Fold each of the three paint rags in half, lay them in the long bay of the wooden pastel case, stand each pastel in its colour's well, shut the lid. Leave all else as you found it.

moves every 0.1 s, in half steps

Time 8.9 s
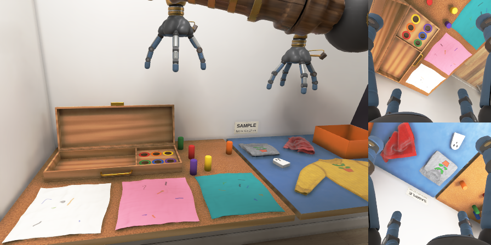C517 R630540536500600500400500496195t500390679i609500679m500609679r391500679e725486495 L493516494500600500600500504195t500610679i610500679m500390679r390500679e481461391

R503498497 L503498497
R506498498 L504498500
R509498501 L509498505 B499501502
R515498504500502500500 L516496511500502500500 B497503504
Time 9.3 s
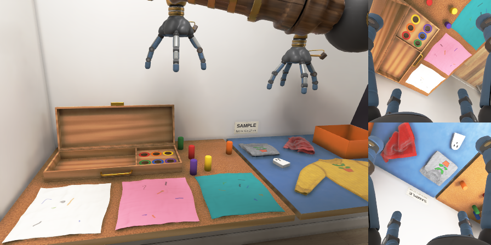C517 R630540536500600500400500496195t500390679i609500679m500609679r391500679e725486495 L493516494500600500600500504195t500610679i610500679m500390679r390500679e481461391

R520498507 L518496516 B496504505
R525498509500502500500 L521498519500502500500 B495505506
R533498512500504500500 L528498525500504500500 B493506508
R539498514 L533498531 B492506509
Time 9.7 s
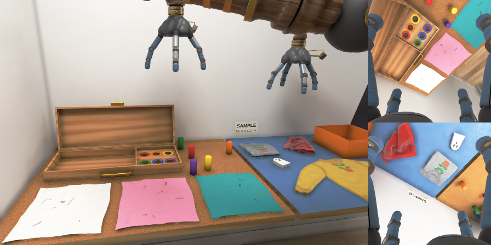C517 R630540536500600499400500496195t500390679i609500679m500609679r391500679e724487494 L493516494500600499600500504195t500610679i610500679m500390679r390500679e479461391

R542498517501504502500 L537496534503504501500 B492507510
R547498519501506502500e526498495 L541496539503504501500e511496552 B491508511
R550498520500504500500 L543498545500504500500e514494557 B490509512
R553498521502504499500 L546498546500506500500 B489510514
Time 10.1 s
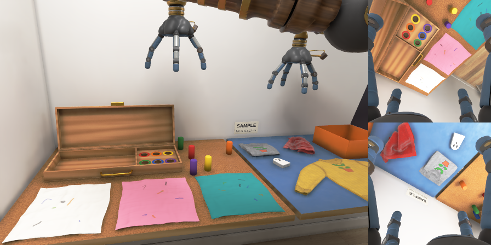C517 R630540536499600500400499496195t500390679i609500679m500609679r391500679e724487491 L493516494500600499600500504195t500610679i610500679m500390679r390500679e477460391

R553498523502506499500 L548498547500506500500 B489510514
R555498522499506498500 L547498549502506499500 B488510514
R559498525500506500500 L551498552502506499500 B488510515
R559498525500506500500e530498494 L553498551501506502500e522496567 B488511515
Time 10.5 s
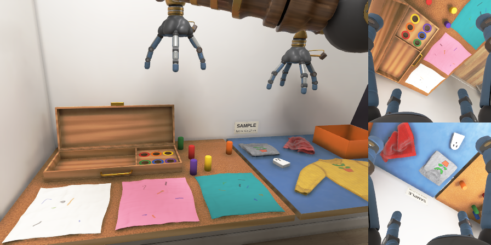C517 R630540536500600500400500496195t500390679i609500679m500609679r391500679e721488487 L493516493501600499600500504195t500610679i610500679m500390679r390500679e474460391

R559498525500506500500e528496494 L552498550501506502500e524494566 B488511514
R556498524500506500500e525500493 L549496549502506499500e523500564 B488510514
R555498522500506500500e527502493 L547496547502504499500 B489509514
R553498521502504499500e522498495 L546496546501504502500 B490509514
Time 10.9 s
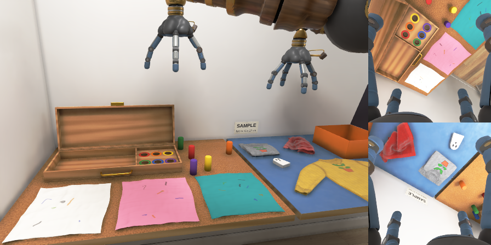C517 R630540535500600500400500496195t500390679i609500679m500609679r391500679e719487483 L493516493500600500600500505195t500610679i610500679m500390679r390500679e473459391

R550500520502504499500 L543498545501506502500 B490509513
R545498518500504500500 L539498540 B490509511
R542498517500504500500 L537498534502504499500 B491508510
R537498515500504500500 L532496530502504499500 B493507509
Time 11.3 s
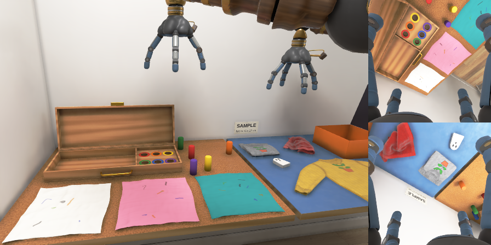C517 R629540535500600500400500495195t500390679i609500679m500609679r391500679e717487480 L492516492500600500600500505195t500610679i610500679m500390679r390500679e472459390

R532498513500504500500 L528498525500504500500 B494505508
R526500510 L525498522 B495504507
R521500508500502500500 L521498517 B496504505
R515498504 L513498510 B497503503
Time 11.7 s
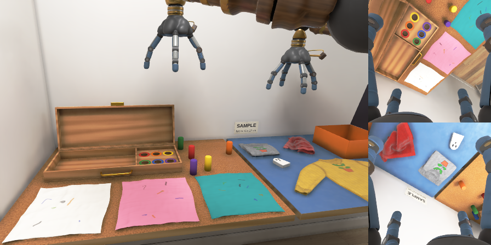C517 R629540535500600499400500496195t500390679i609500679m500609679r391500679e715488478 L493516492500600499600500505195t500610679i610500679m500390679r390500679e472460390

L506498504
R509498501 L508496508502502499500e510496518
R515500504500502500500 L513496514 B500501501
R517500504 L515498509501502502500
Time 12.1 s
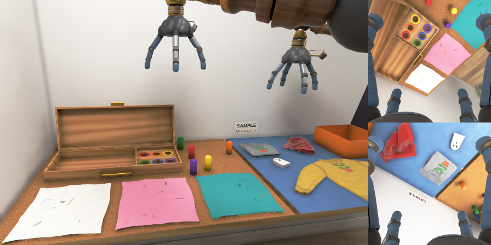C517 R630540536500600499400500496195t500390679i609500679m500609679r391500679e715488478 L493516494500600500600500504195t500610679i610500679m500390679r390500679e473459391

R513500499 L512498502 B501502501
R512498497 L511496500 B501503502
R514498496e506496498 L513498501500502500500 B501505502
R516498497500502500500 L516500502 B501505502
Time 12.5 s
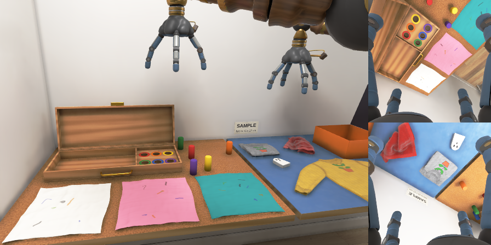C517 R630540536500600500400500496195t500390679i609500679m500609679r391500679e716487477 L493516494500600500600500504195t500610679i610500679m500390679r390500679e472458392

R521498498 L519498505 B501506503
R525500498500502500500 L524498505 B501506504
R528498499 L527496506500502500500 B501507504
R530498500500502500500 L527498508 B501508504
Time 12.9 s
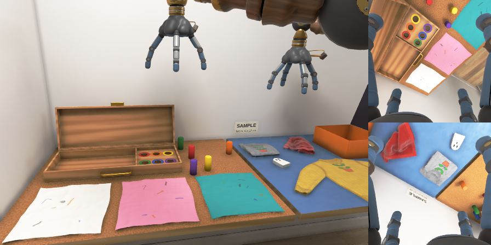C517 R630540536500600500400500496195t500390679i609500679m500609679r391500679e715488477 L493516494500600500600500504195t500610679i610500679m500390679r390500679e470458392

R532498499 L529498507500502500500 B501509504
R532498499500502500500 L531498506 B502509505
R536498498 L534498509502502499500 B502510505
R539498499500502500500e523494492 L535498511 B502510506
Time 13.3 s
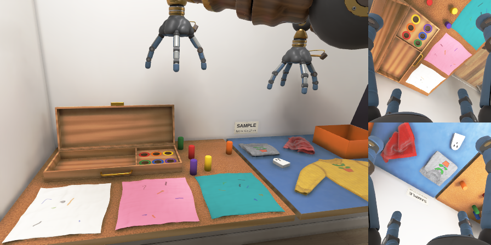C517 R631540536500600500400500496195t500390679i609500679m500609679r391500679e714489476 L494516494500600500600500504195t500610679i610500679m500390679r390500679e467459393

R541498500500504500500e523496492 L537498510500502500500e520498526 B502511506
R543496499e524504490 L539498509500504500500 B502512506
R545498498500502500500e524506490 L542496510500504500500 B502512506
R546500500e524502490 L542500512 B502513507
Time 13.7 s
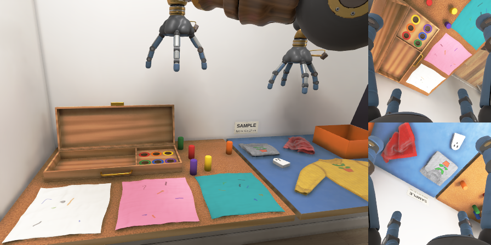C517 R631540536500600500400500496195t500390679i609500679m500609679r391500679e714488474 L494516494500600500600500504195t500610679i610500679m500390679r390500679e464457394

R548500501500502500500 L545500513500502500500 B502513507
R550496500500504500500 L545498513500504500500 B502514507
R551498498500504500500 L547500513 B502514508
R551498498499504498500 L549498512502504499500 B502515508
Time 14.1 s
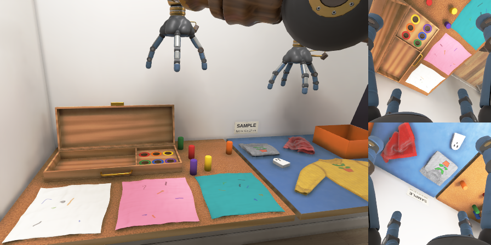C517 R631540536499600500400499496195t500390679i609500679m500609679r391500679e712489472 L494516494500600500600500504195t500610679i610500679m500390679r390500679e460458396

R554498499 L549498512 B503515508
R554498499500502500500e529498486 L550498515500504500500e528500536 B503515508
R555498500500504500500 L551498517e531496537 B503516508
R556498500500504500500 L553498516500504500500e529502538 B502516508
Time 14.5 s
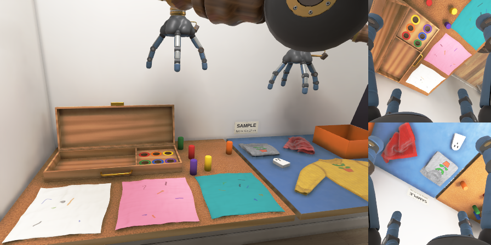C517 R631540536500600500400499496195t500390679i609500679m500609679r391500679e710489470 L494516494499600500600501504195t500610679i610500679m500390679r390500679e457457397

R556498498500504500500 L551498513e529502538 B502516508
R558498499 L551498513502502499500 B503516509
R560498498500504500500 L552498515502504499500 B503517509
R556498500 L551500517499504498500 B503517509
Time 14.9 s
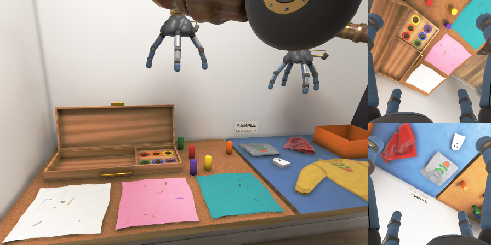C517 R632540536499600500400499496195t500390679i609500679m500609679r391500679e708490466 L495516494500600500600500504195t500610679i610500679m500390679r390500679e453457398

R556498500501504497500 L553500516499504498500 B503517509
R558496499501504497500e525496483 L555498516500504500500e535500535 B503517509
R558498497500504500500e525496483 L552498515502504499500e535496535 B502517509
R558496497500504500500 L554498514502504499500 B502517509
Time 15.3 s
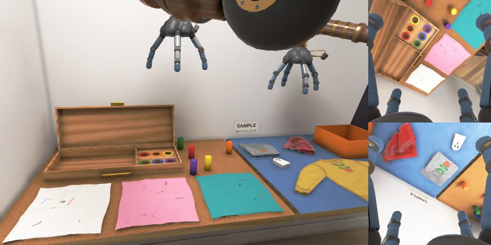C517 R632540536499600500400499496195t500390679i609500679m500609679r391500679e704490463 L494516494500600500600500504195t500610679i610500679m500390679r390500679e450457400

R558496497500504500500 L554498514 B503516509
R556498500 L552498515500504500500 B503516508
R555500502500504500500 L551500517500504500500 B503516508
R555498500e520496485 L550500515502504499500e537502534 B503517509
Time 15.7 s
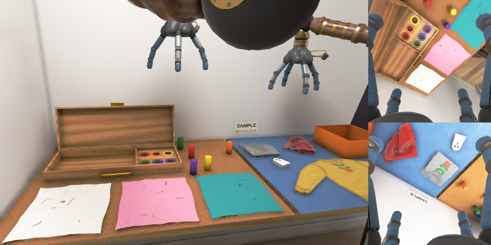C517 R632540536499600500400499497195t500390679i609500679m500609679r391500679e700491459 L495516495500600499600500504195t500610679i610500679m500390679r390500679e448458402

R555496496499504498500 L549498514502504499500e537496530 B503516509
R553496497 L549496512 B502516508
R554496499502504499500 L549498512500502500500 B502515508
R554498499 L549498514500504500500 B502515508
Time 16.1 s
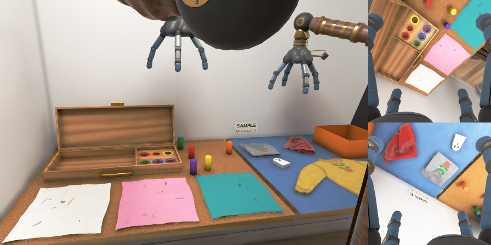C517 R632540536500600500400500497195t500390679i609500679m500609679r391500679e695491455 L495516494500600499600500504195t500610679i610500679m500390679r390500679e446457402

R549498498500502500500 L547498513500504500500 B503515508
R548498499500504500500e514498487 L545500513502504499500 B503515507
R545496498e514496487 L540500513 B502514507
R547496497500502500500e514496487 L539498509500502500500 B502513507
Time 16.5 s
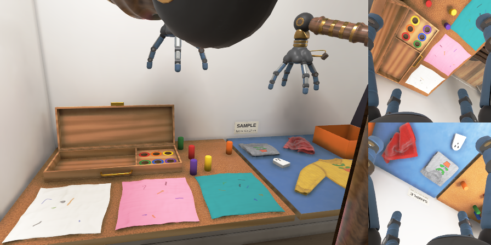C517 R632540536499600500400499496195t500390679i609500679m500609679r391500679e691491452 L495516495500600500600500504195t500610679i610500679m500390679r390500679e445458403

R544496496500502500500 L543496508500504500500 B502512507
R543498499499504498500 L542498510 B502512506
R541498500 L537500510e536498524 B502512506
R536498498502502499500 L534500507502502499500 B502511506
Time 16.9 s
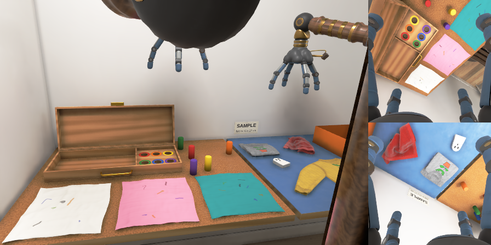C517 R632540536500600499400500496195t500390679i609500679m500609679r391500679e687490449 L495516494500600499600500504195t500610679i610500679m500390679r390500679e445457403

R533496497502502499500 L529496507502504499500 B502511506
R533496497500502500500 L529498507 B502510505
R532496497500502500500 L529498507 B502509505
R530498498500502500500 L528498505500502500500 B501508505
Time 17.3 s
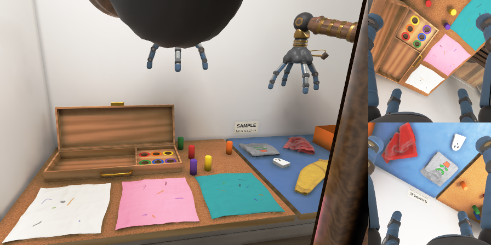C517 R632540536500600500400500496195t500390679i609500679m500609679r391500679e683491447 L495516494500600500600500504195t500610679i610500679m500390679r390500679e444458403

R528498499500502500500 L526498504 B501508504
R524498496 L523498503 B501507503
R520496496502502499500 L519498503 B501506503
R516498497 L514498503500502500500 B501506503
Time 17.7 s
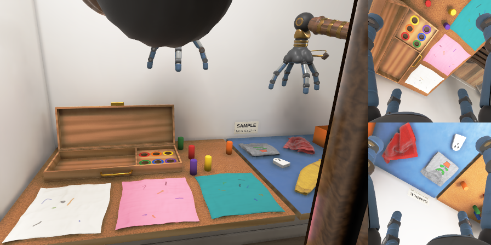C517 R632540536500600500400500497195t500390679i609500679m500609679r391500679e681491445 L495516494500600499600500504195t500610679i610500679m500390679r390500679e445458403

R514498498 L514498503 B501505503
R513498499e497496503 L512498502 B501504502
R512496497e496492506 L509498501 B501503502
R509496496500502500500 L508498499 B500503501
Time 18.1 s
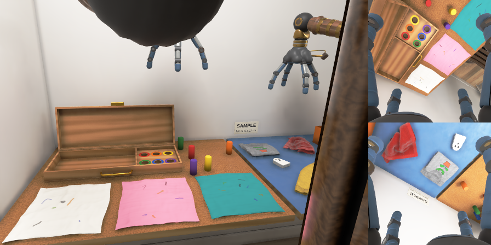C517 R632540536500600500400500496195t500390679i609500679m500609679r391500679e679490445 L495516495500600499600500504195t500610679i610500679m500390679r390500679e445458403

R505496496 L505498496
L502498495
hold
R499498498
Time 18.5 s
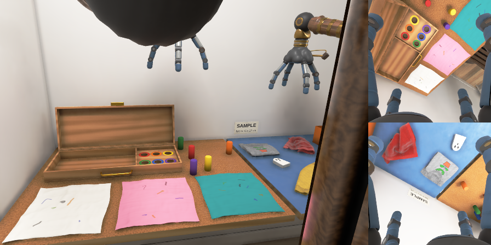C517 R632540536500600500400500497195t500390679i609500679m500609679r391500679e679490444 L495516494500600499600500504195t500610679i610500679m500390679r390500679e445458403

hold
L498498496
hold
hold
Lt500499500i499500500m500501500r501500500
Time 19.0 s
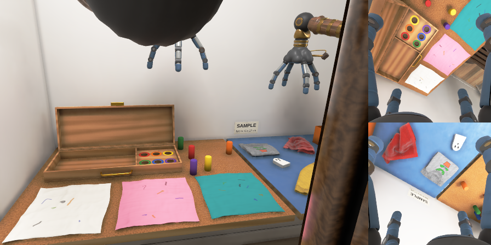C517 R632540536500600500400500497195t500390679i609500679m500609679r391500679e679490444 L495516494500600499600500504195t500610679i610500679m500390679r390500679e445459403

R498498494t500506500i494500500m500494500r506500500e494496507 L500500496t500494500i494500500m500506500r506500500
R497500493t500512500i489500500m500489500r511500500e499484503 L499502494500502500500t500488500i488500500m500512500r512500500
R496500491500502500500t500511500i489500500m500489500r511500500e499482503 L501504491500504500500t500489500i488500500m500511500r511500500
R494502487t500509500i489500500m500489500r511500500e500490500 L502504490500506500500t500491500i489500500m500511500r511500500
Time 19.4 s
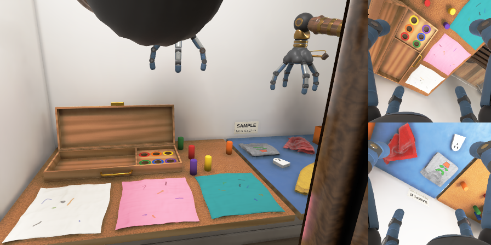C517 R632541535500600500400500498176t500402679i598500679m500598679r402500679e680487444 L496517494500600499600500502175t500597679i597500679m500403679r403500679e445459403

R491504484500502500500t500506500i489500500m500489500r511500500e500496500 L503508488500510500500t500494500i489500500m500511500r511500500
R490506482500502500500t500505500i489500500m500489500r511500500 L505512487500512500500t500495500i489500500m500511500r511500500
R489508479500504500500t500505500i489500500m500489500r511500500 L504514485500512500500t500495500i489500500m500511500r511500500
R485510476500504500500t500507500i489500500m500489500r511500500 L505514482502514499500t500493500i489500500m500511500r511500500
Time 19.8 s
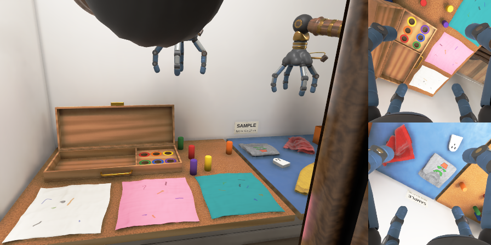C517 R630543532500600500400500500155t500410679i585500679m500585679r415500679e681487442 L497520491500600499600500493155t500590679i584500679m500416679r416500679e443460402

R484512472500506500500t500508500i489500500m500489500r511500500 L507520480502518499500t500492500i489500500m500511500r511500500
R480514469500506500500t500508500i489500500m500489500r511500500 L508522479500520500500t500491500i489500500m500511500r511500500
R479516467501506502500t500508500i489500500m500489500r511500500 L512526477500522500500t500491500i488500500m500512500r512500500
R481518465501506502500t500509500i489500500m500489500r511500500 L513528475500524500500t500491500i488500500m500512500r512500500
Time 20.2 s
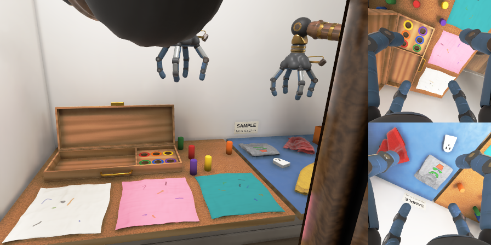C517 R625547525500600501400500505132t500420679i571500679m500571679r429500679e683491439 L499525487500600500597500477130t500579679i570500679m500430679r429500679e440464401

R476520460500506500500t500509500i488500500m500488500r512500500 L512530473499526498500t500491500i488500500m500512500r512500500e493514499
R473522457498508501500t500509500i488500500m500488500r512500500 L512532471499528498500t500491500i488500500m500512500r512500500e494516501
R473522457498508501500t500509500i488500500m500488500r512500500 L512534471500528500500t500490500i488500500m500512500r512500500
R475522456500508500500t500511500i487500500m500487500r513500500 L513534470500528500500t500488500i488500500m500513500r512500500
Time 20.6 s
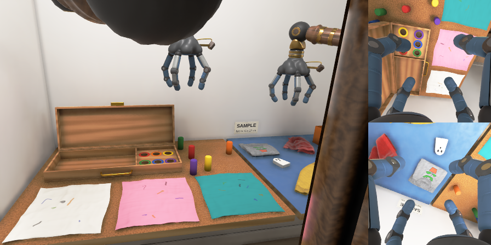C517 R620552516500600500401500511106t500432679i557500679m500557679r443500679e685495436 L502533482500600500590500456104t500567679i556500679m500444679r444500679e437467400

R475522456500508500500t500512500i487500500m500487500r513500500e502514495 L513532470500528500500t500488500i487500500m500513500r513500500
R475520456500508500500t500512500i487500500m500487500r513500500 L513534470500528500500t500488500i487500500m500513500r513500500
R475520456498508501500t500513500i487500500m500487500r513500500 L514534472500528500500t500487500i487500500m500513500r513500500
R473522457498508501500t500513499i494500499m500494499r506500499 L514532472499528498500t500487500i494500500m500506500r506500500
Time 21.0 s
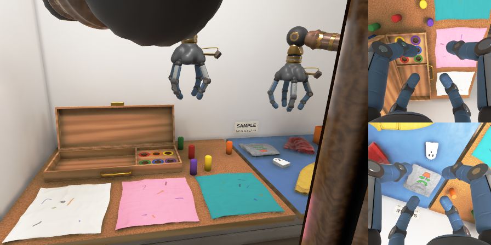C517 R614557507500600500401500517075t500447679i542500679m500542679r458500679e687499433 L506541476500600500578500437072t500551679i541500679m500459679r459500679e435472399

R474522459500508500500t500513499i494500499m500494499r506500499 L513532470499528498500t500487500i495500500m500505500r505500500e498516501
R473522457500508500500t500513500 L513534470500530500500t500497499i495500498m500506498r506500498
R475522456498508501500t500505498i488500496m500488496r512500496 L514532472500530500500t500489496i481500493m500519493r520500493
R475522456498508501500t500501500i499500500m500499500r501500500e498516496 L513534470500528500500t500495500i499500500m500501500r501500500
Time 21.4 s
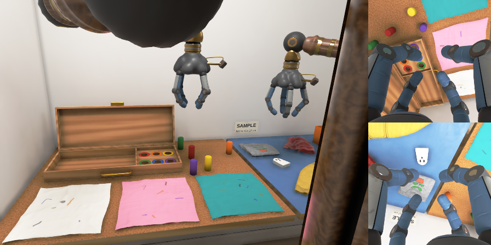C517 R609563498500600500403500524054t500460678i534500677m500534677r466500677e688504431 L509549470500600500562500421049t500539677i530500676m500471676r471500676e433476399

R473522457500508500500t500501500 L513534470500528500500t500491497i491500496m500509496r509500496
R473522457500508500500t500512497i489500496m500489496r511500496 L512534471500528500500t500503502i509500503m500491503r490500503
R474522459500508500500t500500501i502500501m500502501r498500501 L512534473500528500500t500501501r493500502
R476522458500508500500t500501500i498500500m500498500r502500500 L514534472499528498500
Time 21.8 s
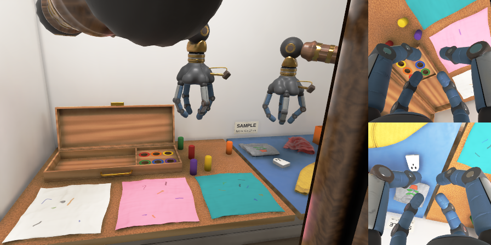C517 R603568489500600501405500530048t500464678i532500677m500532677r468500677e688508429 L512557465500600500543500410054t500538678i536500678m500465678r464500678e432480398

R475522456500508500500t500496502i508500503m500508503r492500503 L514532472499528498500e501518502
R473522457498508501500 L513532470500530500500e503514501
R473522457498508501500 L515534470500530500500e500518500
R473522457500508500500e494518501 L514534472500528500500
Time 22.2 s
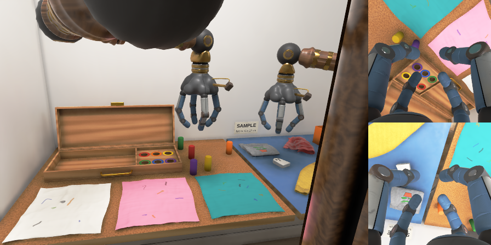C517 R597574480500600500407500536055t500462679i537500679m500537679r463500679e687514428 L515565459500600500521500402055t500538679i537500678m500463678r463500678e431484398

R475522456500506500500e493516499 L512532473500528500500
R475522456500506500500 L513532470502528499500
R473524457500508500500 L513536470502528499500
R474520459500508500500 L514532472500528500500
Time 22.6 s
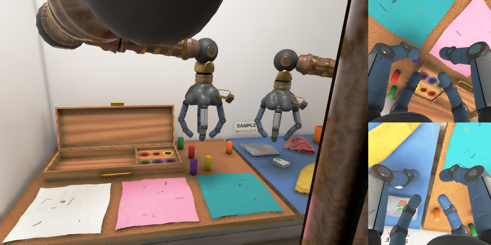C517 R592579471500600501409500541056t500462679i537500679m500537679r462500679e686518427 L519573453500600500499500400055t500538679i537500678m500463678r463500678e431488398

R474522459500508500500e494502507 L514534472500530500500
R475522456500508500500e497482514 L514534472500530500500
R475522456498508501500e494494511 L513534470499528498500
R473522457498508501500e492516506 L513534470499528498500
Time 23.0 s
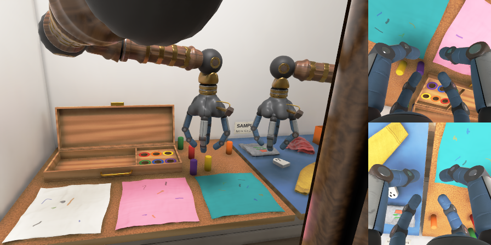C517 R586585462500600500412500547056t500462679i537500679m500538679r462500679e685518429 L522581447500600500477500403055t500538679i537500678m500463678r463500678e432492398

R476520460500508500500 L512530473500526500500
R478518464500508500500 L511528476500524500500
R479518467500506500500 L510526478500522500500
R480516469500504500500 L508524479500520500500
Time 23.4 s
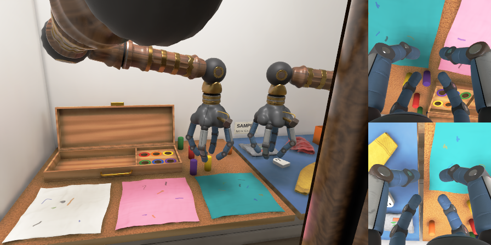C517 R581589455500600500414500552056t500462679i538500679m500538679r462500679e682523429 L525587443500600500459500409055t500538679i537500678m500463678r463500678e433496398

R484514472500504500500 L507520482500518500500
R485510476500504500500 L508516483500516500500
R489508479500504500500 L506514484502514499500
R489508481500504500500 L505512487502512499500
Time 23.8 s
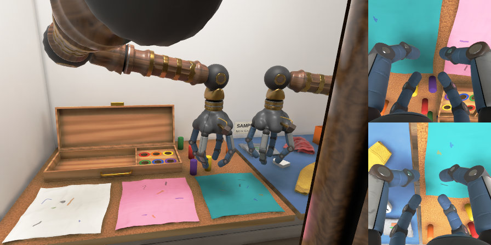C517 R579592450500600500416500555056t500462679i537500679m500538679r462500679e680527430 L526591440500600500448500414055t500538679i537500678m500463678r463500678e433498398

R491506484 L504510489500508500500
R493504488500502500500 L502508490500506500500e506498504
R496502491 L501506493500504500500
R497500493 L500502496500502500500
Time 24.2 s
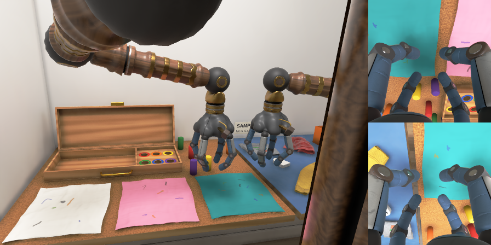C517 R577593448500600500417500556056t500462679i538500679m500538679r462500679e679529429 L527593438500600500445500417055t500538679i537500678m500463678r463500678e434498398

R498500496
hold
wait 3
R500498496
R499496494 L500496496
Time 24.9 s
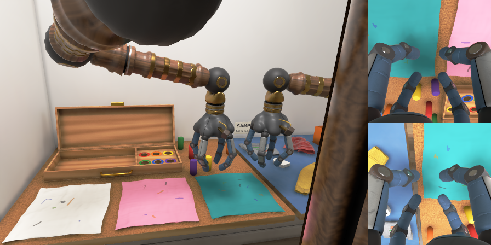C517 R577593448500600500417500556056t500462679i538500679m500538679r462500679e679529429 L527593438500600500445500417055t500538679i537500678m500463678r463500678e434498398

hold
L498498496
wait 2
R499502498 L499502498
R499508498 L501508497
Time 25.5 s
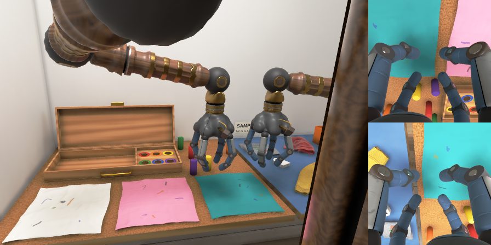C517 R577593448500600500417500556056t500462679i538500679m500538679r462500679e679529429 L527593438500600500445500417055t500538679i537500678m500463678r463500678e434498398

R497518497 L501518497
R497526499 L501526497
R497534499 L502534499
R497538499 L500538500500502500500
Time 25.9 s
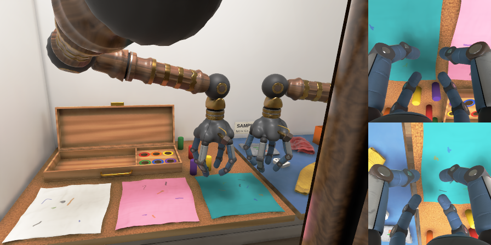C517 R577599448500600500417500556056t500462679i538500679m500538679r462500679e678531428 L527599438500600500445500417055t500538679i537500678m500463678r463500678e435502398

R496538500501500502500 L500540500
R496538500 L503540501e510518502
R497538499 L503538501
R497538499 L500538500
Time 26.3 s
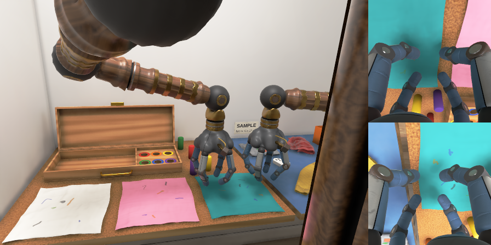C517 R576608449500600500417500556056t500462679i538500679m500538679r462500679e678535426 L528608439500600500444500417055t500538679i537500678m500463678r463500678e437507399

R496540500 L502538499
R496538500 L502538499
R497534499 L500534500
R497528499 L502530499e509514501
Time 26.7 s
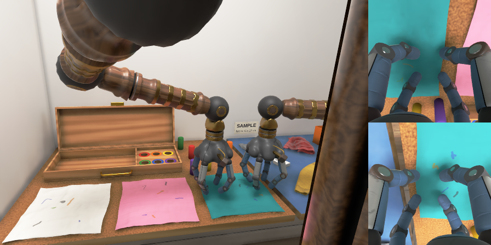C517 R575617449500600500417500556056t500462679i538500679m500538679r462500679e676538425 L528617440500600500444500417055t500538679i537500678m500463678r463500678e439513398

R499520498 L500520500
R499510498 L501510497
R499504498 L499504498
L499500498
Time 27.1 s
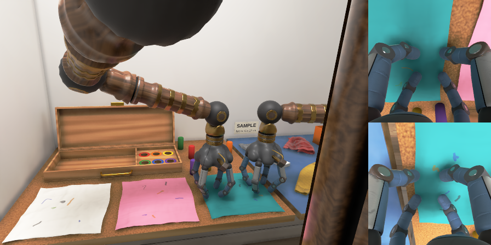C517 R575621449500600500417500556056t500462679i538500679m500538679r462500679e676539424 L529620440500600500444500417055t500538679i537500678m500463678r463500678e440514398

hold
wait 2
L499500498
R499502498 L499502498
R499504498 L498504496
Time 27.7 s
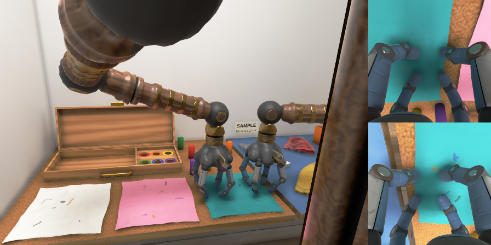C517 R575621449500600500417500556056t500462679i538500679m500538679r462500679e676539424 L529621440500600500444500417055t500538679i537500678m500463678r463500678e440514398

L498504496
R498502496 L499504498
R498504496
hold
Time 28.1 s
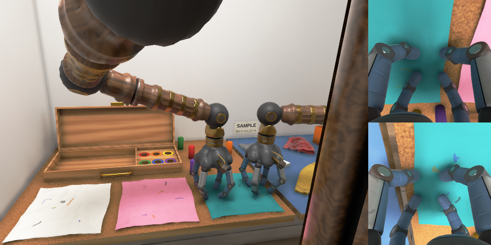C517 R575622449500600500417500556056t500462679i538500679m500537679r463500679e676540424 L528622440500600500444500417055t500538679i537500678m500463678r463500678e440515398

R501502497 L499500498
hold
Rt500502500i498500500m500498500r502500500 L498502496t500498500i498500500m500501500r502500500
R499504498t500507497i489500496m500489496r511500496 Lt500492497i489500496m500511496r511500496
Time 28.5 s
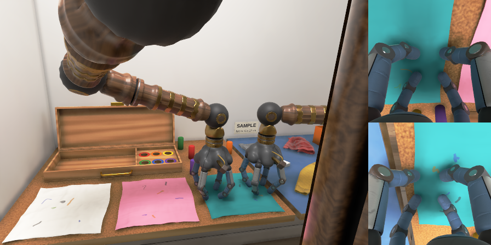C517 R575622449500600500417500556055t500463679i537500679m500537679r463500679e676540424 L528622440500600500444500417054t500537679i537500678m500463678r463500678e440515398

Rt500515493i478500490m500478490r522500490 Lt500484493i477500490m500523490r523500490
Rt500518492i473500487m500473487r526500487 Lt500480490i471500485m500530485r529500485
Rt500511496i485500493m500484493r515500493 L501500497t500489495i484500492m500517492r517500492
Rt500488506i517500508m500517508r483500508 L501500497t500499501i500500501m500501501r501500501
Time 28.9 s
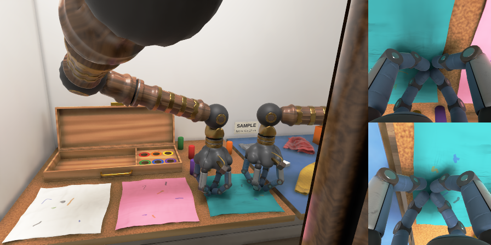C517 R575623449500600500417500556013t500481671i513500668m500513668r487500668e676540424 L528623440500600500444500417009t500518670i512500667m500489667r488500667e440515398

Ri523500511r477500511 Lt500518509i524500512m500476512r476500512
hold
Rt500492503r492500503 Lm500482507r482500507
Rt500494503i504500502m500504502r496500502 Lt500507503
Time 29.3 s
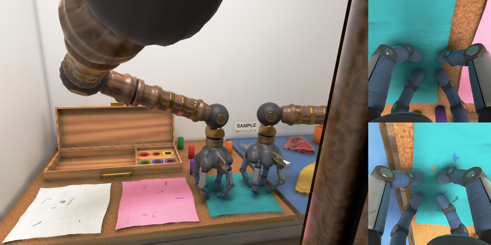C517 R575622449500600500417500556046t500467677i533500678m500533678r467500677e676540424 L529622440500600500444500417044t500532677i533500678m500469678r468500677e441515398

Rt500494503i504500502m500504502r496500502 Lt500506503m500495502r494500502
Rt500495503 Lt500504502r496500502
Rt500502500i495500499m500495499r504500499 Lt500499500i496500499m500503499r503500499
Rt500511495i483500493m500483493r516500493 L497502497t500491496i485500494m500514494r514500494
Rt500518491i473500486m500473486r526500487 Lt500485493i476500489m500523489r523500489
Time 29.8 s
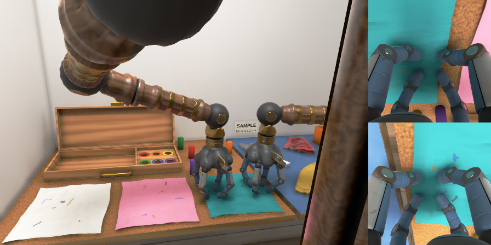C517 R575622449500600500417500556040t500470677i529500677m500529677r471500677e676540424 L528622440500600500444500417040t500530677i530500677m500470677r470500677e441515398

R499500498t500513494i481500491m500481491r519500491 Lt500486494i479500490m500521490r521500490
Rt500509496i488500494m500487494r513500494 Lt500485492i480500488m500521488r521500488
R501500497t500486508i518500511m500518511r482500511 L500500496t500492496i490500495m500510495r510500495
Rt500486508i517501510m500516510r483500510 Lt500514507i516499510m500484510r483499510
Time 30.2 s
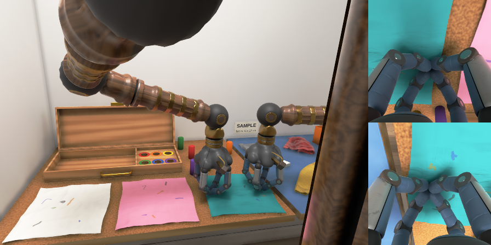C517 R575623449500600500417500556013t500481672i514499670m500513671r486500671e676540424 L528623440500600500444500417005t500514670i510502667m500490667r490501667e440515398

R499500498 Lt500511507i511498509m500489508r488499509
R498502496t500494503i504500502m500504502r496500502 L499500498t500511508i515499510m500485510r485499510
Rt500505498i490500496m500490496r510500496 L499502498t500501501i499500500m500501500r500500501
Rt500512494i479500489m500479489r521500489 Lt500491496i484500492m500517492r516500492
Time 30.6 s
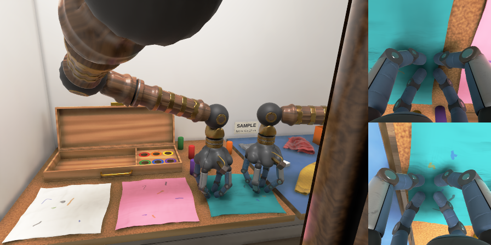C517 R575622449500600500417500556029t500474677i524500677m500523677r476500677e676540424 L529623440500600500444500417026t500524676i522500677m500478677r477500677e440515398

R499504498t500517491i474500484m500474484r527500484 L499504498t500486492i477500486m500524486r523500486
Rt500518489i473500482m500474482r527500482 Lt500484491i476500485m500524485r524500485
Rt500512493i482501488m500481487r518502488 Lt500490495i485499491m500515490r515499491
Rt500509495i485502491m500484490r515502491 Lt500511508i516498509m500484509r484498509
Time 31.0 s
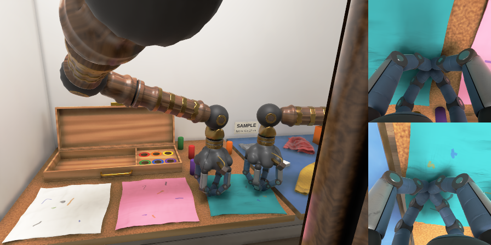C517 R575623449500600500417500556003t500486671i509498669m500509669r491498669e676540424 L529623440500600500444500417003t500514671i509502670m500491670r491502670e441516398

Ri485502491 Lt500507505i507498505m500494505r493498505
Rt500509495i484502490r516502490 Lt500498500i495498498m500506498r505498498
Rt500510495 Lt500489494i479500487m500522487r521500488
Rt500510494
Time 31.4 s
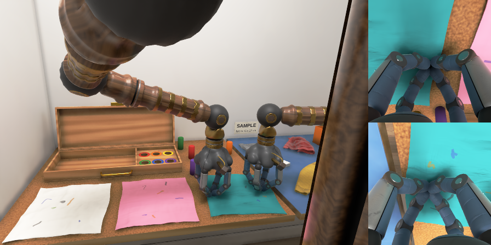C517 R575623449500600500417500556003t500486672i509498670m500509670r491498670e676540424 L529623440500600500444500417004t500514673i510501672m500490673r490501672e441516398

Rt500489507i517502509m500516509r484502509 Lt500510506i514499507m500486507r486499507
Ri514501509m500514509r486501509 Lt500509506i511498507m500489507r489498507
R499496498t500494505i509500507m500508507r491501507 L499496498t500504505i506499506m500494506r494499506
R501496497t500498503 L498496496
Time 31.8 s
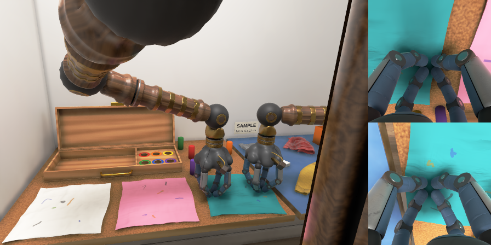C517 R575623449500600500417500556018t500481676i518499676m500518676r482499677e676540424 L529623440500600500444500417014t500518676i518500677m500484677r483500677e441515398

R501492497t500501502i499500502m500499502r501500502 L498494496t500498502i498500502m500502502r502500502
R501486497t500503501i498501501m500497501r503501501 L499486498t500497501i496500501m500504501r503500501
R499480498t500504500i496501500m500495500r504501500 L499480498t500496500i495500500m500505500r504500500
R499478498t500505500i495501500m500494500r506501500 L500478496t500495500i494500500m500506500r506500500
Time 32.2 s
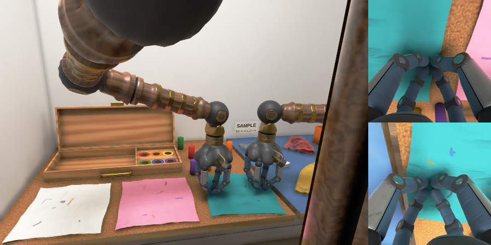C517 R575620449500600500417500556013t500483679i517500679m500516679r483500679e676539425 L528620440500600500444500417008t500515679i514500679m500487679r485500679e440514398

R498480496t500504500i495500500m500495500r505500500 L500480496t500495500i494500500m500506500r506500500
R498480496t500504500i495500500m500494500r505500500 L501480497t500495500i494500499m500507500r506500500
R499482498t500505500i495500499m500494499r506500499 L500484500t500494500i493500499m500506499r507500499
R499488498t500505500i494500499m500494499r507500499 L500488500t500496498i493500496m500508496r507500496
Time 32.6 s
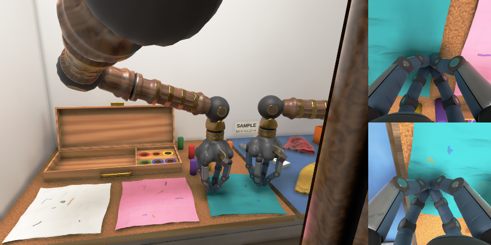C517 R575616449500600500417500556005t500487679i513500680m500511680r487500680e676538425 L529616440500600500444500417003t500512681i512500681m500489682r488500681e439512398

R499494498t500505500i493500499 L499492498500498500500t500485491i477500486m500523485r522500486
Rt500505499i495500499m500496498r505500498 Lt500491495i486500493m500513493r514500493
Rt500506497i492500496m500490495r509500495 Lt500494497i490499495m500509495r510499495
Rt500506496i491500495m500489495r510500495 Li491500495m500508495r509500495
Li491500495m499508495r509500495
Rt500498499i500500498m500498498r501500498 Lt500502499i499501498m499500498r501501498
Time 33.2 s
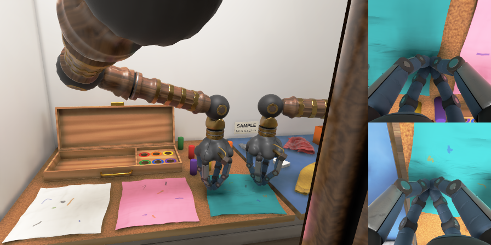C517 R575615449500600500417500556002t500489680i511500681m500510681r489500681e676538426 L529615440500600500445500417001t500511680i511500681m500490681r489500681e439512398

Rt500473504i523500501m500524502r478500501 Lt500529504i523501501m499476501r477501501
Rt500458500i539500501m500545500r457500499 Lt500542500i541500500m500455499r456501499
R498498496t500456500i538500499m500545500r456500499 L498500496t500538499i542500500m500454500r454500499
R498500494t500477496i532500498m500532497r468500498 L497500497501500502500t500522496i533500498m500468498
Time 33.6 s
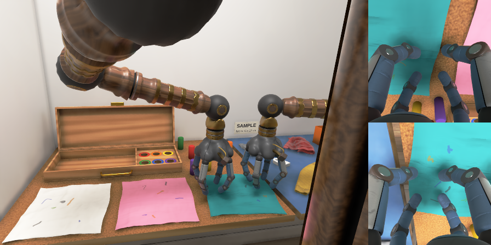C517 R575615449500600500417500556075t500450681i542500681m500545682r456500680e676538426 L529615440500600500445500417074t500549681i543501681m499454681r454501680e439512398

R498500494499500503500t500490497i518500498m500515497 Lt500512498i517500498m500485498
R498500496 L497500499499500503500t500506499r495499499
R500500496t500498500 L497502497i502499499m501499499
R498502494499500503500 L497502497499500503500
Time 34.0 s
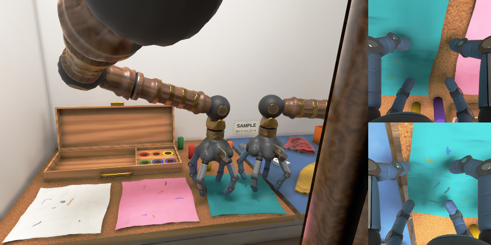C517 R575616449498600500417499556099t500440678i559500679m500560679r440500679e677538425 L528616440498600499445498417100t500560679i560501679m500440679r440500679e440512399

R498502494 L495500498500500504500
R498500494500500504500 L497500497
R498500494 L497502497501500502500e507494506
R498502494 L494502496500500504500
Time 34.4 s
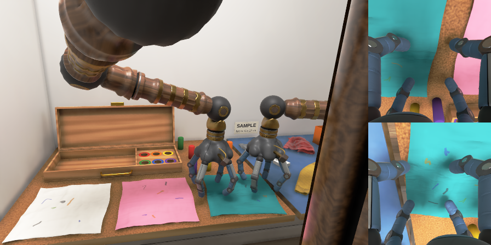C517 R574616448496600499417497556100t500440679i560500679m500560679r440500679e678538423 L527616440496600499445497417100t500560679i559500679m500441678r440500679e441511399

R498502494499500503500
R498502494500500504500 L497502497499502503500
R497500493 L497502497
R497500493499500503500 L496502495500500504500
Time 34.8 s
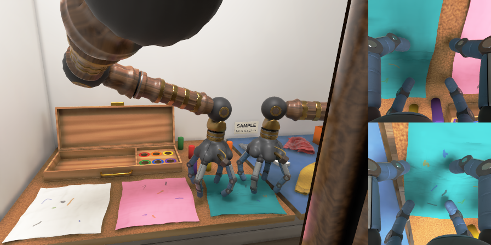C517 R574617447494600499417496556100t500440679i560500679m500560679r440500679e679539421 L526617440494600499444495417100t500560679i559500679m500441678r440500679e442510400

R498502494500500504500 L496502495
R498502496 L497502497
R498500494499500503500 L495502498499500503500
R498500494499500503500 L495502498500500504500
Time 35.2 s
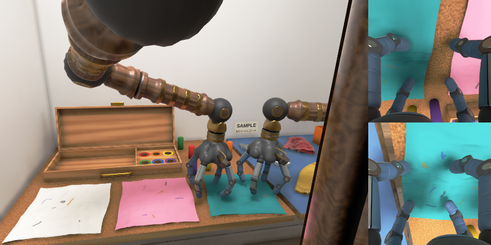C517 R573617446491600498417494556100t500440679i560500679m500560679r440500679e679539420 L525618439491600498444493417100t500560679i559500679m500441678r440500679e443510401

R498502494500502504500 L497500499500500504500
R498502494 L497500497
R498500494499500503500 L497500497499500503500
R498500494 L495502498500500504500
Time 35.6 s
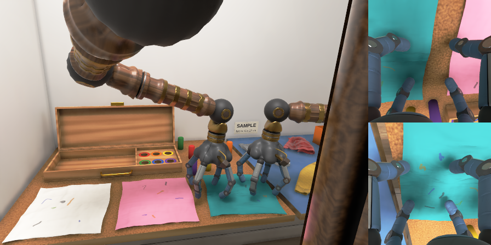C517 R573618446489599497418492556100t500440679i560500679m500560679r440500679e680540418 L524618439488599497445491417100t500560679i559500679m500441678r440500679e444510401

R498502494502500504500 L495502498
R498502494500500504500 L497502497501500502500
R497500493 L497502497500500504500
R498500494499500503500
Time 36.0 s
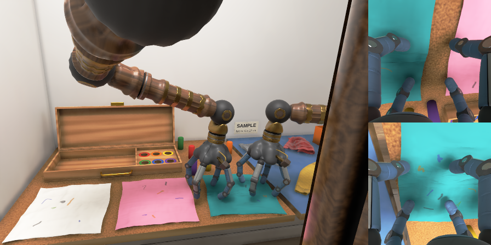C517 R572619445486599497418490556100t500440679i560500679m500560679r440500679e681540416 L523619439486599497445490417100t500560679i559500679m500441678r440500679e445510402

R498502494 L497500497
R499502494501500502500 L494500496501500502500
R498500496501500502500 L497500497499500503500
R498498496501500502500 L498500496499500503500
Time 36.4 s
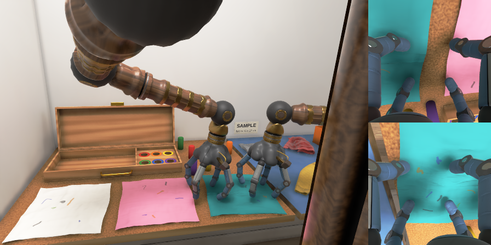C517 R572619444485599497418489556100t500440679i560500679m500560679r440500679e681541415 L523619439484599497445488417100t500560679i559500679m500441678r440500679e446510402

R498500496501500502500
L497500499
hold
hold
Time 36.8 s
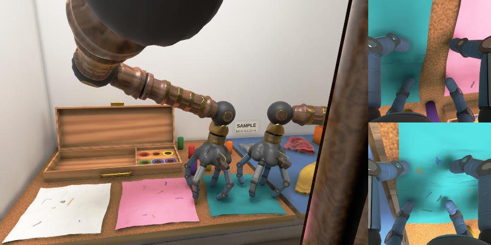C517 R572619444484599497418488556100t500440679i560500679m500560679r440500679e682541414 L522619439483599497445488417100t500560679i559500679m500441678r440500679e446510403

hold
R499500498 L498500496
R499502498 L498504496
R498504496 L498506496
R498506496 L499504498
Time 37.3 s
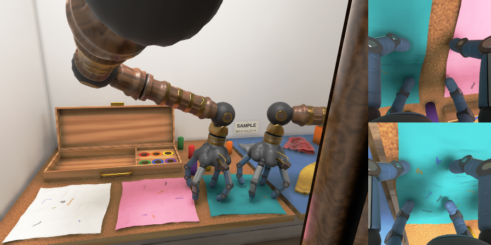C517 R572620444484599497418488556100t500440679i560500679m500560679r440500679e682541414 L522620439483599497445488417099t500560679i559500678m500441678r440500679e446511402

R499506498 L499504498
Lm500499501
R499506498499500503500 L497504497
Li501499501
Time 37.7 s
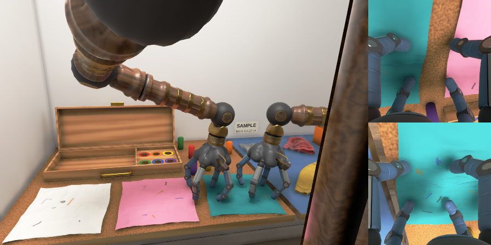C517 R572620444484599497418489556100t500440679i560500679m500560679r440500678e681541414 L522620439484599497445488417099t500560679i559500678m500441678r440500679e446511402

Lm500498501
Rt500501500i499500500m500499500r501500501 Lt500499500i500499501m500500501r501500500
R499504498t500502500i497500500m500497500r502500500 L499504498t500498500i498500500m500502500r503500500
Rt500505499i492500499m500492499r507500499 L501506497t500494499i493500499m500507499r508500499
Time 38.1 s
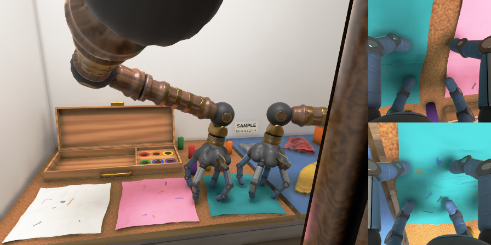C517 R572620444484599497418489556098t500441679i558500679m500558679r441500678e681541414 L523621439484599497445489417097t500559679i559501678m499442678r441500679e446511402

R501504497t500507499i490500498m500490498r510500498 L501504497t500493499i491499499m500509499r509500499
R502504499t500507499i491500498m500491498r509500499 L501504497t500494499i492499499m501508499r508500499
R502504499t500507499i493500498m500493499r507500499 Lt500495499i492499499m501507499r507500499
R502504499t500506500i494500500m500495500r506500500 L501502497t500495499m501506499r505500499
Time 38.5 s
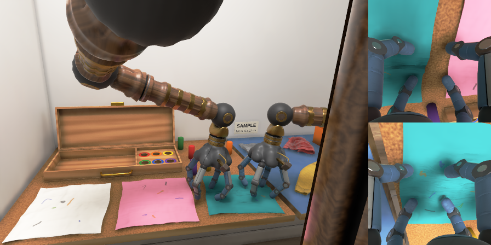C517 R572621444484599496418489556080t500449677i548500677m500548677r451500677e682541414 L523621439484599497445488417080t500551678i549500677m500451677r451500678e446512402

Rt500505500i495500500m500496500 L501502497t500495500i494500500m500506500r505500499
R501504497t500504500i496500500m500496500r505500500 L502502499501500502500i496500500m500504500
R502504499t500505499i496500499m500495499r505500499 L502504499t500497500i496500500m500504500r504500500
R502504499t500504500i496500500 L501504497t500502501i504499502m500496502r497500502
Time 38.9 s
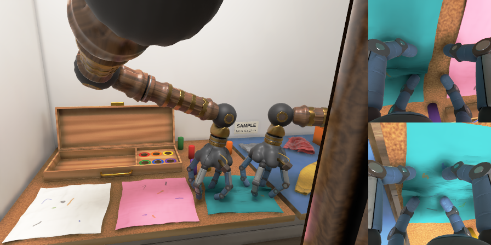C517 R573621445484599496418489556069t500454677i543500677m500543677r457500677e682541414 L524621440484599497445488417070t500546678i544501677m499457677r455500677e447512403

R502504499t500504500i496500499m500496499r504500499 L501504497t500501501i502499502m501498502r498500502
R502504499i497500500m500497500r503500500 L502504499t500497500i497499501m501502501r503500500
R502504499t500503500i497500499m500497500r503500500 L504504498t500495499i495499500m501504500r507500498
R502504499i497500500 L504504498t500495499m501504500r507500498
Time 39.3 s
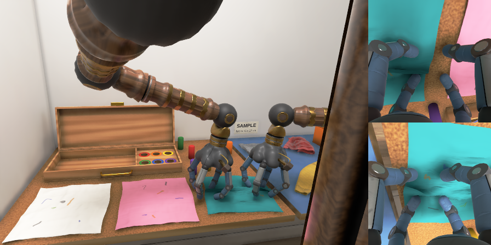C517 R574621444484599496418489556061t500458676i539500676m500539676r460500676e683541413 L524621440484599497445488417065t500544678i541502677m499460677r458500677e448512403

R502504499t500502501m500498500r502500500 Lt500496499i496498499m501504499r506500498
R502504499t500502501i498500500m500498500r502500500 L502502499t500497500m501503500r504500500
R502504499i498500500m500497500r502500500 L502502499t500497500i497499500m501503500r503500500
R503506501t500502500i497500500m500497500r503500500 L504502498r502500500
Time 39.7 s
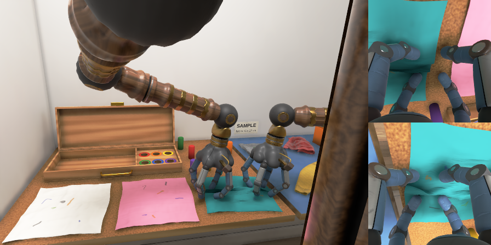C517 R574621444484599496418489556056t500461676i537500676m500537676r463500676e683540413 L525622440483599497445488417056t500540677i537501676m499464676r462500677e448512403

R503506501m500497500 Lt500497499i497499500m501502500r503500499
R503504501t500502501i497500500r503500500 L502500499t500497500r503500500
R504504500t500501501m500498500 L502500499t500497500i498499500m501502500r503500500
Rt500501501i498500500m500498500r502499500 L504500498t500498500i498500500m501502500r503500500
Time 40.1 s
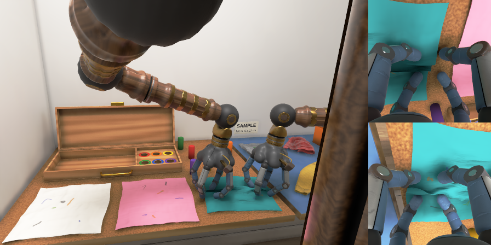C517 R575622445484599496418489556049t500465676i534500676m500534676r466501676e683540412 L526622440483599497445488417050t500537677i534500676m500467676r466500676e449513403

Rt500501501i497500500m500497500r502499500 Lt500497499i497500500m500503500r503500499
Rr502499500 Lt500501501i504500503m500495503r496500502
Rt500501501m500497500r502500500 Lt500501501i503500502m500497502r498500501
Ri498500499r502500500 Lt500498500i498500500m500502500r503500500
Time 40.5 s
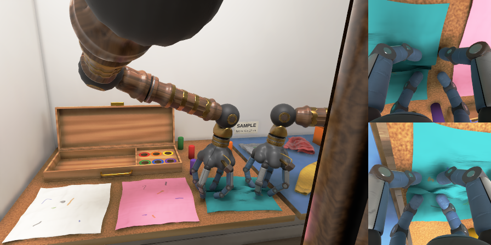C517 R575622445484599496418489556045t500467676i531500676m500532676r468500676e684540412 L526622440483599497445488417050t500537678i533500677m500467677r464500677e449513404

Rt500501500i498500499m500498499r502500500 L499502498t500496499i496500499m500504499r507500498
Rt500501501i498500500m500499500 Lt500502501i504500502m500496502r497500501
R500504500i498500500m500498500r502500500 Lt500502501i503500502m500496502r497500502
R502504499t500501501 L499502498t500499500i499499500m500501500r501500500
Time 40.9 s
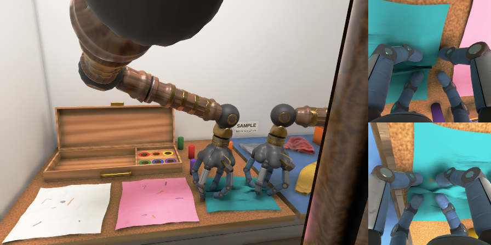C517 R575622445484599496418489556041t500469676i529500676m500529676r470500676e684540412 L526622440483599497445488417048t500536678i532500677m500468676r465500678e449513404

Ri498500500m500498500r502500500 L502504499t500495498i497499499m500503499r506500498
R502506499t500501501i498500500m500498500r502500500 Lt500496499
R503506501i498500500r502500500 L504502498t500497499i498499500m501502500r504500499
R503504501t500500501i498500500m500498500r502500500 L504502498i498500500m501502500r503500499
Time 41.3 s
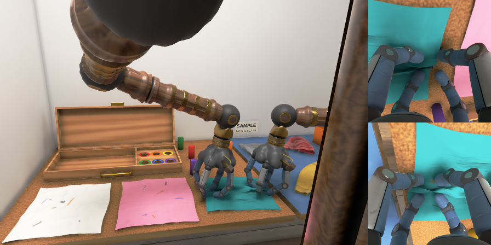C517 R576622445484599496418489556035t500472676i527500676m500528676r473500675e684540412 L527622440483599497445488417040t500532677i528500675m499472675r471500676e450513404

R504504500t500500501i498500500m500498499r502500500 Lt500498500i498500500m501502500
Ri498500500m500497499r502500500 L501502497r502500500
R502504499t500499501i498500499 L503504497
R502504499t500499501r501499500 L504504498t500498500i499500501m500501501r502500500
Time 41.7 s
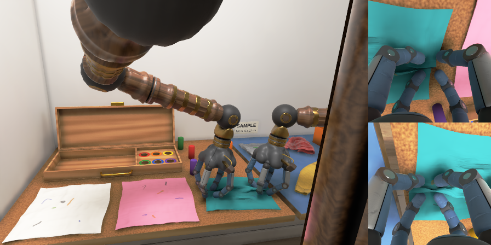C517 R576622445483599496418488556031t500474675i525500675m500525675r475501675e685539411 L527623440483599497445488417035t500530677i525501675m499475674r474500676e451513404

R504504500 L504502498i499499501
R504504500i499500500m500499500r501499500 L504504498m501500501r502500500
R504506498t500498502 Lt500498500i499499501m501501501r502500500
Rt500498502i499500500 L503504497r502500500
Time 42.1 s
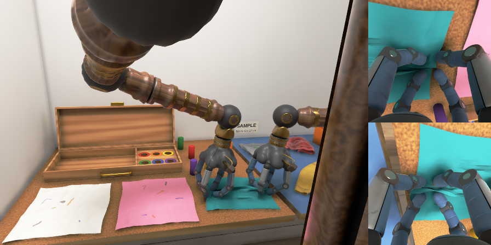C517 R577622445483599497418488556028t500477674i524500675m500524675r477501675e685539411 L528623440483599497445488417031t500528677i523501675m499477674r476500675e451514404

R504504500i499500500m500499500 L503504497t500498500i500499501r502500500
Rt500498502i499500500r500499501 L504506498t500498500i500499501m501500501r502500500
R504504500i499500500m500499500 L504506498i500499501m501500501r502500500
R504506500i499500500m500499500r500499501 L503504497t500498499
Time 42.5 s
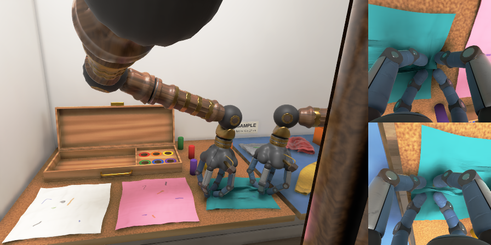C517 R578622445483599497418488556025t500478674i523500675m500523675r478501675e685539410 L529623441483599497445488417026t500526677i520502674m498480674r478500676e452514404

Ri498500500m500498500 L503504497i500498501m502499501r502500499
R504504500t500497502r500499501 L504504498m502499501
L504506498t500499500
R504506500t500498502 Lr501500500
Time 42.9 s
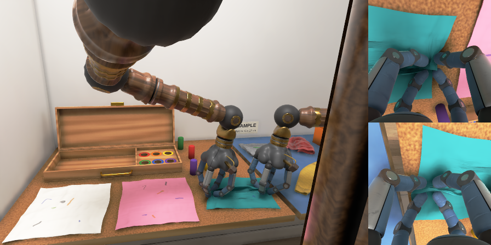C517 R578622446483599497418488556023t500479674i521500675m500522675r479501675e686538410 L529623441483599497445488417023t500524676i518502673m498482673r479500675e453514404

Ri499500500m500499500r500499501 L503504497
R504504498 Lt500499500m502498502
Ri499500500m500499500 L502506499r501500500
Ri499500500m500499500 Lm502499502
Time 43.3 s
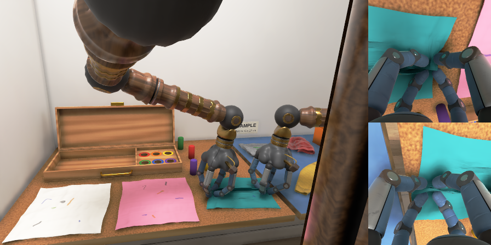C517 R579623446483599497418488556021t500480674i520500675m500521675r480502675e686538410 L530623441483599497445488417021t500523676i518502673m498483673r480500675e453514405

R502504499i499500500 Lt500499500i502498502
Rt500498503m500499500r500498501 Lr501500500
L500504496i501498502
Rt500498502i499500500m500499500r500498500 Lt500499500m502498502
Rt500498502i498500500m500498500r501498500 Lr501500500
Lt500499500
Lt500499500i501498501m502499501r501500500
Rt500498501m500498499 L499506498r501500500
Ri499500500r501498500 Lt500499500
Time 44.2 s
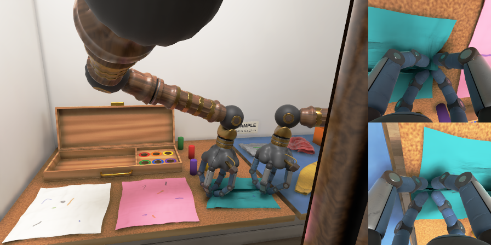C517 R579622446483599496418488556017t500482674i518500675m500518675r482501675e686538410 L530623441483599497445488417018t500522676i517502674m498484673r482500675e453514405

Lr501500500
Rt500502500i494500497m500494497r506499497 Lt500495498i496498499m502504499r506500497
Rt500504499i491500495m500491496r509499496 Lt500493497i492498497m502507497r509500496
Rm500492496 Lm502508497r509500496
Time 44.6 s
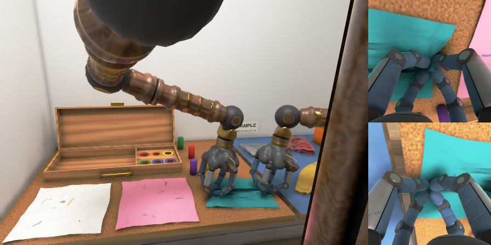C517 R579623446483599497418488556009t500485673i513499673m500513673r486502673e686538410 L530623441483599497445488417012t500518675i514502673m498486673r487500673e453514405

Rt500503499i494500497r506499497 Li493498497
Rm501495498 Lt500495498m502506498
Lr506500497
Ri494501497 Li493498497m502506497
Rm501495497r505498498 Lm502507497
Rt500502500 Li492498497
Lt500495498r506501497
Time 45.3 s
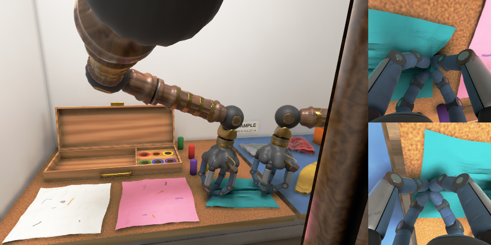C517 R579623446483599497418488556008t500485673i513499673m499513673r487502673e686538410 L530623441483599497445488417010t500517675i514502673m498487673r488499673e453514405

Rm501494497r506498497
Rt500503499i493501497 L497502497
R499498498e502486514 L497500497t500494497i492498496m502508496r507501496
R499492498e505470526 L497494497
R500486500t500503499m501493497r507498497e505468526 L496486495i491498496
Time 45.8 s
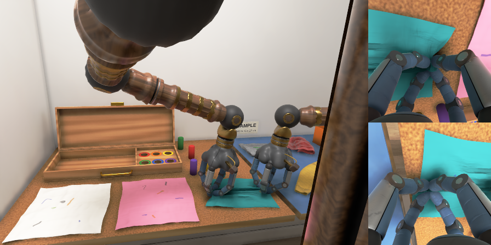C517 R579622446483599497418488556007t500486674i512499674m499513673r487502673e687535412 L530623441483599497445488417010t500516676i514502674m498487674r488499674e453514405

R499480498e502474521 L498480494m502508496
R499476498t500504498i493501496m501493496e503482512 L498476494r508501496
R500476500i492502496m501492496r508498496e501490506 L498476494
R500476500t500503499i494502497m501495497r505498497 L498476494t500494497
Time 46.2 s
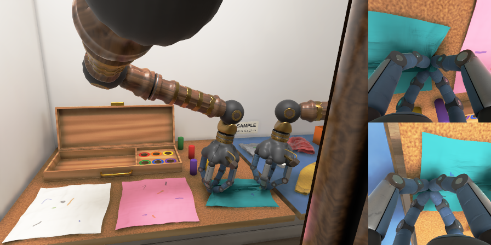C517 R578618446483599497418488556007t500486675i512498674m499512674r488502674e687531415 L530618440483599497445488417010t500516676i514502674m498487674r488499674e451511405

R500476500t500504498i493502496m501493496r507498496 L498476494m502509495
R500476500t500505498i492501496m501492496r508498496 L498476496
R497478499 L498476496i490499495
R497478499 L497478497
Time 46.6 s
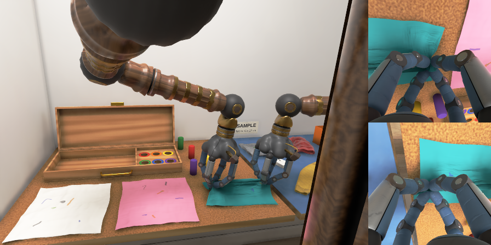C517 R578613447483598497418488556006t500486675i512498674m499512674r488502674e688529416 L529613440483599497445488417009t500516676i514501674m498487674r488499674e450509405

R499482498i491502495m501491495r509498495 L496482495
R499488498t500505497 L498488494
R499494498 L498494496
hold
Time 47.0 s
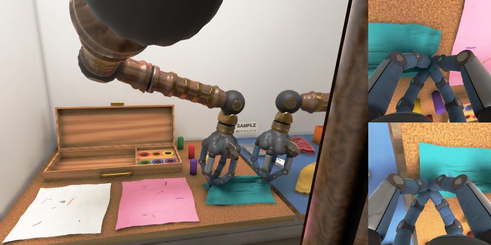C517 R578610447483598497418488556006t500486675i512498675m499512674r488502674e688528417 L529610439483599497445488417009t500516676i514502675m498487674r488499674e449508405

hold
R501496497 L499496498
R499492498 L499494498
R500488500 L498490496
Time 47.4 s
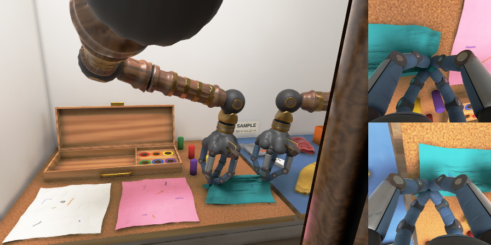C517 R578609447483598497418488556006t500486675i512498675m499512674r488502674e688527417 L529609440483599497445488417009t500516676i514502675m498487674r488499674e449507405

R500486500 L498484496e504488505
R499480498 L499478498
R499474498 L499476498
R500472500 L497472497
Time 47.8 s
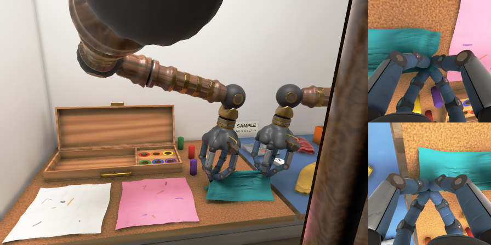C517 R578604447483599497418488556006t500486675i512498675m499512674r488502674e689526418 L529605440483599497445488417009t500516676i514502675m498487674r488499674e449505405

R498470501t500502499i496502498m501496498r504498498 L497470497498498501500
R496470500t500503499i494502497m501494497r506498497 L498472496
R497472499t500504498i492501496m501492496r507498496 L499472498
R497472499i494501497m501494497r506498497 L499472498e502478506
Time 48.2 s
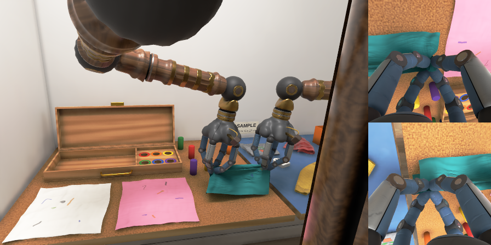C517 R577598448483599497418488556006t500486676i512498675m498512675r487502675e689523420 L529598440483598496446487417009t500516676i514502674m498487674r488499674e447502405

R496474500t500500501i499502500m502499500r501498500 L498474496e502482504
R494474501 L496474495e498488501
R491474499 L494474496
R486476497 L489476496
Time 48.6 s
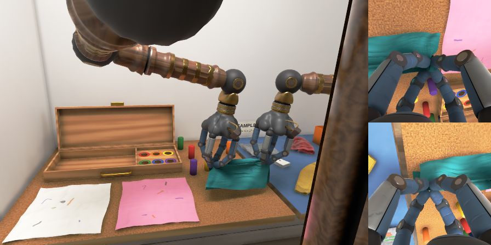C517 R576593448483599497418488556008t500485677i513499676m499513676r486501676e688521422 L528593439483598496446487417009t500516676i514502674m498487674r488499674e446498405

R483476496t500502499i497501499m501497499r503499499 L485476496
R481478495 L481476495
R477478497 L479478496
R477480497 L478480494
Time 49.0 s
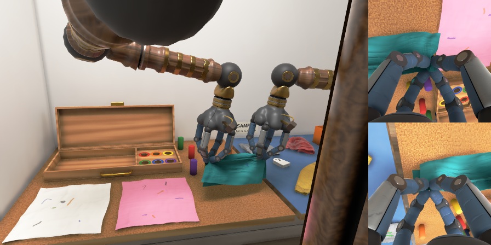C517 R572588448483599497418488556008t500485677i513499676m499513676r487501676e685520427 L524588439483598496446487417009t500516676i514502674m498487674r488499674e442495404

R479482496 L478482494
R481484495 L482486495
R485488496 L487488495
R490492498 L490490498
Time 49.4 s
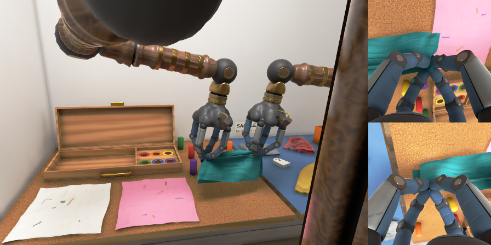C517 R568585447483599497418488556008t500485677i513499676m499513676r487501676e682520431 L520585438483598496446487417009t500516676i514502674m498487674r488499674e439493402

R495496498 L493494499
hold
hold
hold
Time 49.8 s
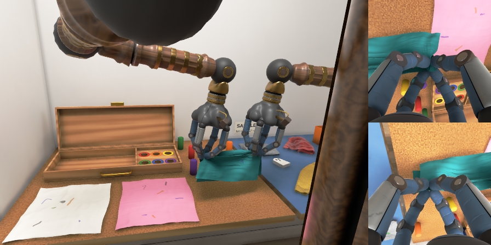C517 R568585448483598497418488556008t500485677i513499676m499513676r487501676e682520432 L520585438483598496446487417009t500516676i514502674m498487674r488499674e438493402

hold
hold
hold
hold
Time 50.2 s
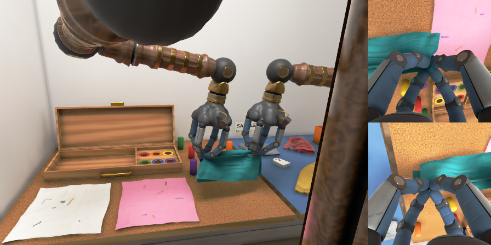C517 R568585448483598497418488556008t500485677i513499676m499513676r487501676e682520432 L520585438483598496446487417009t500516676i514502674m498487674r488499674e438493402

hold
hold
Le507480506
Le514450512
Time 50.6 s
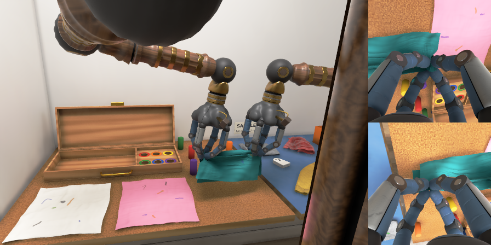C517 R567585448483599497418488556008t500485677i513499676m499513676r487501676e682520432 L520585438483598496446487417009t500516676i514502674m498487674r488499674e438491402

Le516436513
Le520438511
Le522440510
R498498496 L498498496e525438509
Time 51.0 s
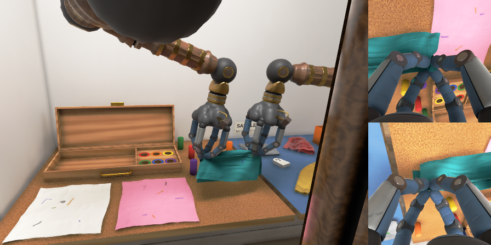C517 R568585448483599497418488556008t500485677i513499676m499513676r487501676e682520432 L520585438483598496446487417009t500516676i514502674m498487674r488499674e442477404

Le527442508
Le531442506
Le535442507
Le537448506
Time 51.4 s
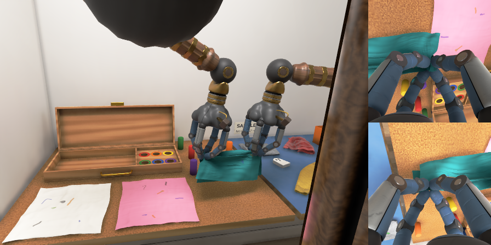C517 R568585448483598497418488556008t500485677i513499676m499513676r487501676e682520432 L520585438483598496446487417009t500516676i514502674m498487674r488499674e449463406

Le537448504
Le538452503
Le540456502
Le538462501
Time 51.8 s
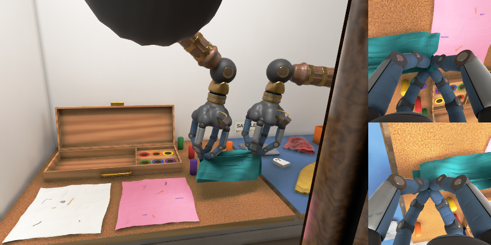C517 R567585447483599497418488556008t500485677i513499676m499513676r487501676e682520432 L520585438483598496446487417009t500516676i514502674m498487674r488499674e458451406

hold
hold
hold
hold
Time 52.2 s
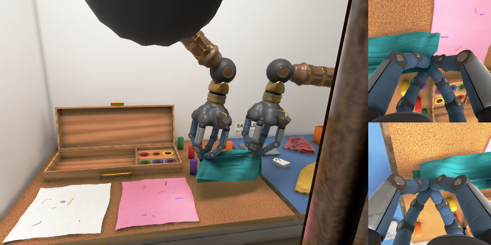C517 R567585447483599497418488556008t500485677i513499676m499513676r487501676e681520432 L520585438483598496446487417009t500516676i514502674m498487674r488499674e460448406

hold
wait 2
R494498496 L494498496e494508501
R488498497 L488498497e478520499
R477498497 L476500495e463526494
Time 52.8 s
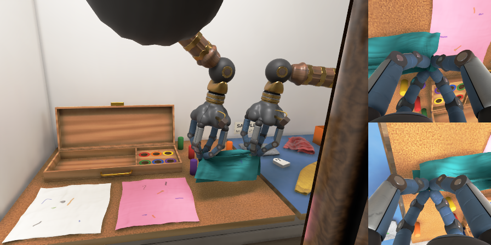C517 R566585447483598497418488556008t500485677i513499676m499513676r487501676e680520433 L518585438483598496446487417009t500516676i514502674m498487674r488499674e458450406

R465498495502498499500 L465500493e448534490
R454498494 L455498491503502501500e432542484
R444498491503500501500 L445498493e427540477
R432498490 L432500494502500499500e433522470
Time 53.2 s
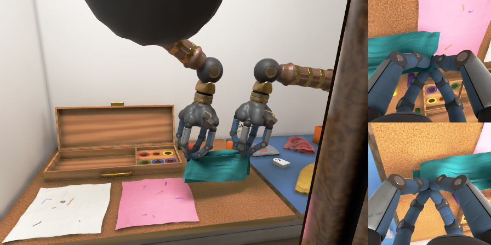C517 R555585446483599498418487556008t500485677i513499676m499513676r487501676e672523441 L507585437483598497445488417009t500516676i514502674m498487674r488499674e443457402

R423498492 L423500494502500499500
R419498494503500501500 L419498494503500501500
R420500495 L419498494503500501500
R420498495503500501500e416510547 L420498495e436516458
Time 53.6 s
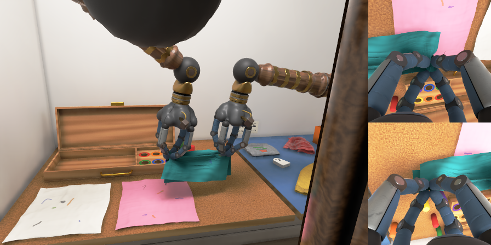C517 R537585446483599498418487556008t500485677i513499676m499513676r487501676e654527453 L489585436483598499445489417009t500516676i514502674m498487674r488499674e430456393

R420498497e415506545 L420500497503500501500e433522457
R419498498503500501500e414506539 L419500498e447510458
R419498498503500503500t500503499i496501498m501496498r504499498e417508534 L419498498503500501500e455496461
R420498497503500503500t500504498i494501497m501494497r506499497 L421498499e461494460
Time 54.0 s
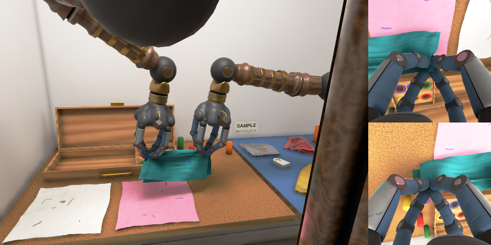C517 R519585446483598500418486555007t500486677i513499676m499513676r487502676e635528462 L471585436482598500445491417009t500516676i514502674m498487674r488499674e417458383

R421498499t500505497i492501496m501493496r507499496 L422498501503500501500e464496461
R420500502504500500500t500506496i491501495m501491495r509498495 L420498502e466496460
R419500504t500505497i493502496m501493496r507498496 L419500504503500501500e468498461
R420500506503500503500t500506497i491502495m501491495r509498495 L420500506e468500461
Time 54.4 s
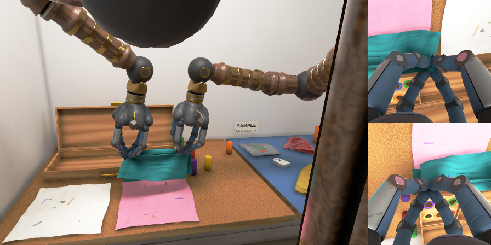C517 R501585447483599502418485555006t500486677i512498676m499512676r487502676e615529467 L453585438482598502445492417009t500516676i514502674m498487674r488499674e410456373

R421498508503502503500t500507496i490502494m501490494r511498494 L420500506503500503500e472502466
R423498507503500503500t500508495i488502493m501488493r512498493 L421500508505500502500e475504467
R423498509503500503500 L424498511e476506469
R431500508503500503500 L430498510e481508476
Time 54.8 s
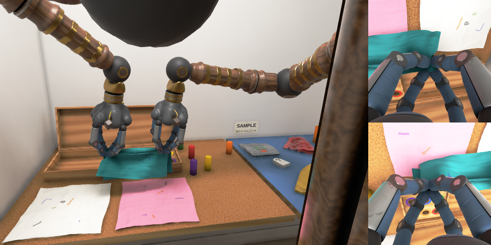C517 R483585449482598504418483555006t500487676i511498676m498512676r487502676e598527469 L435585440482598504445493417009t500516676i514502674m498487674r488499674e404456365

R442500507 L442500507503500501500e486508482
R456498508503500501500 L457500506e490508487
R466498506 L466498506e492510492
R480498504t500506497i491502495m502491495r510498495 L478498505e497506497
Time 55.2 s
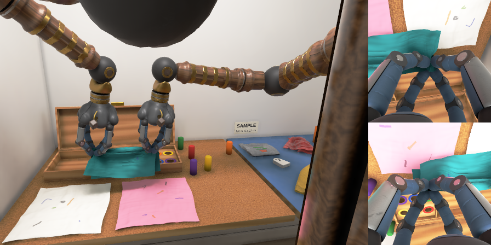C517 R473586450483598505418483555006t500487676i511498676m498512676r487502676e587526469 L425586442482598505445494417009t500516676i514502674m498487674r488499674e401457361

R490498502t500502499i496502498m502496498r505498498 L489498500e498508501
R496498502t500501499i498502499m502498499r503498499 L497498499501500502500e498508501
R500498500501500502500t500502499 Le499508503
hold
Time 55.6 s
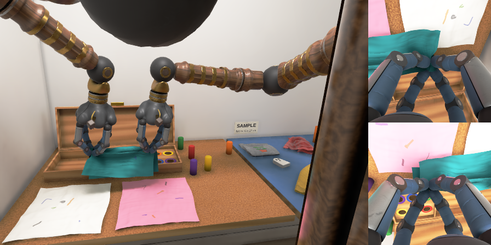C517 R472586451482598505418482555007t500486677i512498676m499513676r487501676e586525469 L424586442481598505445494417009t500516676i514502674m498487674r488499674e400457360

hold
L502498499
hold
R504498498
L504498500
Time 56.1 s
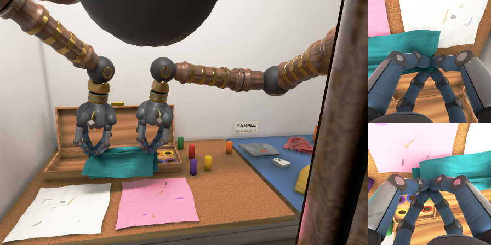C517 R472586451482598505418482555007t500486677i512498676m499513676r487501676e586525469 L424586442481598505445494417009t500516676i514502674m498487674r488499674e400457360

hold
hold
hold
hold
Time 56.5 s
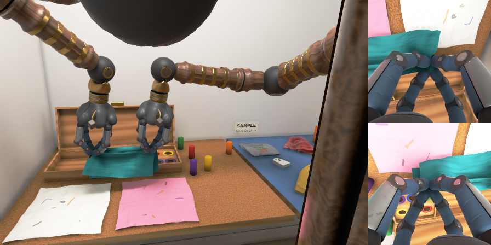C517 R472586451482598505418482555007t500486677i512498676m499513676r487501676e587525469 L425586442481598505445494417009t500516676i514502674m498487674r488499674e401457361

hold
hold
hold
hold
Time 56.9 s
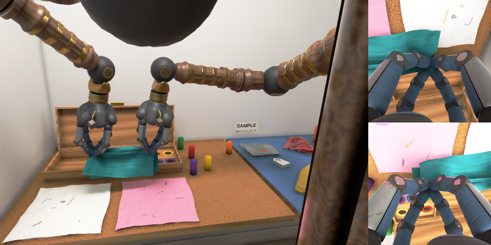C517 R472586451482598505418482555007t500486677i512498676m499513676r487501676e587525469 L425586442481598505445494417009t500516676i514502674m498487674r488499674e401457361

hold
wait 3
R500498500 L498496501499500498500
R494498502497500499500 L494496501497500499500
R485498504493500499500 L486498502493500499500
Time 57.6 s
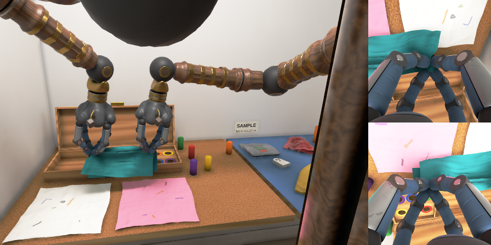C517 R471586451482598503418483555007t500486677i512498676m499513676r487501676e586525469 L423585442482598503445493417009t500516676i514502674m498487674r488499674e400457361

R476498506491500499500 L477500503490500498500
R469498509488500498500 L468498507488500498500e507514517
R465498509486498497500 L464498507486498497500
R463498510484498498500 L463498510486498497500
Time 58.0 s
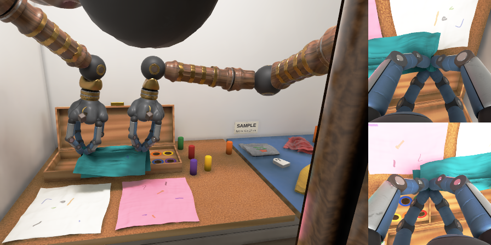C517 R463586453484599493418491556007t500486677i512498676m499513676r487501676e579525468 L416586444484599494445486417009t500516676i514502674m498487674r488499674e401460363

R460496508485500500500 L460498508486498497500i490498495
R460498508487500499500 L460498508486500497500
R461498510488500498500 L460498508487500499500
R461498510491498499500e450486491 L460500508489498500500r508501496
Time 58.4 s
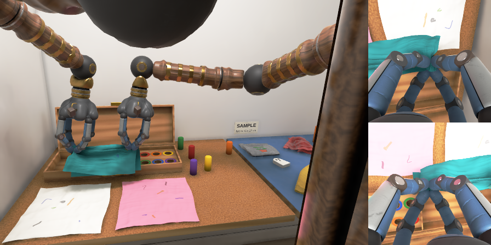C517 R454585455486598483417498556007t500486677i512498676m499513676r487501676e569524466 L406586445486598483445478419009t500516676i514502675m497487674r488499674e402465366

R460500508491498499500 L460500508491498499500
R460500508491500499500 L460500508491500499500
R462502508491500499500i496502498m501496498r504499498 L459502507491500499500e516526528
R466500508494500501500m501497499 L464500507492500501500
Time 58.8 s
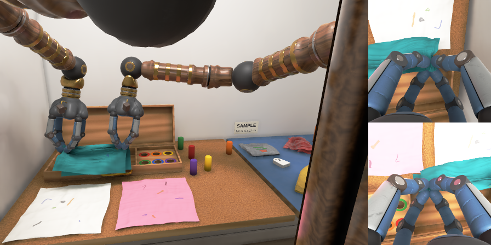C517 R444586457488596475417503555007t500486677i512498676m499513676r487501676e559522463 L397586447488596476446473420009t500516676i514502675m498487674r488499674e404470370

R472500506496500500500 L473500507494500501500
R482500503i497502498 L485500504
R492500501498500501500m501497498 L492498501498500501500
R498498501 L498496501
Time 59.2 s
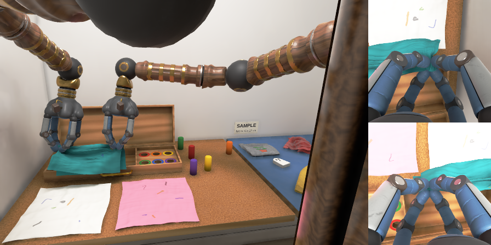C517 R440587458488596473417505555007t500486677i513498676m499513676r487501676e553521461 L393587448489596473446471421009t500516676i514502675m498487674r488499674e405473372

hold
hold
R504500498 L502500499
R502502499 L500502500
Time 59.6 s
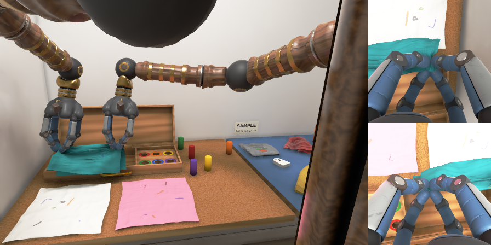C517 R440587458488596473417505555007t500486677i513498676m499513676r487501676e553521461 L393587448488596473446471421009t500516676i514502675m498487674r488499674e405473372

R502506504503500501500 L501506502
R502512506 L502510506501500502500
R503516507 L503516507503500501500
R502520510503500501500 L502518510503500501500
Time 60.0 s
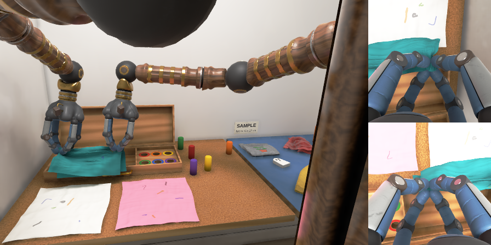C517 R440590460487596474417504555007t500486677i513498676m499513676r487501676e553522460 L392590450488596474446472421009t500516676i514502675m498487674r488499674e406475373

R499522513 L499520513503500503500
R499522518505500502500 L499522518505500502500
R499520522510502502500e490496498 L499522522508500503500
R498518525512502502500 L498518527512502503500
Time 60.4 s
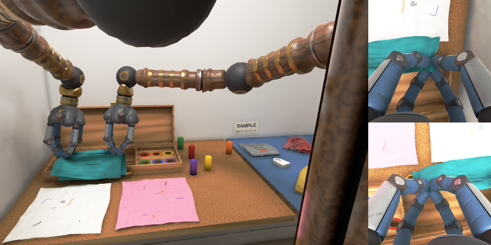C517 R439595464486597480417500556007t500486677i513498676m499513676r487501676e552523460 L391596455486597479446475420009t500516676i514502675m498487674r488499674e407480375

R497514529512502503500t500503499i495502498m501496498 L497514529514502503500e510520518
R496516532512502503500i496502499m501497499 L496514532512500503500
R497516534512500503500 L497514534512502503500
R497514534512500503500i496501498m501496498 L496516532514502503500t500493497
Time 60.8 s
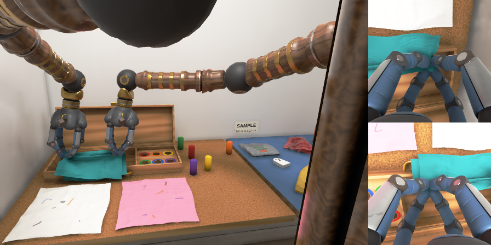C517 R437599472484598488417493556007t500486677i512499677m499513677r487502676e551522460 L390600463484598488446481418009t500516676i514502675m498487674r488499674e408483377

R496514532514502503500 L496516532514500503500
R496516530514502503500 L496514530514500503500r509501495
R498518531512502503500t500503498i495501497m501495497r505498497 L497516529512502503500t500493496i489499495m502510495
R498518531512502503500t500503499i496501498m501496498r504498498 L496516530512502503500e515524515
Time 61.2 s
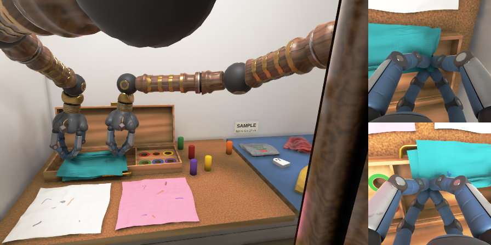C517 R436604480482598498418487556007t500486677i512498677m499513676r487502676e550523459 L388604470482598497445488417009t500516676i513501675m497487675r488498674e409487378

R498516531512500503500 L499516533514502503500e514522513
R498516531514500503500 L498518531514502503500r510502495
R497518529514502503500r505498498 L497520528512500503500
R497520528512502503500t500504498i494502497m501494497r507498497e482502493 L497518528512500503500
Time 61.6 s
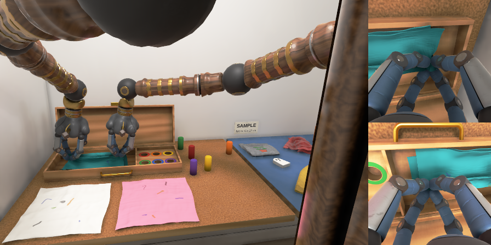C517 R434608487481598507419480555007t500487678i512499677m499513677r487502677e549524458 L387608478481598506445494417009t500516677i513502675m497487675r488499675e411491380

R497520529510502502500t500503498i496502498m501495498r505498498e483496492 L497518528512502503500t500492496m503511494
R497518528510500502500t500504498i494501497m501494497r507498497e480502489 L497520528510502502500i489498494
R498518525510500502500t500505497i492501496m501492496r509498496 L498520527510500502500
R500518524508502503500t500507496i490502494m501490494r510499494 L500518524510500502500i488498494
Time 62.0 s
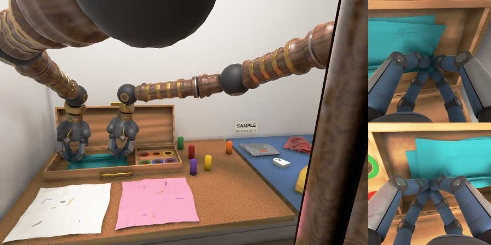C517 R433613494479597514420475554006t500486678i512498677m499512677r487501677e547524457 L385613484479597513445500417008t500516677i513502675m497487675r488499675e414496382

R501516522507502501500t500503499i495502498m501495498r505499498 L500516520507502501500r511501494
R499514518507500501500 L498512516505502502500
R499510513505500502500 L501510513505500502500
R501506508t500504498r506499497 L502506510505500502500
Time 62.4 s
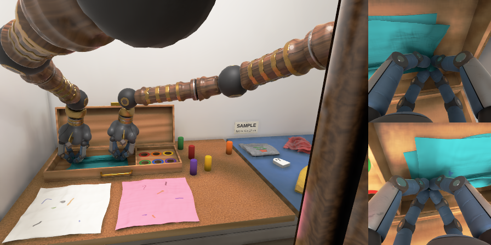C517 R432617498479596518420473553007t500486678i512499677m499513677r487501678e545525455 L385617489479596517444503417009t500516677i513502676m497487675r488499675e416501384

R502502506503500501500m501494497 L502502506
R502500504i494501497 L501500502503500501500
R503500501503500501500
hold
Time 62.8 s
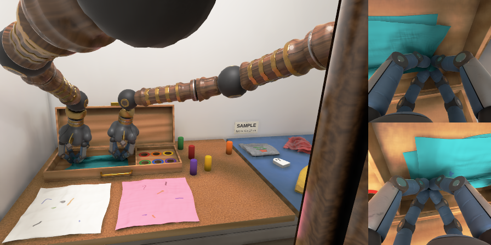C517 R432617499478596519420471553006t500486678i512498677m499512677r487502678e545525455 L384617489478596519444503417009t500516677i513502676m497487675r488499675e417502384

hold
hold
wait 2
R506496498 L505496496
hold
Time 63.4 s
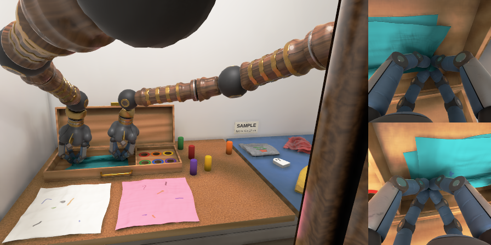C517 R432617499478596519420471553006t500486678i512498677m499512677r487502678e545525455 L384617489478596519444503417009t500516677i513502676m497487675r488498675e416502383

hold
hold
R502498499t500502498i497502498m501497498r504498498 L503496501t500494496i491498495m503509495r508502495
R501496502t500494500i506502500m501506500r495498500 L503496503t500503499i502498499m503497499r497502499
Rt500484501i517502501m501516501r484499501 L503494503t500513501i515498502m503485502r484501502
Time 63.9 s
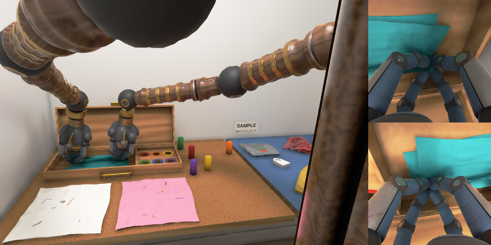C517 R432617499478596519420471553009t500485678i513499677m499513677r486501677e545525455 L384617490478596519444503417010t500517677i514502675m498487675r487499675e417502384

R503496503t500482501i520501502m501519502r481499502 L503494503t500516502i519498503m502480503r480501504
R503496503 Lt500514502i517499504m501482504r482500504
R502494504i508500501r492500501 L503496503t500506501i509500502m500491502r491500502
R502496504 L503494503502500499500
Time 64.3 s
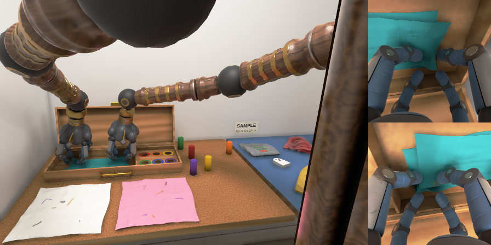C517 R432617500478596519420471553044t500468679i532500679m500531679r468500679e545525455 L384617491478596519444503417045t500533679i532500679m500468679r468500679e418502385

R502496504 L503494503
L501494502
R503496501 L503496503
R503496503 L503494503
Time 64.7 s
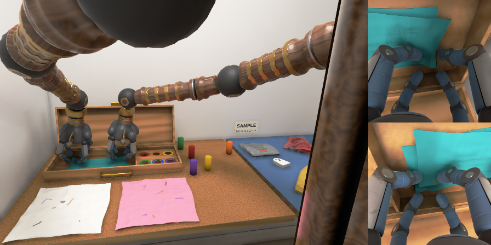C517 R432617501478596519420471553045t500467679i533500679m500532679r467500679e544525455 L384617492479596519444504417046t500533679i533500679m500467679r467500679e418503385

R502496504 L503494503
R501496502502500499500 L503494501
R503496501 L503496501503500501500
hold
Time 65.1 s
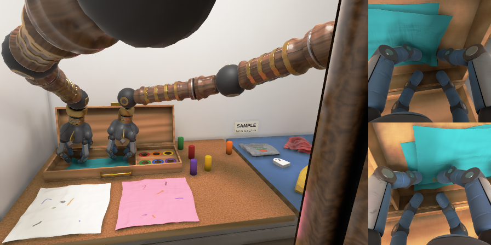C517 R431616502479596520420471553045t500467679i533500679m500532679r467500679e543524454 L384616493479596520444505417046t500533679i533500679m500467679r467500679e419503385

hold
L504494498
hold
hold
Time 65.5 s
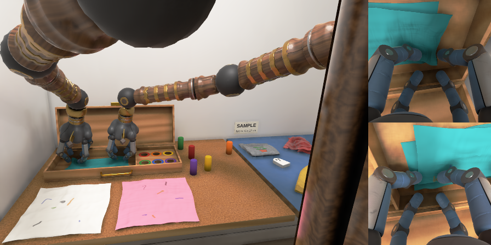C517 R431616502479596520420471553045t500467679i533500679m500532679r467500679e543524454 L384616493479596520444505417046t500533679i533500679m500467679r467500679e419503385

hold
R502494499 L504494498
R503490501 L502490499
R503484503 L503484501e516504517
R503480503 L503480503
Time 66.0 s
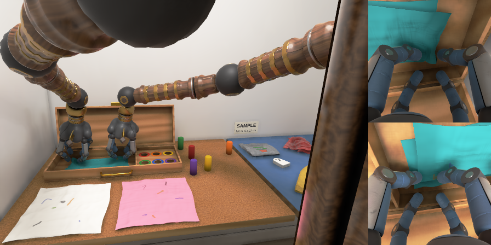C517 R431615503479596520420471553045t500467679i533500679m500532679r467500679e543523455 L384615493479596520444505417046t500533679i533500679m500467679r467500679e419502386

R503474503 L503472503
R503470503t500498500i503500500m500503500r498500500 L503468501t500503500i503500500m500497500r497500500
R503466501t500492500i508500500m500509500r492500500 L503464501498500501500t500508500i508500500m500491500r491500500
R504466498498500501500t500487500i513500500m500514500r487500500e493482503 L506466498496500500500t500514500i513500500m500486500r486500500
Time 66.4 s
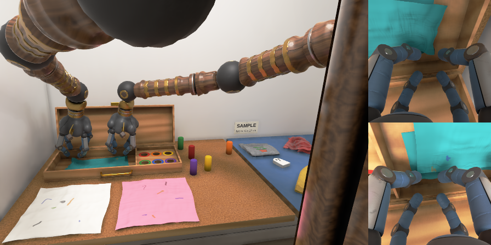C517 R431609503479596520420471553051t500465679i535500679m500535679r465500679e544521456 L383608494478596520444504417052t500536679i536500679m500465679r465500679e418498386

R506468498496500500500t500486500i515500500m500515500r485500500e493480503 L507468495496500500500t500514500i514500500m500486500r486500500
R507468495494500501500 L506468493496500500500t500509500
R506470489493500499500i506500500 L504468489495498498500
R506468489495498498500 L507470486493498499500
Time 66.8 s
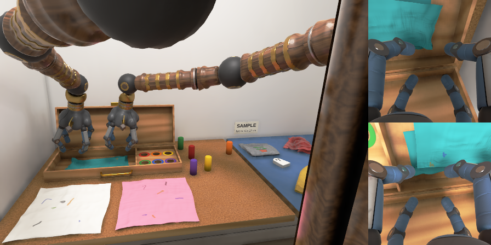C517 R432602502479596516420474554079t500451679i549500679m500549679r451500679e545518458 L384602493479596516444502417078t500549679i549500679m500451679r451500679e417494385

R506470484495498498500 L509470485493500499500e511490510
R509470481494500501500 L510470483495500498500e506484508
R511472480494500501500 L510470478496500500500e499484503
R513474479495500498500 L512470477494500501500e500488500
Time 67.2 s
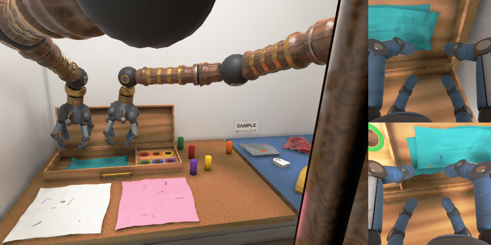C517 R433596499479597512419476554080t500451679i550500679m500550679r450500679e548515461 L385596489480597512445499417079t500550679i550500679m500451679r451500679e415487384

R510478478495500498500 L510476478493500499500
R507482482496500500500 L507482482
R506486489 L505486487
R505490491497500499500 L506492493497500499500
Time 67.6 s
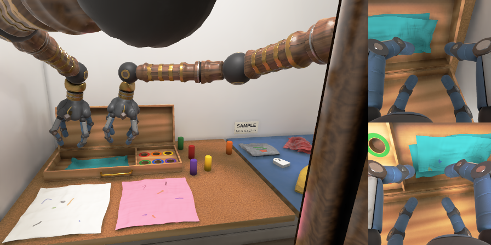C517 R434592495480598510419478555080t500451679i550500679m500550679r450500679e550515462 L387592486480598509444497417079t500550679i550500679m500451679r451500679e413483382

L505494496
hold
hold
R504498498
hold
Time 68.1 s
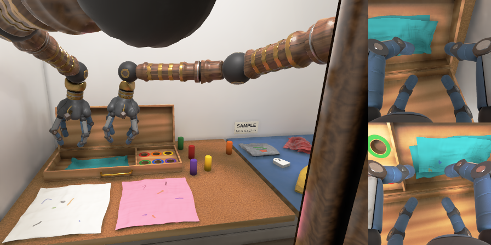C517 R434592495481598509419479555080t500451679i550500679m500550679r450500679e550515462 L387592485481598508444496417079t500550679i550500679m500451679r451500679e413483382

R507498497 L505496496
R511498495 L509498496
R517498493498498501500 L517498493
R524498490 L526496489498500501500
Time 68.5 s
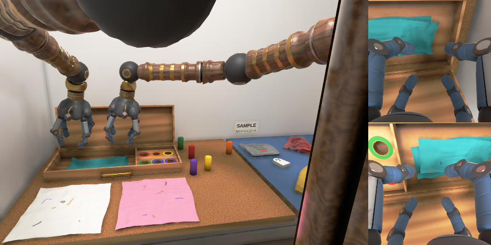C517 R436592494480598508419479555080t500451679i550500679m500550679r450500679e552515463 L389592485481598508445496417079t500550679i550500679m500451679r451500679e412483382

R533498486497500499500 L530496485496498500500
R540498483495500498500 L538498482
R545500478e533508512 L545498478496500500500
R551500476495500498500e542508512 L550498474493500499500e508492508
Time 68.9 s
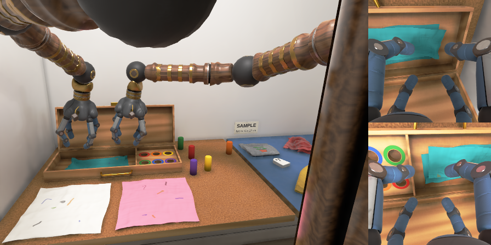C517 R444592490481598506419481555080t500451679i550500679m500550679r450500679e560517466 L396592481481598505445494417079t500550679i550500679m500451679r451500679e412480381

R557500471493500499500e546514511 L557498471493500499500e508490508
R562500467491498499500 L560498468493500499500e506488504
R563500464490498498500 L560500463492500497500
R560502463492500497500 L558500462492498497500
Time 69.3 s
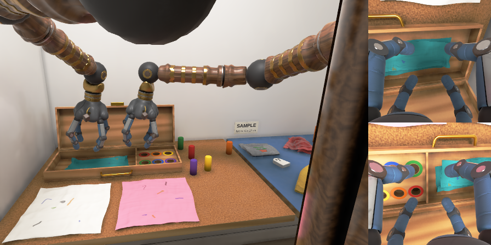C517 R457592483482598501418484555080t500451679i550500679m500550679r450500679e574521468 L409592474482598500445490417079t500550679i550500679m500451679r451500679e411475380

R557504460492500497500 L554500459493498499500
R554502459490498498500 L552500458493500499500e504494505
R554502457490498498500 L551502456492500497500e507490506
R552502458492500497500e539514500 L549502457492500497500
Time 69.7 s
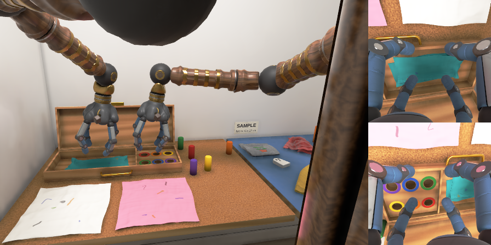C517 R469593475483598495418488556080t500451679i550500679m500550679r450500679e586526469 L421593465483598495446487417079t500550679i550500679m500451679r451500679e411471379

R548504455495500498500e537512499 L546502454
R545504452 L543504449
R545506443 L543506442
R546510439 L543508438
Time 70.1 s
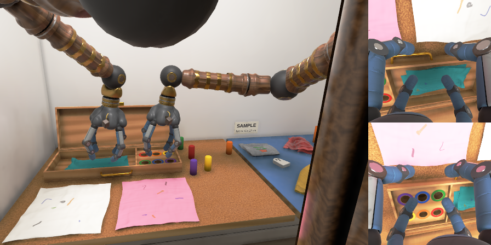C517 R480594464483598493418490556080t500451679i550500679m500550679r450500679e596530468 L430594454483598494446485417079t500550679i550500679m500451679r451500679e409467377

R547514436502500499500e537520490 L544514435500500500500e494492492
R546518435e535518489 L543518433e495492493
R545520433e531522487 L541518434502500499500e494498492
R541522434502500499500 L538522436502500499500
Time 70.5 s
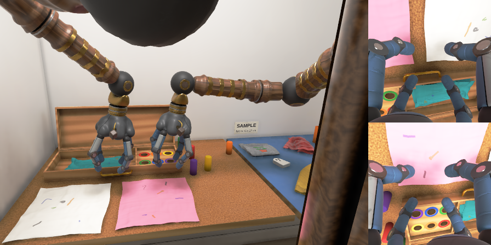C517 R490598450483598494418489556080t500451679i550500679m500550679r450500679e605535465 L440598440483598495446486417079t500550679i550500679m500451679r451500679e408464374

R537526440 L534526442
R532528447 L532530447502500499500e487528490
R525532457502498499500 L525532457503500501500e480548485
R520534465 L518532466e484548489
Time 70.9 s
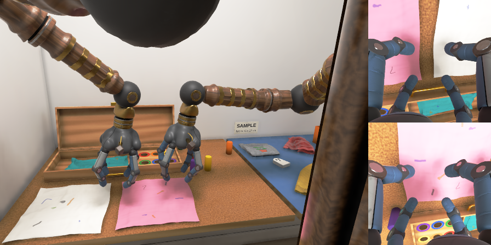C517 R497604438483598497418487555080t500451679i550500679m500550679r450500679e611541461 L447605428483598497446488417079t500550679i550500679m500451679r451500679e404470371

R513534475 L513534475e496536502
R511538484 L509538485e500534504
R509540492 L507540491e504532509
R504538494 L506538493e503534507
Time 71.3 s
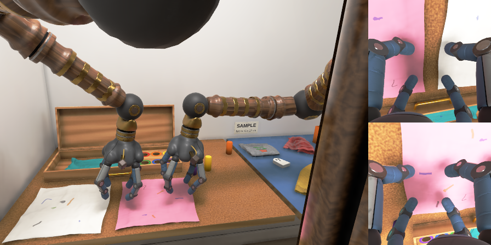C517 R499613435483598497418488555080t500451679i550500679m500550679r450500679e613545459 L449613425483598496446487417079t500550679i550500679m500451679r451500679e404477371

R502532495 L502530495e497538499
R502526495 L502526495e493538494
R501516497 L501516497e494534492
R501510497 L501510497e493532490
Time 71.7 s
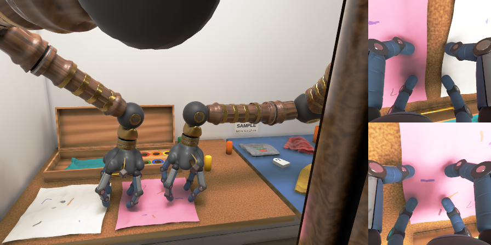C517 R500619434483598496417488555080t500451679i550500679m500550679r450500679e614547457 L449619424483598496446487417079t500550679i550500679m500451679r451500679e403484370

R502504499
hold
hold
hold
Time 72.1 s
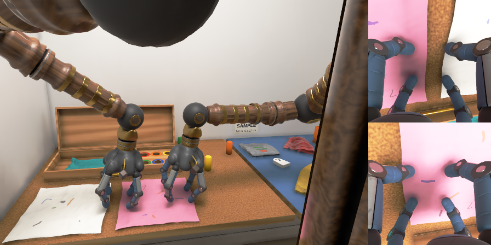C517 R500620434483598496418488555080t500451679i550500679m500550679r450500679e614547457 L449620424483598496446487417079t500550679i550500679m500451679r451500679e403486369

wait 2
R499498498 L499500498
hold
R499500498 L500500500
hold
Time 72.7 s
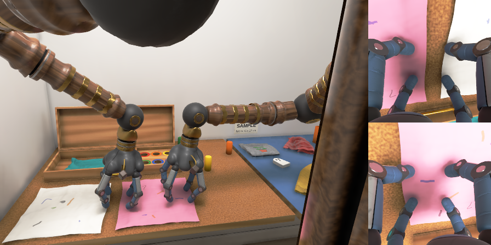C517 R499620434483598496418488555080t500451679i550500679m500550679r450500679e613547457 L449620424483598496446487417079t500550679i550500679m500451679r451500679e403486369

hold
L501498497
L501500497
R499500498 L499502498
R499502498 L499504498
L499506498
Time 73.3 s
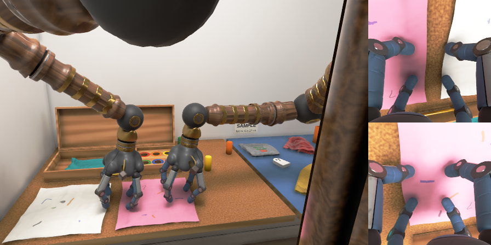C517 R499620434483598496418488555080t500451679i550500679m500550679r450500679e613547457 L449621424483598496446487417079t500550679i549500679m500451679r451500679e403487369

R502502499 L499506498
R502504499 Lm500499501
R499504498
Rt500499500 L498506496501500502500m501498501
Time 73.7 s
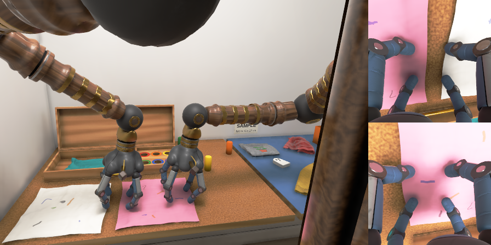C517 R499620434483599497417488555079t500451679i550500679m500550679r451501679e613547457 L449621424483599496446488417078t500550679i549500678m500451678r451500679e402487369

Li501499501
hold
R501504497t500501500i497500499m500497499r502500499 L499504498t500499500i500500501m501501501r502500500
R502506499t500504499i493500498m500492498r507500498 Lt500495499i495500499m501506499r506500498
Rt500506499i490500498m500490498r509500498 L502504499t500494498i493500498m501508498r508500498
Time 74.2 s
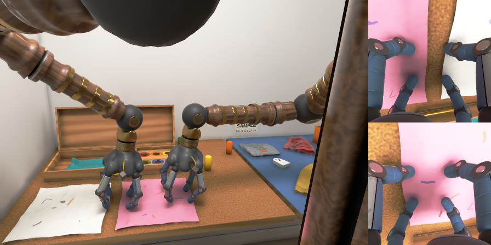C517 R499621434484599496417488555076t500452678i547500678m500547678r453500678e613547457 L449621424484599497446488417076t500548679i548501678m500453679r453500678e402487369

R503504501i492500498m500492498 L504504498t500494498i492499498m500508498r508500498
R504502500t500504500i494500499m500494499r506500499 L504502498t500496499m500505499
R504504500t500504500i496500499m500495499r505500499 L504500498t500497500i496499500m500504500r504500500
R504504498i496500500 L504500498
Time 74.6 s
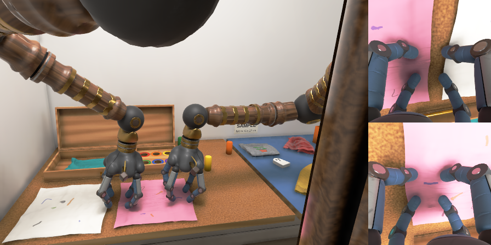C517 R500621434484599496417488555060t500458677i539500676m500538677r461500676e614548456 L450621424483598497446488417062t500542677i540500676m500460677r460500677e403488369

R504504500t500503500i497500500m500497500r504500500 L504500498t500502502i503500502m500497502r497500502
Rr502500500 L504500498t500499502i500500502m500499502r499500502
R503504501t500502500i497500500m500497500r503500500 L504502498t500498501
R504504500i498500500m500498500 L504502500t500498499i499500500m501502500r504500499
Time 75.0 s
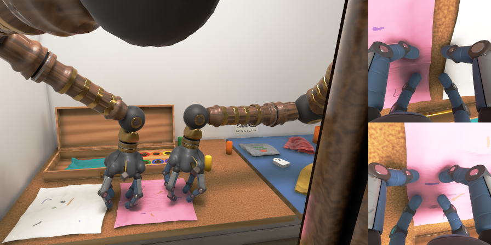C517 R500621434484599496417488555055t500461677i536500676m500536676r464500676e614548456 L450621424483598497446488417061t500542679i539500677m499461677r459500679e403488370

Rt500502500i497500499m500497499r503500499 L504502500t500494498i494499499m501507498r510500497
R503504503t500502500i497500499
R505504502m500498500r502500500 L504502498i495499499
R504504500t500501501m500498500 L504500498m500503500
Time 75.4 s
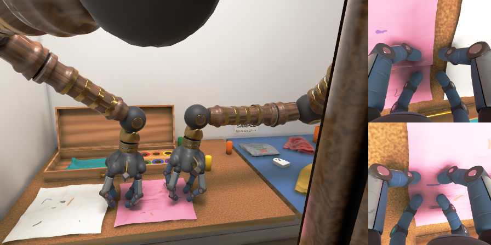C517 R501622434483599496418488555048t500465676i532500676m500533676r467500675e615548456 L451622425483598497446488417048t500536677i533500676m500468676r468500676e403488370

R501498497500500500500t500500501i499500500r502500500 L501498497t500499502i501500503m500498503r498500503
Rt500500501i498500500m500498500 Li501500503
Rt500501500i498500500m500498500r502499500 Lt500501501i504500502m500496502r495500502
Ri498500500m500498500 Lt500498499i498500500m500503500r504500499
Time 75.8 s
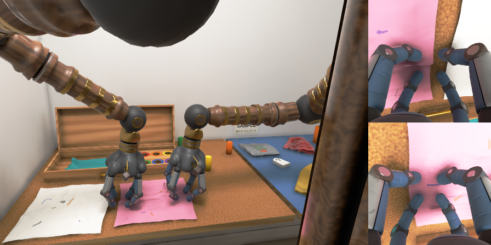C517 R501621434484599496418489556045t500466676i531500676m500531676r469500676e615548456 L451621425483598497446488417048t500535679i533500678m500468678r466500679e403488370

Rt500502500i498500500m500498500r502500500 Lt500494498i493500498m500508498r509500497
Rr502500500 Lt500494498i493500498r510500497
Ri498500500m500498500r502500500 Lm500506498
Rt500502500i498500500r502500500 Lt500503501i506500502m500493502r494500502
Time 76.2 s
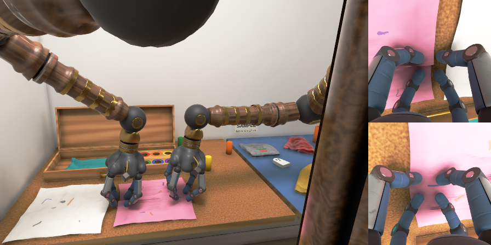C517 R501622434484599496418489555041t500468676i529500676m500529676r471500676e615548456 L451622425483598497446488417035t500529677i527500676m500475676r474500676e403488370

Rm500498500r502500500 Lt500504502i507500503
R500502500t500502500i498500500r502500500 L502500499498500501500
R500504500496500500500t500502500i498500500m500498500r502500500 L500504500496500500500i505500502m500495502
R500506500t500496502i505500502m500504502r495500502 L500506500m500495502
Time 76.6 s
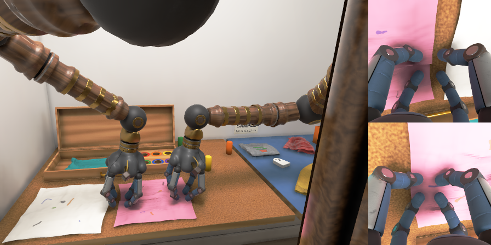C517 R501622434484599495417489555037t500471676i527500676m500527676r473500676e615548456 L451622425483598495446486417044t500533679i531500678m500470677r467500678e404488371

R499506498t500495503i507500503m500507503r493500503 L499506498497500499500i505500502
R499506498500500500500t500494504r492500504 Li506500502m500493502
Rt500493504r491500504 Lm501493503
R499508498t500492504r490500504 Li507500503m501492504
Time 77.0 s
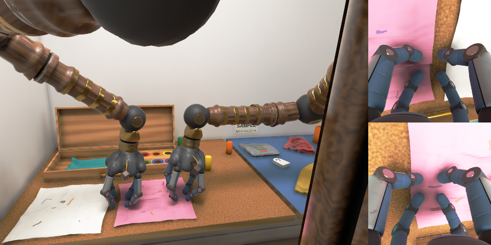C517 R501622434484599494417490555043t500470677i533500678m500533679r472500677e615548456 L451622425483598494445486417044t500533679i531500677m500470677r467500678e404489371

Rt500492504r490500504 L501508497m500492504
R501508497t500491504r489500504 Li507500503m500491504
R501506497t500490504r488500505 L501506497i508500503m500490504
Rt500497502i499500500m500498499r496500502 Lt500499500i502500501m500497502r501500500
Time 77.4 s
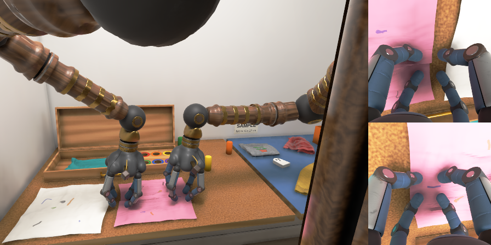C517 R501621434484599494417490555045t500468678i533500678m500533679r469500678e614548456 L451622425484598494445486417044t500533679i532500678m500470677r467500678e404489371

R504508498t500502499i494500498m500494497r503500499 L503506497t500496499i496500499m500503500r506500498
R506510499t500505498i491500497m500491496r507500498 Lt500495498i494500498m500505499r507500498
R504508500 L504506498t500495498i493499498m501505498r507500497
R504504500 L504504498i496499499r504500499
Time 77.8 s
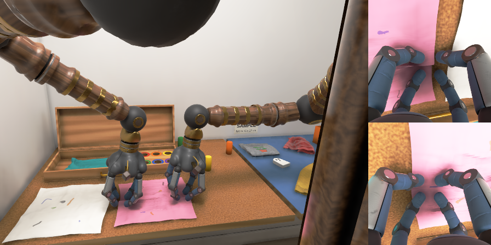C517 R502622434484599494417491556032t500473676i526500676m500525675r475500675e615548456 L452622425483598494445486417033t500528677i526501676m499475675r474500676e404489371

R504504500t500501500m500498500 L504502498t500497499i497499499m501502500r503500499
R503506501m500498500 L504502498t500503502i505500503m500495504r496500503
R503506501t500500501 L504502498t500500502i502500503m500497504r499500503
Ri499500499 Lm501497503
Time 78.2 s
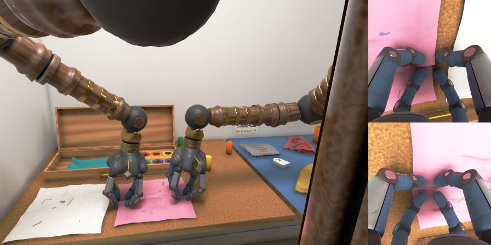C517 R502622434484599493417490556028t500476675i525500676m500523675r477500675e616548456 L452622425483598494446486417032t500528678i524500677m499477676r473500679e404489371

R502506499t500500501m500499500r500499500 Lt500499501i504500503m501495503r499500501
Ri498500500 Lt500498499i499499500m501500500r504500498
Lt500494498i495499498m501505499r509500496
Rm500499500
Rt500499501r501500501 Lm501504499
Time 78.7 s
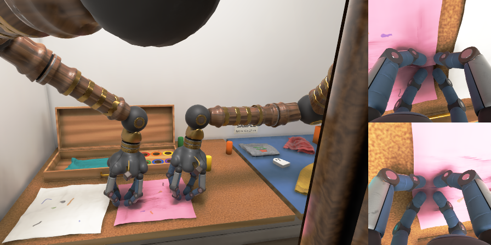C517 R503622434484599493417491556026t500477675i523500675m500523675r477500675e616548456 L452622425483598494446486417022t500523677i521500675m499481675r480500676e404490372

L501504497t500498499i497500499r503500499
R500506500m500499500 Lm501501500
R500508500t500500501i499500500 L499504498
Lr501500500
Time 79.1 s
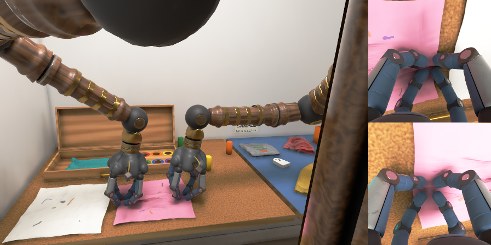C517 R503622434484599493417491556025t500477675i523500675m500522675r479500675e616548456 L452623425483598494446486417018t500521676i518501674m499484674r483500675e404490372

Rm500499500 L499504498m501500501
R501508502r500499501
Ri499500500 L499506498t500499500
Rt500499502m500499500 Lr501500500
R502508499 L499504498i499499501
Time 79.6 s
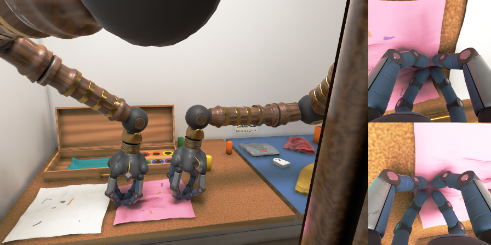C517 R503622434484599493417491556022t500479675i521500675m500521675r481500675e616548456 L453623425483598494446486417015t500520676i518501674m499485674r484500675e405490372

Ri499500500m500499500 L502506499m501499501
R503508501t500499502i498500500m500498500r500500501
Lt500499500r501500500
R503508501t500499501r500499500 L500506500i500498501m502499501
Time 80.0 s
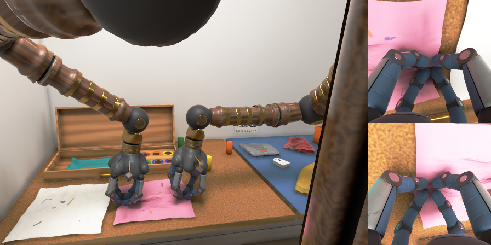C517 R503622434484599493417491556018t500481675i520500676m500519675r482501675e617548455 L453623425483598494446486417014t500520676i516502674m498486674r484500675e405490372

R503508503t500499501i498500499m500498499r500499500 L502506499
R503506503r500499500 Li500498501
R503506501m500499500 L502506499t500499500i500498501m502499501r501500500
R503506501
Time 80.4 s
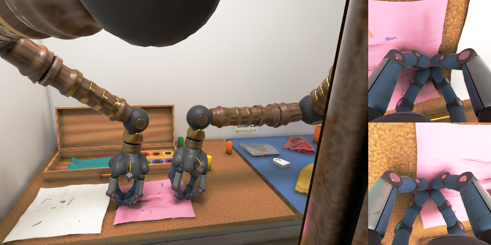C517 R503623434484599493417490556016t500483674i518500675m500518675r483501674e617548455 L453623425483598494446486417013t500519676i515503674m498487673r485500675e405491372

R503508501
Rt500498502 Li500497501
R503506501 Lt500499500
Rr499499501 L499508498
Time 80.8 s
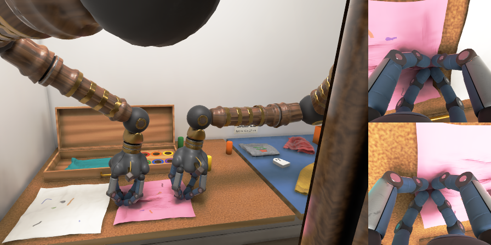C517 R504623434484599493417490556014t500484674i518500675m500518675r483501674e617548455 L453623425483598494446486417012t500519676i515503674m498486673r485500675e405491372

Rm500499500 Li500497501r501500500
R501508502 L499506498m502500502
Ri499500500r499499501
Lt500499500i499497501m502500501r502500499
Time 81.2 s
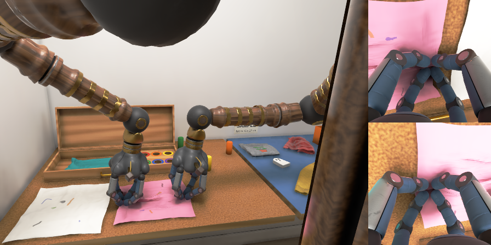C517 R504623435484599493417490556014t500484674i518500675m500517675r484501674e618548455 L453623425483598494446486417011t500519676i515503674m498488674r485500675e405491372

hold
Rt500498502r499499501 Lt500498499
Li499497500r502500499
Rt500501501i495500498m500495498r504499499 Lt500495498i495497498m502505498r507500497
Rt500503499i491500495m500491495r507499496 Lt500494497i491497496m503508496r510500495
Rt500503499m500491495r507499496 L499506498t500494497r510499495
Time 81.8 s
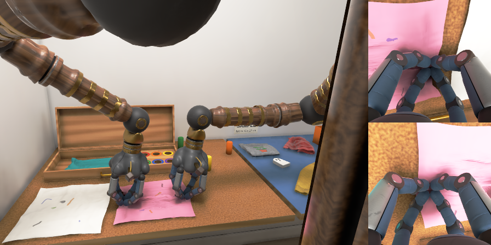C517 R504623435484599493417491556007t500486673i514500673m500513673r486501673e618548455 L454623425483598494446486417008t500516676i513503674m497488674r487501675e405491372

Ri494500497r507499497 Li491497495m503508496
Rt500502500
Lt500494497
Li491497496
Lr510500494
Rt500502499m501494497 Lm503508496
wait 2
R500504500 L499504498
R500500500 L499500498
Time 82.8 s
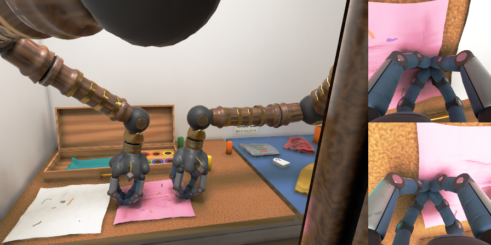C517 R504623435484599493417490556005t500486674i512499673m499512673r486501674e618548455 L454623425483598494446486417007t500515675i513503674m497489674r487500675e405491372

R498492501 L499492498i491497495
R499484498t500503499r507499496 L498484496m503509495
R501480497503500501500i495501497 L500480496503500501500
R501478497t500500501i499501500m501499500r502499499 L503478497
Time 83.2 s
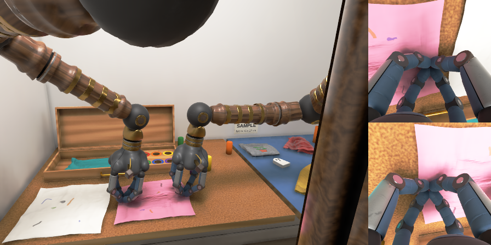C517 R504620435484599494417489555005t500487674i512499673m499512673r486501674e618547456 L453620425483598495446486417005t500514675i512503674m498489674r488500675e404489371

R501476497503502501500t500497502i503501502m501503502r498499501 L504476498
R499476498i503501502r499499501 L502476499
R500478500 L500478500502500499500
R500478500t500500501i500500501m500500501r501500500 L499478498e500484500
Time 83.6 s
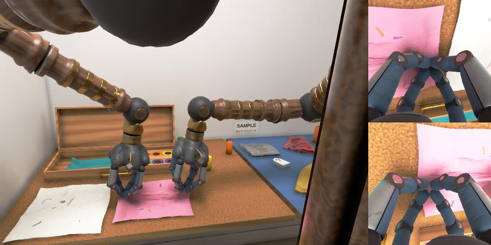C517 R503615435483598495418489556011t500484676i515500675m500514675r485500675e618546457 L454615425483598496446487417005t500514675i512503674m498489674r488500675e403485370

R499480498503500501500t500502499i497500499m500498499r503500499 L501478497
R499484498t500500503i503500504m500503504r497500504 L503484497
R501492497t500500503i503500504m500503504r497500504 L501492497
Rt500500503i502500504m500502504r498500504
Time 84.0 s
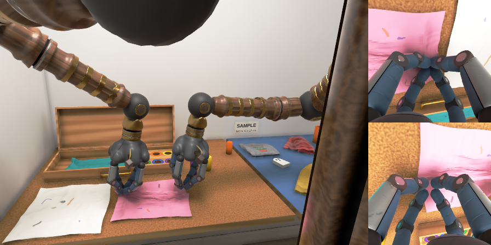C517 R503612435483598497418488556013t500484679i517500678m500517678r483500678e618545457 L454612425483599496445487417005t500514675i512503674m498489674r488500675e403482370

Rt500504500i497500501m500497501r503500501
Rt500505500i495500500m500495500r504500500
Rt500506500i494500500m500494500r506500500 L501498497
R501498497t500505500i495500500m500494500r505500500
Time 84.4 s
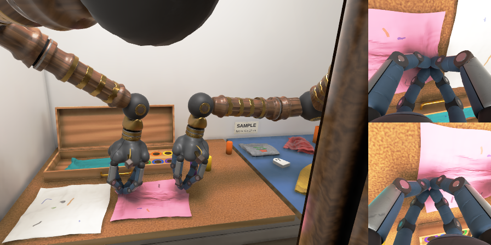C517 R503612435483598496418488556004t500489680i513500680m500513680r487500680e618545457 L454612425483599496445487417005t500514675i512503674m498489674r488500675e403482370

Rt500506500i494500500m500494500r506500500
Rt500505499i493500499m500493499r507500499
Rt500501498i498500498m500498498r502500498
Rt500485502i510500499m500511499r489500499
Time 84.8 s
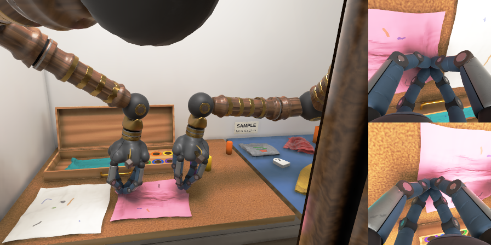C517 R503612435483598496418488556003t500489680i513500681m500512681r487500681e618545457 L454612425483599496445487417005t500514675i512503674m498489674r488500675e403482370

Rt500470500i525500499m500529500r475500499
Rt500466499i536500499m500537499r464500499
Rt500474497i531500499m500531499r469500499
Rt500485498
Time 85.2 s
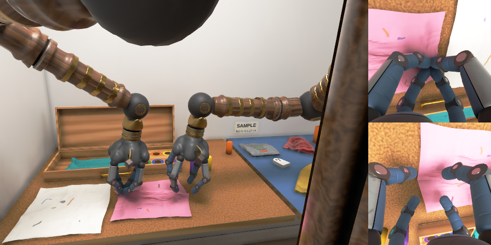C517 R503612435483598496418488556074t500453679i546500679m500546679r454500679e618545457 L454612425483599496445487417005t500514675i512503674m498489674r488500675e403482370

hold
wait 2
Ri501500500m500501500
R499498498
R497498499
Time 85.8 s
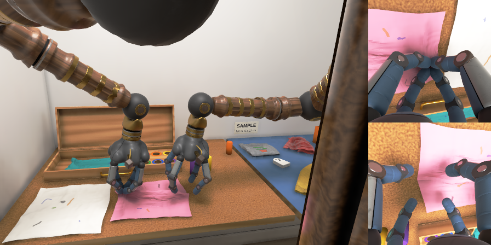C517 R503612435483598496418488556083t500449679i552500679m500552679r448500679e617545457 L454612425483599496445487417005t500514675i512503674m498489674r488500675e403482370

R497500497
R497500497
R495500498
R494498496
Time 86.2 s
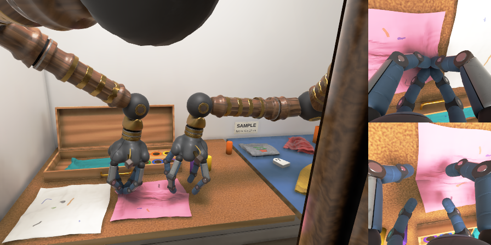C517 R502612435483598496418488556084t500449679i552500679m500552679r448500679e616545457 L454612425483599496445487417005t500514675i512503674m498489674r488500675e403482370

R494500496
R492500497
R490500498
R492500497497500499500
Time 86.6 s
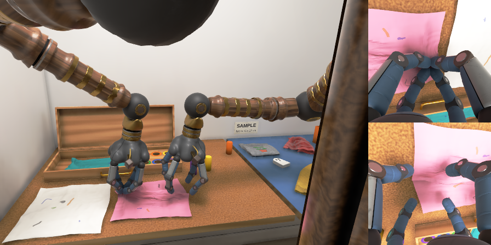C517 R500612434483598496418488556084t500449679i552500679m500552679r448500679e614546458 L454612425483598496445487417005t500514675i512503674m498489674r488500675e403482370

R492502497
R492502497
R492502497
R492502497
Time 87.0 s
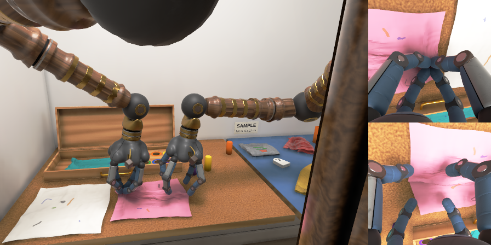C517 R498613434483598495418489556084t500449679i552500679m500552679r448500679e612546457 L454612425483599496445487417005t500514675i512503674m498489674r488500675e403482370

R494502496
R495502498
R493502499
R492502497
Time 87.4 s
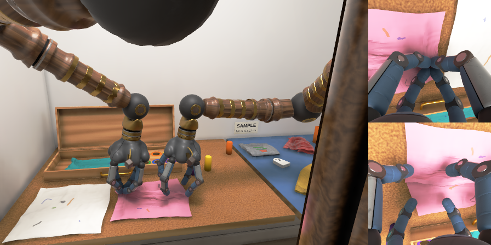C517 R497614434483598495418489556084t500449679i552500679m500552679r448500679e610547457 L454612425483599496445487417005t500514675i512503674m498489674r488500675e403482370

R494504496
R494504496498500501500
R494504496
R494504496
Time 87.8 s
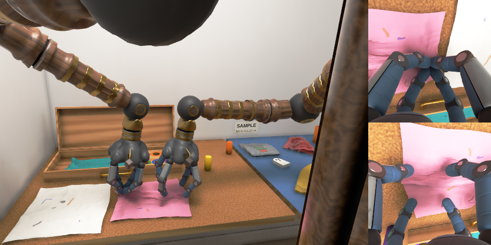C517 R495615433483598494418489556084t500449679i552500679m500552679r448500679e609547457 L454612425483599496445487417005t500514675i512503674m498489674r488500675e403482370

R495506498
R497508497
R497508497
R497510497
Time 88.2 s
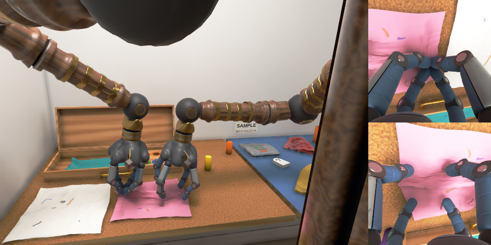C517 R494617433483598494418489556084t500449679i552500679m500552679r448500679e608548457 L454612425483599496445487417005t500514675i512503674m498489674r488500675e403482370

R497510497
R497510499
R497508499
R499506498
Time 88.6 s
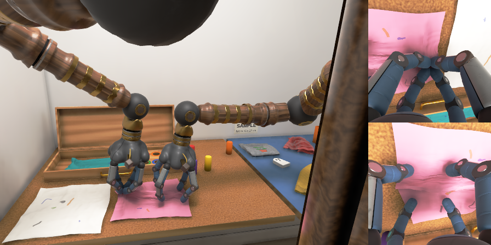C517 R493619433483598494418489556084t500449679i552500679m500552679r448500679e607549456 L454612425483599496445487417005t500514675i512503674m498489674r488500675e403482370

R499504498
hold
R499500498
hold
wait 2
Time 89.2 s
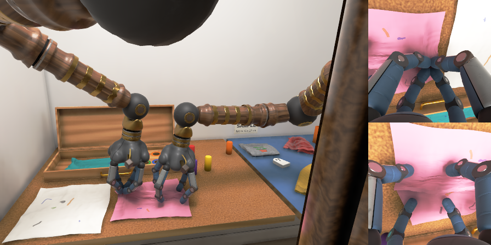C517 R492620433483598494418489556084t500449679i552500679m500552679r448500679e607550456 L454612425483599496445487417005t500514675i512503674m498489674r488500675e403482370

R501500497
R501504497
R501506497
R501506497
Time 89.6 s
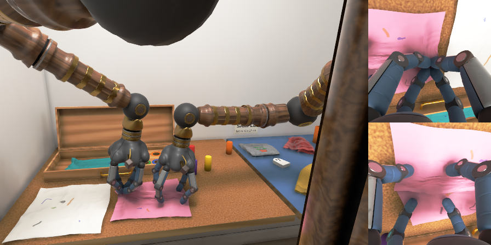C517 R492620433483598495418489556083t500449679i552500679m500552679r449501678e607550455 L454612425483599496445487417005t500514675i512503674m498489674r488500675e403482370

R499506498
Rr499499501
hold
Rr498499502
R501506497
hold
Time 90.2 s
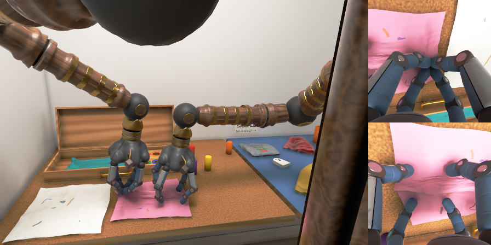C517 R492620433484599495418489556084t500449679i552500679m500552679r449500678e606550456 L454612425483599496445487417005t500514675i512503674m498489674r488500675e403482370

Rt500499500
Rt500501500i499500500m500498500r499500502
Rt500503499i497500499m500496499r502500500
R503506497t500506499i492500498m500491498r507500499
R503506497t500506499i492500498
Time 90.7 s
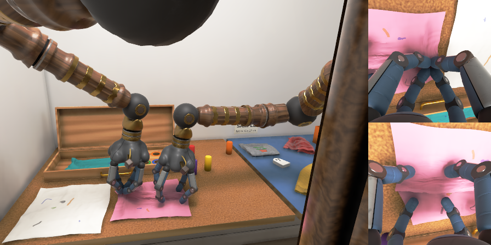C517 R493621433484599495418489556074t500452678i547500678m500546678r454501678e606550456 L454612425483599496445487417005t500514675i512503674m498489674r488500675e403482370

R503506497i493500499m500494499r506499499
R504504498t500504499i495500499m500496499r504499499
R504504498t500504500i496500500m500496500r504499500
R504504498r503500500
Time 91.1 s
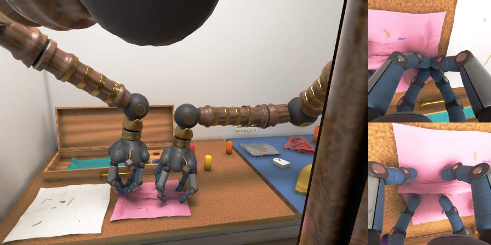C517 R493621433484598494418490556064t500457677i541500677m500541677r459500677e607550455 L454612425483599496445487417005t500514675i512503674m498489674r488500675e403482370

R504504498t500503500i498500500m500497500
R503506501t500503500i497500500m500497499r503500500
Rt500503500m500497499
R502506499
Ri498500500
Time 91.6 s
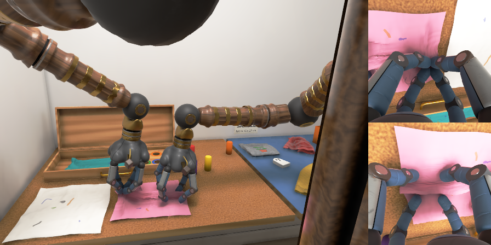C517 R494621433484598494418490556057t500461677i538500677m500537676r463501676e608550455 L454612425483599496445487417005t500514675i512503674m498489674r488500675e403482370

Rt500502500i498500500m500498500r502500500
R502506499i498500499m500498500
R503506501t500502500i498500499m500498500
R504506500m500498500r501499500
R504506500t500501500i498500500
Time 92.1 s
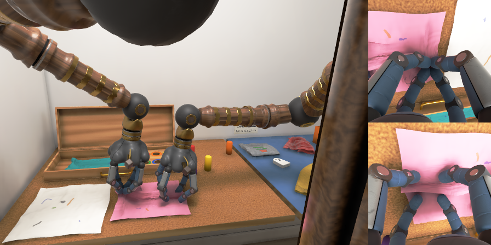C517 R494622433484598494418490556051t500464676i535500676m500535676r466501676e608550455 L454612425483599496445487417005t500514675i512503674m498489674r488500675e403482370

R504508500r501499500
R504508500t500500501m500499500
R504506500t500500501m500499500
R504506500i499500500
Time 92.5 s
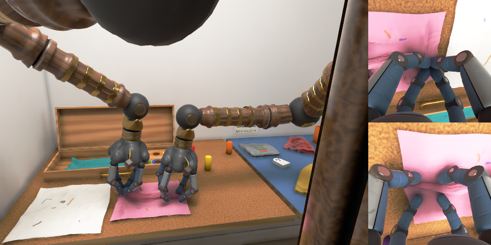C517 R495622433484598494418490556048t500466676i534500676m500534676r467500675e609550455 L454612425483599496445487417005t500514675i512503674m498489674r488500675e403482370

Rt500500501m500498500r500500501
Ri499500500
Ri499500500r500499501
Rt500500501i498500500m500499500r500499501
Rm500499500r500499501
R502508499r500499501
Rt500500501i499500500m500498500r501499501
Ri499500500
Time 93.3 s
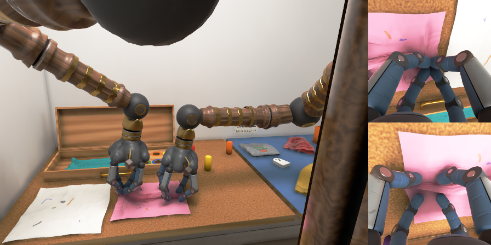C517 R495622433484598494418490556043t500468676i531500676m500531676r470501676e609550455 L454612425483599496445487417005t500514675i512503674m498489674r488500675e403482370

R502506499t500500501
R503506501t500500501i498500500m500499500r500499500
R503508501t500501501m500499500
R504508500r500499500
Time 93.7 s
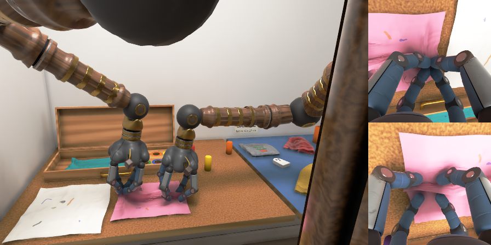C517 R495622433484598494418490556040t500470676i530500676m500530676r471500676e609550455 L454612425483599496445487417005t500514675i512503674m498489674r488500675e403482370

Ri499500500m500499500
R504506500t500500501i499500500m500498500r501500501
hold
R505508502i498500500
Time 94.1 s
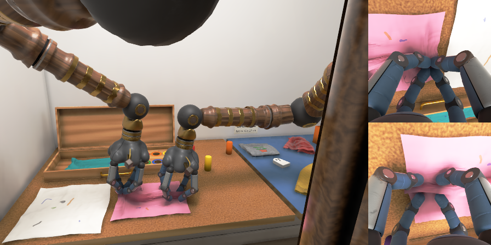C517 R496622433484598494418490556036t500472676i529500676m500528676r473501676e610550455 L454612425483599496445487417005t500514675i512503674m498489674r488500675e403482370

Rt500499501m500498500r500499501
R504506500i498500500r500499501
R504506500t500499502
Ri498500500
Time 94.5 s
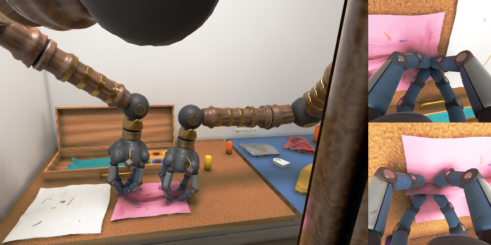C517 R496622433483598494418490556033t500474676i527500676m500526676r475501676e610550455 L454612425483599496445487417005t500514675i512503674m498489674r488500675e403482370

Rt500499501m500499499r500499500
Rt500499501i498500500m500498500
Rr501499500
R503506503t500499501
R505506502
Rt500499501m500499499
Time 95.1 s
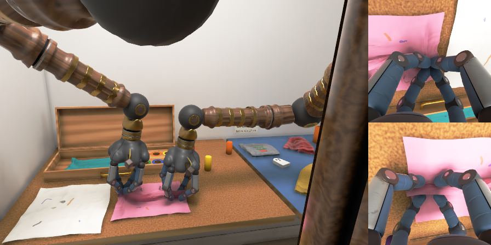C517 R496622433483598494418490556029t500476675i525500676m500524676r476500675e611550455 L454612425483599496445487417005t500514675i512503674m498489674r488500675e403482370

R505506502i499500500
R505508502
R505506502t500498502
R505506502
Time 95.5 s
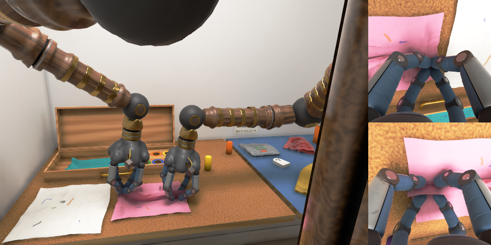C517 R497622434483598494418489556027t500477675i524500676m500523675r477500675e612550454 L454612425483599496445487417005t500514675i512503674m498489674r488500675e403482370

R505508502t500498502r499500501
R505508502i499500500m500499501
Rr499499501
R504506500t500497502m500499500r499499501
hold
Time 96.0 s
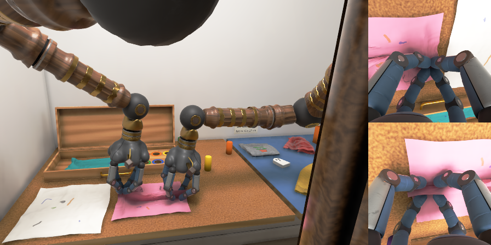C517 R497622434483598494418489556024t500479675i523500676m500522676r478501675e612550454 L454612425483599496445487417005t500514675i512503674m498489674r488500675e403482370

R504508500t500497502m500499499r500499501
Ri499500500
R504506500
Rt500497502
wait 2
Rt500498502i498500499m500498500r500499501
Rt500502500i492500496m500492497r506499498
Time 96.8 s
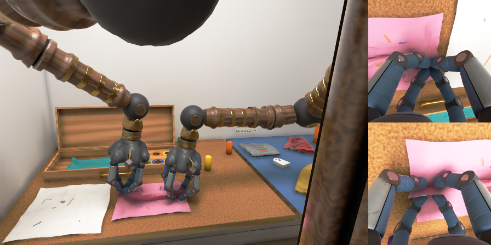C517 R498622434483598494418489556022t500480674i521500676m500521675r480501675e612550454 L454612425483599496445487417005t500514675i512503674m498489674r488500675e403482370

Rt500504499i490500494m500490495r508499496
Rt500504499i491500496m500491496r508499496
hold
Rt500502500m500496499r503500499
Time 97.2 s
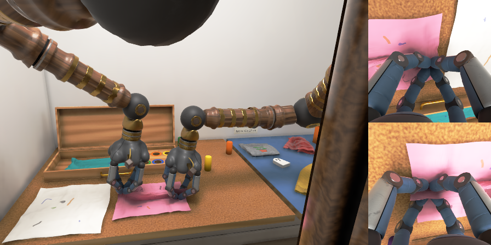C517 R498623434483598494418489556010t500484673i513499672m499513672r487500672e613551454 L454612425483599496445487417005t500514675i512503674m498489674r488500675e403482370

Ri496501499r503500499
Rt500502500m501496498r504500499
Ri496501498m501495498
Rt500502500i496501498
Ri495501498r505499498
Rt500502500
Rm501495498
R500502500t500503499i495501497m502494497
R502498499i494501497r506499497
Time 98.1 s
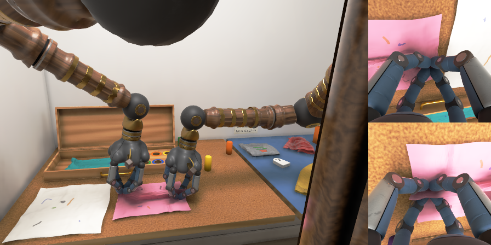C517 R498623434483598494418489556008t500485674i513499673m499513673r487501673e612550454 L454612425483599496445487417005t500514675i512503674m498489674r488500675e403482370

R502492499 L502496499
R504486498m501493497
R504478498t500502499i496501498m501496498r504499498 L501492497
R504474498t500499501i501501501m501501501r499499501 L501490497
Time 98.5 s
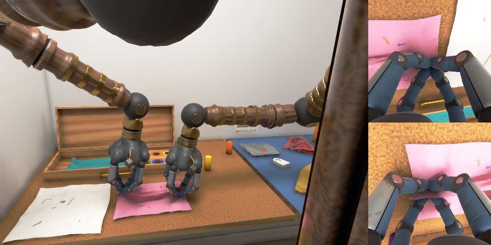C517 R498620434483598494418489556007t500485674i513498673m499512674r487501673e613550455 L454611425483599496446487417005t500514675i512503674m498489674r488500675e403482370

R504468498t500498502i503502502m501502502r498499502 L499488498
R504464498502498499500m501502501 L499486498
R501462497i501501501 L502482499498500501500
R501462497t500501500i499500500m501499500r501500500 L502480499
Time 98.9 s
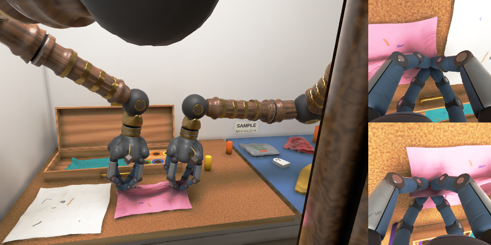C517 R499612434483598495418489556012t500483676i515500675m500514675r485500675e613547457 L454608425483598495446487417005t500514675i512503674m498489674r488500675e403480369

R501462497499500498500e491482515 L500478500497500499500
R499460498497500499500m500499500e489480516 L498476501
R498458501497500499500t500501500m500499500 L498470501497500499500
R497458503497500499500 L498466501
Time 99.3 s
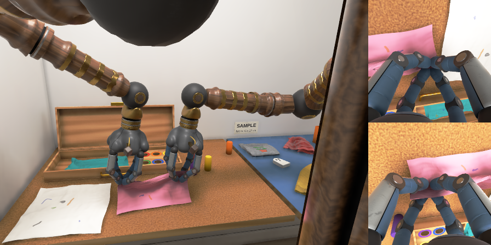C517 R499604434484599494418490556010t500484676i515500675m500514675r486500675e611544459 L453603425484598494445486417005t500514675i512503674m498489674r488500675e402476369

R495458504496500500500i498500500r501500500 L494462502496498500500e503474501
R495460504m500499500 L493460505
R493464505497500499500t500501500 L494464507496500500500
R492468506496500500500m501498499 L492468506496500500500
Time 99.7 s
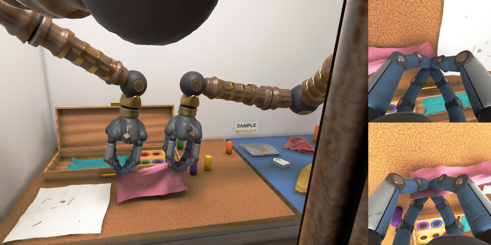C517 R497595435484598491418492556010t500484677i514500676m499514676r486500675e609540462 L452595426484598491446484418005t500514675i512503674m498489674r488500675e402471368

R489474509495500498500t500502499i498500499r502500499 L488472507496500500500
R485478511495498498500 L484478509495500498500
R480480513493498499500 L480482513493500499500
R476482515493500499500 L474482516493500499500
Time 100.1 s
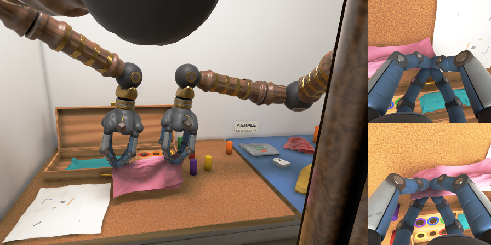C517 R494590438486598486417496555009t500485677i514499676m499513676r487501675e605538463 L448589429485598487446481418005t500514675i512503674m498489674r488500675e402469367

R474486516494500501500e473486509 L475484517494498501500e505496507
R476488515496500500500 L476488515496498500500e505498507
R480490513 L481492511496500500500e506502508
R483494507498500501500 L484494509
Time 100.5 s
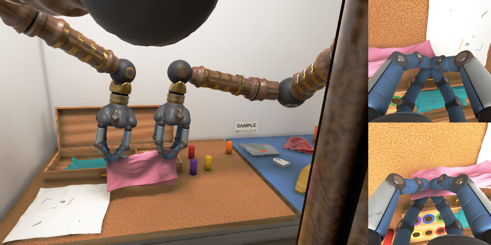C517 R488587441487598483417498556009t500485677i514499676m499513676r487501675e600535465 L443587432486597482446477419005t500514675i512503674m498489674r488500675e403468368

R489496505 L490496507
R494498502498500501500 L494496502500500500500
L498498501
hold
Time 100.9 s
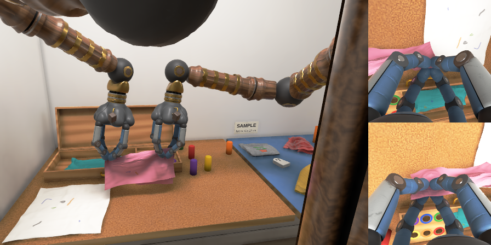C517 R486587442486597481417499556009t500485677i514499676m499513676r487501675e598535465 L441587434486597482446477419005t500514675i512503674m498489674r488500675e403468368

hold
L501498497
hold
hold
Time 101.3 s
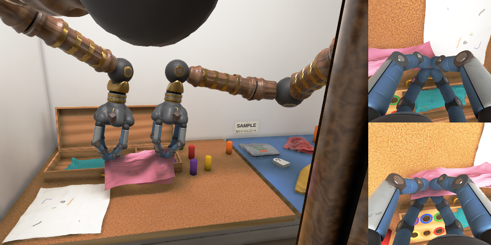C517 R486587442486597481417499556009t500485677i514499676m499513676r487501675e598535465 L441587434486597482446477419005t500514675i512503674m498489674r488500675e403468368

hold
hold
hold
hold
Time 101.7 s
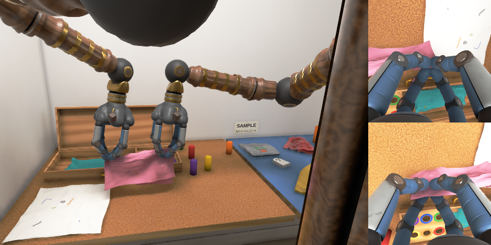C517 R486587442486597481417499556009t500485677i514499676m499513676r487501675e598535465 L441587434486597482446477419005t500514675i512503674m498489674r488500675e403468368

hold
hold
hold
hold
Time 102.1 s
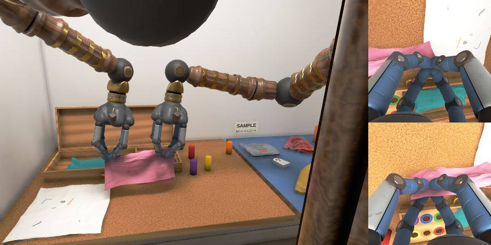C517 R486587442486597481417499556009t500485677i514499676m499513676r487501675e598535465 L441587434486597482446477419005t500514675i512503674m498489674r488500675e403468368

hold
R498498501 L499498498
R494498501 L496498500
R490498502 L490498502498500501500
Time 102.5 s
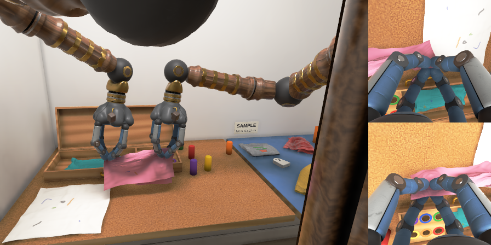C517 R485587443486597481417499556009t500485677i514499676m499513676r487501675e598535465 L440586434486597482446477419005t500514675i512503674m498489674r488500675e403468368

R484496503 L484498503
R478496505497500499500 L476498506497500499500
R473496507 L470498506
R467496510498500501500 L466498508497500499500
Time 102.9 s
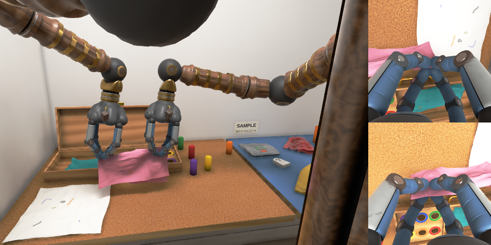C517 R480586445487597480417501556009t500485677i514499676m499513676r487501675e592533466 L434586435487597480446476419005t500514675i512503674m498489674r488500675e402469367

R461496510498500501500 L463496510
R457496512498500501500 L457496512498500501500e502506506
R455496513496500502500 L454498513496500502500e503510507
R456498515496500500500 L454498513496500500500e504516509
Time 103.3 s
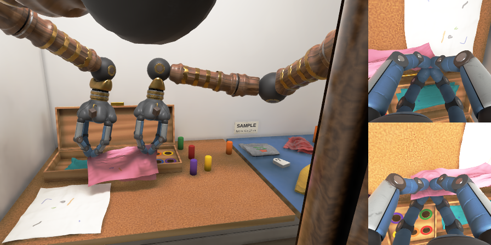C517 R470586447487596477417502555009t500485677i514499676m499513676r487501675e583531466 L424586438487596477446473420005t500514675i512503674m498489674r488500675e401470367

R456498515 L455498513e504514509
R456496515498500501500 L455496513498500501500
R457496512496500502500t500502499i497501498m501497499r503499499 L457496512496500502500
R459498511i498501499m501498500r502499500 L460498513496500502500
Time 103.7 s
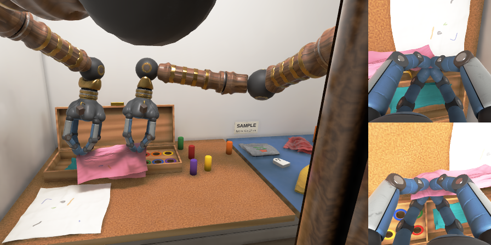C517 R459586450488596474417505555009t500485677i514499676m499513676r487500675e573529465 L413586441488596474446471421005t500514675i512503674m498489674r488500675e402472367

R460498513498500501500m501498499e453482496 L460498513498500501500
R457500512 L457498512
R455500511i497501499 L455500511e506518513
R455500511m500497498r503500498 L454500509e506516513
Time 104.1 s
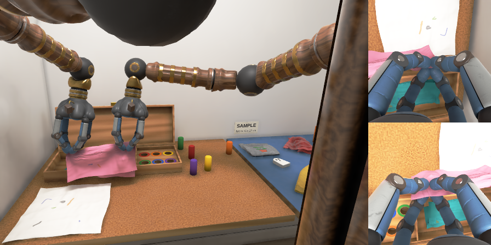C517 R449586453488596473416506555009t500485677i514499676m499513676r487500676e563525463 L403586444488596473446471421005t500514675i512503674m498489674r488500675e402475368

R456500510t500504498i495501497m500495497r504500497 L456500510e507514512
R461502510t500505498i493501497m501493497r506499497 L461502510
R468502512t500503499i495501498m501495498r504499498 L468502512
R478502516t500501500i497501499m501497499r503499499 L476502515
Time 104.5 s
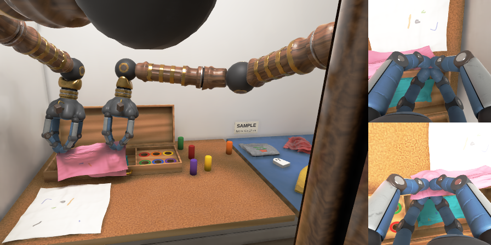C517 R440587456488596473416505555007t500486677i513499676m499513676r487501676e553522461 L394587447488596473446471421005t500514675i512503674m498489674r488500675e402477369

R487504516503500501500i498501499r502499499 L486506517
R493508518505502502500t500502499r503499499 L493510518503500501500
R495514518505502502500 L495512518505500502500
R495518519505500502500 L496516517505500502500
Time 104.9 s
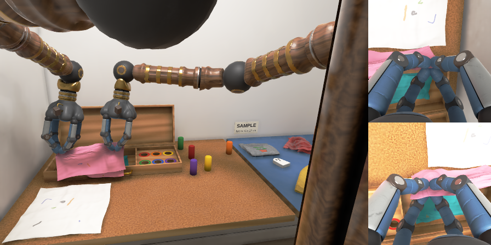C517 R438590461488596476417503555008t500485677i513499676m499513676r487501676e550522459 L391590451487596475446472420005t500514675i512503674m498489674r488500675e404480371

R495518519505500502500 L497518519505500502500
R498516520507500501500e489494494 L498518520507500501500
R499516522508502503500e490492498 L497514523510502502500
R499514522510502502500t500503499i496501498m501496498r504499498e491496495 L500514524510502502500
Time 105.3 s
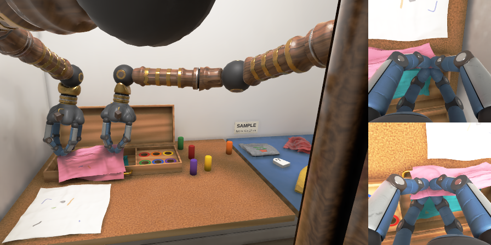C517 R436595466486597481417500556008t500485677i513499676m499513676r487501676e549521459 L390594456486597480446476419005t500514675i512503674m498489674r488500675e405484373

R500512524512500502500i497501499m501497499r503499499 L500514526510500502500
R498512525512500503500 L498512527512500503500
R498512525511502504500i497501498 L497512528512502503500
R500512524510502502500i496501498m501496498r504499498 L497512528510502502500e516518517
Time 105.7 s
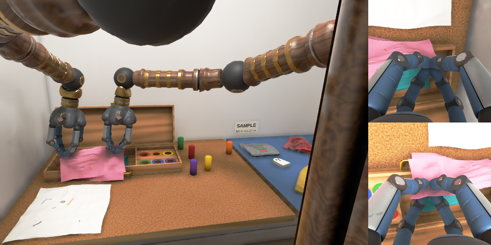C517 R435598472484598488418493556008t500485677i513499677m499513677r487501677e549521459 L389598463485598488446482418005t500514675i512503674m498489674r488500675e406487374

R498514527512500502500 L497512529512500502500e515520520
R498514527512500502500 L497514529512500503500e513524516
R498514527512502502500 L497516528512502503500e513524514
R497514528511502504500 L497514529512502503500
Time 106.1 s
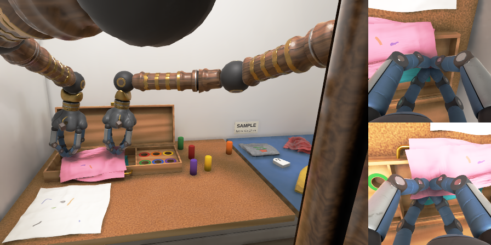C517 R434602479484599497418488556008t500486677i513499677m499513676r487501677e548521458 L387602470483598496445487417005t500514675i512503674m498489674r488500675e408489376

R498516527511500504500 L497514529512502502500
R498516527512500502500 L498514531510500502500
R498518527512502502500 L498516531511500504500
R498516527512502503500t500504498i495501497m501495497 L498516531512502503500
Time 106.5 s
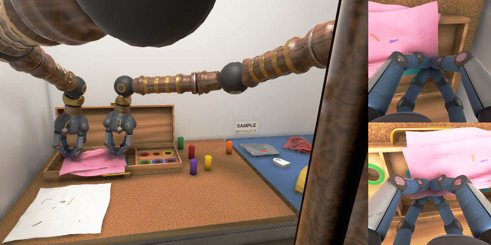C517 R433606485482598505419482555008t500486677i513499677m499513676r487501677e547522457 L386606478481598504445493417005t500514675i512503674m498489674r488500675e411494379

R498516527511502504500t500503499i496501498m501496498 L497516528512502502500
R498516525510500502500 L497516528510500502500
R499518522509500501500 L497516528510500502500
R499516522508502503500e481498491 L498518527510502502500
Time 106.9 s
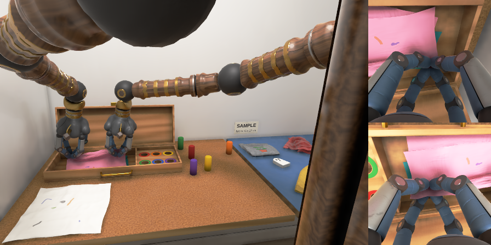C517 R431610491481597511419478554007t500486678i513499677m499513677r487501677e545523456 L385610485481598511445498417005t500514675i512503674m498489674r488500675e414499381

R499516522508502503500 L498516525508502503500
R499514522507500501500t500504498i495501498m501495498r505499498 L499514522508500503500
R501514517505500502500 L501514522507500501500
R500510515505500502500t500503498i496501498r504499498 L499510518505500502500
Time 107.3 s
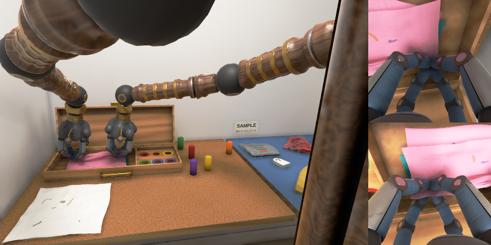C517 R431614496479597516420474554007t500486678i513499677m499513677r487501677e543523455 L383614491480597515444502417005t500514675i512503674m498489674r488500675e418504384

R501510513505500502500r505499498 L501508513505500502500
R501506508504500500500 L502506510
R502504506504500500500 L501504506503500503500
R502502504 L503502503
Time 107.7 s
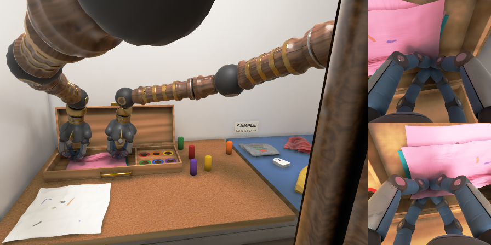C517 R430616499479596519420472553007t500486678i513499677m499513677r487501677e542524453 L383616493478596518444503417005t500514675i512503674m498489674r488500675e421507386

R503500503 L503498501503500501500
R503498501
hold
hold
L503496497500500500500
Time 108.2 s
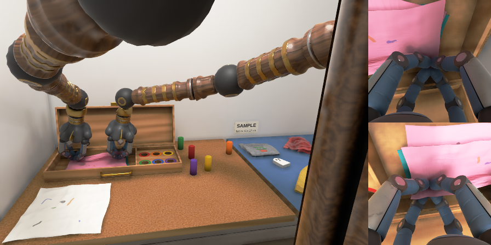C517 R430616499479596519420472553007t500486678i513499677m499513677r487501677e542524453 L383616494478596519444503417005t500514675i512503674m498489674r488500675e421507386

hold
hold
hold
R506496498 L506496498
L507494497
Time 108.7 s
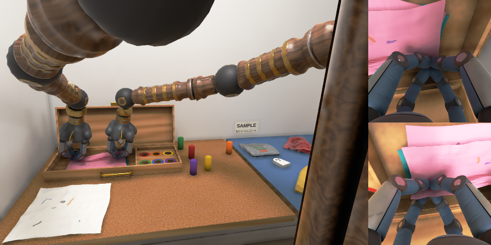C517 R430616499479596519420472553007t500486678i513499677m499513677r487501677e542524453 L383616494479596519444503417005t500514675i512503674m498489674r488500675e421507386

hold
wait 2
R504496500t500502499i497501498m501497498r502499498 Lt500497498i494497496m502506497r507500496
R503496503t500494500i506501500m501506500r494499500 L504496498t500505501i504497501m502495501r497500500
R503494503t500486501i515501501m501516501r485499501 L504494498t500514503i515497504m502484504r485500503
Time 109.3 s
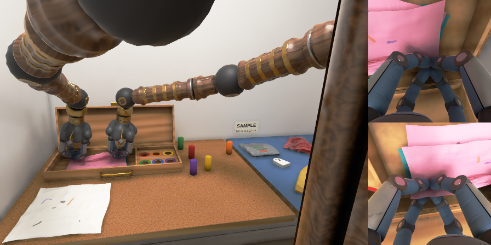C517 R430616500479596519420472553009t500485677i514499677m499513677r486501677e542524453 L383616494478596519444503417007t500515675i513502674m499488674r488499675e420507386

R503494503t500484501i518501502m501518502r482499502 L504494498t500517503i519498504m501480504r481501504
R503496503r486500502 L504494498t500513503i516499504m500483504r484500504
R501496502501502502500 L504494500502500499500t500506501m500491502
R501496502 Li503500501
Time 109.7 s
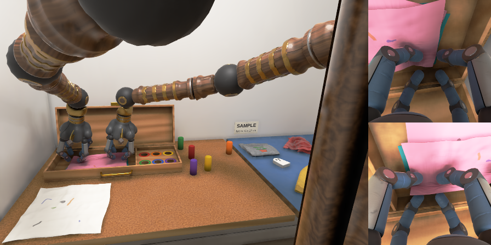C517 R430616501479596519420472553042t500469678i531500679m500531678r469500679e542524453 L383616494479596519444504417043t500532679i531500679m500469679r470500679e420507386

R503496503 L504494498i501500500
R503494503502500499500 L504494498
R503494503 L502494499
R503496503
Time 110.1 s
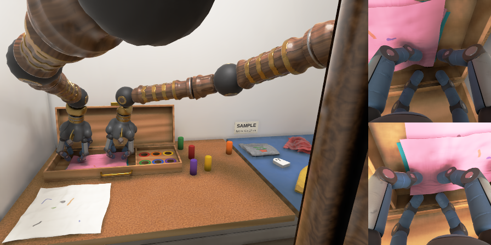C517 R430615502479596520420471553043t500469678i532500679m500531679r468500679e541523453 L383615494479596519444504417044t500532679i532500679m500468679r469500679e421507386

R503496503 L504494498
R503496501 L504494500503502501500e514504512
R503496501501500502500
hold
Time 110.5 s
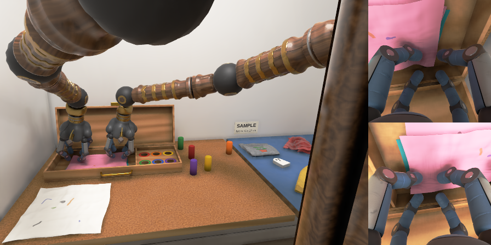C517 R430615503479596520420471553043t500469678i532500679m500531679r468500679e541523453 L383615495479596520443505418044t500532679i532500679m500468679r469500679e420506386

hold
hold
R502494499 L504492498
R503490501 L504488498
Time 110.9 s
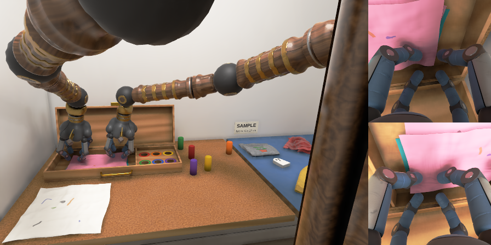C517 R429614503478596520420471553043t500469678i532500679m500531679r468500679e541523453 L383614495479596520443505418044t500532679i532500679m500468679r469500679e420505386

R503484503 L504482498
R503480503 L504478498
R504474505 L504472498500498500500
R504470505t500497500i503500500m500503500r497500500 L504468498t500503500i503500500m500497500r496500500
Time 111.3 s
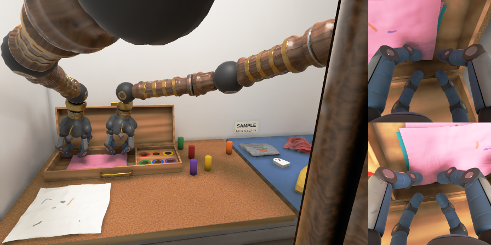C517 R429610504478595520420471553043t500469678i532500679m500531679r468500679e542522454 L383610495479596520444505417044t500532679i532500679m500468679r469500679e419503385

R505468502t500491500i508500500m500509500r491500500 L504466498498500501500t500508500i509500500m500491500r491500500
R506468498497498499500t500486500i514500500m500514500r486500500 L504468498t500513500i514500500m500486500r486500500
R506468498495498498500t500485500i515500500m500516500r485500500 L504468494496500500500t500514500i515500500m500485500r485500500
R506470493495500498500i511500500r489500500e489480500 L507470491493498499500t500510500
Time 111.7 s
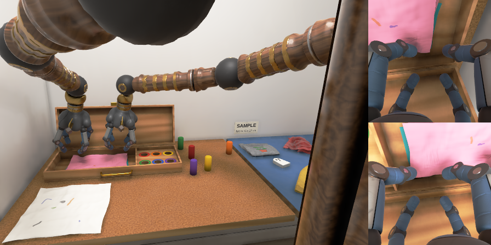C517 R430603504479596518420473553073t500453679i546500679m500546679r454500679e542519456 L383603495479596518444503417073t500547679i546500679m500454679r454500679e417499385

R508472488496500500500 L508470488e510488513
R510470487494500501500 L510470487496500500500e506486508
R513470484493500499500 L510468483493500499500e506490504
R514474481493498499500 L512472477493500499500e501490502
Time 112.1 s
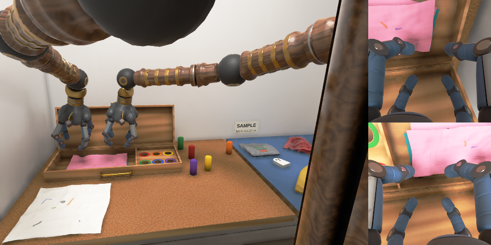C517 R432597501480597514420475554080t500450678i549500679m500550679r450500679e545516459 L385597492479597514445500417079t500550679i549500679m500451679r451500679e416494384

R513474479493498499500 L511472476493500499500
R513476475495500498500 L513476475493500499500
R514478477495500498500 L512478477495498498500
R512484482 L509482481
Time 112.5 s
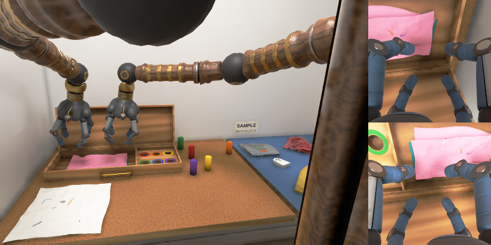C517 R434593496481598510419478555080t500450678i549500679m500550679r450500679e548515461 L386593487480598509445497416079t500550679i549500679m500451679r451500679e413488382

R507490486497500499500 L507486486497500499500
R505492491 L507492491
R505494496498500501500
hold
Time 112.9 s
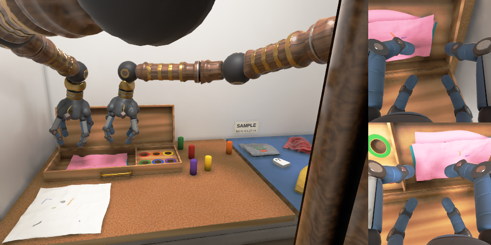C517 R434592495481598509419479555080t500450678i549500679m500550679r450500679e549515461 L387592485481598509445496417079t500550679i549500679m500451679r451500679e411487380

hold
hold
hold
Le517494519
Le520484522
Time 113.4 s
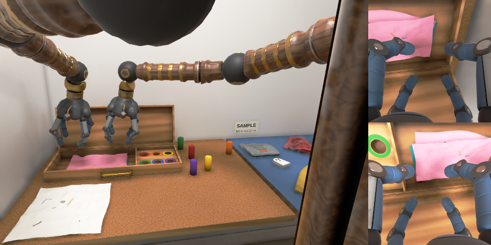C517 R434592495481598509419479555080t500450678i549500679m500550679r450500679e549515461 L387592485481598508445496417079t500550679i549500679m500451679r451500679e412485381

R504498498 Le522484525
Re489502494 Le524484525
Le525484522
Le524492525
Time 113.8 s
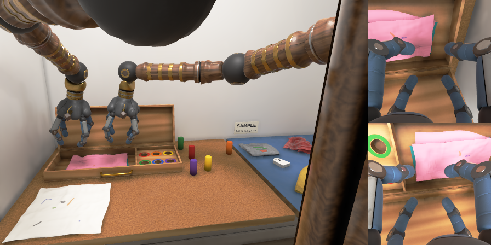C517 R434592495481598509419479555080t500450678i549500679m500550679r450500679e549515461 L387592485481598509445496417079t500550679i549500679m500451679r451500679e415478384

hold
hold
hold
R504498494t500497500i503500500m500502500r497500500 L503496497t500502500i503500500m500497500r497500500
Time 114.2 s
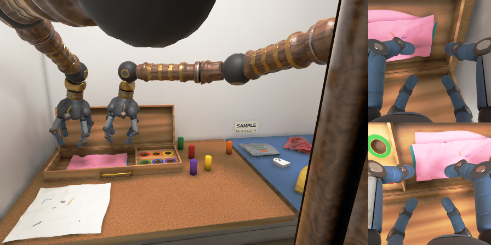C517 R434592495481598509419479555080t500450678i549500679m500550679r450500679e549515461 L387592485481598508445496417080t500550679i549500679m500450679r451500679e416477385

R505498491500502500500t500494500i506500500m500506500r494500500 L503496497500502500500t500506500i506500500m500494500r494500500
R509496485498504501500i506500500 L505494496498504501500i506500500r494500500
R510496478497504499500 L505496496497504499500e503526503
R512496471497506499500 L505494496497506499500e499532503
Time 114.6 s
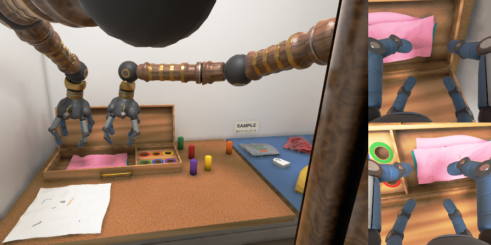C517 R436592491481598508421480558091t500445679i555500679m500556679r445500679e551516462 L387591485481598508443495418091t500555679i555500679m500445679r445500679e415477385

R512496462497508499500 L503496492497506499500e498530501
R514494457496510500500 L504496489497508499500e498526501
R516494452496512500500 L506494489497510497500e499524503
R518492446496514500500 L506490489495512498500
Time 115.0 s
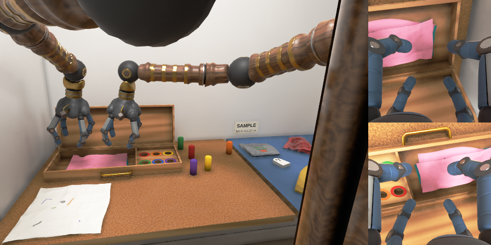C517 R439591481482598507426482565092t500445679i556500679m500556679r444500679e555518463 L388590483484598506437494423091t500556679i556500679m500445679r444500679e413480382

R520494439493516499500e509508501 L507492486495514498500
R521496432493516499500e509510501 L508494483494516496500
R521496428493518499500e507516497 L507494482492516497500
R520496424490520498500e504520494 L509496481492516497500
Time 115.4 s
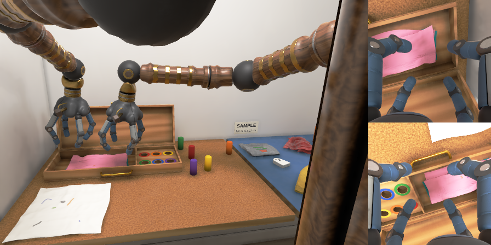C517 R443590466484599505436486575092t500445679i556500679m500556679r444500679e559521464 L389590479486599503428492431091t500556679i556500679m500445679r444500679e412479381

R520496424490520498500e501520493 L511494480492518497500
R520498424493520499500 L509494476491518495500
R519498427493520499500 L511496476491518495500
R517496429490520498500 L511498476492518497500
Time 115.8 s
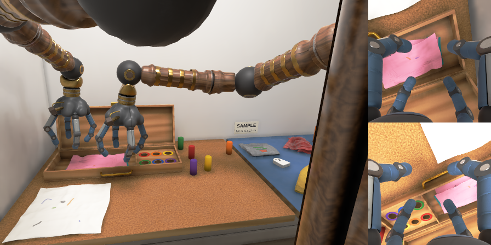C517 R446589451485599502447490584092t500445679i556500679m500556679r444500679e561526462 L391589475490599499419491441091t500556679i556500679m500445679r444500679e410479379

R516498430490522498500e495518489 L511496476492518497500
R515498433492522497500 L511496476492518497500
R514500435492520497500 L512498473491518495500
R511500434492522497500 L512498471493522494500
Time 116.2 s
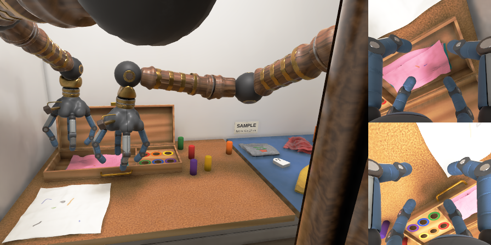C517 R450590434487599498464497593092t500445679i556500679m500556679r444500679e560531459 L393589469492600494411490456091t500556679i556500679m500445679r444500679e408478377

R505500435494526496500 L513500468495528493500
R494502431493528494500e465512478 L513500464495530493500e489502485
R483504425492528492500 L516502461495532493500e488498483
R472504425494528492500 L517504458497532493500e483506481
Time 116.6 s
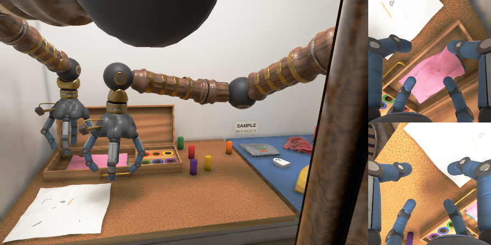C517 R447590419491600495485503599092t500445679i556500679m500556679r444500679e553535454 L396590461496600492402494479091t500556679i556500679m500445679r444500679e404477371

R465506424494528492500 L519508457496532491500e484508478
R459510424493528494500 L518510455494532492500
R454514424493528494500 L520512455495532493500
R452512429495530493500e434500448 L520512455497530493500
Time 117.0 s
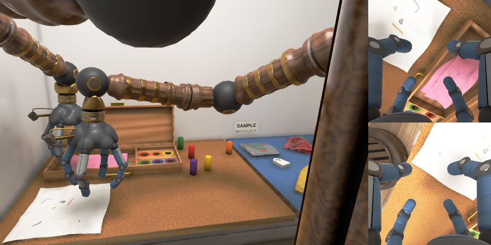C517 R437593402496600492508508599092t500445679i556500679m500556679r444500679e539537444 L400593451499599489400499504091t500556679i556500679m500445679r444500679e400476365

R451512432495530493500e437494449 L518512455497530493500
R449514437494528496500e441496449 L517514458495532493500
R452516444494528496500 L516516461494532492500
R457516455494528496500 L515518465494532492500
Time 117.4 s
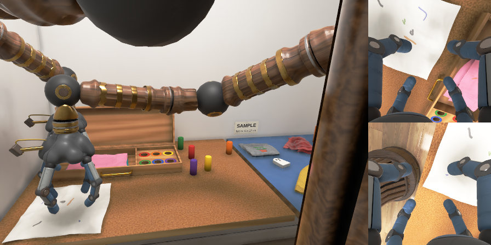C517 R426597388500599488531511595092t500445679i556500679m500556679r444500679e526536432 L403597442502599486404506529091t500556679i556500679m500445679r444500679e396478359

R461518465493528494500 L513520468495530493500e497516493
R468520477496526495500e466496462 L510520474497528493500
R476522484497524497500e476494469 L507520480498526494500
R482526493497516499500 L505526482498518496500
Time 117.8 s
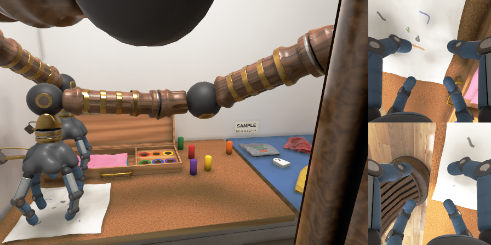C517 R419602383502599484549513586092t500445679i556500679m500556679r444500679e518535424 L404602436503599483413511548091t500556679i556500679m500445679r444500679e395480357

R487534495497508499500 L507534486499510498500
R488536498499506498500 L504536489500504500500
R490538498500504500500 L502536490500504500500
R495536498500504500500 L505536491500504500500
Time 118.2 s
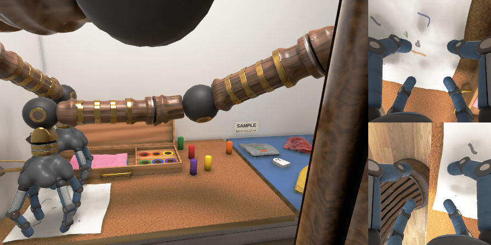C517 R416611383503599483553513584092t500445679i556500679m500556679r444500679e516537418 L405611434504598483415512552091t500556679i556500679m500445679r444500679e395486357

R497532497500504500500 L504534494500504500500
R497528499500504500500 L504528494500504500500
R500524500 L505524496e507522510
R499518498501502502500 L504520498501502502500e507516512
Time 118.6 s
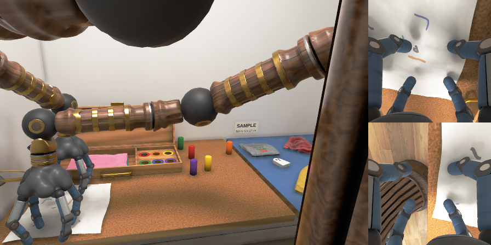C517 R415618382504598483555512583092t500445679i556500679m500556679r444500679e515538415 L405617433503598482417512554091t500556679i556500679m500445679r444500679e396491357

R502514499 L504514498e506516508
R502508499500502500500 L504508498502502499500e503512501
R502504499 L502504499
R504502498 L501500497500500500500
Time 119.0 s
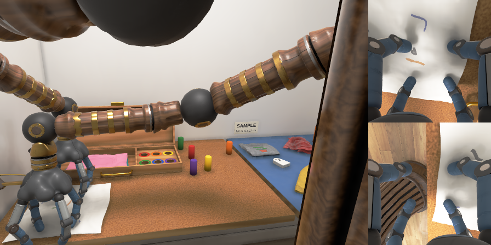C517 R414620382504598483556512582092t500445679i556500679m500556679r444500679e514539414 L405620433504599483417512555091t500556679i556500679m500445679r444500679e396492358

L502498499
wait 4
L502498499
hold
L502498499
hold
L502498499
hold
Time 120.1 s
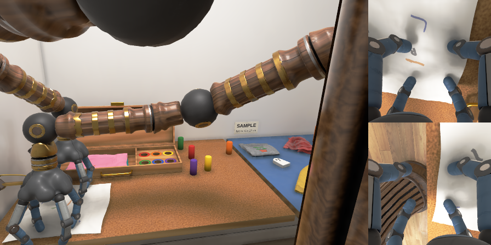C517 R415620382503598483556512582092t500445679i556500679m500556679r444500679e515539414 L405620433503598483417512555091t500556679i556500679m500445679r444500679e396492358

R502500499 L502500499
R504504498 L504502498
R504506498 L504506498
R504506498 L503506497
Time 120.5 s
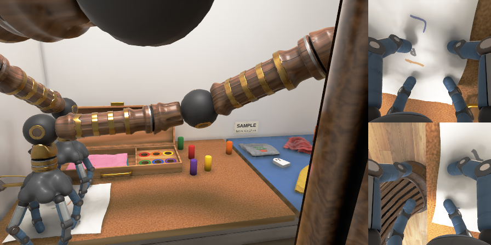C517 R415621382503598483556512582091t500445679i555500679m500556678r444500679e514539414 L405620433503599483417512555091t500555678i556500679m500445679r445500679e396493358

R503508497 L503508497
hold
hold
Rm501500501 Lt500501501r499501501
Ri501500501
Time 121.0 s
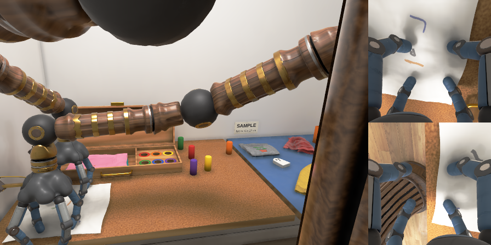C517 R414621382503599484556511582091t500445679i555500678m499555678r444500679e514539413 L405621433503599484417511555090t500555679i556500679m500445679r445499679e396493357

L503508497
R505508496 Lt500502501
Ri502501501m502501501 L503506497r499502501
Rt500501500i499500500m501499500r502500499 Lt500499500i497500499m500503499r502501500
R504508498t500504499i494500499m501494499r507500498 L502508499t500495499i492500498m500507498r507501499
R504506500i493500499m501493499r507500498 Li492500498m500508498r508501498
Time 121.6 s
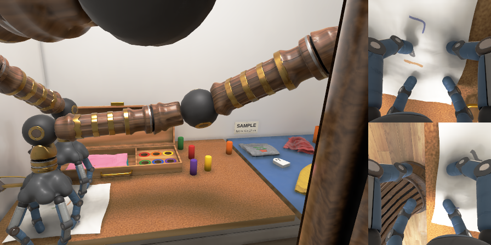C517 R414621383503599484556511582086t500447678i553499678m499552678r448500678e514539413 L405621434503599484417511555083t500552678i551500678m500449678r448499678e396493357

R504506500t500504499i493501499m501494499r507500499 L503506501t500496499i493500499m500507499r507501499
Rt500503500m501496500 Lt500497500i495500500m500505500r505500500
R504504500t500503500i496501500m501497500r504500500 L504506500t500497500m500504500
Rt500503500 Li497500500m500503500r503500500
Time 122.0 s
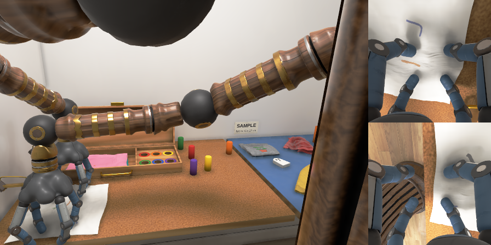C517 R414621383503599484556512582076t500451678i547499677m499547677r454500677e514539413 L404621434503599484417511555072t500547677i545500677m500455677r454499677e396494358

R504504500t500503500i496501500m501497500r503500500 L504504500t500498501i497500500m500503500r503501500
Rt500503500i496500500m500497500r503500500 L504506500t500498501i497500500m500503500r503501500
Rt500503500m501497500r503500500 L504506498t500498501i497500500m500503500r503501500
Rt500503500i497500500m500497500r503500500 Lt500498501i497500500m500503500r503500500
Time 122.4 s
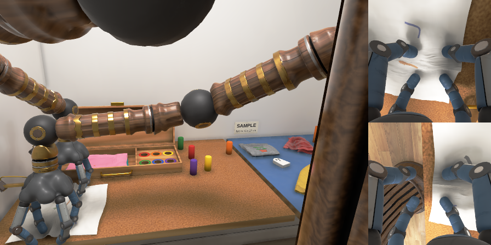C517 R414622384503599483556512582069t500455678i543500677m500543676r457500677e514539413 L404621435503599484417511555065t500543677i542500677m500458677r458500677e397494359

R505506496t500503500i497500501m500497501r503500500 Li499500500m500501500r501500500
R504506498 Lt500499501i497500500m500503500r502500500
Rt500502500i497500501m501498501r503500500 L504506498i498500500m500502500
R504508498t500502500i498501500m501498500 L504506500t500499501i497500500m500503500r503500500
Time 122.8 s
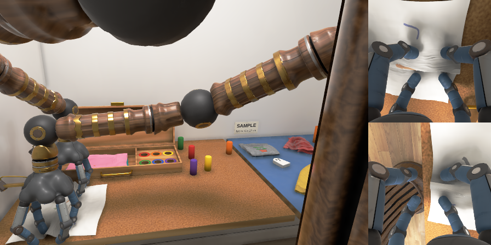C517 R414622384503599484556512582063t500457678i540499677m499540676r460500677e514539413 L404621435502599484417511555059t500540677i539500677m500461677r460500677e397494359

R504508500t500503500i497501500m501498500r503500500 L504506500t500499501i497500500m500503500r503500500
L504506500t500499500i497500499m500503499
R506506499t500503500i498501501m501498501r503500500 L505506502t500499500i497500499m500503499r503500499
R504506500i499501501 L505506502t500499501r503500500
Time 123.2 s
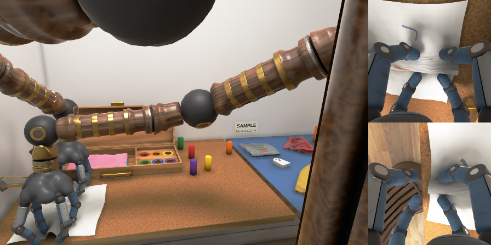C517 R414622384503599484556512582056t500461678i536499676m499536676r463500677e514539413 L404622435503599484417511555052t500536676i536500676m500464676r464499676e397495359

R504506500t500502500i498501501m501498501r503500500 L504506500i498500500m500502500
R504506500t500502500 L504506500i498500500
R504506500t500503499i498501500m501499500r503500499 L504506500t500501501i498500500m500502500r501501500
R504506500m501499500r503500499 L504508500t500501501i498500500m500502500r501501500
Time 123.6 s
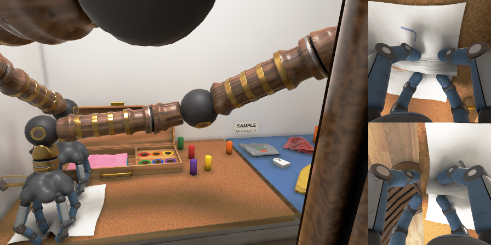C517 R414622385503599483556512582050t500463677i533499676m499533676r466500677e514539413 L404622436503599484417511554048t500533676i534500676m500466676r466499676e397495360

Rt500502499i499501500 Lt500501501i498500500m500502500r501501500
Rt500501500m501500501r502500500 L506506499m500502500
Ri500501501m501500501 Lt500501502i498500500r501501501
Rt500501500i500501501
Ri500501501m501500501r501500500 Lm500501500
R506506498t500501500i500501501m501500501r501500500 Lt500501501i499500500m500501500
Li498500500m500502500r501501500
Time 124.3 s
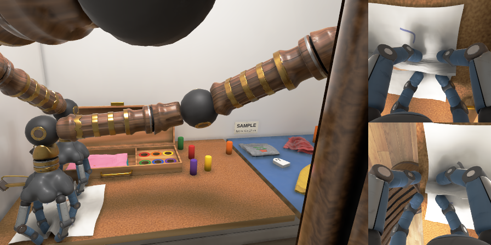C517 R414622385503599483556512582045t500466677i530499675m499531675r469500676e514539413 L404622436503599484417511555042t500531676i531500676m500469676r469499676e397495360

R506506498t500501500i500501501r501500500 L504506500t500501501m500502500
R504506498i501501501
R504506500t500501500i500501501m501500501r501500500 L504508500t500501502i499500500m500502500
R504506500i501501501m501501501 Li499500500r501500501
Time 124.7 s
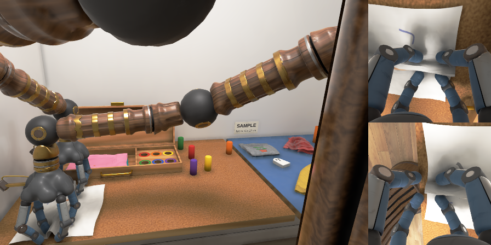C517 R414622386503599483556512582043t500467677i529499675m499529675r470500676e514539413 L404622436503599484417511555038t500529675i530500676m500471676r471499676e398496360

R504506500t500501500i501501501m501501501r501500500 L505506502
R504506500 Lt500502502i498500500m500502500
R503506501t500501500i501501501m501501501r501500500 L505506502t500501502r501501500
R503506503 Li498500500m500502500
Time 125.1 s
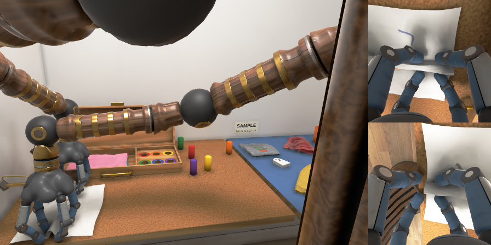C517 R414623386503599483556512582041t500467677i527499675m498528675r471500676e514539413 L404622437503599484417512555034t500526675i528500676m500473676r473499676e398496361

Rt500501500r501500500 L503508501i498500499r501501500
R505506502i502501502m502502502 L503508501t500502501i498500499m500502499
R503506503t500501500i502501502m502501502r501500500 L505506502t500502502i498500500
Rt500501500i501502502r501500500 Lm500502500r500501501
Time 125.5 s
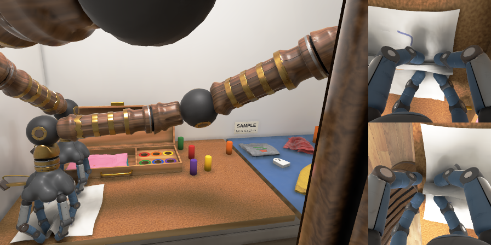C517 R413623387503599483556512582038t500468677i526498674m498526674r472500676e514539413 L404622438503599483417512555030t500524675i526500676m500474676r475499675e398497361

Rt500501500r501500500 L504506500
Lt500503502i499500500r500501501
R504506500t500501500i502502502m502502502r501500500 L504508500t500503502i498500500m500502500
Lr500501501
R503506503t500501500r501500500 L503506501
L503508501t500503503r500501501
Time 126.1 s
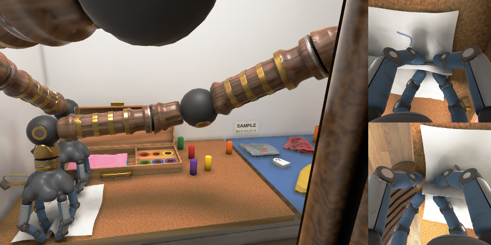C517 R413623387503599483556512582035t500470677i524498674m498525674r473500676e514539413 L404622438503599483417512555026t500522674i524500676m500477676r478499675e399497362

R503506503t500501500i502502502m502502502r502500500 L503508501i499500500m500501500
Ri503502502m502503502r501500500 L503508501t500503503
R503506503t500501500i502502502m502502502r501500500 L503508503i498500500m500502500r499501501
R503506503t500501500i503502502m502503502 Lt500503503r499501501
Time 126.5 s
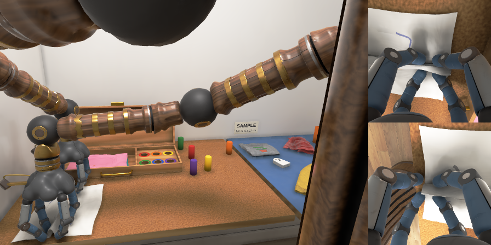C517 R413623388503599483556512582033t500471677i523498674m498523674r474500676e514539413 L403623439503599483417512555023t500520674i523500676m500478676r479499675e399497362

R503506503t500501500i503502502m502503502r501500500 L505506502i498500499r499501501
L505508502m500502499r500501501
Rt500500502i505502505m502505505r499500503 Lt500503502i498500499
R503506503t500501502r500500503
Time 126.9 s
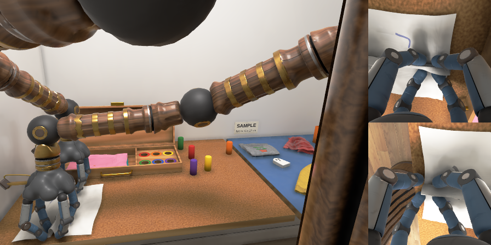C517 R413623388503599483556512582031t500472677i522498674m498522674r474500677e514538413 L403623439503599483417512554019t500518674i521500676m500479676r481499675e399498362

Rt500502502i504502505m502504505r501500502 Lm500501500
R504508500t500504501i502502504m502503504r505500500
Rt500505500i502502504m502502504r506500500
R504508500t500506500i500502503m502501503r505500500 Lr499501501
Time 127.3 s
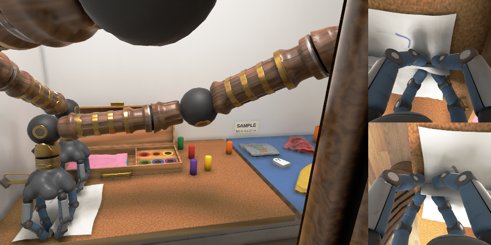C517 R413622388503599483556512582026t500475679i520498677m498521676r477500679e514538413 L403623439503599483417512555019t500518674i520500675m500480676r481499675e399498363

Rt500506500i499502503m502500503r505500500 Lm500501500
R506508498t500505500i499502502m502499502r506500500
Rt500506500i498502502m502499502r506500500
R506508498t500506499i497502501m502498501r506500499
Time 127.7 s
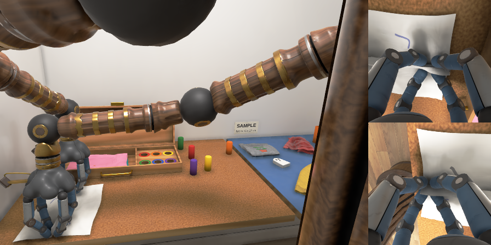C517 R413622389503599483556512582015t500482679i516498678m498517677r483500680e514538414 L403623439503599483417512555018t500518674i520500675m500480676r481499674e399498362

R506506498t500506499m502498501r506500499
Rt500505499i497502501m502498501r506500499
Rt500505500i497502501m501498501r506499499
Rt500506500m501497501r507499499
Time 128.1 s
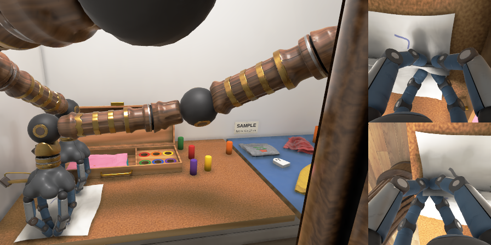C517 R413622389503599483556512582009t500486680i513499679m499515678r486501680e514538414 L403623439503599483417512555018t500518674i520500675m500480676r482499674e399498362

Rt500507499i501501500m501496500r503499498 L504508498
R507506495t500505497i497501498m501498499r507499496
Rt500509495i491502496m501493496r513498493
Ri489502496m501492496r514498494
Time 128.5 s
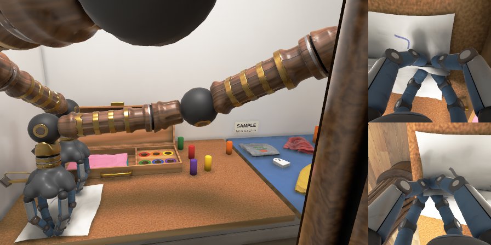C517 R413622389503599483556512582006t500488680i513498679m499514678r486502680e514538414 L403623440503599483417512555018t500518674i520500675m500480676r482499674e399498362

hold
Rr513497494
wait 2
Rt500511494i486502492m501487493r517497490 Lt500501501i495500498m500505497r503501499
Rt500515491i481502488m501482489r523497486 Lt500498499i490500495m500510494r508501496
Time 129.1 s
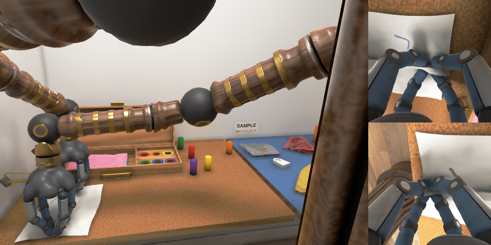C517 R413622389503599483556512582005t500489680i511498679m498513679r488503681e514538414 L403623440503599483417512555015t500517673i518500675m500482675r483499674e399498362

Li490500495
R505506496m502482489 Lt500499500
Lt500500501m500505498
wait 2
Lt500500501m501505497r505501498
Li495499498
hold
Lt500500501r505502498
Lm500506498
Li494499498
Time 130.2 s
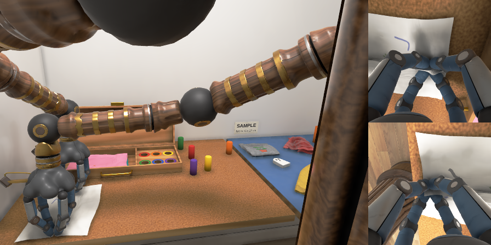C517 R413622389503599483556512582004t500489680i511498679m498513678r488503681e514538414 L403623439503599483417512555008t500514673i514501673m500486673r486498673e399498362

R507504495 L504502498t500499500m500506497
R507502497 L504500498m500507496r506502497
R506498498 L504496500i493499496m501507496
R506492498 L504492500t500498500
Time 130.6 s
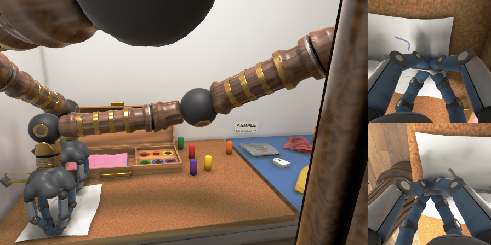C517 R413622389503599483556512582004t500489680i511498679m499513678r488504681e514538414 L404623439503598483417512555008t500514673i513501673m499487674r487498673e399498362

R506486499 L503484501r506502497
R506480499498498501500 L503478501498498501500
R507476501499498503500 L503474503m501507496r507502497
R506474504499498503500t500513492i483502490m501484491r520496488 L502472504500498500500t500498499
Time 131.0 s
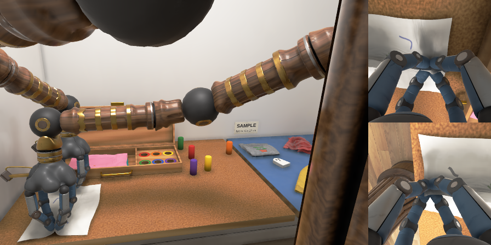C517 R414618390502598483555513583004t500490680i511498679m499513678r488504681e516538416 L404619440503598482417512554007t500514674i513501673m499487674r487498674e399496362

R508472503499498503500t500509495i489502494m501490495r515496492 L502468504500496500500
R509468505499496503500t500508496i491502495m501492496r513496493 L502466504t500497499m501508496e502482506
R509466507499494503500 L502464504498496501500i493499497
R512464508497494503500 L502462504498494501500
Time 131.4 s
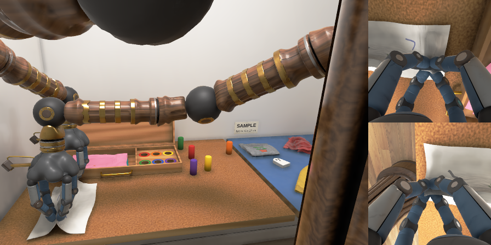C517 R415611391501598482552515584005t500489680i512499679m499514679r488504681e518538420 L403611441504598482415512551006t500514674i513502674m499487674r487498674e398491362

R515464509497494503500 L503464503498494501500t500498499i494498497m501506497r506502497
R515464509499494503500 L502464504499492503500t500499500i496498498m501505498r505502498
R515466509499492503500e507490521 L500464504499492503500t500502502i501498501m502500501r500502501
R515468509498492505500e509492522 L499466503499492503500m502499501r499502501
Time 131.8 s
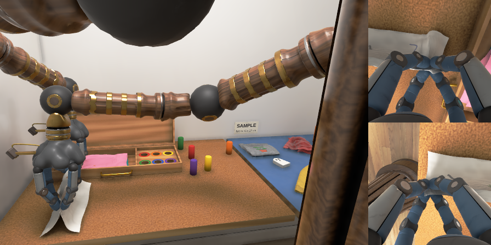C517 R418603393499598481546518587005t500489680i512499679m499514679r488504681e521538425 L403604442503598481412512546009t500515676i514501675m499487675r486499675e398486362

R517468510498492505500e513496520 L502468504499490503500r500501500
R519468509500490504500 L502466504499490503500i499499500m501501499
R523468512499486503500 L503466503498488501500t500499500r501500500e505486511
R524468511499486503500 L501466502497486503500
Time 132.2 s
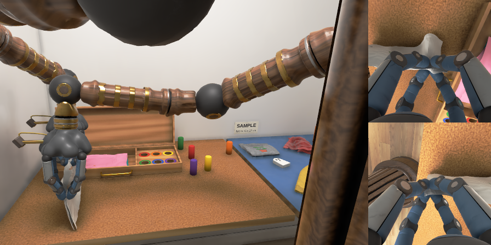C517 R422596396497598480538520590005t500489680i512499679m499514679r488504681e525537431 L403597443503598481408510538010t500516676i514501675m499486675r486499675e398482362

R524470516499486503500i489501494m501490495 L500468504498484505500
R526472515499484503500i490501495m501491496 L502472504499484503500i498499500
R527474517499482503500 L499474503499484503500m501502499r502501499
R527480517501482502500 L499478503498484505500
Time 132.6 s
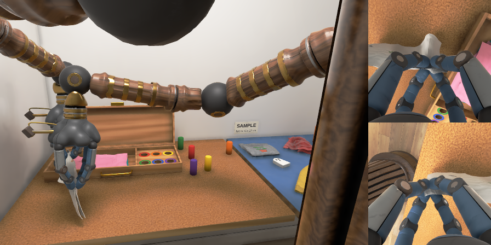C517 R427590400497598479526521594005t500489680i512499679m499513679r488504681e530537435 L402591443503598480404508526010t500515677i514501676m499486675r486499676e398478362

R526484519501484502500t500509495i488501494m501489494r515496492 L500482504498484505500i498499499
R526488519499484503500t500508495i490501494m501491495r513496493 L502488504500482504500e507498512
R525494522499482503500t500508496 L501494502500482504500e507500512
R524498520499482503500i490502495 L501496502497484503500
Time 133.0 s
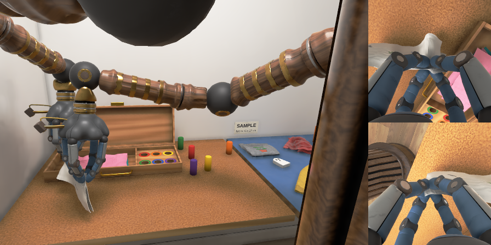C517 R432589404497598479512522597004t500489680i512498679m499513679r488503681e534537440 L401589444502598479401505512010t500515677i514501676m499486675r486499676e399476363

R523500523499484503500t500509495i488502494m501490494r515497492e517494519 L499498503497484503500
R523500523499482503500t500508496i490502495m501492496r513496493 L500500504500482504500
R522496525500482504500 L499498503501482506500
R522498525502482504500m501491495 L499496503498482505500
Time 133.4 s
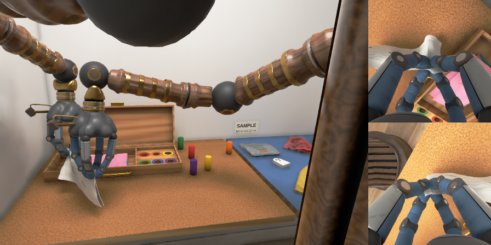C517 R436589410497597478498522598005t500489680i512498679m499514679r488504681e539537444 L401589445502598479400501499010t500515677i514501676m499486675r486499676e400476364

R523500527501482502500t500509495i488502493m501489494r515496492 L499496503498482505500
R521498528499482503500i489502494m501490494r514496492 L499498503500482504500e510504518
R519498529500482504500t500508495i490502494m501491495r513496493 L496498502500482504500
R519498529500480504500t500509495i488502494m501489495r515496492 L499498503501482506500
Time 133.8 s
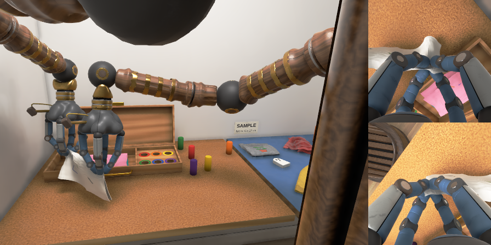C517 R440589417498597478484522596005t500489680i512498679m499514679r488503681e543537447 L399589446501598478401498484010t500515677i514501676m499486675r486499676e401475366

R518498531500480504500t500508496i490502495m501491495r513496493 L499498503499482507500
R516498532500482504500t500509495i488502494m501489494r515497492 L499496503498480505500
R516498532500482504500t500511494i486502492m501487493r517497491 L499498503500480504500
R514498533500480504500t500512493i485502491m501485492r519497489 L497498503501480506500t500498499i497499499m501503499r503501499
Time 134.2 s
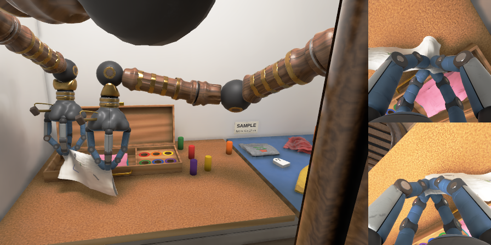C517 R443589424497597477469521592004t500489680i511498680m499513679r488503681e547536450 L399589447501597478405494470010t500515677i514501676m499486675r486499676e401476367

R513498536500480504500t500513493i483502490m501484491r520496488 L496498502499480507500t500499499i498499499r502501499
R512498538500480504500t500514491i481502488m501482489r522497486 L496498502498480505500t500498499i497499499e512508519
R511498536500478504500t500515491i480502488r523497486 L498498501498480505500t500499500i498499499
R511498535500478504500e504482514 L498496501501480506500
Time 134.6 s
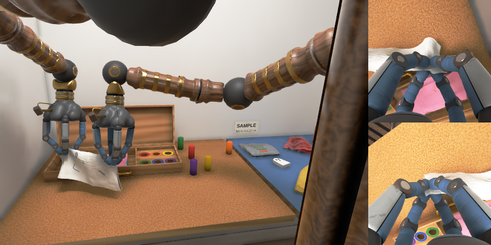C517 R445589432498597476453521586004t500490680i511498679m499513679r488504681e550535452 L397589448500597476411489455009t500515677i513501676m499486676r486499676e403475369

R510498537502480506500m501482489 L500496500501478506500
R508498538501480506500 L499496498499478507500
R507498536500478504500t500511494i486502492m501487493r517496490 L501498497499478507500t500498499i497499499m501504499r503501499
R505498537500478504500t500512493i484502490m501485491r519496489 L499498498499478507500i498499499m501503499r502501499e510504513
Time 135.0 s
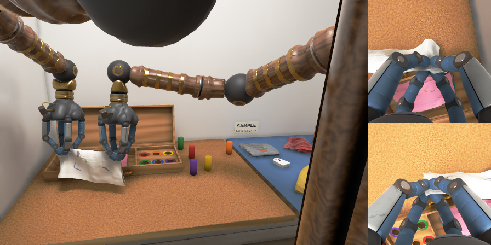C517 R446589441498597476439518577004t500489680i511498679m499513679r488503681e551532455 L397589447499597476421485441009t500515677i513502676m499487676r486499676e403475370

R502498536501478506500t500513492i482502489m501483490r521496487 L499498498499480507500i497499498m501504498r503501498
R502498536501478506500t500515491i480502488m501482489r523497486 L502498499501480506500t500497498i495498497m501505497r505501497
R502498534501480506500 L501498497501480506500t500498499i497498498m501504498r503501498
R500498530502484504500 L499496498500482504500r503501499
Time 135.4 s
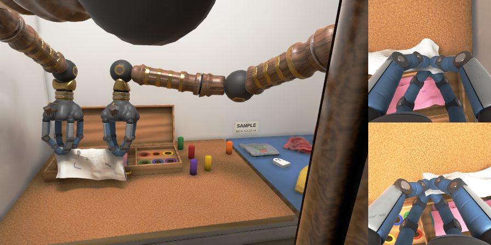C517 R446589449498597475426515566004t500490680i511498679m499513679r488504681e551529456 L396589447498597475432481429008t500514676i513502676m499487676r487499675e404474370

R498498527502486504500t500513493i483502490m501484491r520496488 L499498498500484504500i498498499m501502499r502501499
R499498522500486504500t500509495i488502493m501490494r515496492 L501498497500486504500
R500498520500488504500t500508496i490502495m501491495r513497493 L502498499500488504500e509506511
R499498518502490504500 L502498499500490504500
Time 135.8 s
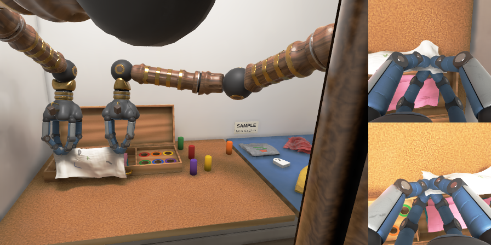C517 R445589454498597475420513558005t500489680i512498680m499514679r488504681e550527457 L395589447498597475440479423008t500515677i513502676m499487676r486499676e404474371

R499498513501492502500 L502496499499492503500
R499498509501492502500 L502496499501494502500
R501498506 L502498499501496502500
R502496504
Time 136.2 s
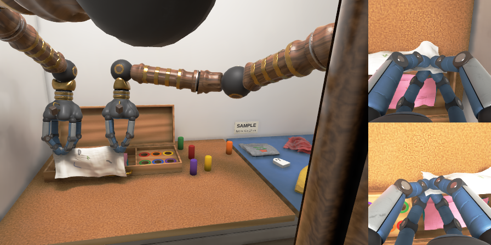C517 R444589456498597475417513554005t500489680i512498680m499514679r488504681e549526457 L395589447498597475444478420008t500515677i513502676m499487676r486499676e404473371

hold
R504498500
hold
R504498498500498500500
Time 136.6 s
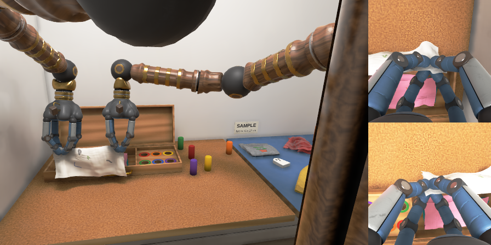C517 R444589457498597475417512554005t500489680i512498680m499514679r488504681e549526457 L395589447498597475444478420008t500515677i513502676m499487676r486499676e404473371

hold
hold
R503500501
R502502504 L503500501
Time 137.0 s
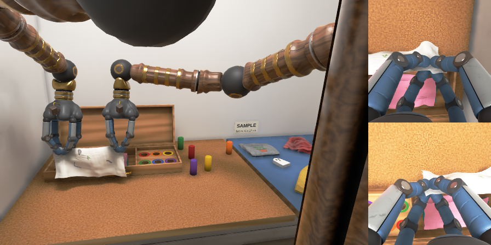C517 R444589457498597475417513554005t500489680i512498680m499514679r488504681e548526457 L395589447498597475444478420008t500515677i513502676m499487676r486499676e404473371

R502504506501500502500 L502504506503498501500
R502506510503502501500e494492501 L499508509
R500510515504502500500 L499510513504500500500
R499512518505500502500 L500512515505500502500
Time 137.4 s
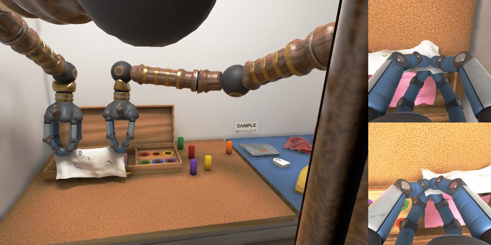C517 R443591460498597477417511555005t500489680i512498680m499514679r488504681e548525457 L394592450498597477445480419008t500515677i513502676m499487676r486499676e405476372

R499516518505500502500 L498514520505500502500
R500516524505500502500 L498514525507500501500e517522523
R497516529508500503500 L497516528510500502500e514520518
R496516532512502503500 L496514530512500503500
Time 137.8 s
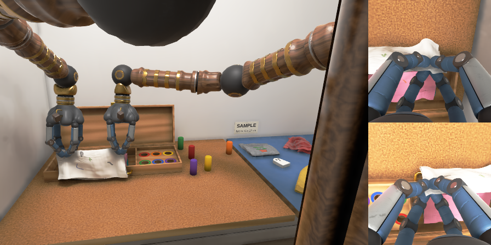C517 R442595466496598482417507555005t500489680i512498680m499514679r488504681e548525457 L393596456497598483445484418008t500515677i513502676m499487676r486499676e407478375

R496516532514502503500 L498514531514500503500i497498498m501503498r503501498
R497514529514500503500i489502494 L496514532514500503500i498498499m501503499r502501499
R496514532512500503500i490502494 L496514530512500503500i497498499r503501499
R497514534512500503500 L498514531512500503500i498498499
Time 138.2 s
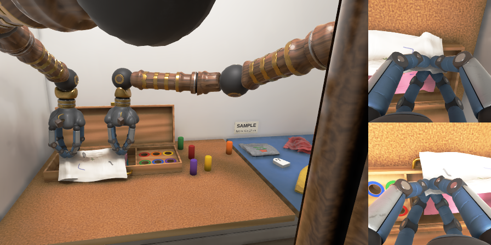C517 R441599473495599491417501556005t500489680i511498680m499514679r488504681e547524456 L392599463495599491445490417008t500514676i513502676m499487676r486499676e407482375

R496514532512500503500 L499514533512502503500
R498516531514500503500 L496514532514502503500
R498516531514500503500 L496516530514500503500e513522514
R496516530512502503500i489502494r514496492 L496514530515500504500t500497499i495498498m501505498r504501498
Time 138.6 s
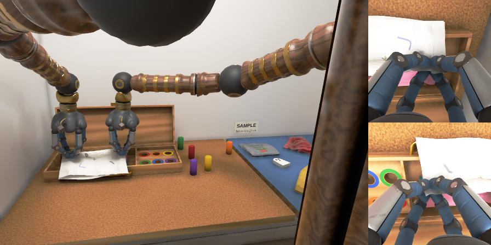C517 R439603482493600501417493556005t500489680i512498679m499514679r488504681e546525456 L390604472493600502445497417008t500515677i513502676m499487676r487499676e408486377

R496514530512502503500i490502495r513496493 L496512532515500504500t500498499i496498498m501504498r503501498
R498516531514500503500i489502494r514496492e487494495 L498514531512500503500t500497498i495498497m501505497r505501497
R497516534514500503500i490502495r513496493 L497516529512500503500t500498499i496498498m501504498r504501498
R496516532512500503500i489502494r514496492 L497518529512500503500i497498499m501503499r503501499
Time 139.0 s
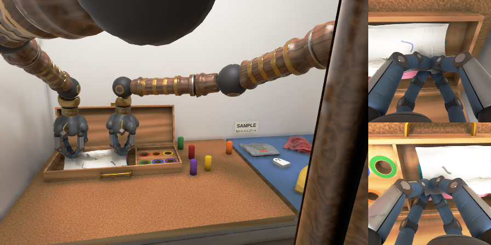C517 R437607490491599511418487555005t500489680i512498679m499514679r488504681e545524455 L388607480491599511445504417007t500514676i513502676m499487676r487499676e410490378

R498516531512500503500t500510495i487502493m501488494r516496492 L496516530512500503500t500497499i496498498m501504498r504501498
R497516529511500504500t500511494i485502492m501486493r518496490 L496516530512500502500t500498499r504501498
R497516529510500502500t500510494i487502493m501488493r516496491 L499516529510500502500i496498498
R498516527510500502500t500508496i490502495m501491495r513496493 L498514527510502502500i497498499m501503499r503501499
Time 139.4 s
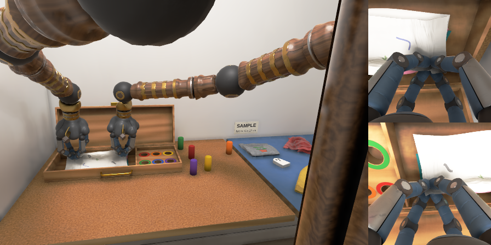C517 R436612497489598518418481554005t500489680i512498680m499514679r488504681e543525454 L387612487490598518444510417007t500514677i513502676m499487676r487499676e412496381

R499514522508500503500t500509495i489502494m501490494r514496492 L499512522508502503500
R502510519507502501500t500508496i489501494m501490495r513496493 L496510517508500503500i496498498m501504498r504501498
R500506515507502501500 L502508514i497498498r503501498
R500506511505500502500 L500504511505500502500
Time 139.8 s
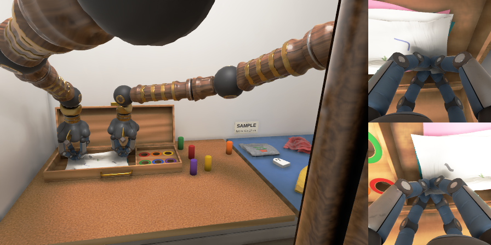C517 R435614501488597523418478553005t500489680i512499680m499514679r488503681e541525452 L386615491489597523444512418007t500514677i513502676m499487677r487499676e415500382

R502504506 L503500507
R503500503 L503500503
R502498499
Lm501503498
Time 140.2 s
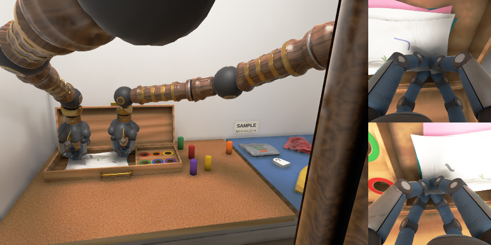C517 R435615502488596524419477553005t500489680i512499680m499514679r488503681e541526452 L386615492488596524444513418007t500514677i513502676m499487677r487499676e416501383

hold
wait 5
R504496500t500506496i492501495m501493496r510497494 L504494498t500499500i499498499m501502499r501501499
R503496501t500495498i503501498m501503498r498497497 L504494500t500507501i507498501m501493501r494501501
R503496503t500485499i516502499m501514499r483496499 L504494500t500515502i516498502m501484502r485501502
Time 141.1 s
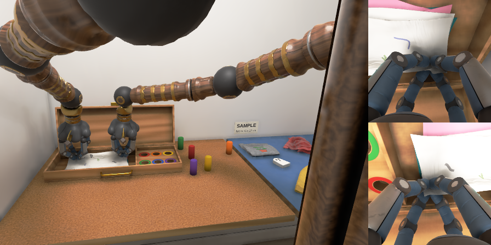C517 R435615503488596524418477553009t500486679i513499678m499515678r487502679e541525452 L386615493488596524444513418014t500518677i516500676m500484677r484499676e416501383

R503496501t500481500i520502500m501518500r479497500 L504496500t500516502i517499503m501482503r483501503
R503496503t500483500r482499500 L503494501t500511501i513500502m500487502
Rt500492500r491500500 L503494503
R504496500502500499500r498500499
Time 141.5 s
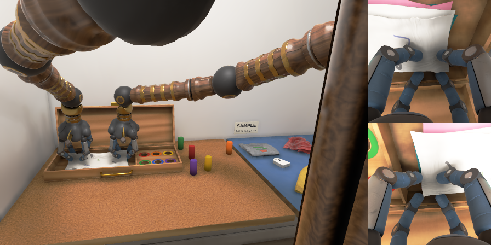C517 R435615503488596524418477553044t500468679i531500679m500531679r468500679e540525452 L386614494488596524444513418043t500531679i531500679m500469679r469500679e417501384

R503494501i501500500 L504496500m500499500
R503494501 L503494501
R503496503
L503496501
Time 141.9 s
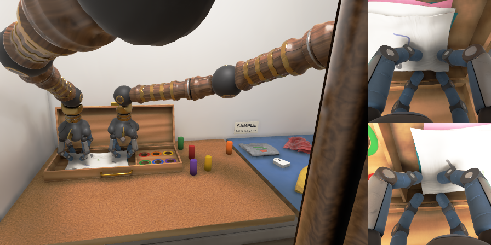C517 R435614504489596524418477553044t500468679i532500679m500532679r468500679e540525451 L386614494488596524444513418043t500532679i531500679m500468679r469500679e417502384

R503496501
R503496503 L504494500
R503494503 L503494501
L503494503
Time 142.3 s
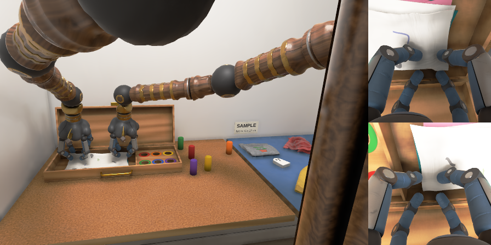C517 R434614505489596524418477553044t500468679i532500679m500532679r468500679e539524451 L385614495488596524444513418043t500532679i532500679m500468679r469500679e418502385

R504496500 L504494500502500499500
hold
hold
L504496498
hold
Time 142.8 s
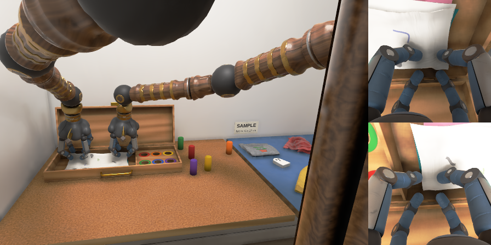C517 R435614505489596524418477553044t500468679i532500679m500532679r468500679e539524451 L385614495489596525444514418043t500532679i532500679m500468679r469500679e418502385

hold
R504494498 L504494498e518506516
R504490498 L504490500e518504516
R504484500 L504482500
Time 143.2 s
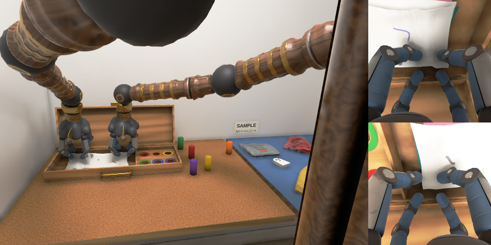C517 R435613505489596524418477553044t500468679i532500679m500532679r468500679e539524452 L386613496489596525444514419043t500532679i532500679m500468679r469500679e418501385

R504478500 L504478498498500501500
R504470500e493482503 L502470499
R504466500t500497500i503500500m500503500r497500500 L504466500
R506466499498500501500t500494500i506500500m500506500r494500500 L505464496498500501500
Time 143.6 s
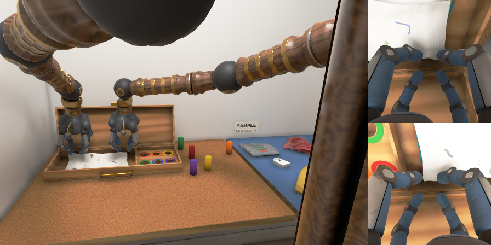C517 R435607506488596524418477553047t500467679i533500679m500533679r467500678e541521454 L385607496488596524444513418043t500532679i532500679m500468679r469500679e417497385

R509468496496500500500 L507468495496500502500
R511468495493500499500 L504468494494500501500
R512470493493500499500 L506470489494500501500
R517472488495500498500 L506470484494500501500
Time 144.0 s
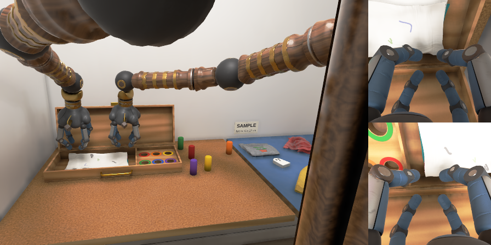C517 R437600505489597520418480554056t500462679i537500679m500538679r463500679e543519456 L386601494488597520444509418043t500532679i532500679m500468679r469500679e416493385

R520472487494500496500 L507470480494500501500
R522472484492500497500 L508470477494500501500
R523474483493500499500 L507472475494500501500e500484500
R526476480493500499500e514492512 L510472474494500501500e497480499
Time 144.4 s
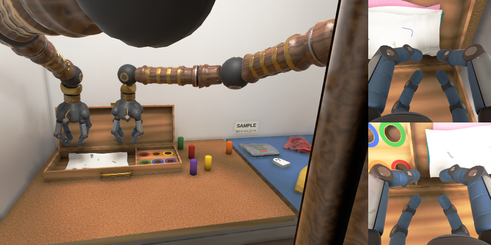C517 R440595502491598516418483554056t500462679i538500679m500538679r463500679e547518459 L387595490487598516444506418043t500532679i532500679m500468679r469500679e413486383

R528476479493500499500 L511474469494500501500e495484498
R524478481495500498500 L507480471e494486496
R520486485495500498500 L505484476496498500500e499496498
R515490489 L506488484e503506503
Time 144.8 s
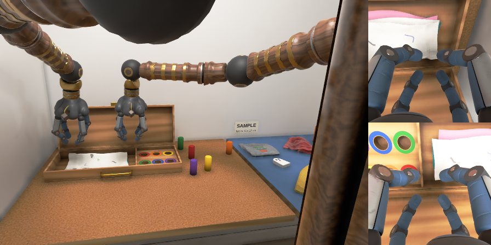C517 R446591497492599512418487555056t500462679i538500679m500538679r463500679e553517462 L388591484487598512444503417043t500532679i532500679m500468679r469500679e410480379

R510496493 L504494489e505508507
Le507508506
R504496498
hold
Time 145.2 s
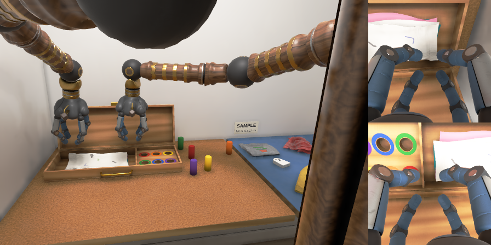C517 R446591497492599511418487555056t500462679i538500679m500538679r463500679e554518463 L388591483487598512444502417043t500532679i532500679m500468679r469500679e410479379

hold
R509498501
R514496503499500498500
R524496505
R535494507
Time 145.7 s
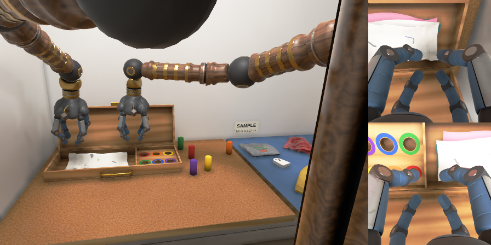C517 R449590498493599511417488555056t500462679i538500679m500538679r463500679e556518464 L388591483487598512444502417043t500532679i532500679m500468679r469500679e410479379

R548496510497500499500
R558496512
R565496515498500496500e544502511
R569496518498500496500e545498513
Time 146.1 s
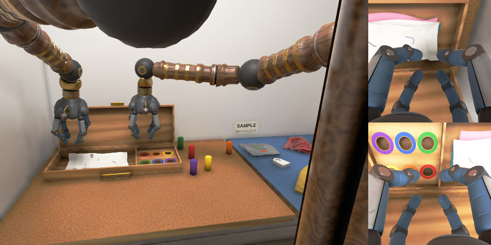C517 R461590501494599510417490555056t500462679i538500679m500538679r463500679e567520467 L388591483487598511444502417043t500532679i532500679m500468679r469500679e410479379

R569496518497500497500
R570498516497500497500 L503498497
R568498516
R568498516498500496500
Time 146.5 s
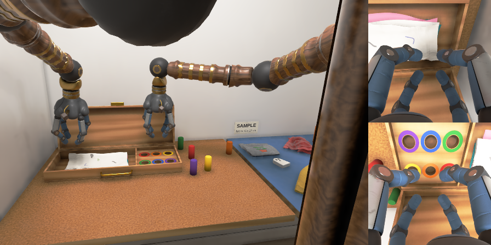C517 R476589505495600509417491555056t500462679i538500679m500538679r463500679e580522469 L388591483487598511444502417043t500532679i532500679m500468679r469500679e410479379

R568502516e542502506
R566506517e544502505
R565510515497500499500
R567516515497500497500
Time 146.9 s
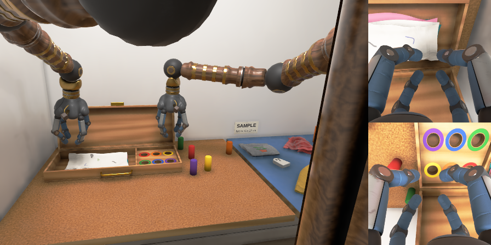C517 R490591509497600508417493555056t500462679i538500679m500538679r463500679e592523470 L388591483487598512444502417043t500532679i532500679m500468679r469500679e410479379

R565522515
R564526516
R560526513499500498500e537510495
R555526511
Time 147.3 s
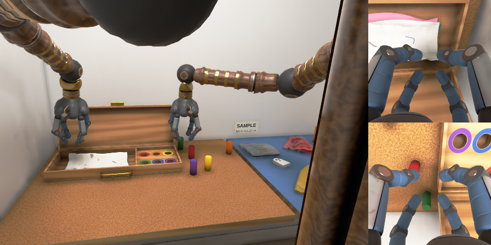C517 R504597513498600507417495555056t500462679i538500679m500538679r463500679e603527469 L388591483487598511444502417043t500532679i532500679m500468679r469500679e410479379

R543520510
R533516505
R521510504
R513506501
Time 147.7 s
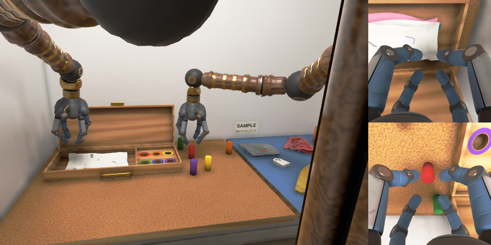C517 R512601515498600507417495555056t500462679i538500679m500538679r463500679e609529468 L388590483487598511444502417043t500532679i532500679m500468679r469500679e410479379

R506502498
R501500497
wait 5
R499498498
hold
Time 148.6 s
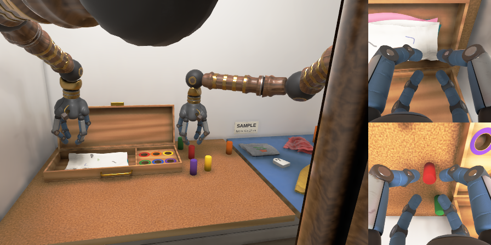C517 R513601515498600507417495555056t500462679i538500679m500538679r463500679e609529467 L388590483487598511444502417043t500532679i532500679m500468679r469500679e410479379

hold
hold
R501502497
R500506496
R500512496
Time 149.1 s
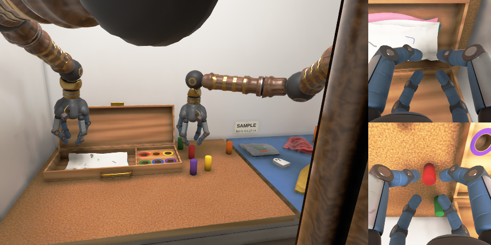C517 R512603515498600506417495555056t500462679i538500679m500538679r463500679e609530467 L388590483487598511444502417043t500532679i532500679m500468679r469500679e410479379

R501516497
R501518497
R501518497t500502500i498500500m500498500r502500500
R501518497t500504498i495500498m500495498r504500498
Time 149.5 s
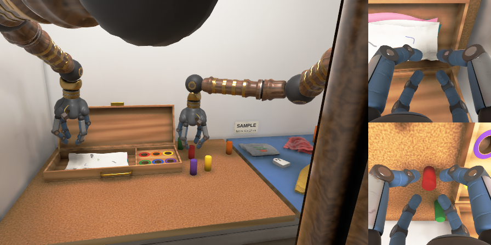C517 R513607515499600506417495555054t500463679i537500679m500537679r463500679e609532466 L388590483487598511444502417043t500532679i532500679m500468679r469500679e410479379

R501518497t500503500i498500500m500498500r501500500e487500501
R499518498502500499500t500502500i498500500m500498500r501500500
R501518497t500504499i494500498m500494498r506500498
R500514496t500503500i497500500m500497500r503500500
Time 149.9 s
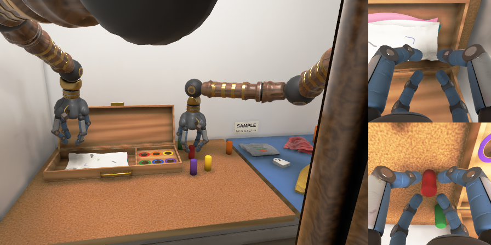C517 R513612515499600507417495555045t500467678i532500678m500532677r467500677e608533466 L388591483487598511444502417043t500532679i532500679m500468679r469500679e410479379

R501506497t500501500i499500500m500500501r499500500
Rt500503499i495500499m500496499r503500499
Rt500500501i500500501m500500501r499500502
Rt500501500i498500500m500497499r501500500
Rt500505498i493500497m500492497r507500497
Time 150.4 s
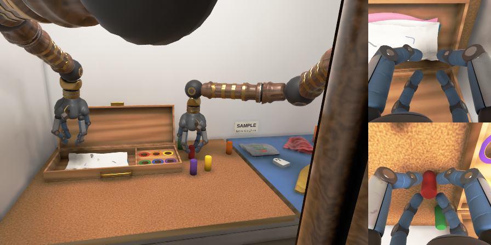C517 R513612515499600507417495555042t500469679i530500678m500531678r467500678e608533465 L388590483487598511444502417043t500532679i532500679m500468679r469500679e410479379

Rt500502501i499500501m500498501r503500501
Rt500503501i498500501m500498501
Rt500502501i500500502m500500502r500500502
Rt500505500i496500500m500496500r504500500
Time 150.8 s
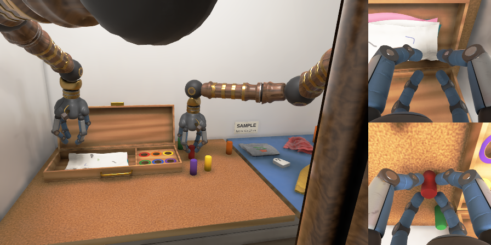C517 R513612515499600507417495555035t500473679i527500679m500527678r471500679e608533465 L388590483487598511444502417043t500532679i532500679m500468679r469500679e410479379

Rt500505500i496500500m500496500r505500500
Rt500504500i495500500m500496500r505500500
Rt500505500i496500500m500496500r505500500
Rt500499500i495500500m500501500r505500500
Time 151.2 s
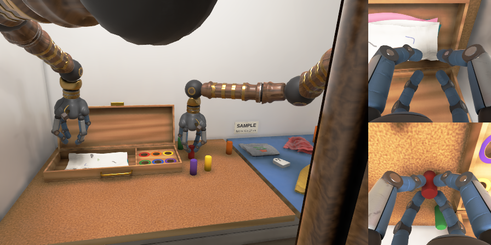C517 R513612515499600507417495555027t500478679i523500679m500524679r476500679e608533465 L388590483487598511444502417043t500532679i532500679m500468679r469500679e410479379

Rt500502499i498500499m500498499r503500499
Rt500506497i493500496m500492496r508500496
Rt500510495i488500493m500486493r513500492
Rt500510495i485500492m500484492r515500492
Rm500485493
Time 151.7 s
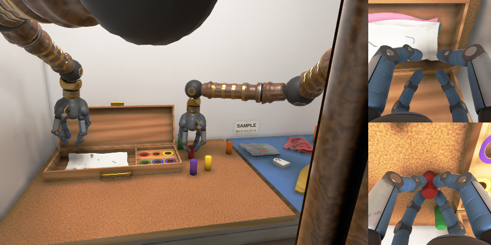C517 R512612515499600507417495555024t500479678i521500678m500523678r477500679e608533465 L388591483487598511444502417043t500532679i532500679m500468679r469500679e410479379

hold
Ri486500493m500486493
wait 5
R499496498
R499492498
R501486497
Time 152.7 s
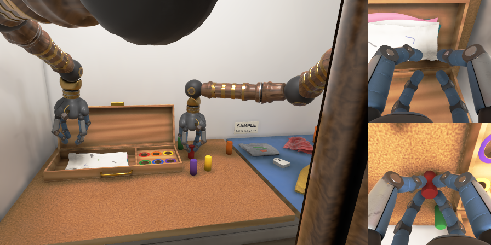C517 R512612515499600507417495555024t500479679i521500678m500523678r477500679e608533466 L388590483487598511444502417043t500532679i532500679m500468679r469500679e410479379

R501480497
R499474498
R499468498
R498466496
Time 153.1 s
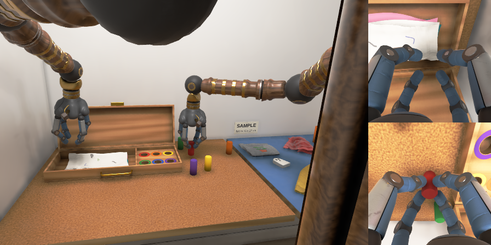C517 R512607515499600507417495555024t500479679i521500678m500523678r477500679e609531466 L388590483487598511444502417043t500532679i532500679m500468679r469500679e410479379

R497466497498502501500
R492468497
R488472497
R474476496e470482511
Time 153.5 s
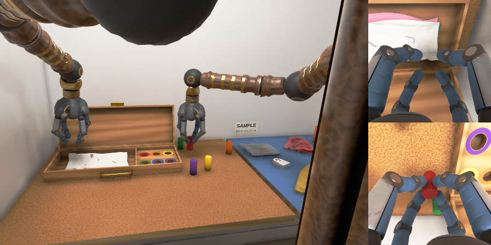C517 R510600514499600506417495556024t500479679i521500678m500523678r477500679e607529468 L388590483487598511444502417043t500532679i532500679m500468679r469500679e410479379

R463480494e457480512
R454482494 L501498497
R447484494
R447490494
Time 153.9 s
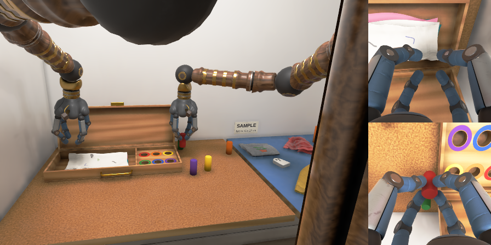C517 R500596514499600506417496556024t500479679i521500678m500523678r477500679e598525470 L388591483487598511444502417043t500532679i532500679m500468679r469500679e410479379

R449494494
R451494493
R453496492
R456498493
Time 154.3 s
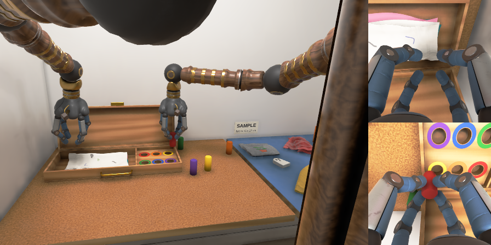C517 R489596512499600506417496556024t500479679i521500678m500523678r477500679e587524469 L388591483487598511444502417043t500532679i532500679m500468679r469500679e410479379

R454498494e445486500
R451498493
R450498491
R452500490
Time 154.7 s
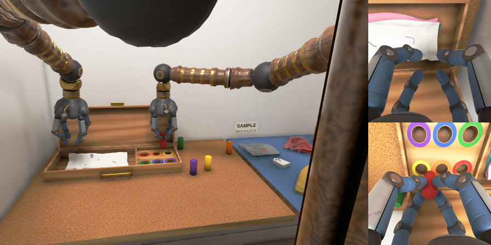C517 R478596511499600506417496556024t500479679i521500678m500523678r477500679e576522469 L388591483487598511444502417043t500532679i532500679m500468679r469500679e410479379

R455498491
R457498492
R459500491
R461502491
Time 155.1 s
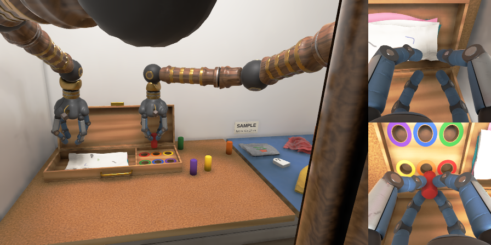C517 R468597510499600506417496556024t500479679i521500678m500523678r477500679e566521466 L388591483487598511444502417043t500532679i532500679m500468679r469500679e410479379

R464502492
R471506493
R478512494e461492486
R482516495
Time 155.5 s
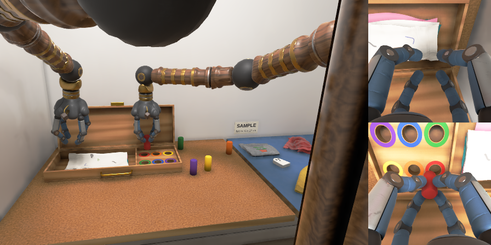C517 R460599508499600506417496556024t500479679i521500678m500523678r477500679e558519464 L388591483487598511444502417043t500532679i532500679m500468679r469500679e410479379

R488518497
R491520495
R494514496
R497508497
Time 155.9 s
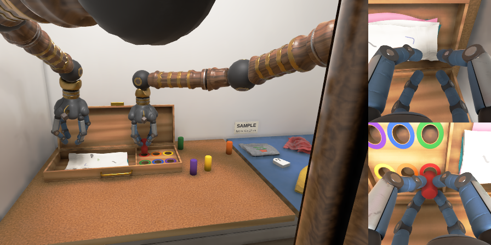C517 R458603508499600506417496556024t500479679i521500678m500523678r477500679e554520462 L388591483487598511444502417043t500532679i532500679m500468679r469500679e410479379

R499504498
hold
hold
hold
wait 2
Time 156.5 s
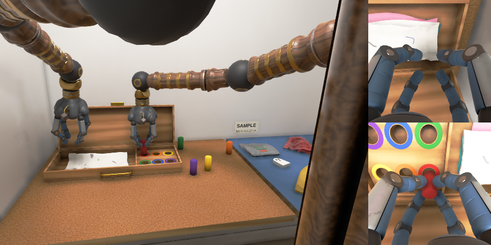C517 R457604508499600506417495556024t500479679i521500678m500523678r477500679e554521461 L388591483487598512444502417043t500532679i532500679m500468679r469500679e410478379

R506498498
hold
hold
hold
R503498497
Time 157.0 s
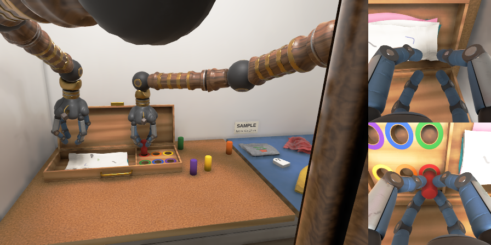C517 R457604508499600506417495556024t500479679i521500678m500523678r477500679e554521461 L388591483487598511444502417043t500532679i532500679m500468679r469500679e410479379

R503502497
R503506497
R503508497
R504508498
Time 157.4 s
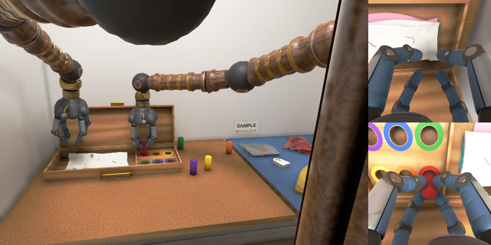C517 R457606508499600506417496556024t500479679i521500678m500523678r477500679e554522461 L388591483487598512444502417043t500532679i532500679m500468679r469500679e410479379

R504506498
R503506497
R501506497
R502506499
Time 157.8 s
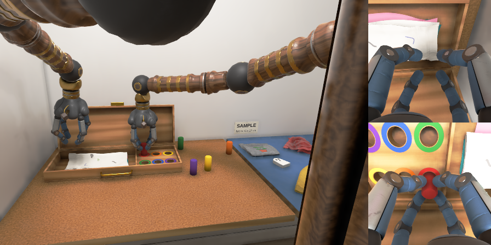C517 R457608507499600506417496556024t500479679i521500678m500523678r477500679e553522460 L388591483487598512444502417043t500532679i532500679m500468679r469500679e410479379

R504506498
R504506498
R504506498
R504506498
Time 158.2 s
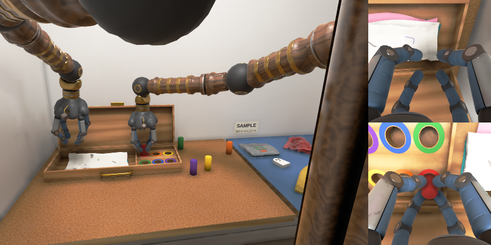C517 R457610508499600506417496556024t500479679i521500678m500523678r477500679e553523460 L388591483487598512444502417043t500532679i532500679m500468679r469500679e410479379

R504506498
R504504498
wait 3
Rt500505498i493500497m500493497r507500497
Rt500499500i499500500m500499500r501500500
Ri501500500m500501500r499500500
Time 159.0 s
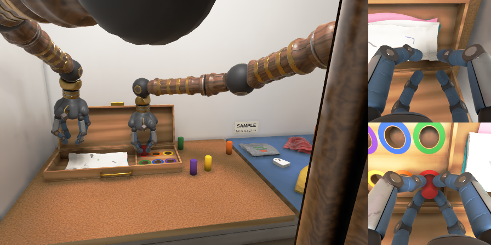C517 R457611508499600506417495556026t500477679i522500679m500523679r476500679e553524460 L388591483487598512444502417043t500532679i532500679m500468679r469500679e410479379

Rt500498500i502500500m500502500r498500500
Ri502500499m500502499r498500499
Rt500497500i503500500m500503500r497500500
Rt500492500i508500500m500507500r493500500
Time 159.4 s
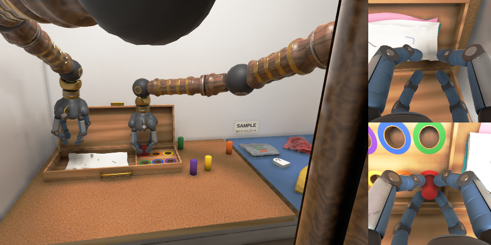C517 R457611508499600506417496556032t500475679i525500678m500526678r473500679e553524459 L388591483487598511444502417043t500532679i532500679m500468679r469500679e410479379

Rr494500500
hold
hold
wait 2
R502494499t500499500i501500500m500501500r499500500
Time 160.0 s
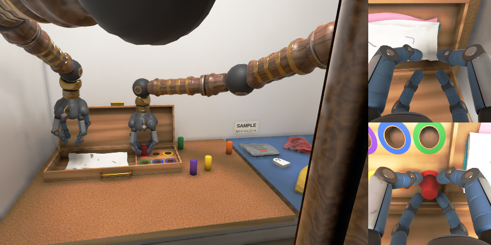C517 R457611508499600506417496556044t500468679i531500679m500532679r468500679e553524459 L388591483487598512444502417043t500532679i532500679m500468679r469500679e410479379

R501490497
R503484497i501500500
R504476498
R504468498
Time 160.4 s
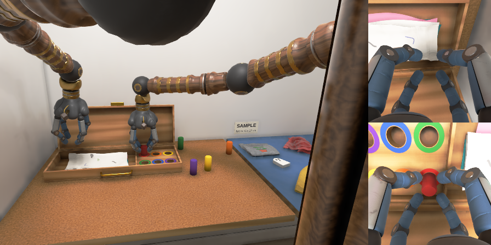C517 R457608508499600506417495556045t500467679i532500679m500533679r468500679e553523460 L388591483487598512444502417043t500532679i532500679m500468679r469500679e410479379

R503464497500498500500
R504466498e496480506
R506468498501498502500
R516470497500498504500
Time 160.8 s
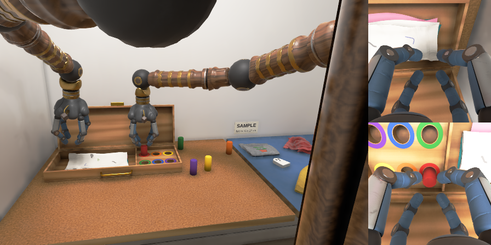C517 R457602508499600507417495555045t500467679i532500679m500533679r468500679e556520463 L388591483487598512444502417043t500532679i532500679m500468679r469500679e410479379

R530474498499498507500
R545480503499498507500
R558482503499498507500
R567484504499496507500
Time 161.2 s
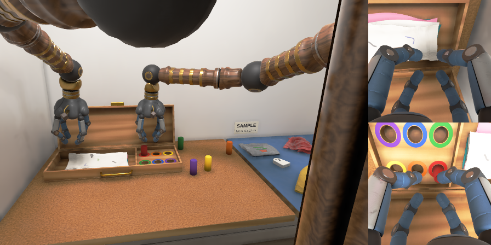C517 R466596508493599507416490554045t500467679i532500679m500533679r468500679e570522467 L388591483487598512444502417043t500532679i532500679m500468679r469500679e410479379

R574486505499496507500e577512512
R575488507499498507500
R575490507498498505500
R570494507498496505500
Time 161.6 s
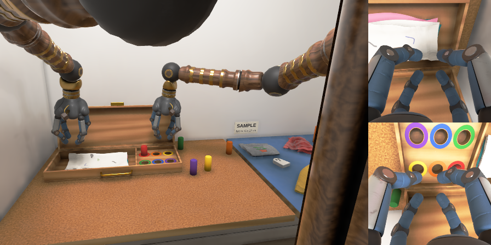C517 R482594510487599507416486552045t500467679i532500679m500533679r468500679e590526469 L388591483487598511444502417043t500532679i532500679m500468679r469500679e410479379

R563496510499496507500
R561498515497496508500e557510495
R560500522495494509500e552506495
R559502531496492511500e547510493
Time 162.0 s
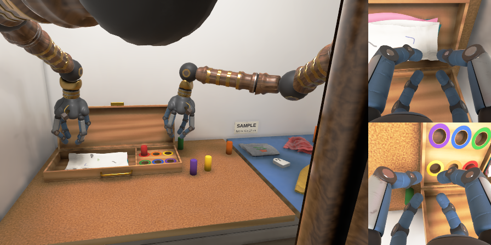C517 R496593514481598504415481549045t500467679i532500679m500533679r468500679e605529468 L388590483487598512444502417043t500532679i532500679m500468679r469500679e410479379

R560504537496492511500e542510491
R556504544496494511500e532506493
R548504547496494511500
R534506544498494510500
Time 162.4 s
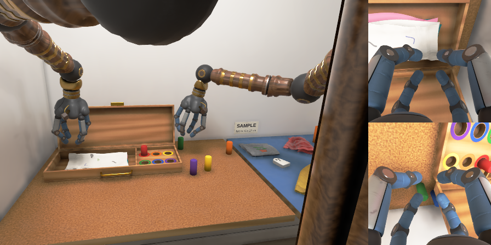C517 R507595523472596500414475545045t500467679i532500679m500533679r468500679e614531466 L388590483487598511444502417043t500532679i532500679m500468679r469500679e410479379

R521506543498494510500
R507508541497494508500
R494512537499494507500
R486514534500496504500
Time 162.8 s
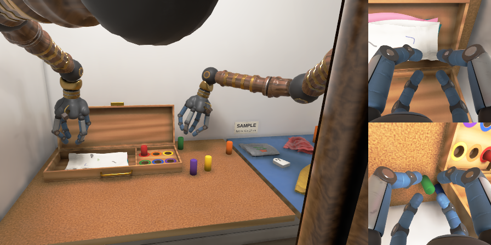C517 R509597533466594496414471541045t500467679i532500679m500533679r468500679e611531466 L388591483487598511444502417043t500532679i532500679m500468679r469500679e410479379

R484516533502498504500
R482514529502498504500
R482514523501498502500
R482510519501498502500
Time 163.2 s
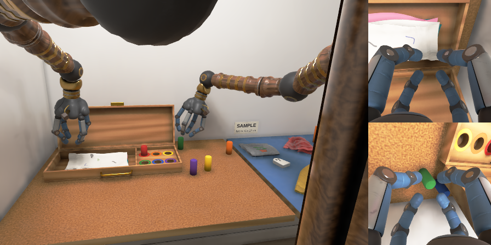C517 R505601540464593494413469539045t500467679i532500679m500533679r468500679e602530468 L388591483487598511444502417043t500532679i532500679m500468679r469500679e410479379

R485508515503498501500
R489504509503500501500
R493500503
R498498501501500502500
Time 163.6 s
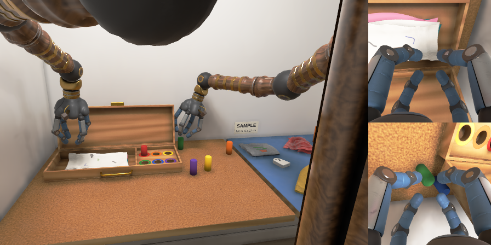C517 R502603543463593494413468538045t500467679i532500679m500533679r468500679e598529468 L388591483487598511444502417043t500532679i532500679m500468679r469500679e410479379

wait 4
R500498496
hold
hold
hold
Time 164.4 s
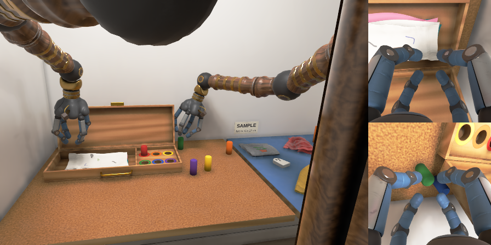C517 R502603543463593494413467538045t500467679i532500679m500533679r468500679e598529468 L388591483487598511444502417043t500532679i532500679m500468679r469500679e410479379

R498500496e483490505
R498502496
R498506496
R498512494
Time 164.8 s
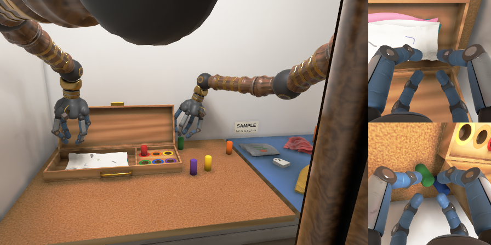C517 R501604543463593494413467538045t500467679i532500679m500533679r468500679e597528468 L388591483487598511444502417043t500532679i532500679m500468679r469500679e410479379

R496514495
R497516497502500499500
R497516497
R496516495
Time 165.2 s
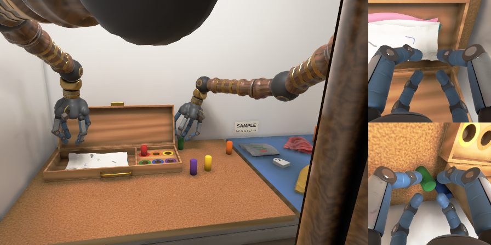C517 R500608543463593495413467538045t500467679i532500679m500533679r468500679e595530468 L388591483487598511444502417043t500532679i532500679m500468679r469500679e410479379

R498516494
R498516496
R498514496
R500512496
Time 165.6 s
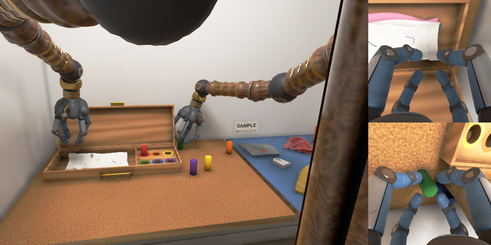C517 R500612543463593495413468538045t500467679i532500679m500533679r468500679e594531467 L388591483487598511444502417043t500532679i532500679m500468679r469500679e410479379

R501510497
R499504498
hold
R500498496
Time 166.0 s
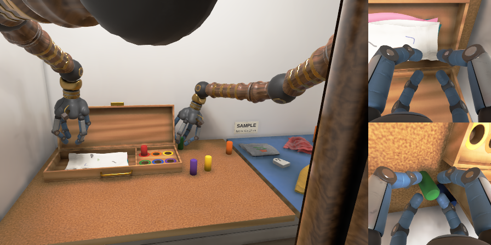C517 R499614543463593495413468538045t500467679i532500679m500533679r468500679e593532467 L388591483487598511444502417043t500532679i532500679m500468679r469500679e410479379

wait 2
Rt500503500i498500500m500498500r502500500
Rt500505500i495500500m500496500r504500500
Rt500505500m500496500r504500500
Rt500505500i495500500m500495500r505500500
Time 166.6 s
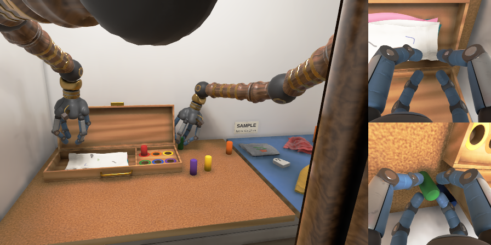C517 R500614542463593495413468538038t500472679i529500679m500530679r470500679e593532467 L388591483487598511444502417043t500532679i532500679m500468679r469500679e410479379

Rt500505500i495500500m500495500r505500500
Rt500505500i495500500m500495500r505500500
Rt500505500i495500500m500495500r505500500
Rt500500499i495500500m500499500r505500500
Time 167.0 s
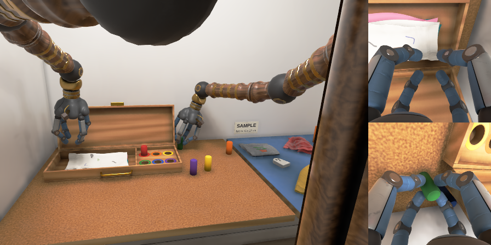C517 R500614542463593495413468538030t500476680i524500679m500526679r475500679e593532467 L388591483487598511444502417043t500532679i532500679m500468679r469500679e410479379

Rt500502499i499500499m500498499r501500499
Rt500506497i494500496m500493496r506500496
Rt500510496i489500494m500487494r511500494
Rt500511494i485500492m500484492r515500492
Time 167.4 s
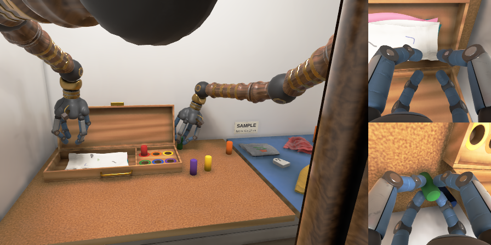C517 R500614542463593495413468538027t500478679i522500678m500524678r476500678e593532467 L388591483487598511444502417043t500532679i532500679m500468679r469500679e410479379

Rt500510495i486500493
hold
hold
R503494497
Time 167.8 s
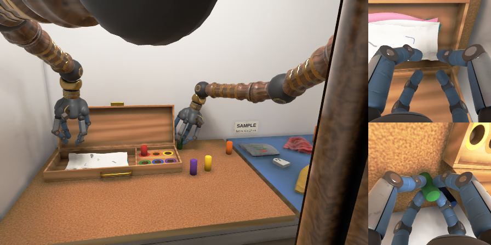C517 R500614542463593495413468538026t500478679i522500678m500524678r477500678e593532467 L388591483487598511444502417043t500532679i532500679m500468679r469500679e410479379

R503490497
R503484497
R503478497
R504472498
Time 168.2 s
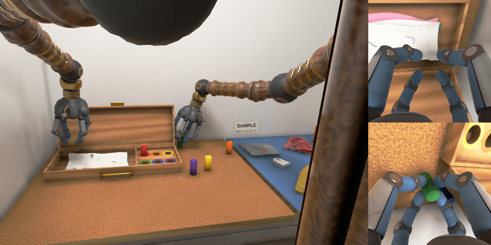C517 R500610542463593495413467538026t500478679i522500678m500524678r477500678e594531467 L388591483487598511444502417043t500532679i532500679m500468679r469500679e410479379

R506468498
R507466495
R508464494e500482511
R509464490497500499500e503482507
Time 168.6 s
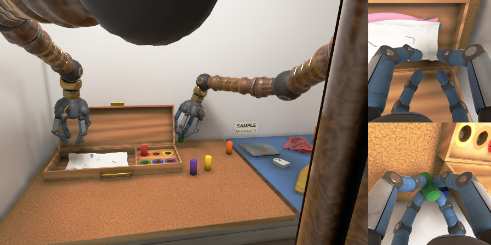C517 R501603542463593495413468538026t500478679i522500678m500524678r477500678e598529468 L388591483487598511444502417043t500532679i532500679m500468679r469500679e410479379

R513466479e514492503
R516470462e534506494
R519472448e544512492
R518480445e542516486
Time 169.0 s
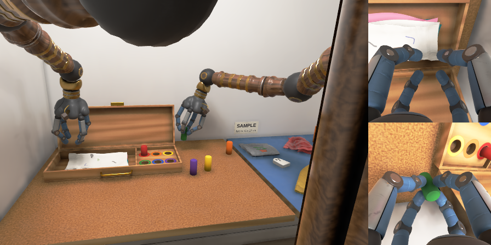C517 R505597533463593495413468538026t500478679i522500678m500524678r477500678e608530467 L388591483487598511444502417043t500532679i532500679m500468679r469500679e410479379

R513488444e529518487
R504494448e519514489
R494498450
R486498452
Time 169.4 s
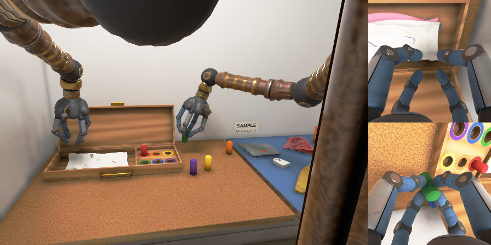C517 R505596523463593495413468538026t500478679i522500678m500524678r477500678e615534464 L388591483487598511444502417043t500532679i532500679m500468679r469500679e410479379

R476498449
R467498449
R463498449
R460498452e478504501
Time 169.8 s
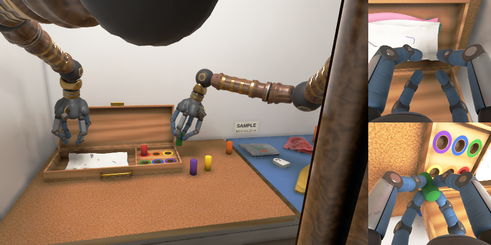C517 R498596512464593494413468538026t500478679i522500678m500524678r477500678e614538463 L388591483487598511444502417043t500532679i532500679m500468679r469500679e410479379

R456498454e475502502
R454498454e470504502
R455498456e468506501
R457498460e468504501
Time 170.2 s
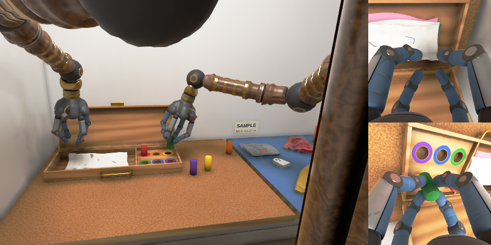C517 R488596502464593494413468538026t500478679i522500678m500524678r477500678e609539463 L388591483487598511444502417043t500532679i532500679m500468679r469500679e410479379

R460498463e468502501
R457500462e463502501
R454502463501500502500e461504500
R450502465e457502501
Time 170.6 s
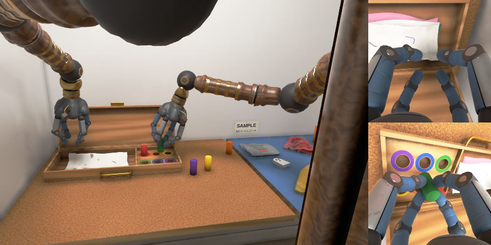C517 R478597494463593494413468538026t500478679i522500678m500524678r477500678e603539463 L388591483487598511444502417043t500532679i532500679m500468679r469500679e410479379

R451504467e455500502
R455506471
R460506478
R467506484
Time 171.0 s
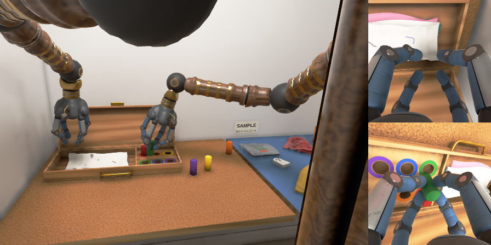C517 R468599489463593494413468538026t500478679i522500678m500524678r477500678e594540463 L388591483487598511444502417043t500532679i532500679m500468679r469500679e410479379

R475508487
R482514493t500510495m500486494r514499493
R485518496
R490518498
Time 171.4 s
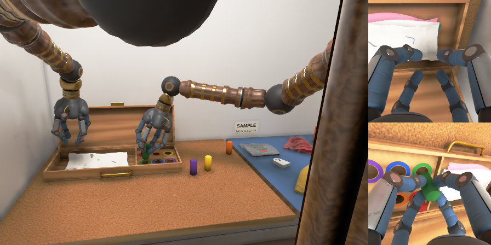C517 R463602488463593494413468538026t500478679i522500678m500524678r477500678e590541462 L388591483487598511444502417043t500532679i532500679m500468679r469500679e410479379

R494516496
R497510497
R498504496
R501500497
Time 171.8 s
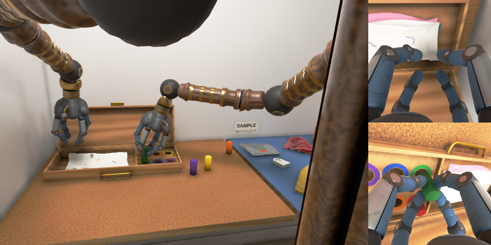C517 R462605487463593494413468538026t500478679i522500678m500524678r477500678e588542461 L388591483487598511444502417043t500532679i532500679m500468679r469500679e410479379

hold
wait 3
R502502499
R502506499
R502506499
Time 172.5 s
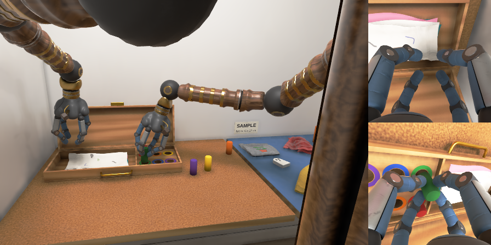C517 R462606487463593494413468538026t500478679i522500678m500524678r477500678e588542460 L388591483487598511444502417043t500532679i532500679m500468679r469500679e410479379

R502506499
R504506498
R504508498
R502508499e490494502
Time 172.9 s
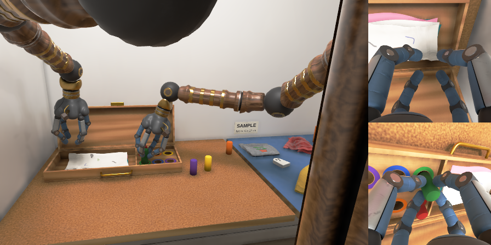C517 R462608488463593494413468538026t500478679i522500678m500524678r477500678e588543460 L388591483487598511444502417043t500532679i532500679m500468679r469500679e410479379

R501508497
R501506497
R501506497
R502506499
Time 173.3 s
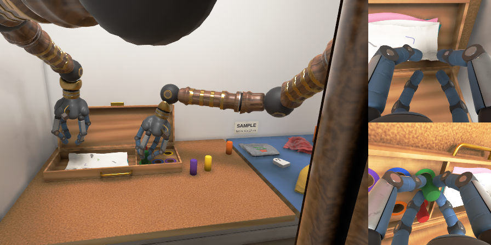C517 R462610488463593494413468538026t500478679i522500678m500524679r477500678e588543460 L388591483487598511444502417043t500532679i532500679m500468679r469500679e410479379

R502506499
R501506497
R501508497
R501508497
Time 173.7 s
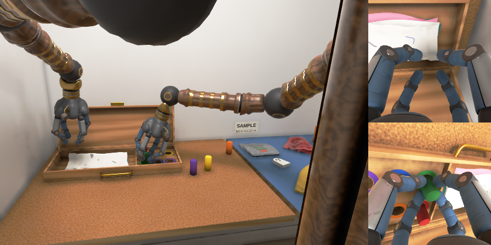C517 R462612488463593494413468538026t500478679i522500678m500524679r477500678e588544459 L388591483487598511444502417043t500532679i532500679m500468679r469500679e410479379

R501506497
R502498499
hold
hold
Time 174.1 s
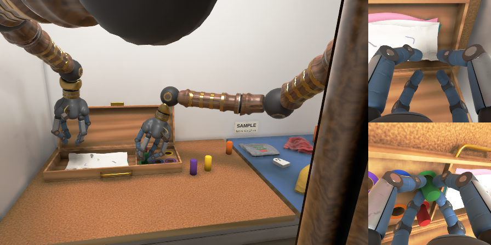C517 R462612488463593494413468538026t500478679i522500678m500524679r477500678e588544459 L388591483487598511444502417043t500532679i532500679m500468679r469500679e410479379

hold
hold
R501498497
Ri488500494m500487493
Rt500505498i494500497m500493497r507500497
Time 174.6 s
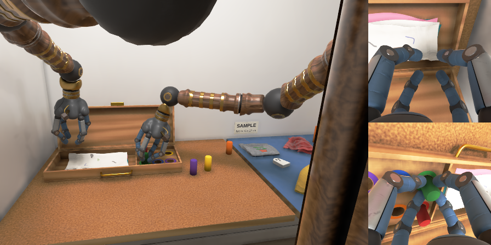C517 R462612488463593494413468538026t500478679i522500678m500524678r477500678e588544459 L388591483487598511444502417043t500532679i532500679m500468679r469500679e410479379

Rt500499500i500501500m500500501r499500500
Ri501500500m500501500
Rt500498500i501500500m500501500r498500500
Rt500498500i502500500m500502499r498500500
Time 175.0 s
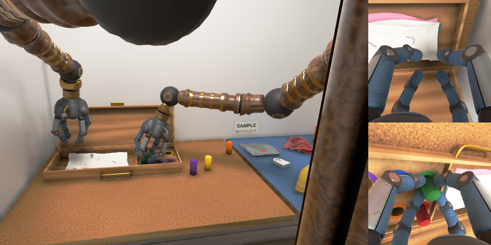C517 R462612488463593494413468538030t500476679i524500679m500526679r475500678e588544459 L388591483487598511444502417043t500532679i532500679m500468679r469500679e410479379

Rt500497500i503500500m500503500r497500500
Rt500492500i507500500m500507500r493500500
Rt500493500i507500500m500506500r494500500
Rm500504500
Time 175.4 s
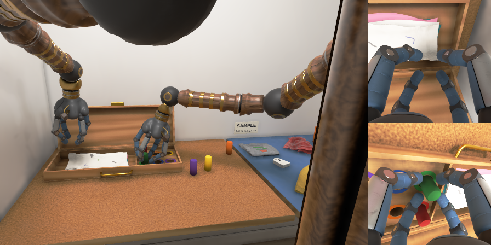C517 R462612488463593494413468538044t500468679i530500678m500532679r469500678e588544459 L388591483487598511444502417043t500532679i532500679m500468679r469500679e410479379

hold
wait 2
R502496499
R502490499
R502482499
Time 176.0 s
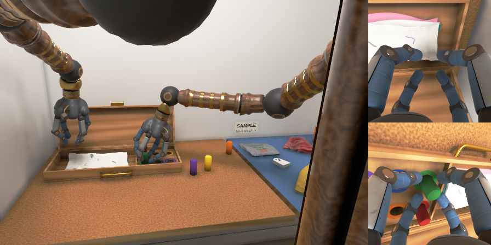C517 R462611488463593494413468538045t500468679i532500679m500532679r468500679e588544459 L388591483487598511444502417043t500532679i532500679m500468679r469500679e410479379

R503476497
R503470497
R504464498
R504462500
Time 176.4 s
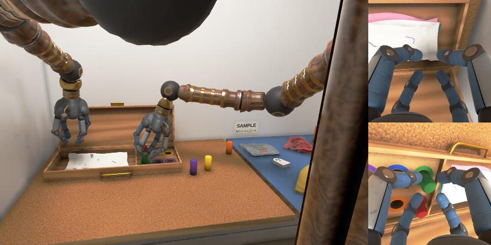C517 R463605488463593494414468538045t500468679i532500679m500532679r468500679e589542461 L388591483487598511444502417043t500532679i532500679m500468679r469500679e410479379

R504464500499500498500t500498500i503500500m500502500r497500500
R510472502500502496500
R517480504502502495500t500498500m500502500
R530482509502504495500e507482512
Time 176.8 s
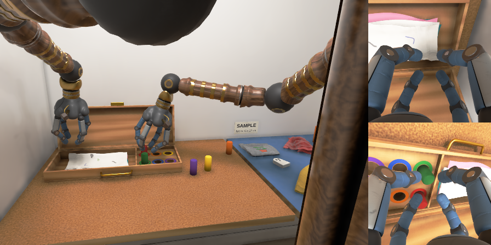C517 R464600488465593495413469539048t500466679i534500679m500534679r466500679e590539462 L388591483487598511444502417043t500532679i532500679m500468679r469500679e410479379

R541482515501504493500
R553482521501504491500
R561486521501504491500
R568486527501504493500
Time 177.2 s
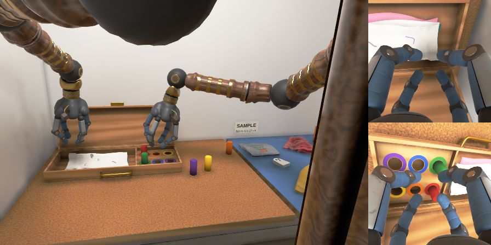C517 R476596493471596497413474542049t500465679i535500679m500535679r465500679e596537464 L388591483487598511444502417043t500532679i532500679m500468679r469500679e410479379

R574488529501504493500e540488507
R579490531502506490500e542484506
R580490533502506490500e541486504
R579492531501504491500e540488502
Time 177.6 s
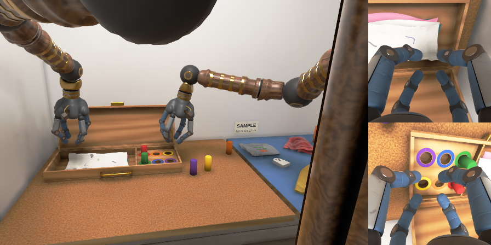C517 R493594501476597500413478545049t500465679i535500679m500535679r465500679e608534465 L388590483487598512444502417043t500532679i532500679m500468679r469500679e410479379

R579494531501504491500e539490500
R574494531501504491500e535490500
R569496529501504493500e530490500
R568498525501504493500e530490498
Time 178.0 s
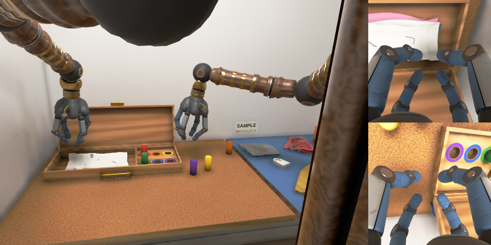C517 R510593508481598502414483547049t500465679i535500679m500535679r465500679e618533464 L388591483487598511444502417043t500532679i532500679m500468679r469500679e410479379

R568498525501504493500e528490499
R569500529503504492500
R572502530503504492500
R572504530501504493500
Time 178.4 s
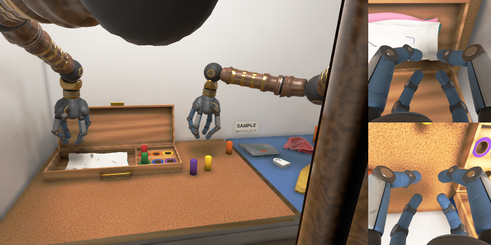C517 R525593515486599504414486550049t500465679i535500679m500535679r465500679e627531463 L388591483487598511444502417043t500532679i532500679m500468679r469500679e410479379

R574504529501504493500e527488497
R571504528501504493500e525486498
R568506527501504493500e523490497
R566508526501504493500
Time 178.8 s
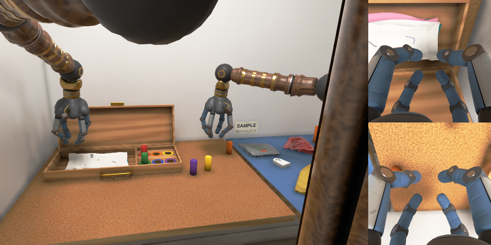C517 R541595522491600505415490552049t500465679i535500679m500535679r465500679e635529461 L388590483487598511444502417043t500532679i532500679m500468679r469500679e410479379

R560508524503504492500
R553510521503504492500
R545512518501504493500
R537514515501504493500
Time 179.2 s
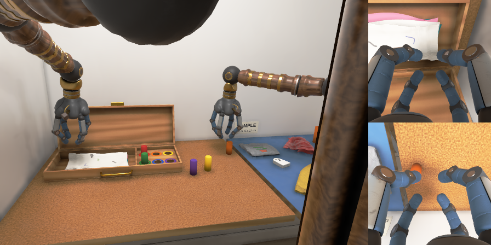C517 R554598528497600506416494555049t500465679i535500679m500535679r465500679e639529460 L388590483487598511444502417043t500532679i532500679m500468679r469500679e410479379

R528516510
R520524507e498502501
R515532504
R512534502
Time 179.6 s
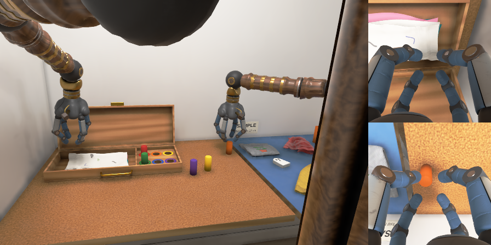C517 R559604530499600507417495555049t500465679i535500679m500535679r465500679e641530459 L388591483487598511444502417043t500532679i532500679m500468679r469500679e410479379

R509532501
R506526499
R504520498
R502514499
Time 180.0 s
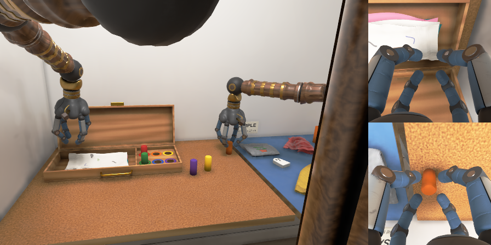C517 R560611531499600507417495555049t500465679i535500679m500535679r465500679e640533457 L388590483487598511444502417043t500532679i532500679m500468679r469500679e410479379

R501508497
hold
hold
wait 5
Rt500505500i496500500m500494500r504500500
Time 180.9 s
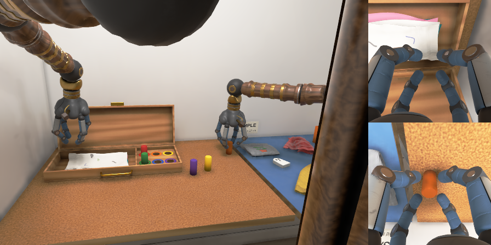C517 R561612531499600507417495555049t500465679i535500679m500535679r465500679e640534457 L388590483487598511444502417043t500532679i532500679m500468679r469500679e410479379

hold
Rt500505500i496500500m500494500r504500500
Rt500505500i495500500m500494500r505500500
Rt500505500m500494500
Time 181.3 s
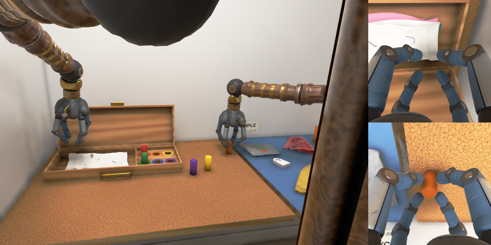C517 R561612531499600507417495555037t500471679i530500679m500528679r470500679e640534457 L388590483487598511444502417043t500532679i532500679m500468679r469500679e410479379

Rt500505500i495500500m500494500r505500500
Rt500505500i495500500m500494499r505500500
Rt500505500i495500500m500494499r505500500
Rt500500499i495500500m500499499r505500500
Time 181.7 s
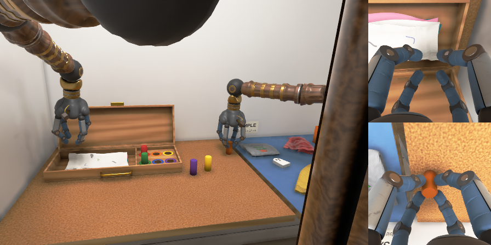C517 R561612531499600507417495555027t500477680i525500679m500523680r475500679e640534457 L388590483487598511444502417043t500532679i532500679m500468679r469500679e410479379

Ri495500500r505500500
Rt500503499i498500499m500496498r501500499
Rt500508497i494500496m500490496r506500496
R499498498t500511496i488500493m500485493r512500493
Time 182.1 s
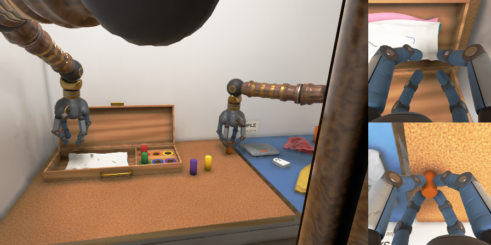C517 R561612531499600507417495555026t500477679i523500679m500523679r477500679e640534457 L388590483487598511444502417043t500532679i532500679m500468679r469500679e410479379

Rt500512494i485500492m500483491r515500492
hold
L500498496
hold
hold
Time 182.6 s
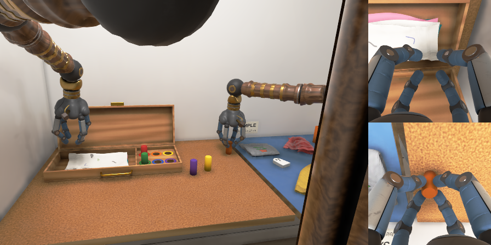C517 R561612531499600507417495555024t500478679i522500678m500522679r478500678e640534457 L389591483487598511444502417043t500532679i532500679m500468679r469500679e410479379

R498494496
R498488496
R499480498
R499474498
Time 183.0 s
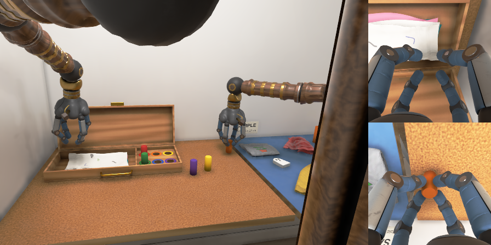C517 R560609531499600507417495555024t500478679i522500678m500522679r478500678e640533457 L388591483487598511444502417043t500532679i532500679m500468679r469500679e410479379

R497468497e494482511
R496462495e495478513
R494460496t500512494i487500493r513500493
R491462495
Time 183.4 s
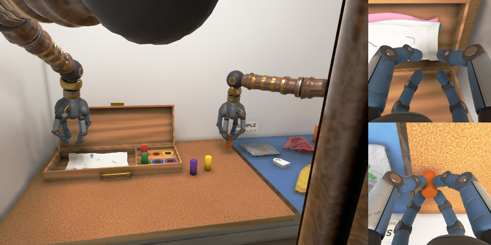C517 R559602531499600507417495555024t500478679i522500678m500522679r478500678e641529459 L389591483487598511444502417043t500532679i532500679m500468679r469500679e410479379

R487472495
R482482493
R471484488
R461484486
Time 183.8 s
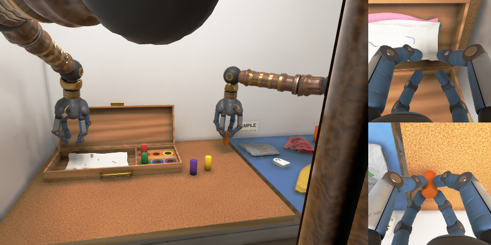C517 R554598529499600507417495556024t500478679i522500678m500522679r478500678e639528460 L389591483487598511444502417043t500532679i532500679m500468679r469500679e410479379

R449486483
R444488481e457494521
R436490478i487500494m500483491r512501494e452492521
R431490477e445498519
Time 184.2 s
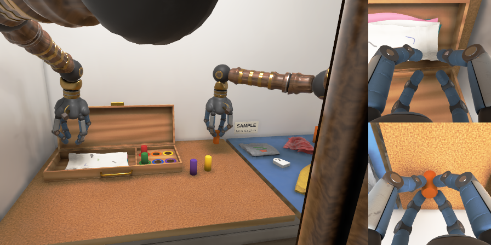C517 R541596525499600507417495555024t500478679i522500678m500522679r478500678e632527463 L388590483487598511444502417043t500532679i532500679m500468679r469500679e410479379

R426492475e441498519
R424494476
R424492476
R424494476
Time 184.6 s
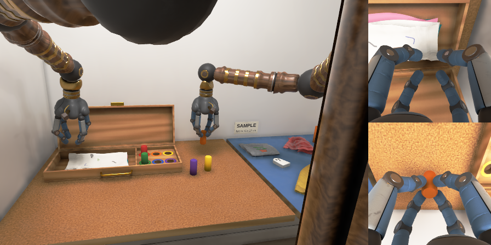C517 R524595520499600507417496555024t500478679i522500679m500522679r478500678e620527467 L388591483487598511444502417043t500532679i532500679m500468679r469500679e410479379

R425496478
R428496479e434492513
R431496482e436488512
R435496485
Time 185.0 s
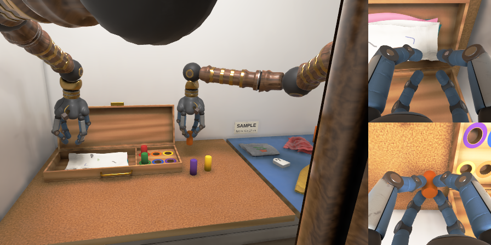C517 R508594516499600506417496555024t500478679i522500679m500522679r478500678e606526469 L388591483487598511444502417043t500532679i532500679m500468679r469500679e410479379

R433498485
R432500488
R432500488
R432500488t500513493i488501494r511500495e426488501
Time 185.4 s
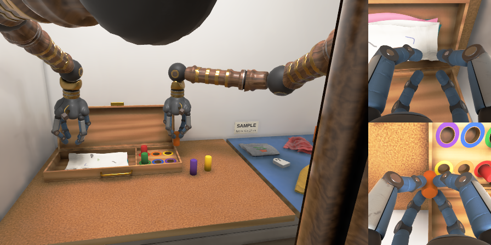C517 R493595514499600506417496556024t500478679i522500679m500522679r478500678e592525470 L388591483487598511444502417043t500532679i532500679m500468679r469500679e410479379

R432502490e428486499
R437502490503500501500e430490495
R443502490e436492493
R450504491
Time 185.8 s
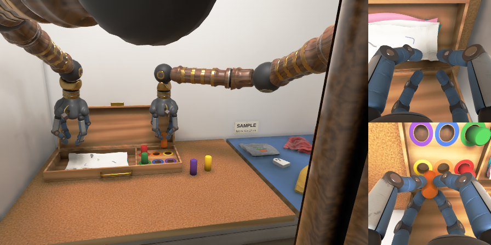C517 R479596512499600507417496556024t500478679i522501679m500522679r478500678e579522469 L388591483487598511444502417043t500532679i532500679m500468679r469500679e410479379

R462504492
R473506492
R480514493
R487524495
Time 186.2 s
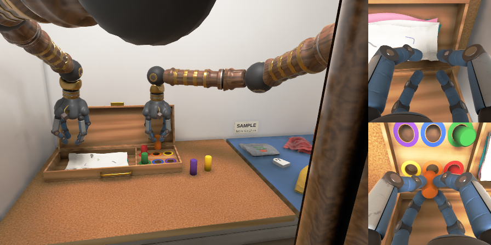C517 R472599511499600507417495555024t500478679i522501679m500522679r478500678e571522467 L388591483487598511444502417043t500532679i532500679m500468679r469500679e410478379

R491524495
R494518496
R497512497
R499506498
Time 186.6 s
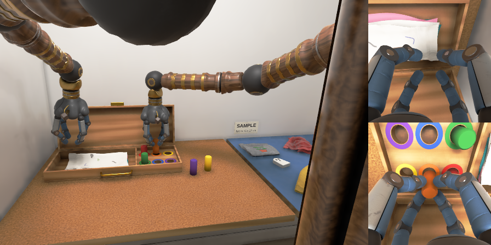C517 R471604510499600507417495555024t500478679i522501679m500522679r478500678e569524466 L388591483487598511444502417043t500532679i532500679m500468679r469500679e410478379

hold
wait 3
R504498498
R506500498
Rm500482490r510501495
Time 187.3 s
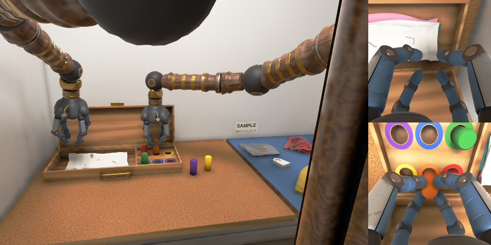C517 R471604510499600507417495555024t500478679i522501679m500522679r478500678e569525465 L388591483487598511444502417043t500532679i532500679m500468679r469500679e410479379

R504498498
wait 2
R502498499
R502502499
R502506499
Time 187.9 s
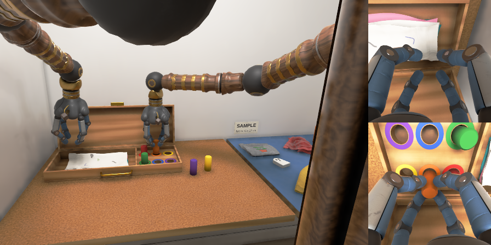C517 R471605511499600507417495555024t500478679i522501679m500522679r477500678e569525465 L388591483487598511444502417043t500532679i532500679m500468679r469500679e410479379

R504508498
R504508498
R501506497
R501506497
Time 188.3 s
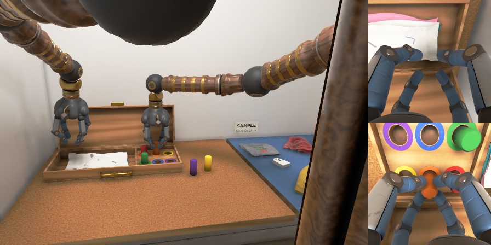C517 R471607510499600507417495555024t500478679i522501679m500522679r477500678e568526465 L388591483487598511444502417043t500532679i532500679m500468679r469500679e410479379

R502506499
R504506498
R504506498t500514493i489500495m500481490
R502506499
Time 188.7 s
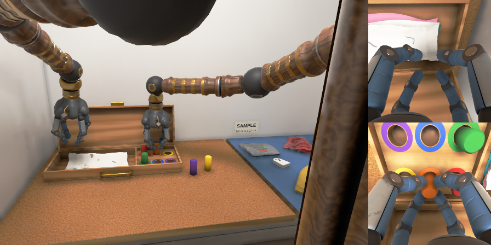C517 R471609511499600507417495555024t500479679i522501679m500522679r478500678e568527464 L388591483487598511444502417043t500532679i532500679m500468679r469500679e410479379

R501506497
R501506497
R502508499
R502506499
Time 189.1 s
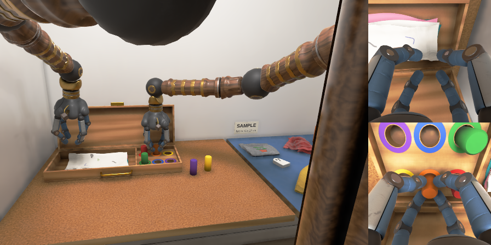C517 R471611511499600507417495555024t500479679i522501679m500522679r477501678e568528464 L388591483487598512444502417043t500532679i532500679m500468679r469500679e410479379

hold
hold
R502498499
hold
hold
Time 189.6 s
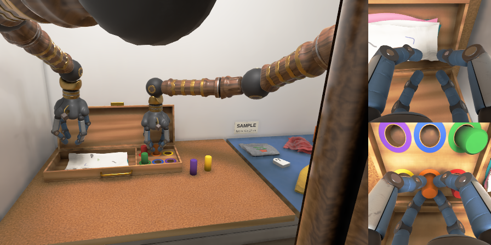C517 R471611511499600507417495555024t500479679i522501679m500522679r477501678e567528464 L388591483487598511444502417043t500532679i532500679m500468679r469500679e410479379

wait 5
Rt500509495i493500497m500486493r507500497
Rt500503499i498500499m500496498r502500499
Rt500499500i501500500m500501500r499500500
Rt500499500i501500500m500501500r499500500
Rt500498500i502500500m500502500r498500500
Rt500498500i502500500m500502500r498500500
Rt500494500i506500500m500507500r494500500
Rt500492500i507500500m500507500r493500500
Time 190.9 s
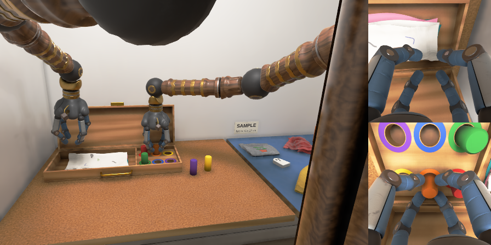C517 R471611511499600507417495555032t500474679i526501679m500526679r474501679e568528464 L388591483487598511444502417043t500532679i532500679m500468679r469500679e410479379

hold
Rt500497500
Rm500501499
Ri501499500
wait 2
R503496497
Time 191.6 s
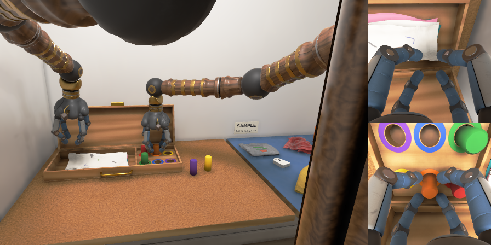C517 R471611511499600507417495555044t500468679i532500679m500532678r468501679e568528464 L388591483487598511444502417043t500532679i532500679m500468679r469500679e410479379

R503492497
R503484497
R501474497
R501466497
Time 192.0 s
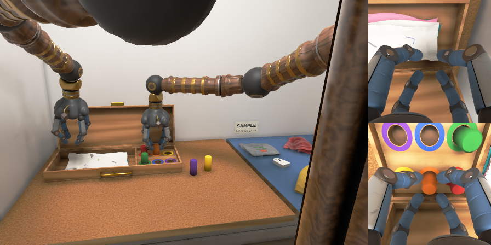C517 R471607510499600507417495555044t500468679i532500679m500532678r468501679e568527464 L388591483487598511444502417043t500532679i532500679m500468679r469500679e410479379

R503462497
R505466496
R507474495t500498500i502500500m500503500r497499500
R518480490t500497500i503500500
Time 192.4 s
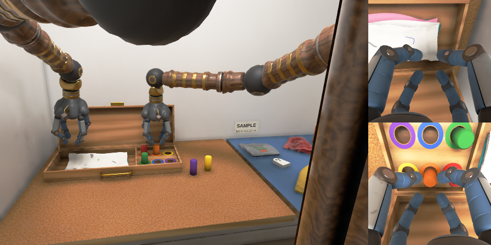C517 R472600510499600507417495555046t500467679i533500679m500533678r467500679e570525466 L388591483487598511444502417043t500532679i532500679m500468679r469500679e410479379

R531484487
R547488482r499500500e541506509
R558490477e553508508
R568492475
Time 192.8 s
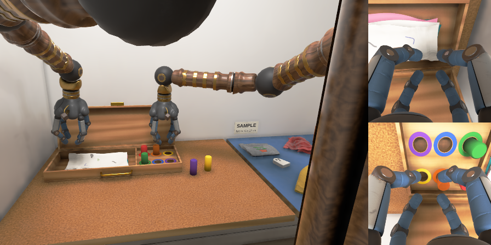C517 R483598506498600508417494555050t500465679i535500679m500535679r465500679e581527468 L388591483487598511444502417043t500532679i532500679m500468679r469500679e410479379

R571494474
R572496471497500499500
R570498470
R565498474e556512493
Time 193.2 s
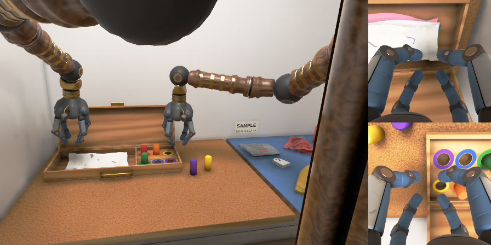C517 R498597500498600508417494555050t500465679i535500679m500535679r465500679e598532467 L388591483487598511444502417043t500532679i532500679m500468679r469500679e410479379

R561498474e551510493
R564502470e553514490
R565504470e555516487
R566502472e554514483
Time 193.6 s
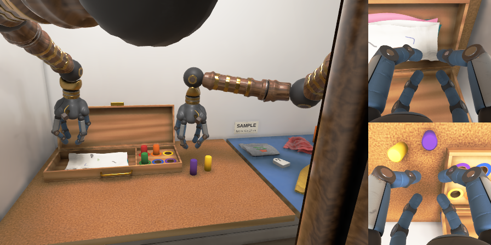C517 R512597494498600508417494555050t500465679i535500679m500535679r465500679e613535464 L388591483487598511444502417043t500532679i532500679m500468679r469500679e410479379

R564504470e553514482
R559508470
R552508475
R541508480
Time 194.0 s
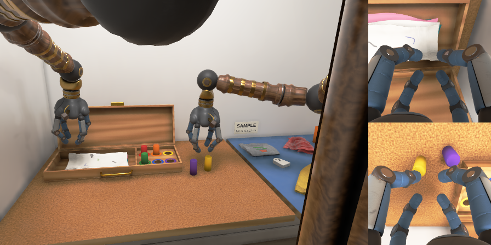C517 R525599489498600507417495555050t500465679i535500679m500535679r465500679e626539459 L388590483487598511444502417043t500532679i532500679m500468679r469500679e410479379

R530510485
R521520489
R515530489
R510536493
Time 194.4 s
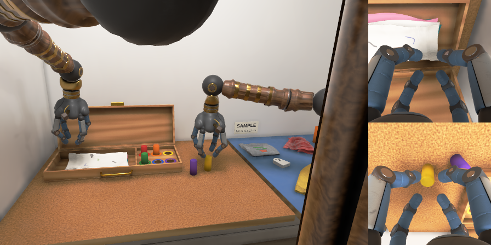C517 R529605486499600507417495556050t500465679i535500679m500535679r465500679e631542456 L388591483487598511444502417043t500532679i532500679m500468679r469500679e410479379

R507536497
R505532496e498508494
R503526497e497504497
R502518499
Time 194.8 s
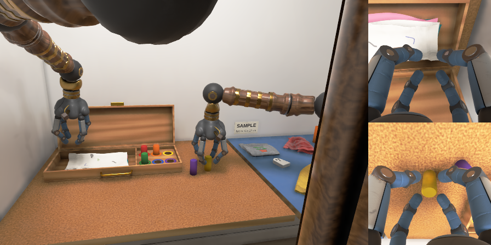C517 R530612486499600507417495555050t500465679i535500679m500535679r465500679e631544454 L388591483487598511444502417043t500532679i532500679m500468679r469500679e410479379

R499510498
hold
R501498497
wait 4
R499498498
hold
R499498498
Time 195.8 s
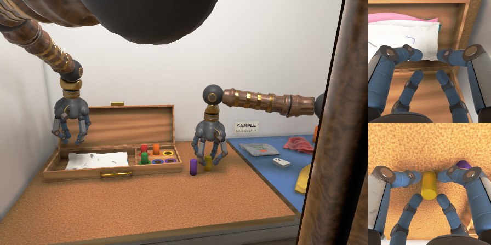C517 R529613486499600507417495556050t500465679i535500679m500535679r465500679e631545453 L388591483487598511444502417043t500532679i532500679m500468679r469500679e410479379

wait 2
Rt500504500i497500500m500498500r503500500
Rt500506500i494500500m500496500r505500500
Rt500506500
Rt500506500i494500500m500496500r505500500
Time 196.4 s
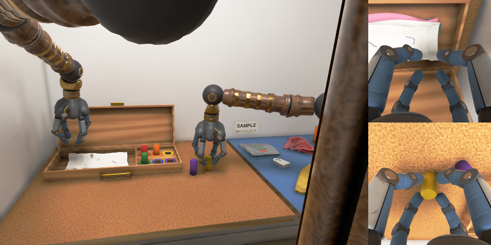C517 R529613486499600507417495556040t500471679i530500679m500531679r470500679e631545453 L388591483487598511444502417043t500532679i532500679m500468679r469500679e410479379

Rt500506500i494500500m500496500r505500500
Rt500506500i494500500m500496500r505500500
Rt500506500i494500500m500496501r505500500
Rt500506499i494500499m500495500r505500500
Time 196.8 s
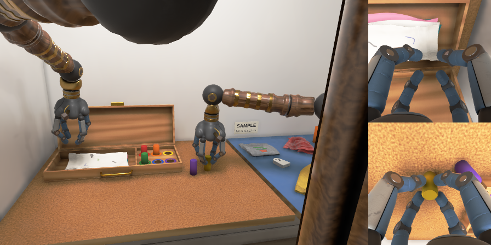C517 R530613486499600507417495556029t500478679i523500680m500527679r475500679e631545453 L388591483487598511444502417043t500532679i532500679m500468679r469500679e410479379

Rt500506500i494500500m500495500r505500500
Rt500502499i498500499m500498499r502500499
Rt500505497i493500496m500493496r507500496
Rt500508494i487500492m500487493r513500493
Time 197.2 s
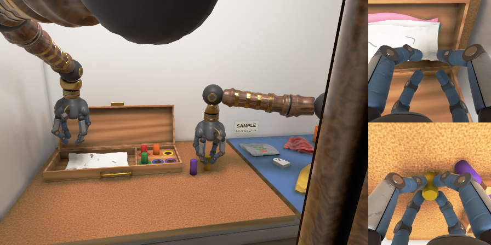C517 R529613486499600507417495556026t500480679i522500679m500525679r476500679e631545453 L388591483487598511444502417043t500532679i532500679m500468679r469500679e410479379

Rt500511494i484500491m500484492r516500492
hold
hold
R499494498
R499488498
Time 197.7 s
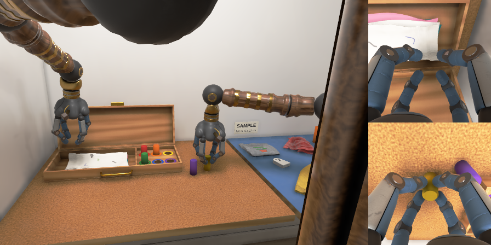C517 R529612486499600507417495556024t500481679i521500679m500525679r477500679e631545453 L388591483487598511444502417043t500532679i532500679m500468679r469500679e410479379

R501480497
R499474498
R498466501
R497460499
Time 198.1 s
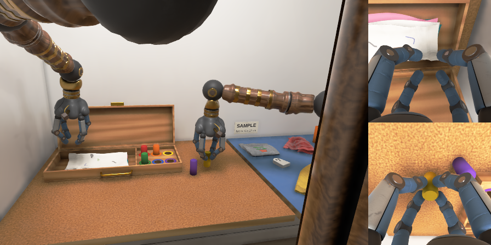C517 R529607486499600507417495556024t500481679i521500679m500525679r477500679e631543455 L388591483487598511444502417043t500532679i532500679m500468679r469500679e410479379

R496462500
R492466501
R483474507
R475480513e468482522
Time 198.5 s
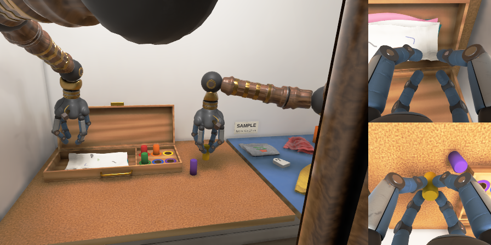C517 R527600488499600507417495555024t500481679i521500679m500525679r477500679e629540457 L388590483487598511444502417043t500532679i532500679m500468679r469500679e410479379

R465484519e459480526
R456486525e450482526
R449488528e442484523
R445490530e440482522
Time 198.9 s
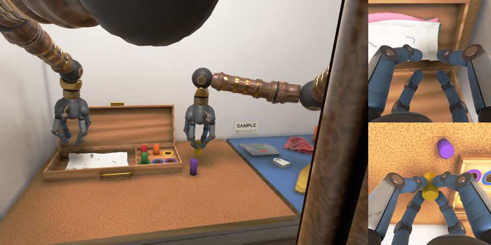C517 R518597493499600506417496556024t500481679i521500679m500525679r477500679e619536462 L388591483487598511444502417043t500532679i532500679m500468679r469500679e410479379

R447492529e439482520
R449494528e442484516
R452496529e443484514
R453498527e442486512
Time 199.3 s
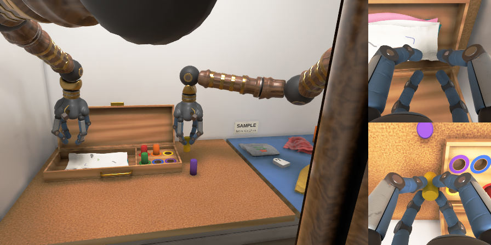C517 R506597500499600506417496556024t500481679i521500679m500525679r477500679e607532466 L388591483487598511444502417043t500532679i532500679m500468679r469500679e410479379

R451498528e441486510
R451500528e440484508
R453500527
R456500525
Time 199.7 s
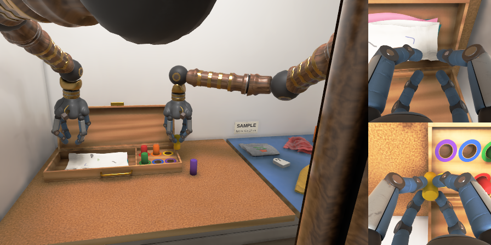C517 R496597506499600506417496556024t500481679i521500679m500525679r477500679e594529468 L388591483487598511444502417043t500532679i532500679m500468679r469500679e410478379

R463500520
R470504515
R477512512
R484520509
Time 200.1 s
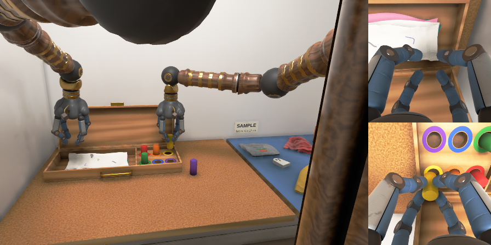C517 R487599511499600506417496556024t500481679i521500679m500525679r477500679e585527468 L388591483487598511444502417043t500532679i532500679m500468679r469500679e410478379

R491522504
R494522502
R496516502
R499508498
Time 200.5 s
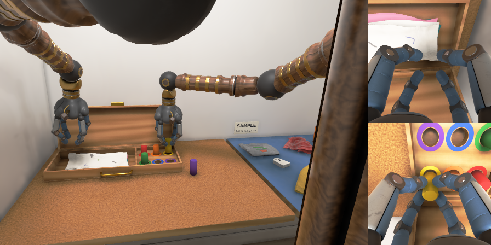C517 R485604512499600506417496556024t500481679i521500679m500525679r477500679e583529467 L388591483487598511444502417043t500532679i532500679m500468679r469500679e410478379

hold
R502498499
hold
hold
hold
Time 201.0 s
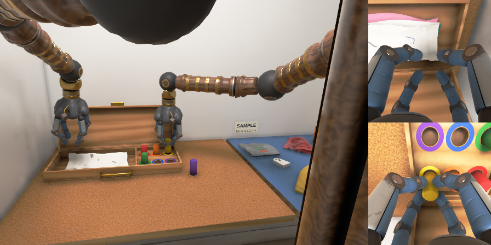C517 R485604512499600507417495556024t500481679i521500679m500525679r477500679e583529467 L388591483487598511444502417043t500532679i532500679m500468679r469500679e410478379

R502502499
R502506499
R502508499
R502506499
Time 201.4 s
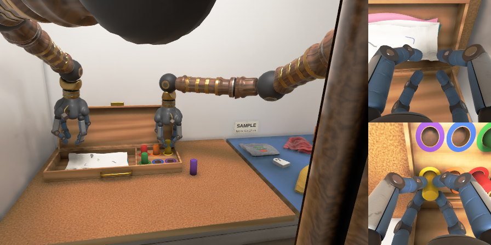C517 R485606513499600507417495555024t500481679i521500679m500525679r477500679e582530466 L388591483487598511444502417043t500532679i532500679m500468679r469500679e410478379

R503506497
R503506497e492496501
R502506499
R502506499
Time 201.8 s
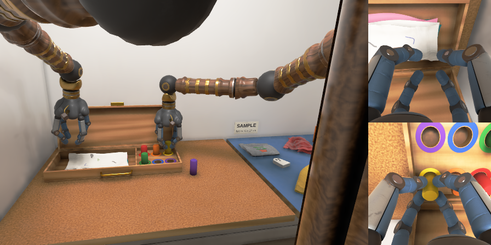C517 R485608513499600507417495556024t500481679i521500679m500525679r477500679e582529467 L388591483487598511444502417043t500532679i532500679m500468679r469500679e410479379

R501508497t500509495i486499493r515500492
R501506497
R501506497
R501508497
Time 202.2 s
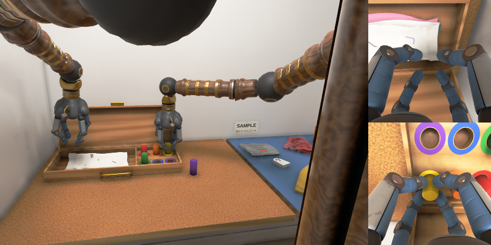C517 R485610513499600507417495555024t500481679i521500679m500525678r477500678e582530466 L388591483487598511444502417043t500532679i532500679m500468679r469500679e410479379

R504508498
R504506498
hold
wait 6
R504500498t500505498i492500497m500493497r508500497
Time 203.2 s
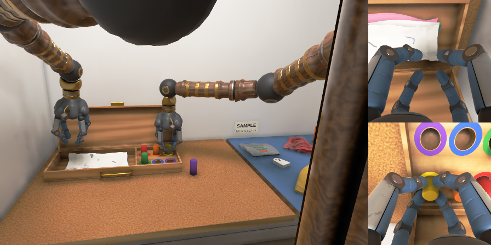C517 R485612513499600507417495556024t500481678i521500679m500525678r477500678e582531466 L388591483487598511444502417043t500532679i532500679m500468679r469500679e410479379

Rt500501500i499500500m500499500r501500500
Rt500499500i501500500m500501500r499500500
Rt500498500i502500500m500501500r499500500
Rt500498499i502500499m500502499r498500499
R501500497t500497499i503500499m500502499r497500499
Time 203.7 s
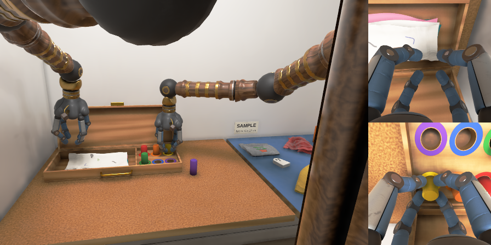C517 R486612513499600507417495556029t500478679i523500679m500527679r475500679e582531466 L388591483487598511444502417043t500532679i532500679m500468679r469500679e410479379

Rt500490500i509500500m500509500r491500500
Rt500489500i509500500m500509500r491500500
Rm500506501r494500501
Rt500497500m500501500
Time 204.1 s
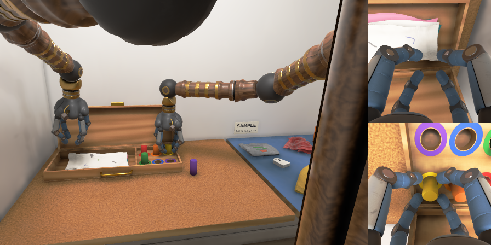C517 R485612512499600507417495556048t500468678i532500679m500535679r467500679e582531466 L388591483487598511444502417043t500532679i532500679m500468679r469500679e410479379

Rm500498500
hold
hold
R502494499
R502490499
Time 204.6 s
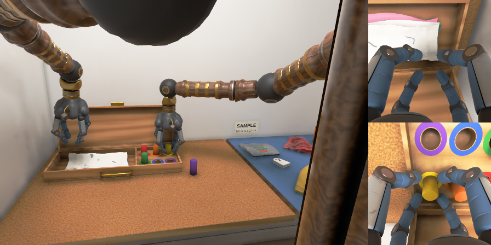C517 R485611513499600507417495556046t500467678i533500679m500533679r466500679e582531466 L388591483487598511444502417043t500532679i532500679m500468679r469500679e410479379

R500482500
R499476498
R499468498
R500464500
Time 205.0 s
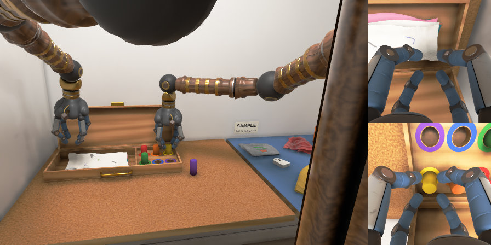C517 R485606513499600507417495556046t500467678i533500679m500533678r466500679e582530466 L388591483487598511444502417043t500532679i532500679m500468679r469500679e410479379

R502464499
R503470497t500498500i502500500m500502500r499500499
R508476488e504490505
R515482480r499500500e515492504
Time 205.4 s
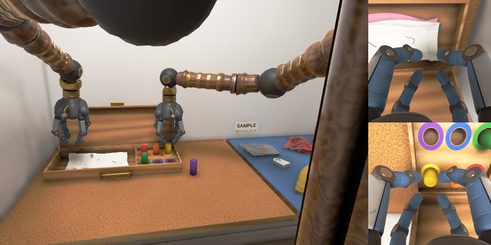C517 R486600511499600507417495555050t500465678i534500679m500534678r466500678e584527468 L388591483487598511444502417043t500532679i532500679m500468679r469500679e410479379

R527484471
R535486461
R540490452
R543494449498500501500
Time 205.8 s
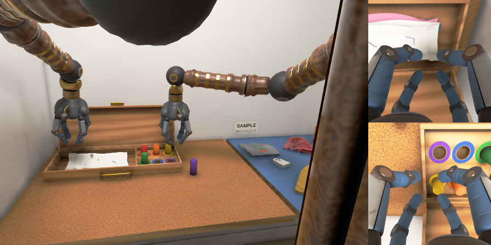C517 R494597503498600507417495555050t500465679i535500679m500535679r465500679e594530468 L388591483487598511444502417043t500532679i532500679m500468679r469500679e410479379

R541496450
R539496453e536514493
R537500454e532512493
R536502452e530516489
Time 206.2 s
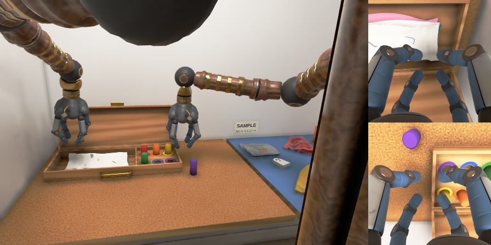C517 R502597492498600507417494556050t500465679i535500679m500535679r465500679e605534465 L388591483487598511444502417043t500532679i532500679m500468679r469500679e410479379

R535502450e531518487
R537504449e531518487
R534506453e527518486
R528508460e523516488
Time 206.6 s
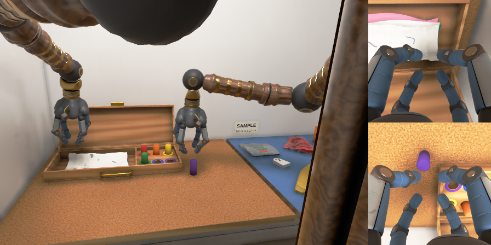C517 R510598482498600507417494556050t500465679i535500679m500535679r465500679e613539462 L388591483487598511444502417043t500532679i532500679m500468679r469500679e410479379

R521510469
R517514478
R511522484
R507530491
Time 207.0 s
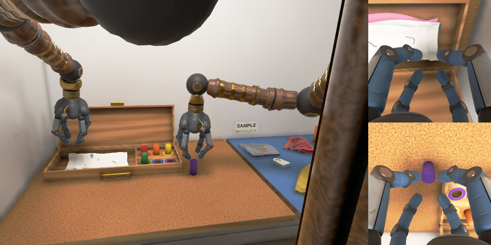C517 R513603478498600507417495556050t500465679i535500679m500535679r465500679e617542459 L388591483487598511444502417043t500532679i532500679m500468679r469500679e410479379

R504534494
R504536494
R503530497
R503524497
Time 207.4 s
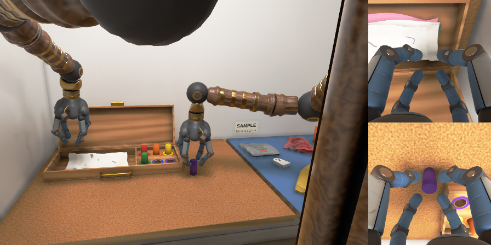C517 R514610477498600507417495556050t500465679i535500679m500535679r465500679e618545457 L388591483487598511444502417043t500532679i532500679m500468679r469500679e410479379

R501516497
R499508498
R499502498
R501500497
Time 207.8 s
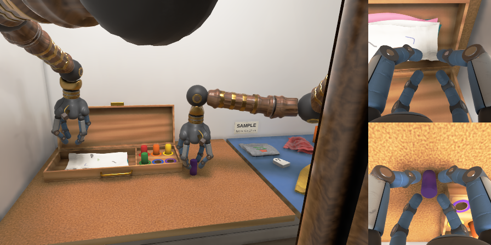C517 R513612477498600506417495556050t500465679i535500679m500535679r465500679e618547456 L388591483487598511444502417043t500532679i532500679m500468679r469500679e410479379

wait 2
Rt500502500i498500500m500498500r503500500
Rt500504500i496500500m500496500r505500500
Rt500504500i496500500r505500500
Rt500504500i495500500m500496500r506500500
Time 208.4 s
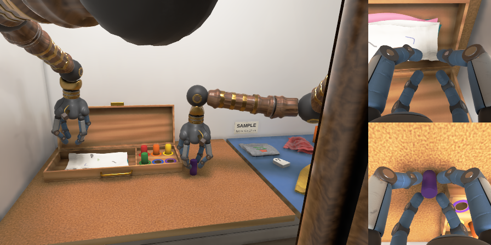C517 R514612477498600507417495556043t500469678i531500679m500532679r470500679e618547456 L388591483487598511444502417043t500532679i532500679m500468679r469500679e410479379

Rt500504500i495500500m500496500r506500500
Rt500504500i495500500m500496500r506500499
Rt500504500i495500500m500495500r506500499
Rt500504500i495500500m500495500r505500500
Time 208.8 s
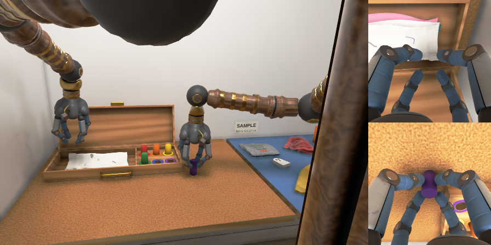C517 R514612477498600507417495556033t500474679i526500679m500527679r476500679e618547456 L388591483487598511444502417043t500532679i532500679m500468679r469500679e410479379

Rt500504500i495500500m500495500r504500500
Rt500504500i498500500m500495500r502500500
Rt500499500i500500499m500495500r500500499
Ri500500499m500498500
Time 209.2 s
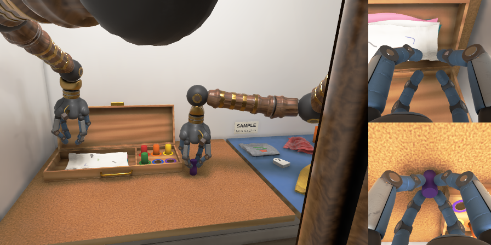C517 R514612477498600507417495556028t500475679i525500679m500522679r477500679e618547456 L388591483487598511444502417043t500532679i532500679m500468679r469500679e410479379

Rt500504498i492500497m500495497r507500497
Rt500509496i487500494m500490494r513500494
Rt500512495i483500492m500486492r517500492
hold
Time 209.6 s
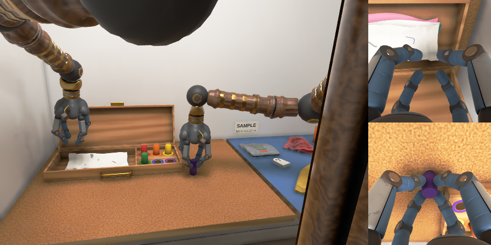C517 R514612477498600507417495556025t500477678i523500679m500521678r479500678e618547456 L388591483487598511444502417043t500532679i532500679m500468679r469500679e410479379

Rr515500493
hold
hold
R501494497
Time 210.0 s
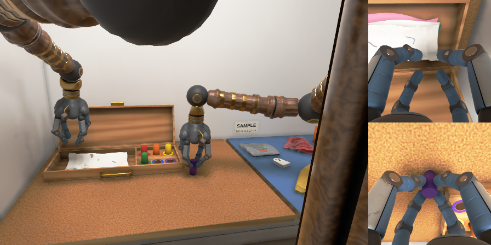C517 R514612477498600506417495556025t500477679i523500679m500521678r479501679e618547456 L388591483487598511444502417043t500532679i532500679m500468679r469500679e410479379

R502488499e495490509
R500480500e494486511
R499472498
R497464499
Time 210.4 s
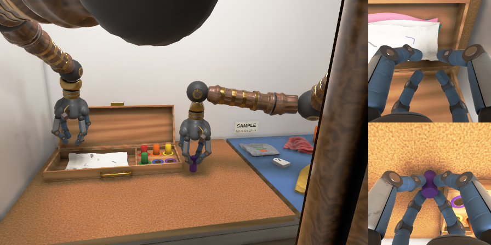C517 R513607477498600507417495556025t500477679i523500679m500521678r479501679e618545458 L388591483487598511444502417043t500532679i532500679m500468679r469500679e410479379

R497460499
R496464502
R493468503
R485474506
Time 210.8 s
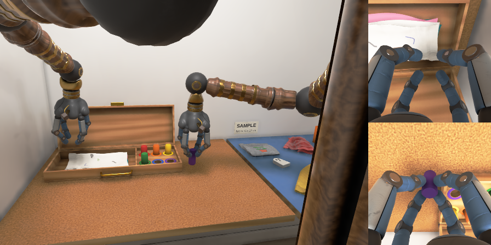C517 R512600478498600507417495556025t500477679i523500679m500521678r479501679e616542460 L388591483487598511444502417043t500532679i532500679m500468679r469500679e410479379

R478478514
R467482521
R460486524e456476519
R460490524i484501492m499488494r515499492
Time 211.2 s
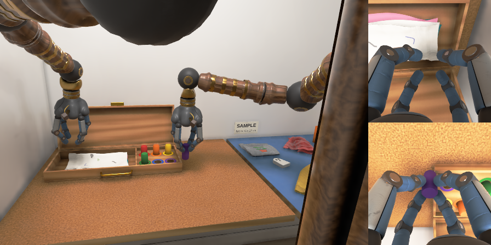C517 R504597483499600506417495556025t500477679i523500679m500521678r479501679e609538463 L388591483487598511444502417043t500532679i532500679m500468679r469500679e410479379

R460494524
R460496524
R462498523
R466502521
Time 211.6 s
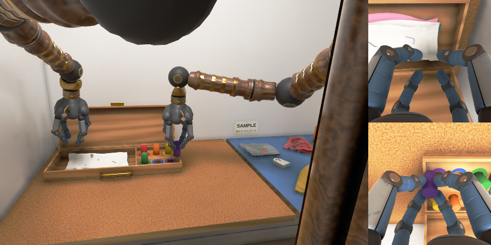C517 R495597489499600506417496556025t500477678i523501679m500521678r479500679e600535465 L388591483487598511444502417043t500532679i532500679m500468679r469500679e410479379

R469504520
R476510515
R482518510
R490524507e484502498
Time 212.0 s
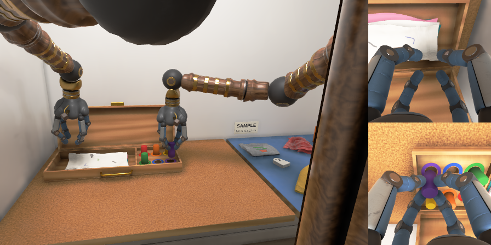C517 R490600492499600506417496556025t500477678i523501679m500521678r479500679e593534465 L388591483487598511444502417043t500532679i532500679m500468679r469500679e410479379

R495522504e488502498
R498516501e490504498
R499508498
R499502498m500488494r516500491
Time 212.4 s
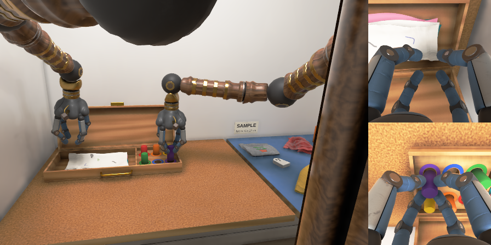C517 R489604493499600506417495556025t500477678i523501679m500521678r479500679e592535465 L388591483487598511444502417043t500532679i532500679m500468679r469500679e410479379

hold
hold
R504498498
hold
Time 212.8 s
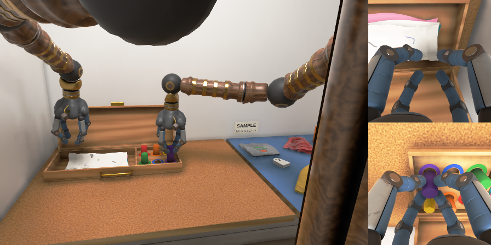C517 R489604493498600506417495556025t500477678i523501679m500522678r479501678e592535465 L388591483487598511444502417043t500532679i532500679m500468679r469500679e410479379

R502502499
R502506499
R502508499
R502508499
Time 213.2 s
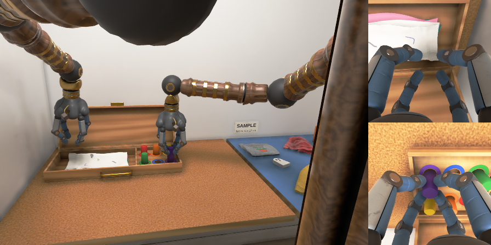C517 R489606493499600506417495556025t500477678i523501679m500522678r479501678e592536464 L388591483487598511444502417043t500532679i532500679m500468679r469500679e410479379

R501508497
R501506497
R501506497
R502506499
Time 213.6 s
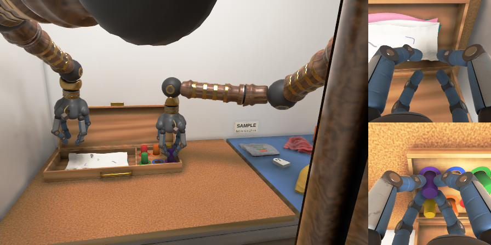C517 R489608493498600506417495556025t500477678i523501679m500522678r479501678e592537464 L388591483487598511444502417043t500532679i532500679m500468679r469500679e410479379

R502506499
R501508497
R501508497
R501506497
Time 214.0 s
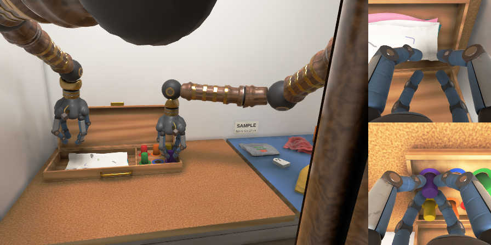C517 R489610493498600506417495556025t500477678i523501679m500522678r479501678e592538463 L388591483487598511444502417043t500532679i532500679m500468679r469500679e410479379

R502506499
R502508499
hold
R501498497
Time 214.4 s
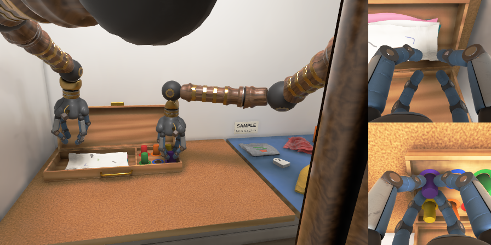C517 R489611493498600506417495556024t500477678i523501679m500522678r479501678e592538463 L388591483487598512444502417043t500532679i532500679m500468679r469500679e410479379

hold
hold
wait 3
Rt500509495i485501492m500490495r515500492
Rt500504498i493500497m500495498r507500497
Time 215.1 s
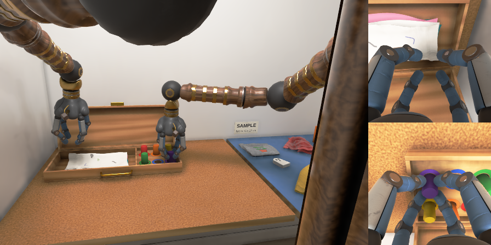C517 R489611493498600506417495556025t500478678i523501679m500522678r479501678e592538463 L388591483487598511444502417043t500532679i532500679m500468679r469500679e410479379

Rt500499500i501500500m499500500r499500500
Rm500501500
Rt500498500i502500500m500501500r499500500
Rt500498500i502500500m500502500r498500500
Rt500496500i504500500m500504500r496500500
Rt500493500i507499500m500508500r491499500
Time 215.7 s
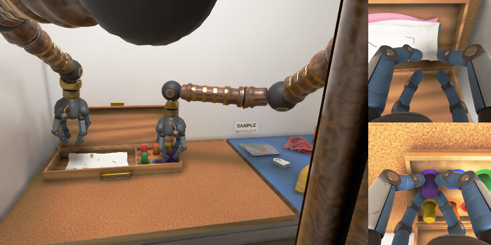C517 R489611493498600506417495556031t500474679i526501679m500525679r476501679e592538463 L388591483487598511444502417043t500532679i532500679m500468679r469500679e410479379

hold
hold
hold
hold
R501496497 L503496497t500501500i501500500m500499500r499500500
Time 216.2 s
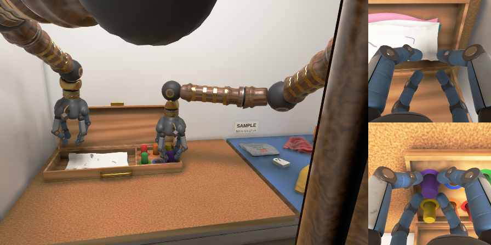C517 R489611493498600506417495556044t500468679i532500679m500532679r468500679e592538463 L388591483487598511444502417043t500532679i532500679m500468679r469500679e410479379

R501492497 L506494498t500507500i507500500m500493500r493500500
R504488498 L508490499t500512500i512500500m500488500r488500500
R504484498 L511488500502500499500t500516500i517500500m500484500r483500500
R501478497 L515484500504500498500m500487500
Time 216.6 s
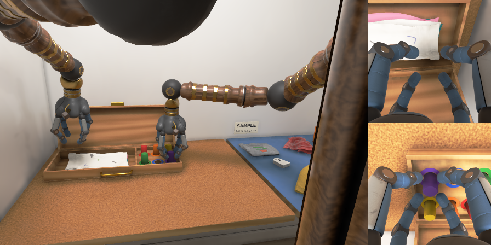C517 R489609493498600507417495556044t500468679i532500679m500532679r468500679e592538463 L389589483487598512444503417065t500543679i542500679m500458679r458500679e410477378

R499472498 L517482499504500500500
R499468498 L520478500504500500500
R502468499 L525474502504502500500
R504472498502496499500 L528472503504502498500
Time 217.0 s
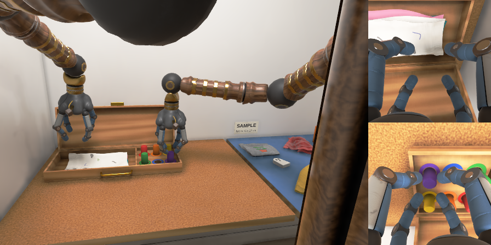C517 R489603493498600507417495556044t500468679i532500679m500532679r468500679e592536465 L394585484487598515444506417079t500549679i550500679m500450679r450500679e409473377

R506476499503492501500 L529470503506500498500e503484503
R512480503501486502500 L531468502506500499500
R519482509502480504500 L534468503506500499500
R528482514502478504500 L535468505506500498500
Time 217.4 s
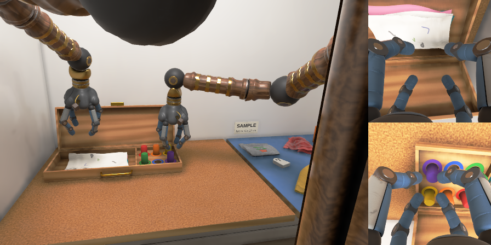C517 R491598494496600508412493546044t500468679i532500679m500532679r468500679e596534466 L400578485488597520444510418080t500549679i550500679m500450679r450500679e408466375

R536484517502478504500e538484508 L536470502506502498500
R541486524502478504500 L535472505506502499500
R543486525500478504500 L536472508
R544488527499478503500 L537472510504500498500e512492512
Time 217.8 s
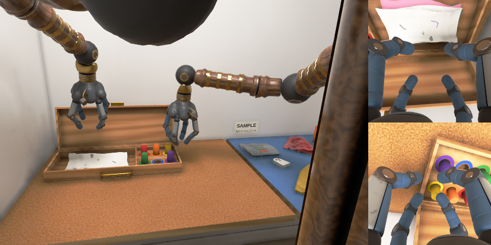C517 R499595499492599508405490530044t500468679i532500679m500532679r468500679e606531467 L408572487488596524443513419080t500549679i550500679m500450679r450500679e409462374

R543490529501478502500 L537470515506500498500e514488512
R539492531502478504500 L536470517506500498500e515492515
R534494529502478504500 L534472518504500498500
R527494528502478504500 L534472523504502500500
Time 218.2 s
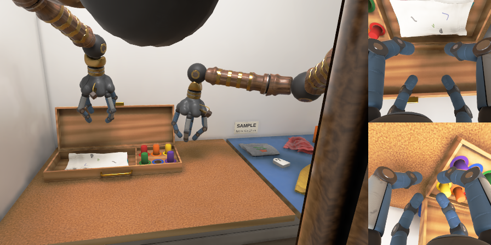C517 R508594506488599507402487513044t500468679i532500679m500532679r468500679e615530467 L416566491490596527444517419080t500549679i550500679m500450679r450500679e411457376

R521496528503476503500 L533474525506502499500
R516498528506472504500 L533476525
R514498529507470506500 L531478526504500498500e521504524
R513498531507470506500 L532480528506500498500e522504525
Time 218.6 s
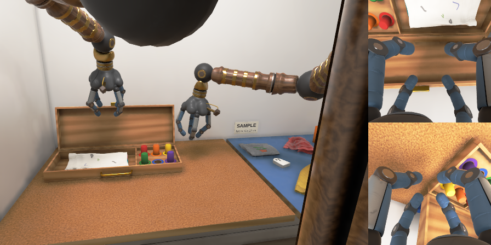C517 R512593513483598507402484492044t500468679i532500679m500532679r468500679e620528466 L423561498490595530443520420080t500549679i550500679m500450679r450500679e415456379

R511498535509468505500 L532482528506500499500
R509498535509468505500 L527486528506500499500
R508496538507468506500e499486507 L526490530
R507496541507468506500e495484509 L523494529504500498500
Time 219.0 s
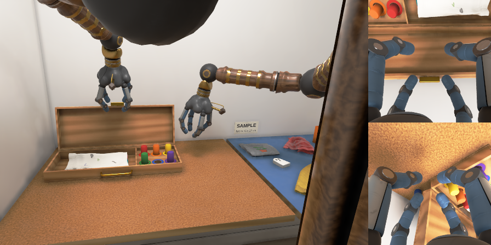C517 R514593522477597507408481467044t500468679i532500679m500532679r468500679e622526467 L429558505491594534443523421080t500549679i550500679m500450679r450500679e419457384

R505498541509468505500 L522498530506502499500
R502498540509470505500 L518498531
R500496539506472504500 L517498530504500498500
R499496538506474504500 L515498530e527526528
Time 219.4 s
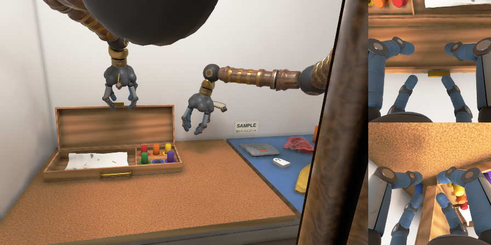C517 R514593532472596506419480445044t500468679i532500679m500532679r468500679e620523468 L434558513492593536443526422080t500549679i550500679m500450679r450500679e423460388

R497496534506476504500 L510498528e529524527
R497498528506480504500 L508496525504500500500e524522525
R497498523505484502500 L506498519
R497496519505488502500 L506498513
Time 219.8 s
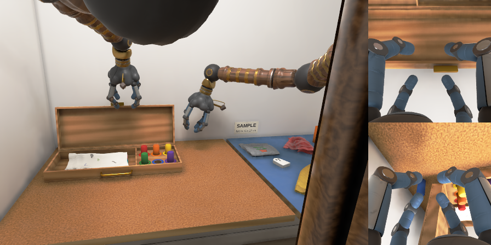C517 R513593539469595504430480432044t500468679i532500679m500532679r468500679e617522470 L436558520492592538443527422080t500549679i550500679m500450679r450500679e427463393

R497496512503490503500 L502498510
R499498507503494501500 L502496506
R499498503502496499500 L503496503502500499500
hold
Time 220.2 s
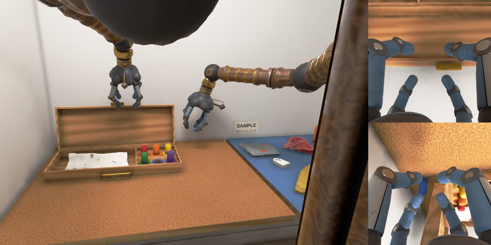C517 R513593542468595504434481427044t500468679i532500679m500532679r468500679e615521470 L437558522492592538443527422080t500549679i550500679m500450679r450500679e428464394

hold
L498498496
hold
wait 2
R498496496 L498498494
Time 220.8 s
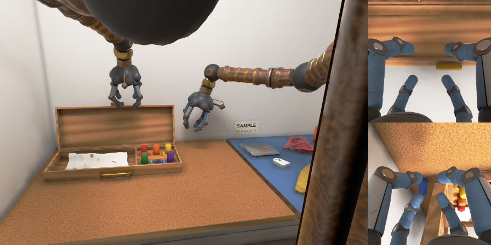C517 R513593542468595504434481427044t500468679i532500679m500532679r468500679e615521470 L437558522493592538443528422080t500549679i550500679m500450679r450500679e428465394

R497496497
L498498494
R498496496
hold
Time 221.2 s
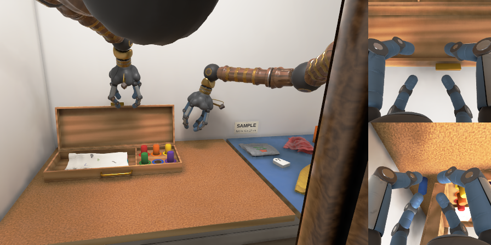C517 R512593542468595504434481427044t500468679i532500679m500532679r468500679e615521470 L436558522493592538443528422080t500549679i550500679m500450679r450500679e428465394

hold
L500498500
L499498503
L499500503
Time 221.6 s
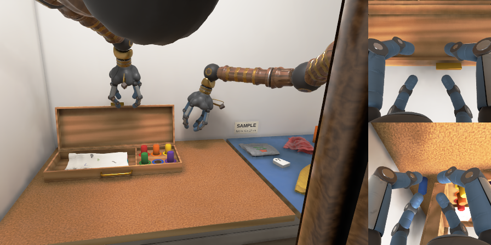C517 R513593542468595504434481427044t500468679i532500679m500532679r468500679e615521470 L436558523493592538443528422080t500549679i550500679m500450679r450500679e429465394

L499502503
L498504505
L497504508
L496506511
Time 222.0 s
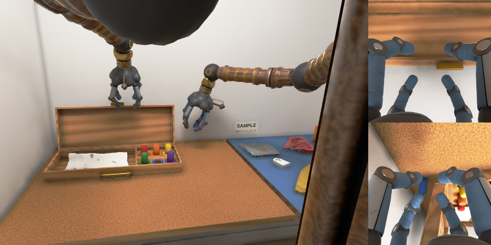C517 R513593542468595504434481427044t500468679i532500679m500532679r468500679e615521470 L436560525493592538443528422080t500549679i550500679m500450679r450500679e430468396

L497508512
L498508512
L498510510
L496510511
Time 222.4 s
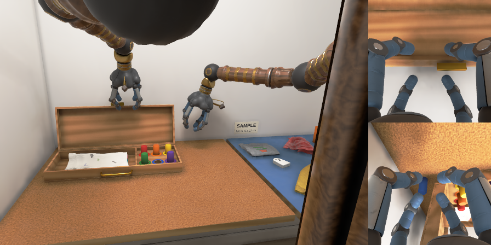C517 R513593542468595504434481427044t500468679i532500679m500532679r468500679e615521470 L435562529493592538443528422080t500549679i550500679m500450679r450500679e433472399

L498512510
L499514509
L497514508
L497516503
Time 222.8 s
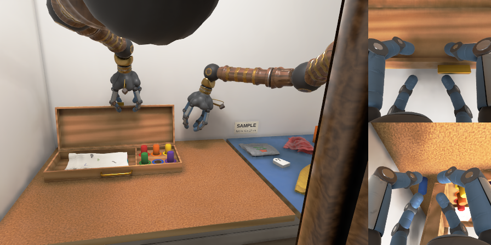C517 R513593542468595504434481427044t500468679i532500679m500532679r468500679e615521470 L434566531493592538443528422080t500549679i550500679m500450679r450500679e437477401

L500518500e524524516
L499518498
L498518496
L499522494
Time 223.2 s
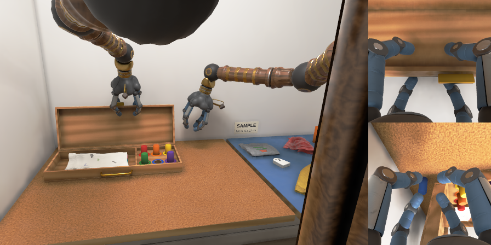C517 R513593542468595504434481427044t500468679i532500679m500532679r468500679e615521470 L434571532493592538443528422080t500549679i550500679m500450679r450500679e438479402

L499522494
L499516494
L501508493
L502500490498500501500
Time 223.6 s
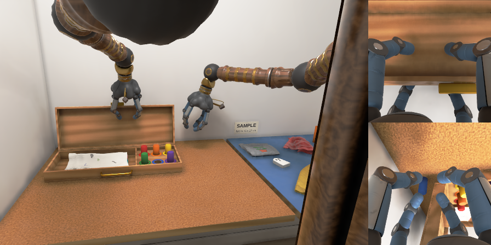C517 R513593542468595504434481427044t500468679i532500679m500532679r468500679e615521470 L434574531492592538443527422080t500549679i550500679m500450679r450500679e438482402

L503494486
L503488481496500500500
L502486475493500499500t500499500i498500500m500502500r502500500
L503486472492500497500t500497499i495500499m500505499r506500498
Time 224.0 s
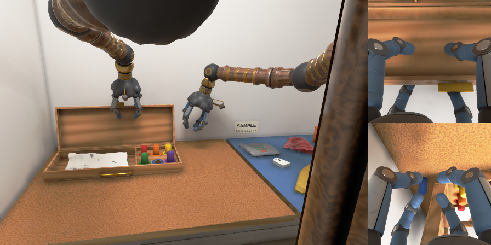C517 R513593542468595504434481427044t500468679i532500679m500532679r468500679e615521470 L435573528493594534443524421080t500549679i549500679m499450679r450499679e437480401

L503488472490500498500t500492498i489500497m500512496r513500496
L505488476490500498500t500489497i484500495m501519494r519501494
L507488480493500499500t500502501i503500501m501499501r499501501
L504488479493500499500m501493503r492501503
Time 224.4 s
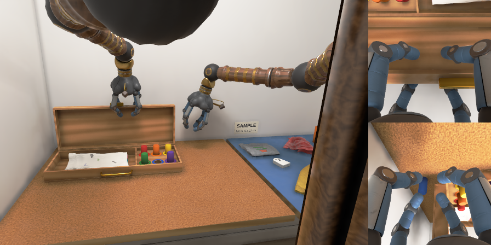C517 R513593542468595504434481427044t500468679i532500679m500532679r468500679e615521470 L436571523494596528444520420065t500543678i541500677m500458677r459499677e436478401

L503490477490500498500t500505502i508500503r490501503e520504511
L503490477490500498500r495501501
L504490479493500499500
L503490477493500499500r501501500
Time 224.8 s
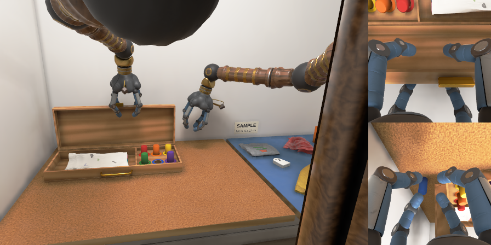C517 R513593542468595504434481427044t500468679i532500679m500532679r468500679e615521470 L437569519495597522444516419076t500546679i546500679m499451680r450499679e436476401

L502490475491500499500m502502500r502502500
L504492474491500499500r503502500
L505492476492500497500m502503499
L503492477492500497500m502504499r503501499
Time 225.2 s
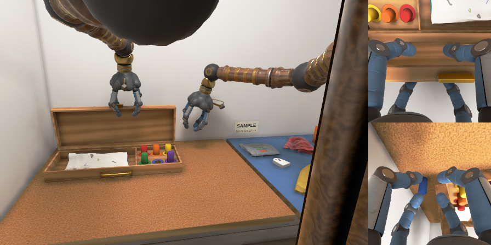C517 R513593542468595504434481427044t500468679i532500679m500532679r468500679e615521470 L438568515497599516444511418075t500546679i546500679m500452680r452500680e436474400

L503494477493500499500m501504499r504501499
L503494477496500500500
L503494477495500498500t500498500i498500500m500502499r502500499
L501494478495500498500t500497499i496500499m500506498r505499498
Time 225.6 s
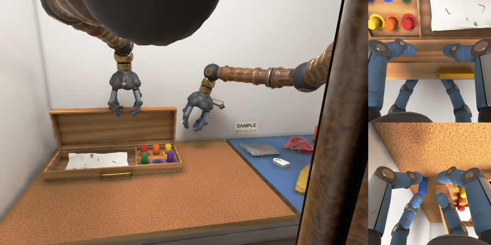C517 R513593542468595504434481427044t500468679i532500679m500532679r468500679e615521470 L439567510498599511444508417071t500545679i545500678m500454679r454501679e434473399

L503498481496500500500t500493498i490500497m500511496r511499496
L502498484496500500500t500490496i485500494m500517494r517500494
L501498487t500491497i486500495m500516495r515500495
L500498489t500505502i507500503m500494503r493500503
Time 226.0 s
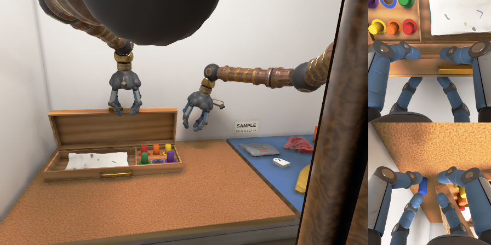C517 R513593542468595504434481427044t500468679i532500679m500532679r468500679e615521470 L439567508498600509444507417054t500538676i537501676m498464676r464498675e433473399

Lt500507503i509499504m501491504r490502504
Lt500508503i510498504m502489504r489502504
L500498496t500503501i504499501m501494501r495501501
Lt500499500i500500499m500499500r500499500
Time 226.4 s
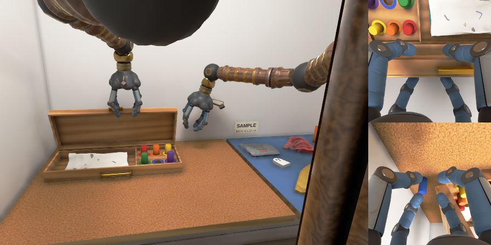C517 R513593542468595504434481427044t500468679i532500679m500532679r468500679e615521470 L439567508498600509444506417072t500545679i545500679m500454679r454500679e433472398

Li498500499m500502499r502500499
Lr502500500
L501498493499500498500
L501496491
L502496490e509502507
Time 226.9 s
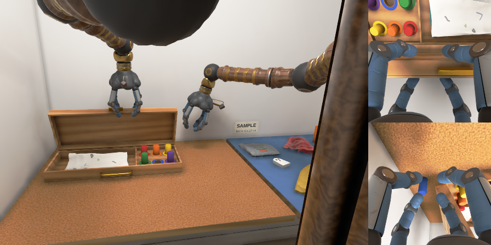C517 R513593542468595504434481427044t500468679i532500679m500532679r468500679e615521470 L439567507499600508444506417068t500544679i544500679m500456679r456500679e433473398

L503498488
L502496484
L500496480
L501498478
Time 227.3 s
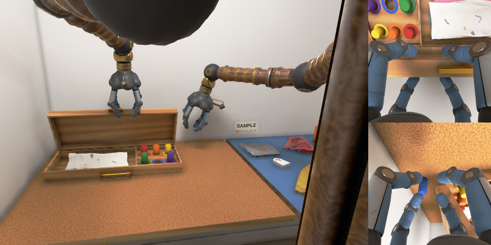C517 R513593542468595504434481427044t500468679i532500679m500532679r468500679e615521470 L440567504498600509444506417068t500544679i544500679m500456679r456500679e431470397

L504502474m501501500r501501499
L504504474
L504506474
L505506476502500499500
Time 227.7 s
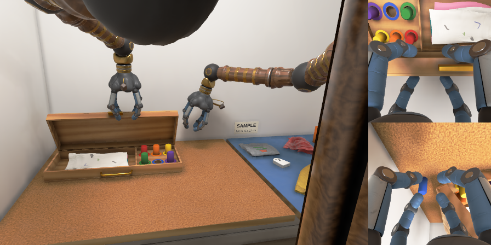C517 R513593542468595504434481427044t500468679i532500679m500532679r468500679e615521470 L441568499499600509444507417068t500544679i544500679m500456679r456500678e427468393

L503506477504500500500m500501500
L501508478507500501500e486494488
L502508475507500501500m499500500e485492485
L502510475507500501500e486496487
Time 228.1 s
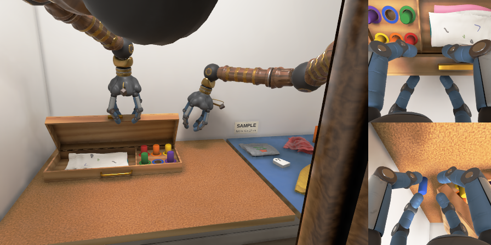C517 R513593542468595504434481427044t500468679i532500679m500532679r468500679e615521470 L442571495497599514444510418068t500544679i544500679m500456679r456500678e422465389

L504512474507500501500
L502512475507500501500
L503514477507500501500m501500500r500500501
L503514477506500499500
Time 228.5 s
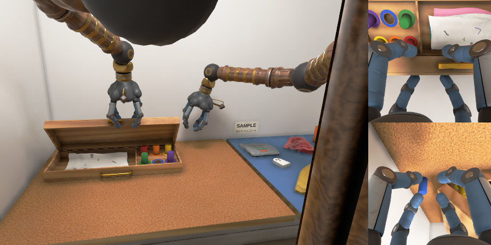C517 R513593542468595504434481427044t500468679i532500679m500532679r468500679e615521470 L443574490496598519444514418068t500544679i544500679m500456679r456500679e418462385

L504512479506500499500
L502512480507500501500
L502512480505500502500
L504510483504500500500e497504499
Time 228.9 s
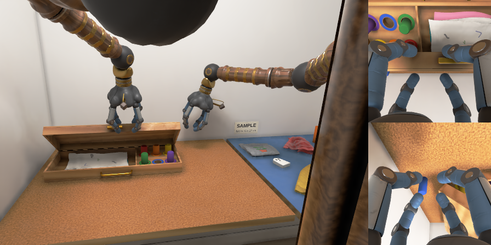C517 R513593542468595504434481427044t500468679i532500679m500532679r468500679e615521470 L443577487495597524444517419068t500544679i544500679m500456679r456500679e415461382

L503508486504502500500e497504499
L502506488504502500500e497504499
L501506491
L499502494
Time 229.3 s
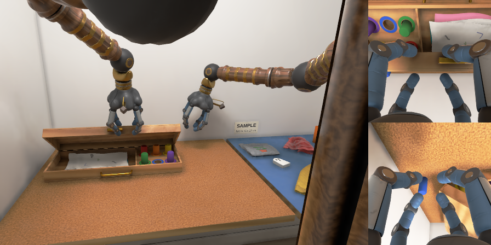C517 R513593542468595504434481427044t500468679i532500679m500532679r468500679e615521470 L444579485495596526443519420068t500544679i544500679m500456679r456500679e415459381

L499502494
hold
hold
L498498496503500501500
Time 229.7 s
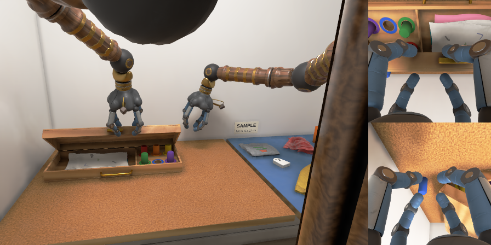C517 R513593542468595504434481427044t500468679i532500679m500532679r468500679e615521470 L444579485495596526443519420068t500544679i544500679m500456679r456500679e415460380

hold
L499498498500500500500
hold
L501498497
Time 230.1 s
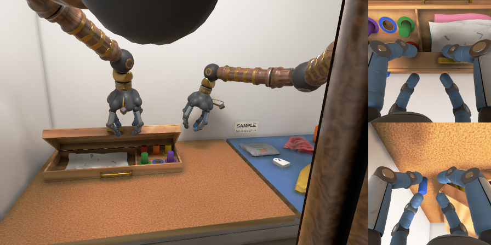C517 R513593542468595504434481427044t500468679i532500679m500532679r468500679e615521470 L444579485495596526444519420068t500544679i544500679m500456679r456500679e415460380

Rt500499500m500501500 Lt500500499
R497498497
R496498500
R490498502 Lt500499500
R486496504
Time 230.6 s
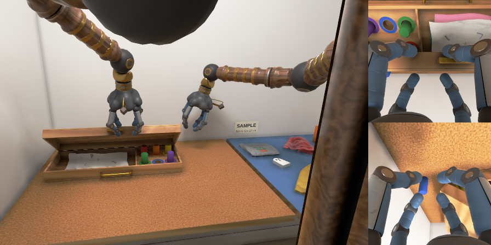C517 R511593542468595504434481427046t500467679i532500679m500533679r468500679e613521470 L444579485495596527443519420068t500545678i544500679m500456679r456500679e415460380

R480498504
R475498507
R471500508502498499500
R467500510 Lt500498500
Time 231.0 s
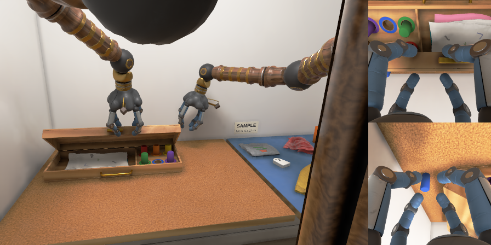C517 R506593544468595504435481427046t500467679i532500679m500533679r468500679e607520471 L444579485495596527444519420068t500544679i544500679m500456679r456500679e415460380

R467502510502498499500
R466502508
R467504505502500499500
R469504505502500499500
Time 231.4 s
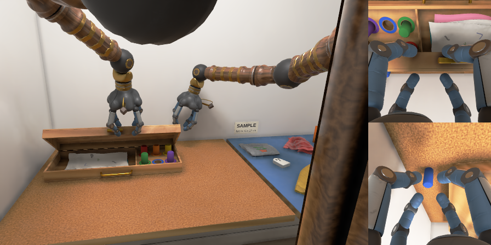C517 R499595547469595504435482426046t500467679i532500679m500533679r468500679e597519472 L444579485495596526444519420067t500544679i544500679m500456679r456500679e415459380

R470506502502498499500e449488502
R470508500 Lt500499500
R468510501
R468512501
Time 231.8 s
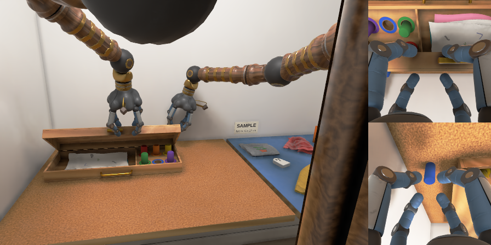C517 R492597548469595504436482425046t500467679i532500679m500533679r468500679e588517472 L444579485495596527444519420067t500544679i544500679m500456679r456500679e415459380

R469518498
R472522497
R480522498
R486524497
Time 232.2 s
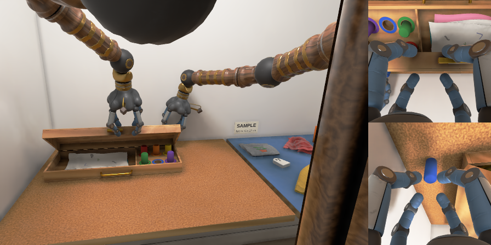C517 R486602549469595504436482425046t500467679i532500679m500533679r468500679e579518471 L444579485495596527444519420067t500544679i544500679m500456679r456500679e415459380

R492526497
R495528498 Lt500500499
R497526497
R498524494
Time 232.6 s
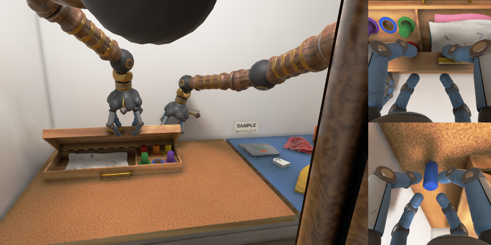C517 R484609549469595504436482425046t500467679i532500679m500533679r468500679e574521469 L444579485495596527444519420068t500544679i544500679m500456679r456500679e415459380

R500518496
R500514496 Lt500499500
R500510496
R500504496
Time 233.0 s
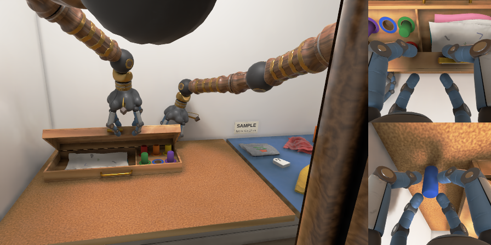C517 R483613549469595504436482425046t500467679i532500679m500533679r468500679e572522467 L444579485495596527444519420068t500544679i544500679m500456679r456500679e415459380

R503500497
hold
hold
hold
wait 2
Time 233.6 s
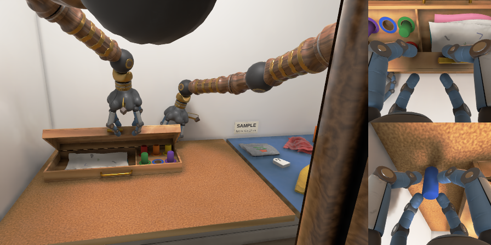C517 R483614549469595504436482425046t500467679i532500679m500533679r468500679e572522467 L444579485495596527444519420068t500544679i544500679m500456679r456500679e415459380

R504494494
hold
hold
Lt500499500
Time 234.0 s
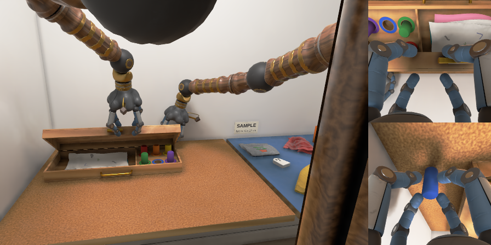C517 R484613549469595504436482425046t500467679i532500679m500533679r468500679e572522467 L444579485495596527444519420068t500544679i544500679m500456679r456500679e415459380

hold
Rt500502500i497500500m500497500r503500500
Rt500504500i495500500m500494500r505500500
Rt500504500i495500500r505500500
Rt500504501i494500500m500494500r505500500
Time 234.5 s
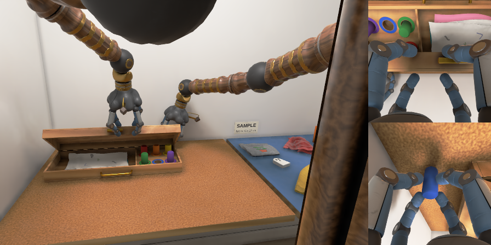C517 R484613549469595504436482425037t500471679i528500679m500528679r472500679e572522467 L444579485495596527444519420067t500544679i544500679m500456679r456500679e415459380

Rt500504501i494500500m500494500r505500500
Rt500505500i494500500m500494500r505500500
Rt500506500i494500500m500494500r506500500
Rt500506499i499500499m500494499r501500499
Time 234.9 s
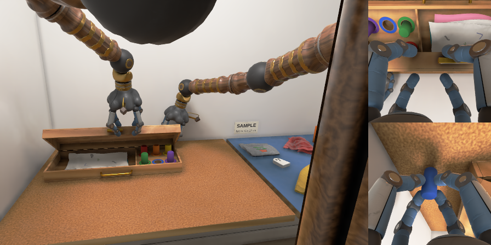C517 R484613549469595504436482425027t500476680i524500680m500523680r476500680e572522467 L444579485495596527444519420067t500544679i544500679m500456679r456500679e415459380

Rt500503498i494500497m500495497r505500497
Rt500506496i488500494m500489494r511500494
Rt500509495i485500492m500486492r515500493
Rt500507496i488500494m500489494r511500495
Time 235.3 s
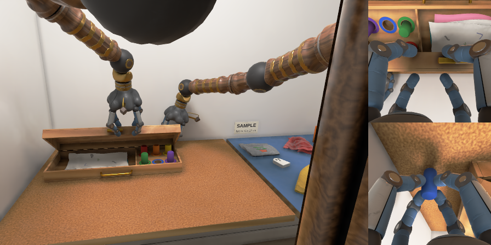C517 R484613549469595504436482425025t500476679i523500679m500521679r477500678e572522467 L444579485495596527444519420067t500544679i544500679m500456679r456500679e415459380

hold
hold
R502494495 Lt500500501
R502490495
R502486495
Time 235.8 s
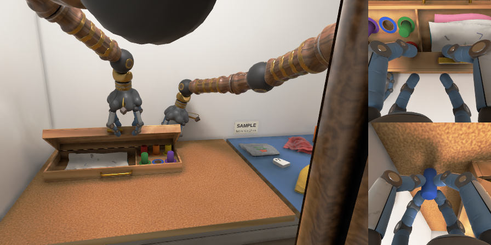C517 R484613549469595504436482425025t500476679i523500679m500521679r477500679e573522468 L444579485495596527444519420068t500544680i544500679m500456679r456500679e415459380

R502482495 Lt500499499
R505476496
R505470496
R507468495t500509496i486501493m499488494r512500494
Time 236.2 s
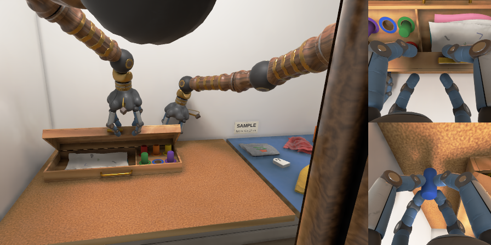C517 R484608549469595505436483425025t500476679i523500679m500521679r477500679e576521469 L444579485495596527444519420068t500544679i544500679m500456679r456500679e415459380

R509466496t500510495i485501492m499487493r513500493e501482508
R512468497i484501492m500486493r514500493
R514468498t500510495i484500492
R524474494 L499496498
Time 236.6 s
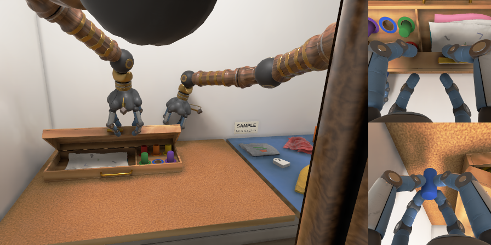C517 R486602549469595505436483425025t500476679i523500679m500521679r478500678e581518471 L444579485495596527444519420068t500544679i544500679m500456679r456500679e414460380

R537476495 L500494500
R550478494 L499492503
R557480491 L499488507t500499499
R558484488 L499486509498498501500
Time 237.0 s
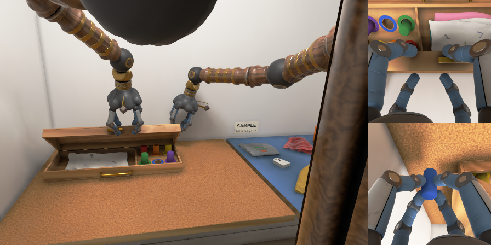C517 R497597548469595505436483425025t500476679i523500679m500521679r478500678e594519472 L443578486495596527444519420068t500545679i544500679m500456679r456500679e415460381

R555486487e548502499 L498484510496498500500
R549488483e545500498 L497482514496500500500
R540488481e536502498 L496480517496502500500t500498500
R528492475e527502497 L496478517496500500500
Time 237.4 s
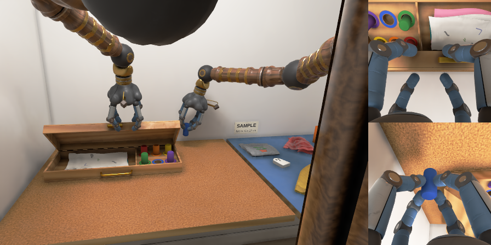C517 R507595545469595505436483425025t500476679i523500679m500521679r478500678e608520471 L443575489495597523444517419068t500545679i545501679m500456679r456500679e416460383

R520492470499498498500e522506495 L495478518496500500500
R516492462e523510492 L495478519497500499500i498499500
R519494457500496500500e527510493 L496480521497500499500
R518494451e531510491 L496480521496500500500
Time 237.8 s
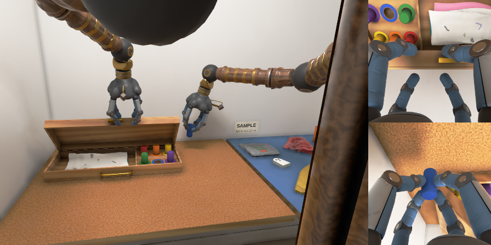C517 R512594538469595505437483424025t500476679i523500679m500521679r478500678e617522470 L442571494496598520444515418068t500544679i545501679m500456679r456500679e419462386

R518496446498496501500e530512489 L496482521496500500500i497498499
R518496445 L494482522496500500500i497498499
R517496443 L494484522
R514496442499496498500 L494484522497500499500i497498499
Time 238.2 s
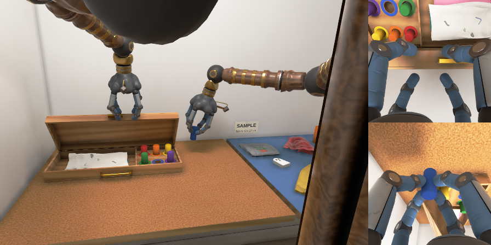C517 R516593526469595504438483423025t500476679i523500679m500521679r478500678e626525466 L441567500497599516444512418067t500543679i545501679m500456679r456500679e423464390

R515494444 L494484522497500499500i496497499
R513496444498496501500e526508489 L494486522497498499500
R512496447 L496488521498498501500t500501500
R510494452 L497490519498500501500i496498498
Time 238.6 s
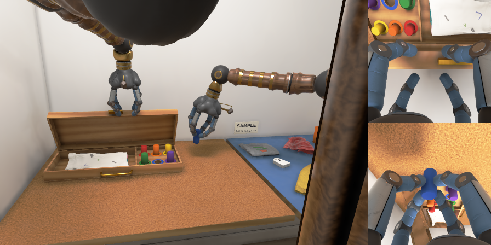C517 R519593514468595503440483422025t500476679i523500679m500521679r478500678e634527463 L440565505497599514444510417067t500543679i544500679m500456679r456500679e428467394

R508496457499496498500 L496492515e528518525
R500496461 L496494511500500500500e525510518
R494494461498496501500 L496494506500500500500
R483494460498496501500 L497494503
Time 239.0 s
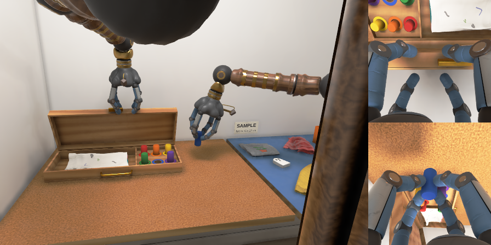C517 R520592505468595502442483420025t500476679i523500679m500521679r478500678e637528461 L439563508498599512444509418068t500544679i543499678m500456679r456500679e432468397

R472494460499496498500 L498496501
R461494460499496498500
R455494461500496500500m499486492r513500494 Li498499500
R452494464500496500500e462498514
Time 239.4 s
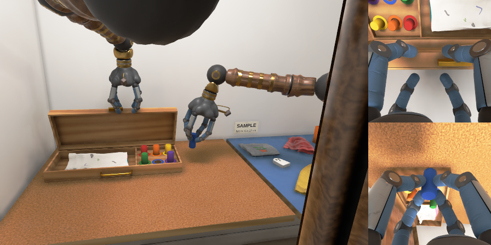C517 R512591497469595501444483419025t500476679i523500679m500521679r478500678e633529462 L439563509497599512444509418068t500544679i543499678m500456679r456500679e432469398

R449496468500496500500e457496516
R450496476500496500500e456498515 Li499500500
R450496480501496502500e454500513
R448496485
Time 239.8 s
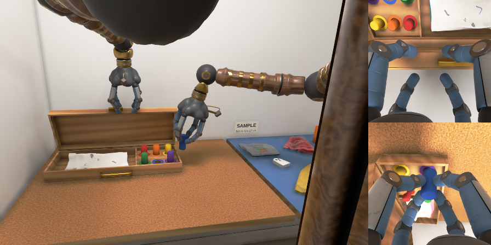C517 R501591492469595500447483417025t500476679i523500679m500521678r477500678e624529465 L439563509497599513444509418068t500544679i543499679m500456679r456500679e432469398

R447498488
R444500491500500500500
R442500492
R443500494 Li500500499
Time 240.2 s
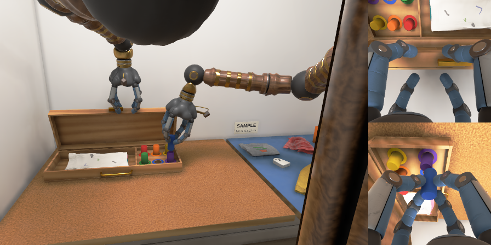C517 R488591490469595500447482417025t500476679i523500679m500521678r477500678e612528467 L439563509497599513444509418068t500544679i543500679m500456679r456500679e432469397

R448502496 Li501500500
R459502496e455494506
R469504498
R480510498
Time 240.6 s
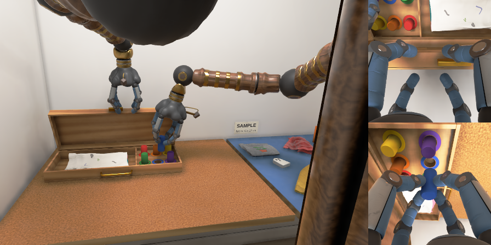C517 R479593490469595500447483417025t500476679i523500679m500521678r477500678e603527469 L439563509497599513444509418068t500544679i543500679m500456679r456500679e432468397

R488516498t500511494i483500491m500487493
R493524499
R495530498
R497530497
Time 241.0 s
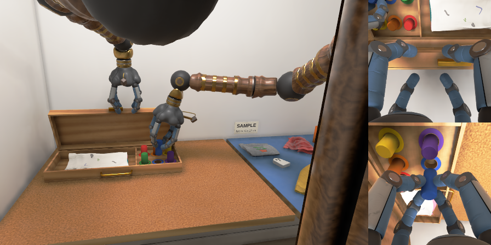C517 R477598490469595500447483417025t500477678i522500679m500521678r477500678e601530467 L439563509497599513444509418068t500544679i544500679m500456679r456500679e432468397

R497526497
R497522499
R499518498
R501510497
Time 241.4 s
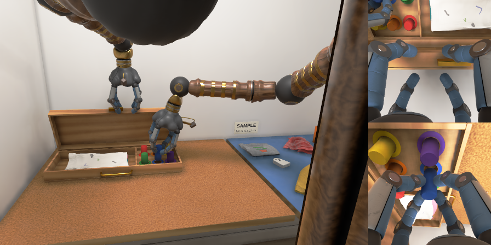C517 R476604490469595500447483417025t500477678i522500679m500521678r477500678e600533466 L439563509497599513444509418068t500544679i544500679m500456679r456500679e432468397

R501504497
hold
hold
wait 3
R499500498
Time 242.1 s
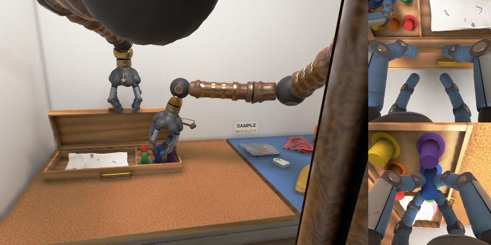C517 R476605490469595500447483417025t500477678i522500679m500521678r477500678e600533466 L439563509497599513444509418068t500544679i544500679m500456679r456500679e432468397

R497500499
hold
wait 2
R501500497
R501504497
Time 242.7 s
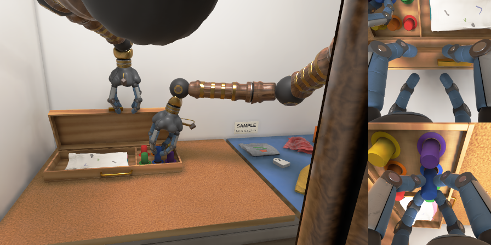C517 R476605490469595500447483417025t500477678i522500679m500521678r477500678e600534466 L439563509497599513444509418068t500544679i544500679m500456679r456500679e432468397

R500506496
R500506496
R501508497e492498501
R501508497
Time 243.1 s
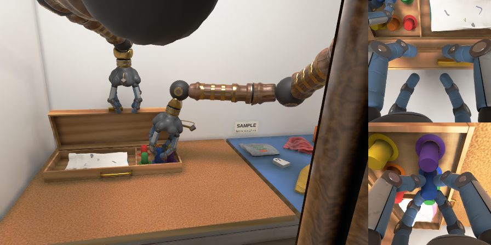C517 R476607490469595500447483417025t500477678i522500679m500521678r477500678e600534466 L439563509497599513444509418068t500544679i544500679m500456679r456500679e432468397

R501506497
R501506497
R499506498
R499508498
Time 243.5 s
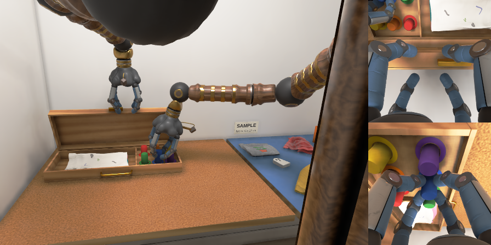C517 R476609490469595500447482417025t500477678i522500679m500521678r477500678e599535465 L439563509497599513444509418068t500544679i544500679m500456679r456500679e432468397

R501508497
R501506497
R501506497
R499508498
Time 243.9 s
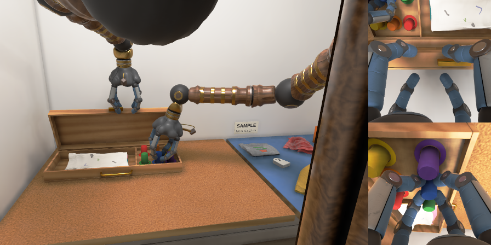C517 R476611490469595500447483417025t500477678i522500679m500521678r477500678e599536465 L439563509497599513444509418068t500544679i544500679m500456679r456500679e432468397

R499506498
hold
hold
R499498498
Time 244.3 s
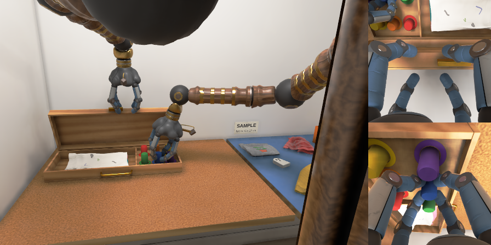C517 R476612490469595500447483417025t500477678i522500679m500522678r477500678e599536465 L439563509497599513444509418068t500544679i544500679m500456679r456500679e432469397

hold
hold
hold
Rt500509495i485500492m500487494r512500495
Rt500504498i493500497m500494498r505500498
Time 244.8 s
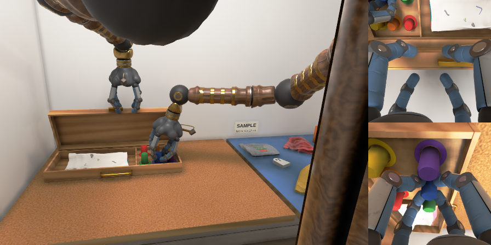C517 R476612490469595500447483417025t500477678i522500679m500521679r477500679e599536465 L439563509497599513444509418068t500544679i544500679m500456679r456500679e432469397

Rt500499500i501500500m500501500r500500499
Rr499500500
Rt500498500i502500500m500501500r499500500
Rt500498500i502500500m500502500r498500500
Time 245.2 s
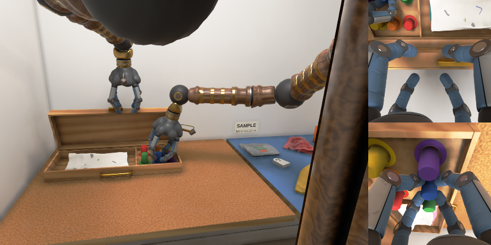C517 R476612490469595500447483417029t500475678i524500679m500523679r475500679e599536465 L439563509497599513444509418068t500544679i544500679m500456679r456500679e432469397

Rt500496500i504500500m500504500r496500500
Rt500494500i508500499m500509499r493500499
R501498497i507500500m500507500r494500500
hold
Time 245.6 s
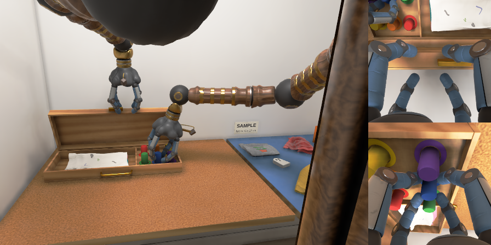C517 R476612490469595500447483417042t500469678i531500679m500531679r469500678e599536465 L439563509497599513444509418068t500544679i544500679m500456679r456500679e432469397

hold
Rt500499500
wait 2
R501496497
R501492497
R501482497
R501470497
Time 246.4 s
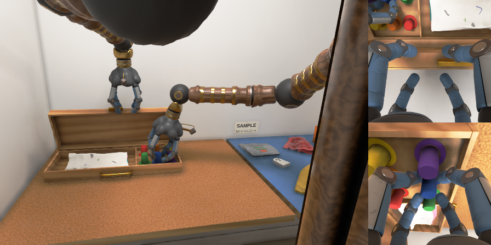C517 R476610490469595500447483417044t500468678i532500679m500531679r468500679e600535465 L439563509497599513444509418068t500544679i544500679m500456679r456500679e432469397

R501460497
R503456497
R505458496
R511464495
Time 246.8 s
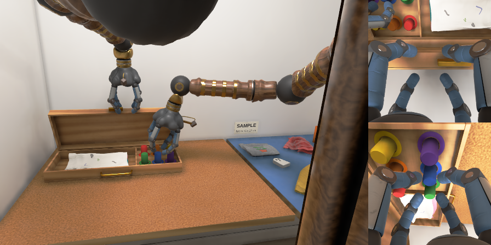C517 R477601490469595500447483417044t500468678i532500679m500531679r468500679e601532467 L439563509497599513444509418068t500544679i544500679m500456679r456500679e432468397

R524470494
R538476492t500497500i503500500m500504500r497500500e532490504
R555482492t500491500i509500500m500509500r491500500
R566484491t500486500i514500500m500514500r486500500
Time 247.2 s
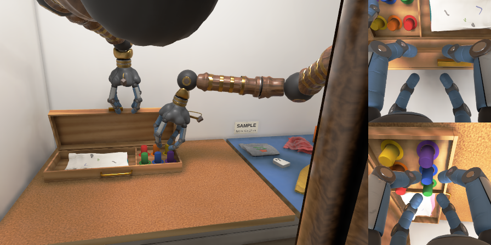C517 R485596489469595501447483417051t500464678i535500679m500535679r465500679e610530467 L439563509498599513444509418068t500544679i544500679m500456679r456500679e432469397

R569486492t500484500i517500500m500517500r483500500
R569488492t500483500i518500500m500519500r482500500
R564490492t500486500i515500500m500516500r485500500
R559490494m500510500e545494489
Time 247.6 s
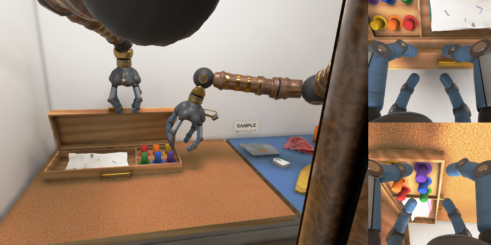C517 R500593488468595501447483417092t500444679i555500679m500555679r445500679e624532464 L439563509497599513444509418068t500544679i544500679m500456679r456500679e432469397

R555490496e544492490
R555490496e543496488
R557492495e544498485
R558490497
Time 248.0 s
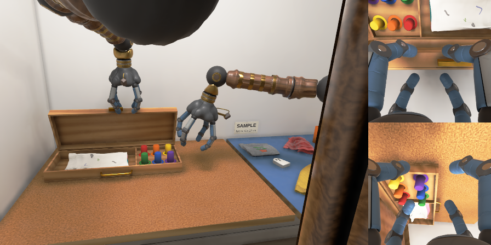C517 R513592488468595500447483417100t500440679i560500679m500560679r441500679e636531460 L439563509497599513444509418068t500544679i544500679m500456679r456500679e432469397

R558492497
R556492498
R549494498
R543496499
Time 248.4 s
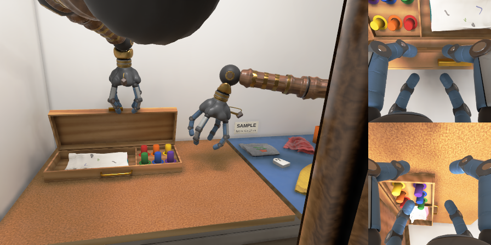C517 R525590488468595500447483417100t500440679i560500679m500560679r441500679e647531455 L439563509497599513444509418068t500544679i544500679m500456679r456500679e432469397

R534496498
R525496498
R516498497
R510498498
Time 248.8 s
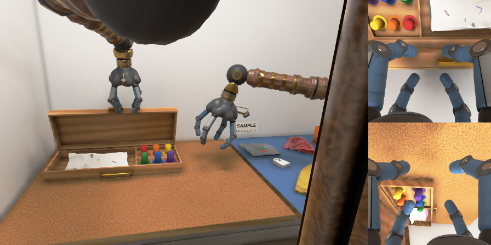C517 R531590488468595500447483417100t500440679i560500679m500560679r441500679e652530452 L439563509497599513444509418068t500544679i544500679m500456679r456500679e432469397

hold
hold
hold
L500498496498500501500
L499498494
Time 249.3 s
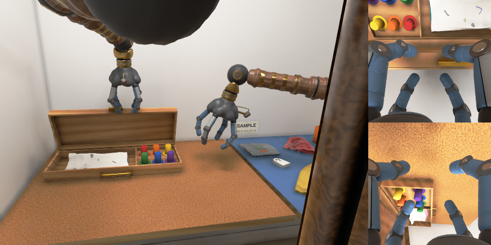C517 R532590488469595500447483417100t500440679i560500679m500560679r441500679e652530452 L439563509497599512444508417068t500544679i544500679m500456679r456500679e433469398

L501500493
L501500491
L502500488502500499500
L501500487
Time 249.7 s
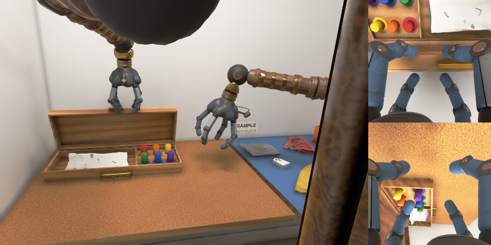C517 R532590488469595500447483417100t500440679i560500679m500560679r441500679e652530452 L439564508497599512444508418068t500544679i544500679m500456679r456500679e431468397

L500502485
L502502484502500499500
L503502481
L504504479503500501500r500500499
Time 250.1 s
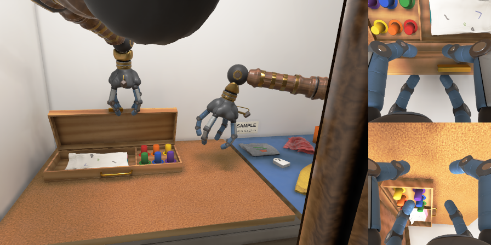C517 R532590488469595500447483417100t500440679i560500679m500560679r441500679e652530452 L440564505497599513444509417068t500544679i544500679m500456679r456500679e428467394

L503506477503500501500
L503508477502500499500
L502510475504500498500
L504512474504500500500e488492488
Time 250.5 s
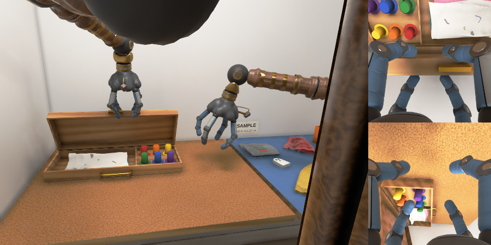C517 R532590488469595500447483417100t500440679i560500679m500560679r441500679e652530452 L441567500497599516444511418068t500544679i544500679m500456679r456500678e424465391

L503512472504500500500
L506510473504500500500
L503512472503500501500
L502514473503500501500
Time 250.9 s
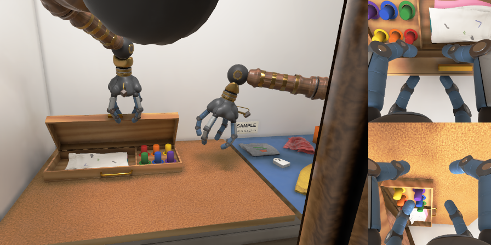C517 R532590488469595500447483417100t500440679i560500679m500560679r441500679e652530452 L442570495496598519444513418068t500544679i544500679m500456679r456500678e421462387

L504514474504500500500
L505514476506500499500
L503514477504500500500
L503514477505500502500e495496493
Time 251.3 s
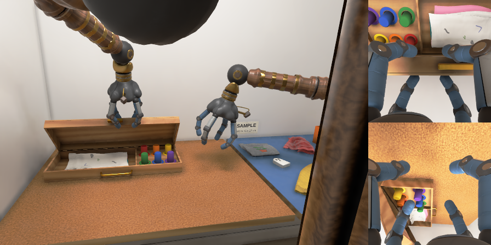C517 R532590488469595500447483417100t500440679i560500679m500560679r441500679e652530452 L443573491495597522444516419068t500544679i544500679m500456679r456500678e417461384

L503516477507500501500e495494493
L502516475506500499500
L502518475504500500500
L503518477507500501500
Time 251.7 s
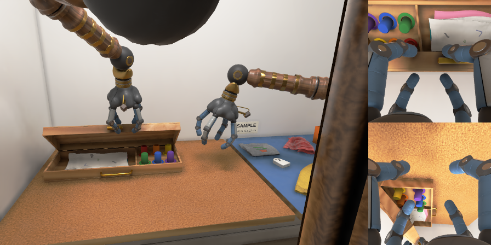C517 R532590488469595500447483417100t500440679i560500679m500560679r441500679e652530452 L443577486495596527444519419068t500544679i544500679m500456679r456500678e415458381

L504518479507500501500
L502518480507500501500e484518489
L502520480509500501500e478528485
L502522480510500502500t500502500i503500500m500497500r498500500e481526486
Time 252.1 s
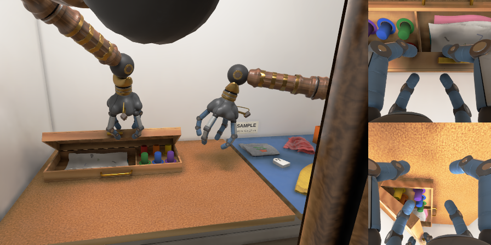C517 R532590488469595500447483417100t500440679i560500679m500560679r441500679e652530452 L444582482493594533444523421068t500544679i544500679m500456679r456500678e412460378

L503522481510500502500e487520490
L503522481512500502500t500502500e491514493
L503522481512500502500t500501500
L502522484510502502500t500503500i503500500m500497500r497500500
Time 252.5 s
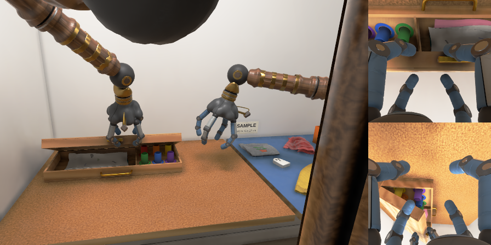C517 R532590488469595500447483417100t500440679i560500679m500560679r441500679e652530452 L445587479492591540444529423074t500547679i547500679m500453679r454500678e409463375

L502522484510500502500t500503500r496500500
L502522484512500502500t500503499e491522493
L501522487512500502500t500504499i503500500m500497500r497500500e491528495
L501522487510500502500i503500500m500497500r497500500
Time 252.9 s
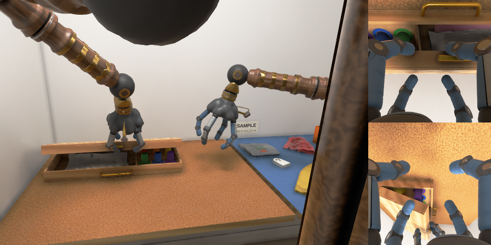C517 R532590488469595500447483417100t500440679i560500679m500560679r441500679e652530452 L445592477490588547443534425082t500552679i549500679m500451679r450500679e406468373

L501522487510500502500t500504500i504500500m500496500r496500500
L502522488512500502500t500504500i504500500m500496500r496500500
L502522490512500502500r497500500
L501520491512500502500m500498500r498500500
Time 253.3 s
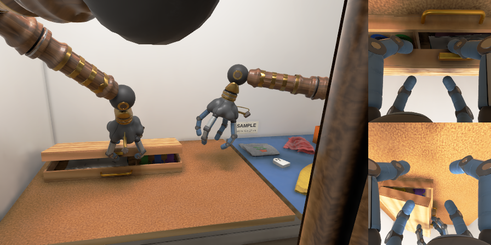C517 R532590488469595500447483417100t500440679i560500679m500560679r441500679e652530452 L446598475489583554443539428092t500558679i554500679m500446679r446500679e403477369

L501518491510502502500
L499516494508502503500t500499500e494530492
L499516494507500501500t500498500e499526498
L499514494505500502500e498526496
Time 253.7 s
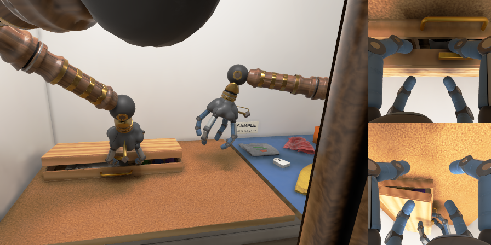C517 R532590488469595500447483417100t500440679i560500679m500560679r441500679e652531452 L446602474488580559442543431093t500558679i555500679m500445679r445500679e401485366

L500514496504500500500t500497500e498524496
L500514496504500500500t500497500e498524494
L500512496t500496500
L500510496503500501500t500496500
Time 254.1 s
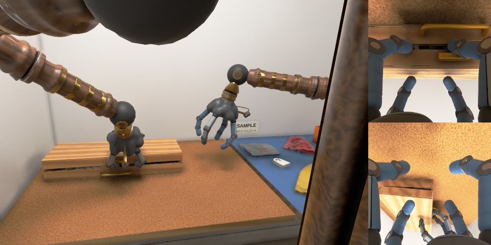C517 R532590488469595500447483417100t500440679i560500679m500560679r441500679e652530452 L446605473488578561442544432092t500557679i555500679m500445679r445500679e400489365

L500510496503500501500t500496500
L501506497
L501504497
L501504497
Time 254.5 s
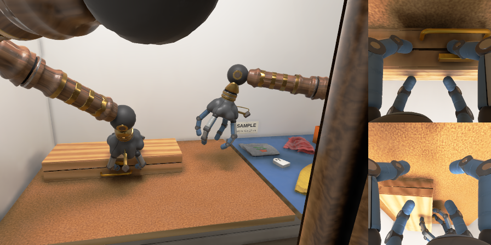C517 R532590488469595500447483417100t500440679i560500679m500560679r441500679e652530452 L446607473487577562442545432090t500555679i555500679m500445679r445500679e400492364

L501504497503502501500t500497499
hold
L499500498500500500500
hold
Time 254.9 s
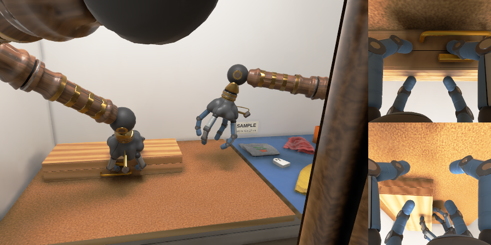C517 R532590488469595500447483417100t500440679i560500679m500560679r441500679e652530452 L446608473488577563441545433089t500554679i555500679m500445679r445500679e399494363

hold
hold
Lt500499500
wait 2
L500500496
hold
L500498496
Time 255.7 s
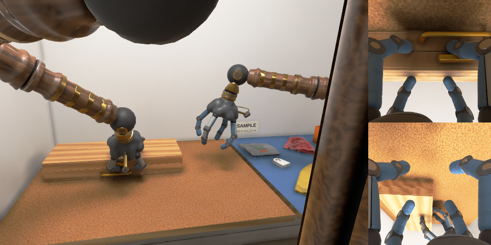C517 R532590488469595500447483417100t500440679i560500679m500560679r441500679e652530452 L446608473488577563441545433089t500554679i555500679m500445679r445500679e399494363

L501496493t500499499
L502496488
L501496487
L503494486
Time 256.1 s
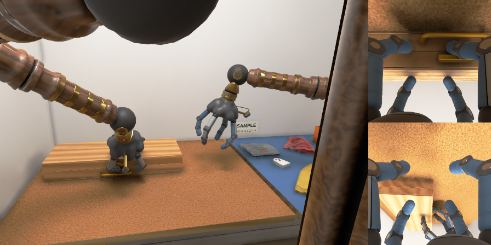C517 R532590488469595500447483417100t500440679i560500679m500560679r441500679e652530452 L446608471488577563441545433088t500554678i555500679m500445679r445500679e399494362

L504492483498500501500t500501501
L508488479494500501500
L514484477493500499500
L520480476492500497500t500501500e506464515
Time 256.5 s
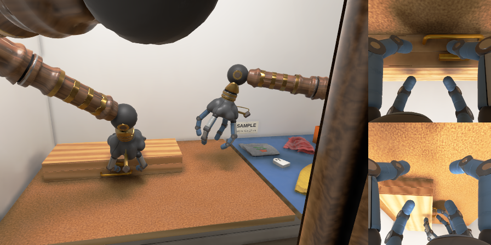C517 R532590488469595500447483417100t500440679i560500679m500560679r441500679e652530452 L448605467488579560441543431089t500555679i555500679m500445679r445500679e398490362

L518478477490500498500t500503500i503500500m500497500r498500500e511458521
L520476481488500498500t500508500i508500500m500492500r492500500e511456521
L519476483486500497500t500513500i513500500m500487500r487500500e513454520
L517478484486500497500t500516500i517500500m500483500r483500500e517456523
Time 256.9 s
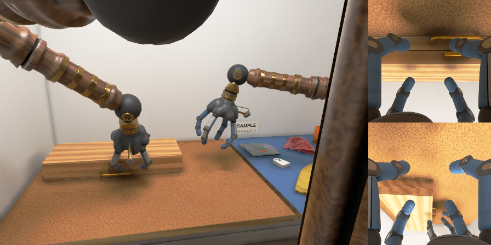C517 R532590488469595500447483417100t500440679i560500679m500560679r441500679e652530452 L453601463489584553442538428104t500562679i561500679m500439679r439500679e400481366

L517476484486500497500t500517500i518500500m500482500r482500500
L517474484486500497500t500512500r487500500
L517472484486500497500
L520474485486500497500r497500500
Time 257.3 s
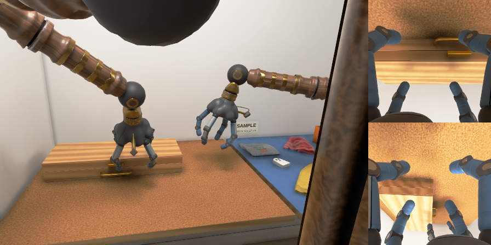C517 R532590488469595500447483417100t500440679i560500679m500560679r441500679e652530452 L457596460491589544443532424137t500579679i578500679m500422679r422500679e403471369

L518474486486502497500
L516472487486502497500
L519472488485500496500e524462520
L519472488485500496500
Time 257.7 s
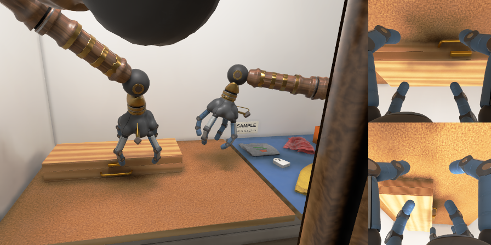C517 R532590488469595500447483417100t500440679i560500679m500560679r441500679e652530452 L461590457493594534443525421139t500579679i579500679m500421679r421500679e407462373

L517470488486500497500
L515472489486500497500
L516472491487500499500
L513476494488500498500
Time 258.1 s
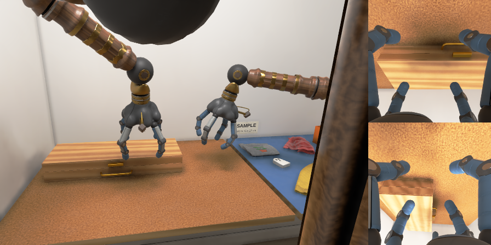C517 R532590488469595500447483417100t500440679i560500679m500560679r441500679e652530452 L464585455495597525444518419139t500579679i579500679m500421679r421500679e411455375

L511480495490500498500e502508506
L508482494493500499500e493518499
L507486495495500498500e493520499
L505490496e499514503
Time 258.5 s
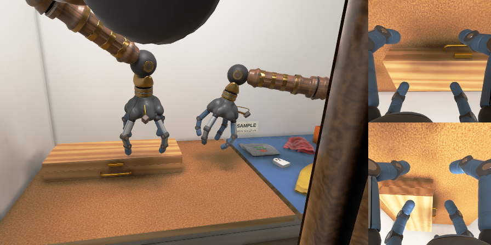C517 R532590488469595500447483417100t500440679i560500679m500560679r441500679e652530452 L467580454496598518444513418139t500579679i579500679m500421679r421500679e410457374

L501494497498500501500e502508506
L501496497
hold
hold
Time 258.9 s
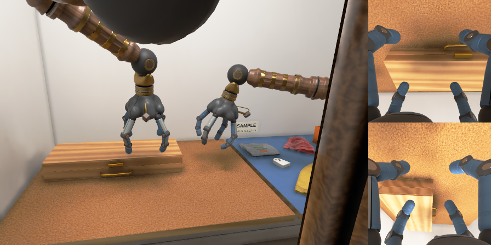C517 R532590488469595500447483417100t500440679i560500679m500560679r441500679e652530452 L468580454496598517444512418139t500579679i579500679m500421679r421500679e410457375

hold
hold
hold
hold
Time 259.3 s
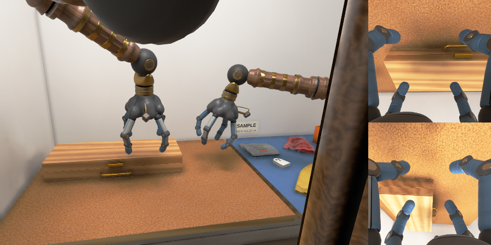C517 R532590488469595500447483417100t500440679i560500679m500560679r441500679e652530452 L468580454496598517444512418139t500579679i579500679m500421679r421500679e410457375

hold
hold
hold
hold
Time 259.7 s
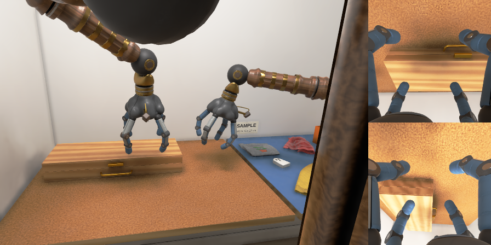C517 R532590488469595500447483417100t500440679i560500679m500560679r441500679e652530452 L468580454496598517444512418139t500579679i579500679m500421679r421500679e410457375

done
